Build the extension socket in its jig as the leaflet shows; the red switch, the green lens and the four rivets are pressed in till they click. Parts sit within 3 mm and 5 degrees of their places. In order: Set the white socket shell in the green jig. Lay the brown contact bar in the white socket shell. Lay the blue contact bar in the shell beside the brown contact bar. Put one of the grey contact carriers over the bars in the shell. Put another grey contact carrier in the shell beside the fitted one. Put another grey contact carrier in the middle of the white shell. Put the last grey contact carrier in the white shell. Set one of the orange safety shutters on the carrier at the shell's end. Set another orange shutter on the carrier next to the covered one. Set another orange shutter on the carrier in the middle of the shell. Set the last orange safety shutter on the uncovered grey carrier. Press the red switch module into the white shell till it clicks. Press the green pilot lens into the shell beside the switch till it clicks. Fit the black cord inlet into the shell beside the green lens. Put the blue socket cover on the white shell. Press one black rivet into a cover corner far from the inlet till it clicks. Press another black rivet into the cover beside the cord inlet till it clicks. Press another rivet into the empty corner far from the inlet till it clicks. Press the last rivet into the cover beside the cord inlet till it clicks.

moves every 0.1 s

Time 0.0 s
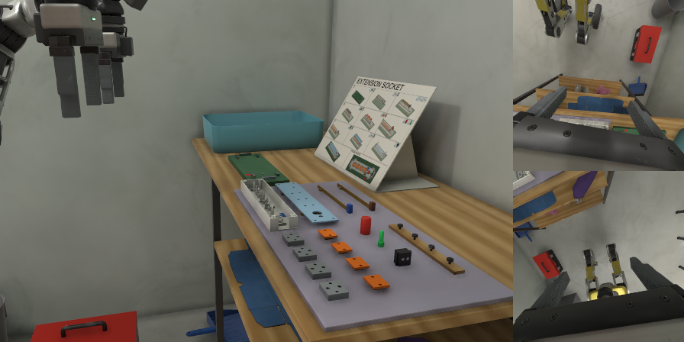C516 R443521401500600500512500401110e413483337 L427527480500600500487500599110e362492503

hold
R500498500 L500498500
R500492500e500492500 L500492500e500492500
R500485500e500484500 L500485500e500484500
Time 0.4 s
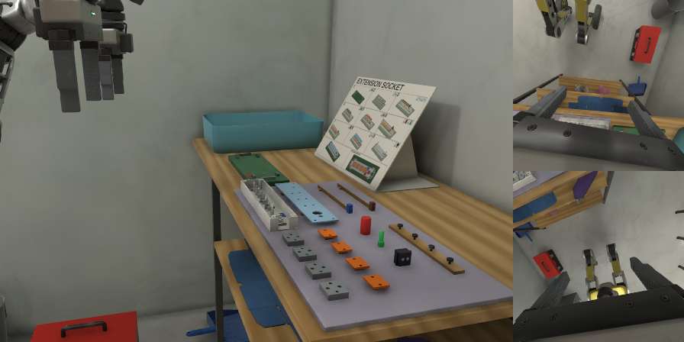C516 R443518401500600500512500401110e413482337 L427524480500600500487500599110e362490503

R500479500e500480500 L500479500e500480500
R500475500e500480502 L500475500e501479498
R500477500e500480501 L500477500e500479499
R500479500e500480500 L500479500e500479500
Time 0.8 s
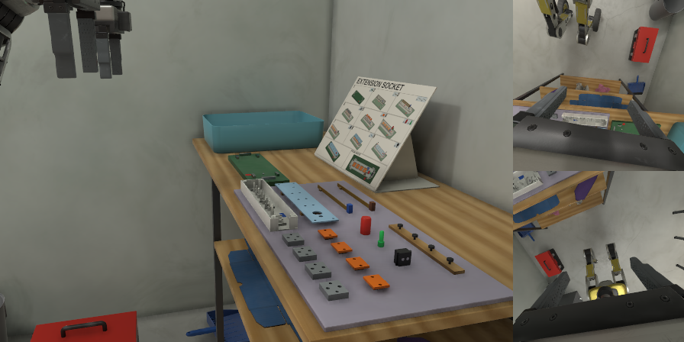C516 R443508401500600500512500401110e413473338 L427514480500600500487500599110e362481502

R500480500e500480500 L500480500e500480500
R500481500e500480500 L500481500e500481500
R500481500e500480500 L500481500e500481500
R500482500e500480500 L500481500e500480500
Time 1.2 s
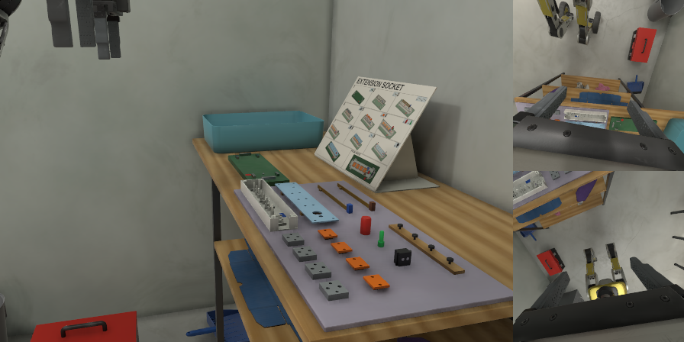C516 R443499401500600500512500401110e413464338 L427505480500600500487500599110e362472502

R500481500e500480500 L500480500e500480500
R500482500e500480499 L500482500e500481501
R500487500e501481498 L500488500e499483503
hold
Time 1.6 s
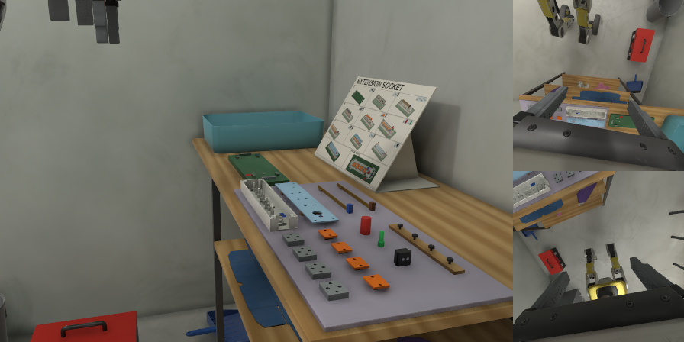C516 R443493401500600500512500401110e413455337 L427499480500600500487500599110e362464503

hold
hold
hold
hold
L500499500 B501500501
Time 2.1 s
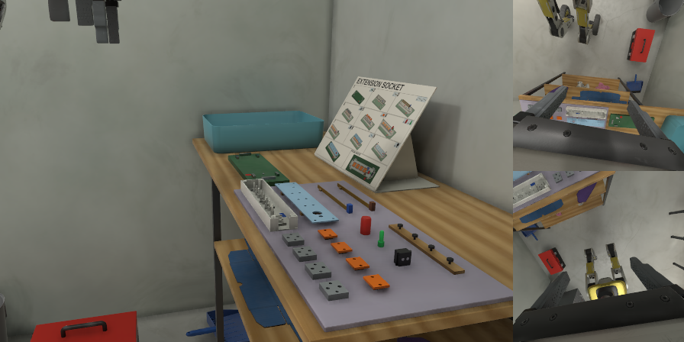C516 R443493401500600500512500401110e413455337 L427499480500600500487500599110e361464503

B507500506
B518500514
B531501525
B543501534
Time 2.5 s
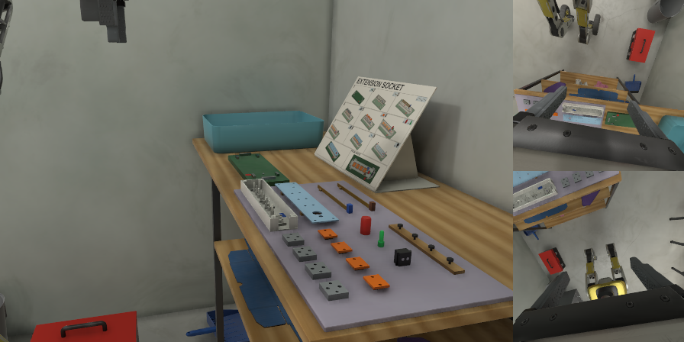C516 R452493407501600500518500402110e423455340 L432499486500600500481500598110e364463504

R502500502 B552502542
R501500501 B558502547
L500500501 B561503549
B561503549
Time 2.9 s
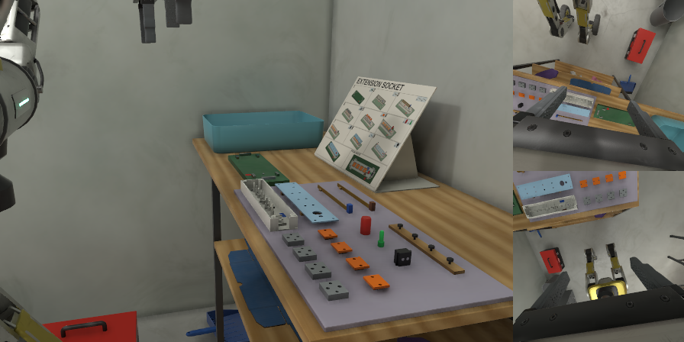C516 R475493426500600500532500405110e455455355 L444499501500600500467500595110e374464509

B558503547
B552502543
B544502536
B533501527
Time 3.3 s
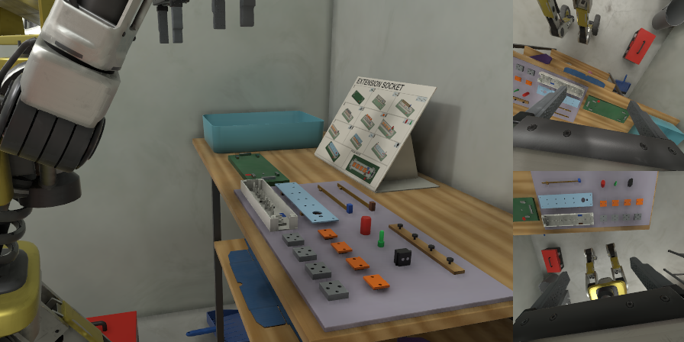C516 R493493445500600500544500410110e483455373 L452499515500600500456500590110e382464515

B521500518
L499499499 B509500507
R499499498 B502500496
B500500483
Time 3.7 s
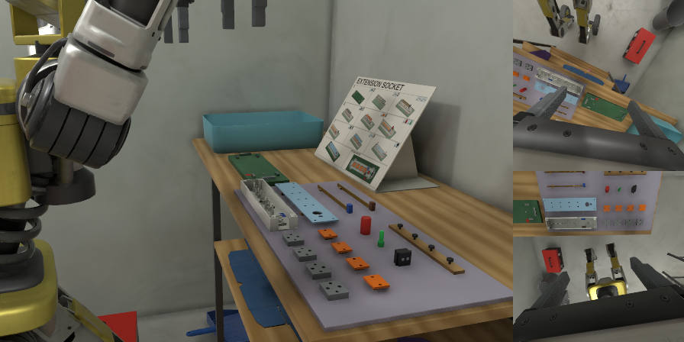C516 R496493447500600500545500410110e489455378 L454499517500600500455500589110e385463517

B502500471
L502501499 B505500460
B507500450
B508500441
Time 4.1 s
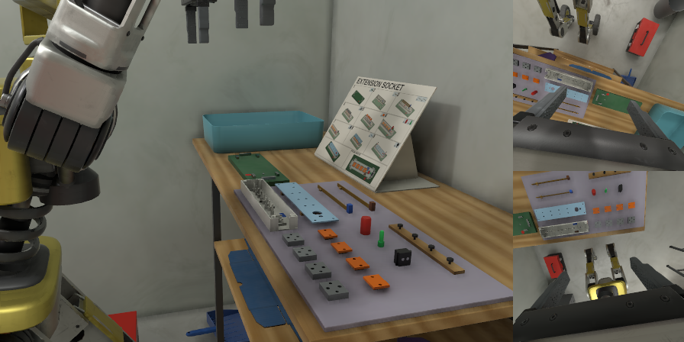C516 R501493437500600500532500405110e486455370 L470499512500600500467500595110e398463520

R500500499 B508499434
B508499429
L501499499 B508499426
B508500425
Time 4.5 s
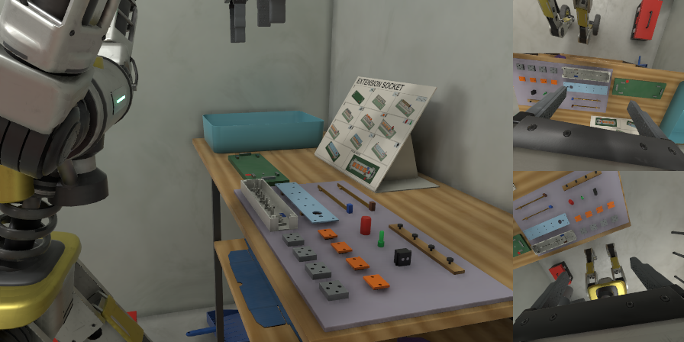C516 R507493418500600500510500401110e477455357 L494499498500600500489500599110e425463523

L500500500 B508500426
B508500429
B508499435
B507499442
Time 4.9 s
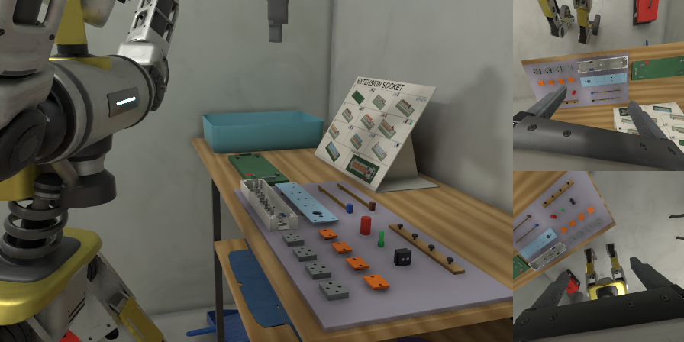C516 R509493400500600500489500401110e466455346 L513499481500600500510500599110e451463519

B506500451
L499500501 B504500461
B503500472
B502500484
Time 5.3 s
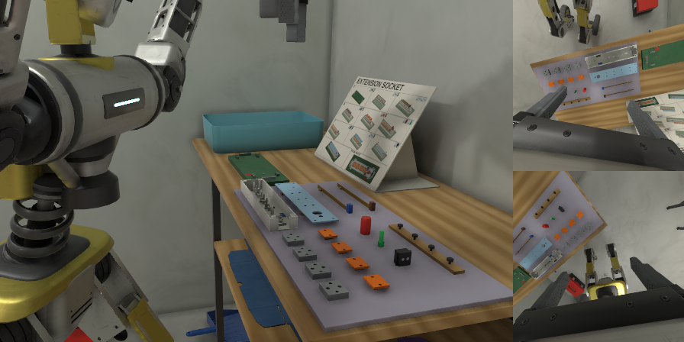C516 R508493391500600500478500402110e459455341 L521499471500600500521500598110e466463515

R500500501 L500500501
hold
hold
hold
hold
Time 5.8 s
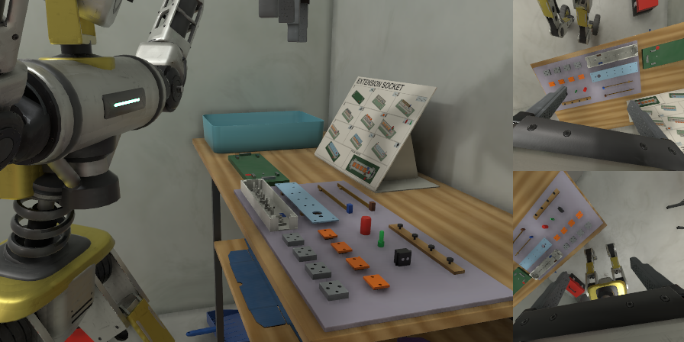C516 R508493391500600500478500402110e459455341 L521499471500600500522500598110e467463515

hold
L500500502500498500500
L500501506500496500500
L500502511500493499500
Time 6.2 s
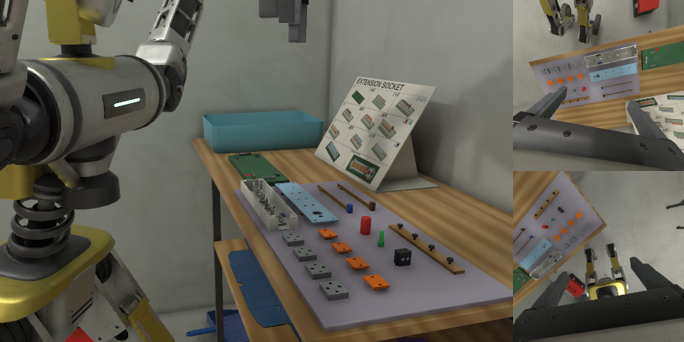C516 R508493391500600500478500402110e459455341 L521499473500600500517500598110e466464515

L499504516499489499500
L499505519499485499500
L498507523499482499500e486508511
L497509526498480499500e484510513
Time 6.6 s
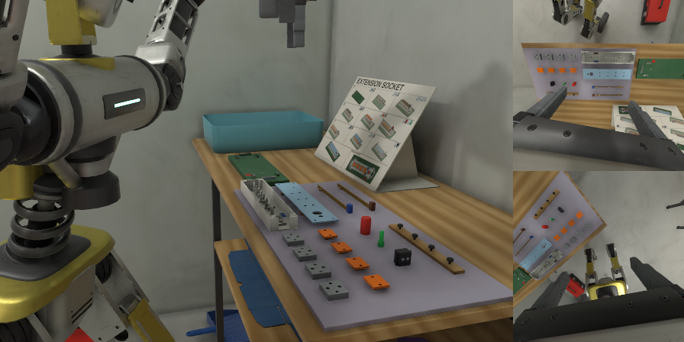C516 R508493391500600500478500402110e459455341 L520502482502600498493502600110e462467520

L496511528497478499500
L496515529497476500500
L495519529497474501500
L494523527496473501500
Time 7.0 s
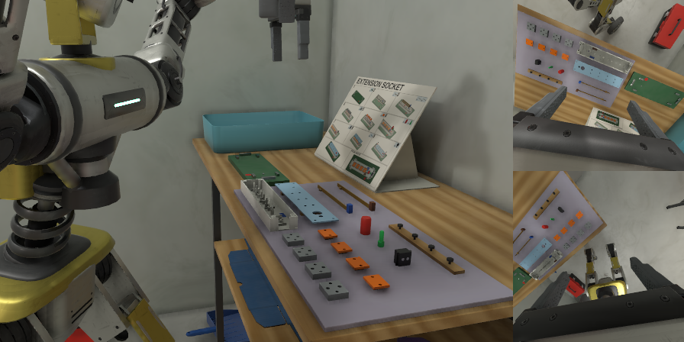C516 R508493391500600500478500402110e459455341 L518509495504600494456507590110e455475528

L494526525495473502500
L495530521495473504500e491527517
L495533516495473505500e494530517
L496535510495474505500e497532515
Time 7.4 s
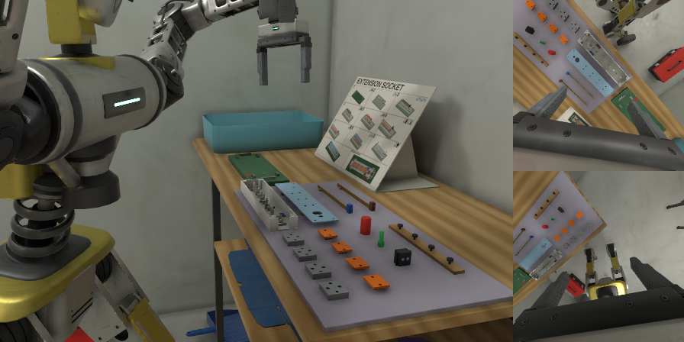C516 R508493391500600500478500402110e459455341 L516523503502599486423510563110e451487536

L497537504495476506500e500533513
L498537498496477507500e505532511
L500536492497479507500e509533510
L501535486498481507500e514530507
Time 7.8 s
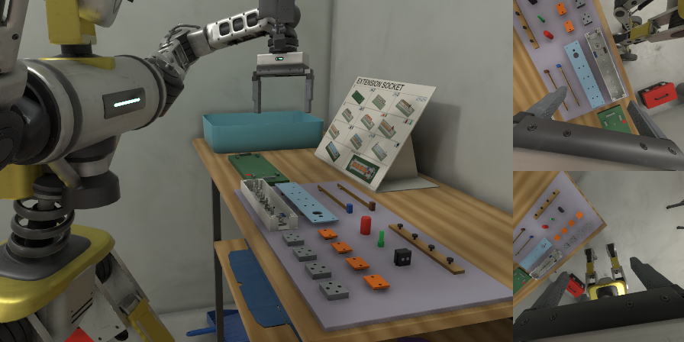C516 R508493391500600500478500402110e459455341 L516539501498598480406505533110e452502541

L502532482499482507500e516529505
L502529479500483506500e517526503
L502526476501485505500e520523501
L502523474502487504500e523518499
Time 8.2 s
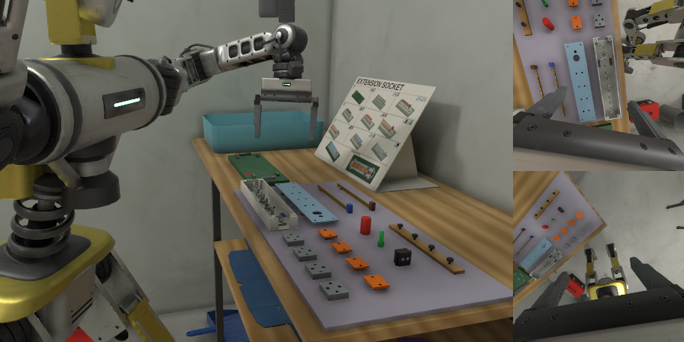C516 R508493391500600500478500402110e459455341 L516552491494598480401496510110e460514542

L502519474503489504500e524513497
L501516476504489503500e524509497
L501514478505490502500
L501511479506491500500
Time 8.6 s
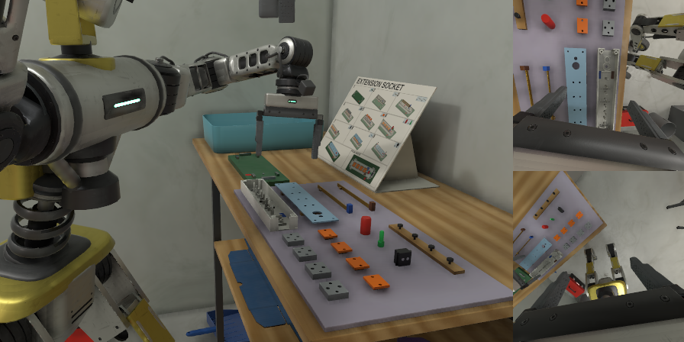C516 R508493391500600500478500402110e459455341 L517559481493599486401492493110e471518541

L500509482506492499500e520503493
Re500498499 L499507485505492499500e516497494
Re500501499 L499506487505493499500e515494494
L500505489505494498500e515495493
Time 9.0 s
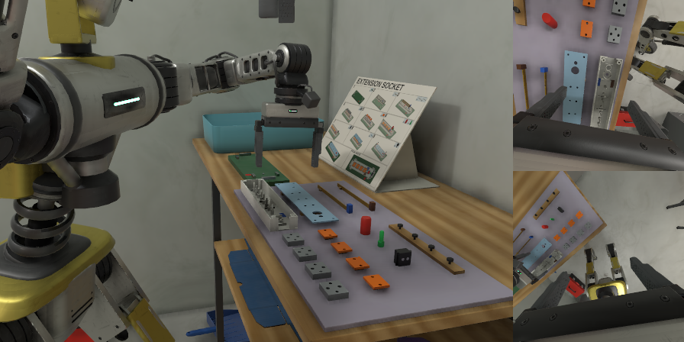C516 R508493391500600500478500402110e459455341 L517562474496600494402495482110e479518538

L500504491505495498500e511495494
L499503494504495498500e509495495
L500502496503496498500e506496497
L500501497502498499500
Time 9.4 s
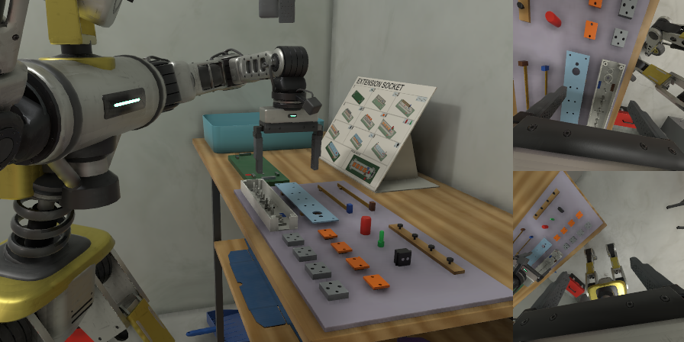C516 R508493391500600500478500402110e459455341 L517563472499600499403499475110e483516536

L500501498501499499500
hold
hold
L499500501500500500467
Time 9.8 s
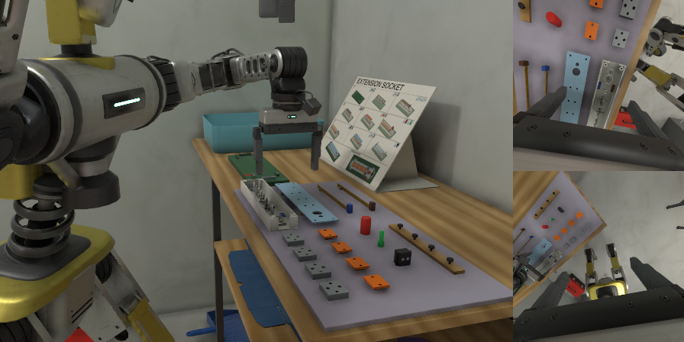C516 R508493391500600500478500402110e459455341 L517563471500600500403500474110e484516536

R498500497 L497504503
R494500492 L494511507
R490500486 L488519512
R487500480 L484524515
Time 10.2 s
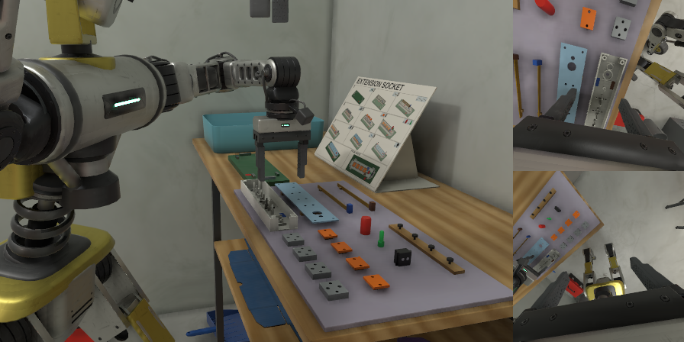C516 R505493386500600500478500402110e457455337 L513570475500600500403500474077e479518538

R483500475e482501478 L484524515
R481499472 L487520513
R479499470 L492513509
R479500469 L495508506501500501500
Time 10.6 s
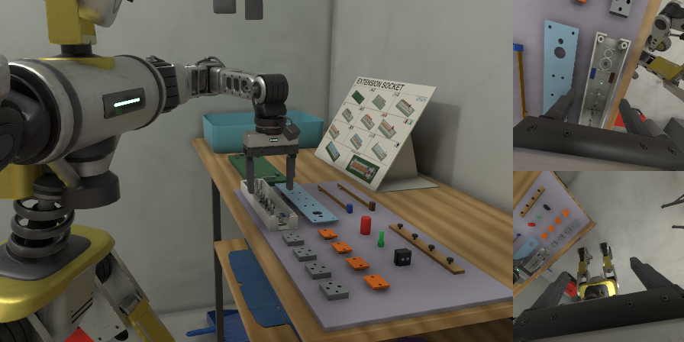C516 R496493374500600500478500402110e448457326 L508577480500600500403500474077e469520541

R480500470e478508475
R481500471e482511476
R482500475e490515476 L500500500
R485500478
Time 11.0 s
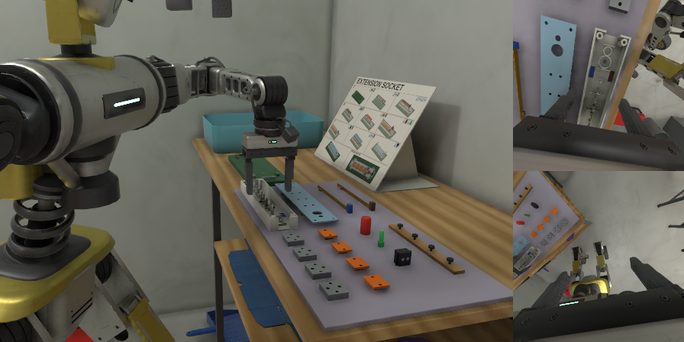C516 R488493362501600500478500402110e441462315 L508578481499600500403500474077e469520541

R490500484
R493500491
R497500496
hold
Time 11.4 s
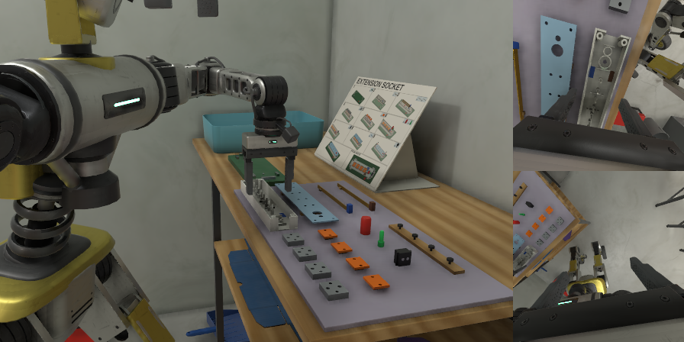C516 R486493358500600500478500402110e438465311 L508578481499600500403500474077e469520541

hold
R500500500
L500501500500500500497
L501506500
L501512500500500499500
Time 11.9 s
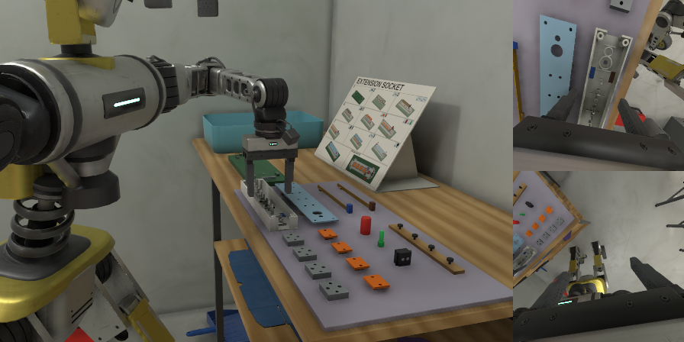C516 R486493358500600500478500402110e438465311 L508580481500600501403500474074e469520541

L500516500
L500516500
L501512499499500500500
L500508499
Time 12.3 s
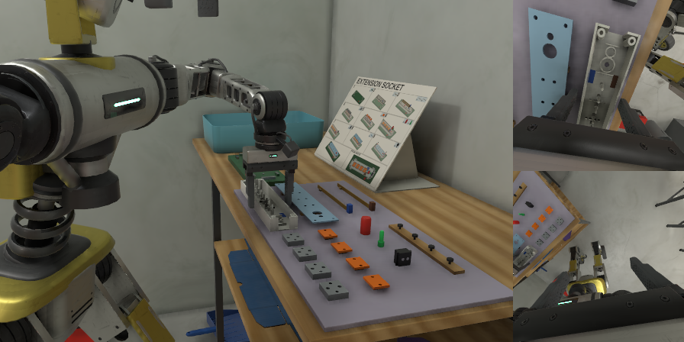C516 R486493358500600500478500402110e438465311 L508586481500600500403500474074e469521541

hold
hold
L501500500500500500489
hold
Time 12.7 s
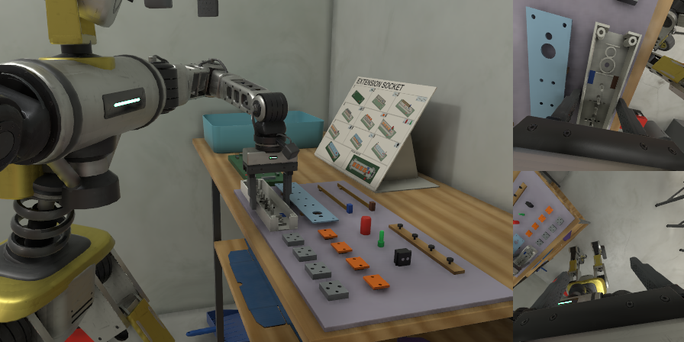C516 R486493358500600500478500402110e438465311 L508586481500600500403500474063e470521541

L500500500
hold
L500500500500500500489
hold
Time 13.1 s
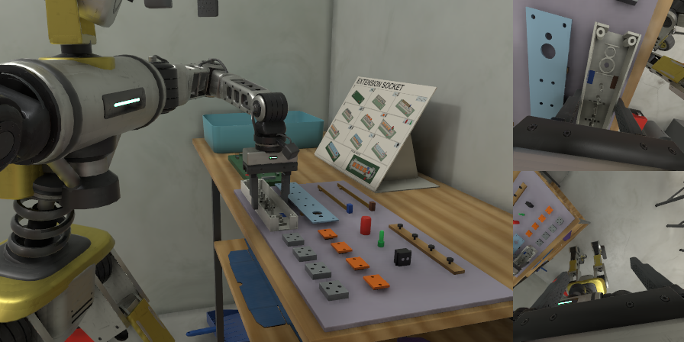C516 R486493358500600500478500402110e438465311 L508586481500600500403500474058e470521541

hold
hold
L500500500500500500493
L500500500500500500504
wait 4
L500494500
L500487502
L498478509
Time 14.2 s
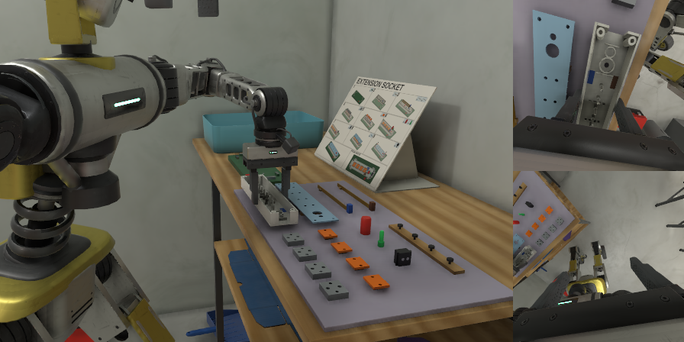C516 R486493358500600500478500402110e439465311 L508582481500600500403500475058e469521541

L497473518
L495480533e461507504
L493491546
L492496551
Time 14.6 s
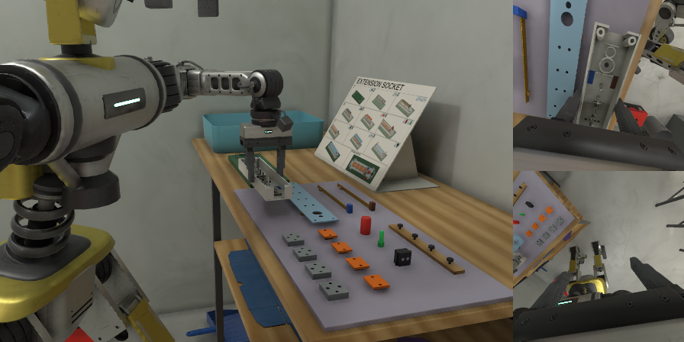C516 R486493358500600500478500402110e439465311 L506575497500600499403500475058e452523543

L492497552
L493497552e462506495
L493496552e469506494
L493496551e476505494
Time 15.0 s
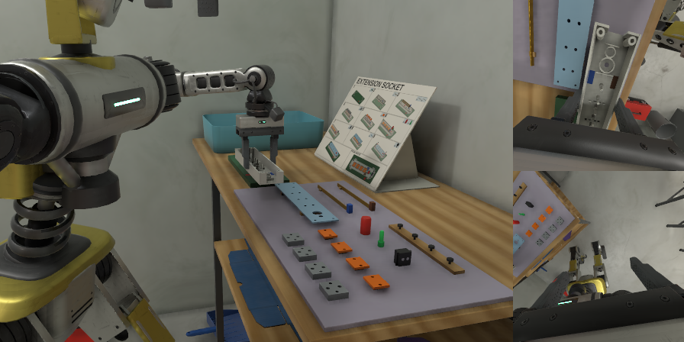C516 R486493358500600500478500402110e438465311 L502574521500600499403500474058e434525541

L492497551
L493497551
L493496550e490501497
L494496546
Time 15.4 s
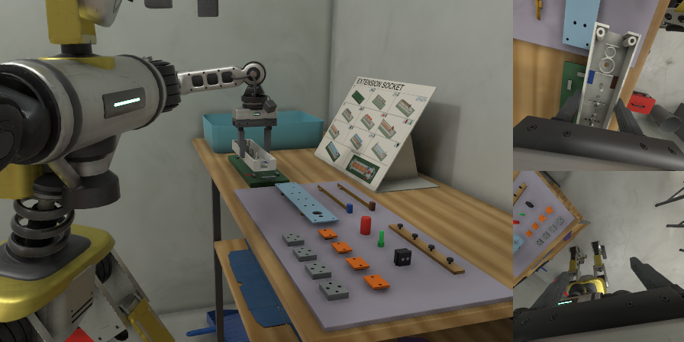C516 R486493358500600500478500402110e439465311 L499572543500600499403500474058e428526539

L494498540
L496503530
L498508521
L499509511
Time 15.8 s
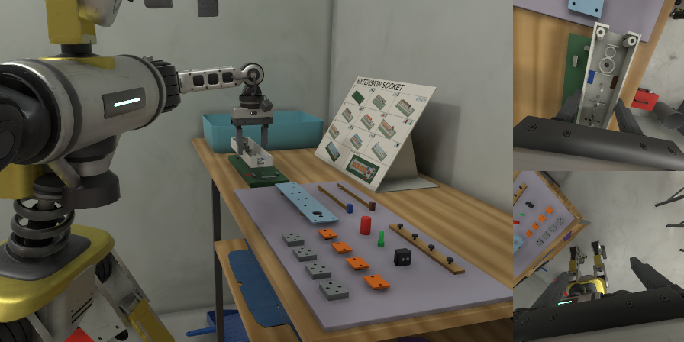C516 R486493358500600500478500402110e438465311 L497574555500600500403500474058e427525539

L499508504
hold
hold
hold
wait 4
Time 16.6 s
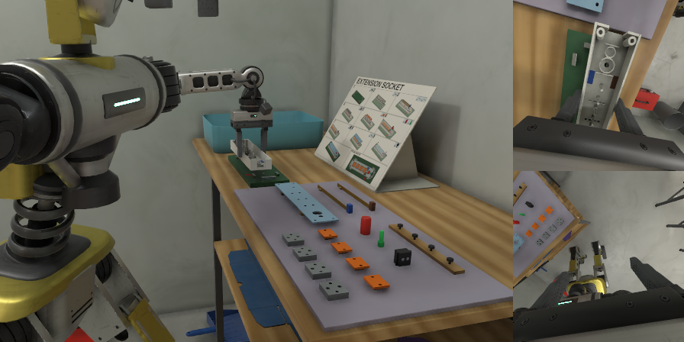C516 R486493358500600500478500402110e438465311 L497576555500600500403500474058e427525539

L502502503500500499500e501503500
L505506508501500499500e504505501
L508510514501500498500
L510511519501500497500
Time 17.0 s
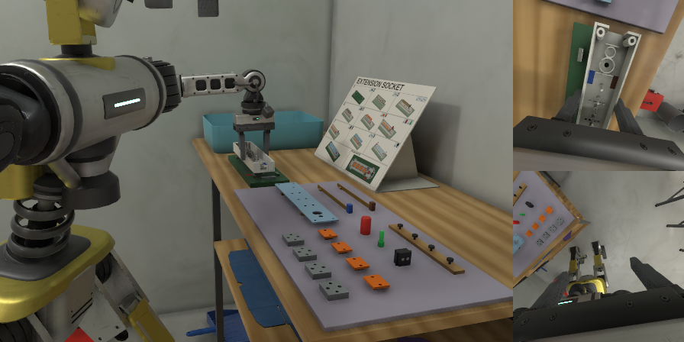C516 R486493358500600500478500402110e439465311 L500579560502600500403502474058e428527539

L508510516501500497500
L506507510
L503505505
L501504502
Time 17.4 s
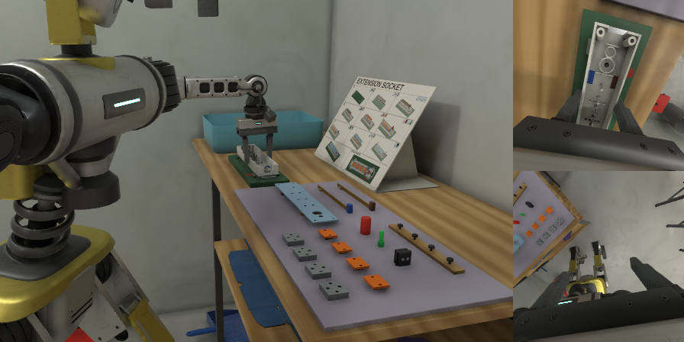C516 R486493358500600500478500402110e439465311 L502582564504600501403505474058e431527540

L500503502
L499502502
hold
L498501500
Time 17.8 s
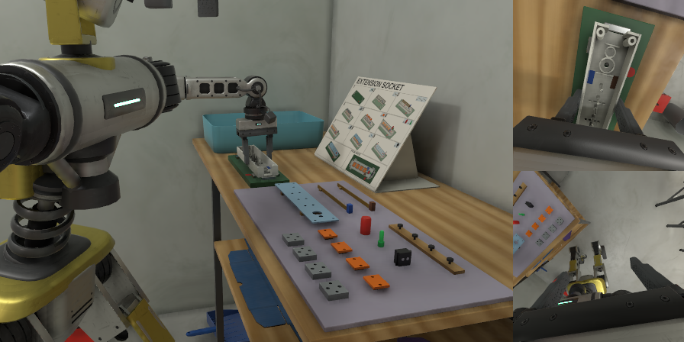C516 R486493358500600500478500402110e438465311 L502583564505600501403505475058e431527540

L497501499
hold
L499501499499500503500
L500501499499500504500
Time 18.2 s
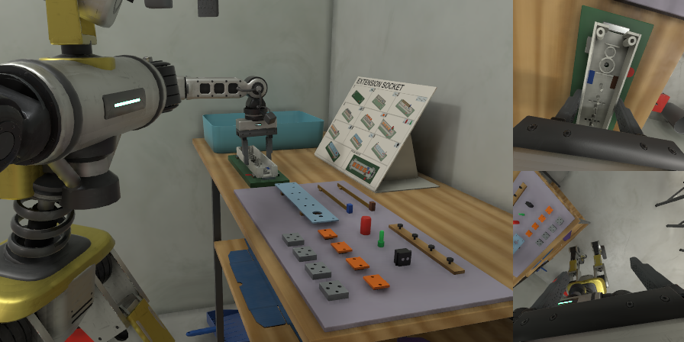C516 R486493358500600500478500402110e439465311 L501583564503600501403503475058e431526540

L500501499
hold
hold
L500501500500500501500
L500502500
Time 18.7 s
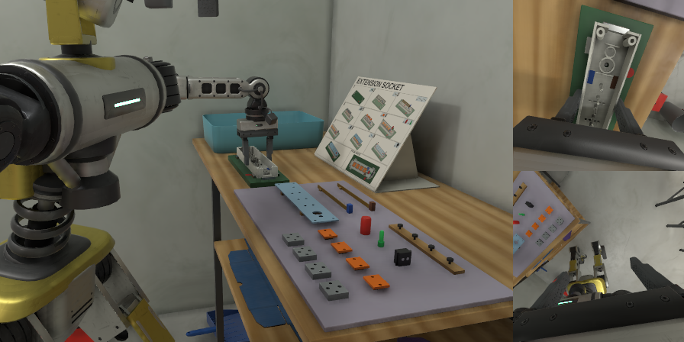C516 R486493358500600500478500402110e439465311 L502584564501600500403501475058e432526541

L501502500500500501500
L501502500
hold
L500501500500500500513
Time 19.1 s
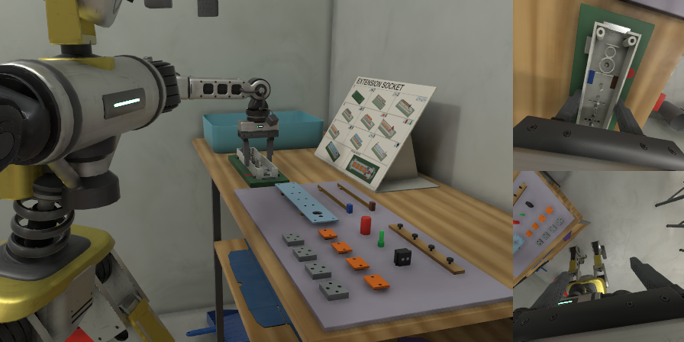C516 R486493358500600500478500402110e439465311 L502585564500600500403500475058e433526541

hold
hold
hold
hold
hold
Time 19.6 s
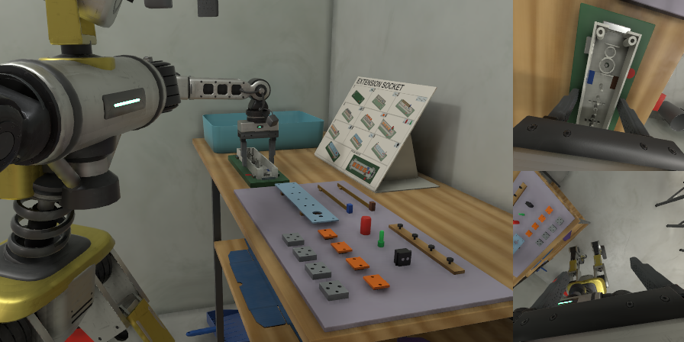C516 R486493358500600500478500402110e439465311 L502585564500600500403500475071e433526541

L500494500
L501486500e501503500
L503474497
L505468493500499500500
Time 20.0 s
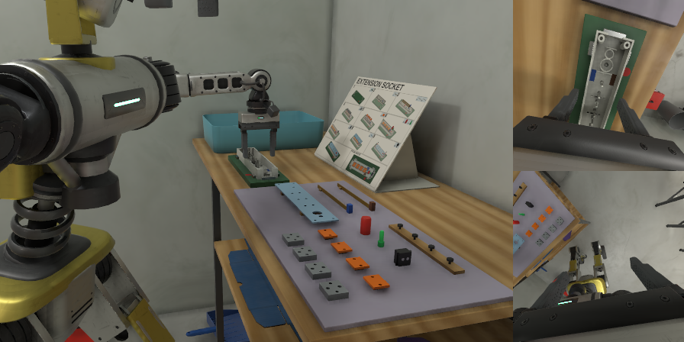C516 R486493358500600500478500402110e439465311 L503576563500600500403500474071e433526541

L509477487500493501500
L514490481500487501500
L520498475500484500500
L524500470500483500460
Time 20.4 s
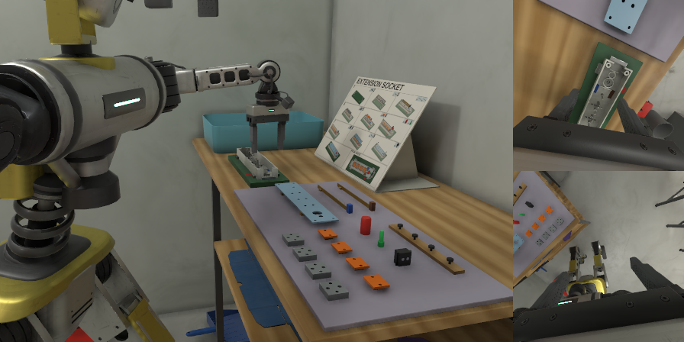C516 R486493358500600500478500402110e439465311 L510572554500600500410500456071e438524542

L525500468499482500460e521500503
L524501468499482500467e520502502
L524501469500482499500
L525500469500482499500
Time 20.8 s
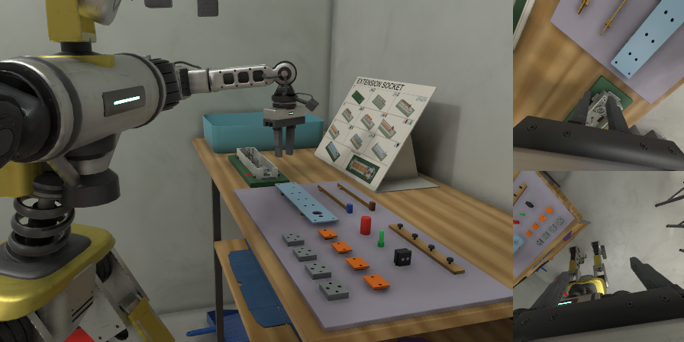C516 R486493358500600500478500402110e438465311 L521572540500600500426500433029e447524543

L525500468500482500500
L525500468500483500500
L524501468500483500500
L524501469500482500500
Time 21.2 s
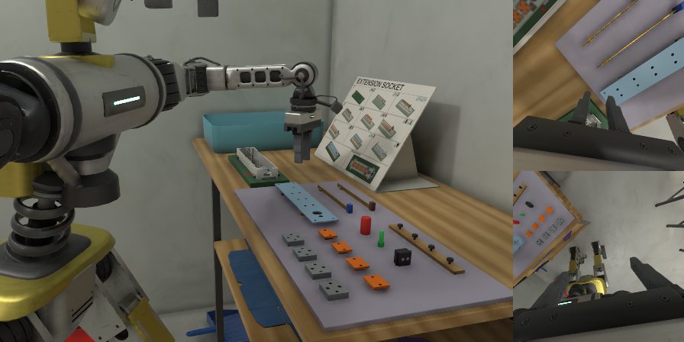C516 R486493358500600500478500402110e438465310 L532572525500600500446500416029e460521543

L524500469500482500500
L525500469500482500500
L525500468500482500500
L524501468500482499500
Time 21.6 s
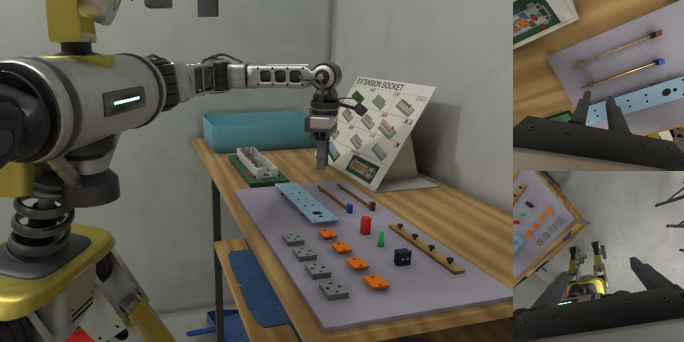C516 R486493358500600500478500402110e438465310 L543573511500600500471500404029e474519540

L524501469500482499500
L525500469499482500500
L525500468499483500500
L524500468500483499500
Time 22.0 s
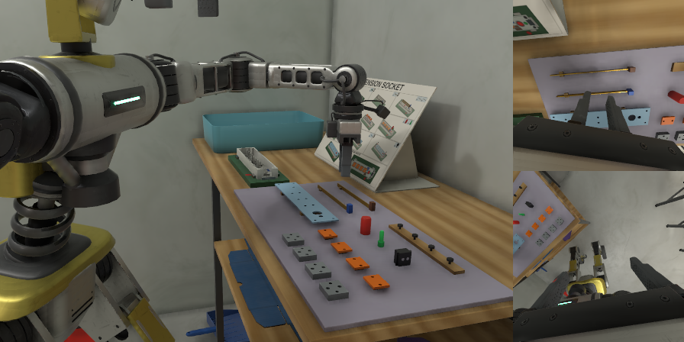C516 R486493358500600500478500402110e438465311 L553573497500600500498500400029e489517533

L524500469500482500500
L523501472500483500500
L517502479500485500500
L511504486500488499500
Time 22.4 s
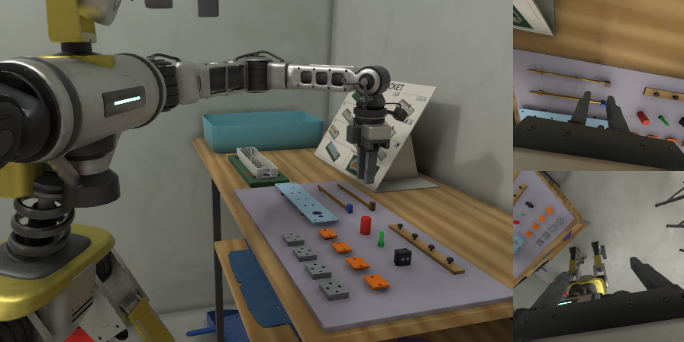C516 R486493358500600500478500402110e438465311 L562573486500600500522500402029e500517525

L508510489500494499500
L507515491500498500500e509500491
L504514494
L502509498
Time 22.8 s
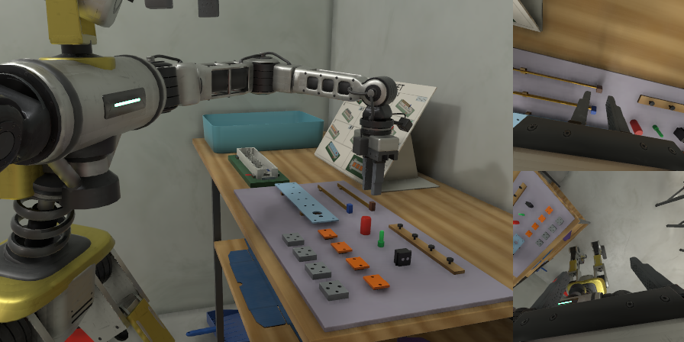C516 R486493358500600500478500402110e438465311 L565579483500600500526500403029e504517521

hold
hold
hold
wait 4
L500506500500500500497
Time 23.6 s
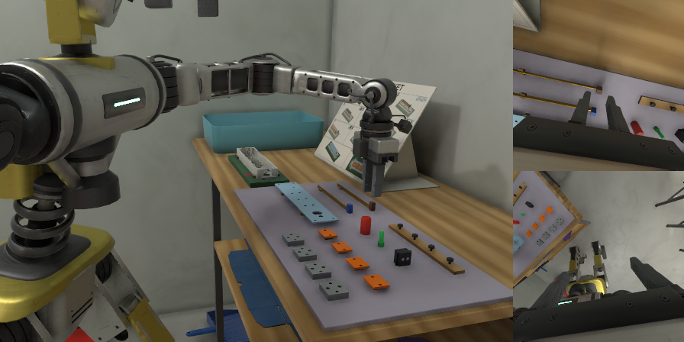C516 R486493358500600500478500402110e438465311 L565580483500600500526500403029e504518521

L499511500
L499514499500501500500
L499514499
L500511500
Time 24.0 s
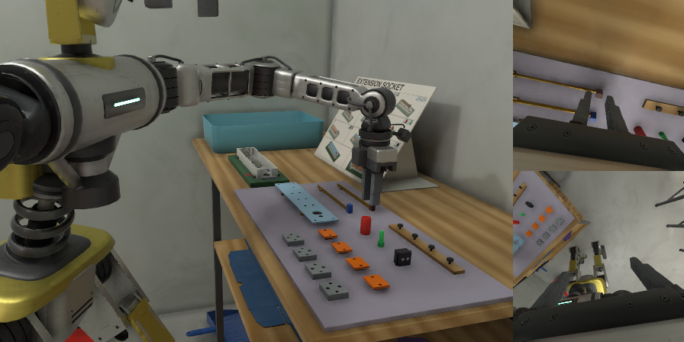C516 R486493358500600500478500402110e438465311 L564585483500600500525500403026e504519521

L500507500
hold
hold
L500500500500500500491
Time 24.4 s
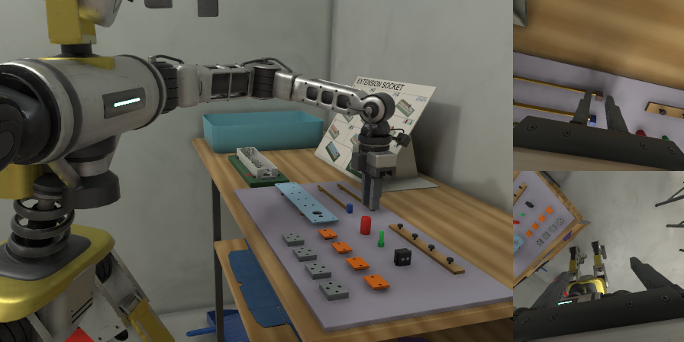C516 R486493358500600500478500402110e438465311 L564587483500600500525500403026e504520521

hold
hold
hold
L500500500500500500490
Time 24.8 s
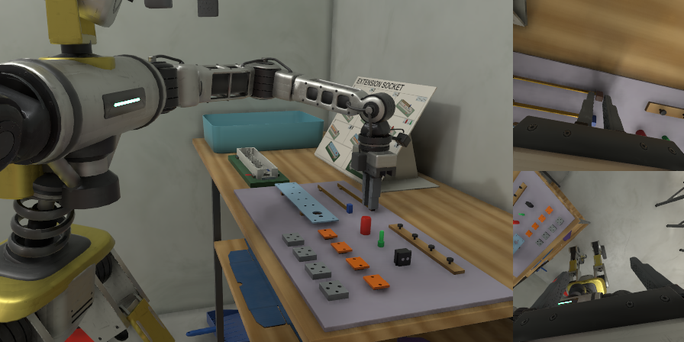C516 R486493358500600500478500402110e438465311 L564587483500600500525500403017e504520521

hold
hold
hold
L500494500
L500486501
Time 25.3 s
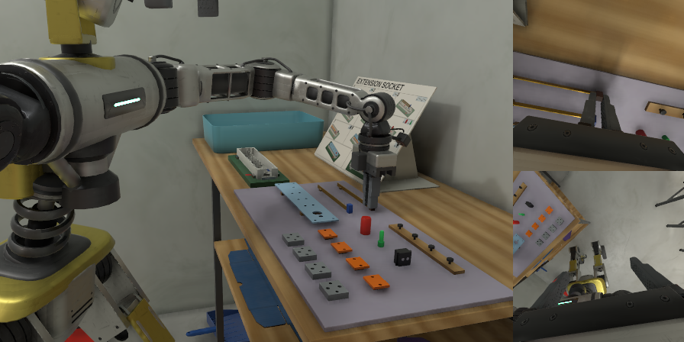C516 R486493358500600500478500402110e438465311 L564586483500600500525500403011e504520521

L496476504
L491470509
L481478522
L471490533
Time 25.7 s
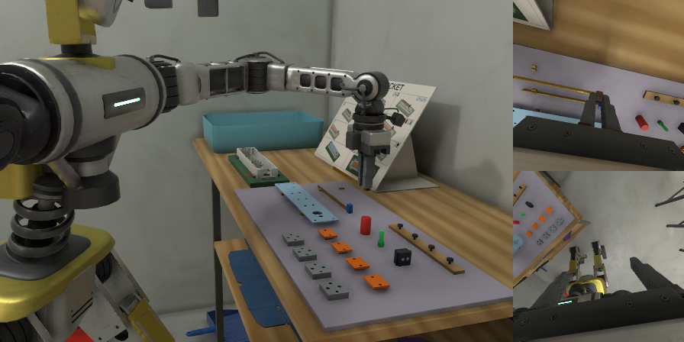C516 R486493358500600500478500402110e438465311 L560576488500600500525500403011e498517526

L466497538
L465499539
L466499539
L466499538
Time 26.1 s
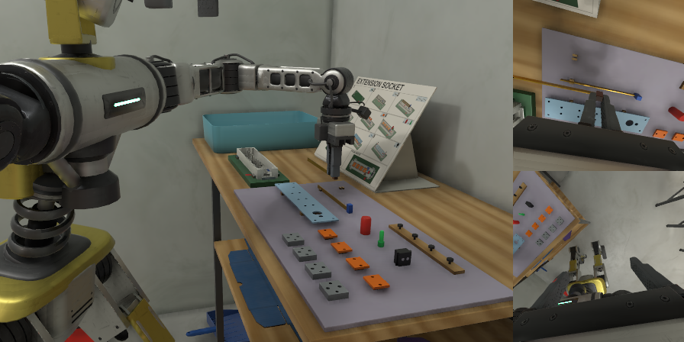C516 R486493358500600500478500402110e439465311 L545575505500600500525500403011e480519538

L466499538
L466499538
L466499538e457507507
L466499538e458509504
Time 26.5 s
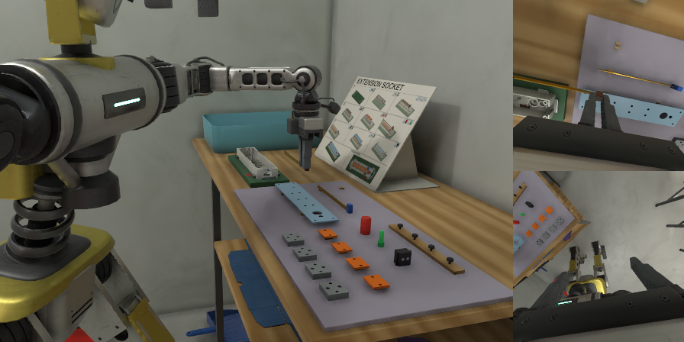C516 R486493358500600500478500402110e439465311 L529574522500600500525500403011e460521543

L466499538e458508502
L466499538e461507499
L466499538
L467499537
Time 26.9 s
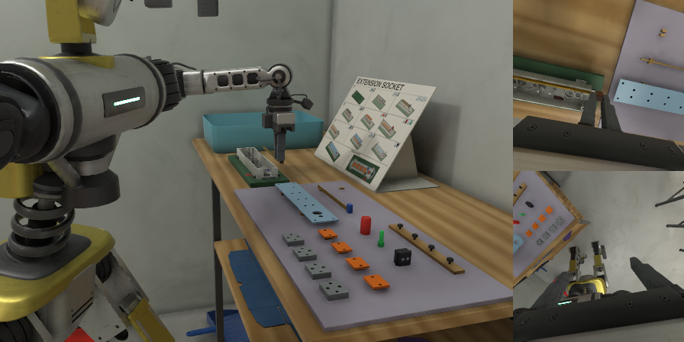C516 R486493358500600500478500402110e438465311 L514574539500600500525499403011e442525542

L469499535
L473500530
L480504522e485504496
L487509515
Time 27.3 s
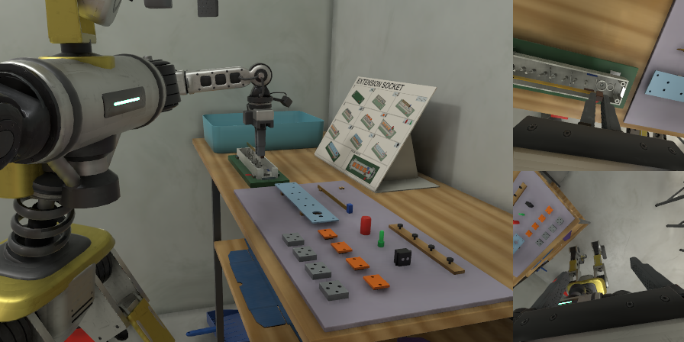C516 R486493358500600500478500402110e439465311 L502574552500600500525500403011e431526540

L493510508
L498508503
L500504501501499500500
hold
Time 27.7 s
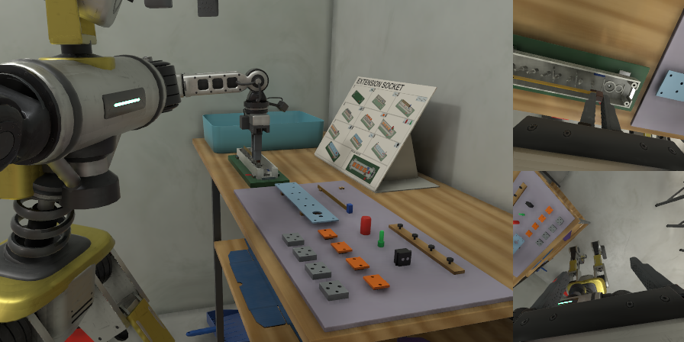C516 R486493358500600500478500402110e438465311 L501578554500600500525500403011e430526540

hold
hold
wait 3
L500505500
L499510500
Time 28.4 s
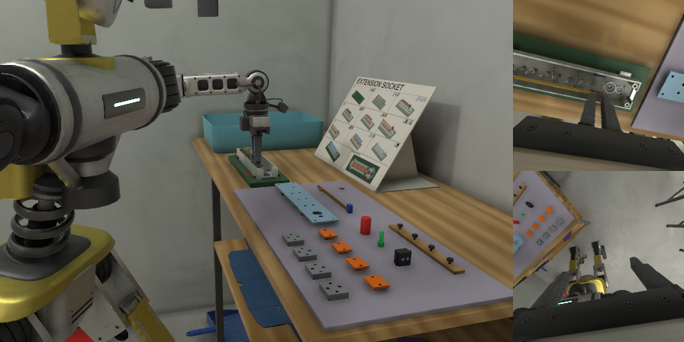C516 R486493358500600500478500402110e438465311 L501579554500600500526501403011e430526540

L498511501501501501500
L498510501
L500508500
L500506500
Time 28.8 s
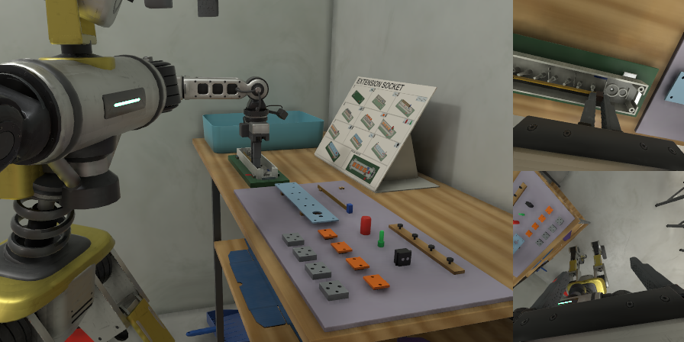C516 R486493358500600500478500402110e439465311 L500583554499600501525501403011e430526540

L501504500
L501502501
L502502501
L502502501
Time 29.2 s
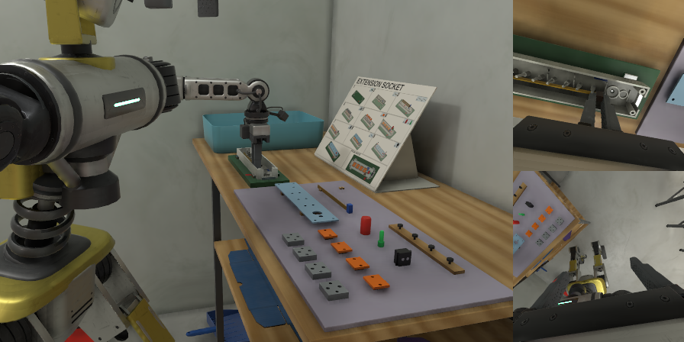C516 R486493358500600500478500402110e438465311 L500584555499600501525502403011e430526540

L503500500
L503500499499500499500
L502500498498499499500
L501499498497499498500
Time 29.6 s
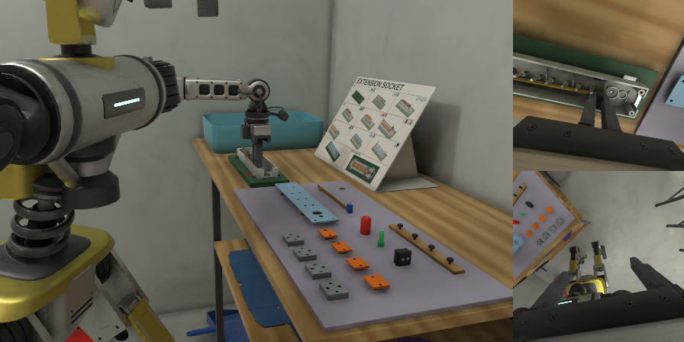C516 R486493358500600500478500402110e438465311 L501584554499600500526500403011e431526540

L500499498497501499500
L499500498
L498501498498502500500e498505499
L497501498498503500500
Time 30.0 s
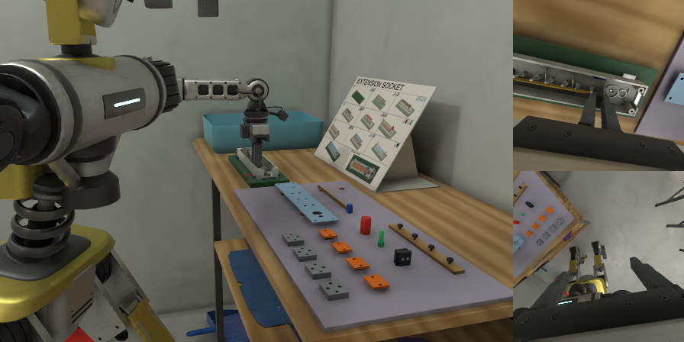C516 R486493358500600500478500402110e439465311 L500584554500600499524499403011e430527540

L498501499499501500500
L500501500500499500500
hold
hold
hold
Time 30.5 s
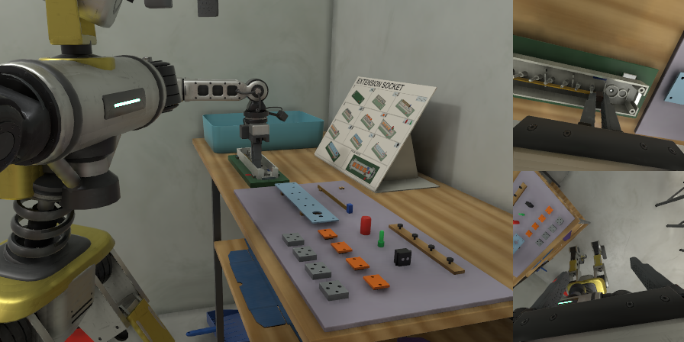C516 R486493358500600500478500402110e439465311 L500584554500600498524498403011e430527540

L500500500500500500510
L500500500500500500507
hold
hold
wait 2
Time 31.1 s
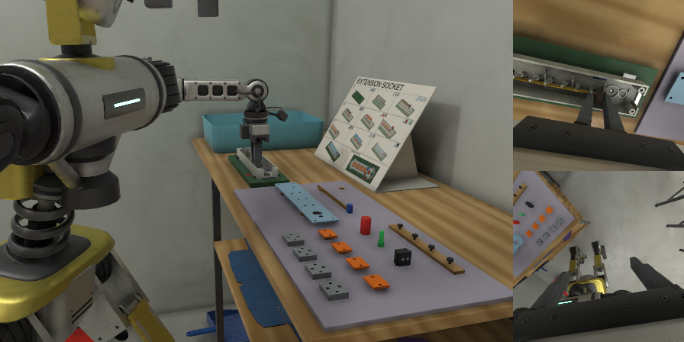C516 R486493358500600500478500402110e438465311 L500584554500600498524498403018e430527540

L500494500
L500487499
L502476497
L505469493
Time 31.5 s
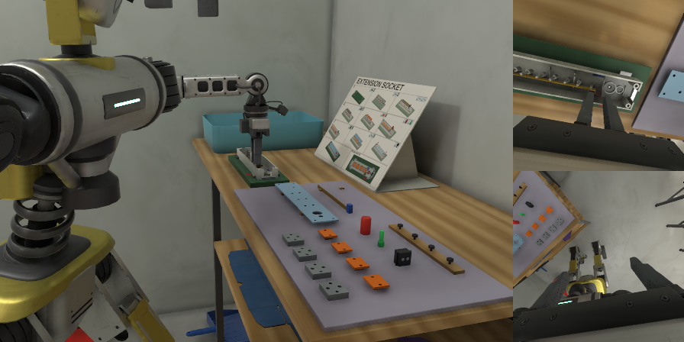C516 R486493358500600500478500402110e438465311 L501578554500600499524498403018e430526540

L515477479e514498504
L525490465e520501505
L529498459
L529500459501500500511
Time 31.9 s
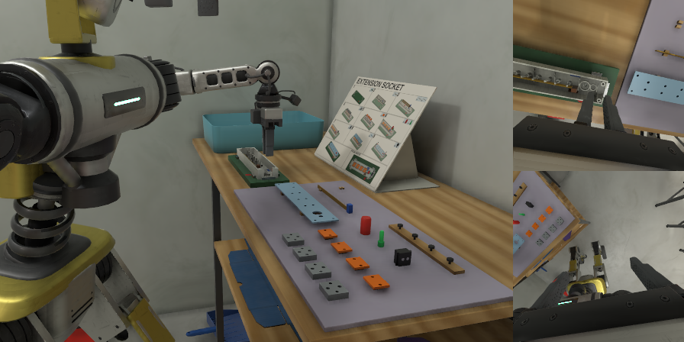C516 R486493358500600500478500402110e438465311 L510572541500600499524499403018e438525542

L529501459
L530501459
L529501459
L529501458
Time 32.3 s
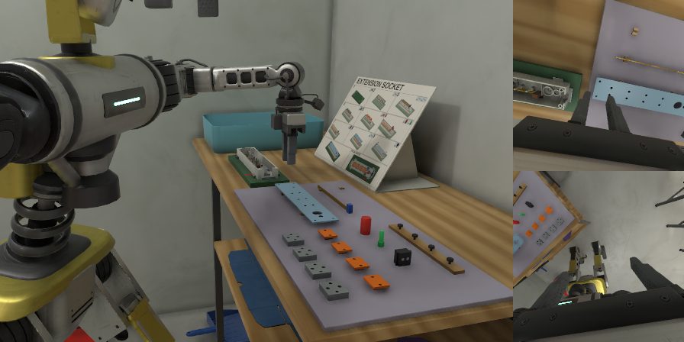C516 R486493358500600500478500402110e438465311 L523572522500600500524500403029e454522543

L529501459
L530500459500499500500
L530500459
L529500459
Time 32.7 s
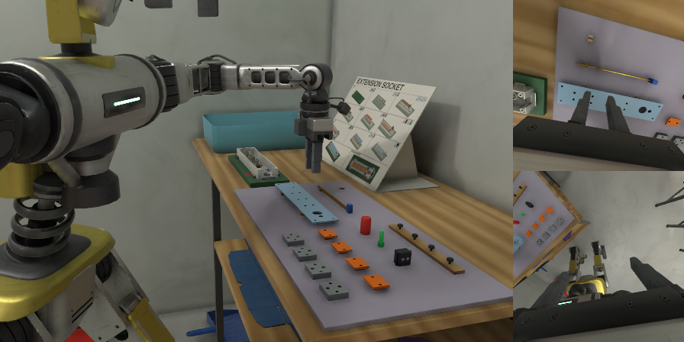C516 R486493358500600500478500402110e438465311 L536573504500600500525500403029e474519540

L529501459
L529501460
L526502464e536495479
L522504470e530496480
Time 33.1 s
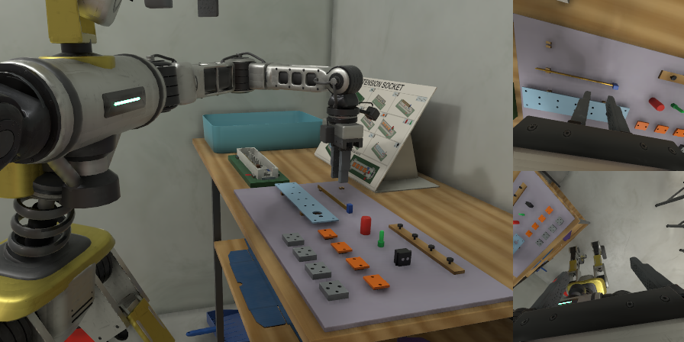C516 R486493358500600500478500402110e438465311 L548573486500600500525500403029e492517531

L515510479e519498486
L509515488
L504513495
L501509498
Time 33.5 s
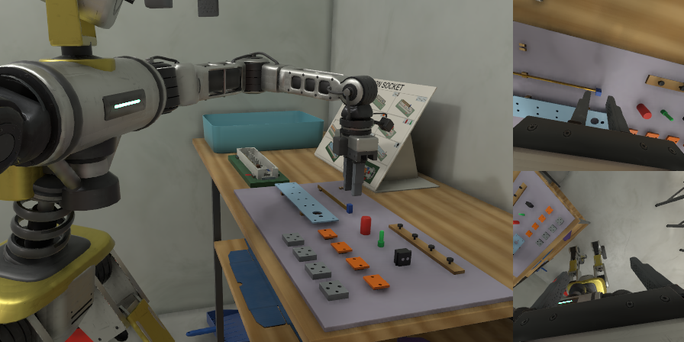C516 R486493358500600500478500402110e439465311 L553579480500600500525500403029e498518526

L500505499
hold
hold
hold
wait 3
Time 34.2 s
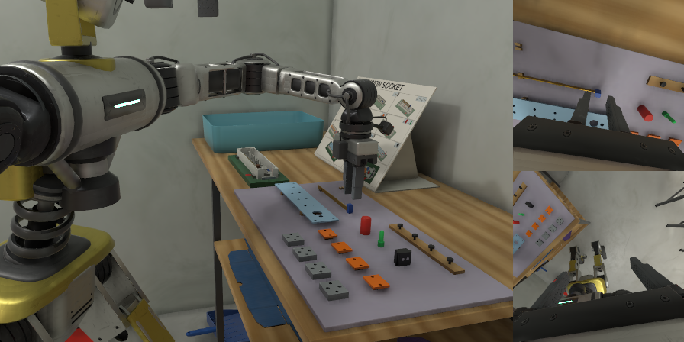C516 R486493358500600500478500402110e439465311 L553580480500600500525500403029e498518526

L500505500500500500497
L500510501
L500513501
L500514500
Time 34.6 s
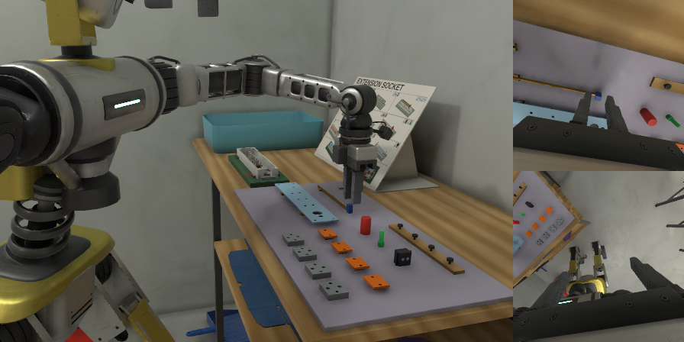C516 R486493358500600500478500402110e439465311 L553583480500600500525500403026e498519526

L500511500
L500506500
L500503500501500500500
hold
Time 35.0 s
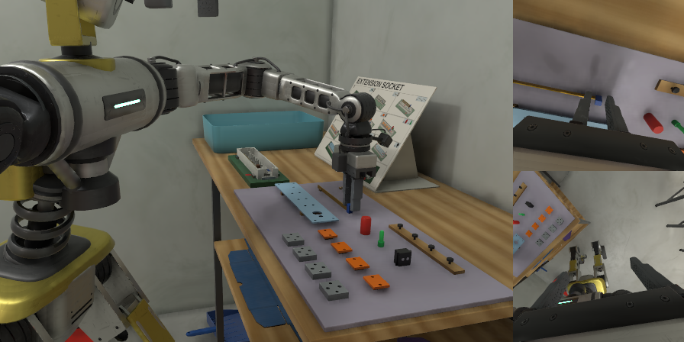C516 R486493358500600500478500402110e439465311 L553587480500600500525500403026e499520526

hold
L500500500500500500491
hold
hold
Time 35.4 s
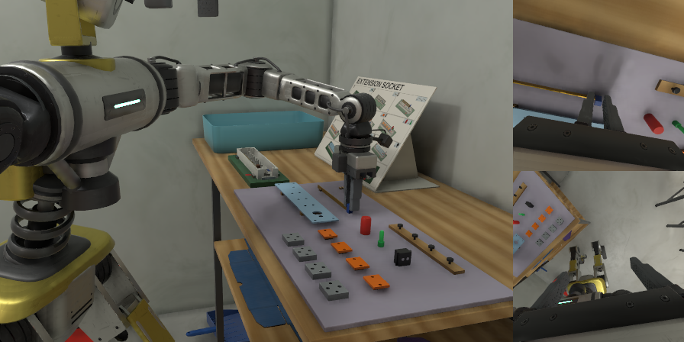C516 R486493358500600500478500402110e439465311 L553587480500600500525500403017e499520526

hold
L500500500500500500490
hold
hold
hold
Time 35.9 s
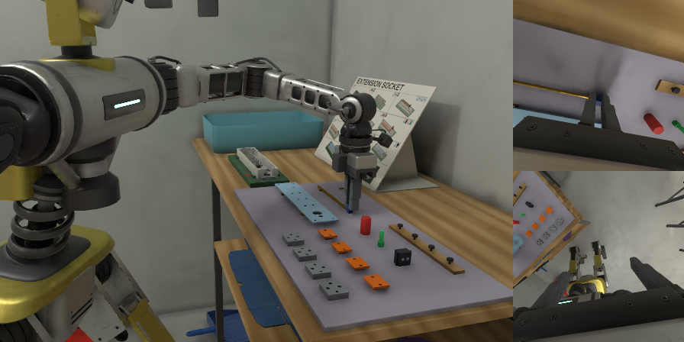C516 R486493358500600500478500402110e439465311 L553587480500600500525500403011e499520526

L500493500
L499485501
L496475506
L492470513
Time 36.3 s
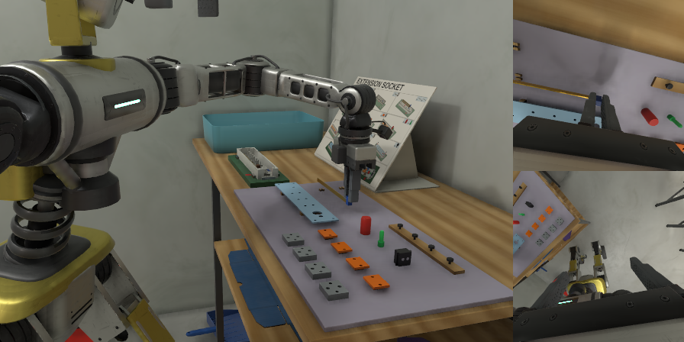C516 R486493358500600500478500402110e439465311 L553581481500600500525500403011e497518527

L484478527
L476491540
L473498546
L473499546
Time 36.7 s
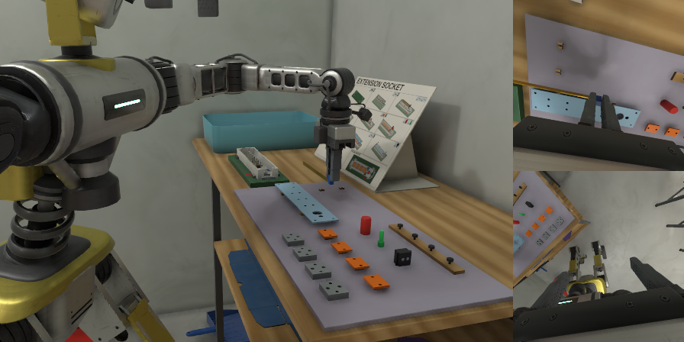C516 R486493358500600500478500402110e439465311 L543575497500600500525500403011e483519536

L473499545
L472499545
L472499545
L473499545
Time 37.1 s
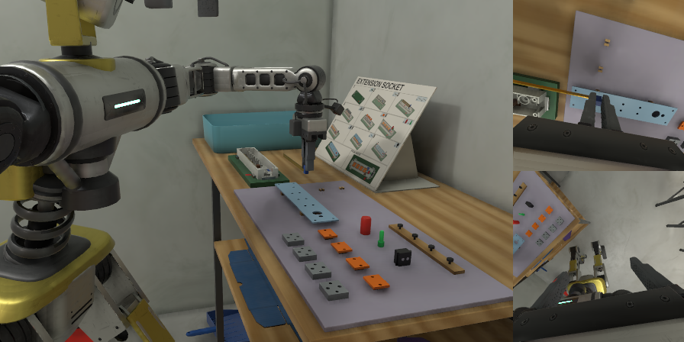C516 R486493358500600500478500402110e439465311 L531574517500600500525500403011e463521542

L473499546
L473498546
L472498545e467507499
L473499545e472507498
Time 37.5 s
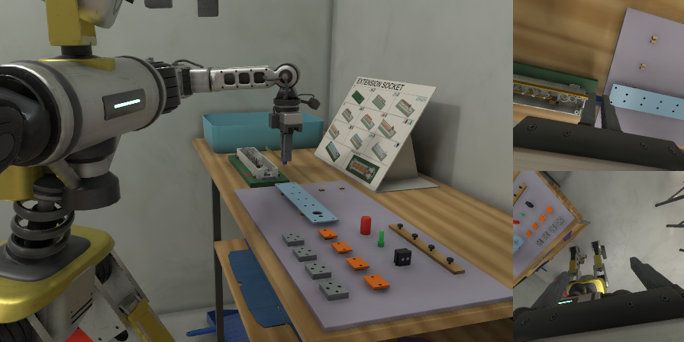C516 R486493358500600500478500402110e439465311 L519573537500600500525500403011e447523543

L475499541e475506497
L478500536500500500500
L484505528
L489509519
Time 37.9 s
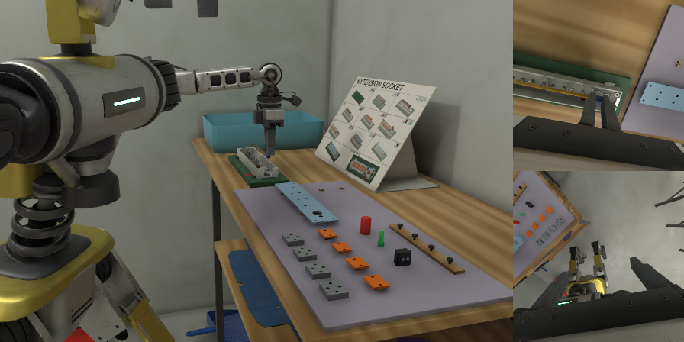C516 R486493358500600500478500402110e438465311 L509574553500600500525500403011e438525542

L494509510
L498508504
hold
hold
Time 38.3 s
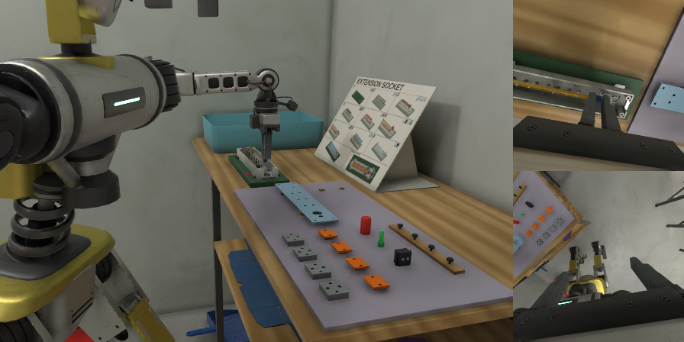C516 R486493358500600500478500402110e438465311 L508577556500600500525500403011e437525542

hold
L500500500
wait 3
L500505500
L501509501501500501500
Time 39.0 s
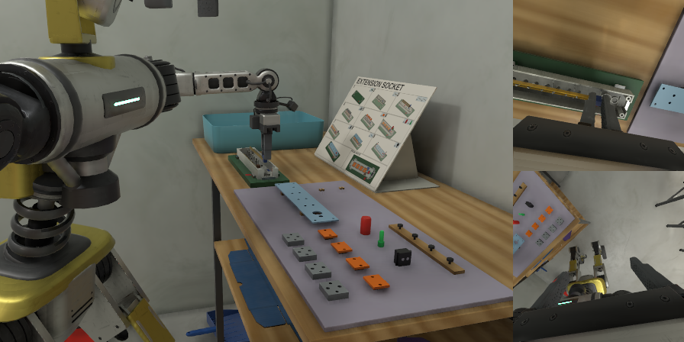C516 R486493358500600500478500402110e438465311 L508578556500600500525500403011e437525542

L501511502502500501500
L501511502502500500500
L500509501
L500506500
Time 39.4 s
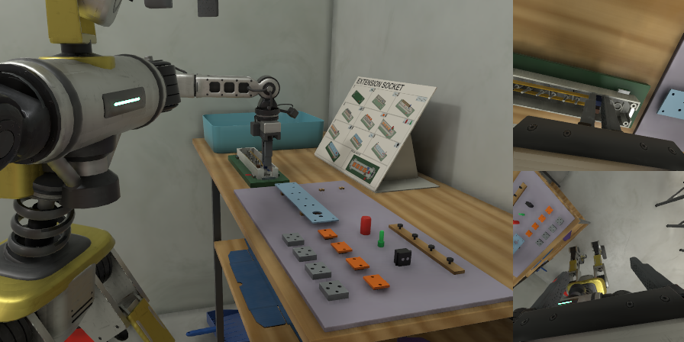C516 R486493358500600500478500402110e438465311 L508583557500600502525502403011e437524542

L499503499
L499502499
L498502499
hold
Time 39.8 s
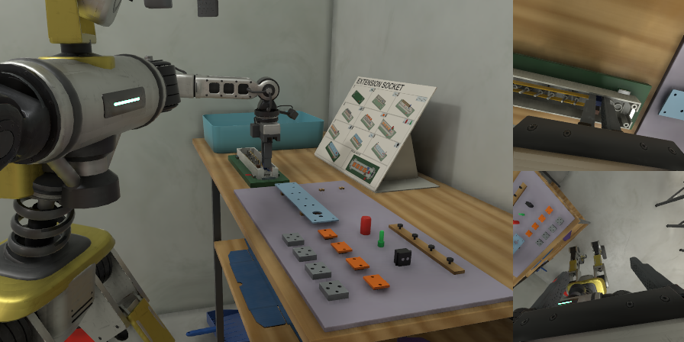C516 R486493358500600500478500402110e438465311 L508584556500600503525503403011e437524542

L497502499
L497502499498500500500
L499500499497500500500
L500499498497500500500
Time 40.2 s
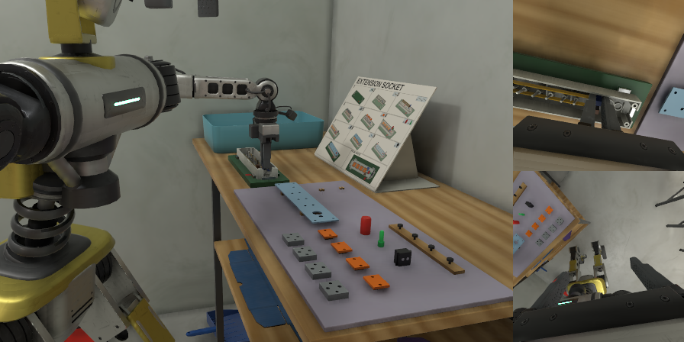C516 R486493358500600500478500402110e438465311 L507584556500600501525501403011e436525542

L501500499
L502500499498499499500
L503500500498498499500
L504500500499498500500
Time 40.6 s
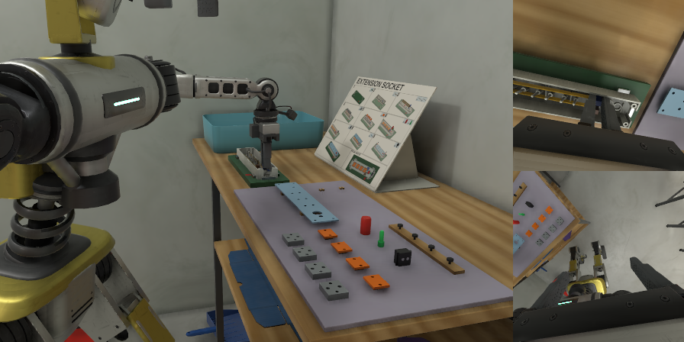C516 R486493358500600500478500402110e438465311 L507584556500600499526499403011e437525542

L502501500
L500501500501501500500e500503500
hold
hold
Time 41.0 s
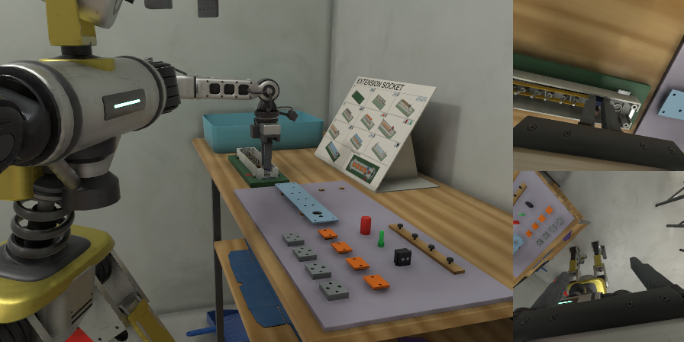C516 R486493358500600500478500402110e438466311 L508584556500600500526500403011e437525542

hold
hold
L500500500500500500510
L500500500500500500507
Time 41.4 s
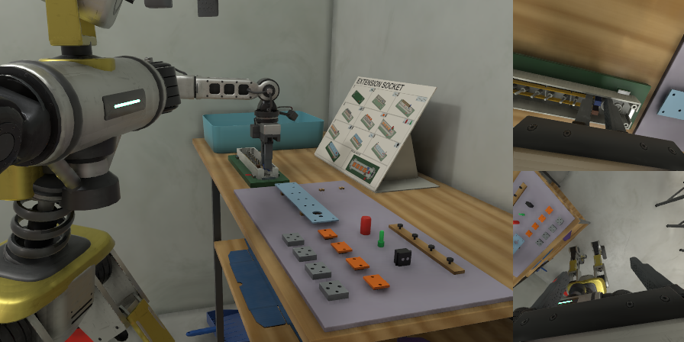C516 R486493358500600500478500402110e438465311 L508584556500600499526500403021e437525542

hold
hold
hold
hold
L500494500
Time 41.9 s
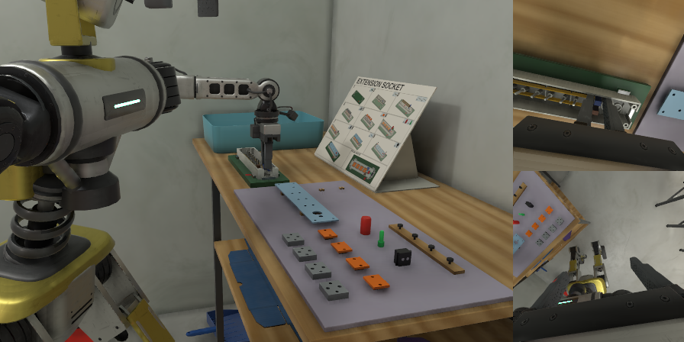C516 R486493358500600500478500402110e439465311 L508584556500600500526500403018e437525542

L500486499
L500475496
L501469489
L502478473e501501500
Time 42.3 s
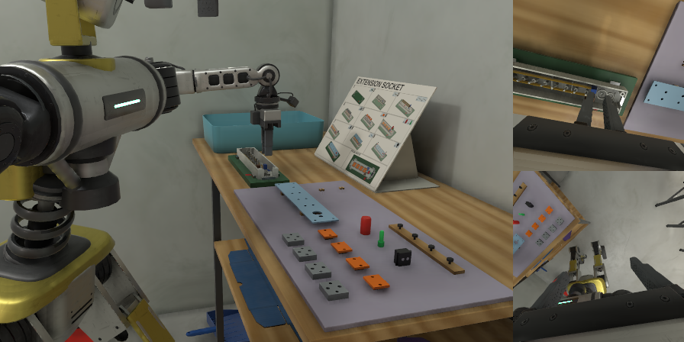C516 R486493358500600500478500402110e439465311 L508573552500600500526500403018e437524542

L504491457500500500500e502503500
L505498450e503503500
L505500448500500500534
L505501448
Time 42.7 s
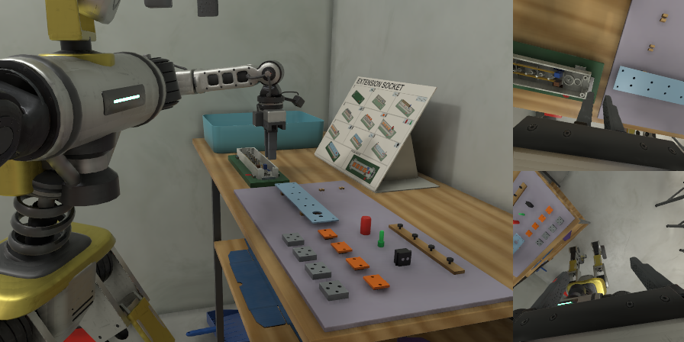C516 R486493358500600500478500402110e438464310 L510572530500600500526500403033e439525542

L505502449
L505501449e521499503
L504500448e527501502
L505500449
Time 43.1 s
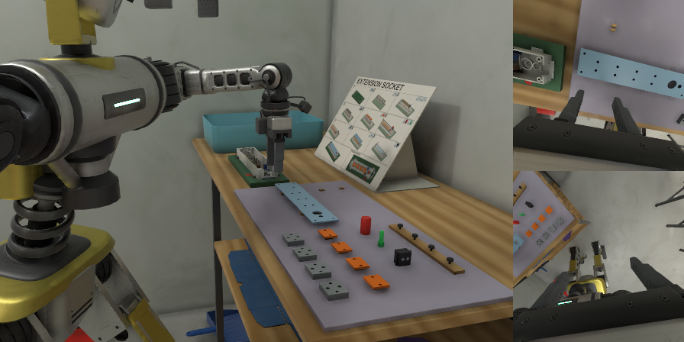C516 R486493358500600500478500402110e438465311 L512572507500600500526500403052e448524543

L505500449
L505501449
L505501449
L505501449
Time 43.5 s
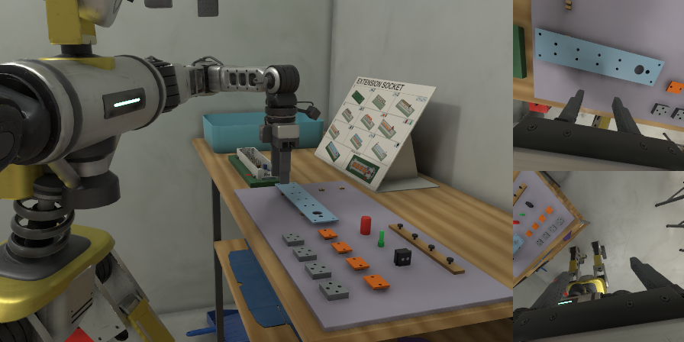C516 R486493358500600500478500402110e439465311 L514573484500600500526500403052e467520542

L505500448
L505500448
L505501449e553491471
L505501449e551491466
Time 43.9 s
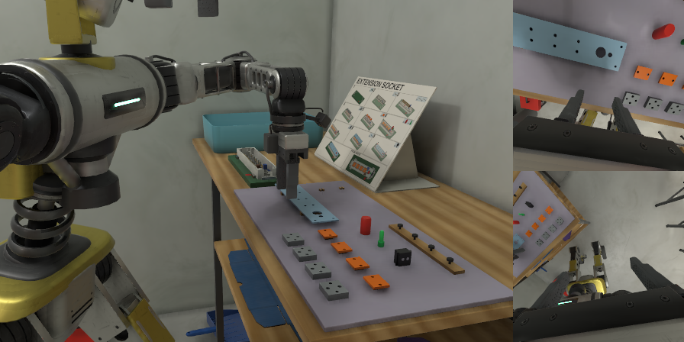C516 R486493358500600500478500402110e438465311 L516573461500600500526500403052e491517532

L505501451e546493464
L504505456e538497465
L503510463
L502516477
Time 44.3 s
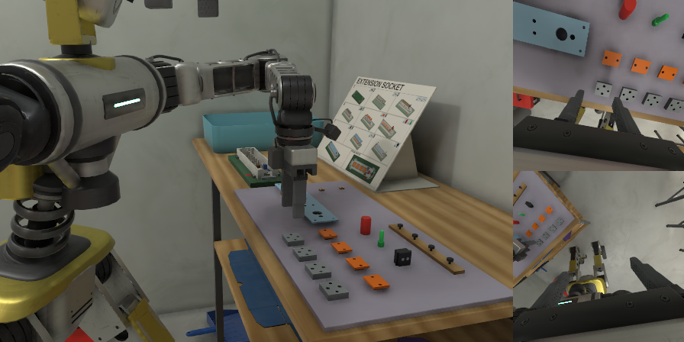C516 R486493358500600500478500402110e439465311 L518576443500600500526500403052e508515516

L501519490
L501516496
L501510499
hold
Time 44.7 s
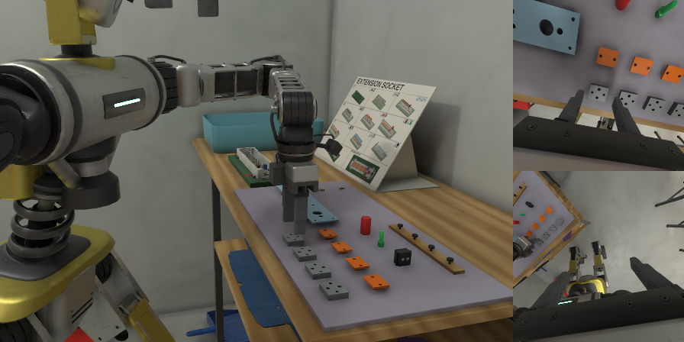C516 R486493358500600500478500402110e438465311 L518582442500600500526500403052e511518513

hold
hold
L500500500
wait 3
L499504500500500500497
L499508500
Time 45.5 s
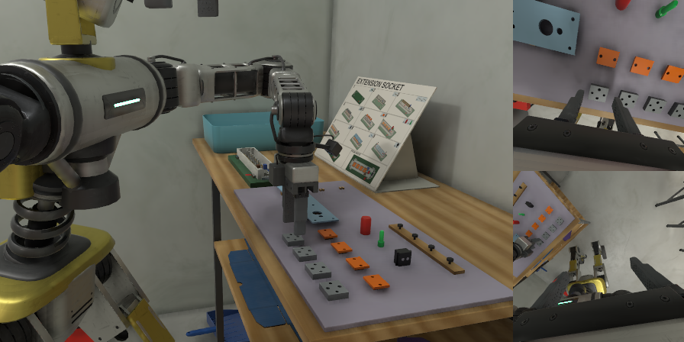C516 R486493358500600500478500402110e439465311 L518583442500600500526500403050e511519513

L499511500
L500511500501501499500
L500508500
L500505500500500500500
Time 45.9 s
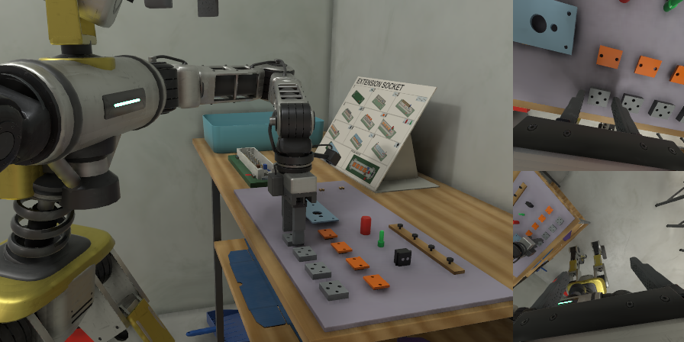C516 R486493358500600500478500402110e439465311 L518587442501600501525500403049e511521513

L499503500
L500501500
hold
L500500500500500500492
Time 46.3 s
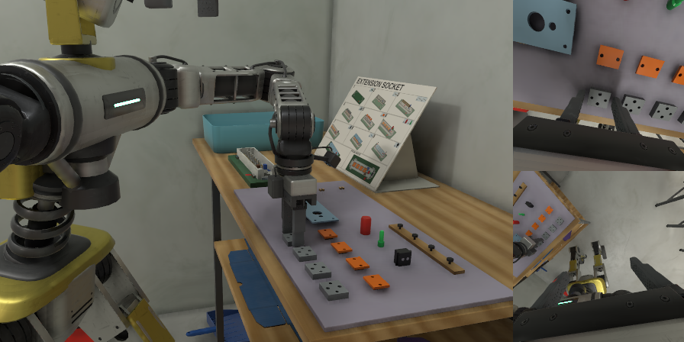C516 R486493358500600500478500402110e439465311 L518588442500600500525500403049e511521513

hold
hold
hold
L500500500500500500489
hold
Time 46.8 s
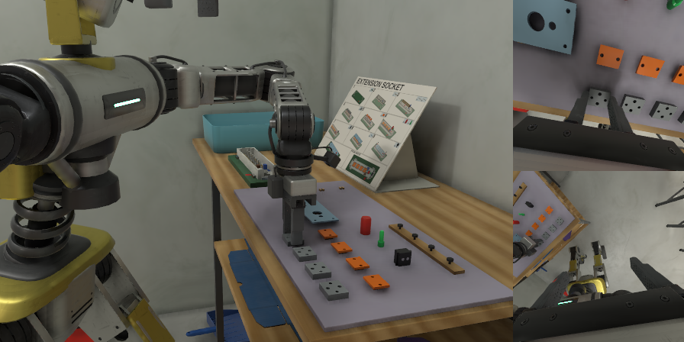C516 R486493358500600500478500402110e439465311 L518588442500600500525500403035e511521513

hold
hold
L500493500500500500493
L500485501500500500504
L498478510
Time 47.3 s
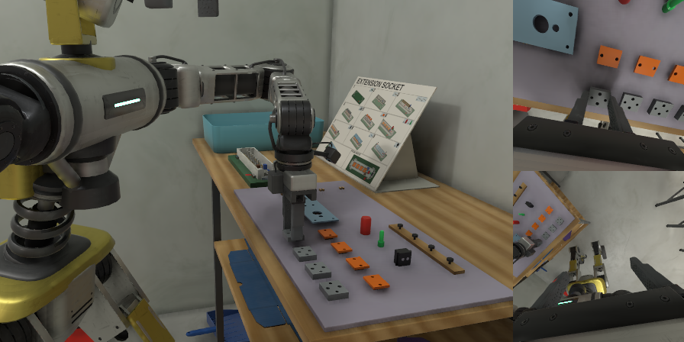C516 R486493358500600500478500402110e439465311 L518585442500600500525500403035e511520513

L496474522
L494482537
L493493549
L492498554
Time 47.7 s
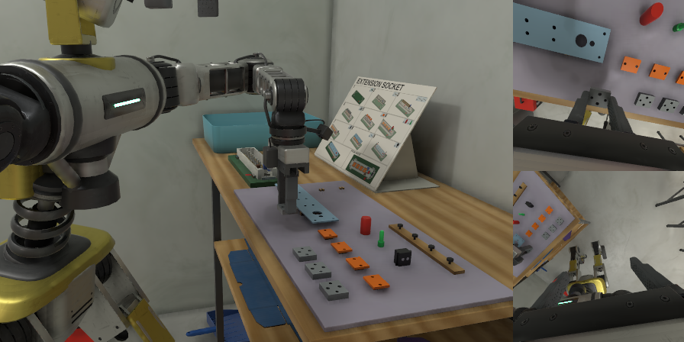C516 R486493358500600500478500402110e439465311 L515577457500600500525500403035e497518527

L492498554
L491498554
L491498554
L491498554
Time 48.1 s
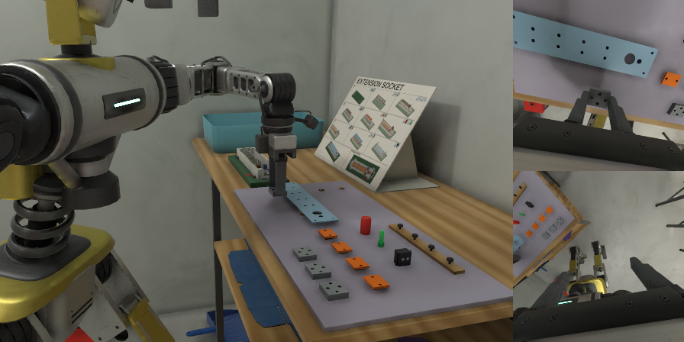C516 R486493358500600500478500402110e439465311 L512576481500600500525500403035e470520541

L491498554e442508509
L492498554e447511503
L492498553
L492498553
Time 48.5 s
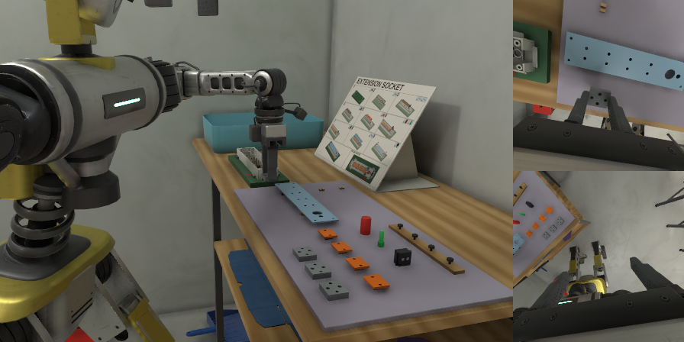C516 R486493358500600500478500402110e438465311 L508575505501600500525500403035e446524543

L491498554
L491498554e470503495
L491498553e477503495
L492498553e484502496
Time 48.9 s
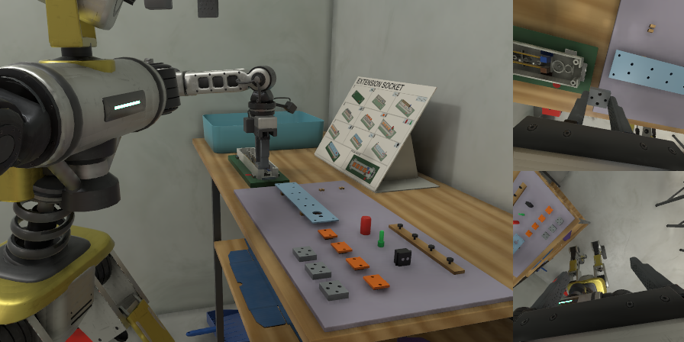C516 R486493358500600500478500402110e439466311 L504574529500600500525500403035e433525541

L493497553e491500497
L492498553e495501498
L492498554e497500499
L491499554e503498501
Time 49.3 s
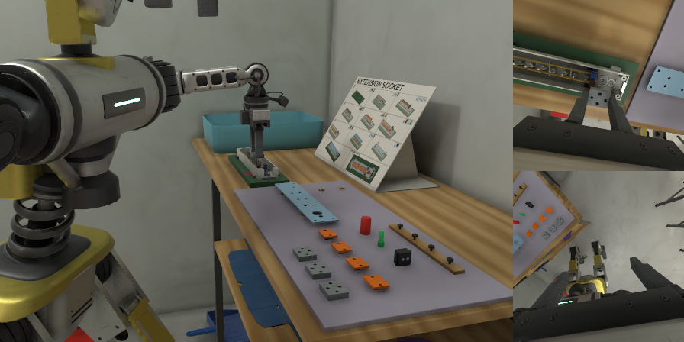C516 R486493358500600500478500402110e438465311 L500573553500600500525500403035e429525540

L492498553e506497502
L492498553e510497503
L492498553e515498504
L493498549e519498505
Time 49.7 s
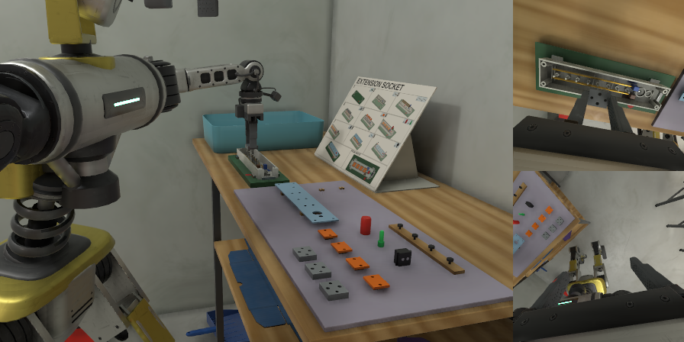C516 R486493358500600500478500402110e438465311 L496573577500600500525500403035e434524541

L495499543
L496503534
L498508524
L500509513
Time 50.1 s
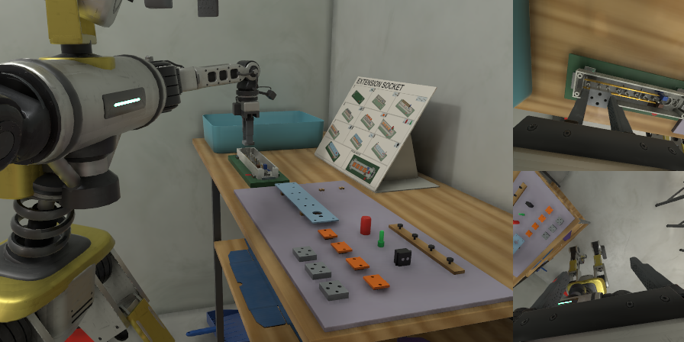C516 R486493358500600500478500402110e438465311 L494574592500600500525500403035e441523542

L501508505500500500500
L501505501
hold
hold
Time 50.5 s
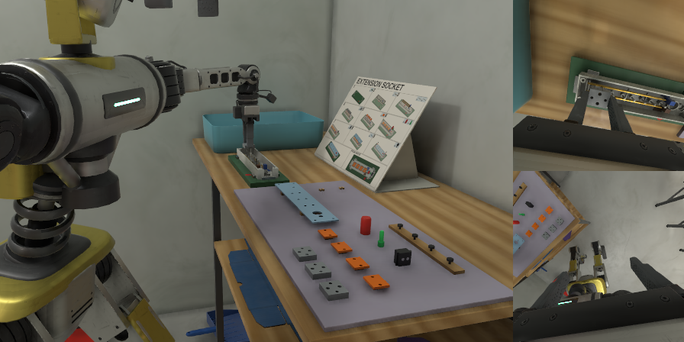C516 R486493358500600500478500402110e438465311 L494576594500600500525500403035e443523543

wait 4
L500502501
L500504501
L500505501
L499505502
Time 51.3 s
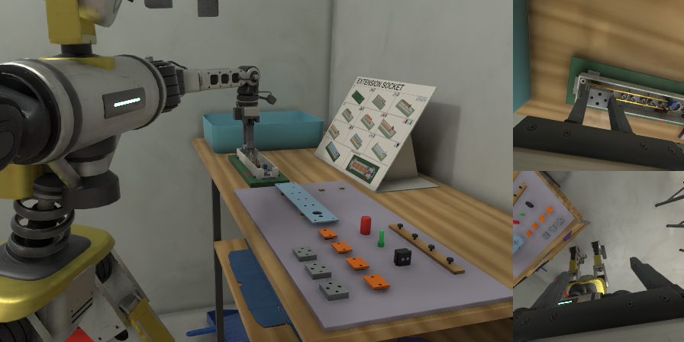C516 R486493358500600500478500402110e438465311 L494578594500600500525500403035e443523543

L500506501
L500507500
L500505500
hold
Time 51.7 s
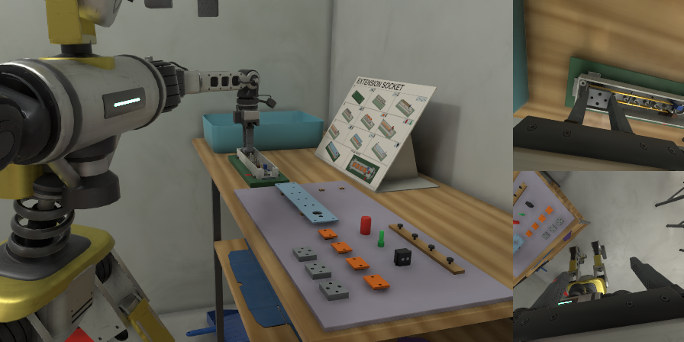C516 R486493358500600500478500402110e438465311 L494580594500600500525500403035e443524543

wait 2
L500501500
L500503500
L500504500
L500503500
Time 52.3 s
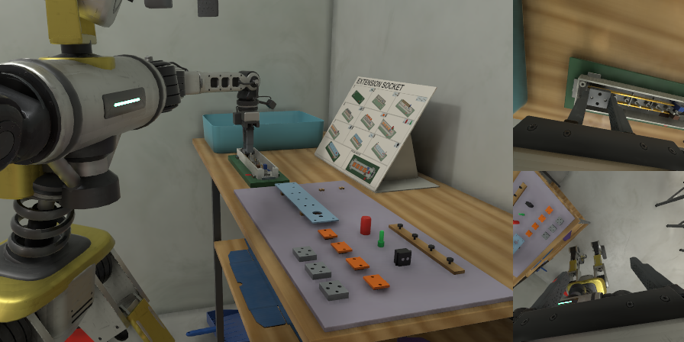C516 R486493358500600500478500402110e438465311 L494581594500600500525500403035e443524543

L500503500
L500503500
L500503500
L500502500
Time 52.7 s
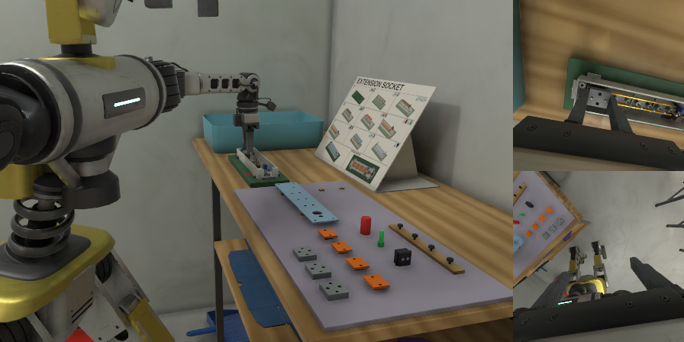C516 R486493358500600500478500402110e438465311 L494583594500600500525500403035e443524543

hold
L500500500500500500510
L500500500500500500505
hold
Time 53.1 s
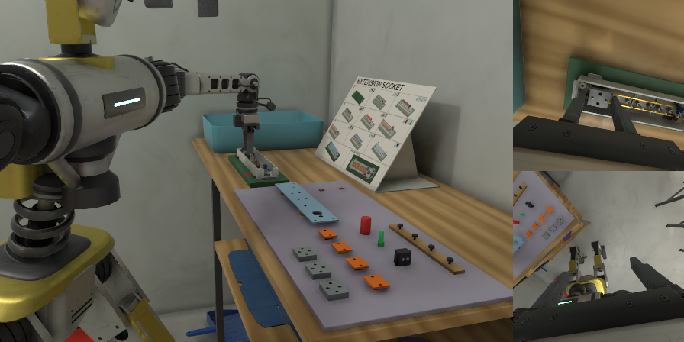C516 R486493358500600500478500402110e439465311 L494583595500600500525500403045e443524543

hold
hold
hold
L500494500
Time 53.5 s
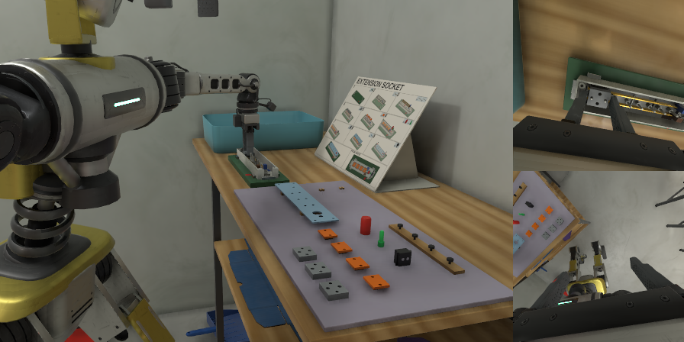C516 R486493358500600500478500402110e438465311 L494583594500600500525500403040e443524543

L500486499
L501476492e493498499
L502471483e489498499
L506480467e482501497
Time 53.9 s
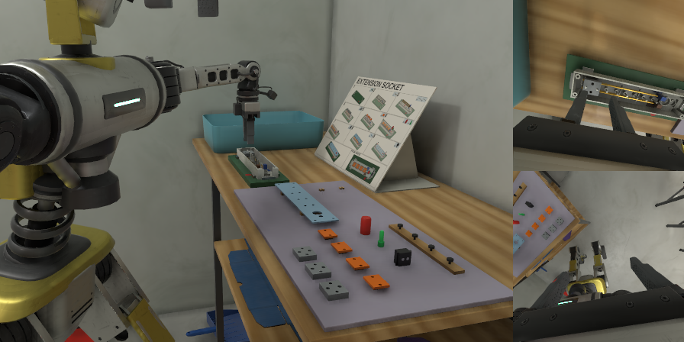C516 R486493358500600500478500402110e439465311 L495572589500600500525500403040e440523542

L508493454500500500512e479505496
L509500448
L509502446
L509502446
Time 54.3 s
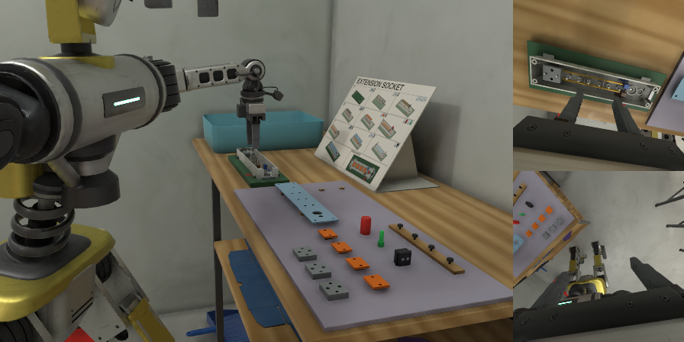C516 R486493358500600500478500402110e438465311 L498572566501600501525501403052e431524540

L509501446e493502498
L509501446e498505499
L509501446e502503500
L510501446e507500502
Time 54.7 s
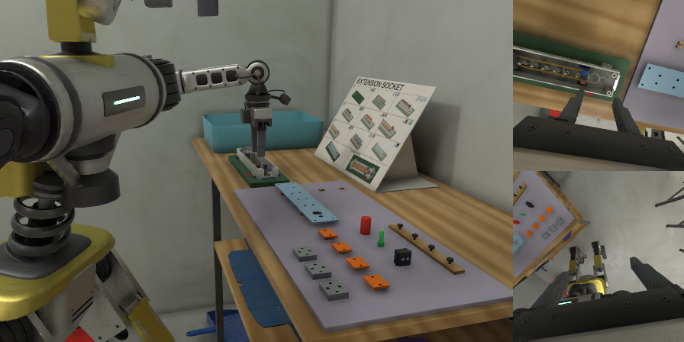C516 R486493358500600500478500402110e438465311 L502572542501600501525501403052e430525540

L510502446e512501503
L509501447
L509500447
L509501446
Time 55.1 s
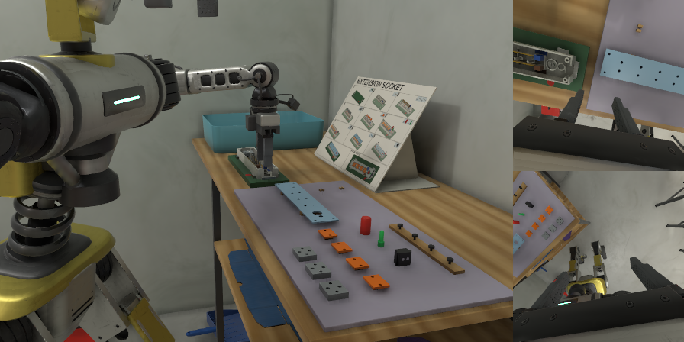C516 R486493358500600500478500402110e438465310 L506572519501600501525500403052e436524542

L510501447e533498505
L509501447e540497503
L509500447e544496501
L509500447
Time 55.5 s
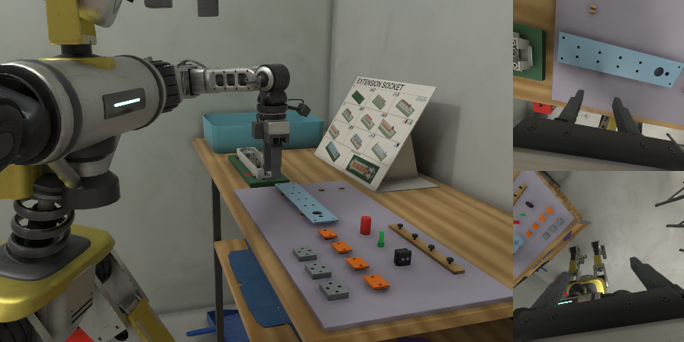C516 R486493358500600500478500402110e439465311 L510572495501600500525500403052e454522543

L510500448
L509501448
L509500447
L509500447
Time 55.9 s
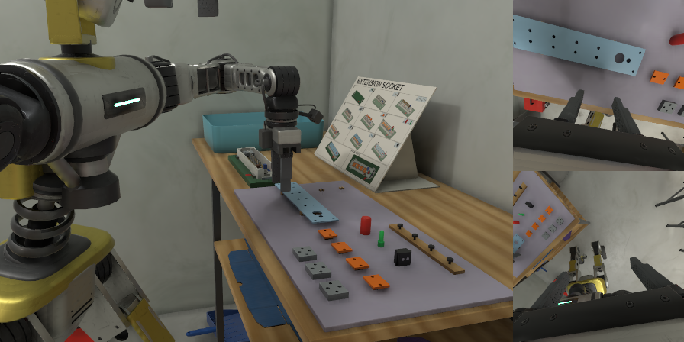C516 R486493358500600500478500402110e438465311 L514573472500600500525500403052e479519538

L509501447
L509501447e554490462
L509500447e550492457
L509499447e544495455
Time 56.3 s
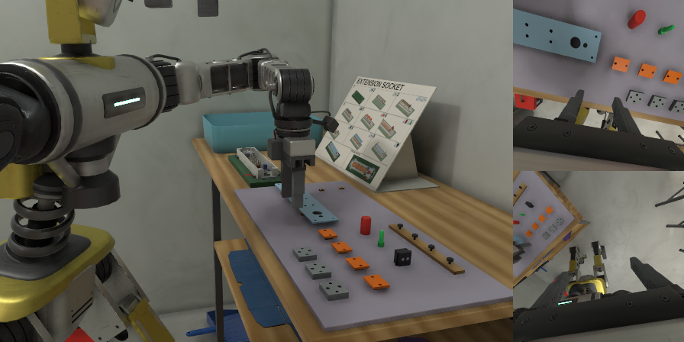C516 R486493358500600500478500402110e438465311 L518573448500600500525500403052e504515521

L509501448e538497453
L508504453e530500457
L507509460e522501463
L504516475e513507476
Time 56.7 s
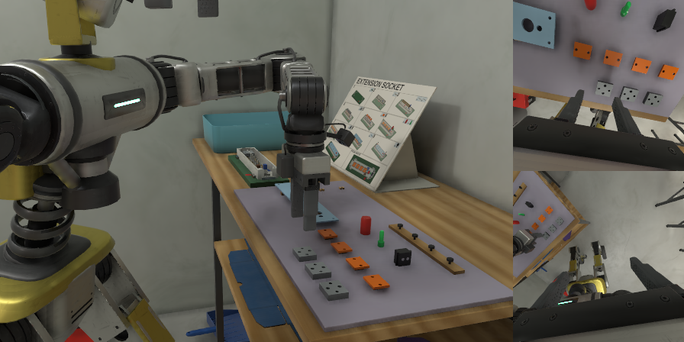C516 R486493358500600500478500402110e438465311 L522576429500600500525500403052e518515502

L502520488500500500500e507511486
L501517496e503509494
L501511499e500505500
L500505500e500500500
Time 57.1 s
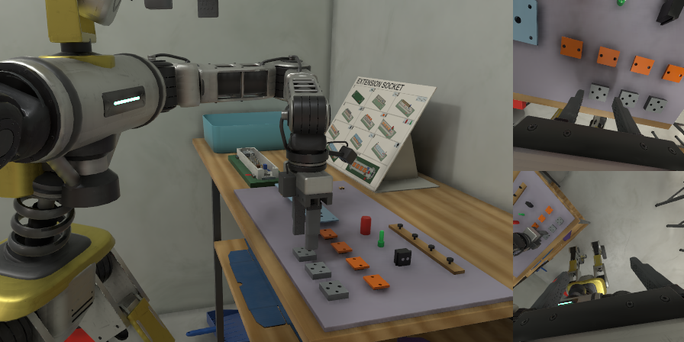C516 R486493358500600500478500402110e438465310 L522583427500600500525500403052e520518498

Le500501500
hold
hold
hold
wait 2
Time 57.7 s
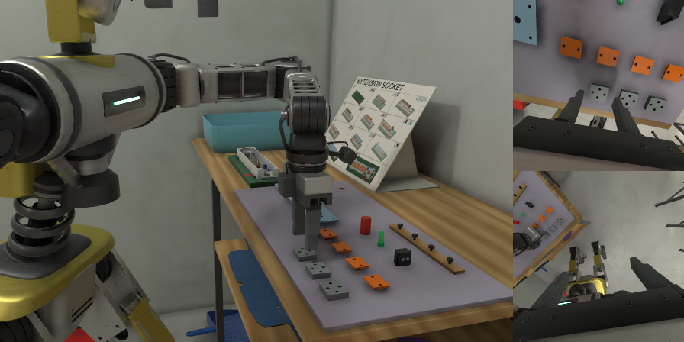C516 R486493358500600500478500402110e438465310 L522582427500600500525500403052e520519498

L500504500500500500497
L500508500
L500510500
L500511500
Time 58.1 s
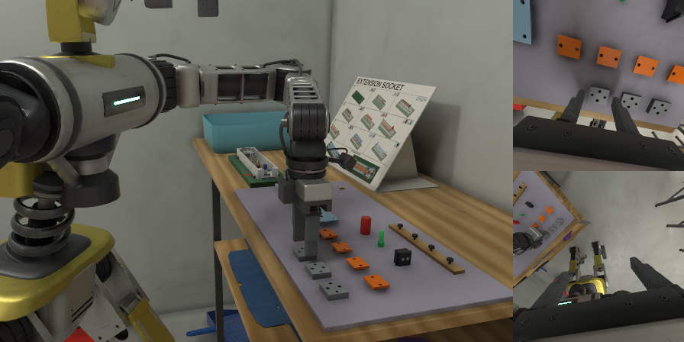C516 R486493358500600500478500402110e438465310 L522586427500600500525500403049e520520498

L500509500
L500505500
L500502500
L500501500499500500500
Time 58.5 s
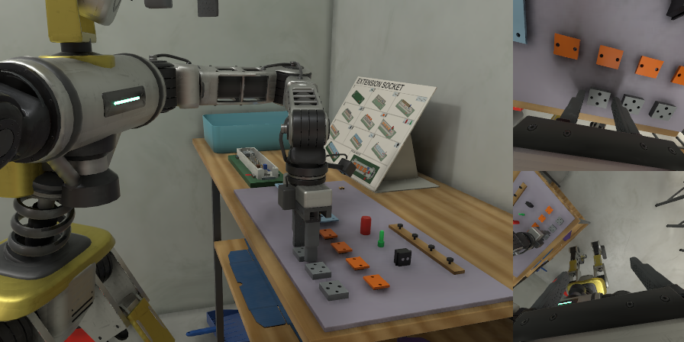C516 R486493358500600500478500402110e438465310 L522588427500600500525500403049e520521498

L500500500499500500492
hold
hold
hold
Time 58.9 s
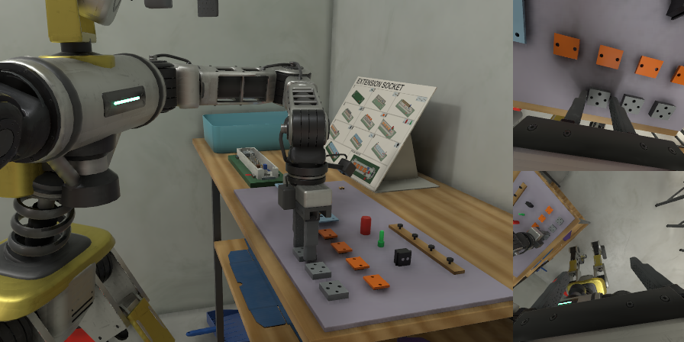C516 R486493358500600500478500402110e438465310 L522588427500600499525499403041e519522498

L500500500500500500489
hold
hold
hold
L500494500500500500493
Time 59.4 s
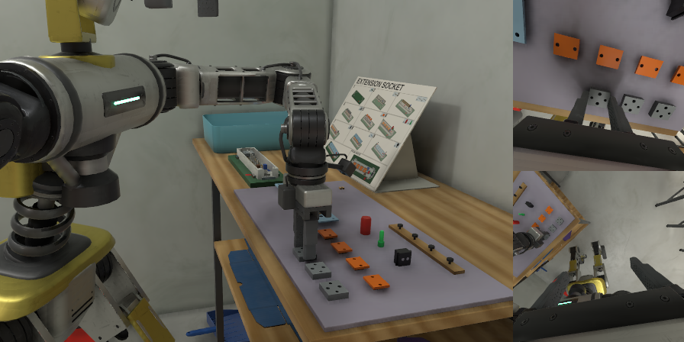C516 R486493358500600500478500402110e438465310 L522587427500600499525499403035e519522498

L500487502500500500504
L499478509
L497473518
L494481533
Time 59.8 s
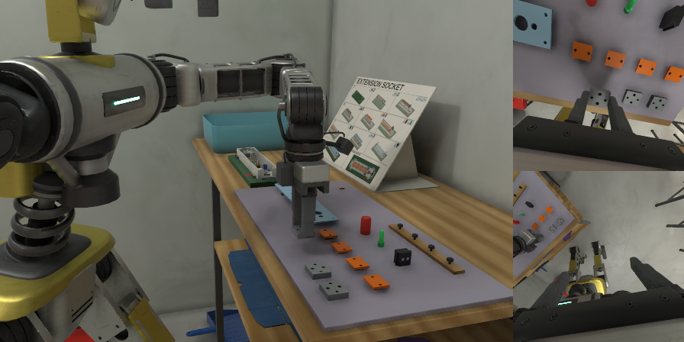C516 R486493358500600500478500402110e438465310 L521578433501600499525499403035e517518503

L492492546
L492497552
L492498552
L492498552
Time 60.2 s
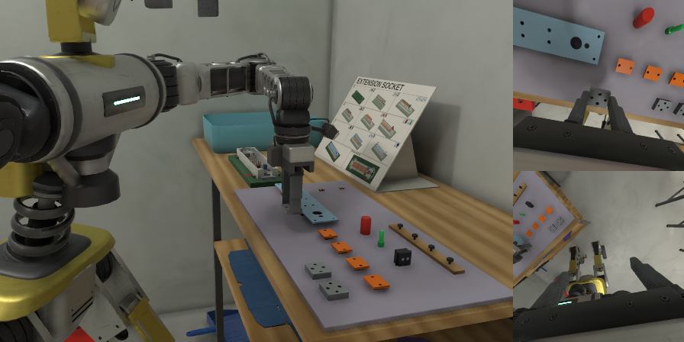C516 R486493358500600500478500402110e438465310 L517576455500600499525499403035e502518523

L492498552
L491499552
L491499551
L492498551
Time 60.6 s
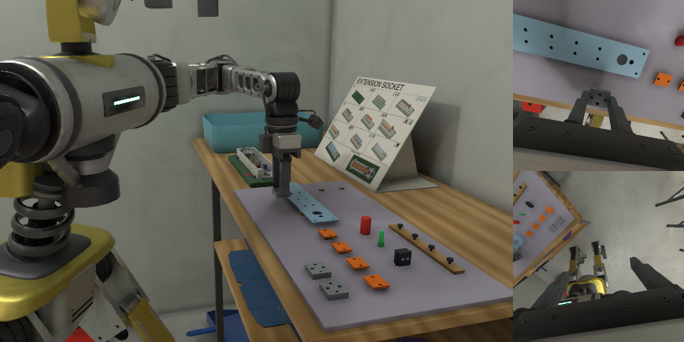C516 R486493358500600500478500402110e438465310 L514576478500600499525499403035e477519538

L492498552e445507515
Re500502502 L492498552e447510510
L492498552e451508504
L492498551501500500500e456505501
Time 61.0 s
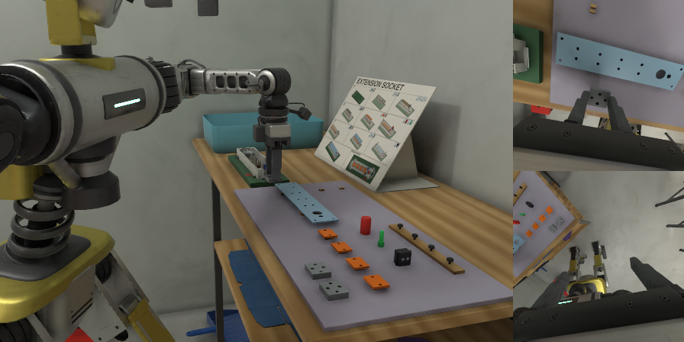C516 R486493358500600500478500402110e438465311 L510575501500600499526499403035e453522543

L491498552e460507498
L492498552
L492499552
L492498551
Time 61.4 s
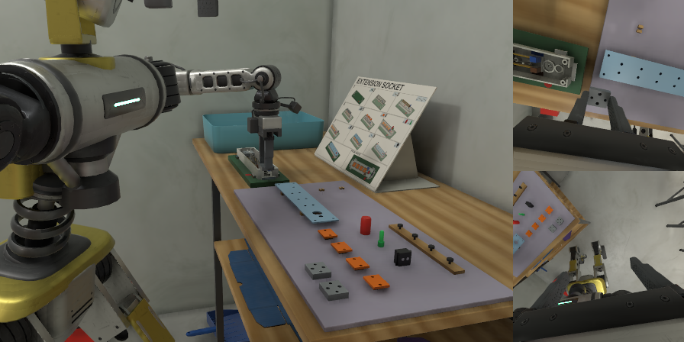C516 R486493358500600500478500402110e438465311 L506574525500600500526500403035e437524542

L492497551e482503496
L492498551e488503497
L492498552e493500498
L491498552e497499499
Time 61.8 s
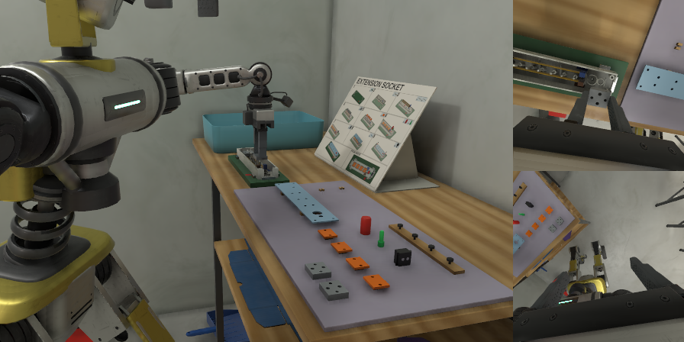C516 R486493358500600500478500402110e438466311 L503573548500600500526500403035e431525540

L492498551e500498500
L492498551e504499501
L493498550e508500502
L493499546
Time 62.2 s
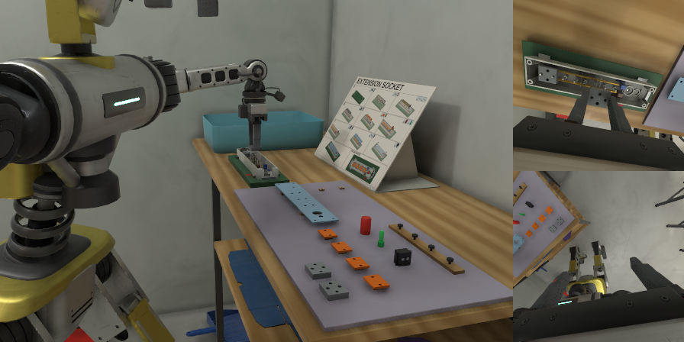C516 R486493358500600500478500402110e438465311 L499572570500600499526499403035e433525541

L494500540
L496504531
L498508522
L499510512
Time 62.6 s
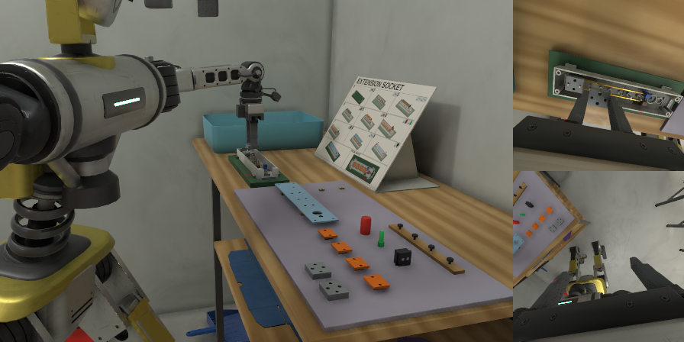C516 R486493358500600500478500402110e438465311 L497574582500600500526500403035e437523542

L500508504
L501504500
hold
hold
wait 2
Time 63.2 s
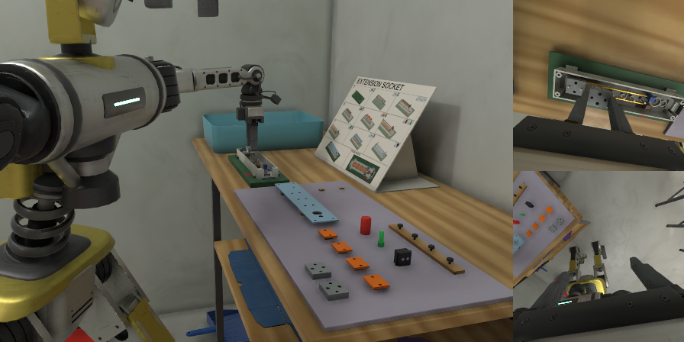C516 R486493358500600500478500402110e438465311 L497576583500600500525500403035e437523542

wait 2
L500503500
L499505501
L499505502
L499505502
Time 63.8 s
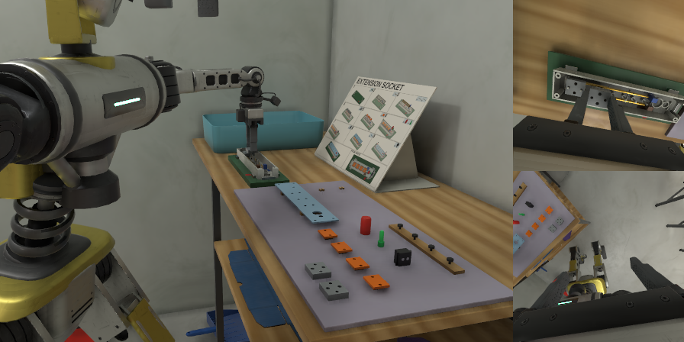C516 R486493358500600500478500402110e438465311 L497578583500600500525500403035e437523542

L500507501
L500507500
L500505500
hold
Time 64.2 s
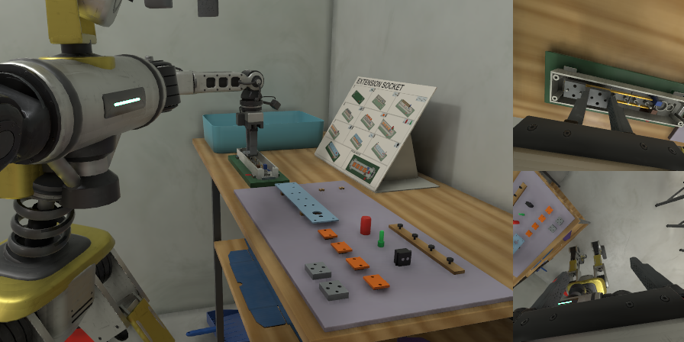C516 R486493358500600500478500402110e438465311 L497580583500600500525500403035e437524542

hold
hold
L500501500
L500502500
L500503500e502504501
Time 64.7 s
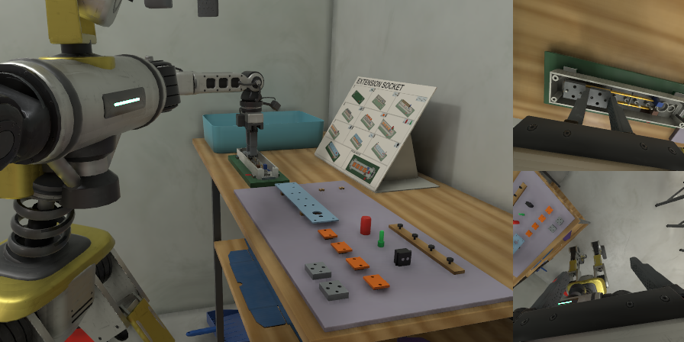C516 R486493358500600500478500402110e438465311 L497581583500600500525500403035e437524542

L500503500
L500502500
L500502500
hold
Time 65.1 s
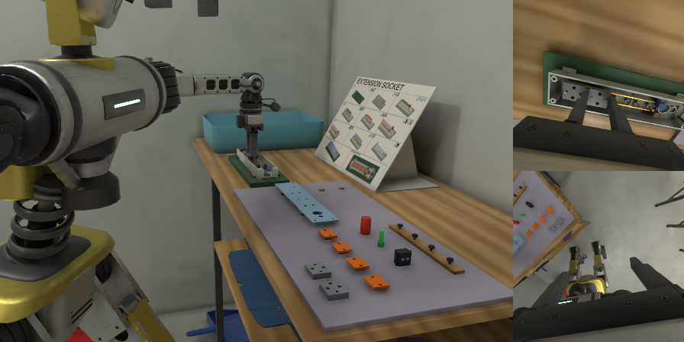C516 R486493358500600500478500402110e438465311 L497582583500600500525500403035e438525542

L500500500500500500510
L500500500500500500505
hold
hold
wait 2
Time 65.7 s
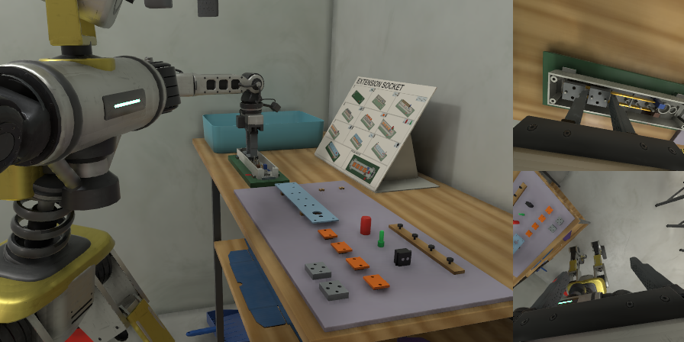C516 R486493358500600500478500402110e438465311 L497582583500600500525500403040e438525542

hold
L500493499
L500486498
L501478490
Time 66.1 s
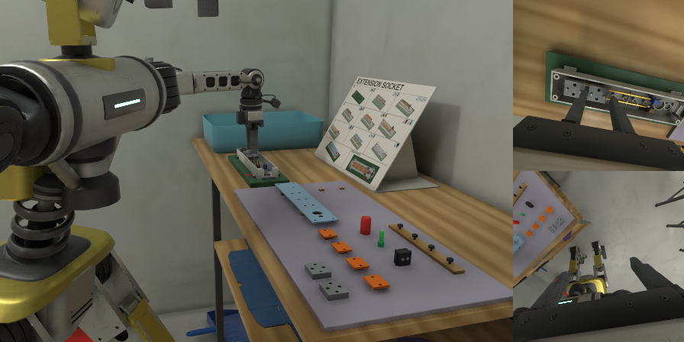C516 R486493358500600500478500402110e438465311 L497578583500600500526500403040e437524542

L503474478
L506483463e488502497
L509495452499500500512e489505497
L510501447e490504497
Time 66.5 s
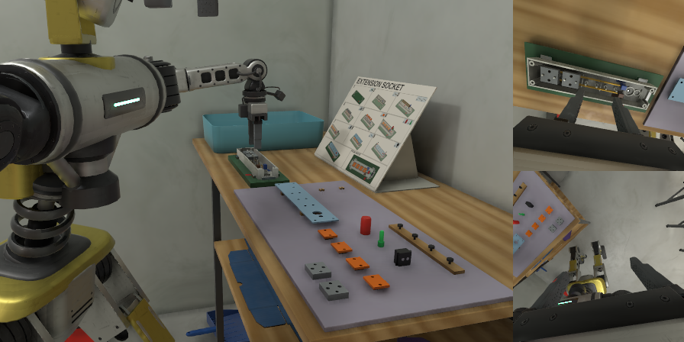C516 R486493358500600500478500402110e438465311 L500572565500600500525500403052e433524541

L509501446e493503498
L509501446e497501499
L509501446e504499501
L510501446e508501502
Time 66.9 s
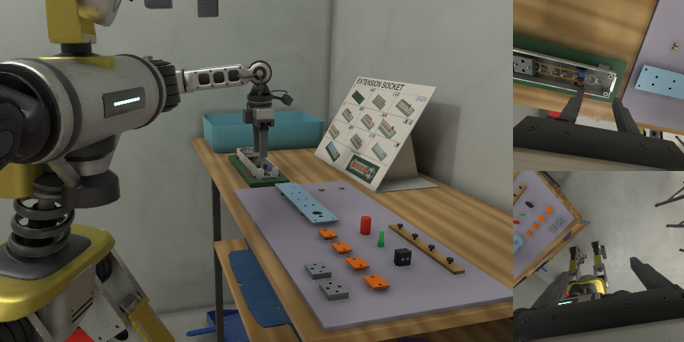C516 R486493358500600500478500402110e438465311 L504572541500600500525500403052e431524540

L510501446e514502503
L510500446500500500500e519499504
L509501446
L509500446
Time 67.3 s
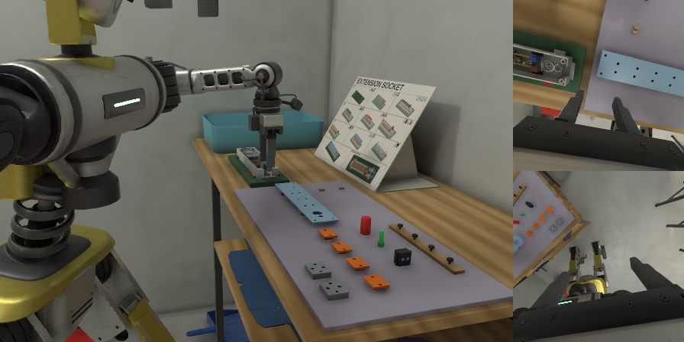C516 R486493358500600500478500402110e438465311 L508572517500600501525501403052e439524542

L509501446
L510501447
L510500446
L509500446
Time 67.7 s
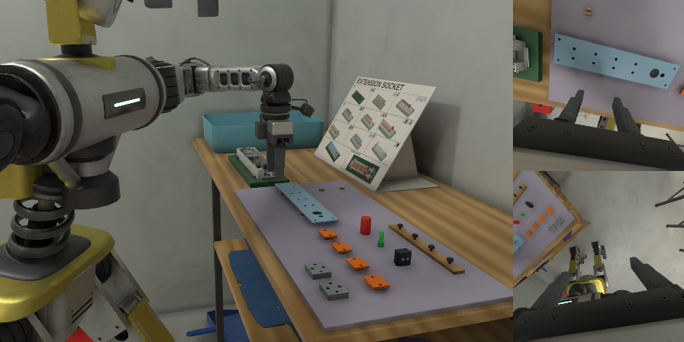C516 R486493358500600500478500402110e438465311 L512572493500600501525501403052e457521543

L509501447
L509500447
L509500447
L509500447e557492472
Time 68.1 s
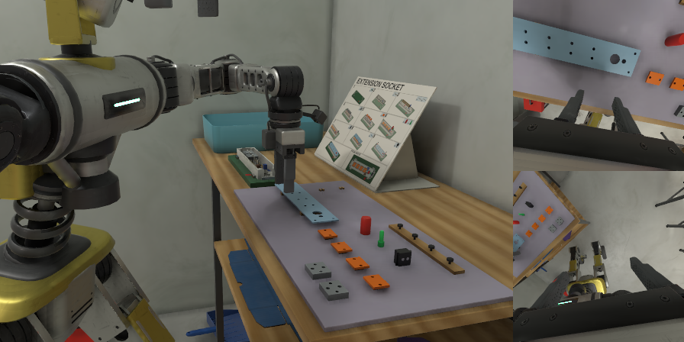C516 R486493358500600500478500402110e438465311 L516573470500600501525501403052e482519536

L510500446e555488467
L510500446e552491461
L509500446e547494457
L509501446
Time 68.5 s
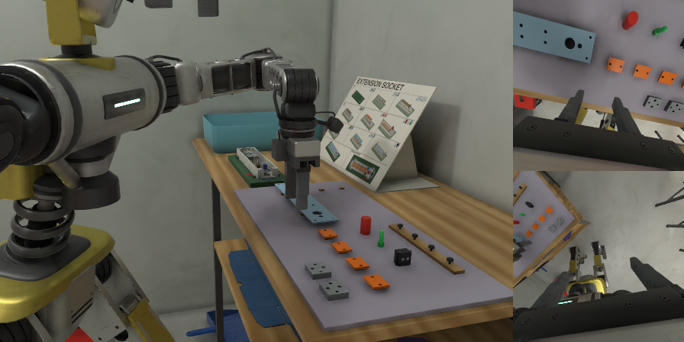C516 R486493358500600500478500402110e438465311 L520573446500600501526501403052e506515519

L509501447
L509500447
L509501447
L508504451
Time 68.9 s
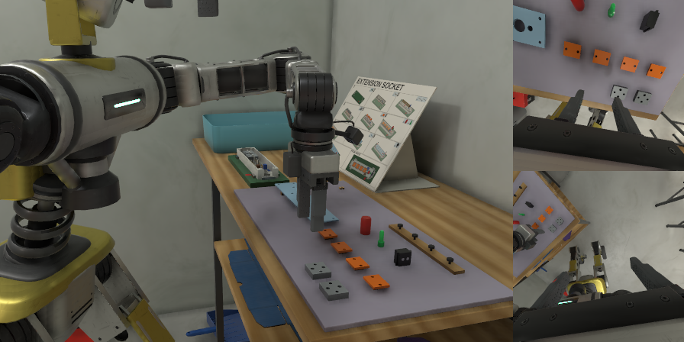C516 R486493358500600500478500402110e438465311 L524573422500600501526501403052e520514497

L507508459
L505515473
L503520487
L501517496
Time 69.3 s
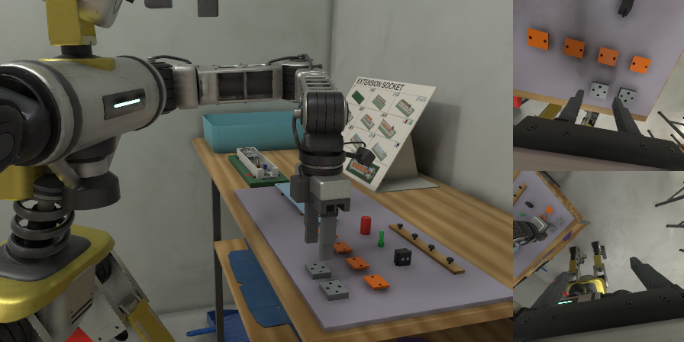C516 R486493358500600500478500402110e438465311 L526580412500600500525500403052e524518484

L500511499
L500505500
hold
hold
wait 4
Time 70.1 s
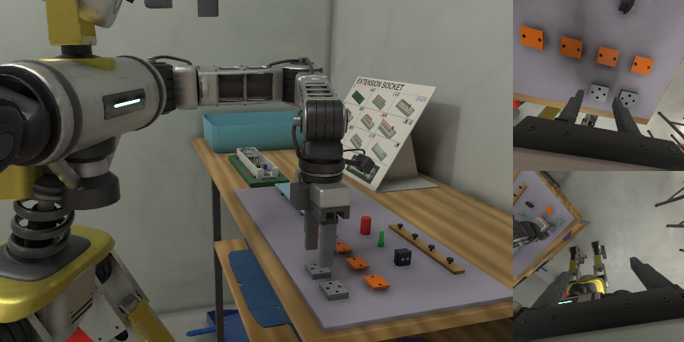C516 R486493358500600500478500402110e438465311 L526582412500600500525500403052e524519483

L500504500500500500497
L500509500
L500511500
L499511501
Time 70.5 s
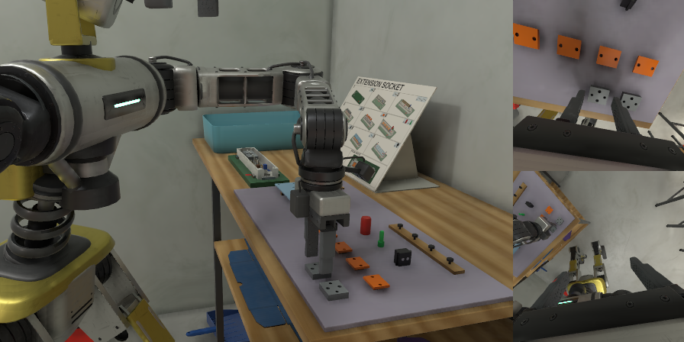C516 R486493358500600500478500402110e438465311 L526586412500600500525500403049e524521483

L500509501
L500505500
L500502500
hold
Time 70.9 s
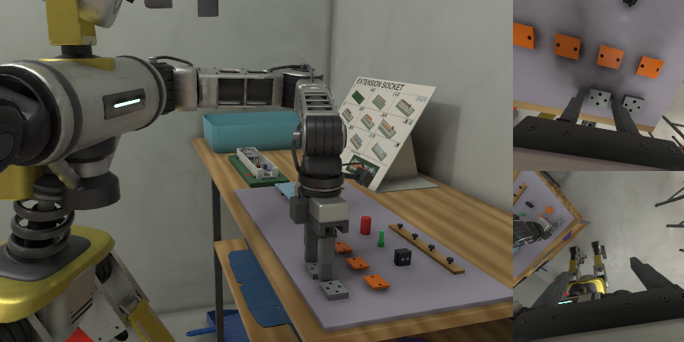C516 R486493358500600500478500402110e438465311 L526588412500600500525500403049e524522483

L500500500500500500492
hold
hold
hold
L500500500500500500489
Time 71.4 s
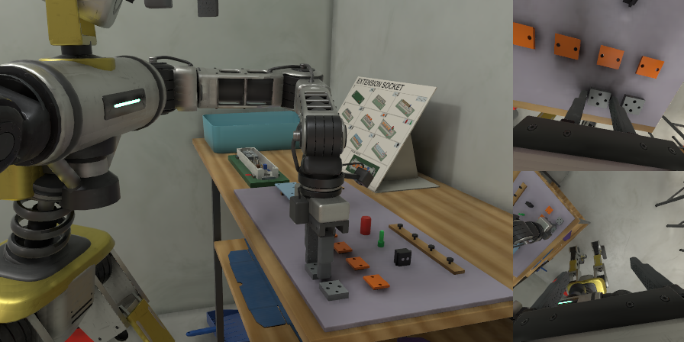C516 R486493358500600500478500402110e438465311 L526588412500600500525500403041e524522483

hold
hold
hold
L500494500500500500493
L500486501500500500504
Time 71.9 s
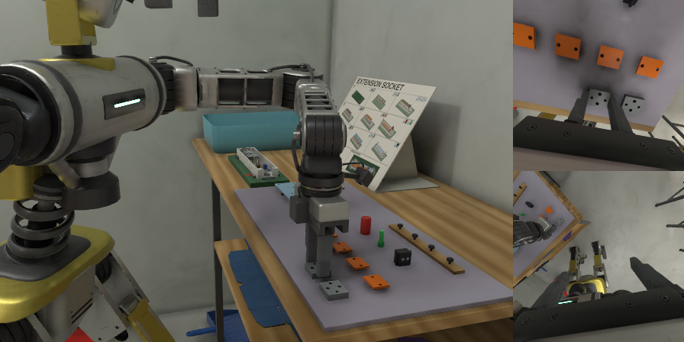C516 R486493358500600500478500402110e438465311 L526587412500600500525500403035e524522483

L498477509e498486510
L497473520e494483522
Re500502501 L494482535e489489536
L492493548e483497547
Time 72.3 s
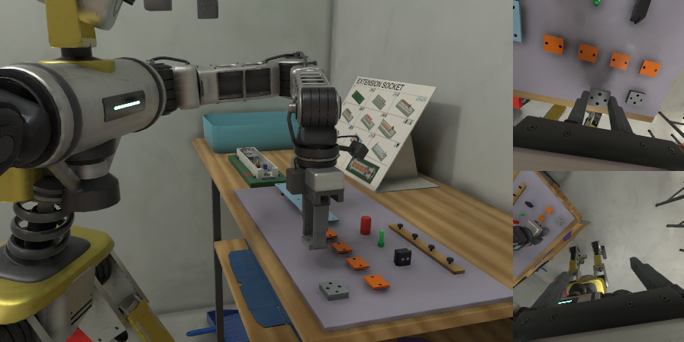C516 R486493358500600500478500402110e438466311 L524578421500600500526500403035e521516493

L492497553e477499551
L491499553e472501550
L491498552e467501548
L491498553e461502547
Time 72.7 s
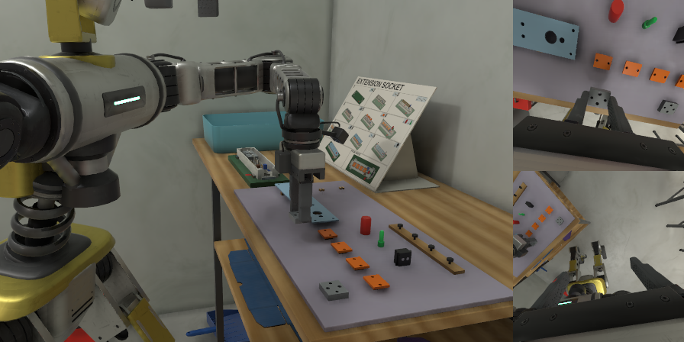C516 R486493358500600500478500402110e438465311 L520576444500600500525500403035e509516516

L491499553e456503544
L492498553
L492498553
L491498553
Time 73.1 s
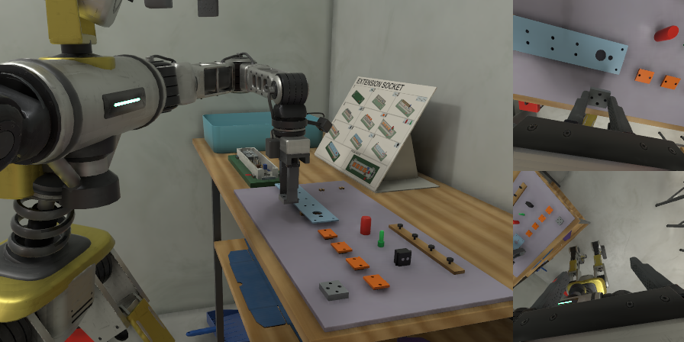C516 R486493358500600500478500402110e438465311 L517575468500600500525500403035e487518534

L491498553
L492498552
L492498552
L491499553e447507507
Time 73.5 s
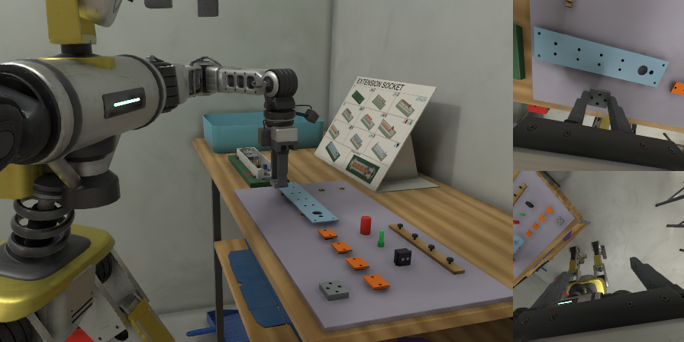C516 R486493358500600500478500402110e438465311 L513575491500600500525500403035e462521542

L491498553e451510503
L492498553
L492498553
L491498553
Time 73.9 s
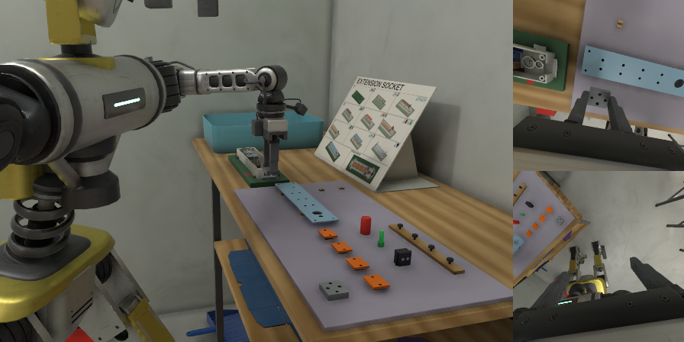C516 R486493358500600500478500402110e438465311 L509574515500600500526500403035e442524543

L491498552e475503496
L492498552e482504496
L492498553e488502497
L492499553e492499498
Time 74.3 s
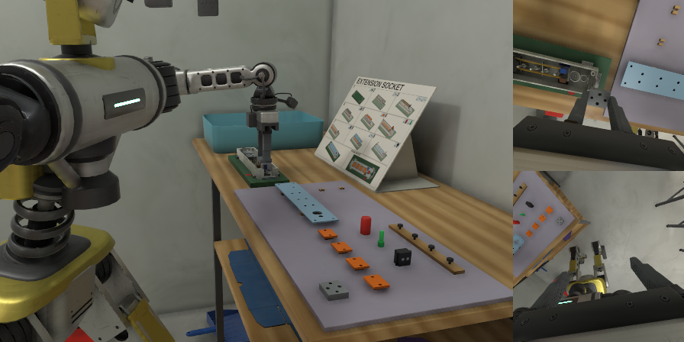C516 R486493358500600500478500402110e438465311 L505573538500600500526500403035e433525541

L492498552e496500499
L492497551
L492498547
L494500542e505499501
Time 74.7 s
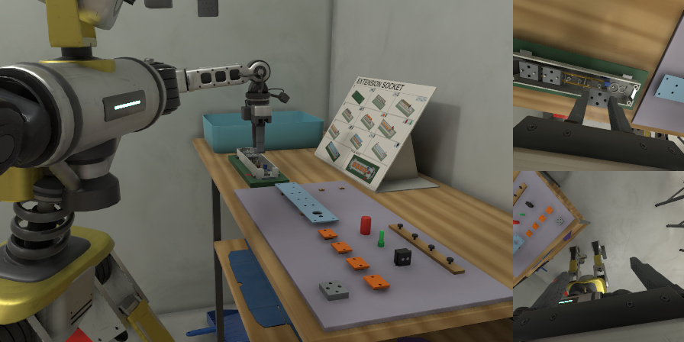C516 R486493358500600500478500402110e438466311 L501572561500600500526500403035e432524541

L496504533e506503501
L497509523
L498510512
L500508504
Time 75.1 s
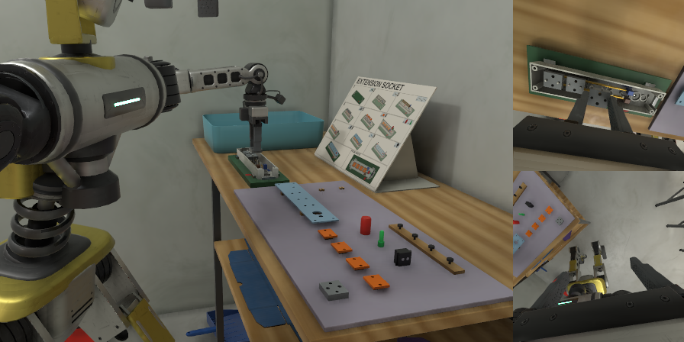C516 R486493358500600500478500402110e438465311 L500575572500600500525500403035e434525541

L500505500500500500500
hold
L500500500
hold
hold
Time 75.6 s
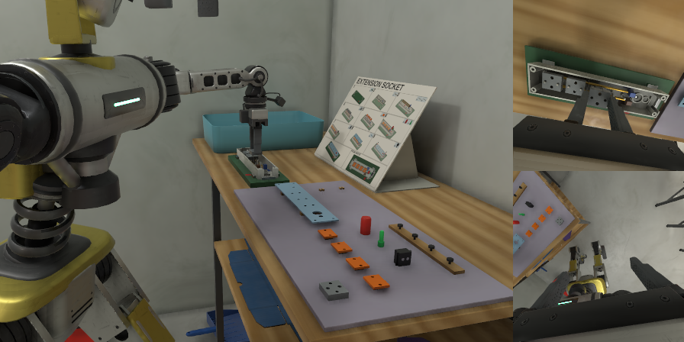C516 R486493358500600500478500402110e438465311 L500576572500600500525500403035e434525541

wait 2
L500502500
L500504501
L500505502
L500505501
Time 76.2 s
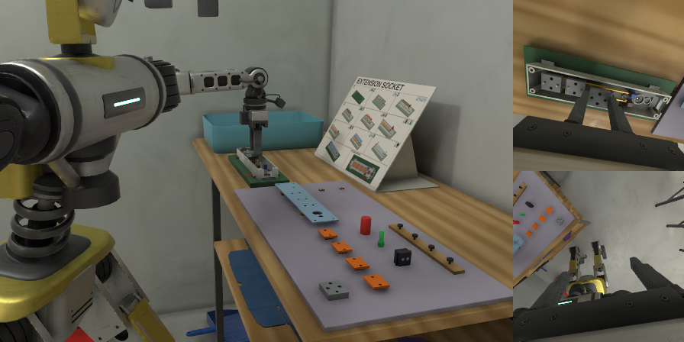C516 R486493358500600500478500402110e438465311 L500578572500600500525500403035e434525541

L500506500
L500507500
hold
L500502500
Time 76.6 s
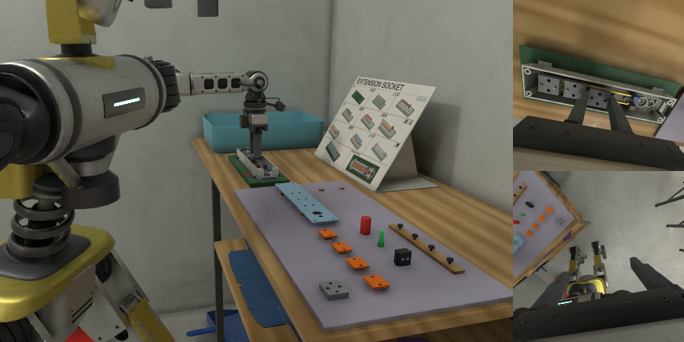C516 R486493358500600500478500402110e438465311 L500580572500600500525500403035e435525541

hold
hold
L500501500
L500502500
L500503500
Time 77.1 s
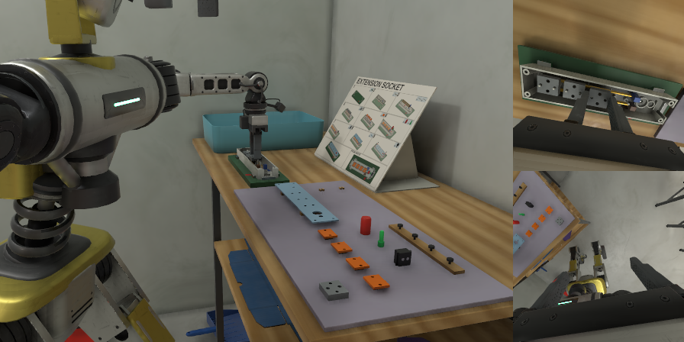C516 R486493358500600500478500402110e438465311 L500581572500600500525500403035e434525541

L500504500
hold
L500501500
hold
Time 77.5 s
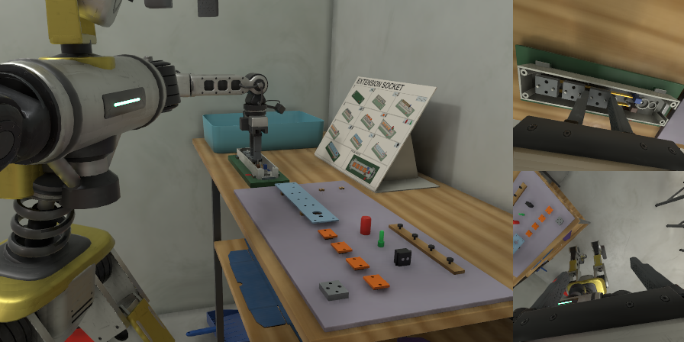C516 R486493358500600500478500402110e438465311 L500582572500600500525500403035e434525541

L500501500500500500510
L500500500500500500505
L500500500500500500494
hold
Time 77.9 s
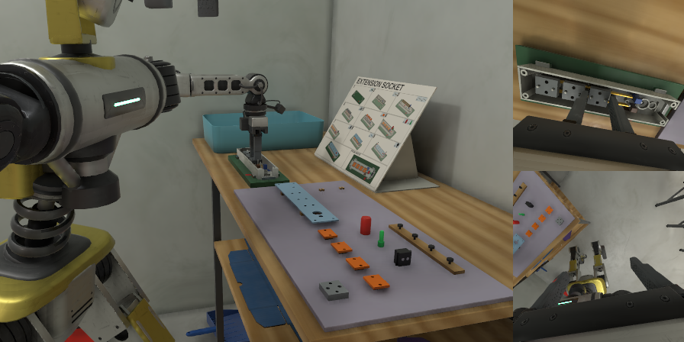C516 R486493358500600500478500402110e438465311 L500582573500600500525500403038e434525541

hold
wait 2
L500494500
L500487498500500500503
L501478491e499500500
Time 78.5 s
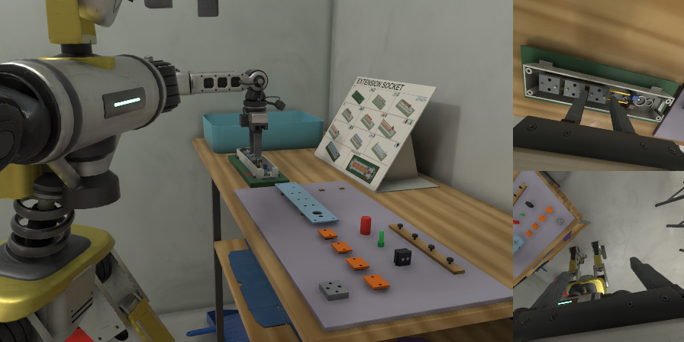C516 R486493358500600500478500402110e438465311 L500578572500600500525500403041e434524541

L503474481
L506483466
L508495454500500500512
L509500449e497503499
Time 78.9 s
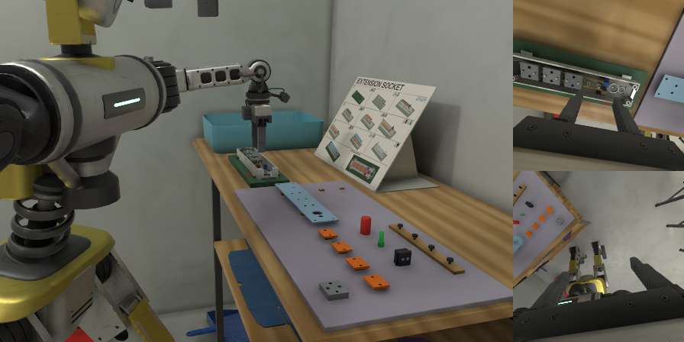C516 R486493358500600500478500402110e438465311 L503572555500600501525501403053e432524541

L509501448e501505500
L509500448e507502501
L509500448e511500502
L510501448e514497504
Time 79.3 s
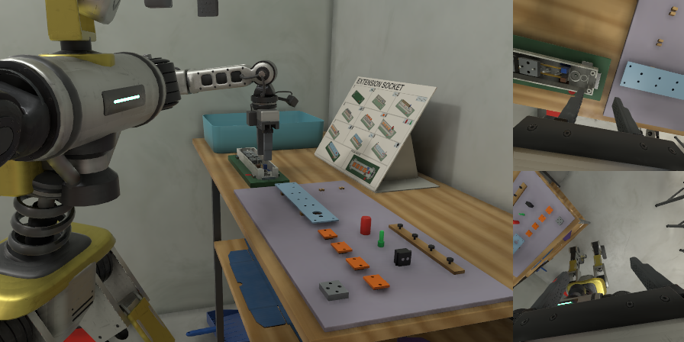C516 R486493358500600500478500402110e438464310 L506572532500600501525501403053e434525541

L510501448e521499504
L509500448
L509500448499500500500
L508501448
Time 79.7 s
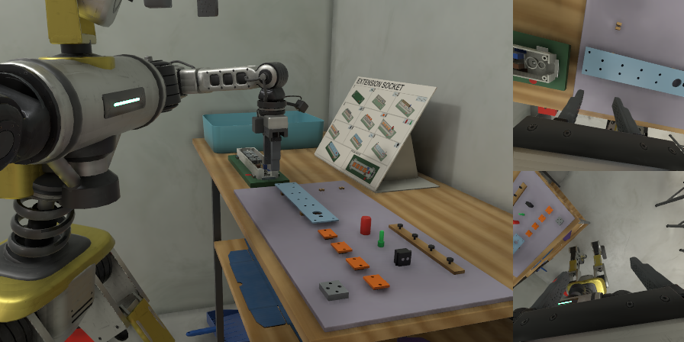C516 R486493358500600500478500402110e438465311 L510572509500600501525500403053e445523543

L509500449
L509501449
L509501448
L510500448
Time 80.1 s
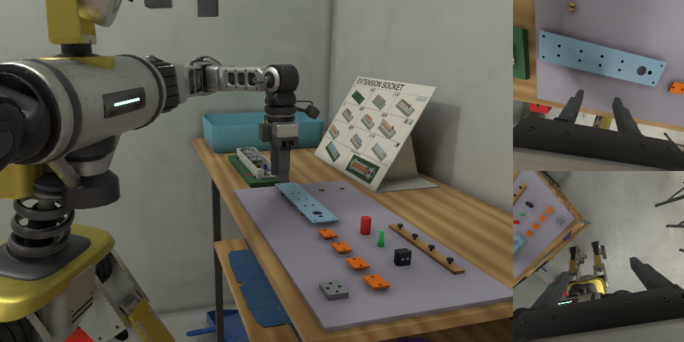C516 R486493358500600500478500402110e438465311 L514572486500600500525500403053e465520542

L509500448
L509500449
Re500500501 L509500449e554492473
L509501448e552492468
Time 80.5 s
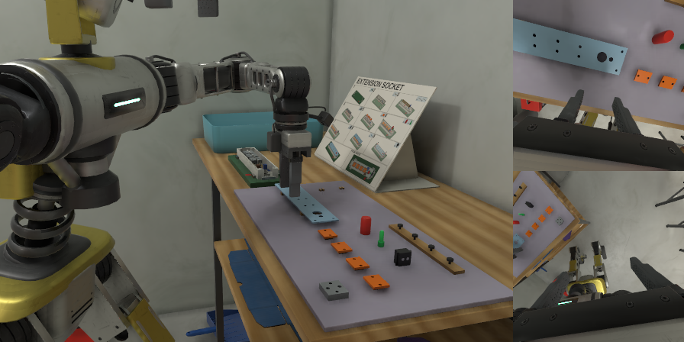C516 R486493358500600500478500402110e438465311 L518573463500600500525500403053e490517532

L509500448e549492462
L509500448
L509500449
L509500449
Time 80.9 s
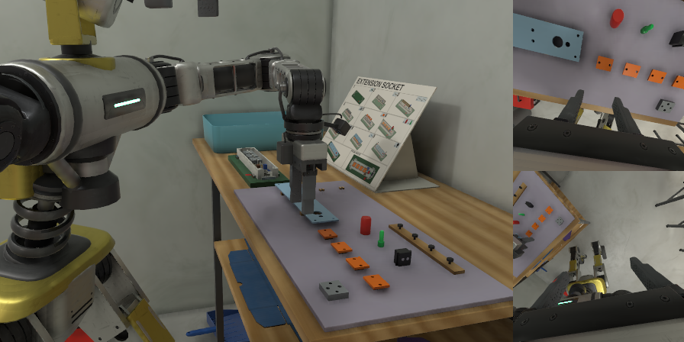C516 R486493358500600500478500402110e438465311 L522573440500600500525500403053e510515514

L509500448
L509501448
L509501448
L509500448e516497448
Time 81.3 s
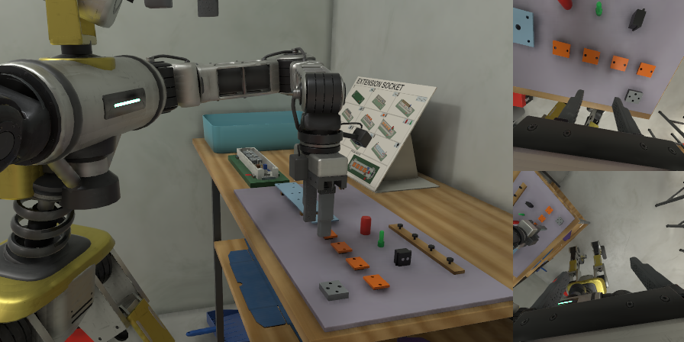C516 R486493358500600500478500402110e438465311 L526573417500600500525500403053e522515492

L509500450
L508504455
L506510463
L504516476
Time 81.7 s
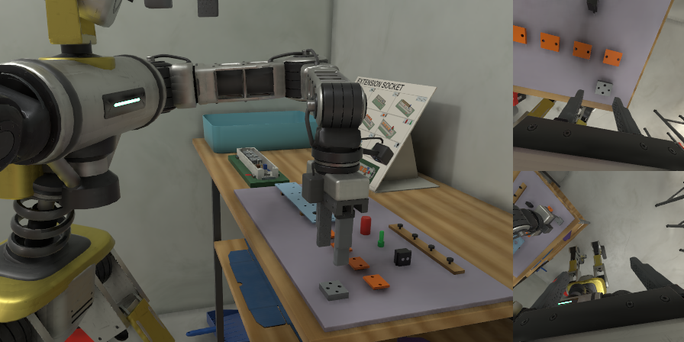C516 R486493358500600500478500402110e438465311 L529576398500600500525500403053e526515472

L503520489
L502516496
L500510499
L500505500
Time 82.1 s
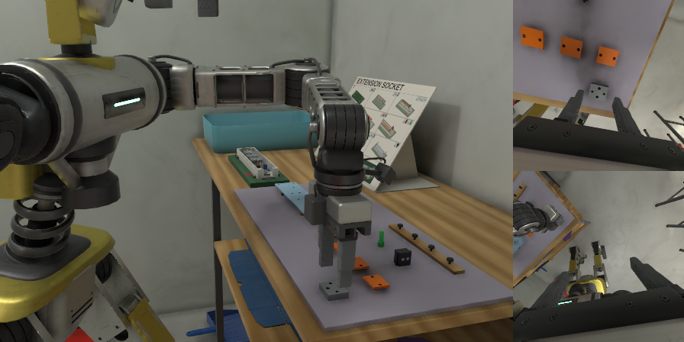C516 R486493358500600500478500402110e438465311 L530582397500600500525500403053e526519468

hold
hold
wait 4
L500504500500500500496
L500508500
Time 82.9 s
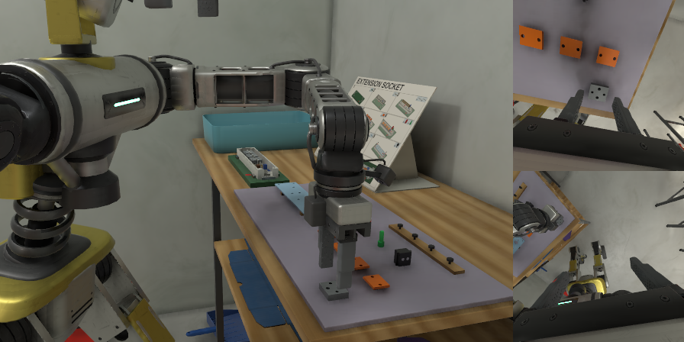C516 R486493358500600500478500402110e438465311 L530583397500600500525500403049e526520468

L500510501
L500510501
L500508500
L500505500
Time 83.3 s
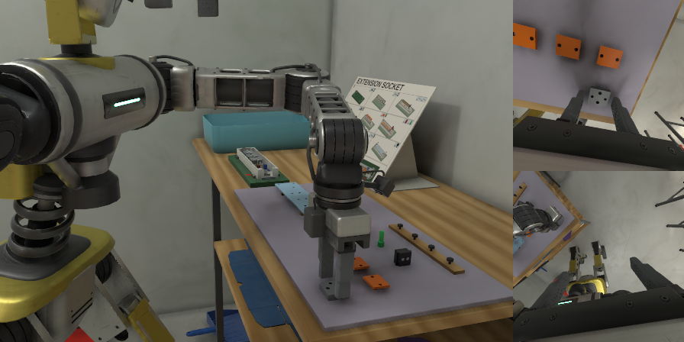C516 R486493358500600500478500402110e438465311 L530587397500600500525500403049e526522468

L499503500
hold
L500500500
L500500500500500500493
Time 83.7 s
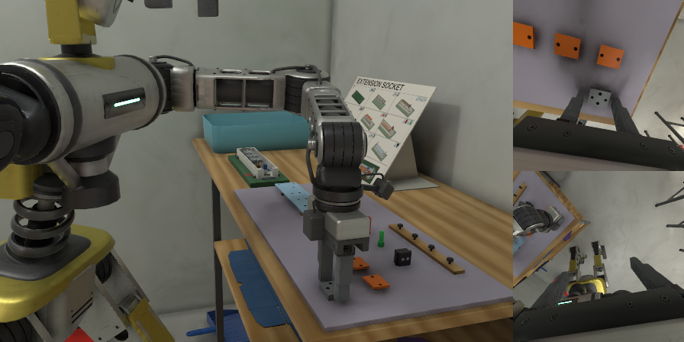C516 R486493358500600500478500402110e438465311 L530588397500600500525500403049e526522468

hold
hold
hold
L500500500500500500489
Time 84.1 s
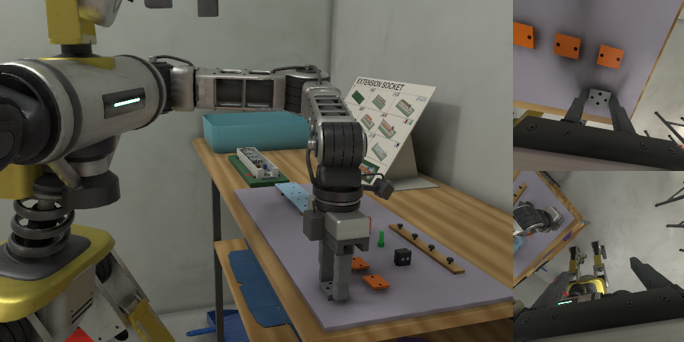C516 R486493358500600500478500402110e438465311 L530588397500600500525500403035e526522468

hold
hold
hold
L500500500500500500493
L500500500500500500504
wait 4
L500493500
L500485501
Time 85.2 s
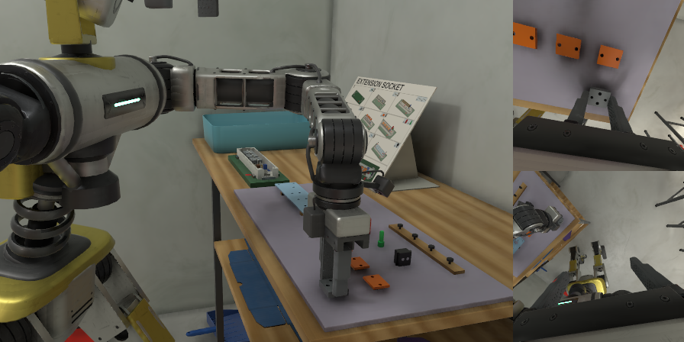C516 R486493358500600500478500402110e438465311 L530586397500600500525500403035e526522468

L498477510
L497474523
L494482537
L492493549
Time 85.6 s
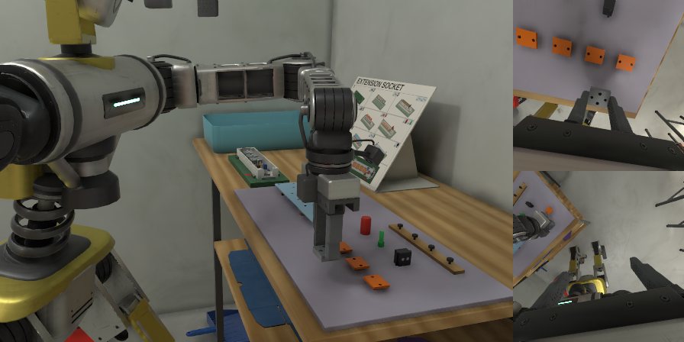C516 R486493358500600500478500402110e438465311 L527577409500600500525499403035e525517479

L491498554
L491498554
L491498554e478495552
L491499554
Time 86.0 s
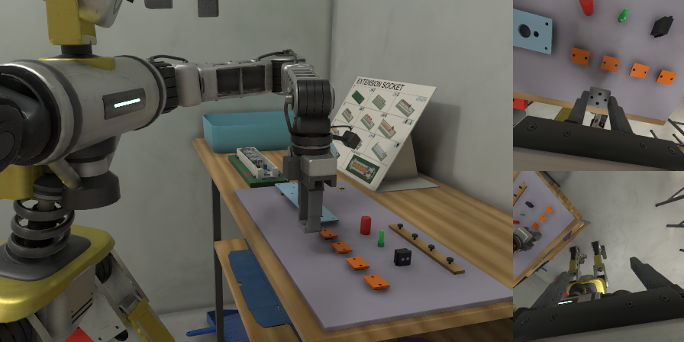C516 R486493358500600500478500402110e438465311 L523576433500600499525499403035e517516502

L491499554
L491498554
L492498554
L492498554
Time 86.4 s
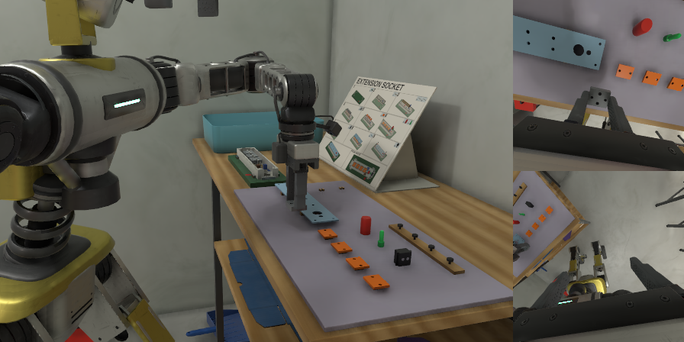C516 R486493358500600500478500402110e438465311 L520575457500600499525499403035e501517524

L491498554
L491498554
L491498554
L491499554
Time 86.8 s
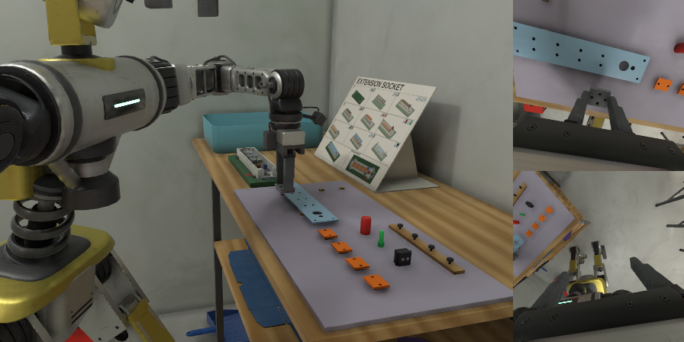C516 R486493358500600500478500402110e438465311 L516574481500600499525499403035e476520539

L491499554
L491498554
L491498553e452509503
L491498554
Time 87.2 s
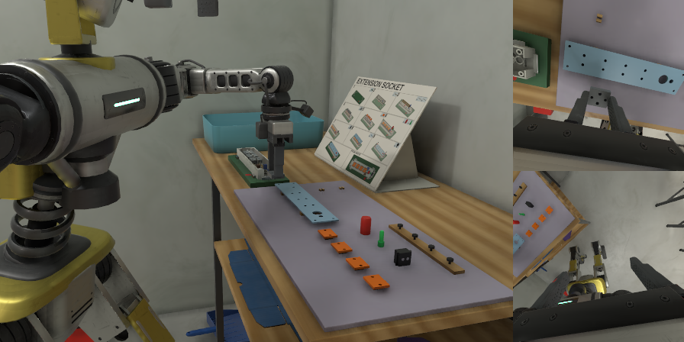C516 R486493358500600500478500402110e438465311 L512574505500600499525499403035e452523543

L492498553
L491498554
L491498554
L491498554e481505496
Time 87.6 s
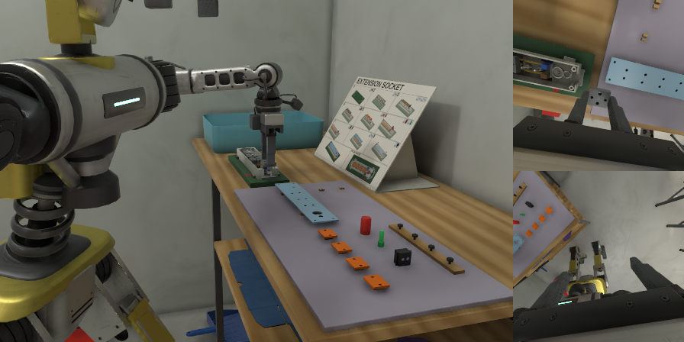C516 R486493358500600500478500402110e438465311 L508573529500600500525500403035e438524542

L491498553
L492498552
L492498549
L493500544e500500500
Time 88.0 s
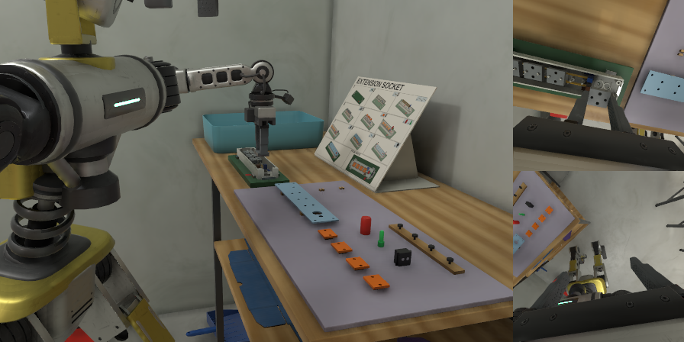C516 R486493358500600500478500402110e438465311 L504572552500600499525499403035e433524541

L495504534e501503500
L497508524
L499510512
L500509504
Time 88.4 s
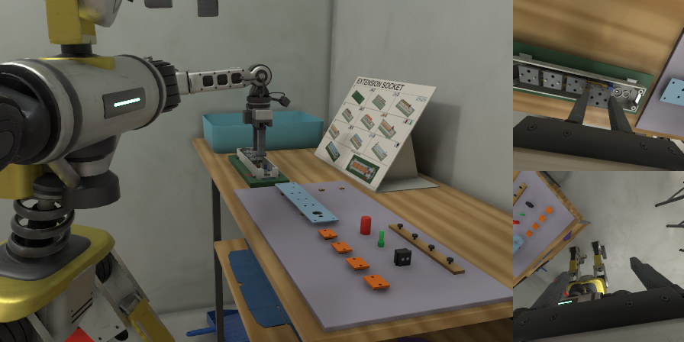C516 R486493358500600500478500402110e438465311 L502575561500600500525500403035e433525541

hold
L500501500
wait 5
L500502500
L499504501
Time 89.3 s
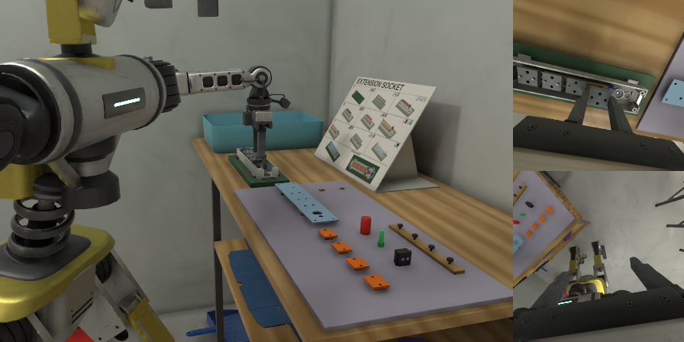C516 R486493358500600500478500402110e438465311 L502576561500600500525500403035e433525541

L499505501
L500506501
L500507501
L500507501
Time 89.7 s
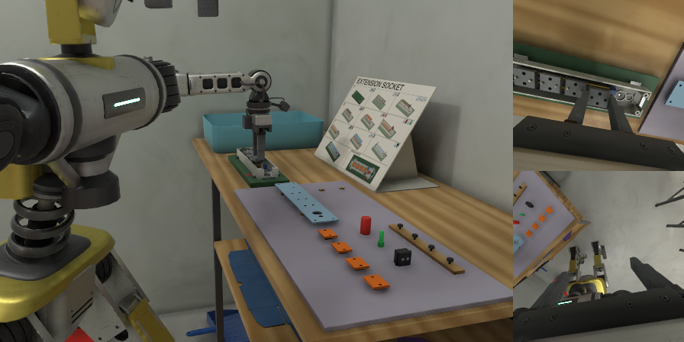C516 R486493358500600500478500402110e438465311 L502579561500600500525500403035e433525541

L500504500
L500502500
hold
hold
L500501500
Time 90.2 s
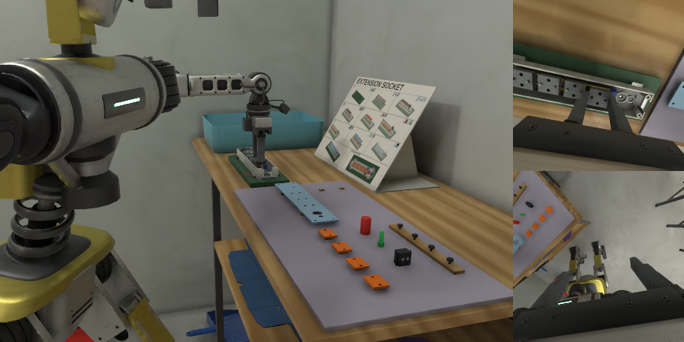C516 R486493358500600500478500402110e438465311 L502580562500600500525500403035e433525541

L500502500
L500503500
L500503500
L500502500
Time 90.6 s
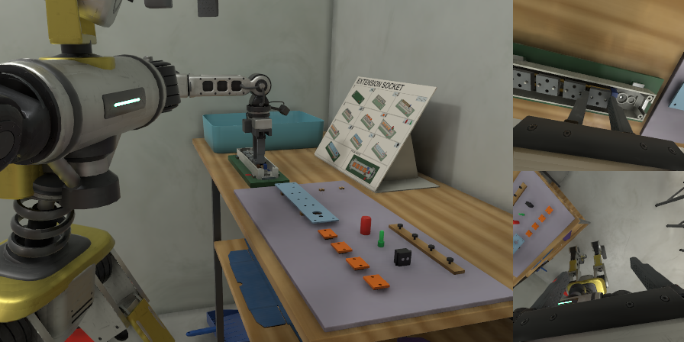C516 R486493358500600500478500402110e438465311 L502582562500600500525500403035e433525541

L500501500
hold
L500500500500500500510
L500500500500500500504
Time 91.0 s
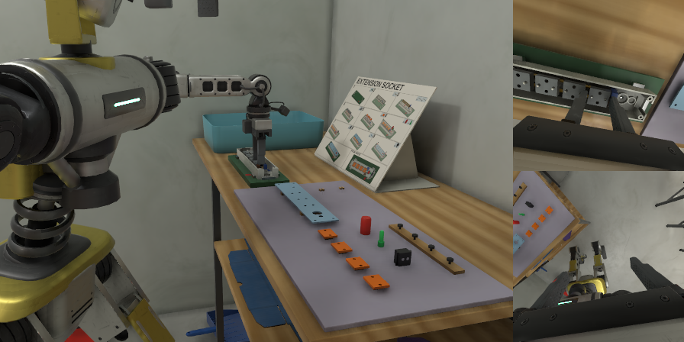C516 R486493358500600500478500402110e438465311 L502582561500600500525500403045e433525541

hold
hold
hold
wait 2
L500494500
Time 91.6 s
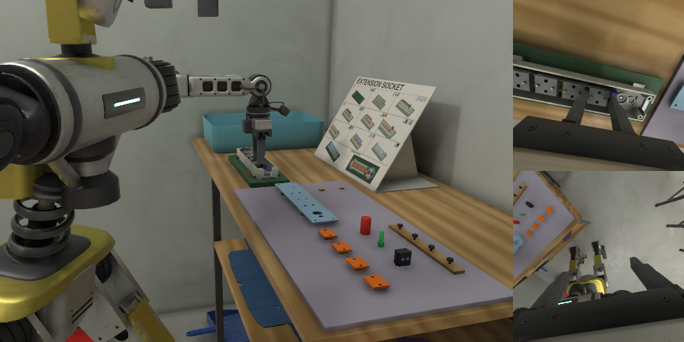C516 R486493358500600500478500402110e438465311 L502582562500600500525500403039e433525541

L501486499
L502478492500502500500e500500500
L504475484500504500500e501502500
L507484473500510500500e504500501
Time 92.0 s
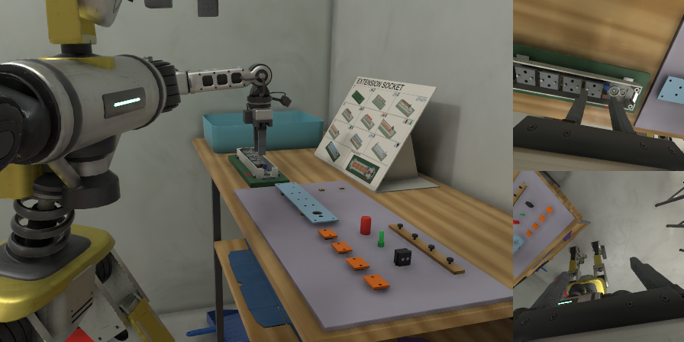C516 R486493358500600500478500402110e438465311 L503573558500600500522500403039e433525541

L511495464500516500504e504500501
L513500458500518500500e509499502
L513500454499518500500e512497503
Re500501500 L513501453499518501500e515499503
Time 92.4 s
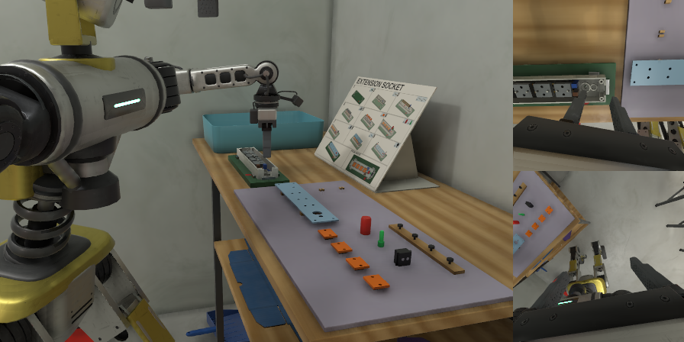C516 R486493358500600500478500402110e438466311 L508572540500600500497500400043e436524542

L513500453500519500500e518499503
L514500453500519500500e523498503
L514501453499518500500
L514501453499518500500
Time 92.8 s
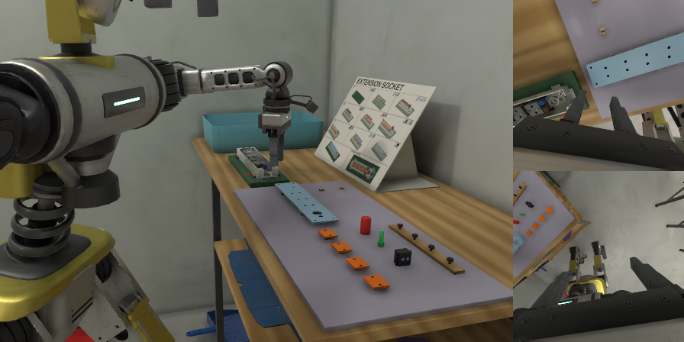C516 R486493358500600500478500402110e438465311 L514572519500600500468500405043e447523543

L513501453500518500500
L513500453500519500500
L513500453499519500500
L513501453499518500500
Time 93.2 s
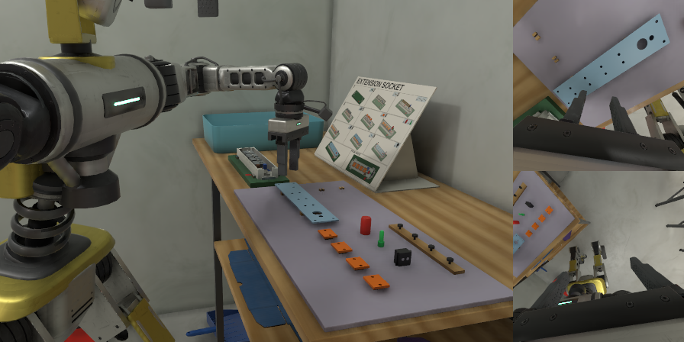C516 R486493358500600500478500402110e438465311 L520572498500600500442500418043e463520542

L514501453500518500500
L514500453500518500500
L514500453499518500500
L513500453499519500500
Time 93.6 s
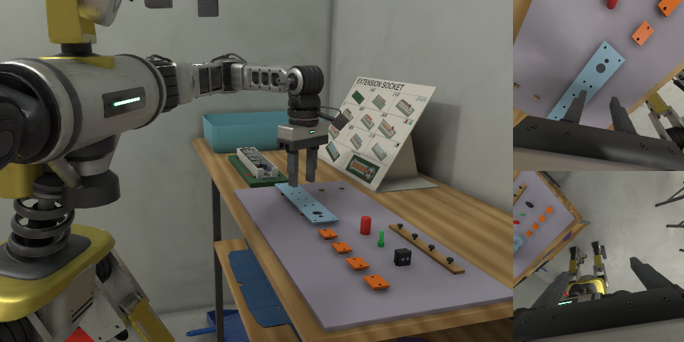C516 R486493358500600500478500402110e438465311 L526573477500600500422500437043e484518535

L513500453499519500500e543493473
L514501453500518500500
L514500455500518499500
L510501465499517499500
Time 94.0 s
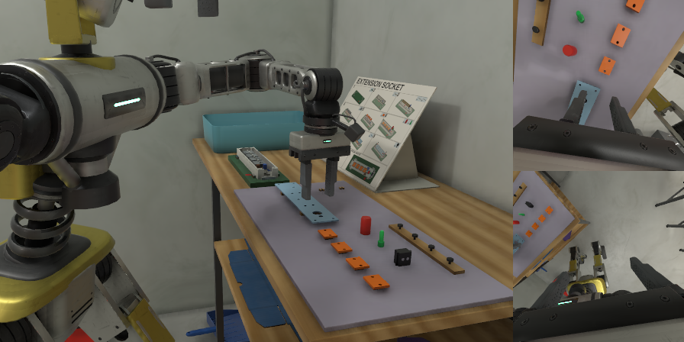C516 R486493358500600500478500402110e438465311 L532573456500600501407500462043e503516522

L507503476499514500500
L505510482500508500500
L504516485
L503514491
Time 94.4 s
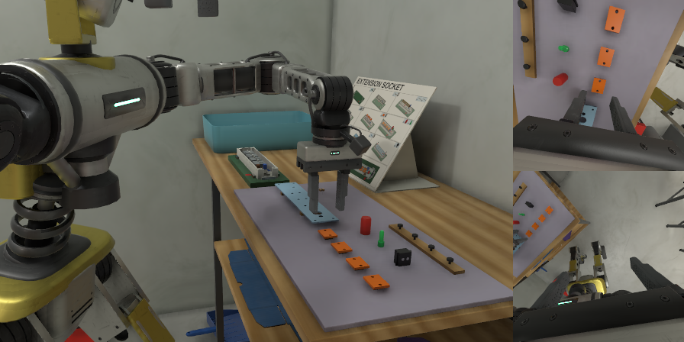C516 R486493358500600500478500402110e438465311 L535577447500600500403500475043e510517514

L501510497
L500505500
hold
hold
hold
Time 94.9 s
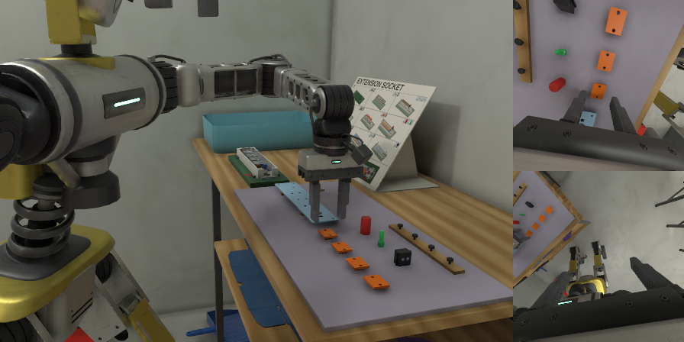C516 R486493358500600500478500402110e438465311 L535580446500600500403500475043e510518514

hold
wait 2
L500506500500500500497
L500512500
L500515500
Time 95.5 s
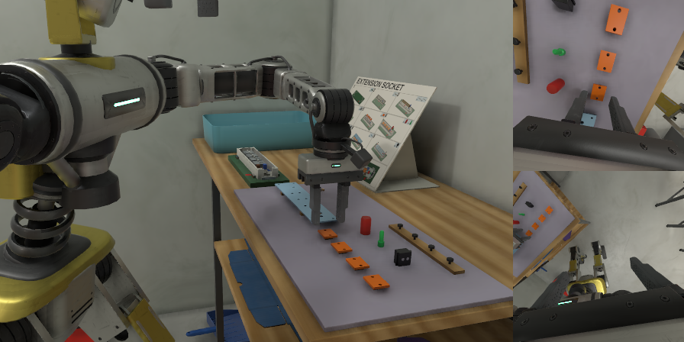C516 R486493358500600500478500402110e438465311 L535582446500600500403500475040e511519514

L500515501
L500512501
L500507500
L500503500
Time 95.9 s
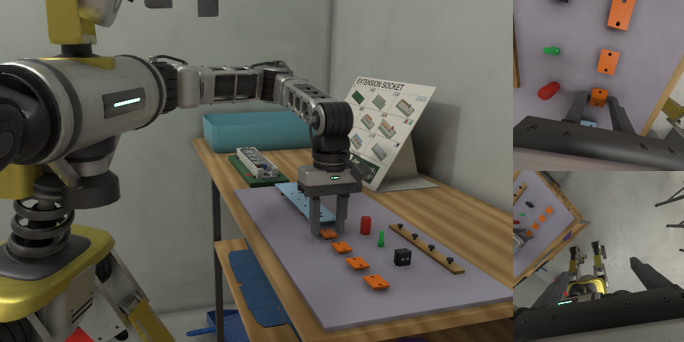C516 R486493358500600500478500402110e438465311 L535587446500600500403500475040e511521513

L500501500
hold
L500500500500500500492
hold
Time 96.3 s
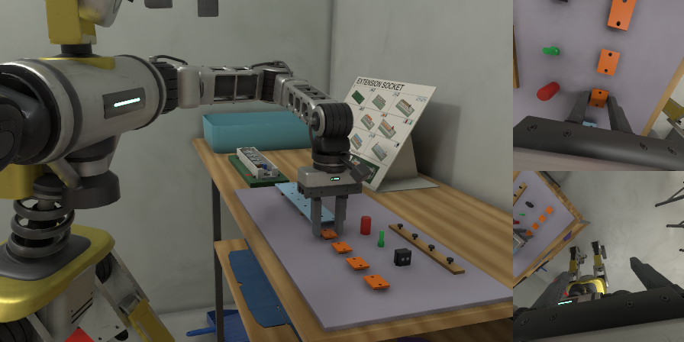C516 R486493358500600500478500402110e438465311 L535588446500600500403500475032e511522513

hold
hold
L500500500500500500489
hold
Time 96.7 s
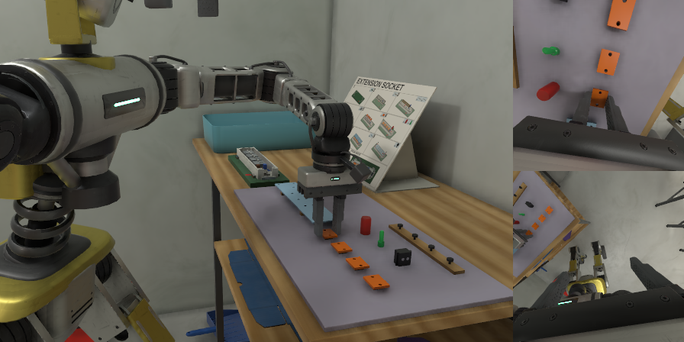C516 R486493358500600500478500402110e438465311 L535588446500600500403500475027e511522513

hold
hold
L500494500499500500492
L500486502
L497480512500500500500
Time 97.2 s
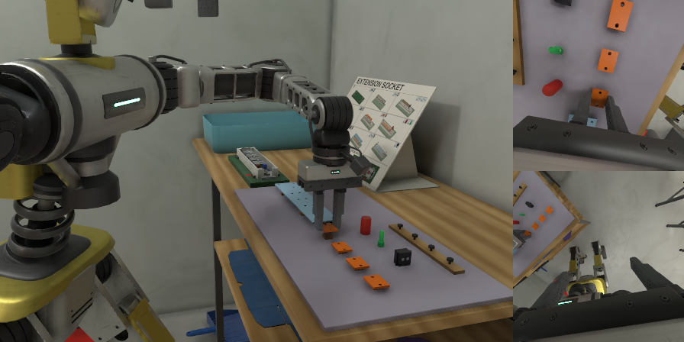C516 R486493358500600500478500402110e438465311 L535583447500600499403500475026e510521514

L493479525
L489486539
L486493548
L485497552
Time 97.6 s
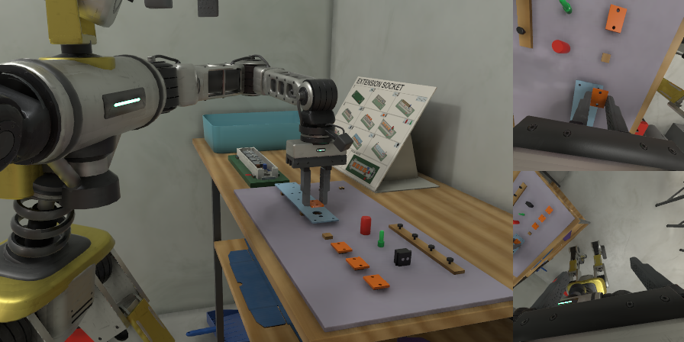C516 R486493358500600500478500402110e438465311 L530578465500600499403500475026e497519527

L485498552
L485498552
L486498551
L486498551
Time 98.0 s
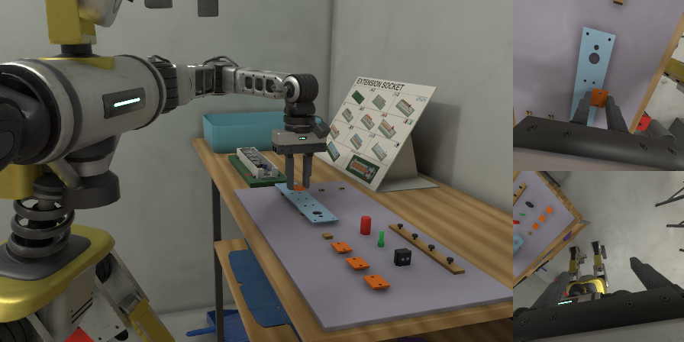C516 R486493358500600500478500402110e438465311 L523577488500600499403500475026e475520539

L485498552
Re499500500 L485498552e453506508
L486498552e457508504
L486498551e461506501
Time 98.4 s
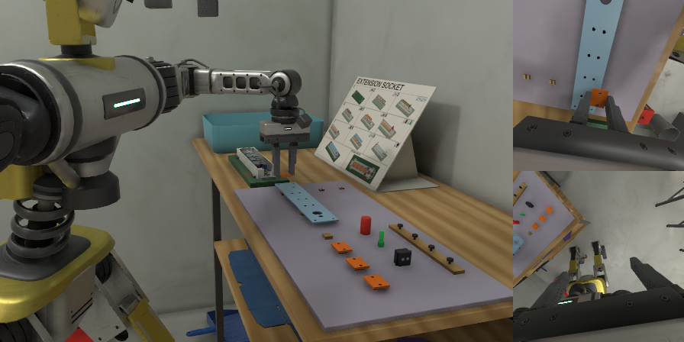C516 R486493358500600500478500402110e438465311 L517576512500600499403500475026e454522543

L486498552e465503499
L486497552e469502498
L486498551e473502497
L486498551e479502497
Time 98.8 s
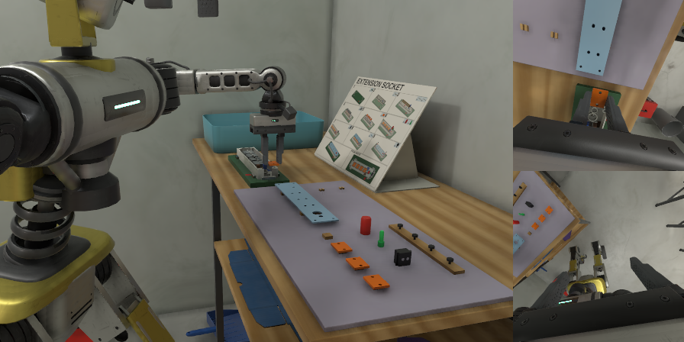C516 R486493358500600500478500402110e438465311 L510575535500600499403500475026e440523542

L486497552e485501497
L485497552e487502497
L486498551e492501498
L486499551e496499499
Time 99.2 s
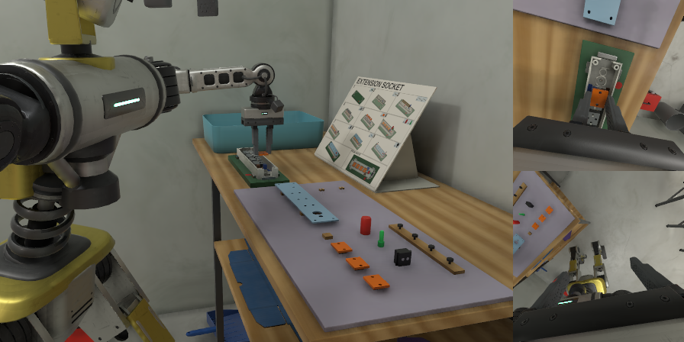C516 R486493358500600500478500402110e438465311 L504574558500600499403500475026e434524541

L486498552e500498500
L486498552e505499501
L486498551e509498502
L488498547e512497502
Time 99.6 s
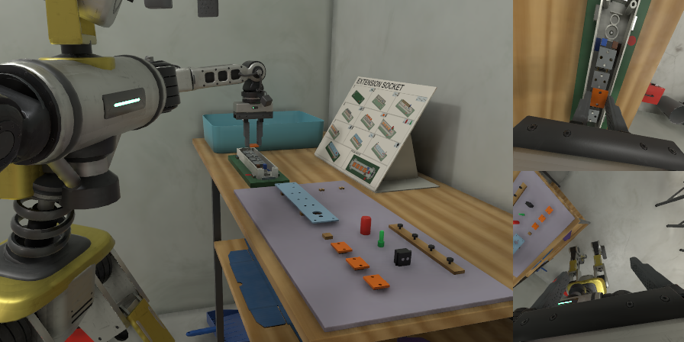C516 R486493358500600500478500402110e438465311 L497573581500600499403500475026e436523542

L490498541e514497502
L492503532e514499502
L495508523
L498510512
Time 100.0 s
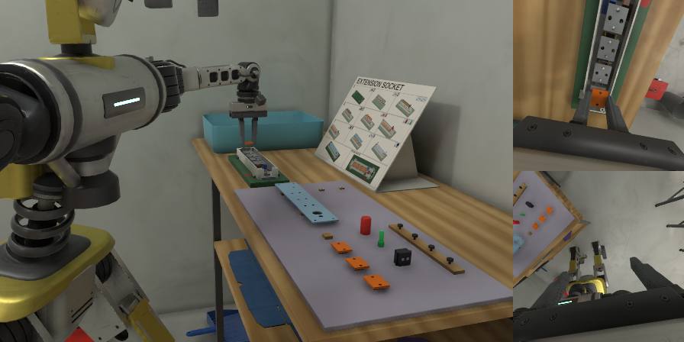C516 R486493358500600500478500402110e438465311 L494575593500600500403500475026e442523543

L500508504
L501504501
hold
hold
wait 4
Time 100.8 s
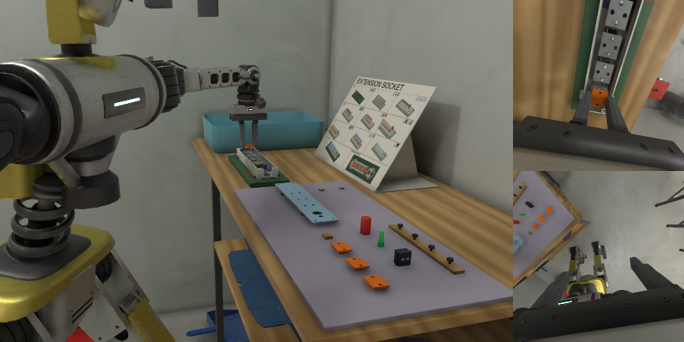C516 R486493358500600500478500402110e438465311 L494577594500600500403500475026e443523543

L500503501
L500506502
L500507502
L500507502
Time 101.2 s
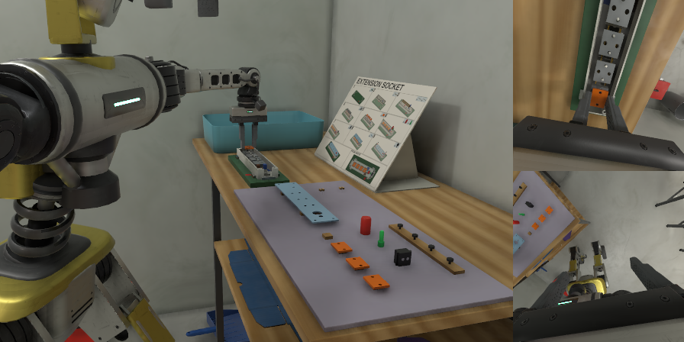C516 R486493358500600500478500402110e438465311 L494579594500600500403500475026e443523543

L499508501
L500508500
L500505500
hold
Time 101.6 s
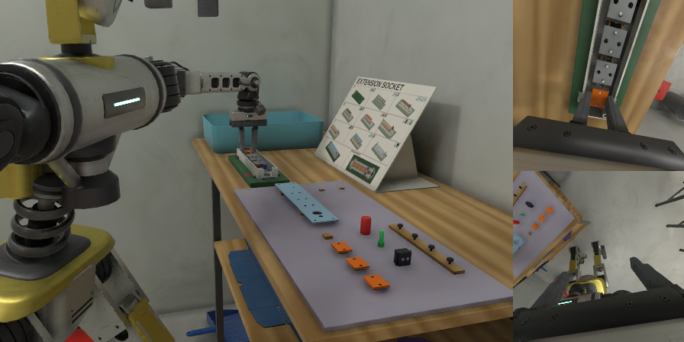C516 R486493358500600500478500402110e438465311 L494582595500600500403500475026e444523543

hold
L500500500500499500510
L500500500500499500504
hold
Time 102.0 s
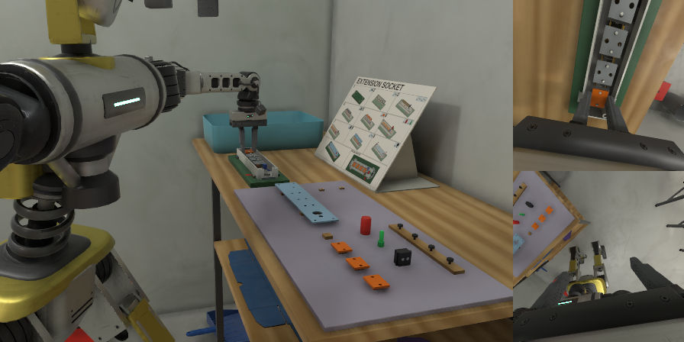C516 R486493358500600500478500402110e438465311 L494582595500600500403500474026e444523543

hold
hold
hold
hold
hold
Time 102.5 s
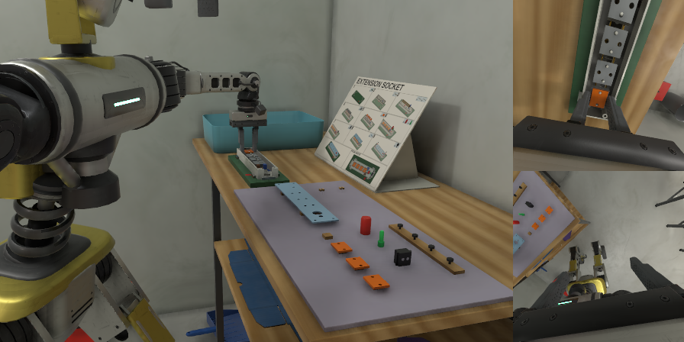C516 R486493358500600500478500402110e438465311 L494582595500600500403500474030e444523543

L500494500
L500486498
L502478491
L506475481
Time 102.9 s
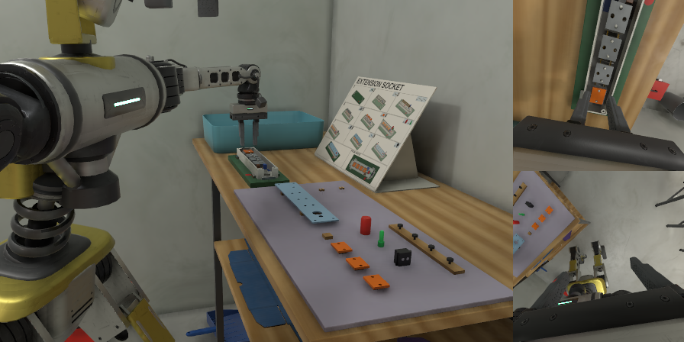C516 R486493358500600500478500402110e438465311 L495575592500600500403500474030e442522543

L509483466e483502497
L513495454500501500513e481507496
L514500450
L514501449
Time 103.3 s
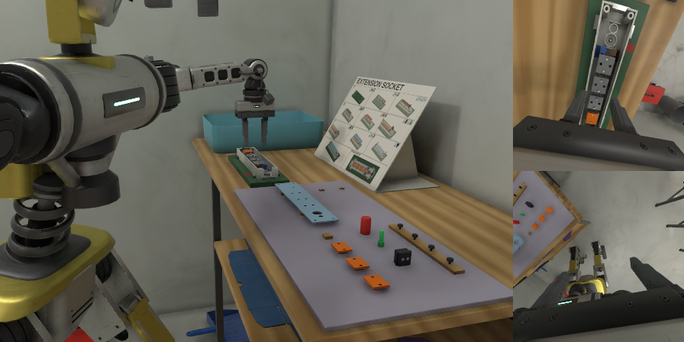C516 R486493358500600500478500402110e438465311 L500572572500600501403500475043e435523541

L514501449
L515501448e500501500
L514501448e504502501
L514501449e506503501
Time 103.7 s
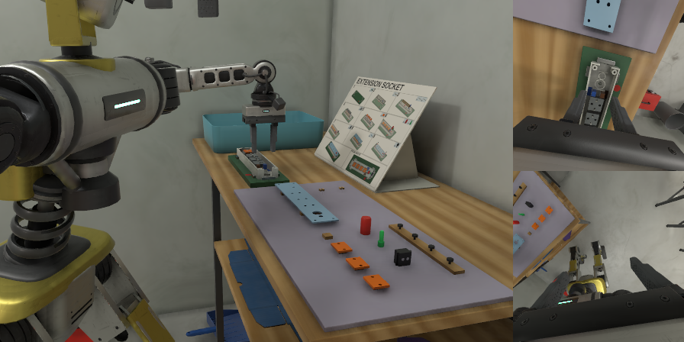C516 R486493358500600500478500402110e438465311 L506572549500600501403500475043e434523541

L514501449e511502502
L515501449e517499503
L515501449
L515500449
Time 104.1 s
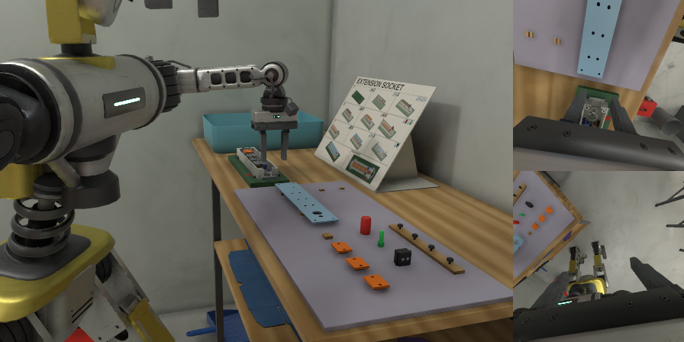C516 R486493358500600500478500402110e438465311 L513572527500600501403500475043e441523542

L514500449
L514500449
L514500449
L514501449
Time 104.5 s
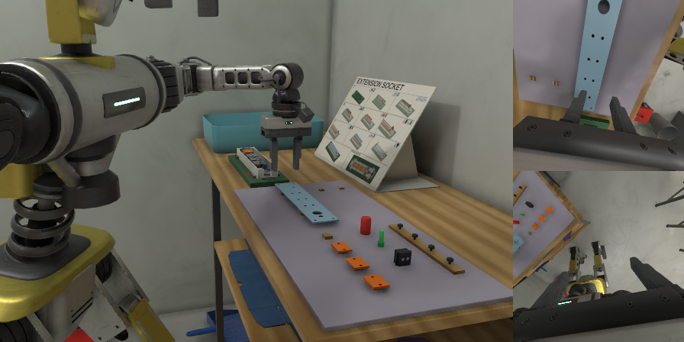C516 R486493358500600500478500402110e438465311 L519572504500600501403500475043e456521543

L514501450
L514500450
L514500449
L515500449
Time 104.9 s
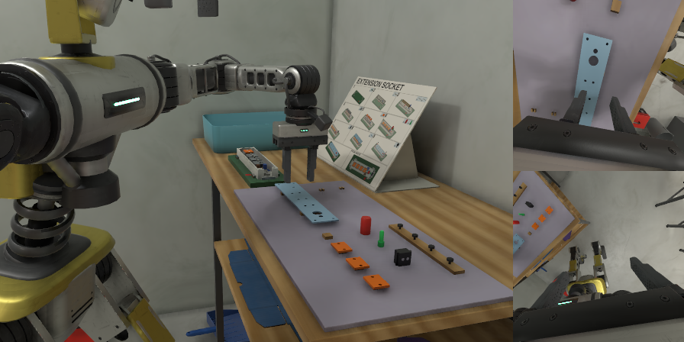C516 R486493358500600500478500402110e438465311 L525573481500600500403500475043e477519539

Re500501500 L515500450e549494476
L514501450
L514500449
L514500449
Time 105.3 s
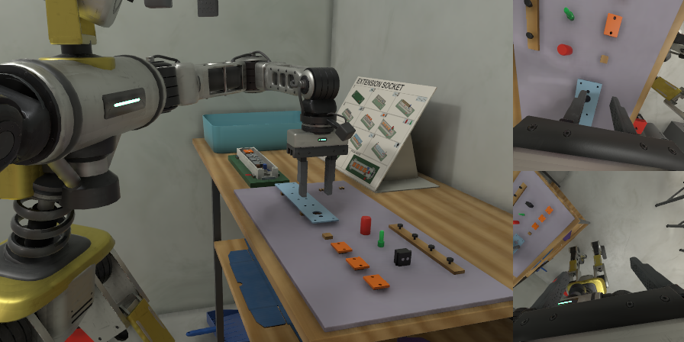C516 R486493358500600500478500402110e438465311 L531573459500600500403500475043e499517526

L514500449
L514501450
L512503455
L511505461e521498467
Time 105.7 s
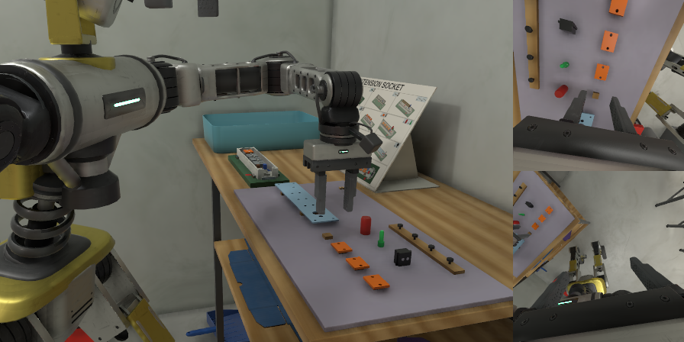C516 R486493358500600500478500402110e438465311 L537574438500600500403500475043e514517508

L508511473
L504516484
L502515493
L501510498
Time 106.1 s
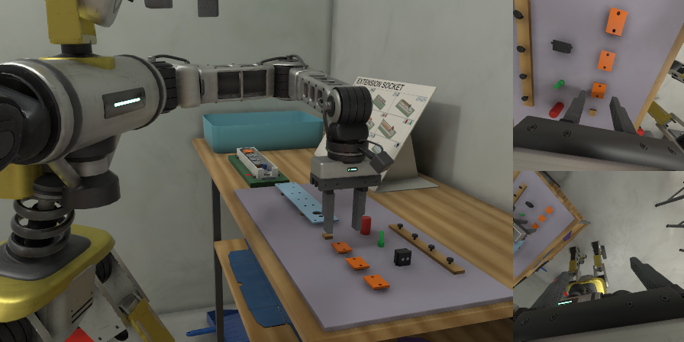C516 R486493358500600500478500402110e438465311 L539580431500600500403500475043e519518500

L500505500
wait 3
L500500500
hold
hold
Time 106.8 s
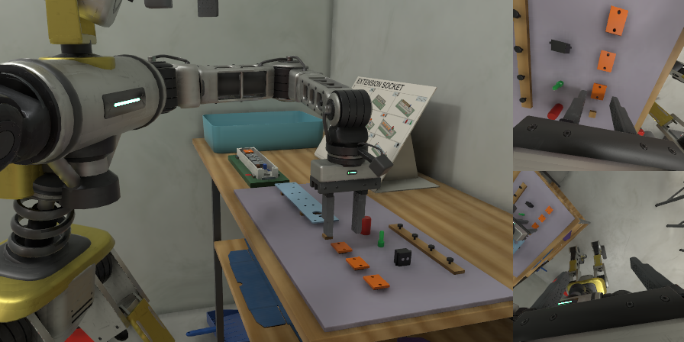C516 R486493358500600500478500402110e438465311 L539580431500600500403500475043e519519500

L500505500500500500497
L500510500
L500514500
L500514500
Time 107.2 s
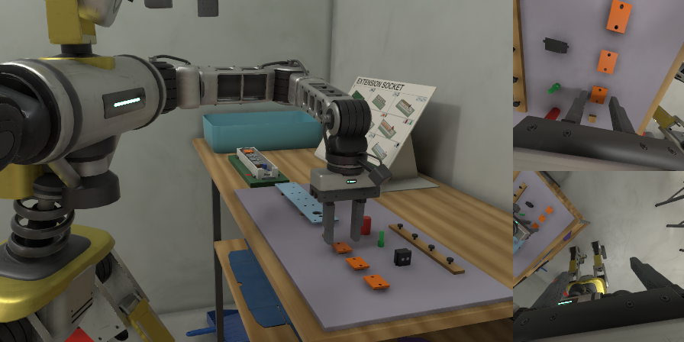C516 R486493358500600500478500402110e438465311 L539585431500600500403500475040e519521500

L500511500
L500507500
hold
hold
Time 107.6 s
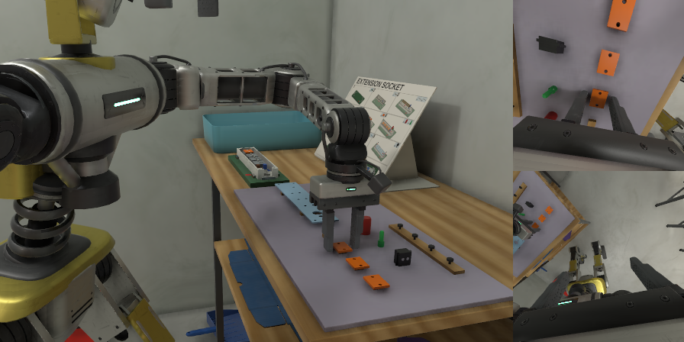C516 R486493358500600500478500402110e438465311 L539588431500600500403500475040e519522500

L500500501500500500492
hold
L500500500
L500500500500500500489
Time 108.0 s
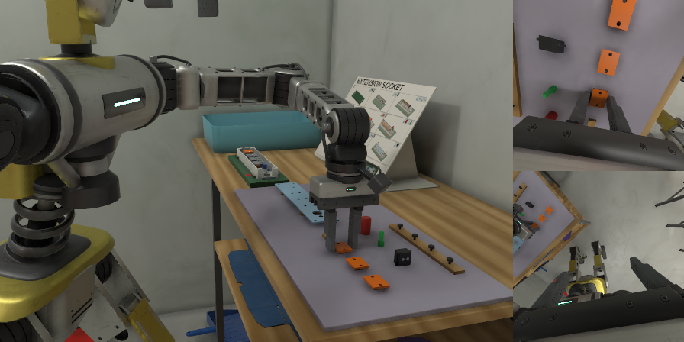C516 R486493358500600500478500402110e438465311 L539588431500600500403500475027e519522500

hold
L500500500
hold
L500500500500500500492
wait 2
L500493500
L499486502
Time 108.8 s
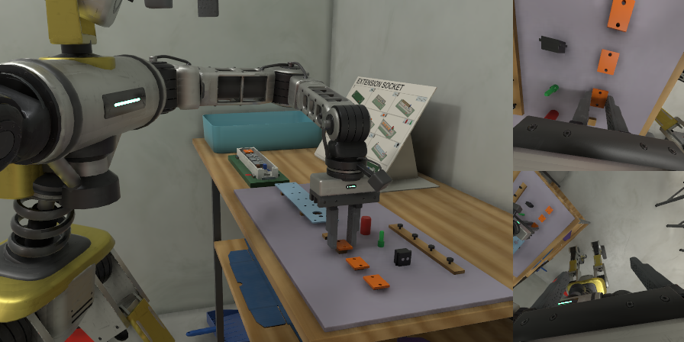C516 R486493358500600500478500402110e438465311 L539585431500600500403500475026e519522500

L496480513
L492479527
L489486541
L486494550
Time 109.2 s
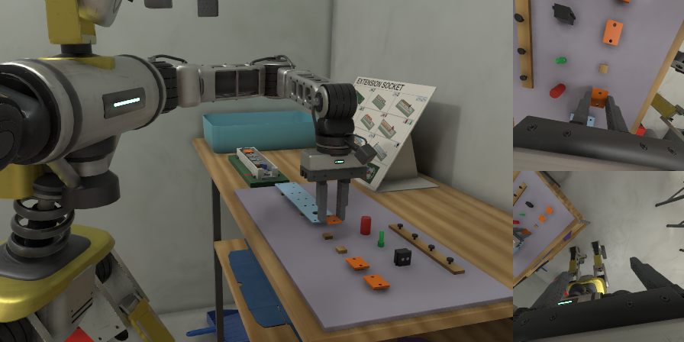C516 R486493358500600500478500402110e438465311 L535579445500600500403500475026e512519511

L485497553
L485498553
L486498553
L486498553
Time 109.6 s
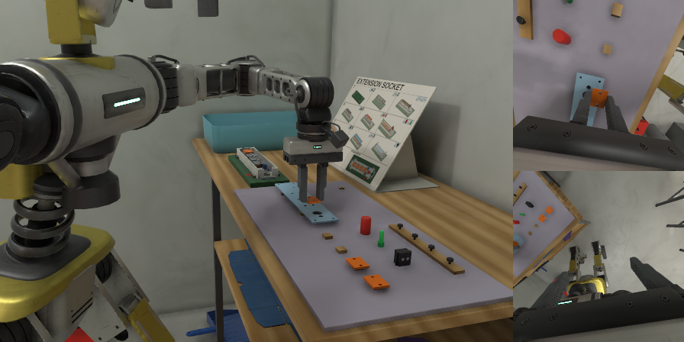C516 R486493358500600500478500402110e438465311 L528577469500600500403500475026e494519530

L485498553
L485498553
L485498553
L485498553
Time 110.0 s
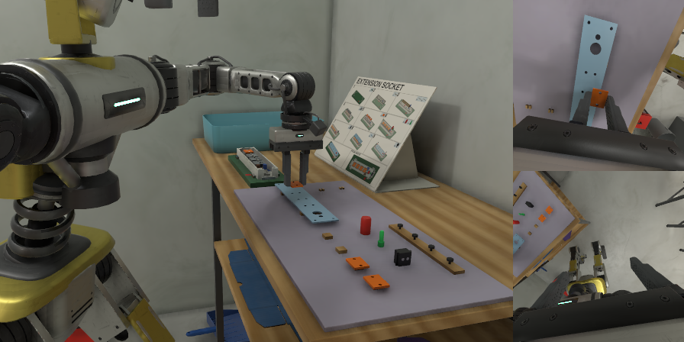C516 R486493358500600500478500402110e438465311 L522576493500600500403500475026e471520541

L485498553e451505509
Re500502502 L485498553e454507505
L486497553e459505501
L486498552e464504499
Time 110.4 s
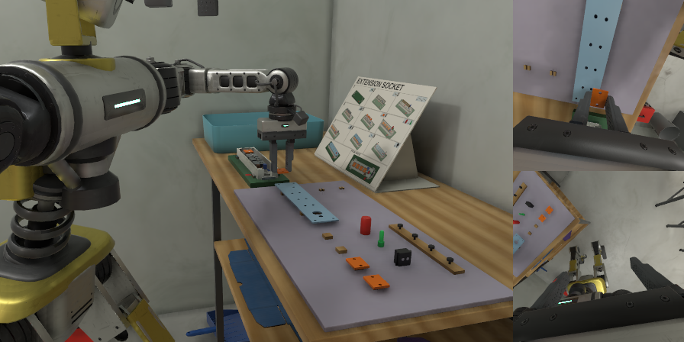C516 R486493358500600500478500402110e438465311 L515575516500600499403500475026e450522543

L485499552
L485498553
L485497553
L486497553e484501497
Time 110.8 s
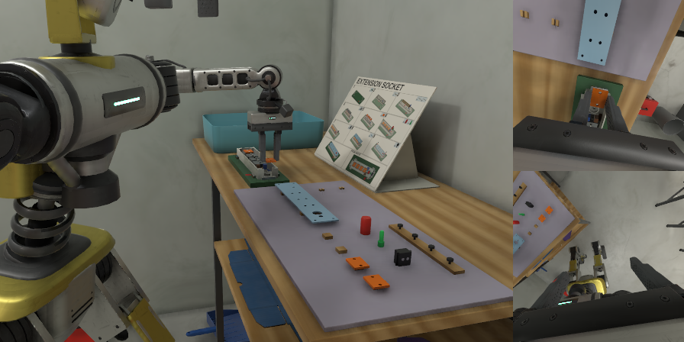C516 R486493358500600500478500402110e438465311 L508574540500600500403500475026e437522542

L486498553e487504497
L486498553
L485498553
L485498552
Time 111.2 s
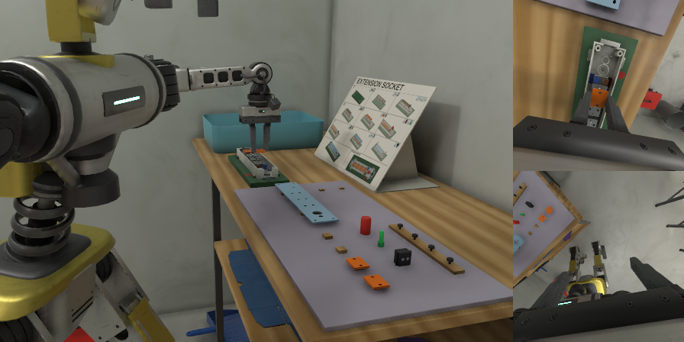C516 R486493358500600500478500402110e438464311 L502573564500600499403500475026e434523541

L487498548e504500501
L489499543e508501502
L491503534e508500502
L494507524e506499501
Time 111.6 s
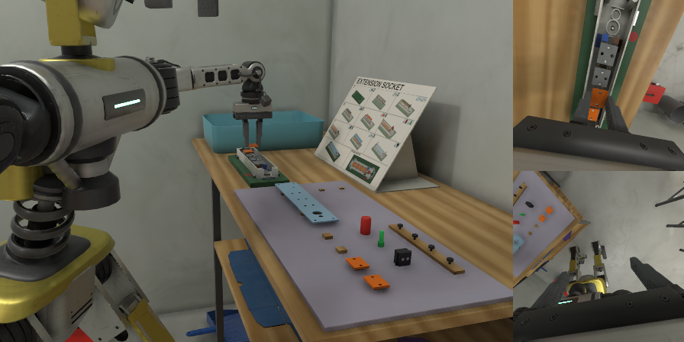C516 R486493358500600500478500402110e438465311 L497574581500600500403500475026e436523542

L497509513e503501500
L500509505
hold
hold
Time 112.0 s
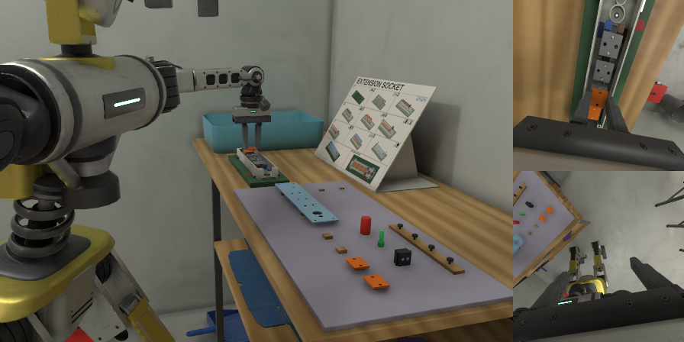C516 R486493358500600500478500402110e438465311 L497577583500600500403500475026e437523542

L500500499
hold
hold
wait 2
L500503501
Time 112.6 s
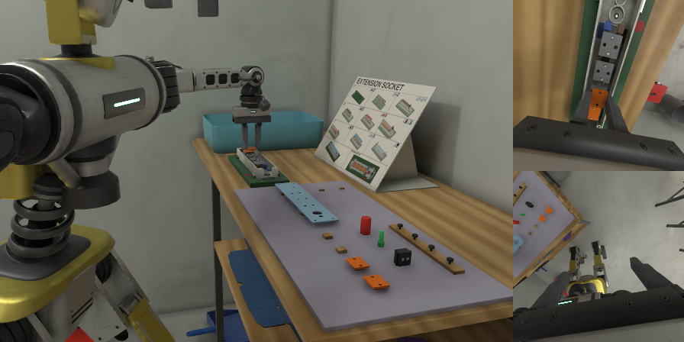C516 R486493358500600500478500402110e438465311 L497577583500600500403500475026e437523542

L500506502
L501507502
L500507502
L500507501
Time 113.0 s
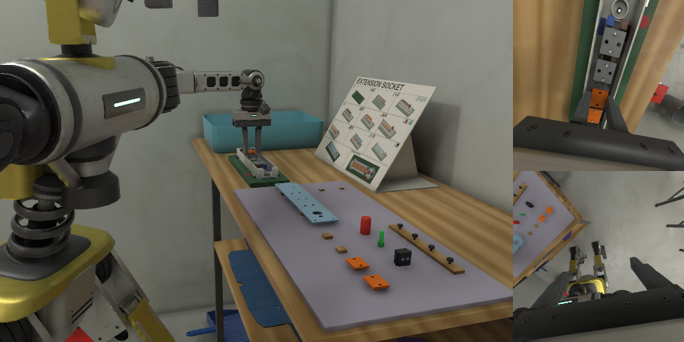C516 R486493358500600500478500402110e438465311 L497580584500600500403500475026e438523542

L500507500
L500505500
hold
hold
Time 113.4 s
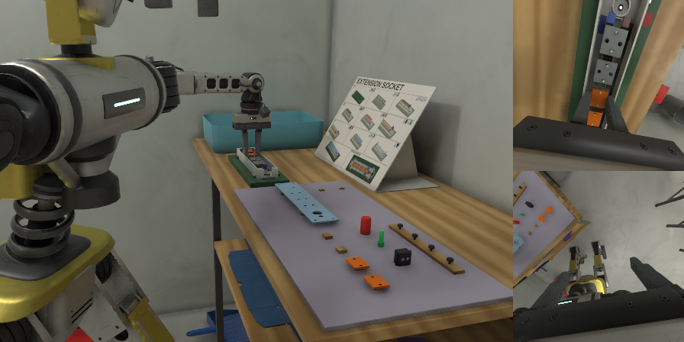C516 R486493358500600500478500402110e438465311 L497582584500600500403500475026e438523542

L500500500500500500510
L500500500500500500504
hold
hold
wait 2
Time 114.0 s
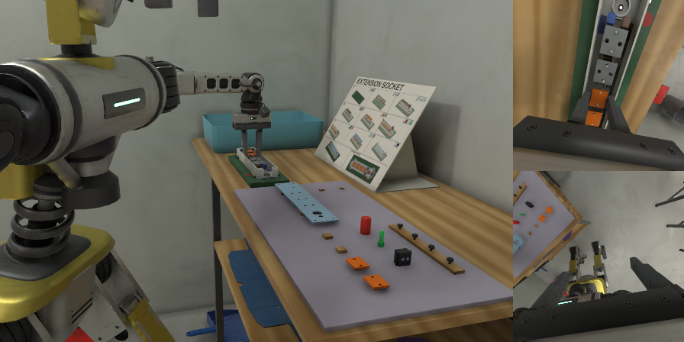C516 R486493358500600500478500402110e438465311 L497582584500600500403500475030e438523542

L500493500
L501486498
L503478490
L506475479e494499499
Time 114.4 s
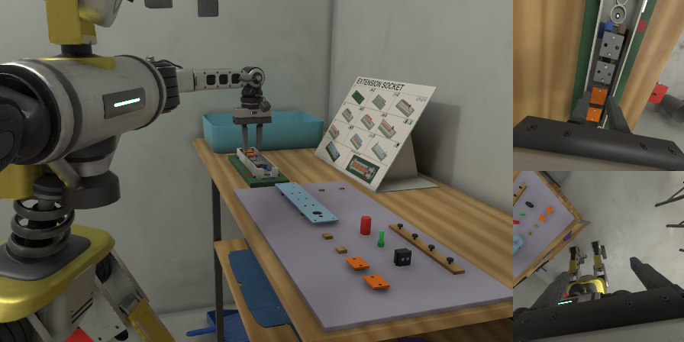C516 R486493358500600500478500402110e438465311 L497576582500600500403500475030e437522542

L509483464e491503498
L513495453500500500513
L515500448
L515501447
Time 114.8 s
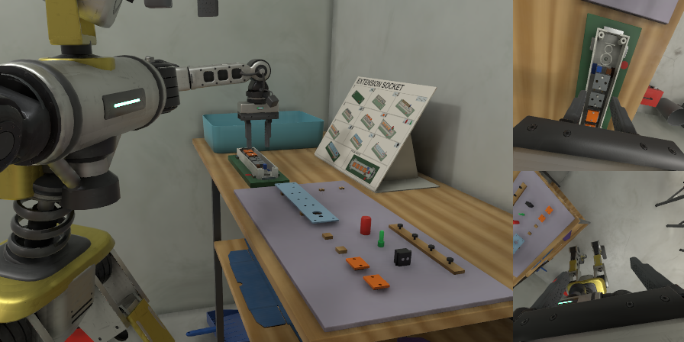C516 R486493358500600500478500402110e438465311 L503572563500600501403500475043e434522541

L514501448e504501501
L514501447e507504501
L515500447e512501503
L515500447e517498503
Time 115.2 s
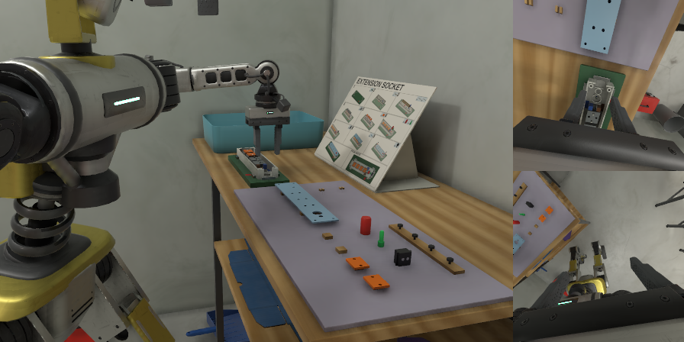C516 R486493358500600500478500402110e438465311 L509572540500600501403501475043e437522542

L514501448e523501503
L515500448
L515502448
L515501448
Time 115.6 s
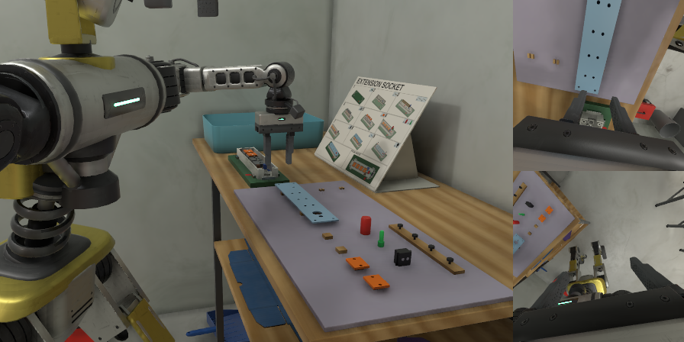C516 R486493358500600500478500402110e438465311 L515572516500600501403500475043e449522543

L514500448
L514500448
L515500448
L515500448
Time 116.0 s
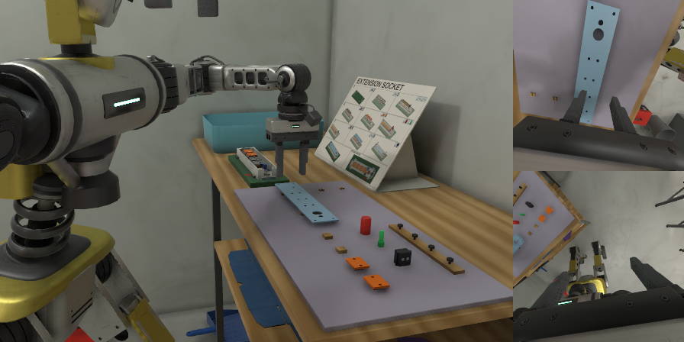C516 R486493358500600500478500402110e438465311 L522572493500600501403500475043e468520541

L515500447
L514501448
Re499500500 L514501448e549494474
L515500448
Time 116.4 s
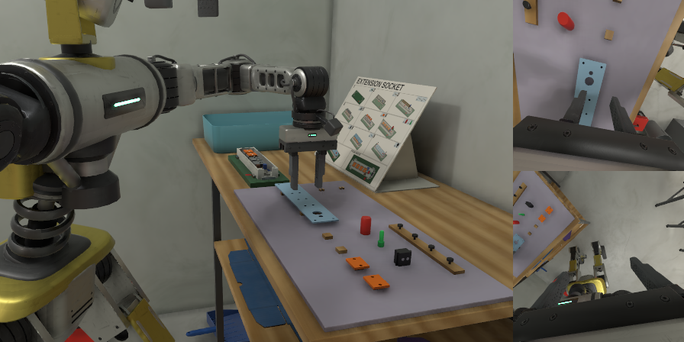C516 R486493358500600500478500402110e438465311 L528573470500600500403500475043e491518532

L515499448
L514501448
L514501448
L515500448
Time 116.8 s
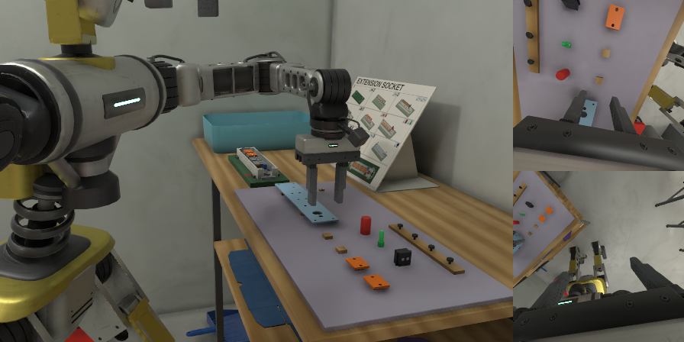C516 R486493358500600500478500402110e438465311 L534573447500600500403500475043e510517514

L515500448e529496454
L514501449
L513503453
L511508459
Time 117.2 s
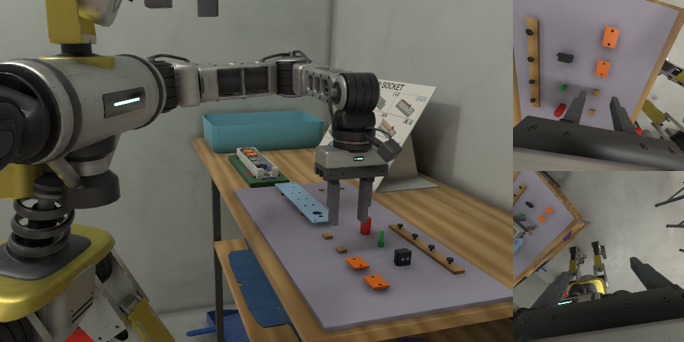C516 R486493358500600500478500402110e438465311 L541574424500600501403500475043e521516493

L508515473
L504520487
L501517496
L500511499
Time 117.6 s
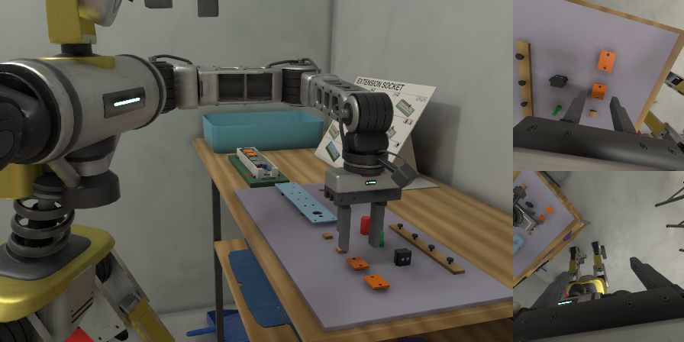C516 R486493358500600500478500402110e438465311 L543581416500600500403500475043e524520486

L500505500
hold
hold
hold
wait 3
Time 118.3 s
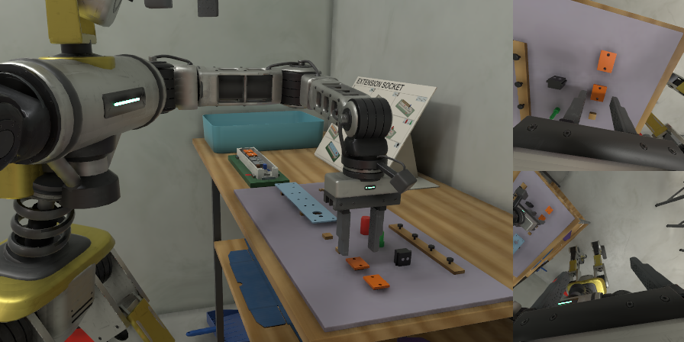C516 R486493358500600500478500402110e438465311 L543582416500600500403500475043e524521486

L500504500500500500497
L500508500
L500511501
L500511501
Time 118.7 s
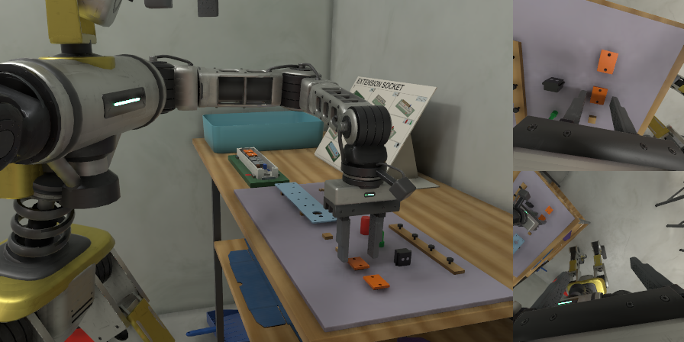C516 R486493358500600500478500402110e438465311 L543586416500600500403500475041e524522486

L500509500
L500505500
L500502500
hold
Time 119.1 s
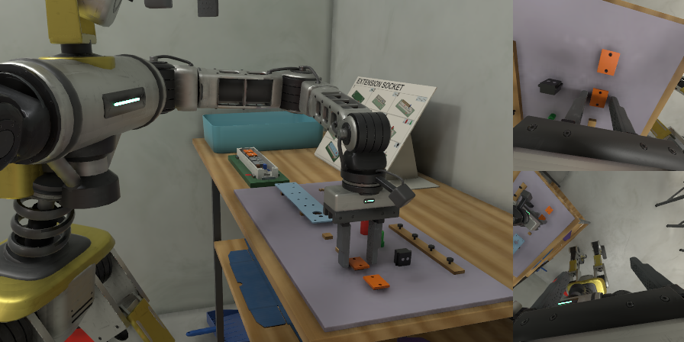C516 R486493358500600500478500402110e438465311 L543587416500600500403500475040e524523486

L500500500500500500492
hold
L500500500500500500489
hold
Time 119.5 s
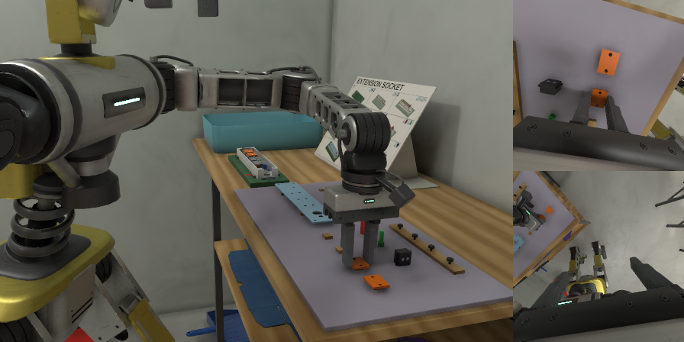C516 R486493358500600500478500402110e438465311 L543587416500600500403500475026e524523485

hold
hold
L500500500500500500492
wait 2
L500494500
L499487502
L497480512
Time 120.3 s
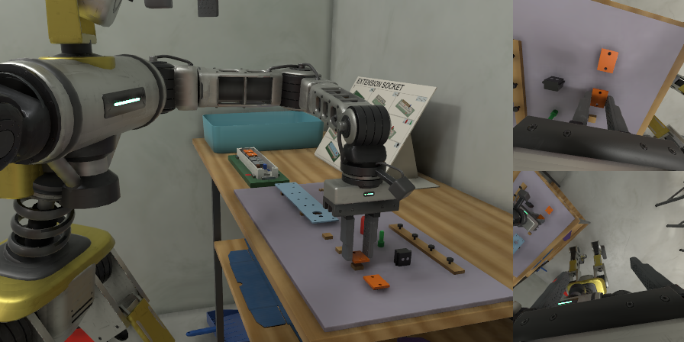C516 R486493358500600500478500402110e438465311 L542584417500600500403500475026e524522486

L494478524
L490485537
L487494547
L485498551
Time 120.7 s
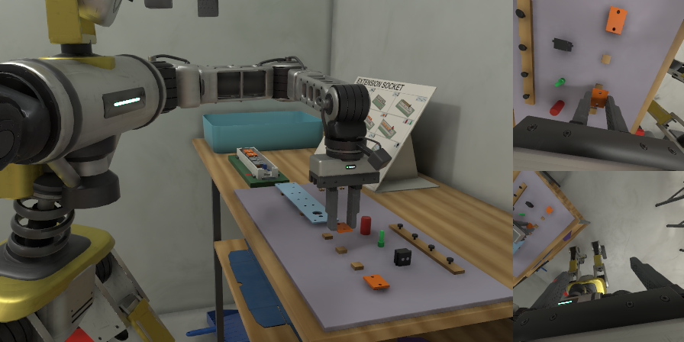C516 R486493358500600500478500402110e438465311 L538578435500600500403500475026e518519502

L485498551e472497546
L486498551e468497544
L486498551e464499542
L486498551e460500539
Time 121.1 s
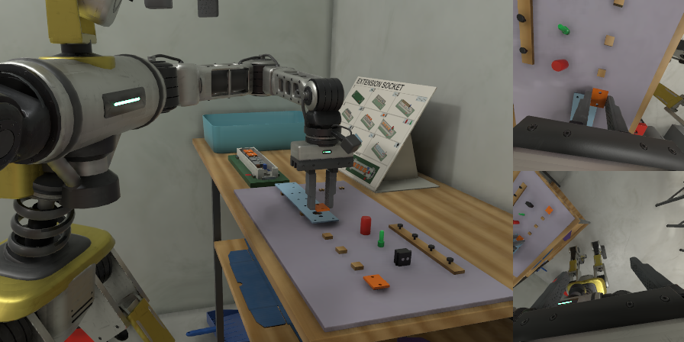C516 R486493358500600500478500402110e438465311 L531577458500600500403500475026e504518522

L486498551
L486498551
L486498551
L486498551
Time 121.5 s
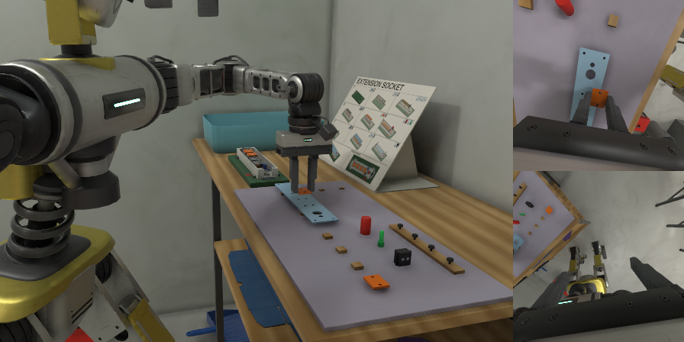C516 R486493358500600500478500402110e438465311 L525576481500600500403500475026e483519536

L486498551
L486498551
L486498551
L486498551
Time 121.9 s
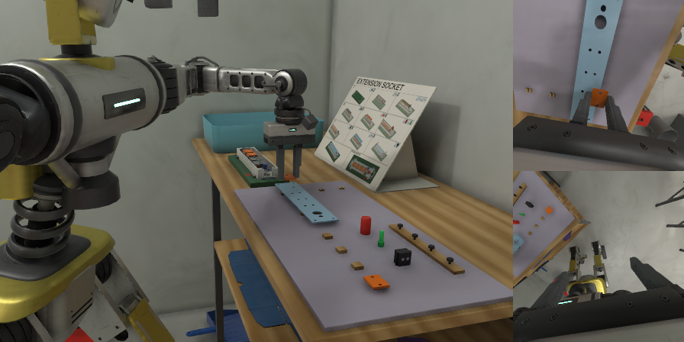C516 R486493358500600500478500402110e438465311 L519575503500600500403500475026e461520543

L486498551e458505502
L486498550e462506500
L486498550e469504498
L486498551e473503497
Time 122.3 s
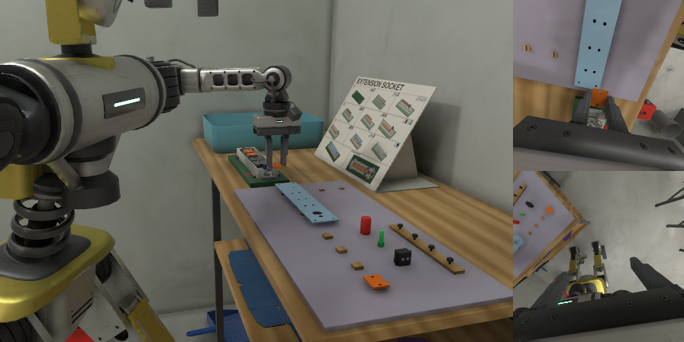C516 R486493358500600500478500402110e438465311 L512574526500600500403500475026e444522543

L486498551
L486498551
L486498551
L486498550e491500498
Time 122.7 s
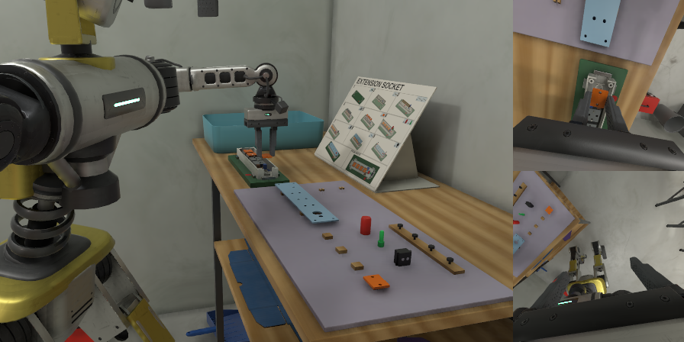C516 R486493358500600500478500402110e438465311 L506573549500600500403500475026e435522541

L486498550e496501499
L487498546e499500500
L489499540e501501500
L492504531
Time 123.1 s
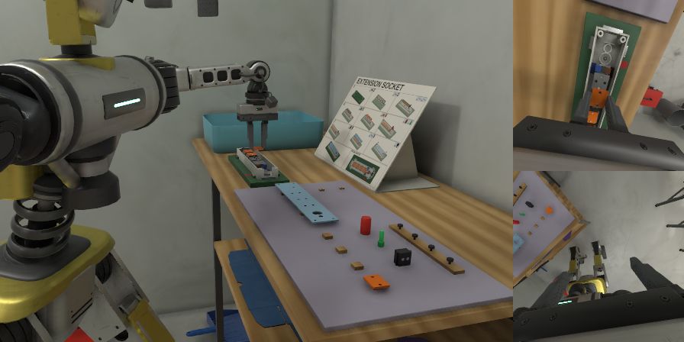C516 R486493358500600500478500402110e438465311 L501573568500600500403500475026e434523541

L495509521
L497510511
L499508504
hold
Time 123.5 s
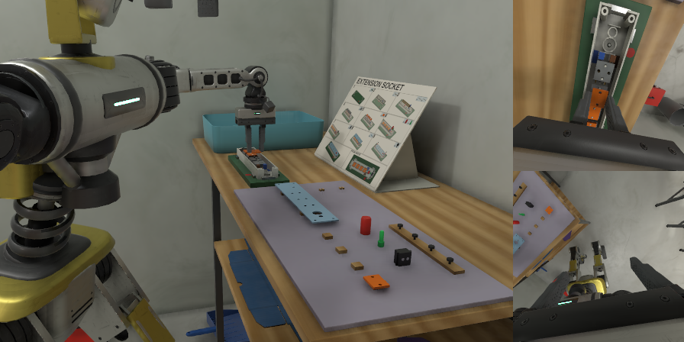C516 R486493358500600500478500402110e438465311 L500577572500600500403500475026e434523541

L500501500
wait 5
L500503500
L500506501
L500507502
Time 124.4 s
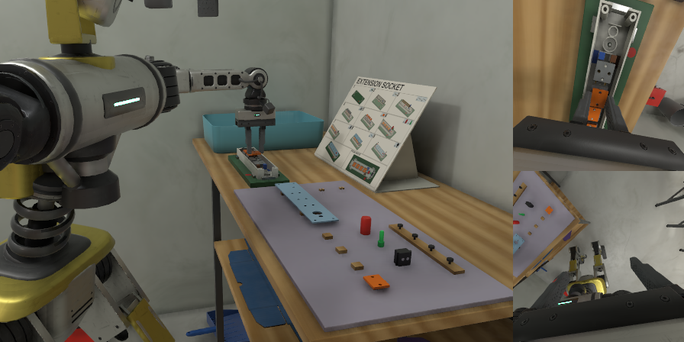C516 R486493358500600500478500402110e438465311 L500578572500600500403500475026e434523541

L500507501
L500507501
L500508500
hold
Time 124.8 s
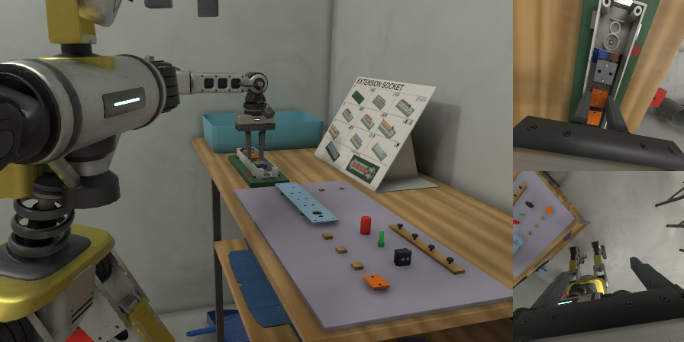C516 R486493358500600500478500402110e438465311 L499582573500600500403500475026e435523541

hold
L500500500
hold
L500500500500499500510
L500500500500499500504
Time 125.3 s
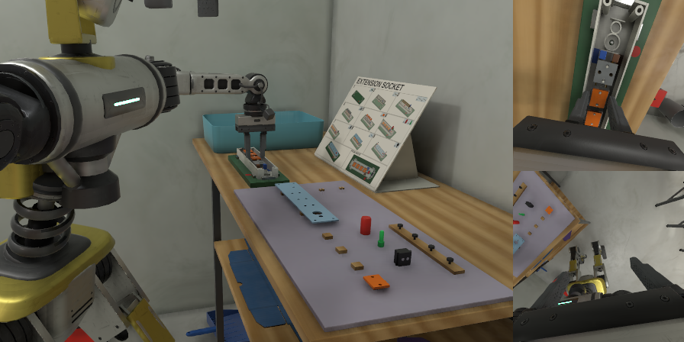C516 R486493358500600500478500402110e438465311 L499582573500600500403500474033e435523541

hold
hold
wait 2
L500494500
L501487499
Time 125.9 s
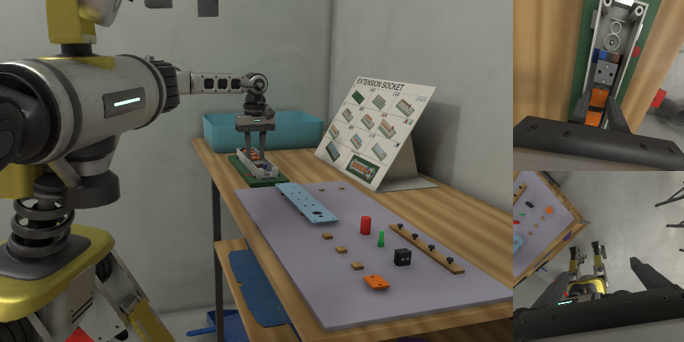C516 R486493358500600500478500402110e438465311 L500581573500600500403500474030e434523541

L503479491e499499500
L505475481e499501500
L508483467e496500499
L512494455500500500513e500499500
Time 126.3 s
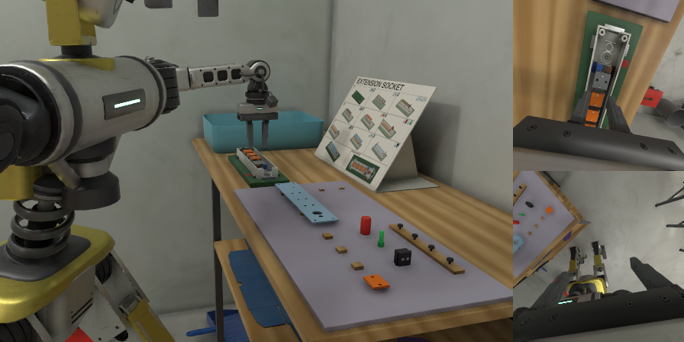C516 R486493358500600500478500402110e438465311 L502572564500600501403500474030e433523541

L514500450e501501500
L514501449e505502501
Re502503499 L514501449e510500502
L514501450e516500503
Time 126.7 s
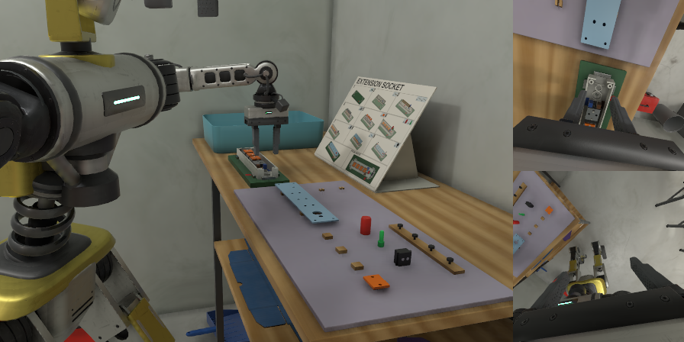C516 R486493358500600500478500402110e438465311 L508572542500600501403500474043e436523542

L515500450
L515500450
L514500450
L514500449
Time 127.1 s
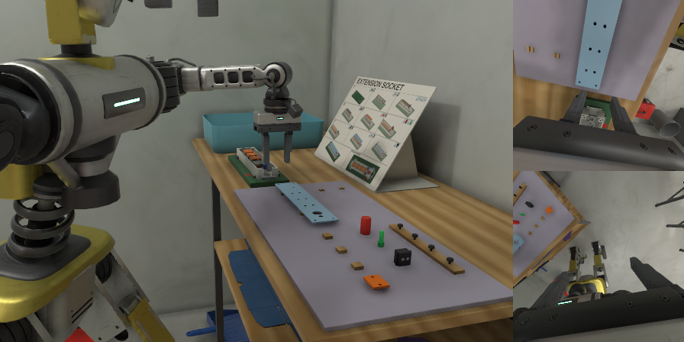C516 R486493358500600500478500402110e438465311 L514572520500600501403500474043e446521543

L514500449
L514501450
L514501450
L514500450
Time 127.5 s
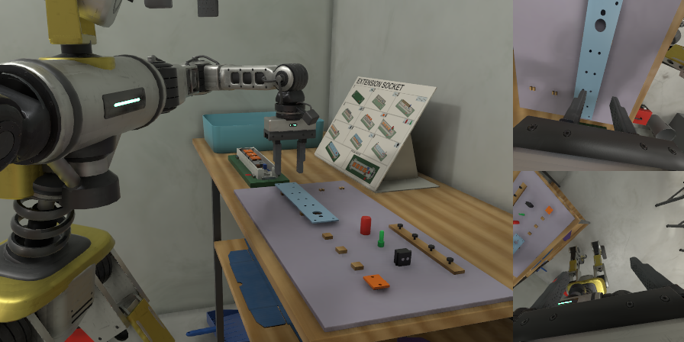C516 R486493358500600500478500402110e438465311 L521572497500600501403500474043e464520542

L514500450
L514500450
Re499500500 L514500450e549495478
L514500450
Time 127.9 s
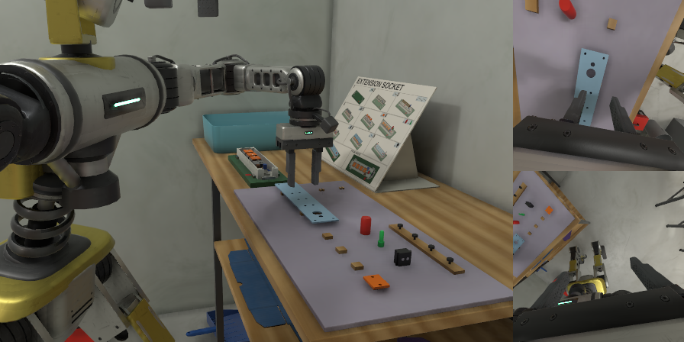C516 R486493358500600500478500402110e438465311 L527573474500600500403500474043e487519534

L514500450
L514501449
L514500449
L514500450
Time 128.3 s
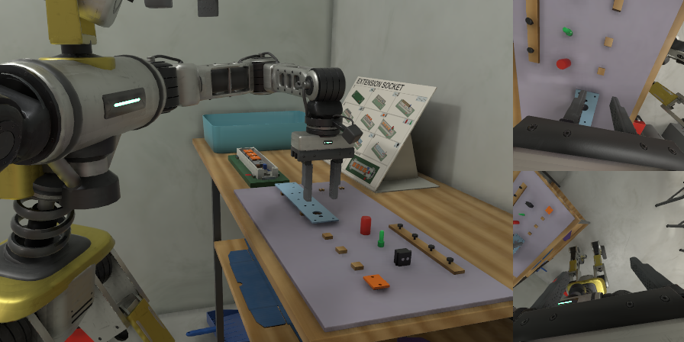C516 R486493358500600500478500402110e438465311 L533573452500600501403500474043e506518519

L514500450e532495457
L514501450
L514500450
L514500450
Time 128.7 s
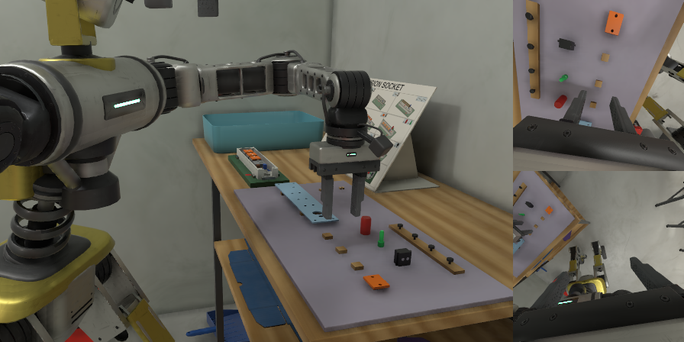C516 R486493358500600500478500402110e438465311 L539573430500600501403500474043e519516499

L514500450
L513501451
L512504456
L511509463
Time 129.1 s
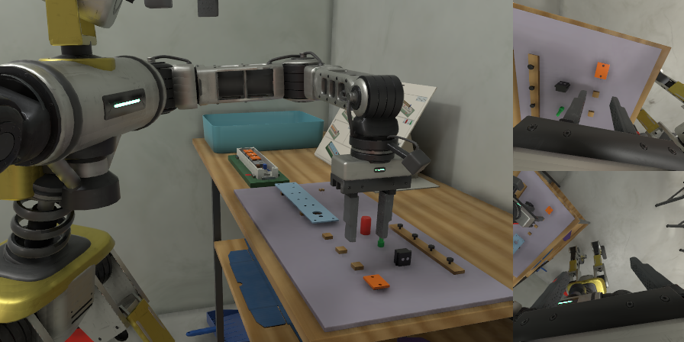C516 R486493358500600500478500402110e438465311 L545574408500600501403500474043e525517477

L508516476
L504520489
L501516497
L500510499
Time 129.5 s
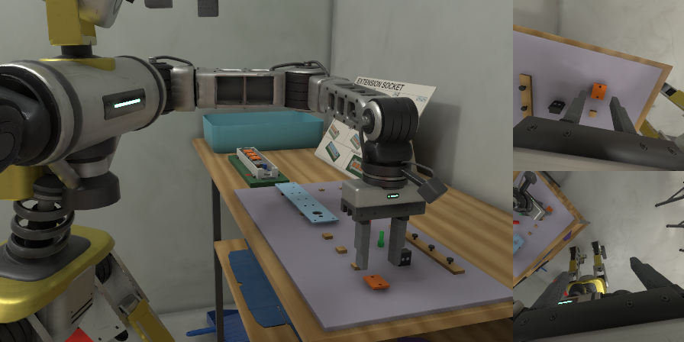C516 R486493358500600500478500402110e438465311 L547581401500600500403500474043e526521470

L500505500
hold
hold
hold
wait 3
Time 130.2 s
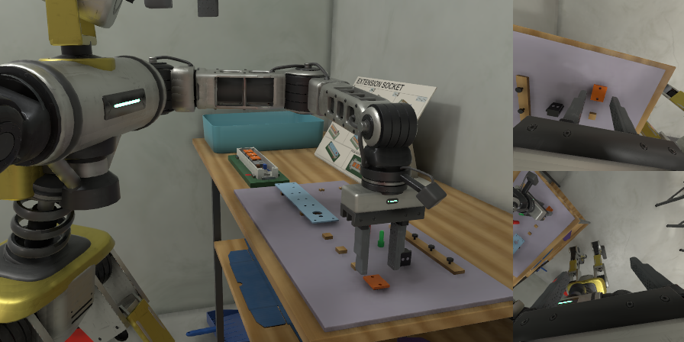C516 R486493358500600500478500402110e438465311 L547582401500600500403500474043e526522470

L500503500500501500497
L500507500
L500511500
L500511500
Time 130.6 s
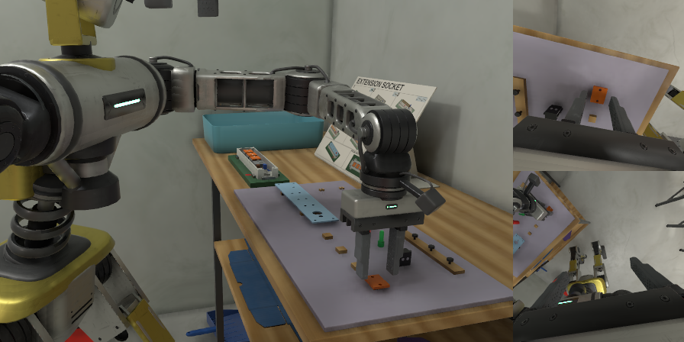C516 R486493358500600500478500402110e438465311 L547585401500600500403500475040e526523470

L500508500
L500505500
hold
hold
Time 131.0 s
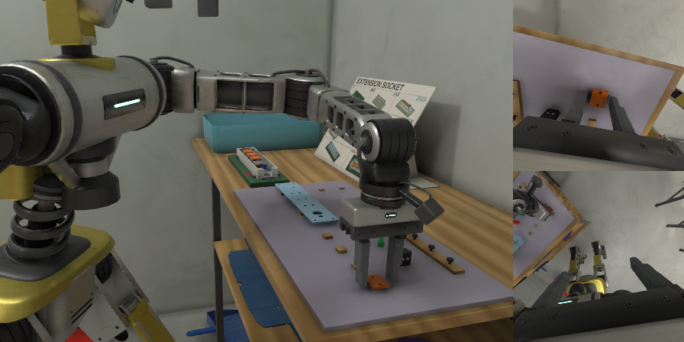C516 R486493358500600500478500402110e438465311 L547587401500600500403500475040e526524470

L500500500500500500492
hold
hold
hold
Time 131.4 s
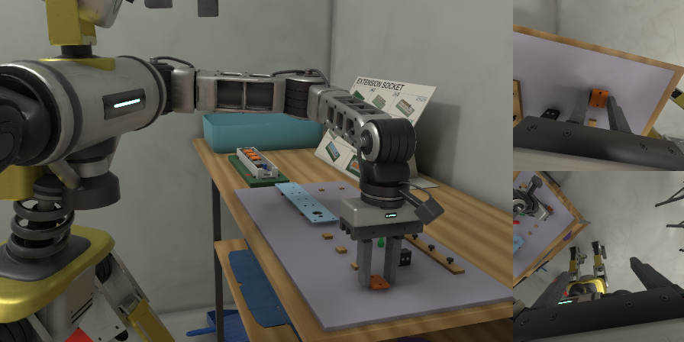C516 R486493358500600500478500402110e438465311 L547587401500600500403500475032e526524470

L500500500500500500489
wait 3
L500500500500500500493
hold
hold
L500493500500500500504
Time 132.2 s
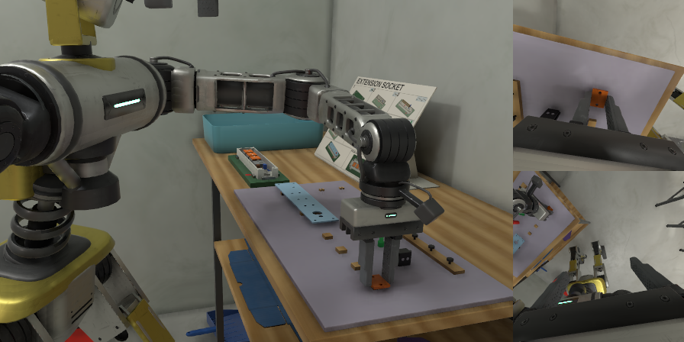C516 R486493358500600500478500402110e438465311 L547587401500600500403500475026e526524470

L499486502
L496481513
L493479526
L490485540
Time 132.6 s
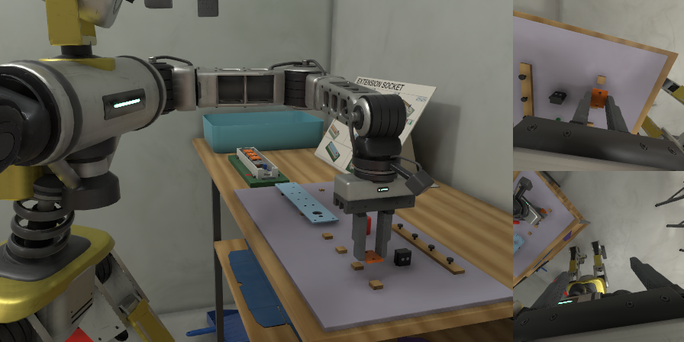C516 R486493358500600500478500402110e438465311 L545579409501600500403501475026e525520477

L487494549
L485498552
L485498552500500501500
L485498552e477496550
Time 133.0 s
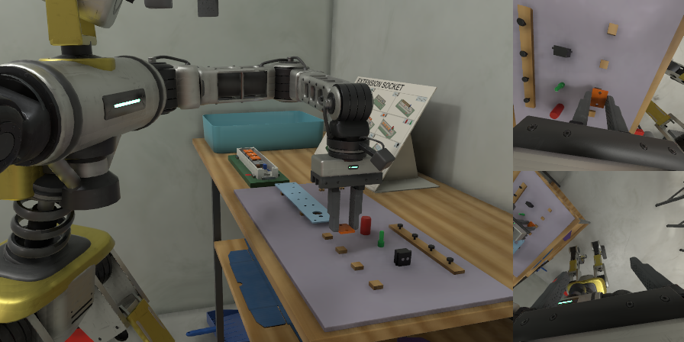C516 R486493358500600500478500402110e438465311 L538578432500600499403500475026e519519499

L486498552e474496546
L486498552e470498544
L485499552
L485499552
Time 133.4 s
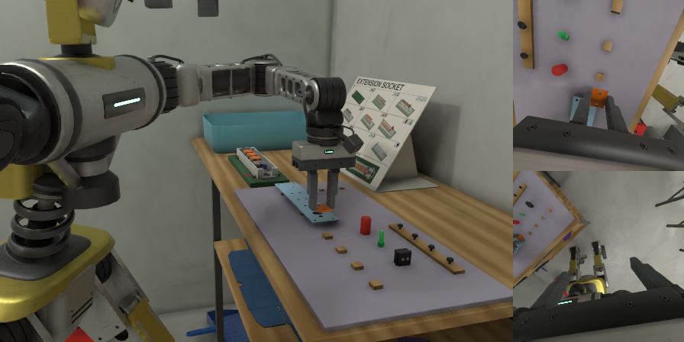C516 R486493358500600500478500402110e438465311 L532577456500600499403500475026e505518520

L486498552
L486498552
L485498552
L485498552
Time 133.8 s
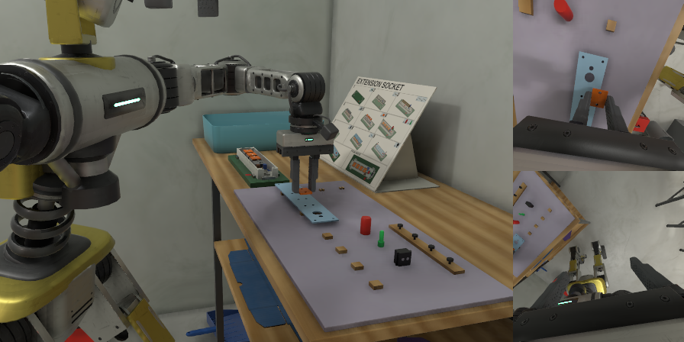C516 R486493358500600500478500402110e438465311 L525576479500600499403500475026e485519535

L486498552
L486498552
L486498552
L486498552e454504506
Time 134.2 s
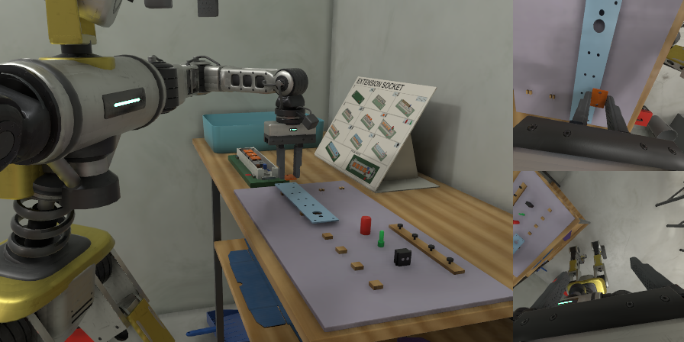C516 R486493358500600500478500402110e438465311 L519575502500600499403500475026e462520542

L486498552e457505502
L486498552e462505500
L485498552e467504498
L485498552
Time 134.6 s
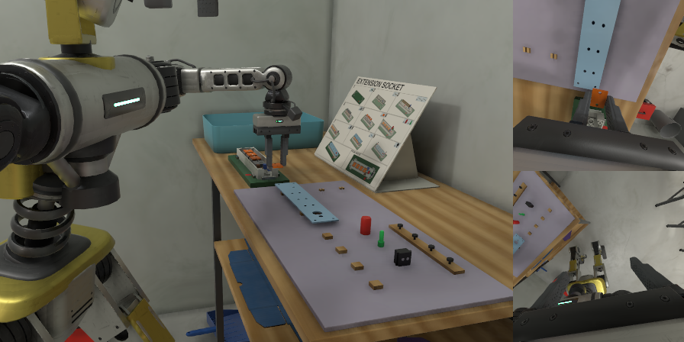C516 R486493358500600500478500402110e438465311 L512574525500600499403500475026e444522543

L486498552
L486498551
L486498551e486502497
L487498548e491502498
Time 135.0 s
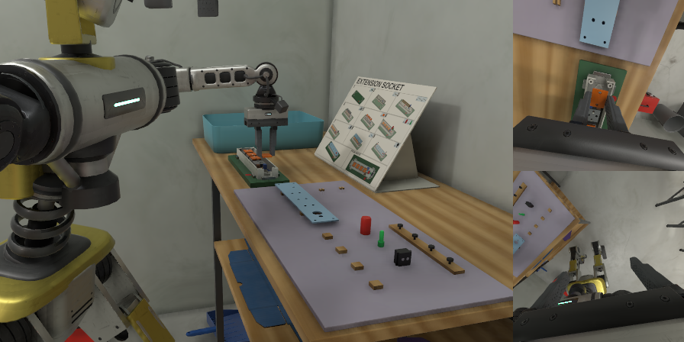C516 R486493358500600500478500402110e438465311 L506573548500600499403500475026e435522541

L489499542e495500499
L492503532e496499499
L494508522e497502499
L496510512e500500500
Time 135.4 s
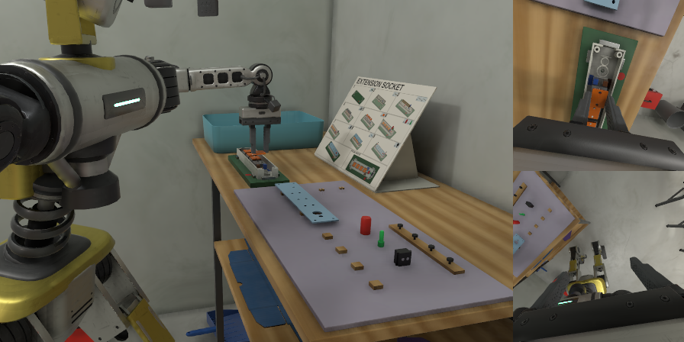C516 R486493358500600500478500402110e438465311 L503575561500600500403500475026e433523541

L499509504
L500505501
hold
hold
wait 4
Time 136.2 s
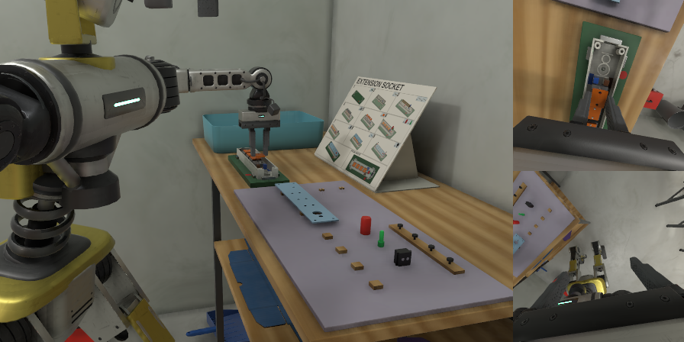C516 R486493358500600500478500402110e438465311 L502577561500600500403500475026e433522541

L500503500500499500500
L500506501
L500506501
L500506501
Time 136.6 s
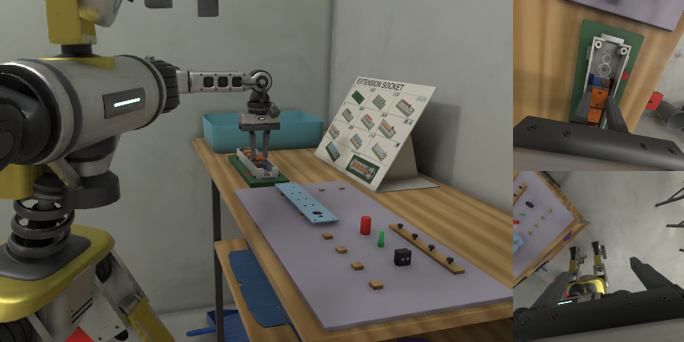C516 R486493358500600500478500402110e438465311 L502579562500600500403500474026e433522541

L500507501
L500508500
hold
L500504500
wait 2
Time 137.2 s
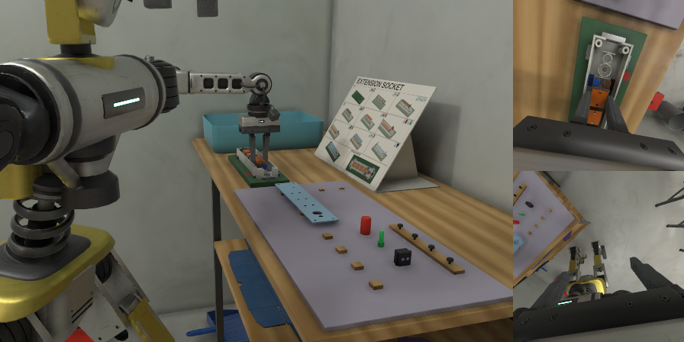C516 R486493358500600500478500402110e438465311 L502581562500600500403500474026e433522541

L500500500
L500497499
L501494499
L501494498
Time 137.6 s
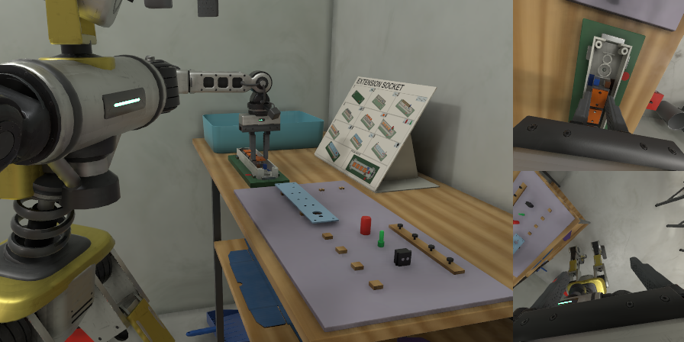C516 R486493358500600500478500402110e438465311 L503579561500600500403500474026e433522541

hold
hold
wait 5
L499502501500500499500
L499504502e497504499
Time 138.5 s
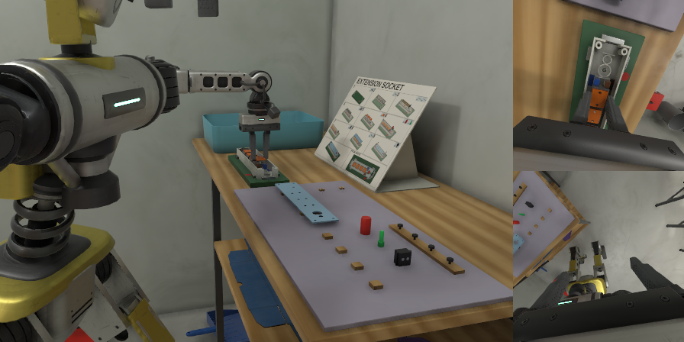C516 R486493358500600500478500402110e438465311 L503579562501600500403501474026e433522541

L499506502e500504500
L499507501e500501500
L500505500e501502500
L500502500e500501500
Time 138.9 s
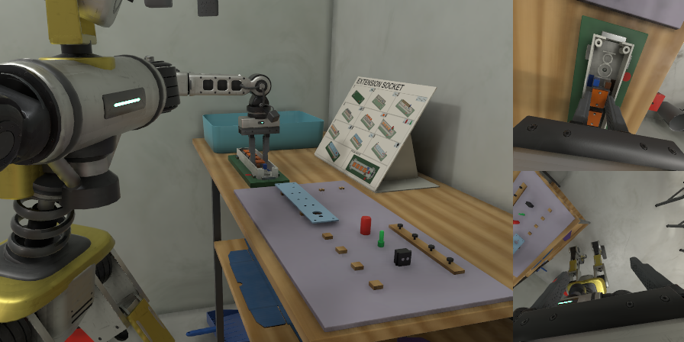C516 R486493358500600500478500402110e438465311 L502582562501600500403501474026e433523541

hold
hold
L500500500500500500510
L500500500500500500504
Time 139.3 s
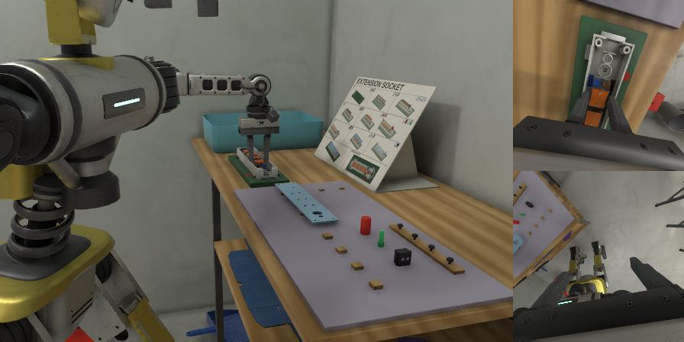C516 R486493358500600500478500402110e438465311 L502582562501600500403501474033e433523541

hold
hold
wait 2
L500494500
L501486499
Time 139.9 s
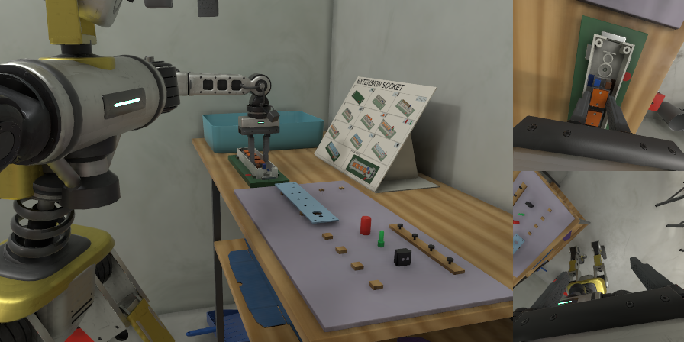C516 R486493358500600500478500402110e438465311 L502581562501600500403501474030e433523541

L504478492
L508475482
L514483469
L520494458500500500507e515500503
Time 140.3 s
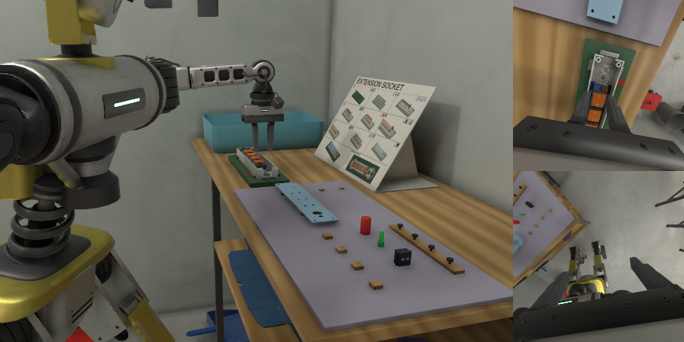C516 R486493358500600500478500402110e438465311 L506572554501600500403501474030e435522541

L522500453e519503503
L522500453e521500504
L523500453e526498503
L522500453
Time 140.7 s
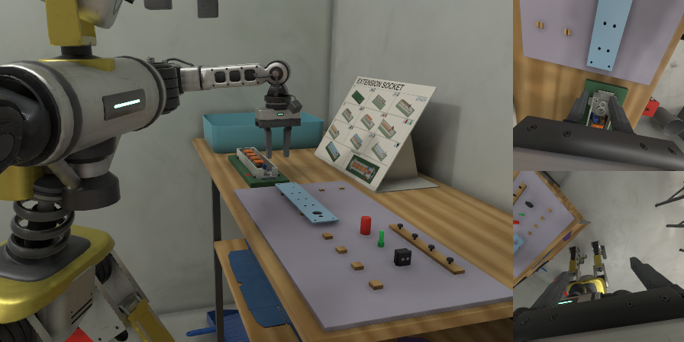C516 R486493358500600500478500402110e438465311 L516572533501600501403501474037e444522543

L522499453
L522500453
L523500453
L523500453
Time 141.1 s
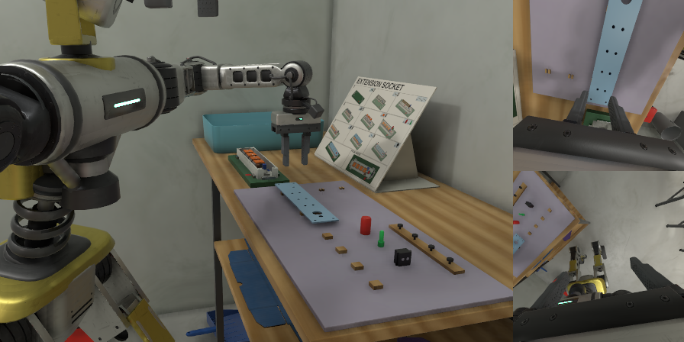C516 R486493358500600500478500402110e438465311 L526571512501600500403501474037e460520543

L522500453
L522500453
L522499453
L522499453e545496480
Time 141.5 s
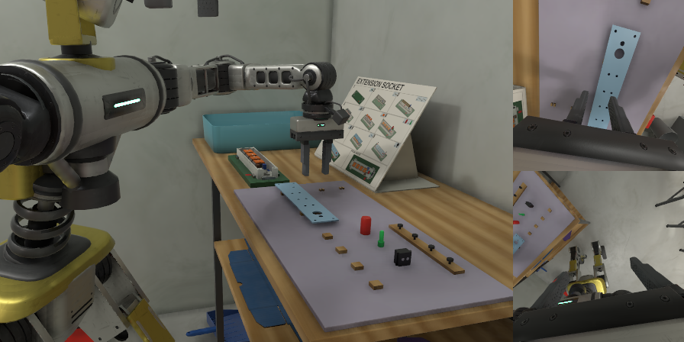C516 R486493358500600500478500402110e438465311 L536571491500600500403501475037e480520537

Re500499499 L523500453e544494477
L523500453
L522499454500500500500
L521499454
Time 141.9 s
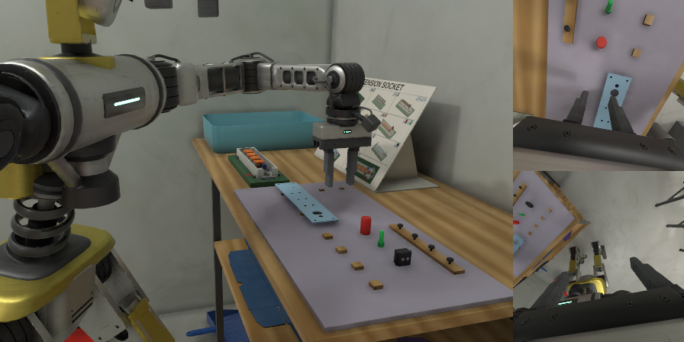C516 R486493358500600500478500402110e438465311 L546571470500600500403500474037e500518525

L520500458
L517501463
L513506473
L509511482
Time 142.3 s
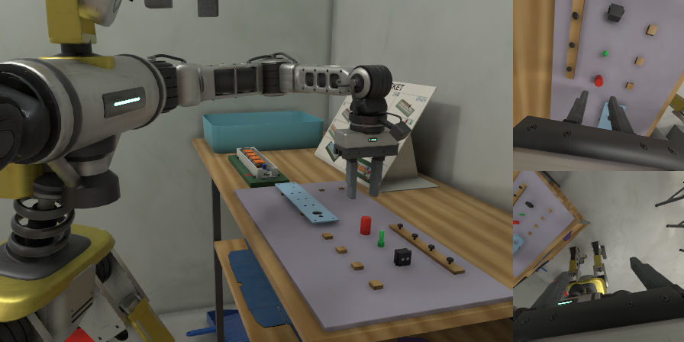C516 R486493358500600500478500402110e438465311 L553572454500600500403500475037e511518513

L505512491
L502509497
hold
hold
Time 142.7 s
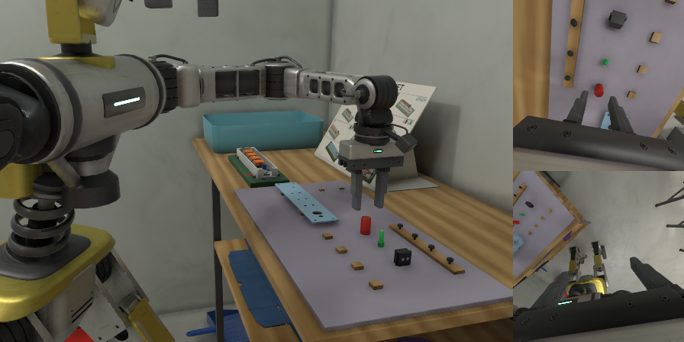C516 R486493358500600500478500402110e438465311 L555576451500600500403500474037e513520510

hold
L500500500
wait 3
L500506500500500500497
L499513500e501501500
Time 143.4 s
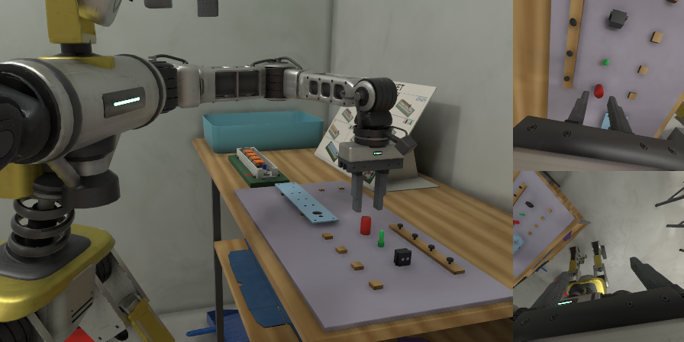C516 R486493358500600500478500402110e438465311 L554578451500600500403500474034e513520510

L499516500500501501500
L500516500
L500514501
L500508500
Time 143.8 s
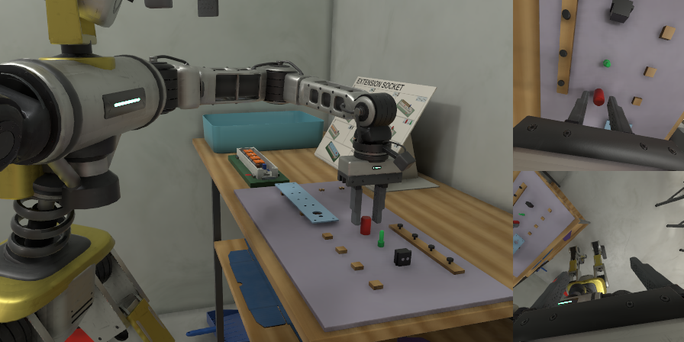C516 R486493358500600500478500402110e438465311 L554584451500600500403500475034e513522510

L500503500
L500501500
L500500500499500500491
hold
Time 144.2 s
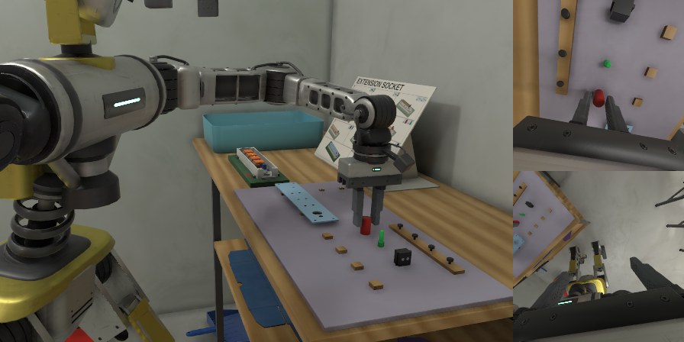C516 R486493358500600500478500402110e438465311 L554585451500600499403499475025e513522510

hold
hold
L500500500500500500485
hold
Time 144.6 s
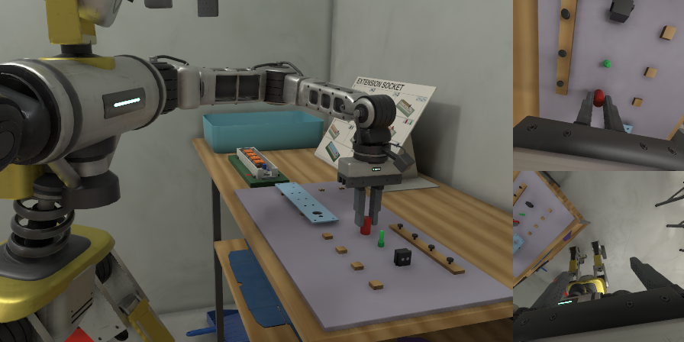C516 R486493358500600500478500402110e438465311 L554585451500600499403499475019e513522510

hold
hold
L500494500
L499487501
L496478508
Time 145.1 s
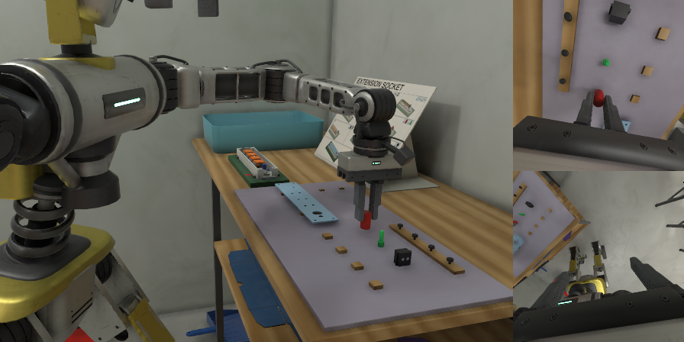C516 R486493358500600500478500402110e438465311 L554581452500600499403499475019e513521511

L492473517
L485481530
L479492541
L477498546
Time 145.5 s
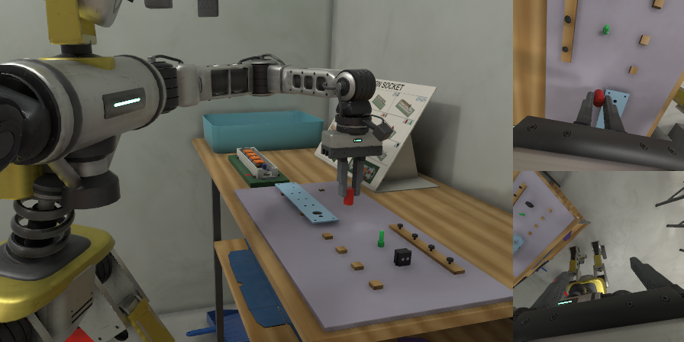C516 R486493358500600500478500402110e438465311 L547574467500600499403500475019e504519522

L477498547
L477498546501500500500
L477499546
L477499547
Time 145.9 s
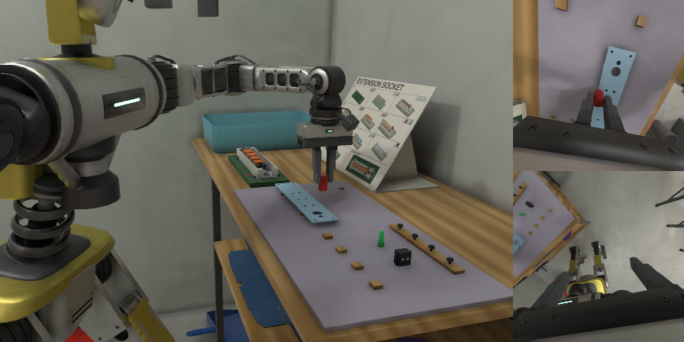C516 R486493358500600500478500402110e438465311 L536573487500600500403500475019e485519535

L477498547
L477498546
L477498546
L477498546
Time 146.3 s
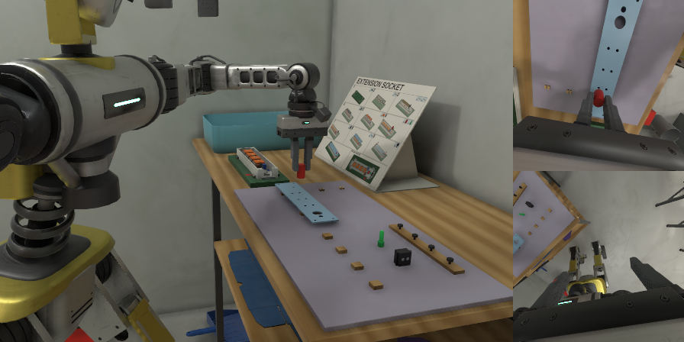C516 R486493358500600500478500402110e438465311 L526572508500600500403500475019e465520542

Re499500500 L477499546e459505505
L477499546e461507502
L477498546
L477498546
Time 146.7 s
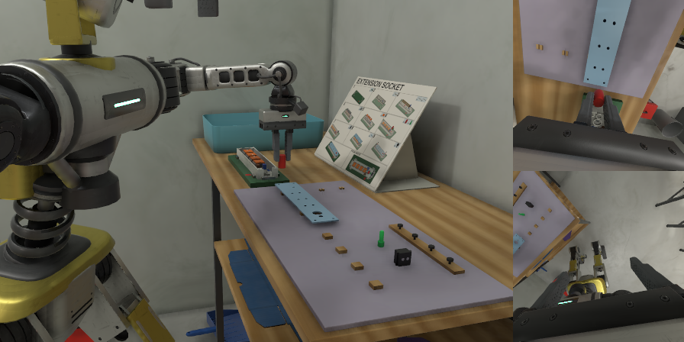C516 R486493358500600500478500402110e438465311 L516571529500600500403500475019e447522543

L478498546
L480498542
L482499536e483503497
L486504527e488504497
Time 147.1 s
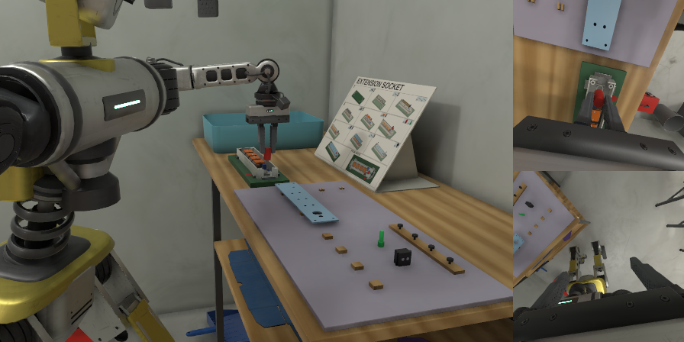C516 R486493358500600500478500402110e438465311 L507571546500600500403500475019e436522542

L491509519e492503498
L496510510
L498509503
hold
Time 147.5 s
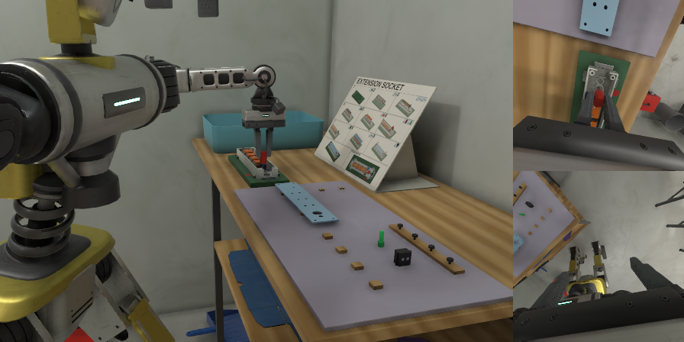C516 R486493358500600500478500402110e438465311 L505575550500600500403500475019e434523541

L500501500
hold
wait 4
L500505500
L500510501500499500500
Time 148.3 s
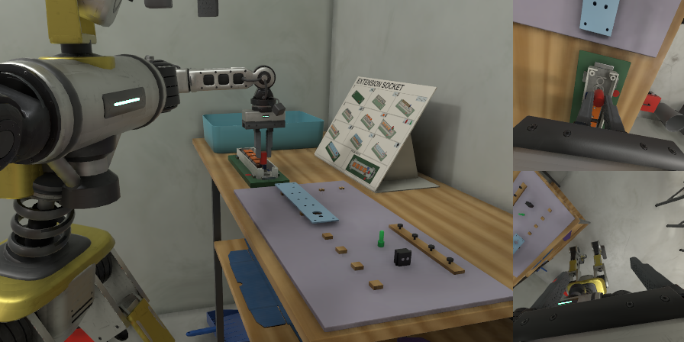C516 R486493358500600500478500402110e438465311 L505576550500600500403500475019e434523541

L500511502
L501511501
L500510500
L500509500
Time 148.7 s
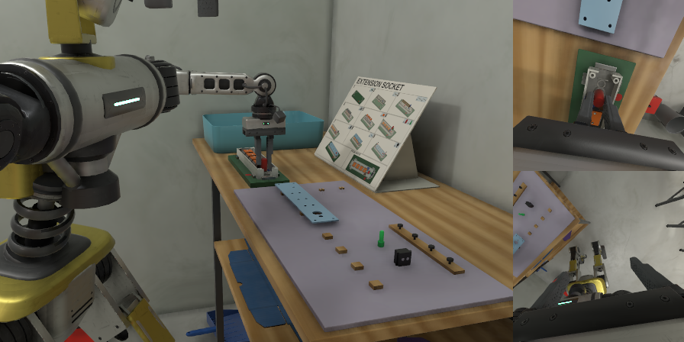C516 R486493358500600500478500402110e438465311 L506581550500600500403500474019e434522541

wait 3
L500502500
L500503500
L500504500
L500506500
L500508500
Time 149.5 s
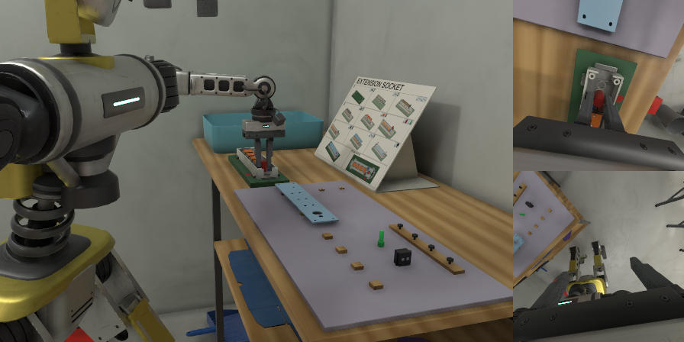C516 R486493358500600500478500402110e438465311 L505582550500600500403500474019e434522541

L500509500
L500510500
L500511500
L500512500
L501513500
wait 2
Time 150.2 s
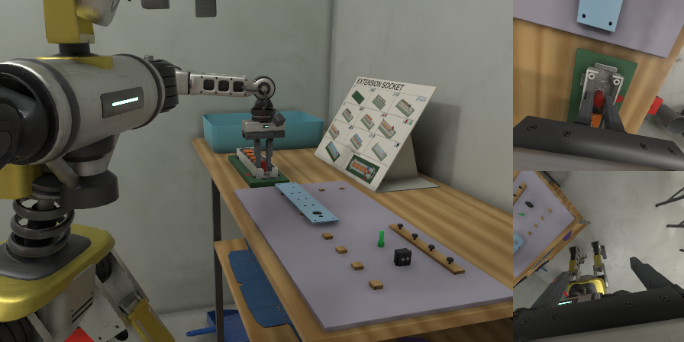C516 R485493357500600500478500402110e438465311 L505582550500600500403500474019e434522541

L500511500
L500510500
L501508500
L501506500
L501504500
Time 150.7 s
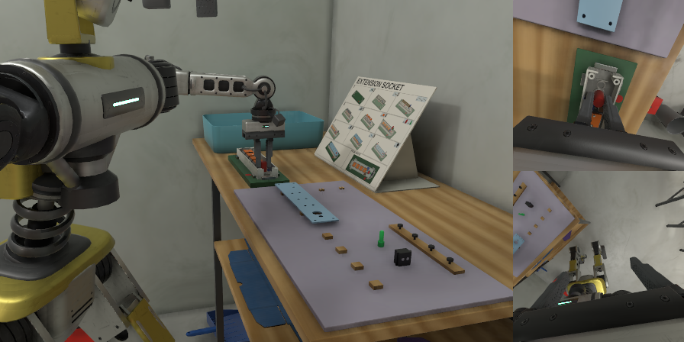C516 R486493358500600500478500402110e438465311 L505582550500600500403500474019e434522541

L501503500e501504500
L501502500
L501501500500500500510
L501501500500500500508
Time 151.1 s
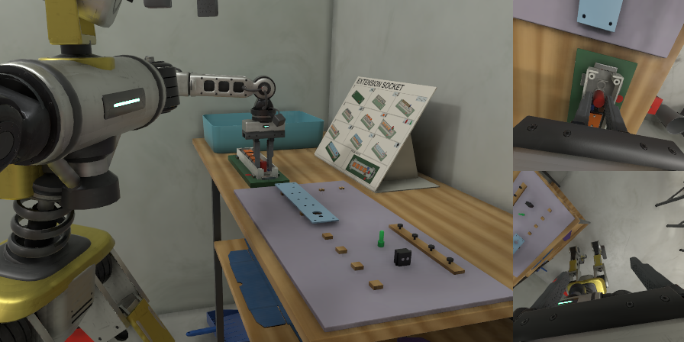C516 R486493358500600500478500402110e438465311 L506582550500600500403500474029e434523541

L500500500
hold
hold
hold
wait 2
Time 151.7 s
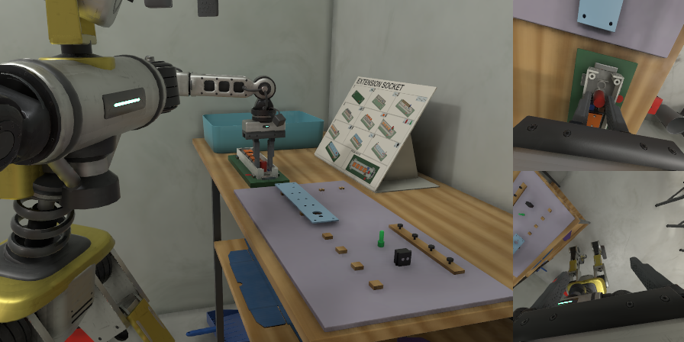C516 R486493358500600500478500402110e438465311 L506582550500600500403500474027e434523541

L500494500
L501486499
L504478492
L508474482
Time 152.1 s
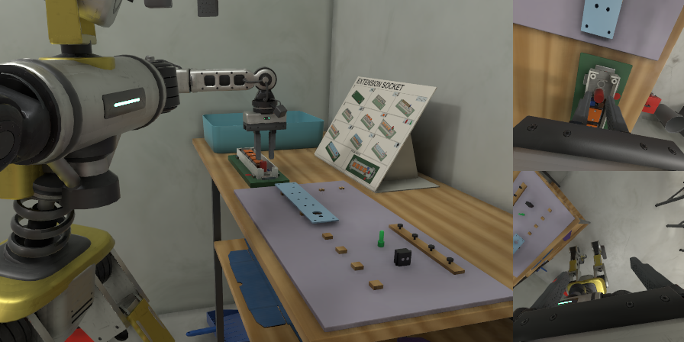C516 R486493358500600500478500402110e438465311 L507575548500600500403500474027e434522541

L514482468
L520494457e521500504
L523500452e526501504
L523500451e532500503
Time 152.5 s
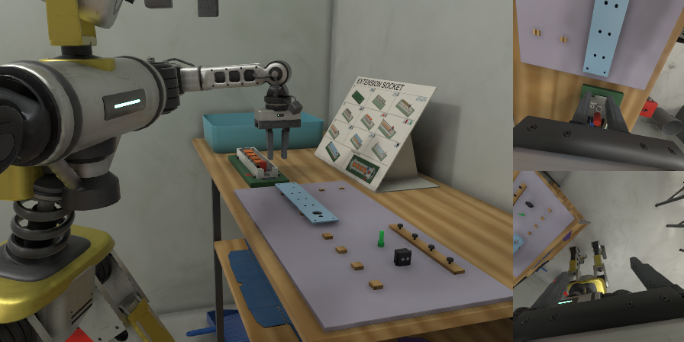C516 R486493358500600500478500402110e438465311 L516572529500600501403500474027e443522543

L523500451
L523501451
L522500452
L522500452
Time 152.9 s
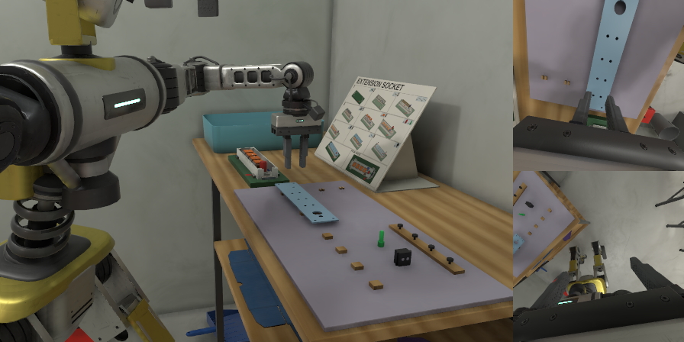C516 R486493358500600500478500402110e438465311 L525572507500600500403500474027e460520543

L523500452
L523500452
L522500452
L522500451e546496478
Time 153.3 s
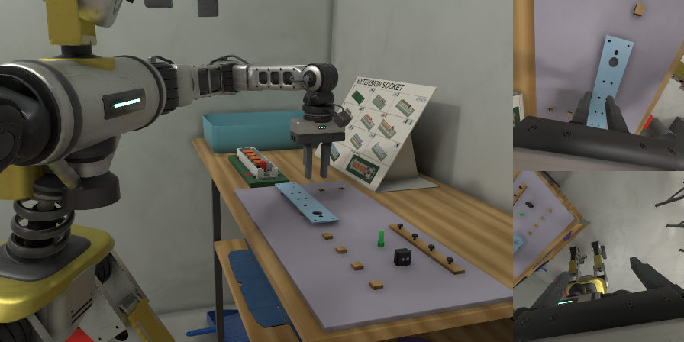C516 R486493358500600500478500402110e438465311 L535572486500600500403500474027e481520537

L523500451e545495475
L523500452e543496472
L523500452e541497468
L523500452e539497464
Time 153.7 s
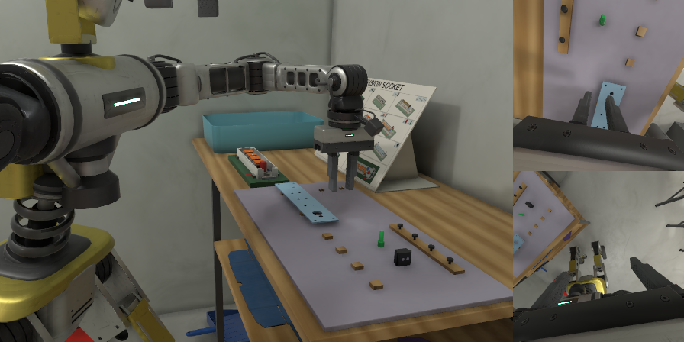C516 R486493358500600500478500402110e438465311 L546572464500600500403500474027e501518524

L522500452e536498461
L521500452e531497461
L520500456e526498462
L518501462
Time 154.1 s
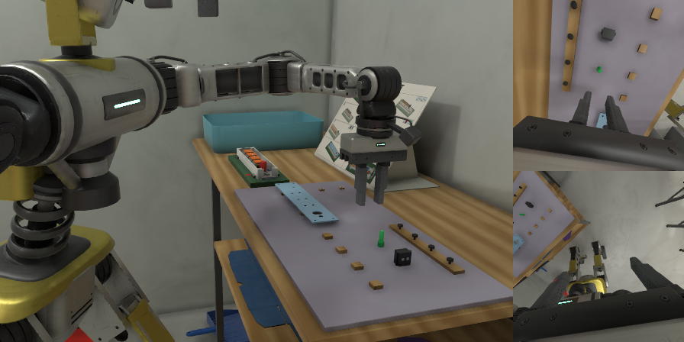C516 R486493358500600500478500402110e438465311 L555572444500600500403500474027e515517507

L514506471
L509511480
L505512490
L502509497
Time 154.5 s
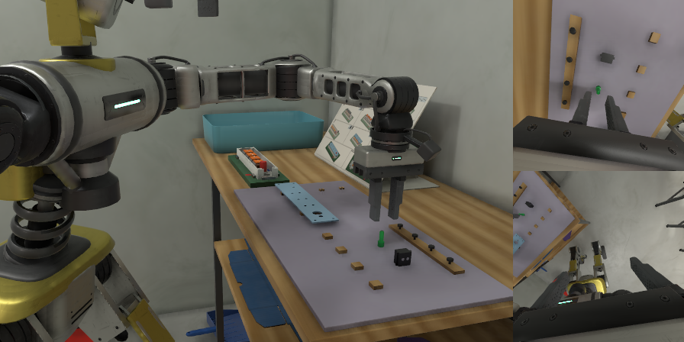C516 R486493358500600500478500402110e438465311 L558576436500600500403500474027e520518497

L500505500
hold
hold
hold
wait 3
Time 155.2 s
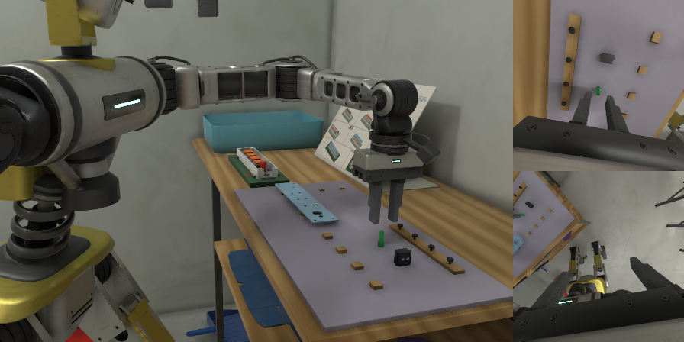C516 R486493358500600500478500402110e438465311 L558577436500600500403500474027e520519497

L500506500500501500497
L500512500
L500517500
L500517500
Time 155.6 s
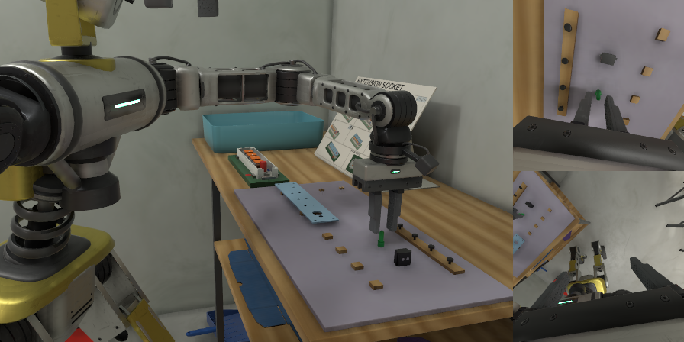C516 R486493358500600500478500402110e438465311 L558582436500600500403500475024e520521497

L500513500
L500508500
L500504501
hold
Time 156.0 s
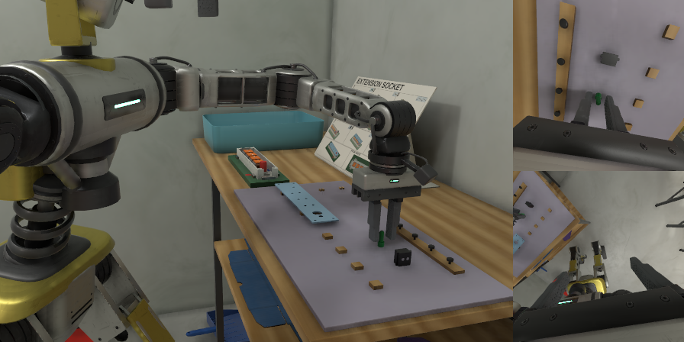C516 R486493358500600500478500402110e438465311 L558586436500600500403500475024e520523497

L500500500
L500500499500500500489
hold
hold
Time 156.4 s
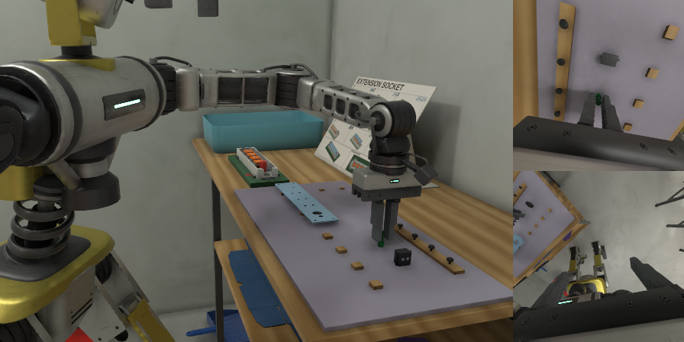C516 R486493358500600500478500402110e438465311 L558586436500600500403500475013e520523497

hold
L500500500500500500487
hold
hold
hold
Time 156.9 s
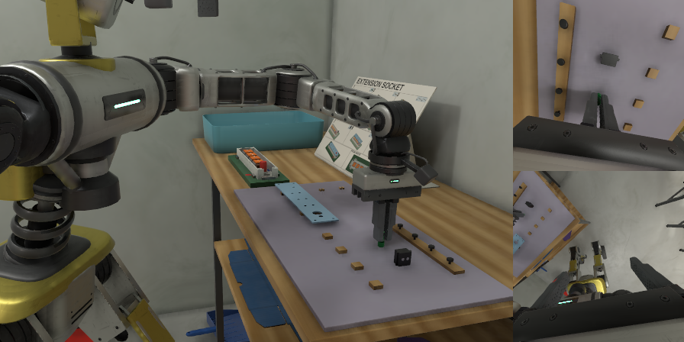C516 R486493358500600500478500402110e438465311 L558586436500600500403500475007e520523497

L500494500
L499487502
L497478508
L493473516
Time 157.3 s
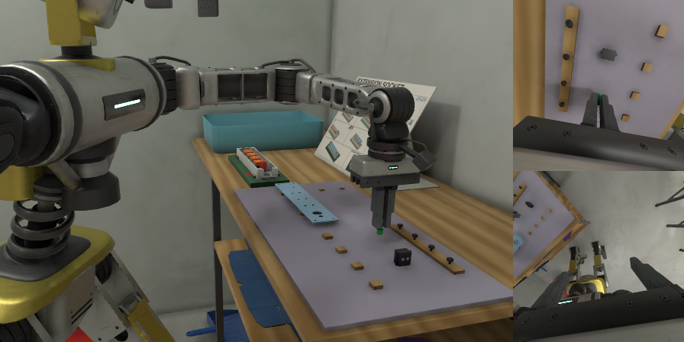C516 R486493358500600500478500402110e438465311 L557578439500600500403500475007e519520499

L486481529
L480492541
L478497546
L478498546
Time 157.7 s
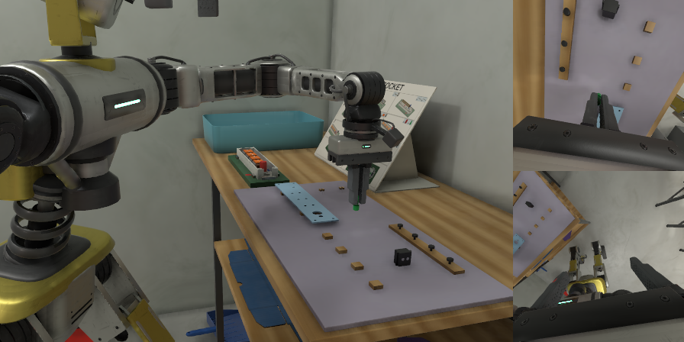C516 R486493358500600500478500402110e438465311 L549574457501600500403501475007e510519514

L478498546
L478498546
L478499546
L478499547
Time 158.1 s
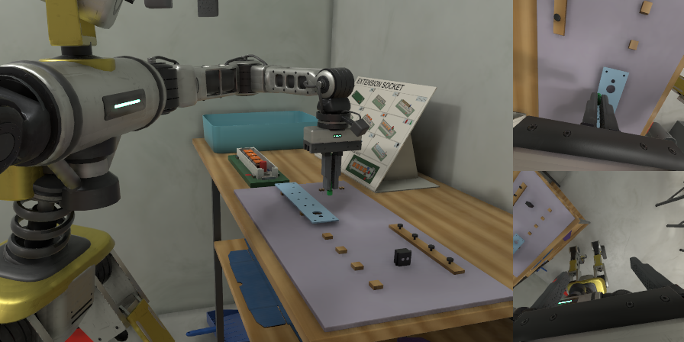C516 R486493358500600500478500402110e438465311 L539574477500600500403500475007e494519530

L478498547
L478498546
L478498545
L478498546
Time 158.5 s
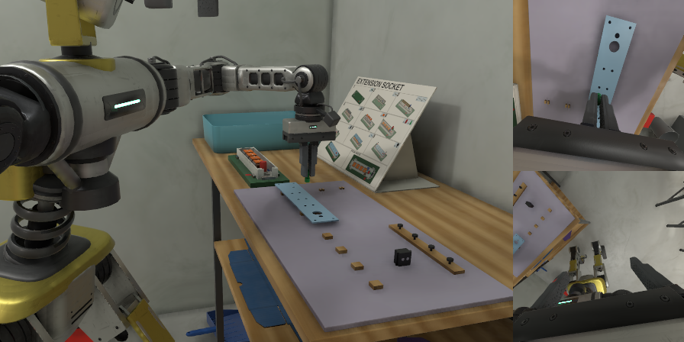C516 R486493358500600500478500402110e438465311 L529573498500600500403500475007e473520540

L478498546
L478498546
Re500499500 L478498546e459504504
L478498546
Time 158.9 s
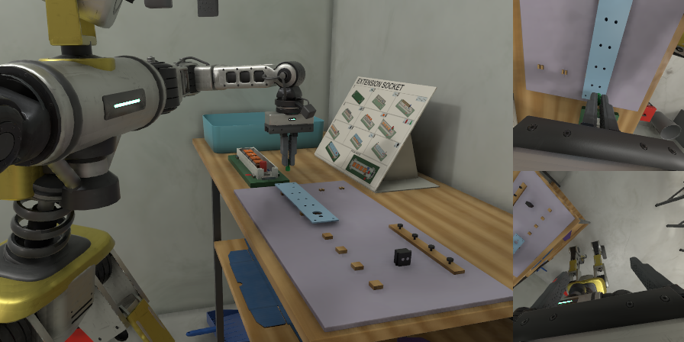C516 R486493358500600500478500402110e438465311 L519572518500600500403500475007e454521543

L479498546
L479498545
L480498541e473502497
L483499536e480503497
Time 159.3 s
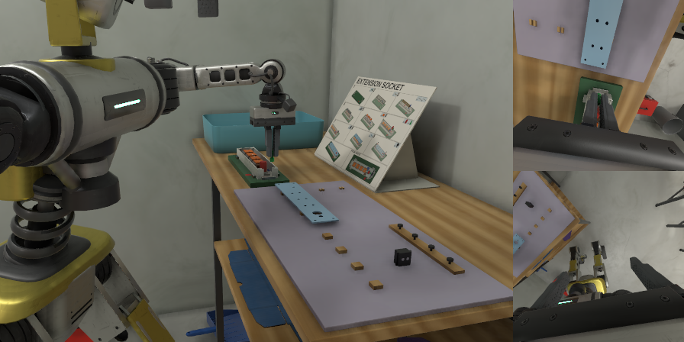C516 R486493358500600500478500402110e438465311 L510571537500600500403500475007e439522542

L487504527e488502497
L491509518e492501498
L496510510e497501499
L499508504
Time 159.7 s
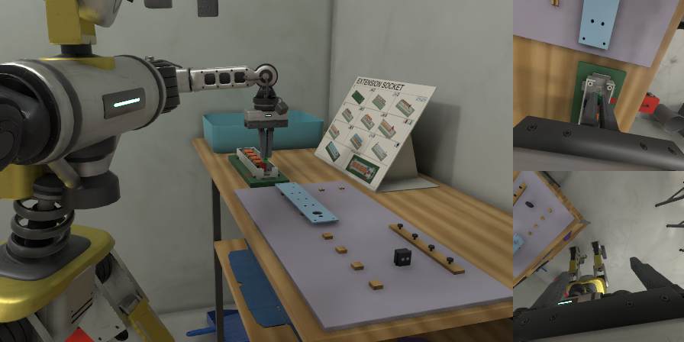C516 R486493358500600500478500402110e438465311 L507574545500600500403500475007e435523541

L500504500
hold
hold
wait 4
L500506501
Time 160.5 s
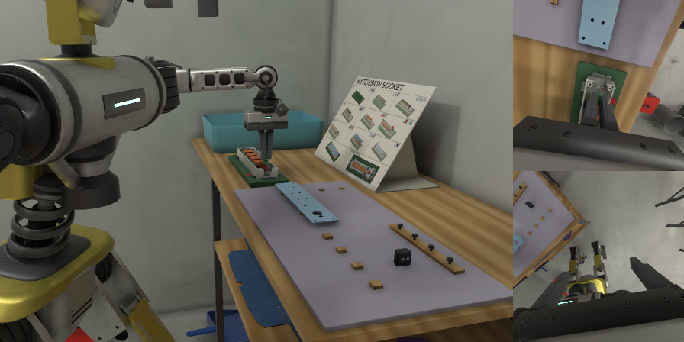C516 R486493358500600500478500402110e438465311 L507575544500600500403500475007e435523541

L500512501
L500514501
L500514501500499500500
L500512501
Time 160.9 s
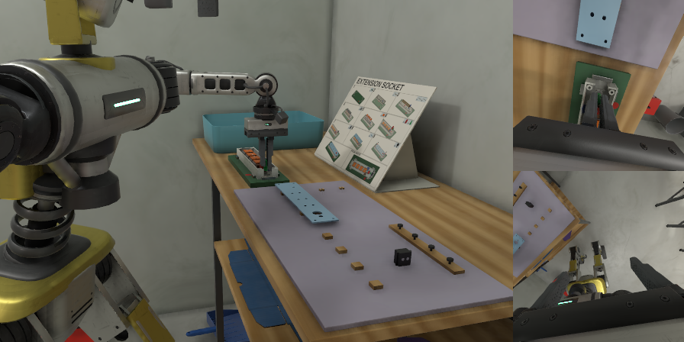C516 R486493358500600500478500402110e438465311 L507581545500600500403500475007e435522541

L500508500
L500504500
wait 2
L500502500
L500503500
L500505500
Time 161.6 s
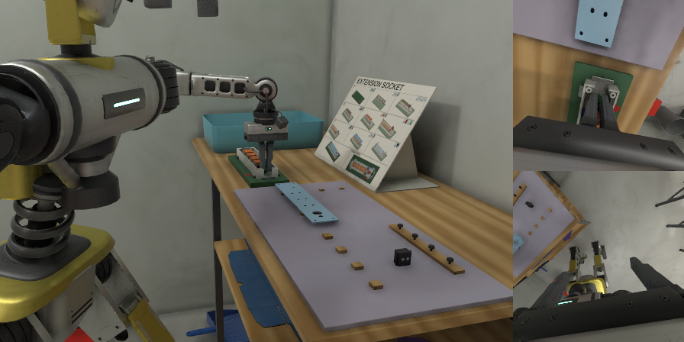C516 R486493358500600500478500402110e438465311 L507583545500600500403500474007e435522541

L500506500
L500508500
L500509500
L500510500
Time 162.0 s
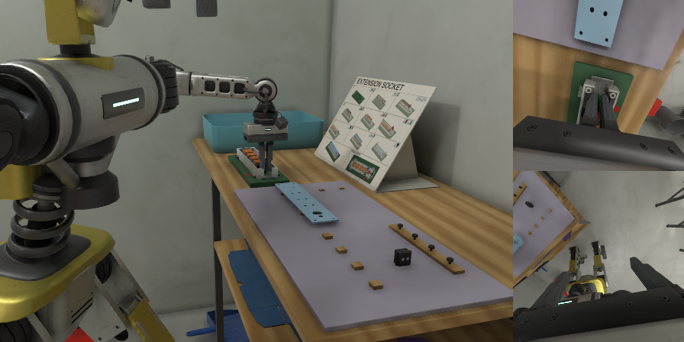C516 R485493358500600500478500402110e438465311 L507583545500600501403501474007e435522541

L500512500
hold
L500513500
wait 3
L500511500
L500509500
L500508500
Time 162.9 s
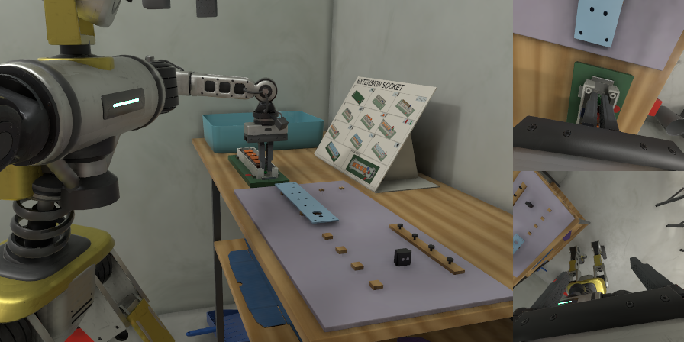C516 R486493358500600500478500402110e438465311 L507583545500600501403500474007e435522541

L500506500
L500504500
L500502500e501503500
L500501500
L500500500499500500510
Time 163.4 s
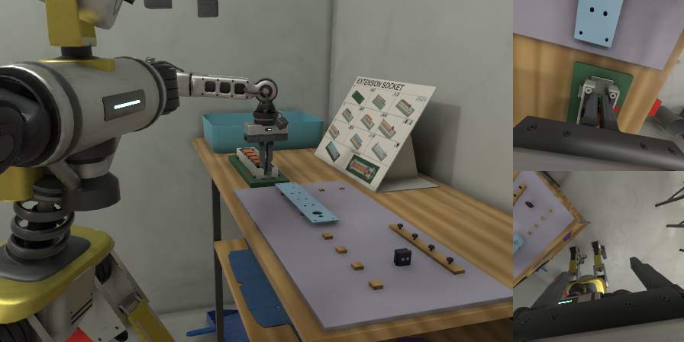C516 R486493358500600500478500402110e438465311 L507583545500600500403500474007e435523541

L500500500500500500507
hold
hold
hold
hold
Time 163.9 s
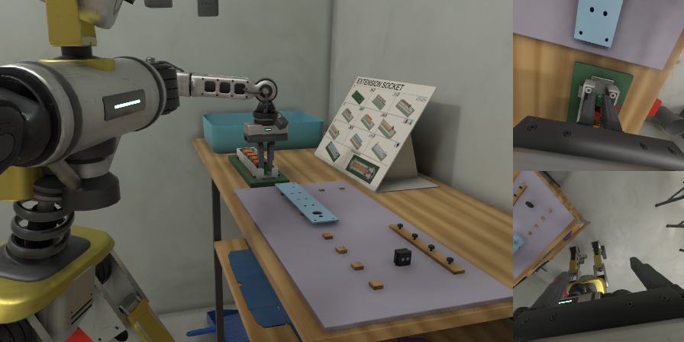C516 R486493358500600500478500402110e438465311 L507583545500600500403500474014e435523541

L500494500
L501486499
L503476494
L506471486
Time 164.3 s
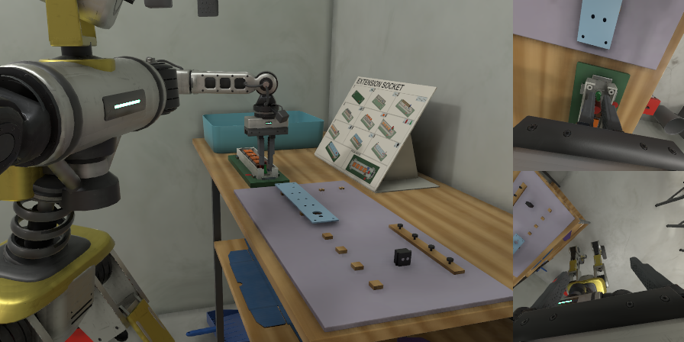C516 R486493358500600500478500402110e438465311 L507577544500600500403500474014e435522541

L513480471e514500503
L519493458500500500528e524502503
L522500452e529500504
L522501452
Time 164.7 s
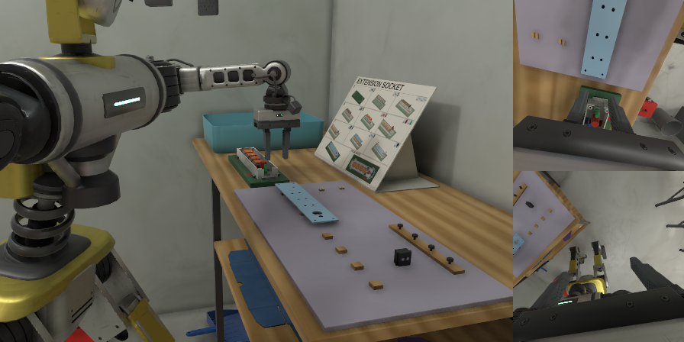C516 R486493358500600500478500402110e438465311 L515572527500600500403500474042e444522543

L521501452
L522500452
L522501452
L522501452
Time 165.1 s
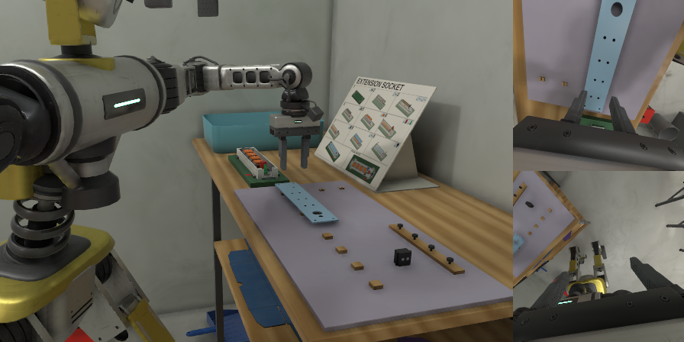C516 R486493358500600500478500402110e438465311 L524572506500600501403500474042e462520542

L522501452
L522501452
L522500452e547496480
L522500452e545495477
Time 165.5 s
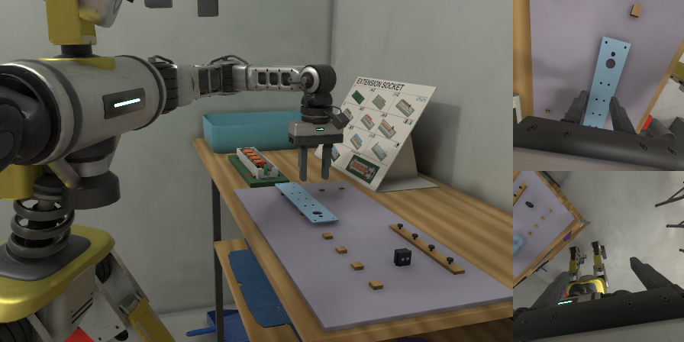C516 R486493358500600500478500402110e438465311 L534572484500600500403500474042e484519536

L522500452e544495473
L521501452
L522500452
L522500452
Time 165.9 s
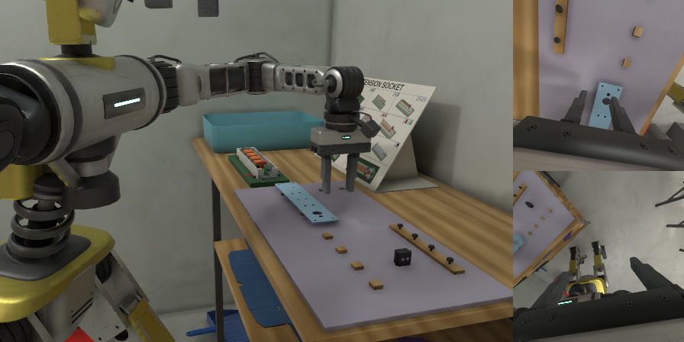C516 R486493358500600500478500402110e438465311 L544573463500600500403500474042e503518522

L521501452
L521501452
L522500453
L521500454
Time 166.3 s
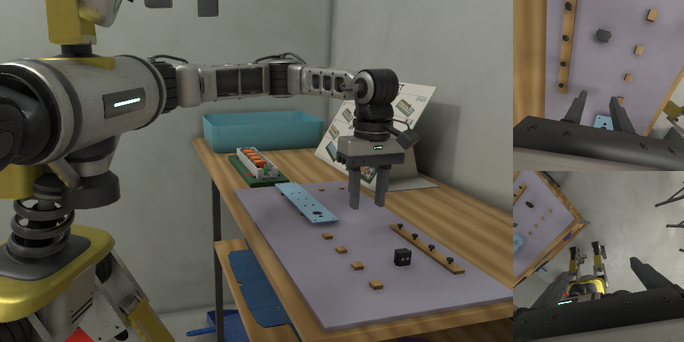C516 R486493358500600500478500402110e438465311 L554573441500600500403500474042e517518504

L519501457e518497458
L517502462
L513507472
L508513482
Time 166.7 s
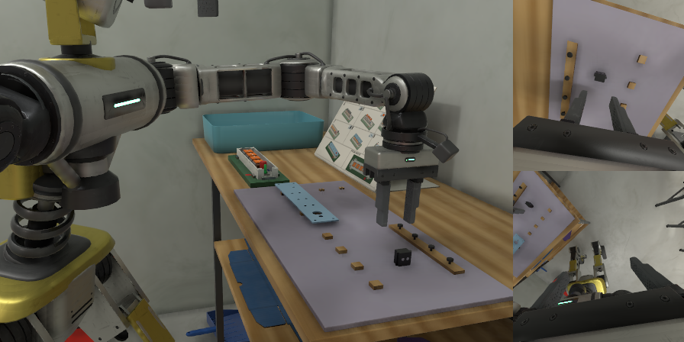C516 R486493358500600500478500402110e438465311 L561574425500600500403500474042e523518486

L504513491
L502509497
L501505500
hold
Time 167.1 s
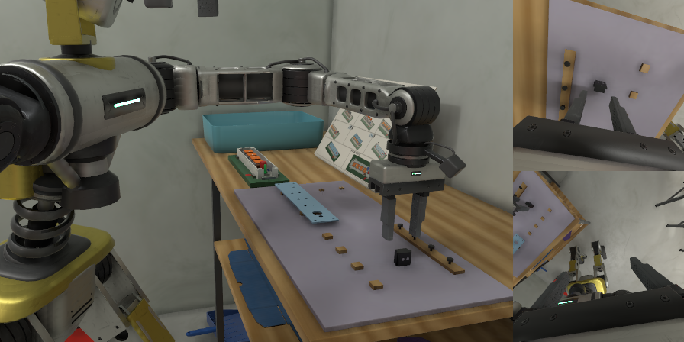C516 R486493358500600500478500402110e438465311 L562578422500600500403500474042e524520484

hold
hold
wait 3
L500504500500500500497
L500508500
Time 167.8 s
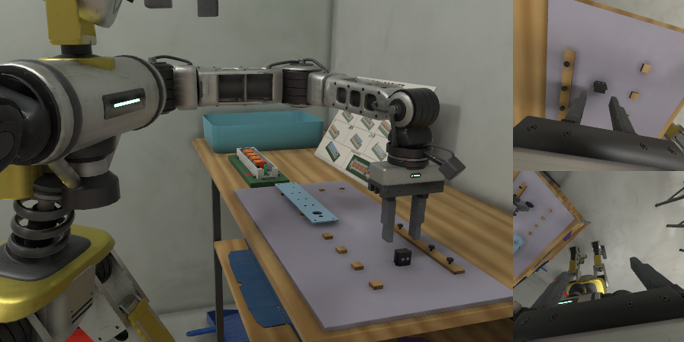C516 R486493358500600500478500402110e438465311 L562580423500600500403500474039e524520484

L499511500
L499511500
L500508500
L500505500
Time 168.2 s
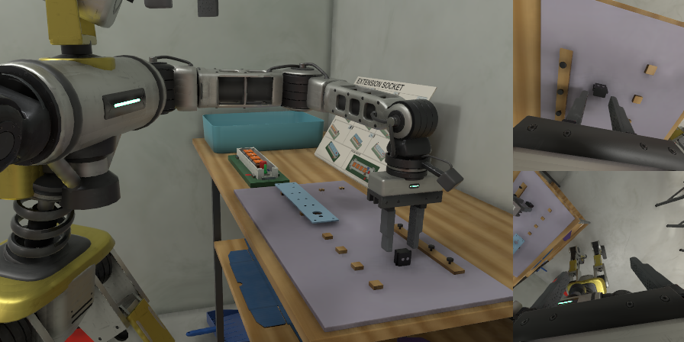C516 R486493358500600500478500402110e438465311 L562584423500600500403500474039e524522484

L500503500
hold
hold
L500500500500500501489
hold
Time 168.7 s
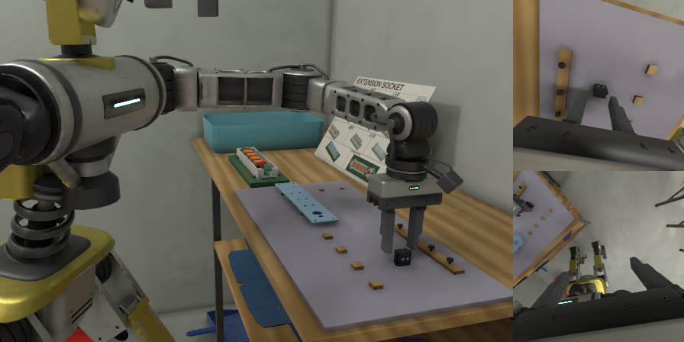C516 R486493358500600500478500402110e438465311 L562584423500600500403500474033e524522484

hold
hold
L500499500500500499489
hold
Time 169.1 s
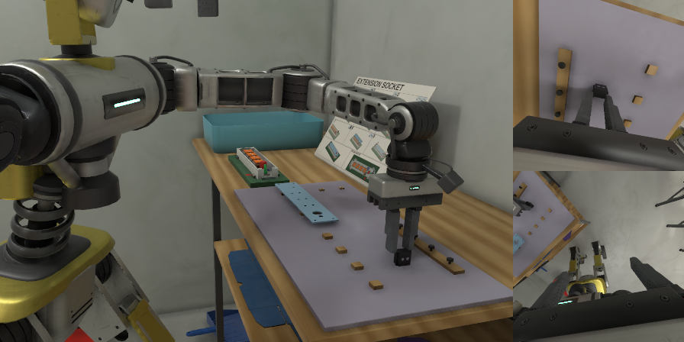C516 R486493358500600500478500402110e438465311 L562584422500600500403500474021e524522484

hold
hold
L500500500500500501493
hold
L500501500500500500504
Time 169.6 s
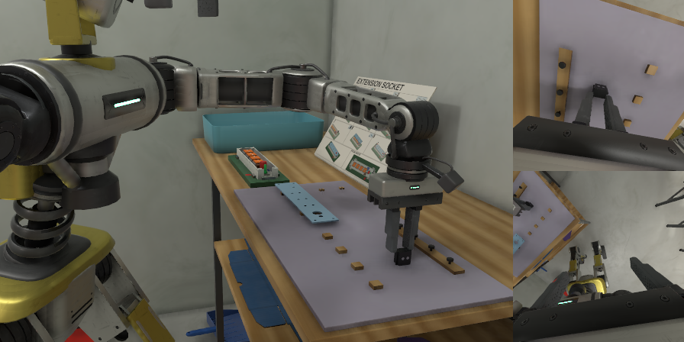C516 R486493358500600500478500402110e438465311 L562584423499600500403499474021e524522484

hold
hold
hold
hold
L500493500
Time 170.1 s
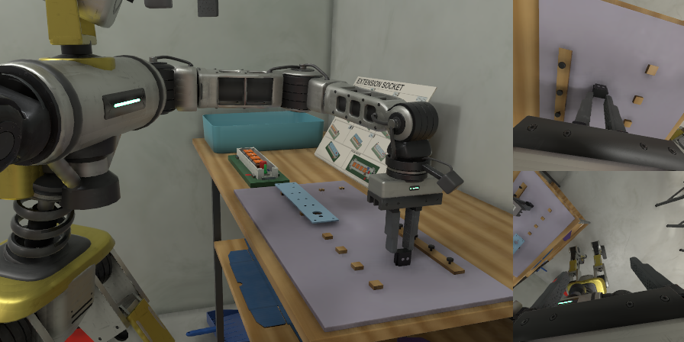C516 R486493358500600500478500402110e438465311 L562584423500600500403500474021e524523484

L499486501
L497477507
L493473516
L487480530
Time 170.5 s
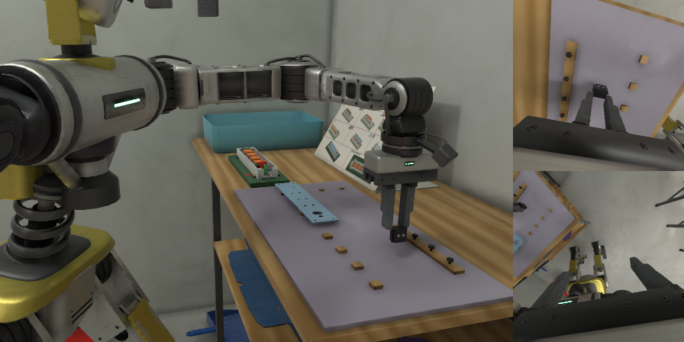C516 R486493358500600500478500402110e438465311 L560574428500600500403500474021e523518488

L481492542
L479498547
L479498547
L478498547
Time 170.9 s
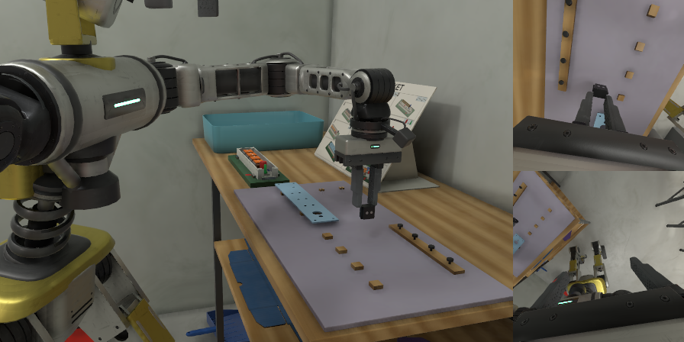C516 R486493358500600500478500402110e438465311 L550573448500600500403500474021e514518508

L478498547
L479498547
L479498547
L479497547
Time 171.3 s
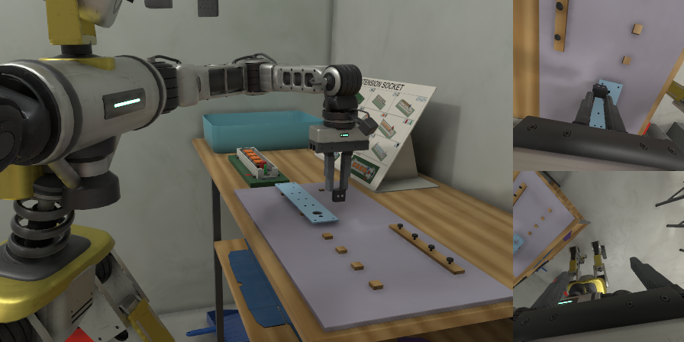C516 R486493358500600500478500402110e438465311 L541572469500600500403500474021e500518525

L479497547
L479498547
L479498547
L479498547
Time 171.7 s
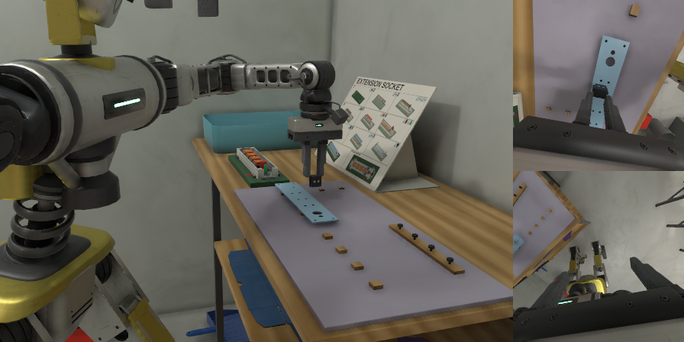C516 R486493358500600500478500402110e438465311 L531570490500600500403500474021e480519537

L479498547
L479498547
L479498547e456504508
Re500501501 L479498547500500500500e458506505
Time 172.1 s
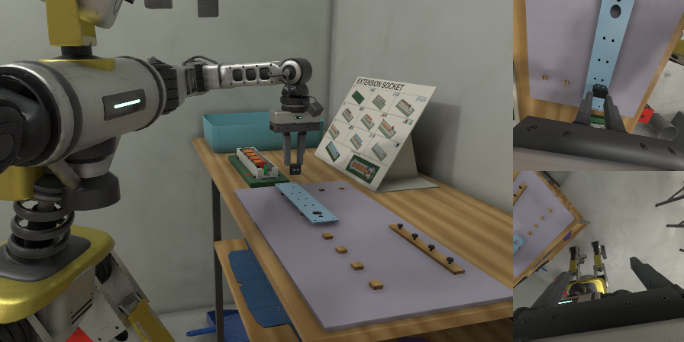C516 R486493358500600500478500402110e438465311 L522570511500600500403500474021e460520543

L479497547e461507501
L479497547
L480498546
L481499542
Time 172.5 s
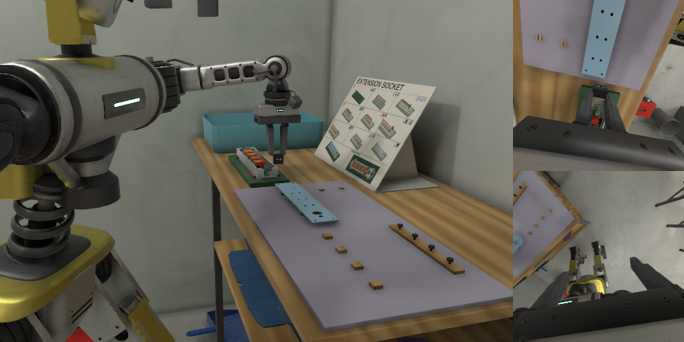C516 R486493358500600500478500402110e438465311 L513568532500600499403500474021e443522543

L483499537
L488504528
L492509519e490504498
L496510510
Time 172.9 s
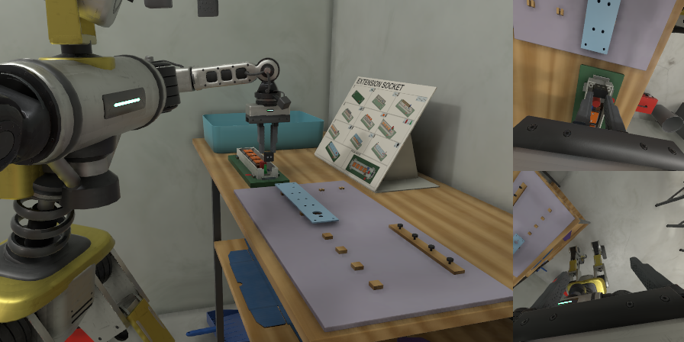C516 R486493358500600500478500402110e438465311 L508571543500600500403500474021e436523542

L499508504
hold
L500501500
hold
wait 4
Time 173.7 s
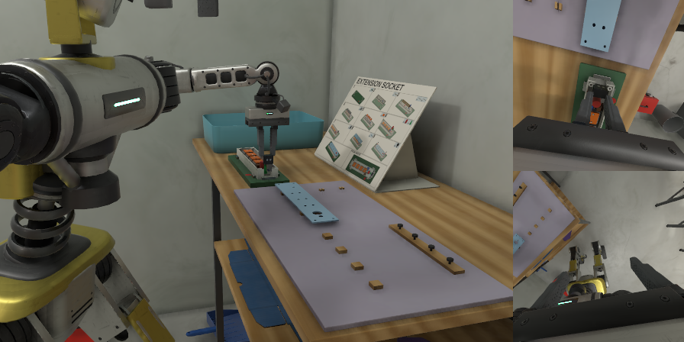C516 R486493358500600500478500402110e438465311 L508572544500600500403500474021e436523542

L499502500501501498500
L498504500501501496500
L498504500501500494500
L499504500502500495500
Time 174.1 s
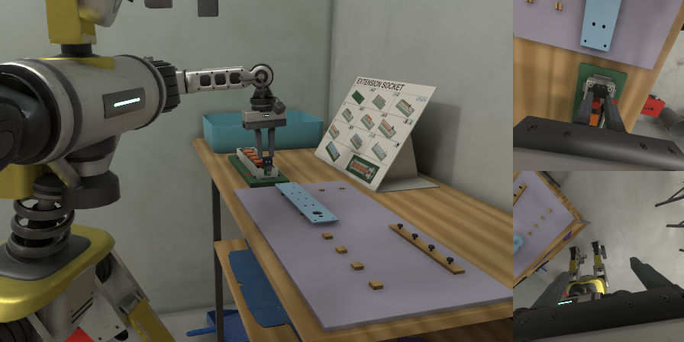C516 R486493358500600500478500402110e438465311 L507574544506600502403506475021e432524541

L499504500501500497500
L499505500
hold
L499502500
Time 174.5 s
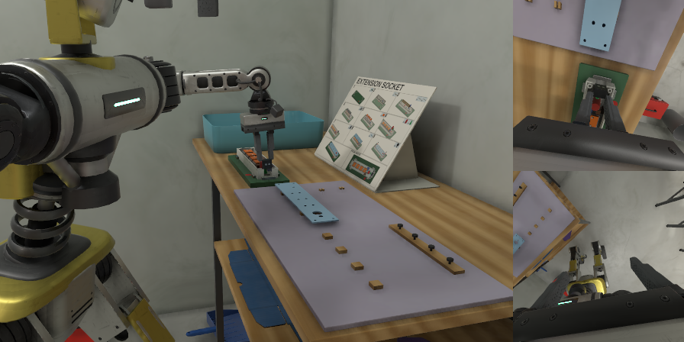C516 R486493358500600500478500402110e438465311 L507576544508600502404508475021e430524540

L499501500500500501500
L499501500500500503500
L500502500499500505500
L502502500498500506500
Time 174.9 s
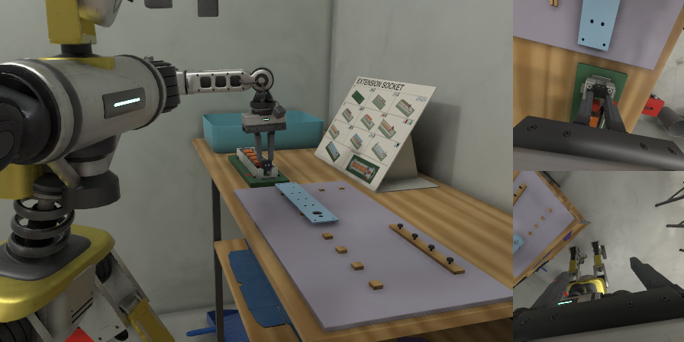C516 R486493358500600500478500402110e438465311 L507576544503600501403503475021e432524541

L501501500499500504500
hold
L500500500
hold
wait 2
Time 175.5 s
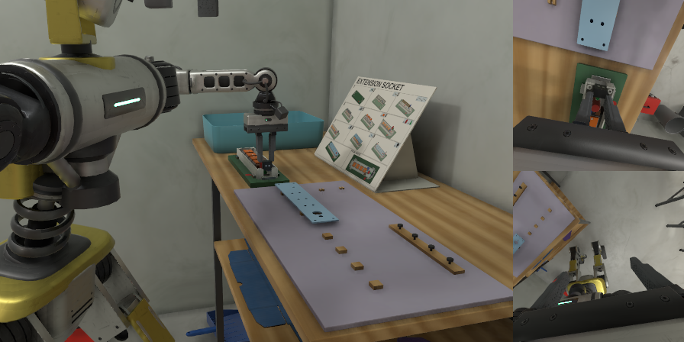C516 R486493358500600500478500402110e438465311 L507577544500600501403501475021e434523541

L500504500
L500508501
L501508500
L501506499
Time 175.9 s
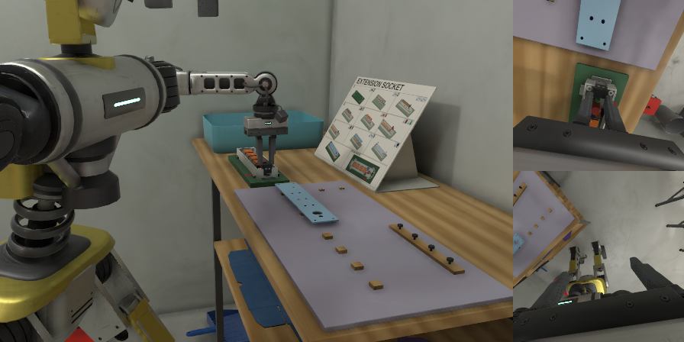C516 R486493358500600500478500402110e438465311 L507579544500600501403501475021e435523541

hold
L500501499
L500502499
hold
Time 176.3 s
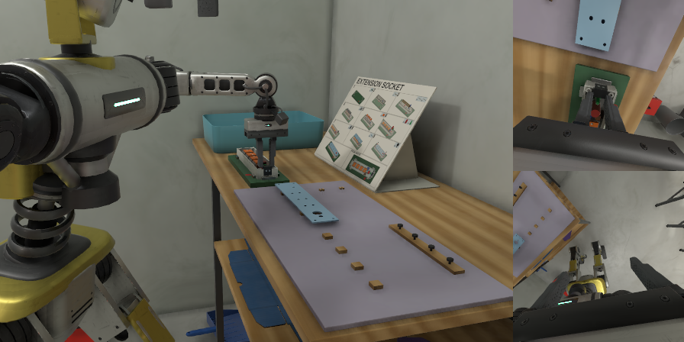C516 R486493358500600500478500402110e438465311 L507580543501600501403501475021e435523541

L500502501
L500502502
hold
hold
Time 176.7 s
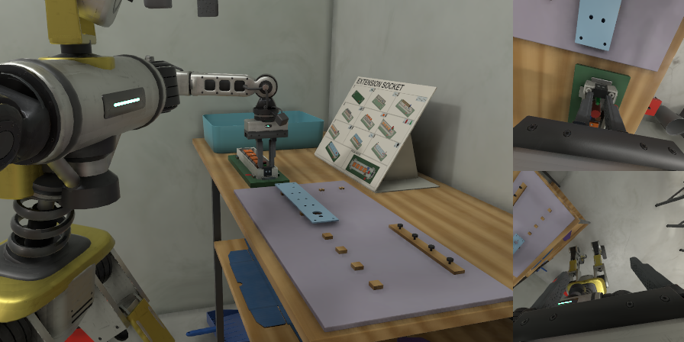C516 R486493358500600500478500402110e438465311 L507581544500600500403500475021e435523541

L500501501500500500500
L500501501500500500510
L500501501500500500505
hold
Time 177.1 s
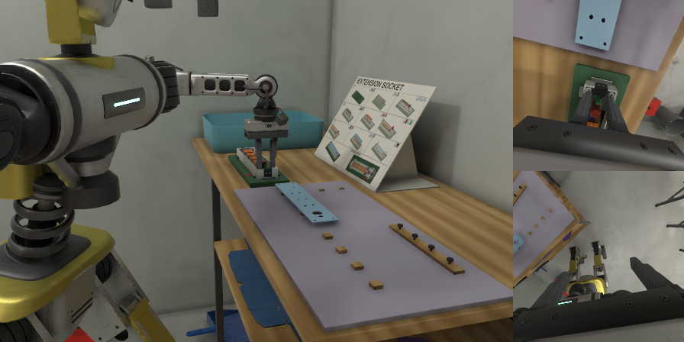C516 R486493358500600500478500402110e438465311 L507581544500600500403500475026e435523541

hold
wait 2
L500495500
L500488499e501502500
L504480490e505502501
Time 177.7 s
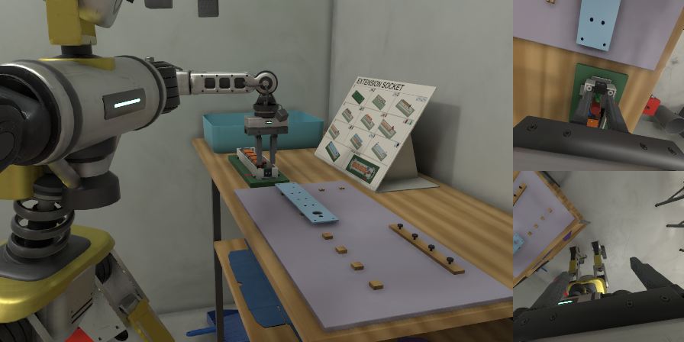C516 R486493358500600500478500402110e438465311 L507577543500600500403500475026e435523541

L508477479e509500502
L513485466e516498503
L517496457500500501540e523497504
L520501452500500501540e529499504
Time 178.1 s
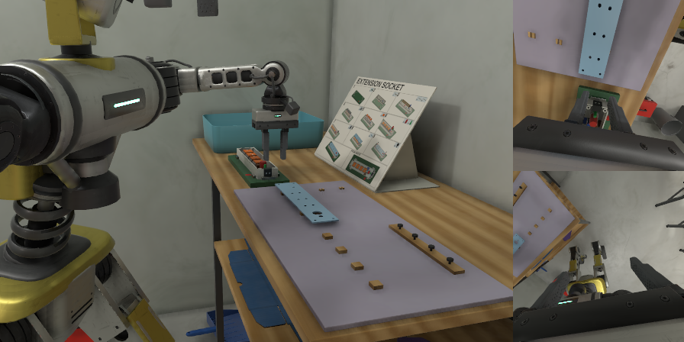C516 R486493358500600500478500402110e438465311 L514572527500600500403500475050e442523543

L520502451500500500540
L519501452500500500512
L519501452
L519501452
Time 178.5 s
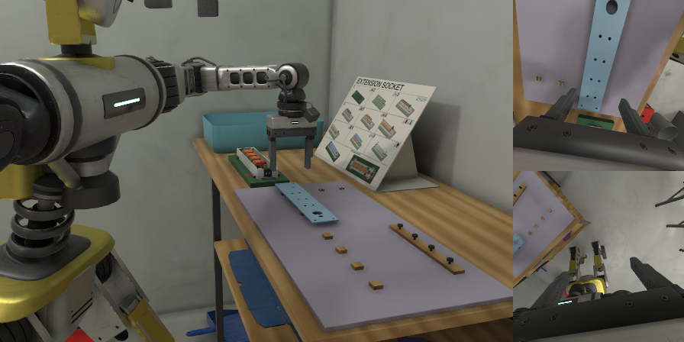C516 R486493358500600500478500402110e438465311 L522572505500600501403500475077e458521543

L518502452
L517505457
L515509465
L509516478
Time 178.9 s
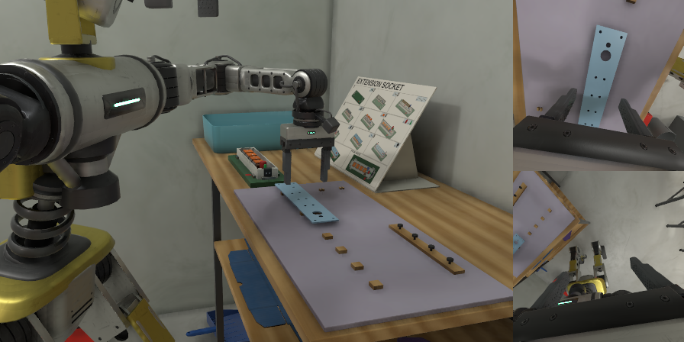C516 R486493358500600500478500402110e438465311 L529576488500600501403500475077e477520539

L504520489
L501516496
L501510499
hold
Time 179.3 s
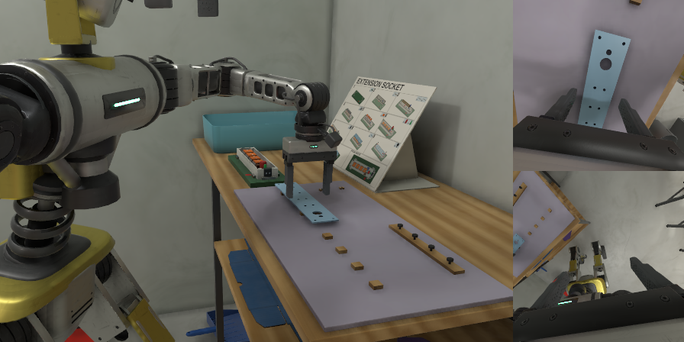C516 R486493358500600500478500402110e438465311 L530582486499600500403500475077e480520538

L500501501
hold
hold
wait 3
L500504500500500500497
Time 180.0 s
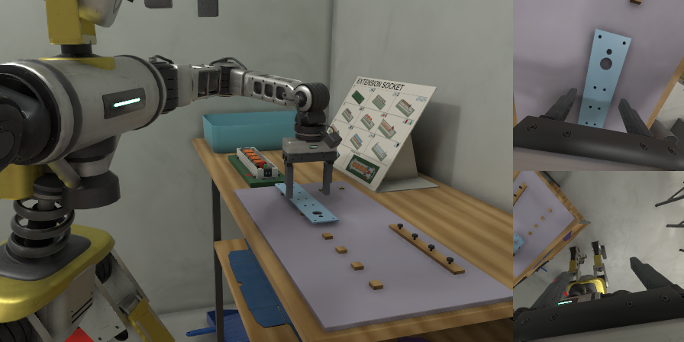C516 R486493358500600500478500402110e438465311 L530582486500600500403500475077e479520538

L500508500
L500510500
L500511500
L500508499
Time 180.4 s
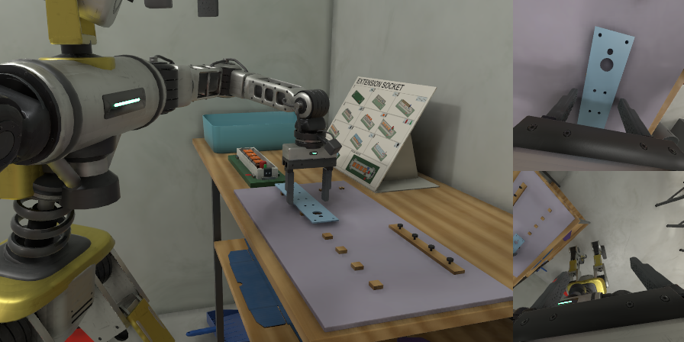C516 R486493358500600500478500402110e438465311 L530586486500600500403500475074e480521537

L500505500
hold
hold
L500500500499500499490
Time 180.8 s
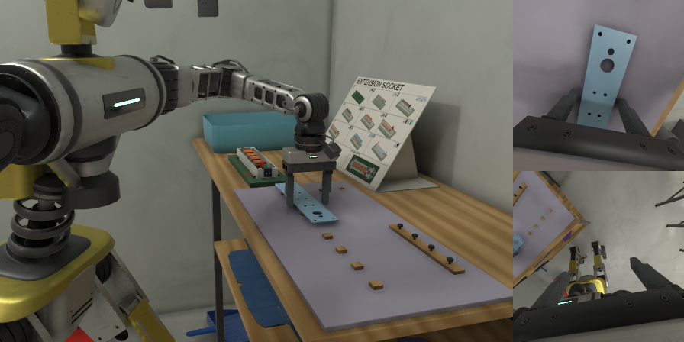C516 R486493358500600500478500402110e438465311 L530587486500600500403500475074e480521537

hold
L500500500500500500500
hold
L500500500500500500489
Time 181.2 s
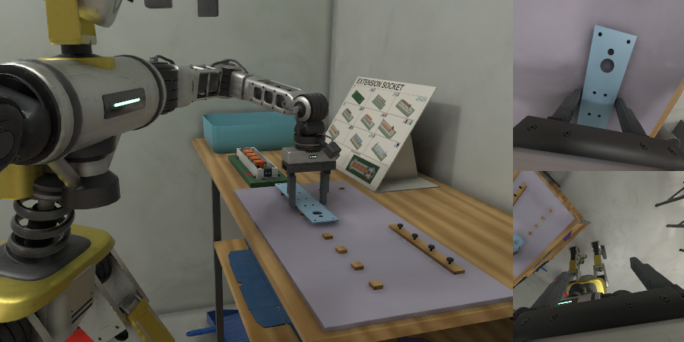C516 R486493358500600500478500402110e438465311 L530587486500600500403500475064e480521538

hold
hold
hold
L500500500500500500493
L500500500500500500504
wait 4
L500494500
L500487500
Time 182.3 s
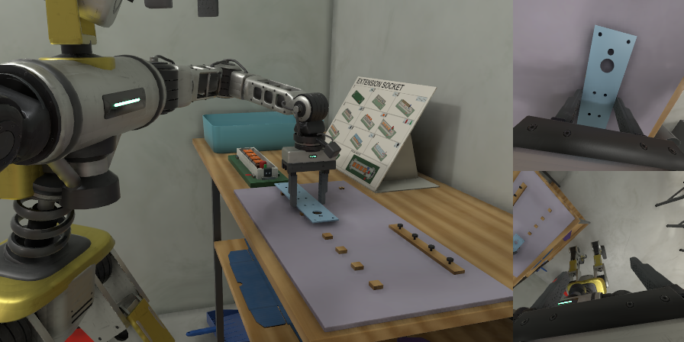C516 R486493358500600500478500402110e438465311 L530586486500600500403500475058e479521538

L498476504
L496470511
L490477526
L485489540
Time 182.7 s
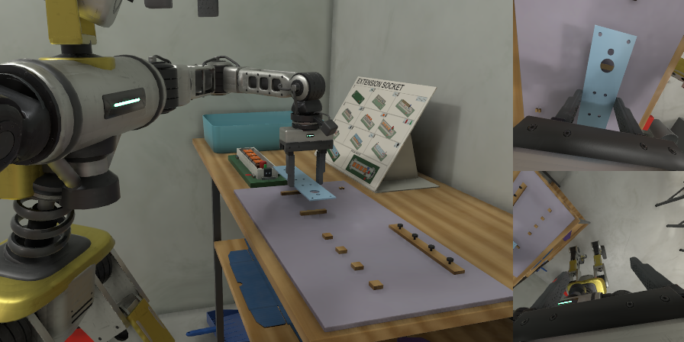C516 R486493358500600500478500402110e438465311 L527576492501600500403500475058e473520540

L483495547
Re500500500 L483497548e459505506
L483498548e462507503
L483497547e464506501
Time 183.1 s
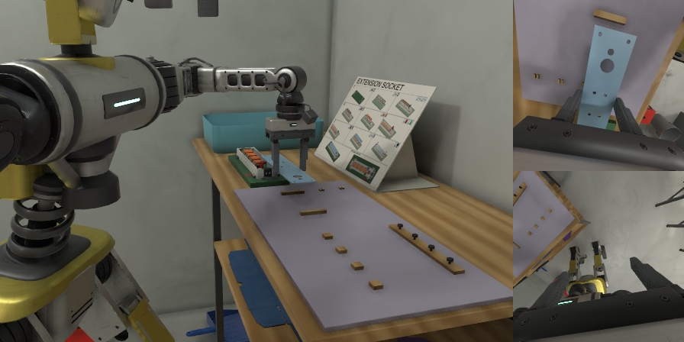C516 R486493358500600500478500402110e438465311 L520574513501600499403500475058e454522543

L483497548
L483497548
L483498547
L483497547e479502497
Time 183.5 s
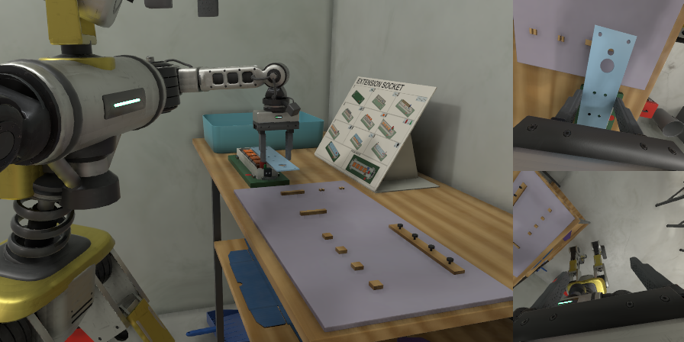C516 R486493358500600500478500402110e438465311 L512573534500600499403500475058e440522542

L483497547e484503497
L483497546e486502497
L485497542e491500498
L487499536e496501499
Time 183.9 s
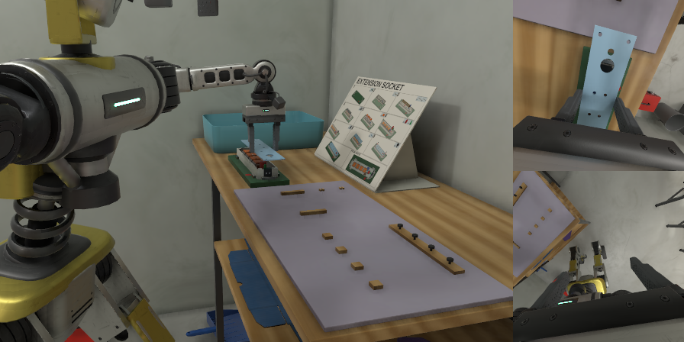C516 R486493358500600500478500402110e438465311 L505572555501600499403500475058e434523541

L490504527
L493509519
L496510510
L499508503
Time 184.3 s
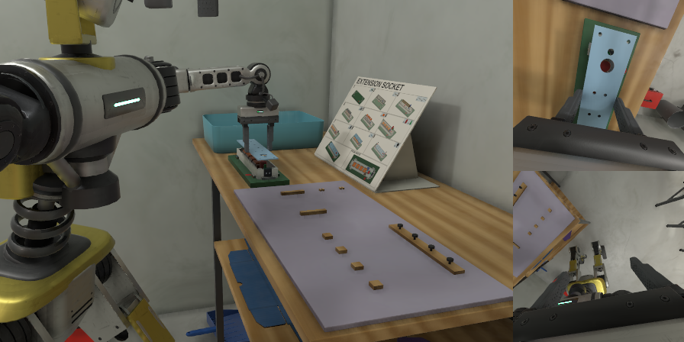C516 R486493358500600500478500402110e438465311 L502575564500600499403500475058e433523541

hold
L501501500
hold
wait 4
L500501501
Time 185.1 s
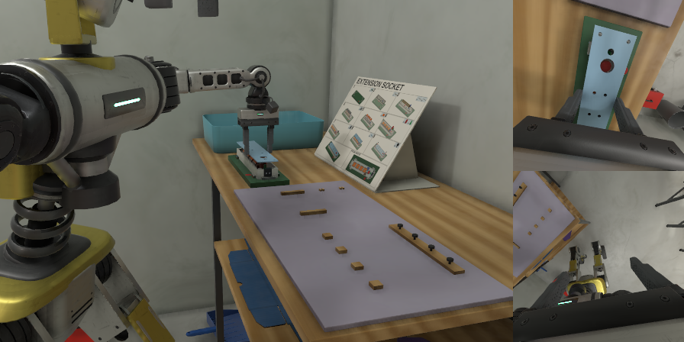C516 R486493358500600500478500402110e438465311 L502576564500600500403500475058e433523541

L499503501
L499504501
L499504502
L500506501
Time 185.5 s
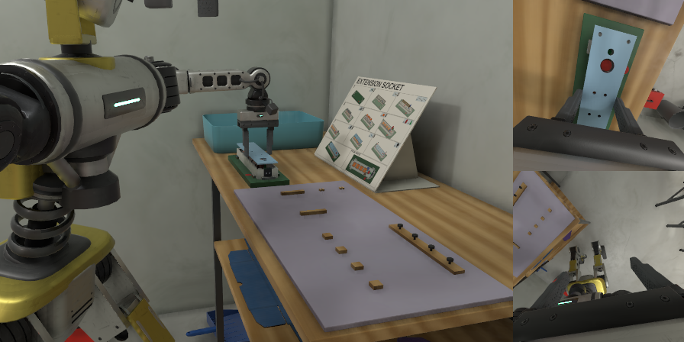C516 R486493358500600500478500402110e438465311 L501577564500600500403500475058e433524541

L500507500
L500505500
hold
hold
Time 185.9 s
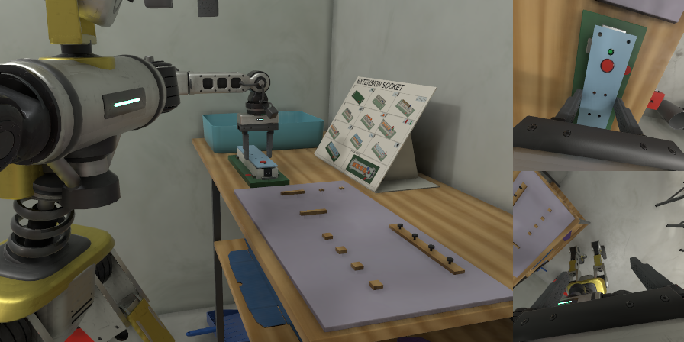C516 R486493358500600500478500402110e438465311 L501580564500600500403500475058e433524541

hold
L500501500
L500503500
L500503500
L500502500
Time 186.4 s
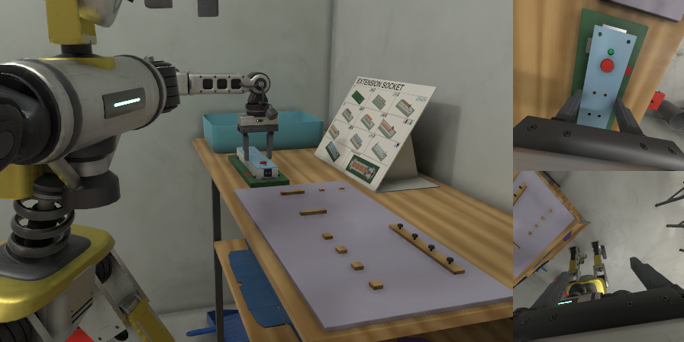C516 R486493358500600500478500402110e438465311 L501581564500600500403500475058e433524541

hold
L500501500500500500511
hold
hold
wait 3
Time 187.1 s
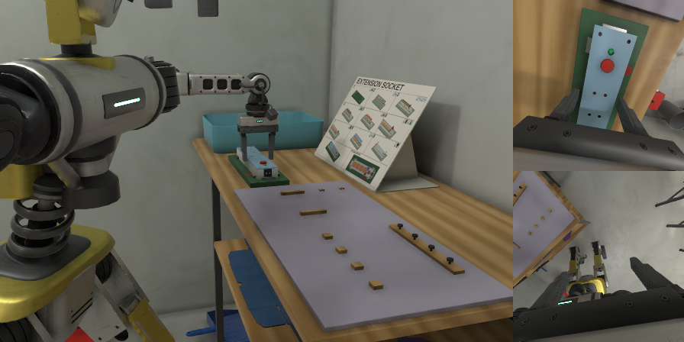C516 R486493358500600500478500402110e438465311 L501581564500600500403500475069e433524541

L500493500
L501485499
L505480493500498500500e504501501
L510479484500495500500
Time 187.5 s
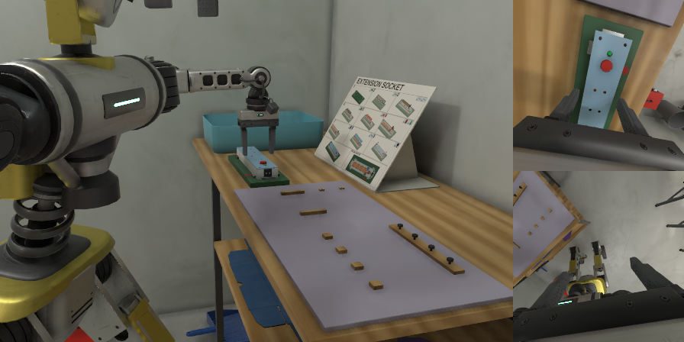C516 R486493358500600500478500402110e438465311 L502575563500600500403500474069e433523541

L517486473500489500500
L523496463500484501460
L527501458500482501460
L529501455500481500464
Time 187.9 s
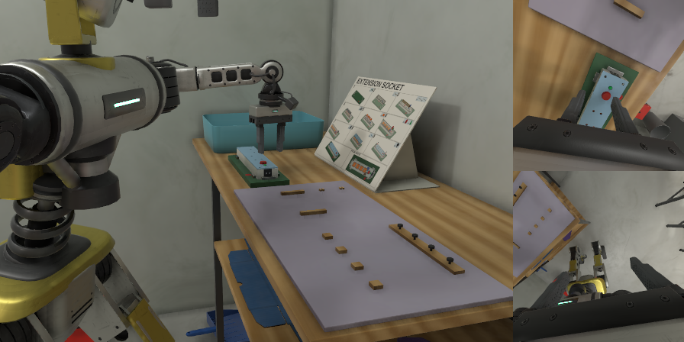C516 R486493358500600500478500402110e438465311 L512572548500600500411500454033e440522542

L529500454500481500500
L529500454499481500500e532501501
L529501455499481499500
L529500455500481499500
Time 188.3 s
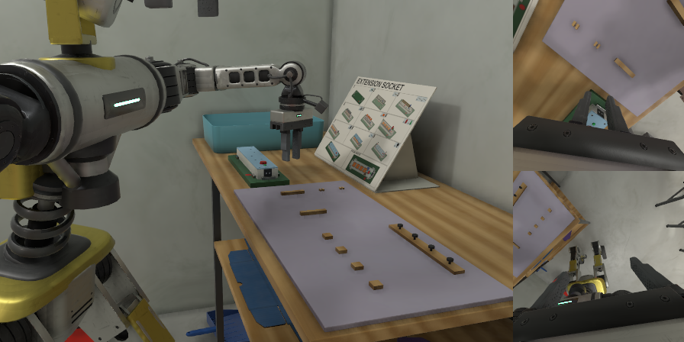C516 R486493358500600500478500402110e438465311 L525572528500600500428500431027e454522543

L529501454500481500500
L529501454500481500500
L529500455500481500500
L529500455500481500500
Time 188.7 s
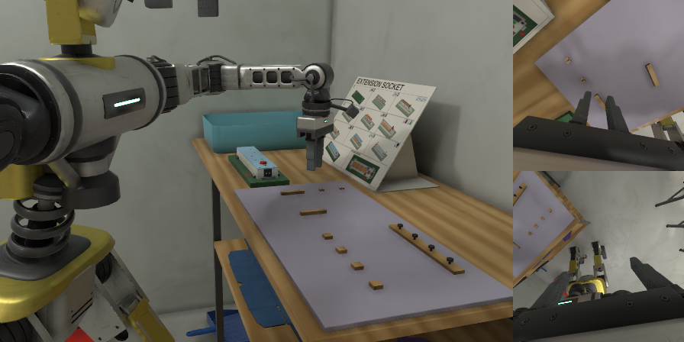C516 R486493358500600500478500402110e438465311 L538572507500600500451500413027e473520540

L529500455499481500500
L529501455499481499500
L529501455500481499500e541494475
L529500455500481500500
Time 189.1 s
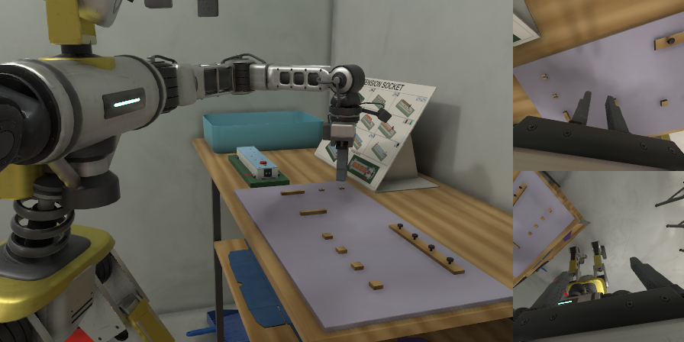C516 R486493358500600500478500402110e438465311 L551573487500600500478500403027e493518530

L529499455500481500500
L528501454500482500500
L528501454500482499500
L527501457500482499500
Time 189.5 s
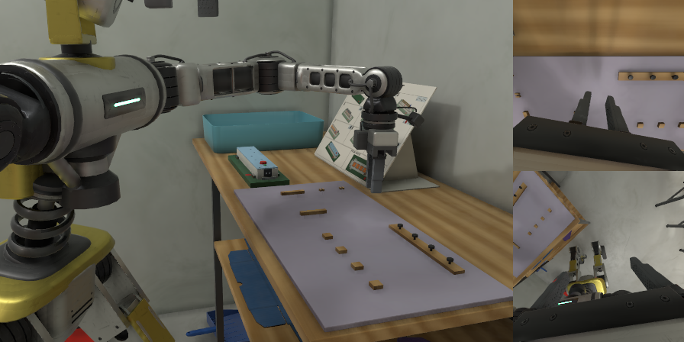C516 R486493358500600500478500402110e438465311 L563573467500600500506500400027e510517515

L522502467500484500500
L515505477500487500500
L510511484500493499500
L507517489500498499500
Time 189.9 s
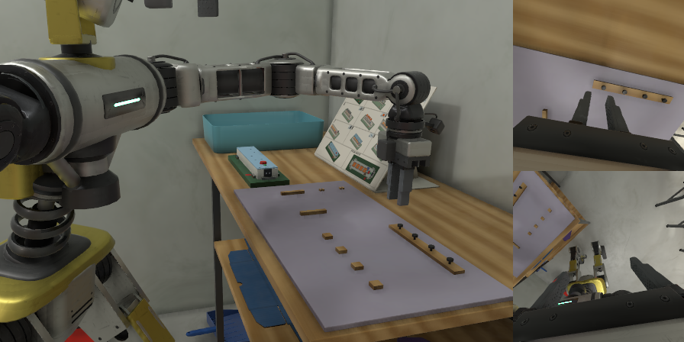C516 R486493358500600500478500402110e438465311 L571575455500600500525500403027e517518503

L504517494
L502511498
L500505500
hold
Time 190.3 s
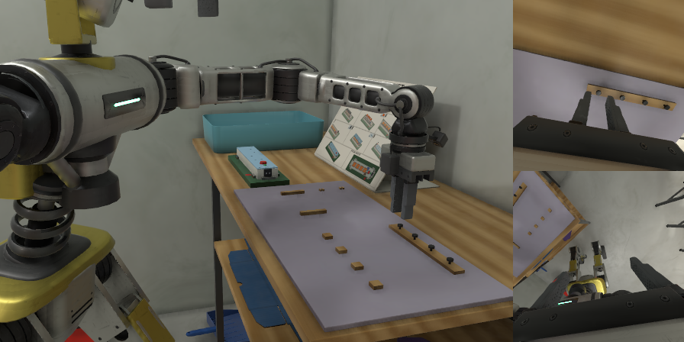C516 R486493358500600500478500402110e438465311 L572581453500600500525500403027e518520501

hold
hold
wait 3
L500504500500500500497
L501508500
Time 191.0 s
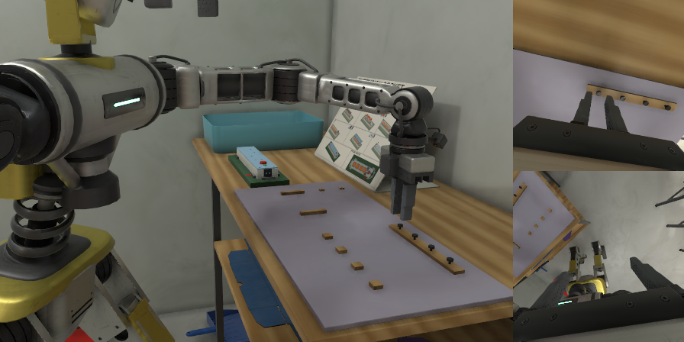C516 R486493358500600500478500402110e438465311 L572582453500600500525500403024e518520501

L501510500
L500510500
L499508500
L500505500
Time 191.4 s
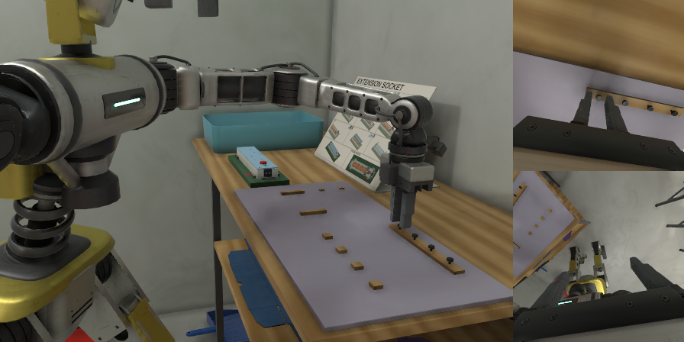C516 R486493358500600500478500402110e438465311 L572586453500600500525500403024e518522501

hold
L500501500
L500500500500499500492
hold
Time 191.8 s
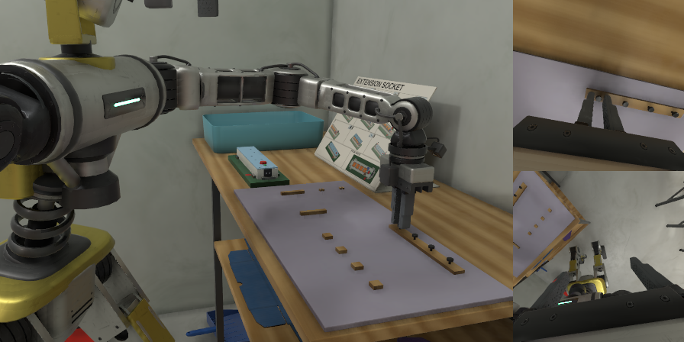C516 R486493358500600500478500402110e438465311 L572586453500600500526500403016e518523501

L500500500
hold
L500500500499500500484
hold
hold
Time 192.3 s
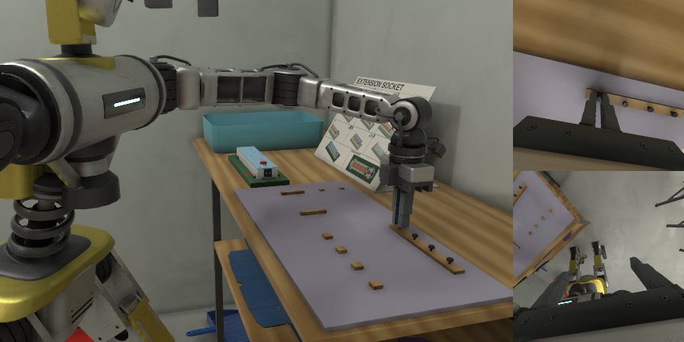C516 R486493358500600500478500402110e438465311 L572586453500600499526499403010e518523501

hold
L500493500
L499485502
L495477510
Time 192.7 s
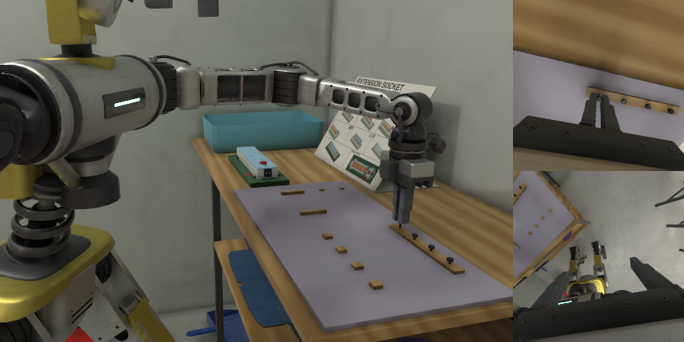C516 R486493358500600500478500402110e438465311 L572583454500600499526499403009e518521502

L490474520
L484481533
L478493544
L475498549
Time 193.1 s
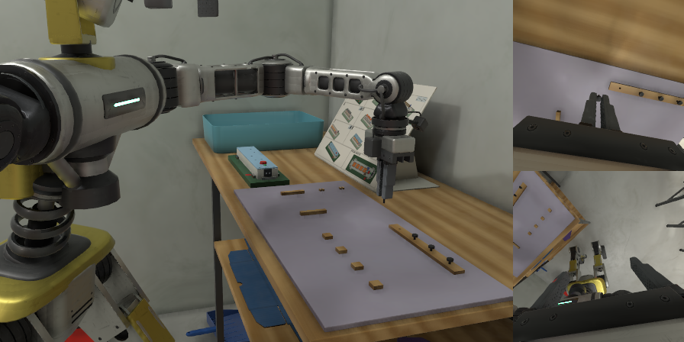C516 R486493358500600500478500402110e438465311 L565575467500600499526499403009e510518515

L475498549
L475497549
L476497549
L476498549
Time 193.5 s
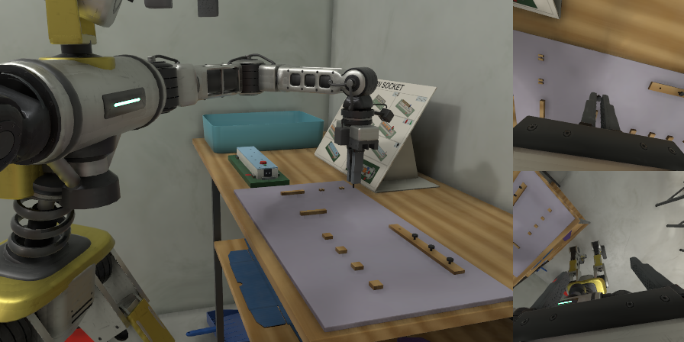C516 R486493358500600500478500402110e438465311 L554574489500600499526499403009e494519530

L475498549
L475498549
L476498549
L476498549
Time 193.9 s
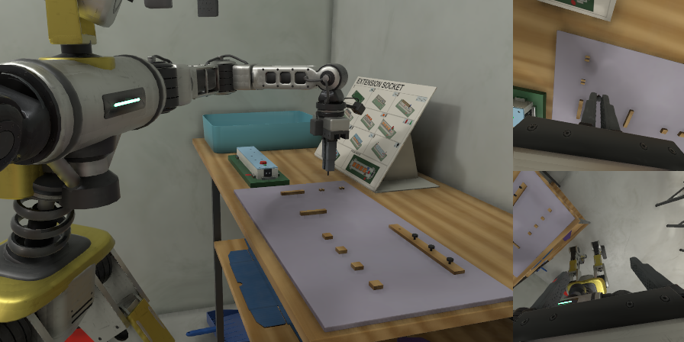C516 R486493358500600500478500402110e438465311 L543573511500600499526499403009e476519539

L476498549
L475498549
Re499500500 L475497549e468505505
L476497548e471507503
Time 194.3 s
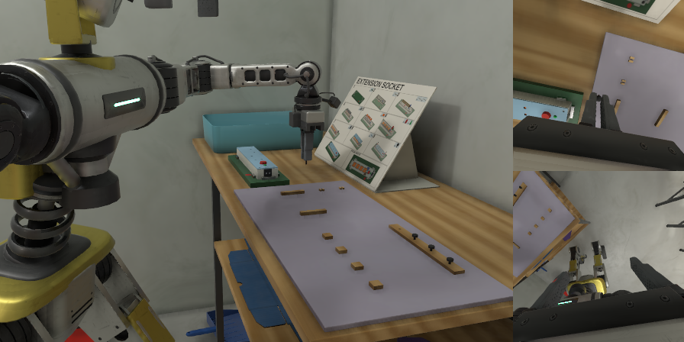C516 R486493358500600500478500402110e438465311 L532572533500600499526499403009e460520543

L476498548
L476498549
L476498549501501500500
L476498549
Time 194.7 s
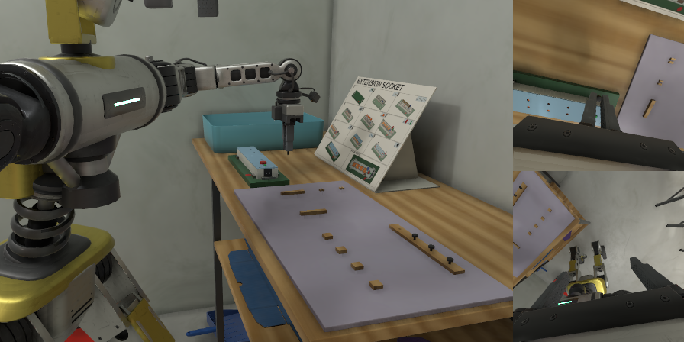C516 R486493358500600500478500402110e438465311 L521571555500600499525499403009e450522543

L475497549
L475497549e494502500
L476498549e499503500
L476498548
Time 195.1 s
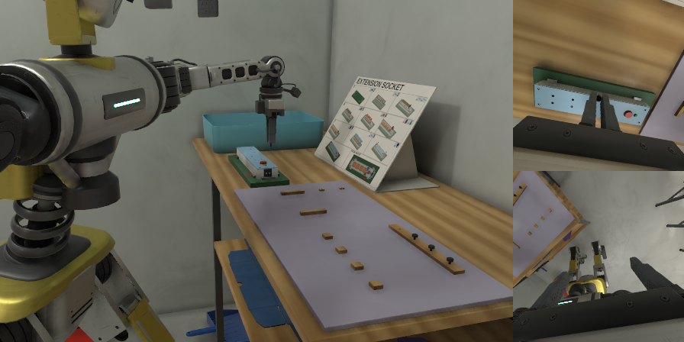C516 R486493358500600500478500402110e438465311 L510570577500600499525499403009e447522543

L477497548
L478497545
L481499540
L486504531
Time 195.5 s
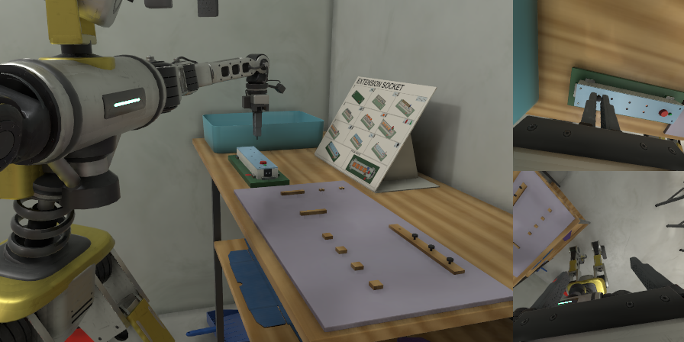C516 R486493358500600500478500402110e438465311 L500569597500600499525499403009e452521543

L491508522
L495509513
L499508505
L500505501
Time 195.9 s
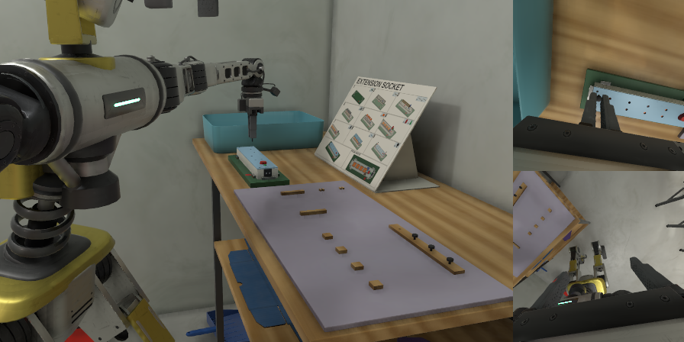C516 R486493358500600500478500402110e438465311 L497572603500600500525500403009e457520543

hold
hold
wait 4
L500503500
L499506501
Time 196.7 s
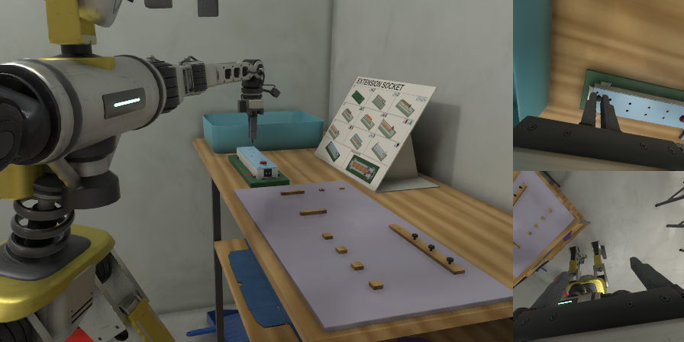C516 R486493358500600500478500402110e438465311 L497573603500600500525500403009e457520543

L498507501500499500500
L499507500
L499506500
L500505500
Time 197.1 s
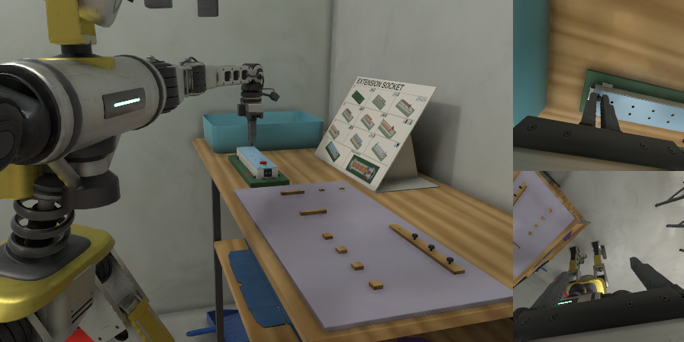C516 R486493358500600500478500402110e438465311 L496576603500600500526500403009e457521543

L500505500
L500505500
L500503500
L500501500
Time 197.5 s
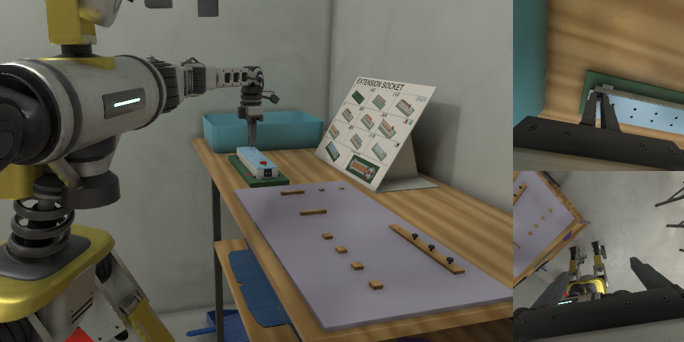C516 R486493358500600500478500402110e438465311 L496578603500600500526500403009e457521543

hold
hold
L500502500
L500503500
L500504500
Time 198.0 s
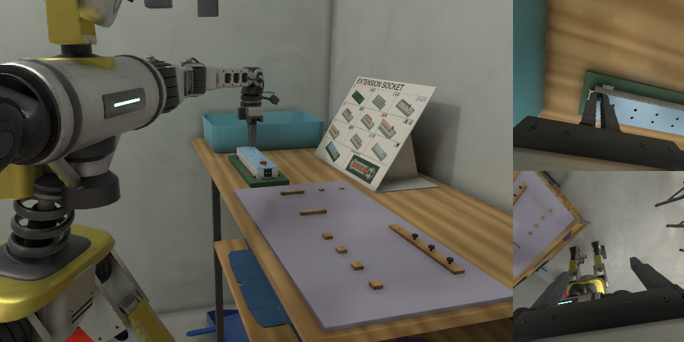C516 R486493358500600500478500402110e438465311 L497579603500600500526500403009e457521543

L500505500
L500505500
L500507500
L500508500
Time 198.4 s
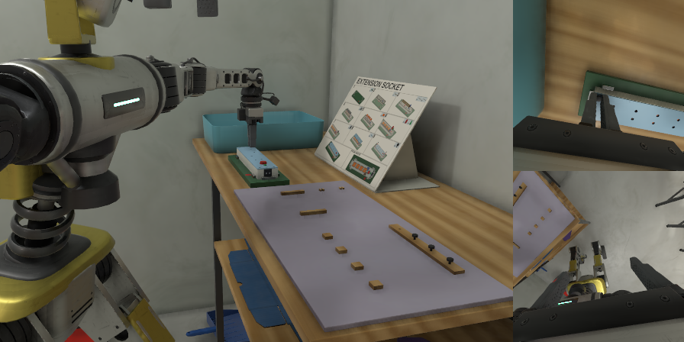C516 R486493358500600500478500402110e438465311 L497580603500600500526500403009e457521543

L500510500
L500511500
L500511500
L500511500
hold
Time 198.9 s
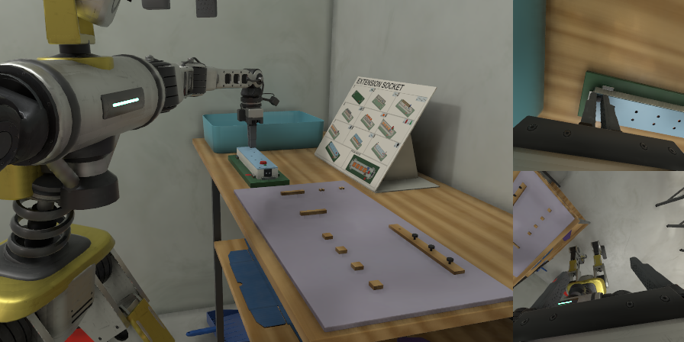C516 R485493357500600500478500402110e438465311 L497580603500600501526501403010e458521543

hold
L500509500
L500508500
L500506500
L500504500
L500502500
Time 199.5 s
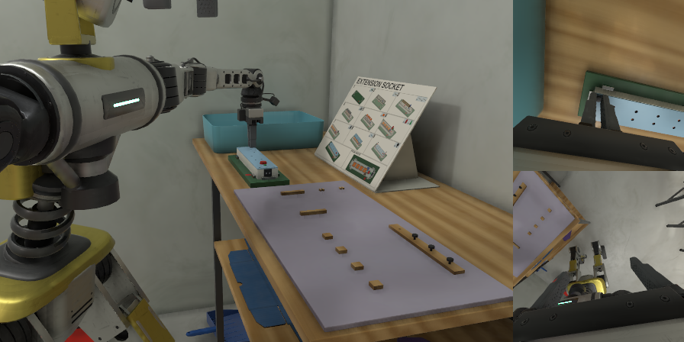C516 R486493358500600500478500402110e438465311 L497580603500600500526500403010e457521543

L500501500
L500500500
L500499500500500500511
hold
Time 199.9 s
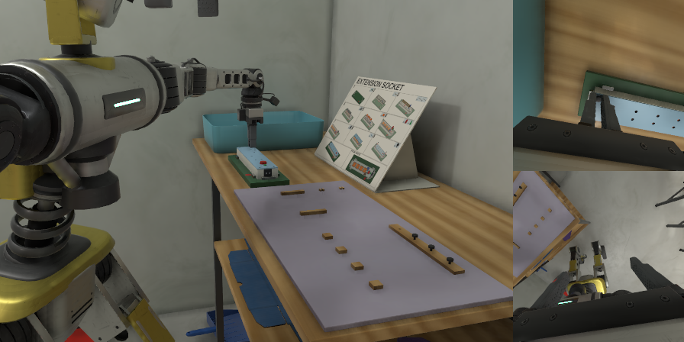C516 R486493358500600500478500402110e438465311 L497580603500600500526500403021e457521543

hold
hold
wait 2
L500493500
L501486498e497502499
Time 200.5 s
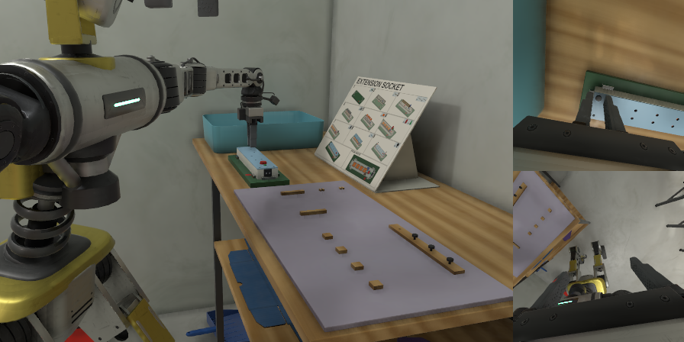C516 R486493358500600500478500402110e438465311 L497578603500600500526500403021e457521543

L507483486
L514483472
L519489461
L522497453500500500507
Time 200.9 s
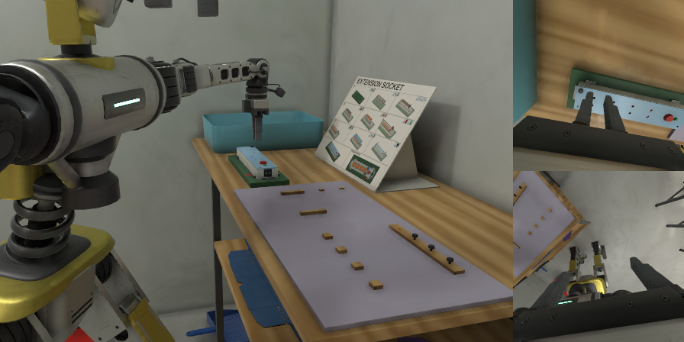C516 R486493358500600500478500402110e438465311 L502572592500600501526501403021e449522543

L524501450
L524501450e496502500
L524501450e501504500
L524501450
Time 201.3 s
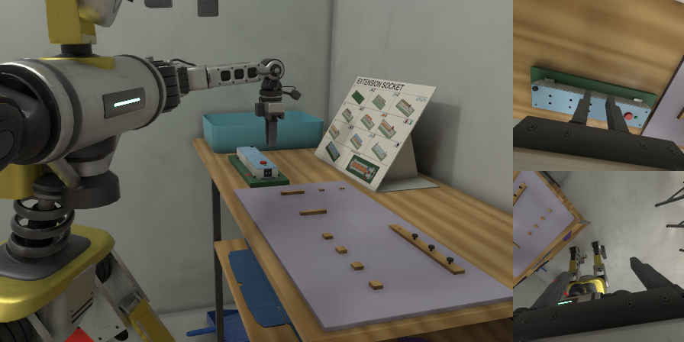C516 R486493358500600500478500402110e438465311 L512572570500600501526501403028e446522543

L525501450
L525501450
L525501450
L524501450
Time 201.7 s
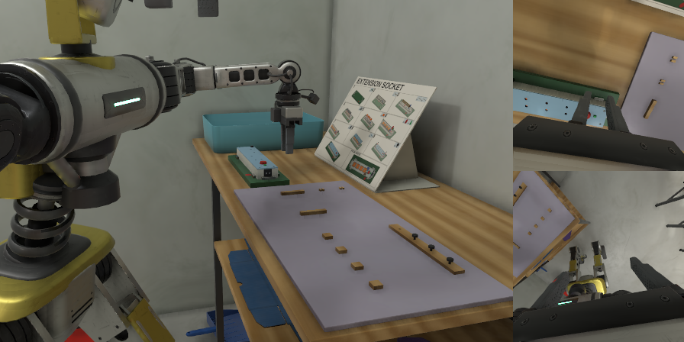C516 R486493358500600500478500402110e438465311 L523572548500600501526501403028e451521543

L524501451
L524500451
L524500451
L524500451
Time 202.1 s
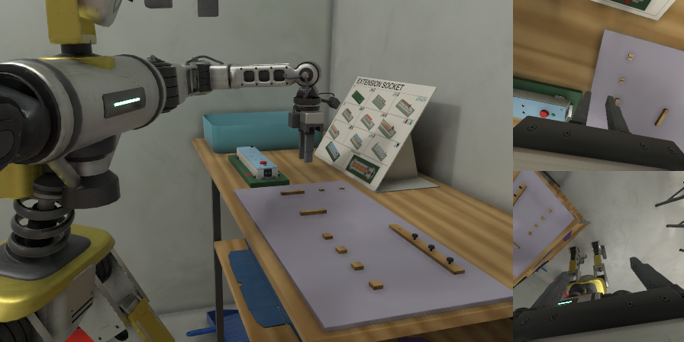C516 R486493358500600500478500402110e438465311 L534572526500600501526501403028e464520542

L524500450
L524500450
L524501451
Re500500501 L524501452e540495482
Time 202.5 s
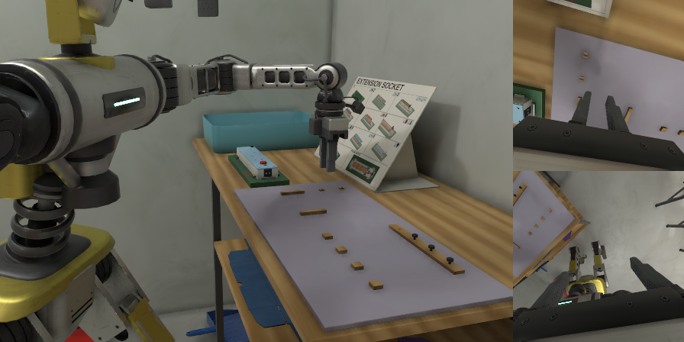C516 R486493358500600500478500402110e438465311 L545572504500600500526500403028e481519537

L524500451
L524499451
L524501451
L524501451
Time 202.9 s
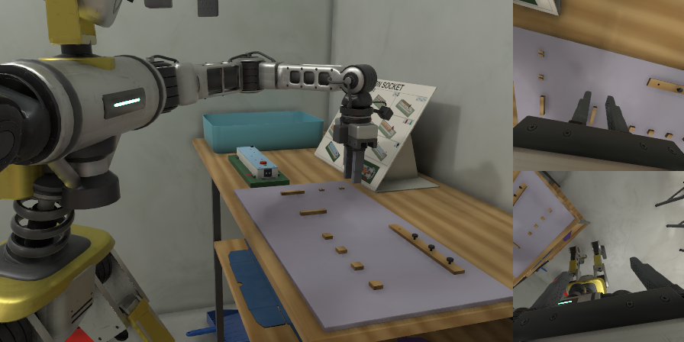C516 R486493358500600500478500402110e438465311 L555573482500600500526500403028e498517526

L524500451
L524500451
L524501451
L523501451
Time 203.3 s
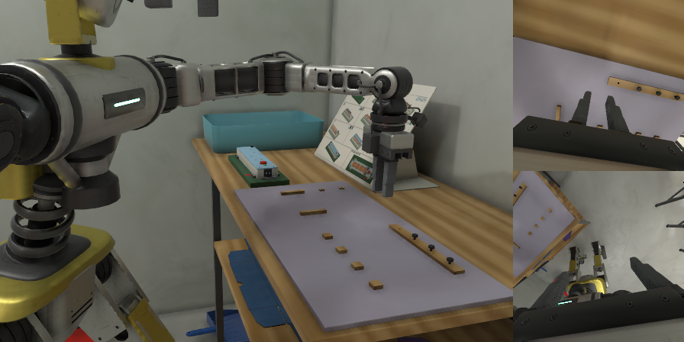C516 R486493358500600500478500402110e438465311 L566573460500600500526500403028e513517509

L522502455
L519504461
L514511472
L508518484
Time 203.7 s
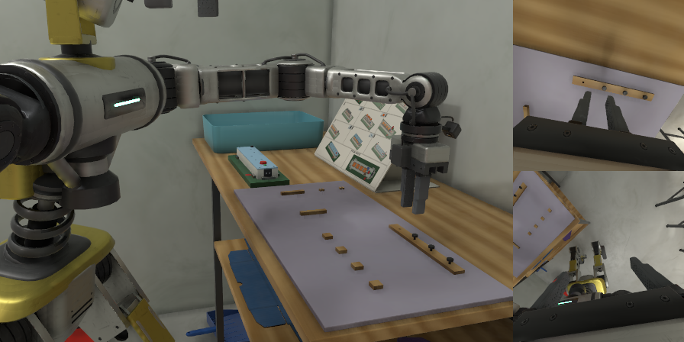C516 R486493358500600500478500402110e438465311 L574575443500600500526500403028e522518493

L504517493
L501511498
L500505500
hold
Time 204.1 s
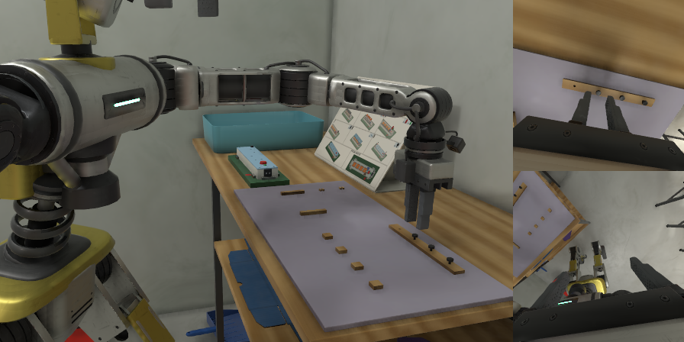C516 R486493358500600500478500402110e438465311 L575581441500600500526500403028e522521490

hold
hold
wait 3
L500504500500501500497
L500508500
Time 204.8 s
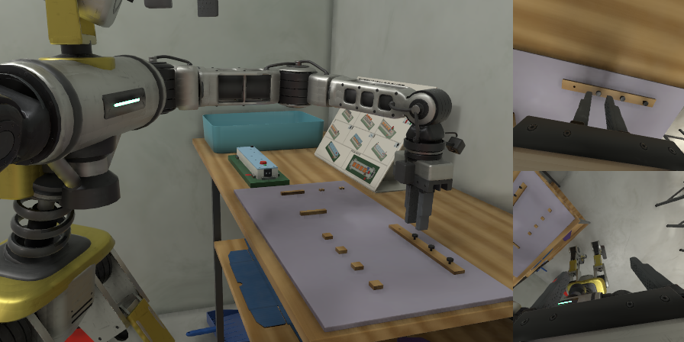C516 R486493358500600500478500402110e438465311 L575582441500600500525500403025e522521491

L500511500
L500511500
L500508500
L500505500
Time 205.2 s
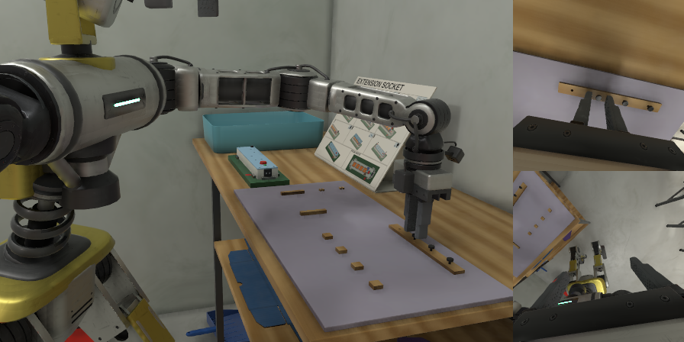C516 R486493358500600500478500402110e438465311 L575586441500600500525500403025e522523490

hold
hold
L500500500500500500492
hold
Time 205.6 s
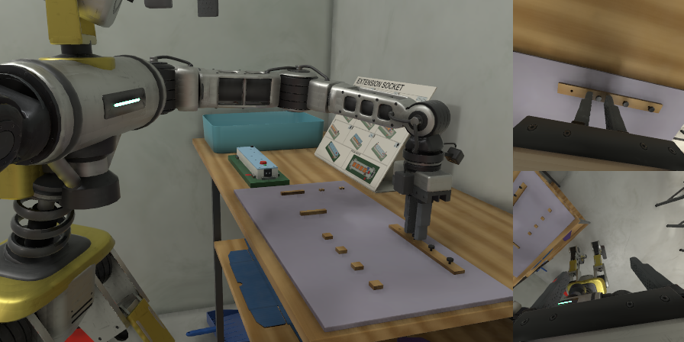C516 R486493358500600500478500402110e438465311 L575586441500600500525500403017e522523490

hold
hold
L500500500500500500484
hold
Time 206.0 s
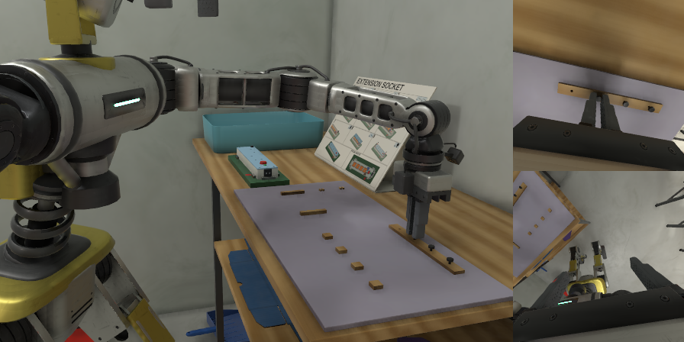C516 R486493358500600500478500402110e438465311 L575586441500600500525500403009e522523490

hold
hold
L500494500e501493499
Re502501499 L499486501
L495477506
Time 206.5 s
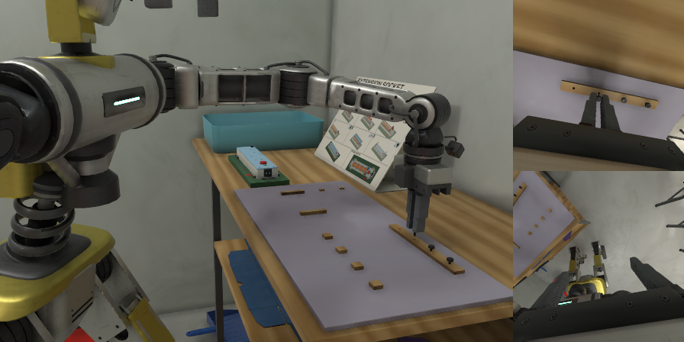C516 R486493358500600500478500402110e438465311 L575582442500600500525500403009e522521491

L490473515
L481479527
L473491537
L470497542
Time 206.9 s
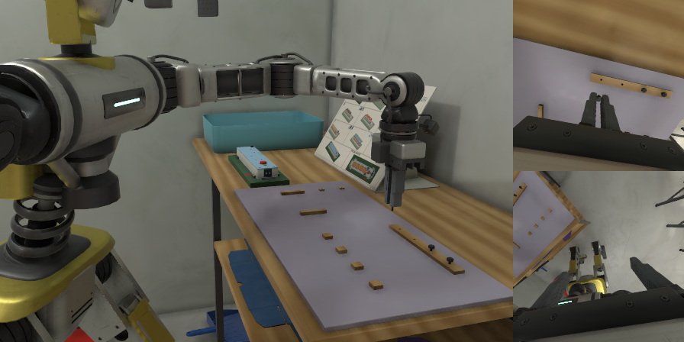C516 R486493358500600500478500402110e438465311 L565575455501600500525500403009e516518504

L469497542
L469497542
L469497543
L469497543
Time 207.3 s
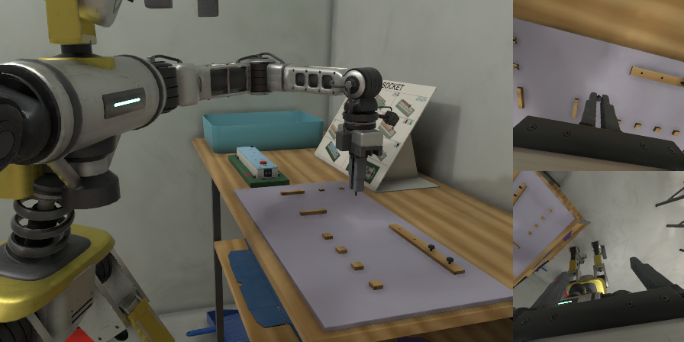C516 R486493358500600500478500402110e438465311 L552573474501600500525500403009e502518523

L470497542
L470497541
L469497542
L469497542
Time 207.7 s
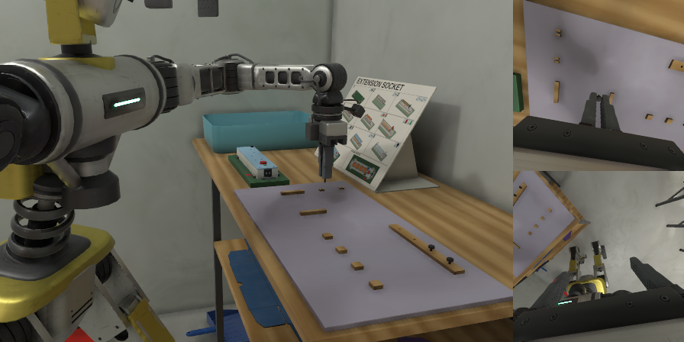C516 R486493358500600500478500402110e438465311 L538572492501600500525500403009e483519536

L470497542
L470497542
L469497542
L469497541e453507506
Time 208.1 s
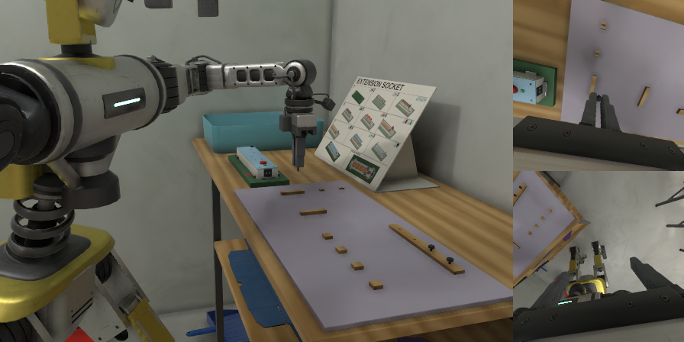C516 R486493358500600500478500402110e438465311 L524570511500600500525500403009e462520542

L470497541e456510502
L470497542
L470497541
L472498537
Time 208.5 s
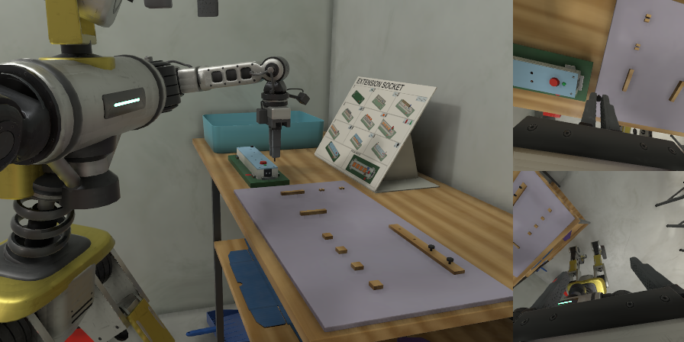C516 R486493358500600500478500402110e438465311 L511569529500600500525500403009e442523543

L476499533
L482504526e480505495
Re500500500 L488508517
L494510509e492502498
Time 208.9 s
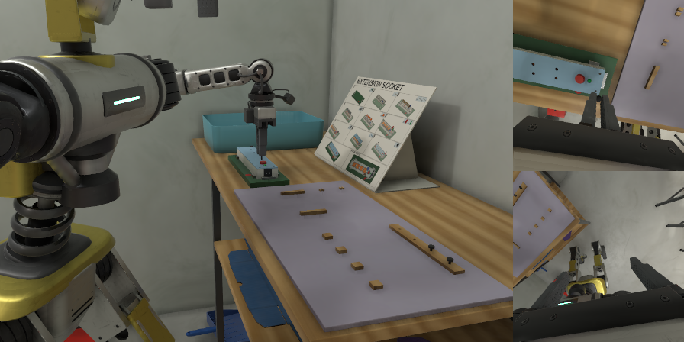C516 R486493358500600500478500402110e438465311 L504572539500600500525500403009e432526541

L498508503e498496500
hold
L500501500
hold
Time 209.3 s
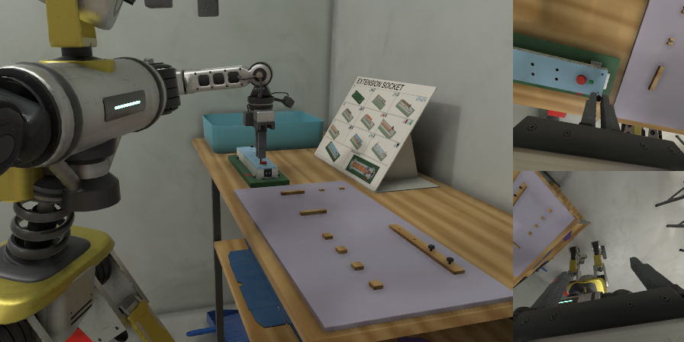C516 R486493358500600500478500402110e438466311 L503573540500600500525500403009e432525540

hold
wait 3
L500503500
L499506500
L498507500500499500500
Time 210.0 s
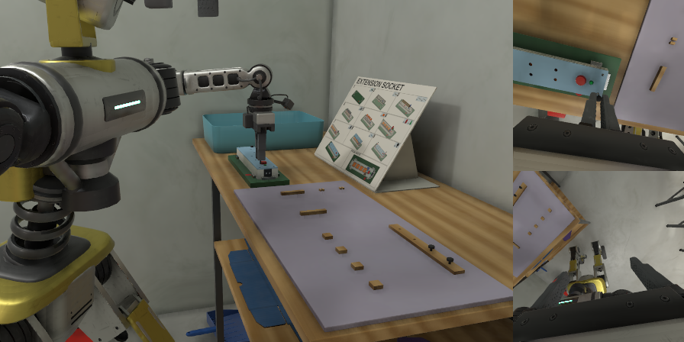C516 R486493358500600500478500402110e438466311 L503575540500600500525500403009e431525540

L499507500
L500506500
L500505501
L500505500
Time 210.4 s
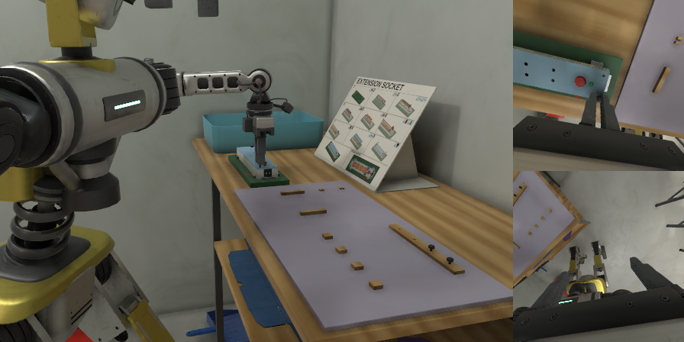C516 R486493358500600500478500402110e438466311 L503577540500600500526500403009e431525540

L500506500
hold
hold
hold
L500501500
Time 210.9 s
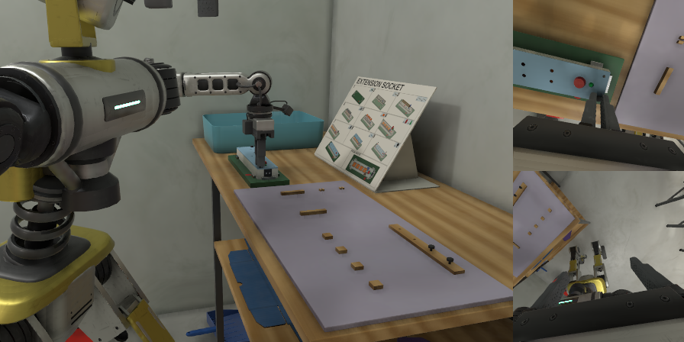C516 R486493358500600500478500402110e438466311 L503578540500600500526500403009e431525540

L500503500
L500505500
L500505500
L500505500
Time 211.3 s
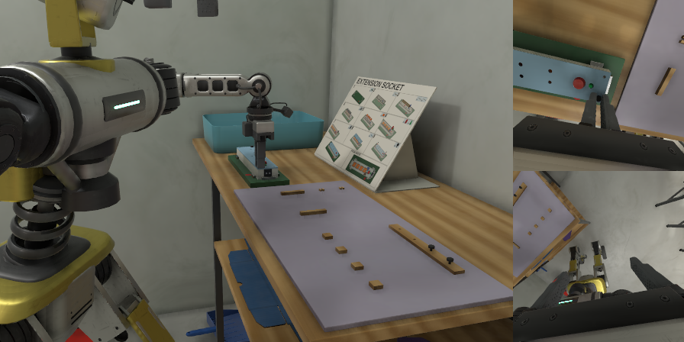C516 R486493358500600500478500402110e438466311 L503580540500600500526500403009e431525540

L500506500
L500508500
L500510500
L500511500
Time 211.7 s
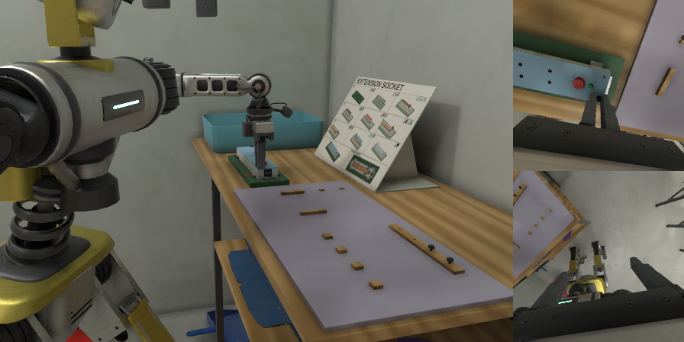C516 R485493358500600500478500402110e438466311 L503580540501600501526501403010e431524540

L500511500
L500511500499500501500
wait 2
L500509500
L500508500e500505499
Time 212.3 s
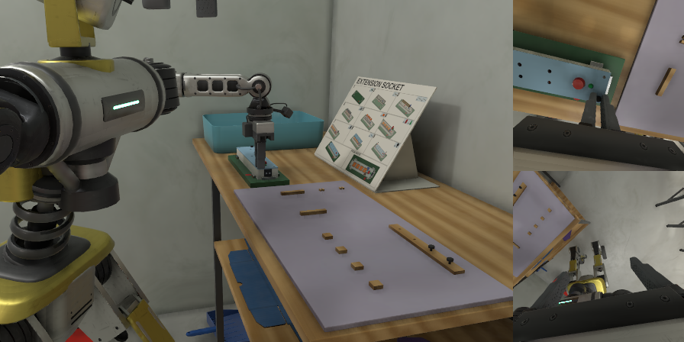C516 R486493358500600500478500402110e438466311 L503580540500600500526500403010e431524540

L500506500e500503500
L500504500
L500503500
L500501500
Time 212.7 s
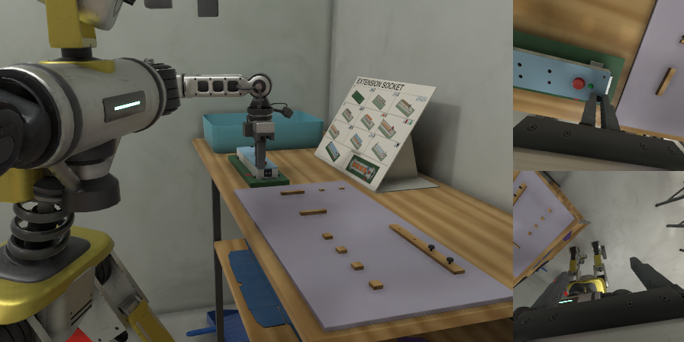C516 R486493358500600500478500402110e438466311 L503580540500600500526500403010e431525540

L500500500
L500499500500500500511
hold
hold
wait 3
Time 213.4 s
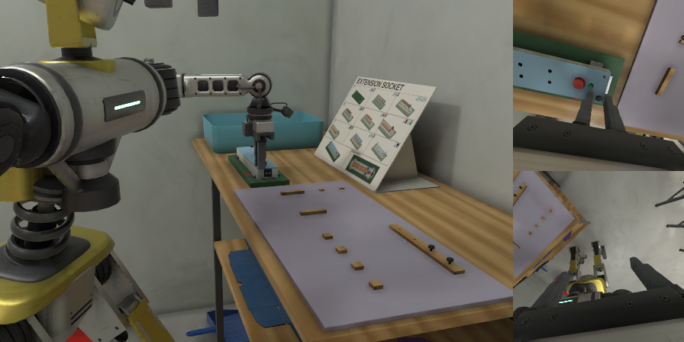C516 R486493358500600500478500402110e438466311 L503580540500600500526500403021e431525540

L500494500
L501487498
L507483489
L515482478
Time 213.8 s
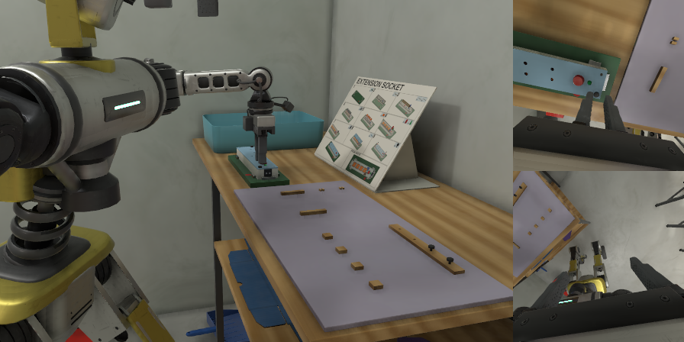C516 R486493358500600500478500402110e438466311 L504575538500600500526500403021e432524541

L523489468
L528497461500500500507e537499505
L529500457e541500504
L529500457
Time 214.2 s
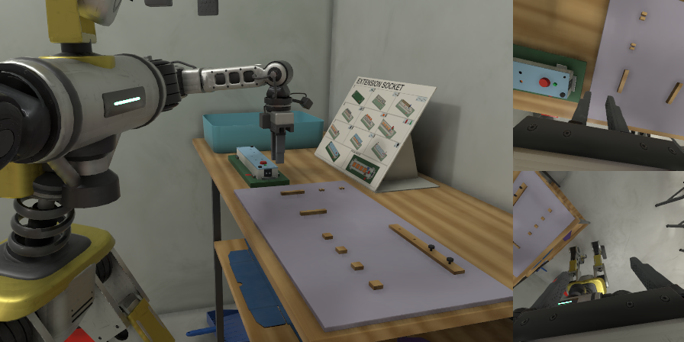C516 R486493358500600500478500402110e438465311 L516572521500600500526500403028e447523543

L529501457
L530501457
L529501457
L529501457
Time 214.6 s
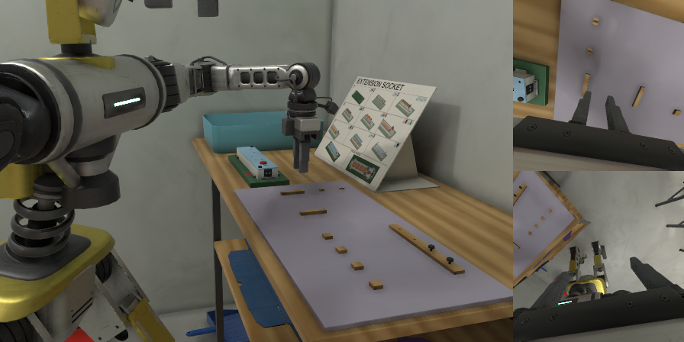C516 R486493358500600500478500402110e438465311 L529572502500600500526500403028e468520541

L530500457
L530500458
L529500457
L529500457
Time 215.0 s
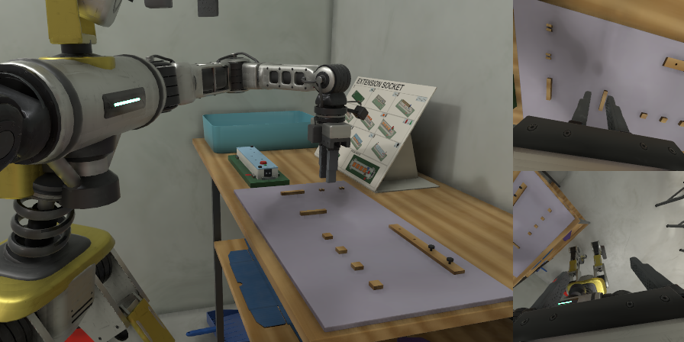C516 R486493358500600500478500402110e438465311 L542572483500600500526500403028e489518533

L529500457
L529501457e538493467
L529501458e536494464
L530499458
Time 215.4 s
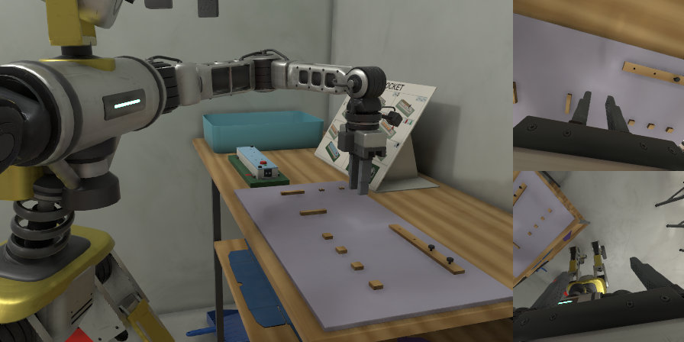C516 R486493358500600500478500402110e438465311 L555572464500600500526500403028e507516518

L529501457
L529501457
L529500458
L529501459
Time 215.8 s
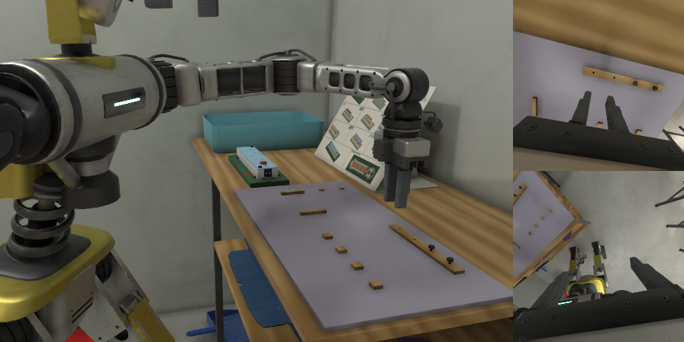C516 R486493358500600500478500402110e438465311 L568573445500600500526500403028e520516498

L526503462
L522506468
L516513478
L509518488
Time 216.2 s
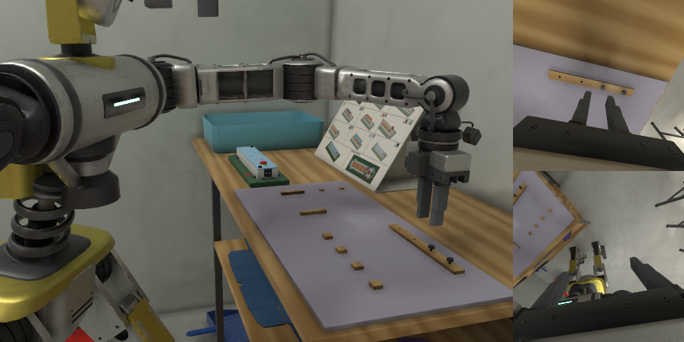C516 R486493358500600500478500402110e438465311 L577576430500600500526500403028e525518480

L504516496
L502509499
L500504500
hold
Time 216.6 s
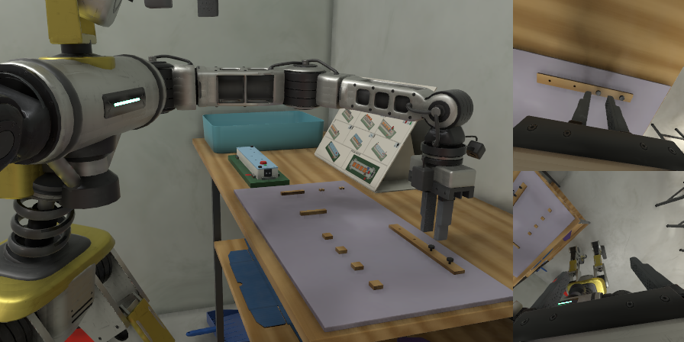C516 R486493358500600500478500402110e438465311 L578580429500600500526500403028e525520478

hold
hold
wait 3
L500504500500501500497
L500509500
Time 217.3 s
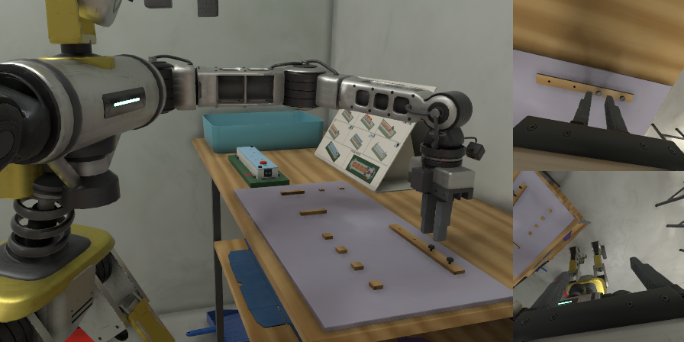C516 R486493358500600500478500402110e438465311 L578582429500600500525500403025e525521478

L500511500
L500511500
L500509500
L500506500
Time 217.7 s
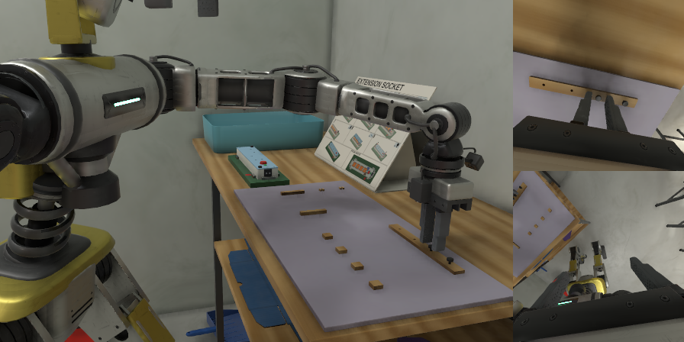C516 R486493358500600500478500402110e438465311 L578586429500600500525500403025e525523477

hold
hold
L500500500500500500492
hold
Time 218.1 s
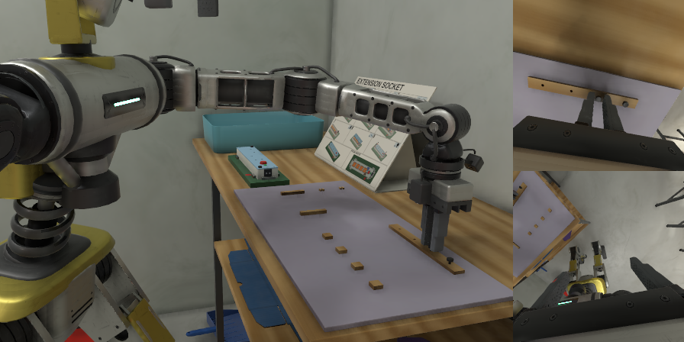C516 R486493358500600500478500402110e438465311 L578586429500600500525500403017e525523477

hold
hold
L500500500500500500484
hold
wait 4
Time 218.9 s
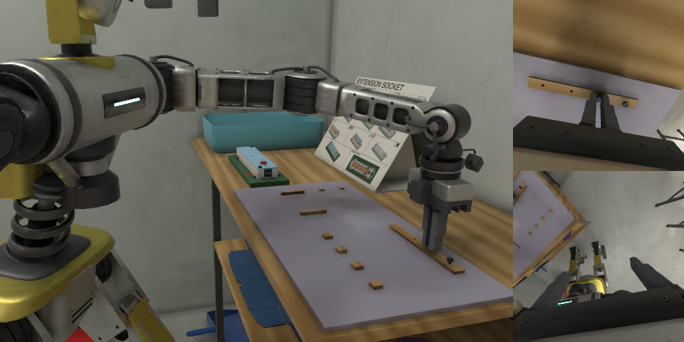C516 R486493358500600500478500402110e438465311 L578586429500600500525500403009e525523477

L500493500
L499486501
L496477508
L491474517
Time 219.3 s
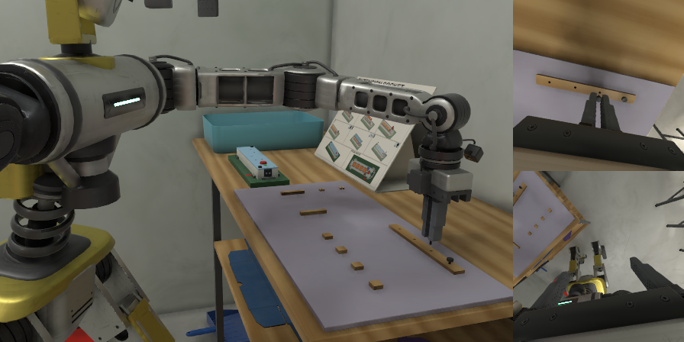C516 R486493358500600500478500402110e438465311 L578581431500600500525500403009e525520480

L484481531
L478493542
L476498546
L475498547
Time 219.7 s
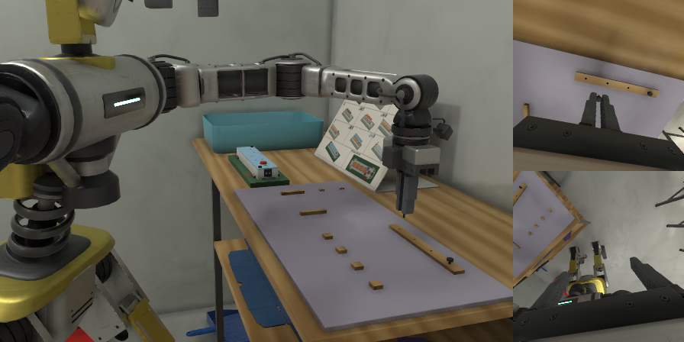C516 R486493358500600500478500402110e438465311 L569575447501600500525500403009e519517500

L475498547
L475498546e472495541
L475498546e469498539
L475499547e467502536
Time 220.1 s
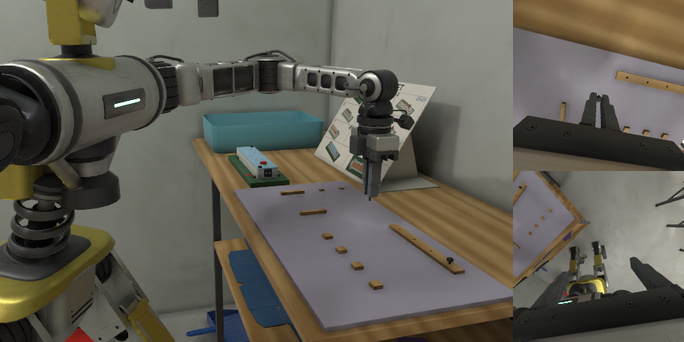C516 R486493358500600500478500402110e438465311 L558574468501600500525500403009e506517519

L476499547e465503533
L476498546e463503530
L475498546e461503527
L475498547e459502523
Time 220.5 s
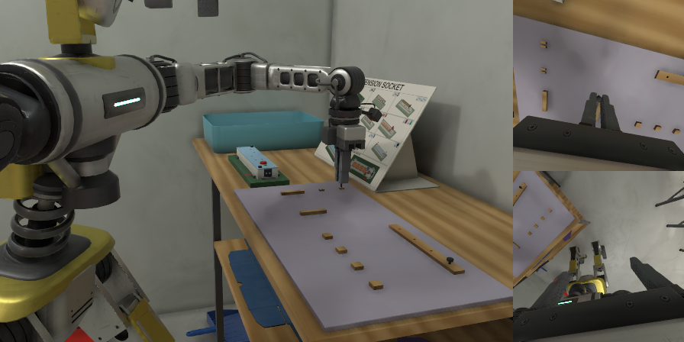C516 R486493358500600500478500402110e438465311 L547573489500600500525500403009e489518533

L476498547
L476498546
L476498546
L476498546
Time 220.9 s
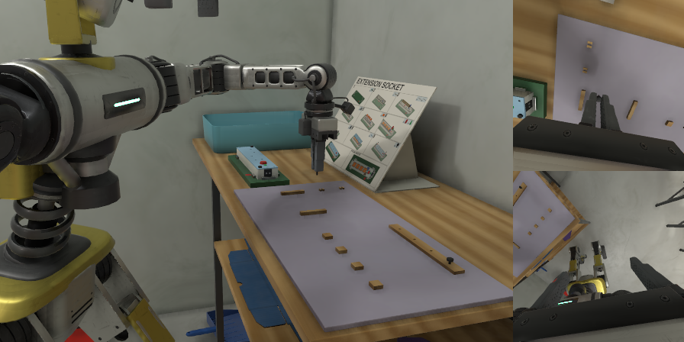C516 R486493358500600500478500402110e438465311 L536572509500600500525500403009e471520541

L475498546
L475498546
L476498546
L476499547e468505501
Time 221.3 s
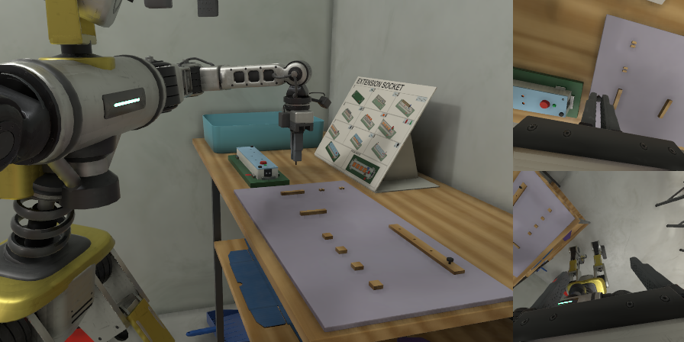C516 R486493358500600500478500402110e438465311 L525572530500600500525500403009e454522543

L476498547e472506500
L476498546e476506498
L475498546
L476499546
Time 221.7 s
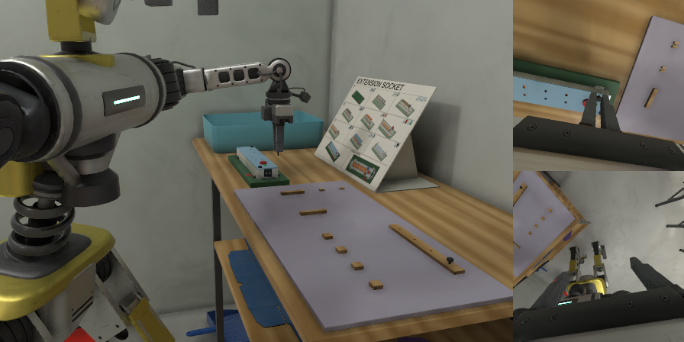C516 R486493358500600500478500402110e438464311 L514571551500600500525499403009e443524543

L475499546
L476497546
L476498546e493500499
L475498546e498502500
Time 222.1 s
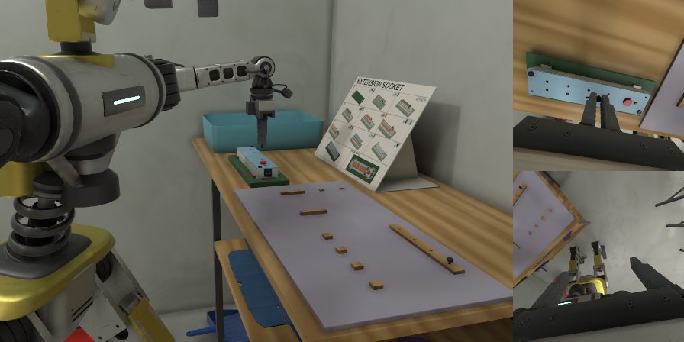C516 R486493358500600500478500402110e438465311 L503570571500600500525500403009e438523542

L475498546e502499501
L477498545e506498501
L479498541
L482499537
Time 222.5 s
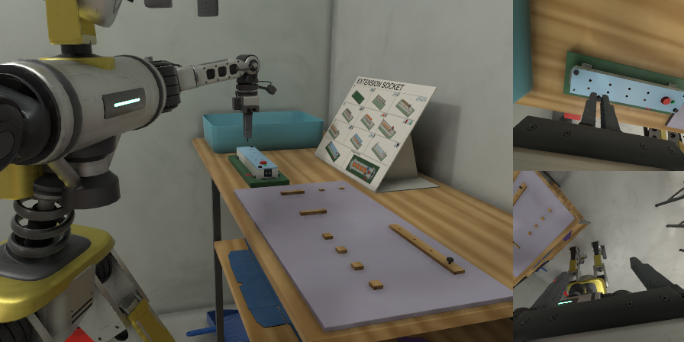C516 R486493358500600500478500402110e438465311 L492569591500600499525499403009e440523542

L486504528
L491509519
L496510511
L499508504
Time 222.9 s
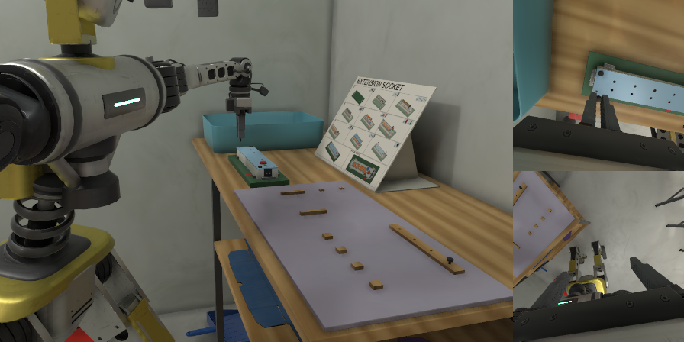C516 R486493358500600500478500402110e438465311 L488572600500600500525500403009e444522543

hold
L500501500
hold
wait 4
L500503500
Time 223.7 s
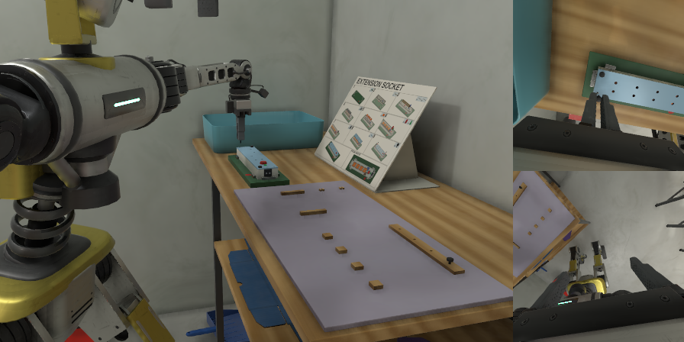C516 R486493358500600500478500402110e438465311 L488573600500600500525500403009e444522543

L499506500
L498507501500499500500
L498506501
L499505500
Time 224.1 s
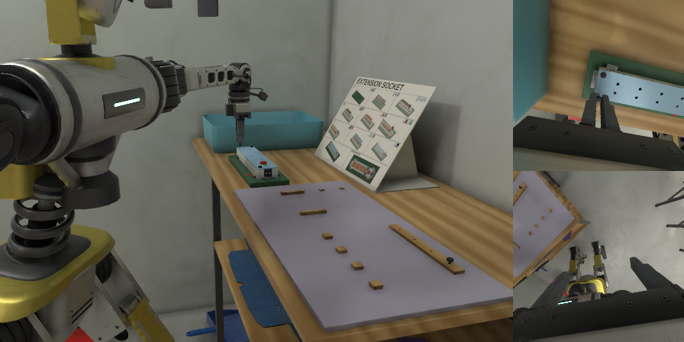C516 R486493358500600500478500402110e438465311 L487576601500600500526500403009e444523543

L500505500
L500506500
L500506500
hold
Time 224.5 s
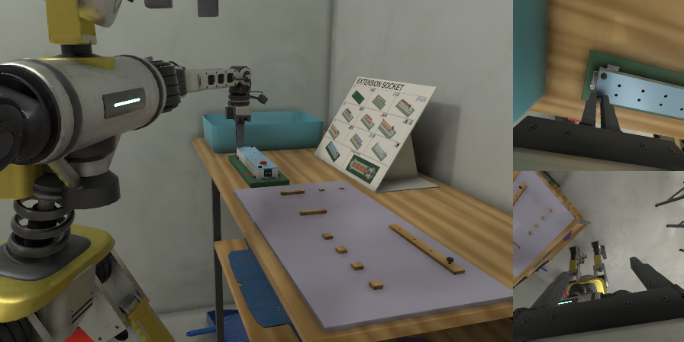C516 R486493358500600500478500402110e438465311 L487578601500600500526500403009e444523543

hold
hold
L500501500
L500503500
L500504500
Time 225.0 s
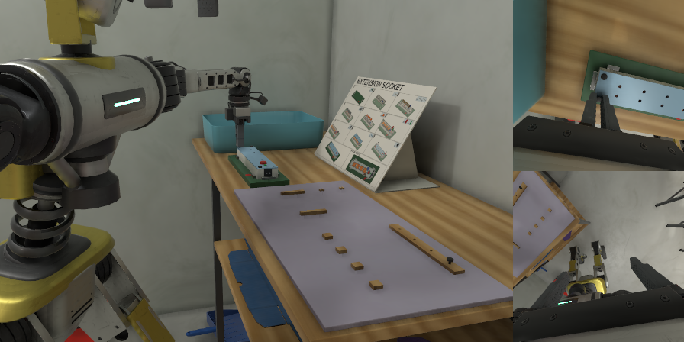C516 R486493358500600500478500402110e438465311 L487579601500600500526500403009e444524543

L501505500
L501505500
L500507500
L500508500
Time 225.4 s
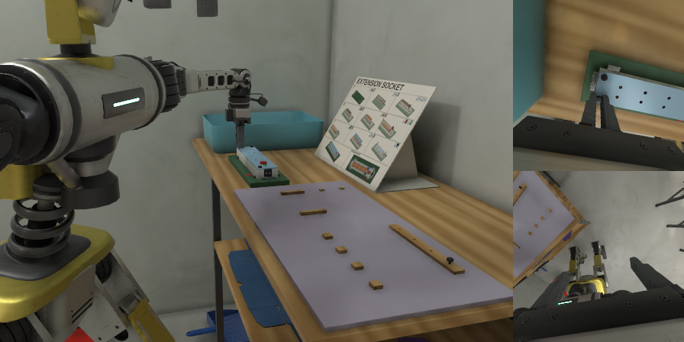C516 R486493358500600500478500402110e438465311 L487580601500600501526501403009e444524543

L500509500
L500510500
L500511500
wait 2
L500510500
L500508500
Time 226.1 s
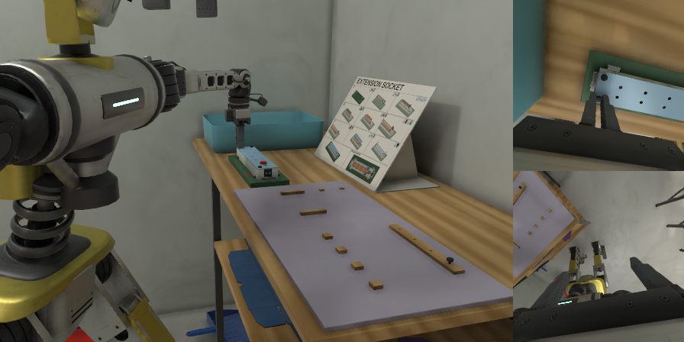C516 R486493357500600500478500402110e438465311 L487580601500600501526501403010e444524543

L500506500
L500505500
L500503500
L501501500
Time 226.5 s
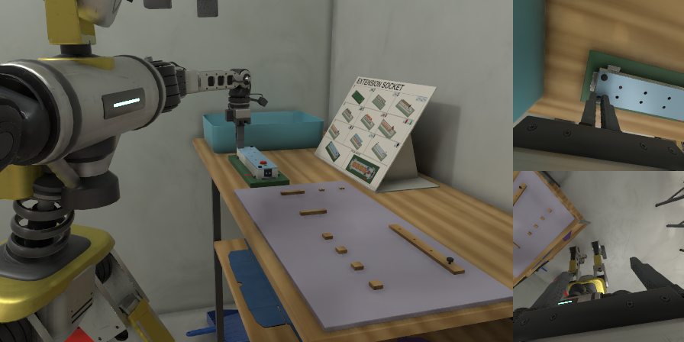C516 R486493358500600500478500402110e438465311 L487580601500600500526500403010e444524543

L501500500
L500499500500500500511
hold
hold
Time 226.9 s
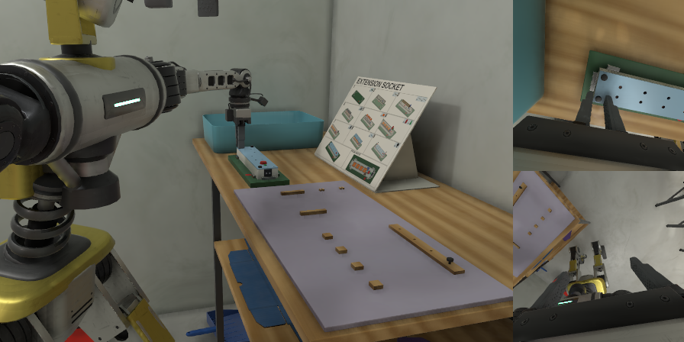C516 R486493358500600500478500402110e438465311 L487580601500600500526500403021e444523543

L500500500
hold
hold
L500494500
L501487498e498502499
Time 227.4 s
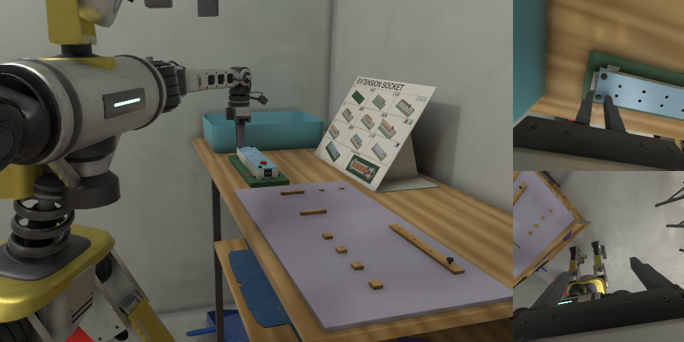C516 R486493358500600500478500402110e438465311 L487578601500600500526500403021e444523543

L506483487e493501500
L513482476
L518488465
L522497456500500500507
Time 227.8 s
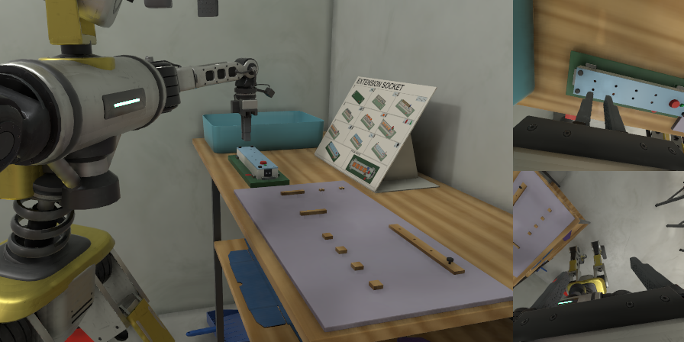C516 R486493358500600500478500402110e438465311 L493572588500600501526501403021e439523542

L524501453e491505498
L524501453e496504499
L525501453e501502500
L524501452e505501501
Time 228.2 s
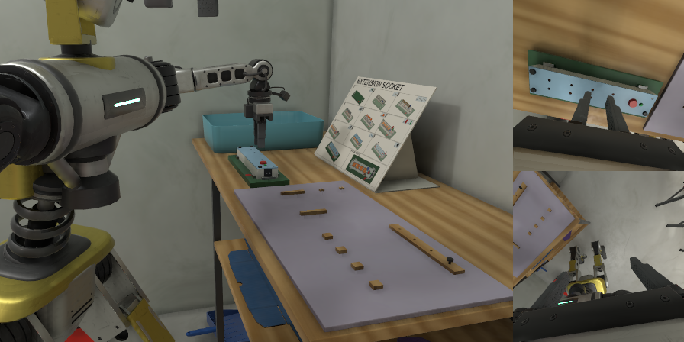C516 R486493358500600500478500402110e438465311 L504572567500600501526501403028e437524542

L525500453e510500502
L525501453e513501502
L525500453
L524500453
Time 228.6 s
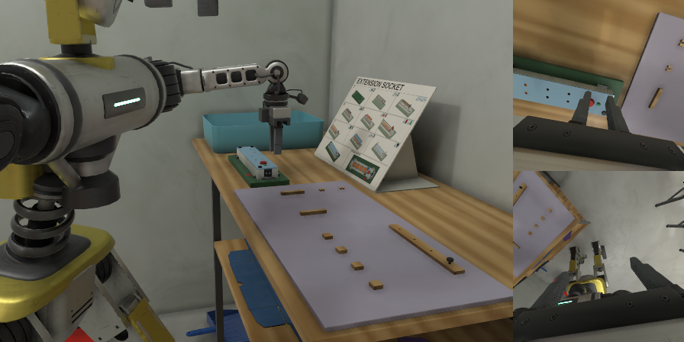C516 R486493358500600500478500402110e438465311 L515572546500600501526501403028e442524543

L524501453
L524501454
L524501454
L524500453
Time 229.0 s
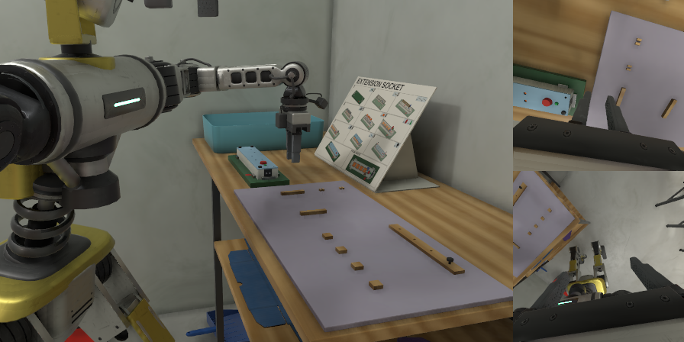C516 R486493358500600500478500402110e438465311 L526572526500600501526501403028e454522543

L524500453
L524500453
L524500454
L524500454
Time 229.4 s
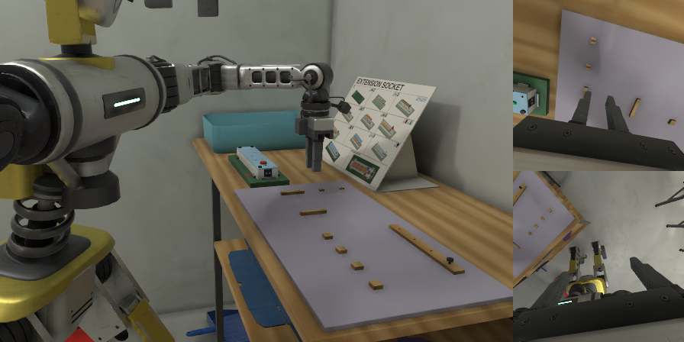C516 R486493358500600500478500402110e438465311 L536572505500600501526501403028e471520540

L525500453
L525500453e542494481
L524501454e541492477
L524500454
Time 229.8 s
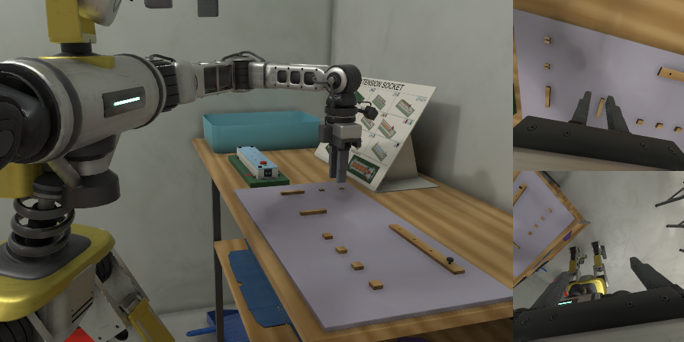C516 R486493358500600500478500402110e438465311 L547573484500600501526501403028e490517532

L524500453
L524500453
L524500454
L524500453
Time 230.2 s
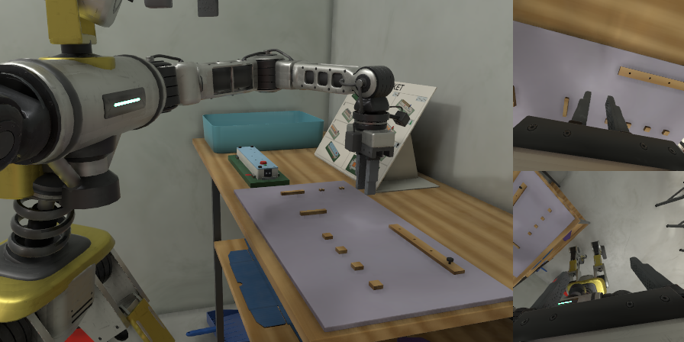C516 R486493358500600500478500402110e438465311 L558572463500600500526501403028e507516518

L524501453
L524501453
L524500454e523497455
L524500454e520498452
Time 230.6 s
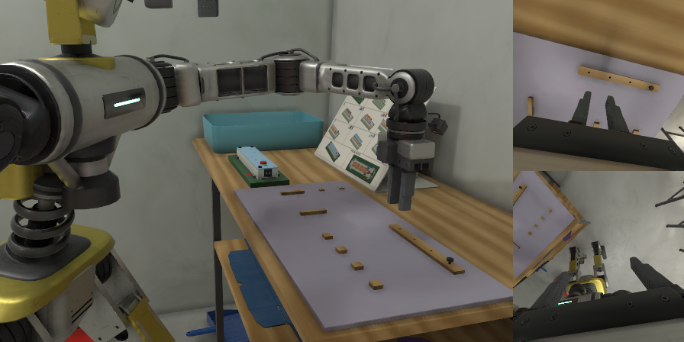C516 R486493358500600500478500402110e438465311 L569573442499600500526500403028e519515498

L524500454e518500447
L524501454
L522503458
L519506464
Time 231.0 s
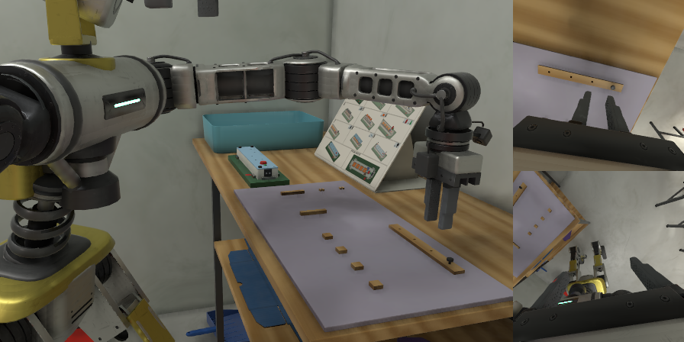C516 R486493358500600500478500402110e438465311 L579574422499600500526501403028e525516474

L513512476
L507517487
L503516495
L502510499
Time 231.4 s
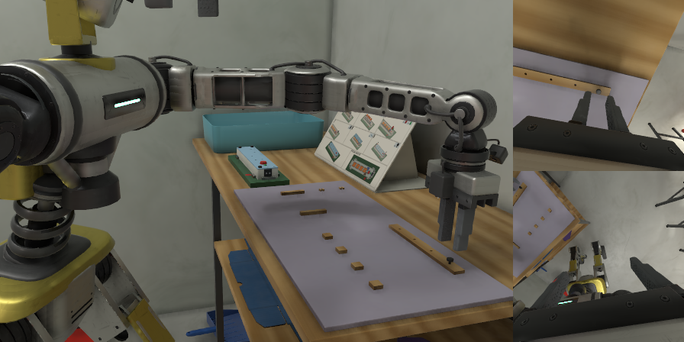C516 R486493358500600500478500402110e438465311 L581580417500600500526500403028e525520462

L501505500
hold
hold
hold
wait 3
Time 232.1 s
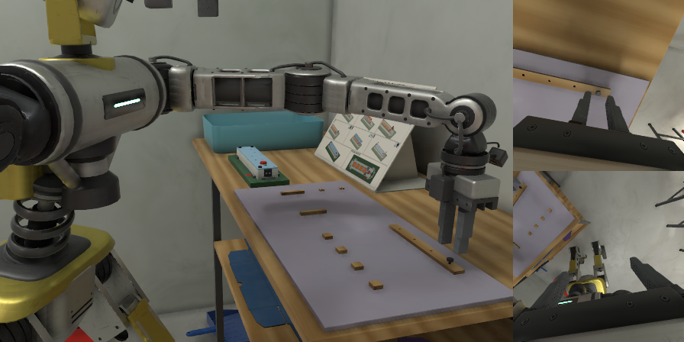C516 R486493358500600500478500402110e438465311 L582581417500600500526500403028e525521462

L500504501500501500497
L500508501
L500511500
L500511500
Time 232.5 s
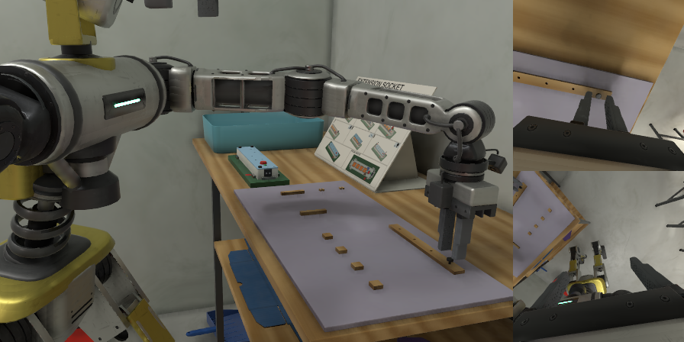C516 R486493358500600500478500402110e438465311 L582584417500600500525500403025e525522462

L499509500
L500505500
L500502500
hold
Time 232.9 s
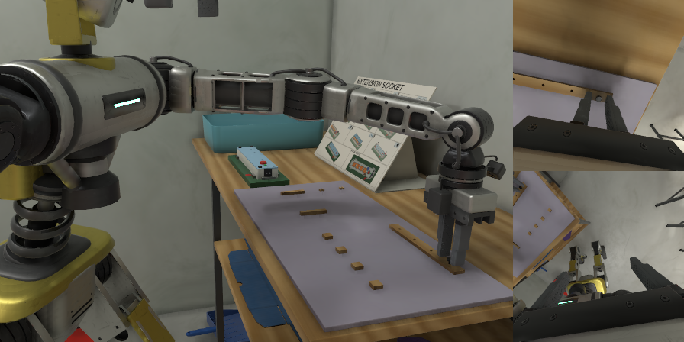C516 R486493358500600500478500402110e438465311 L581586417500600500525500403025e525523462

hold
L500500500499500500492
hold
hold
hold
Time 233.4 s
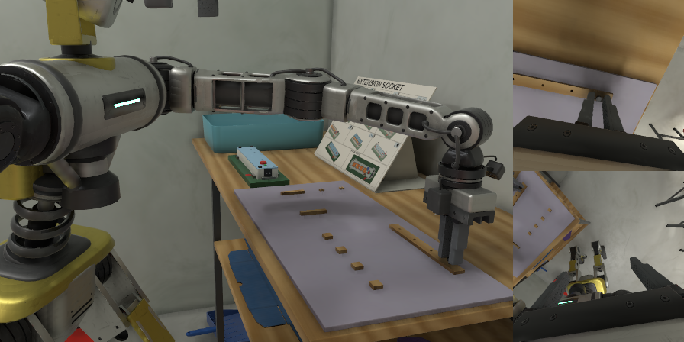C516 R486493358500600500478500402110e438465311 L581586417500600499525499403017e525524462

L500500500500500500484
hold
hold
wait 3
L500493500
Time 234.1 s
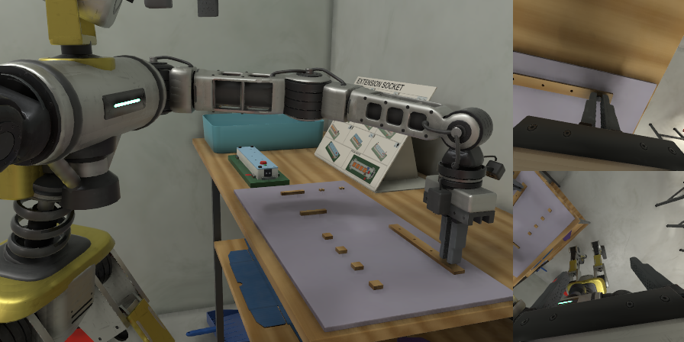C516 R486493358500600500478500402110e438465311 L581586417500600499525499403010e525524462

L499485502
L495476509
L490473520
L483481533
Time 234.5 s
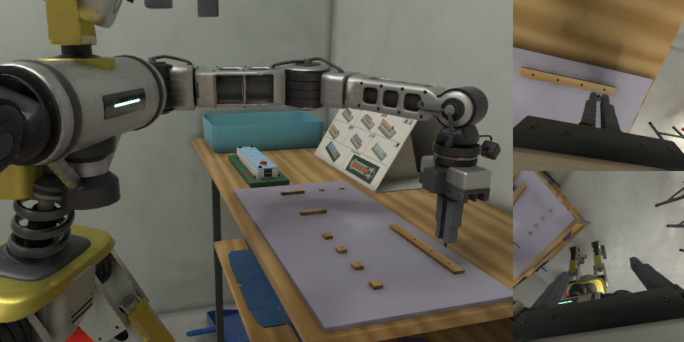C516 R486493358500600500478500402110e438465311 L579577421500600499525499403010e526518471

L476492543
L474497548
L473498549
L473498549
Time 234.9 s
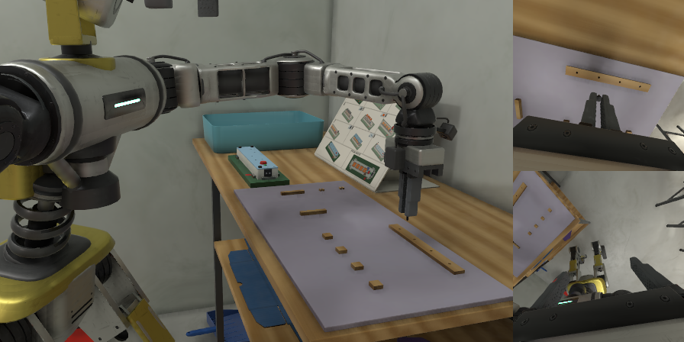C516 R486493358500600500478500402110e438465311 L568574442501600499525499403009e520516496

L473498548501500501500
L474498548
L474498549
L474498549
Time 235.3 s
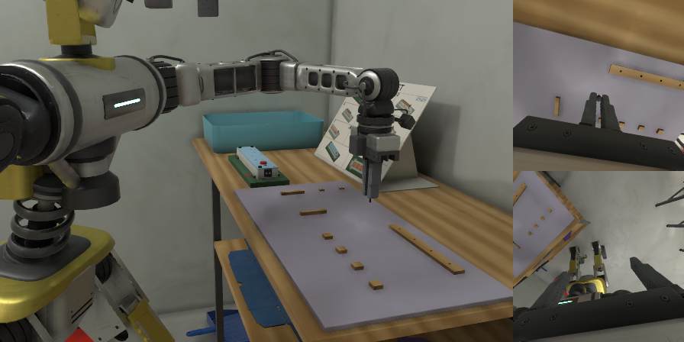C516 R486493358500600500478500402110e438465311 L556573463500600500525500403009e508516517

L474497548
L474497548
L474498548
L473498548
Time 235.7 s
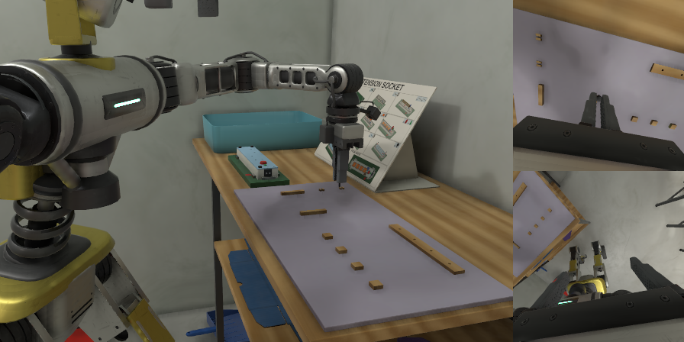C516 R486493358500600500478500402110e438465311 L545572485500600500525500403009e490518532

L474497547
L474497547
L474497548
L474497548
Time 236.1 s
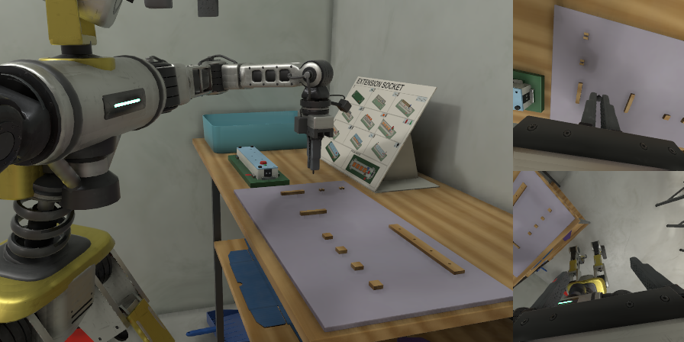C516 R486493358500600500478500402110e438465311 L533571506500600500525500403009e470520541

L474497548
L474498548e459509504
L474498547e462509502
L476498544e467507500
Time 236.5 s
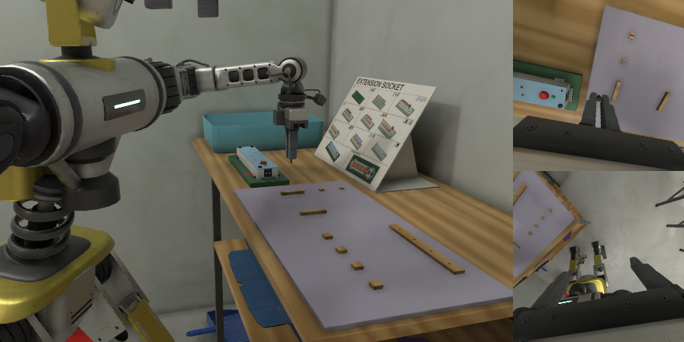C516 R486493358500600500478500402110e438465311 L521569527500600500525500403009e451523543

L479498539e473504499
L484503530e482505498
L488508522
L494510512
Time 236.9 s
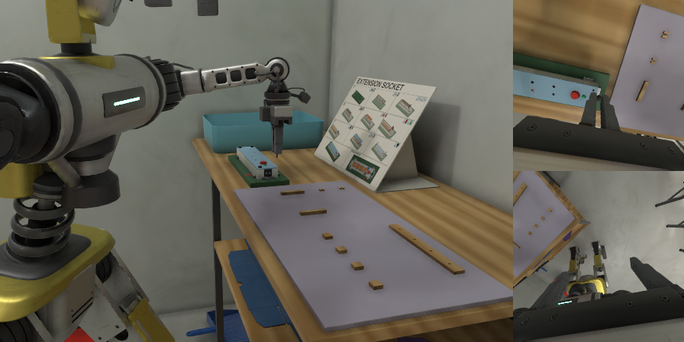C516 R486493358500600500478500402110e438465311 L514571541500600500525500403009e442525542

L498509504
hold
hold
hold
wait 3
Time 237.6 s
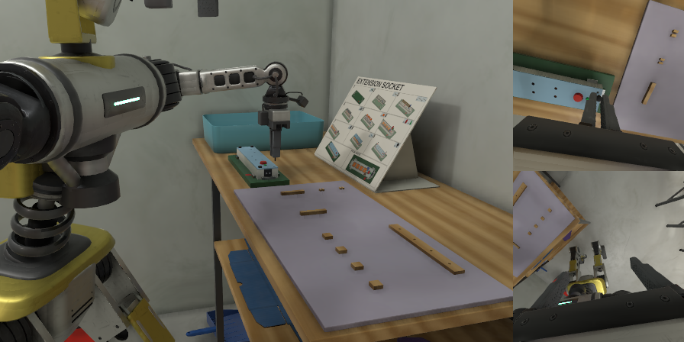C516 R486493358500600500478500402110e438465311 L513573542500600500525500403009e441525542

hold
L499504500
L499507501500499500500
L498507501
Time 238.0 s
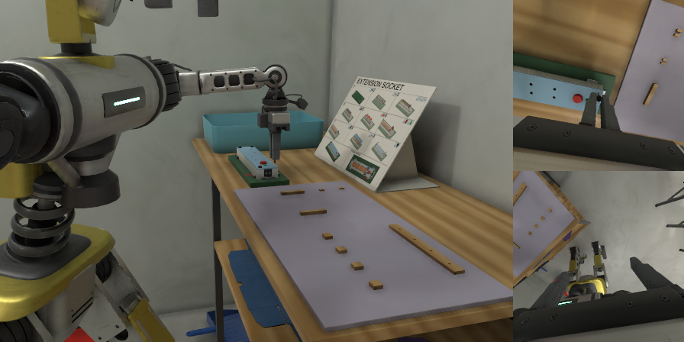C516 R486493358500600500478500402110e438465311 L513575542500600500526500403009e441525542

L498507501
L499506500
L500505500
L500505500
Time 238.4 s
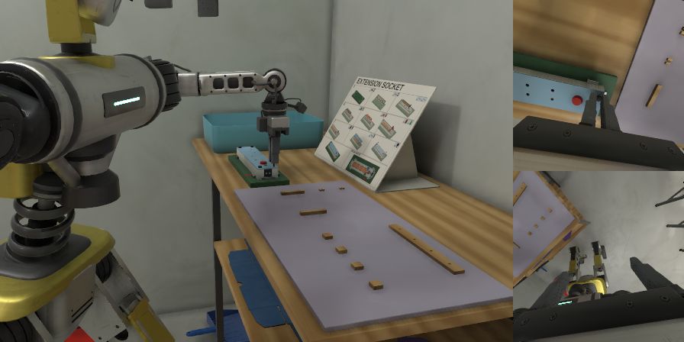C516 R486493358500600500478500402110e438465311 L512577542500600500526500403009e440525542

L500505500
L500503500
hold
hold
L500502500
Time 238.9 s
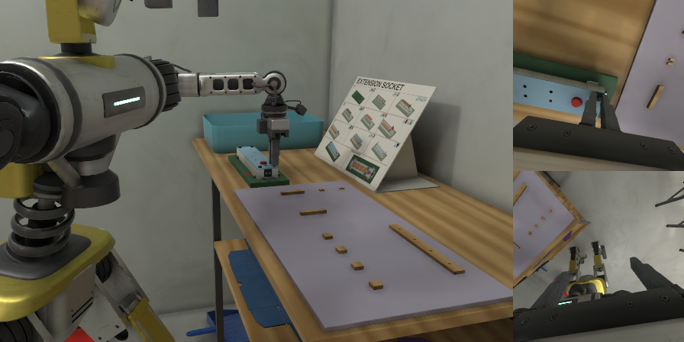C516 R486493358500600500478500402110e438465311 L512578542500600500526500403009e440525542

L500504500
L500504500
L500504500
L500506500
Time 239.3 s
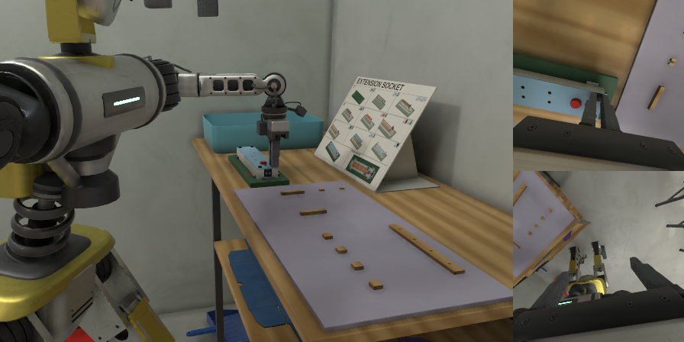C516 R486493358500600500478500402110e438465311 L512580542500600500526500403009e440525542

L500507500
L500508501
L500510501
L500511501
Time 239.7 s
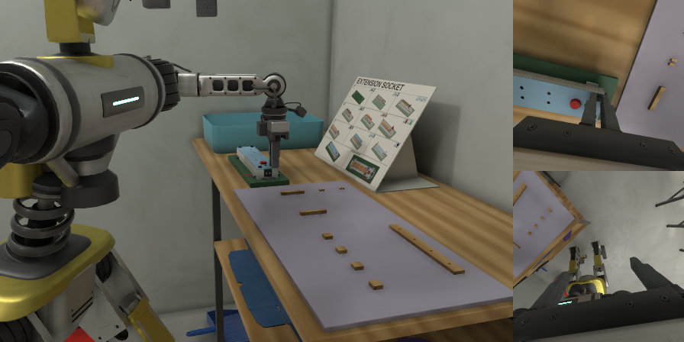C516 R485493358500600500478500402110e438465311 L513580542500600500526500403010e440525542

L499512501
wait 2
L500510501
L500509501
L500507501
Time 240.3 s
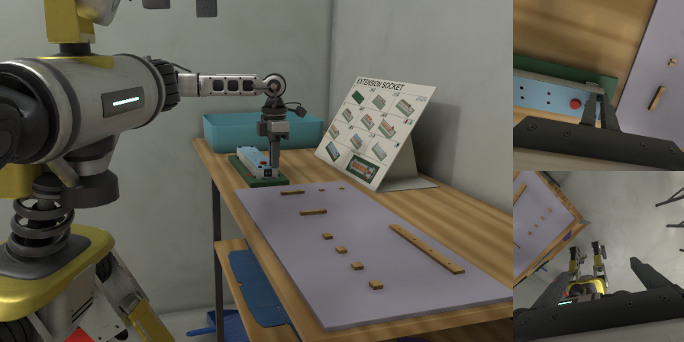C516 R486493358500600500478500402110e438465311 L513580542500600500526500403010e440525542

L499505501
L500503501
L500502501
L500501501
L500500501500500500511
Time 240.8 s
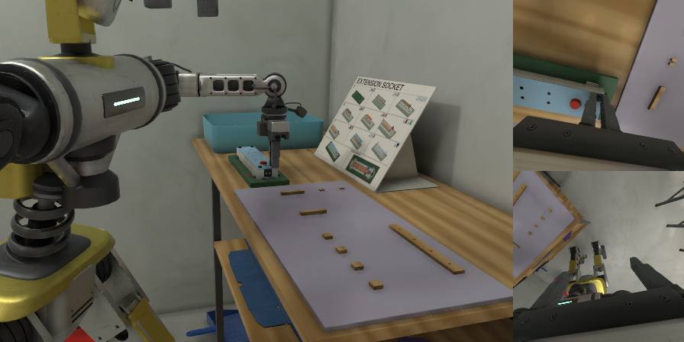C516 R486493358500600500478500402110e438465311 L513580542500600500526500403010e440524542

hold
hold
hold
L500495500
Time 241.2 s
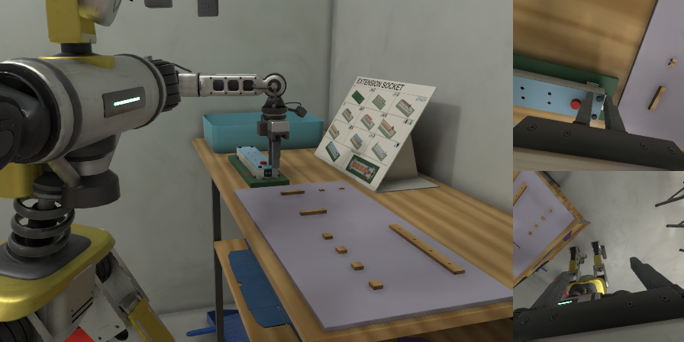C516 R486493358500600500478500402110e438465311 L513580543500600500526500403021e440524542

L499488500e501502500
L499477499e501503500
L498467498e501502500
L495460496e500496500
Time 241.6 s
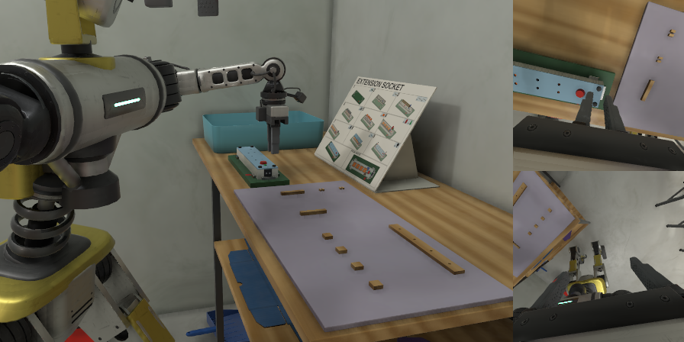C516 R486493358500600500478500402110e438465311 L512568542500600500526500403021e440525542

L491458493500500500540e497486501
L487462491e494483500
Re500500501 L486468491e492485499
L488475492e492485498
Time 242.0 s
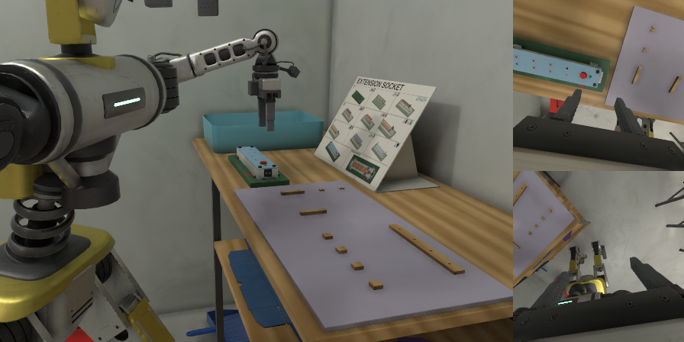C516 R486493358500600500478500402110e438465311 L506552538500600500526500403061e438519542

L490482493e495486498
L494487495e497491499
L497493498e496494499
L499498499
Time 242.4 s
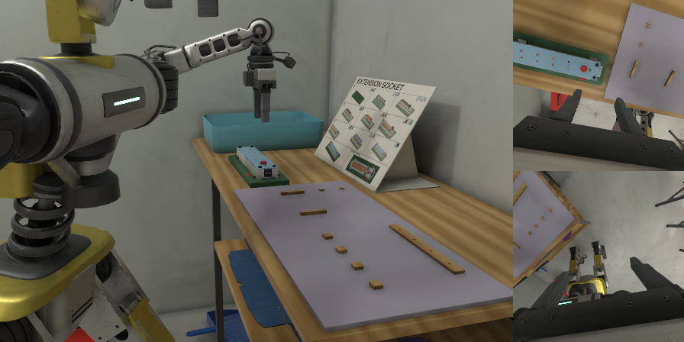C516 R486493358500600500478500402110e438465311 L504547537500600500526500403061e435515541

hold
L500499500
hold
hold
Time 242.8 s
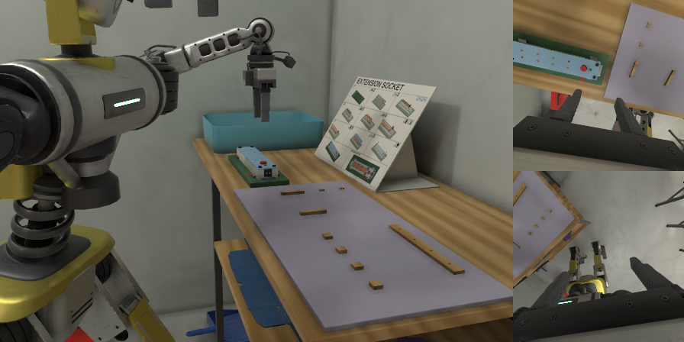C516 R486493358500600500478500402110e438465311 L504547536500600500526500403061e435514541

hold
hold
hold
hold
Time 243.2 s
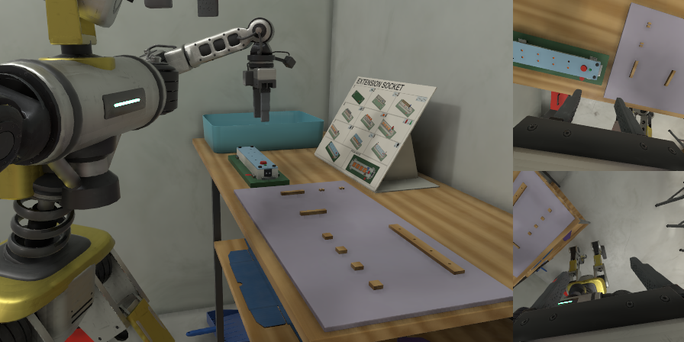C516 R486493358500600500478500402110e438465311 L504547536500600500526500403061e435514541

done
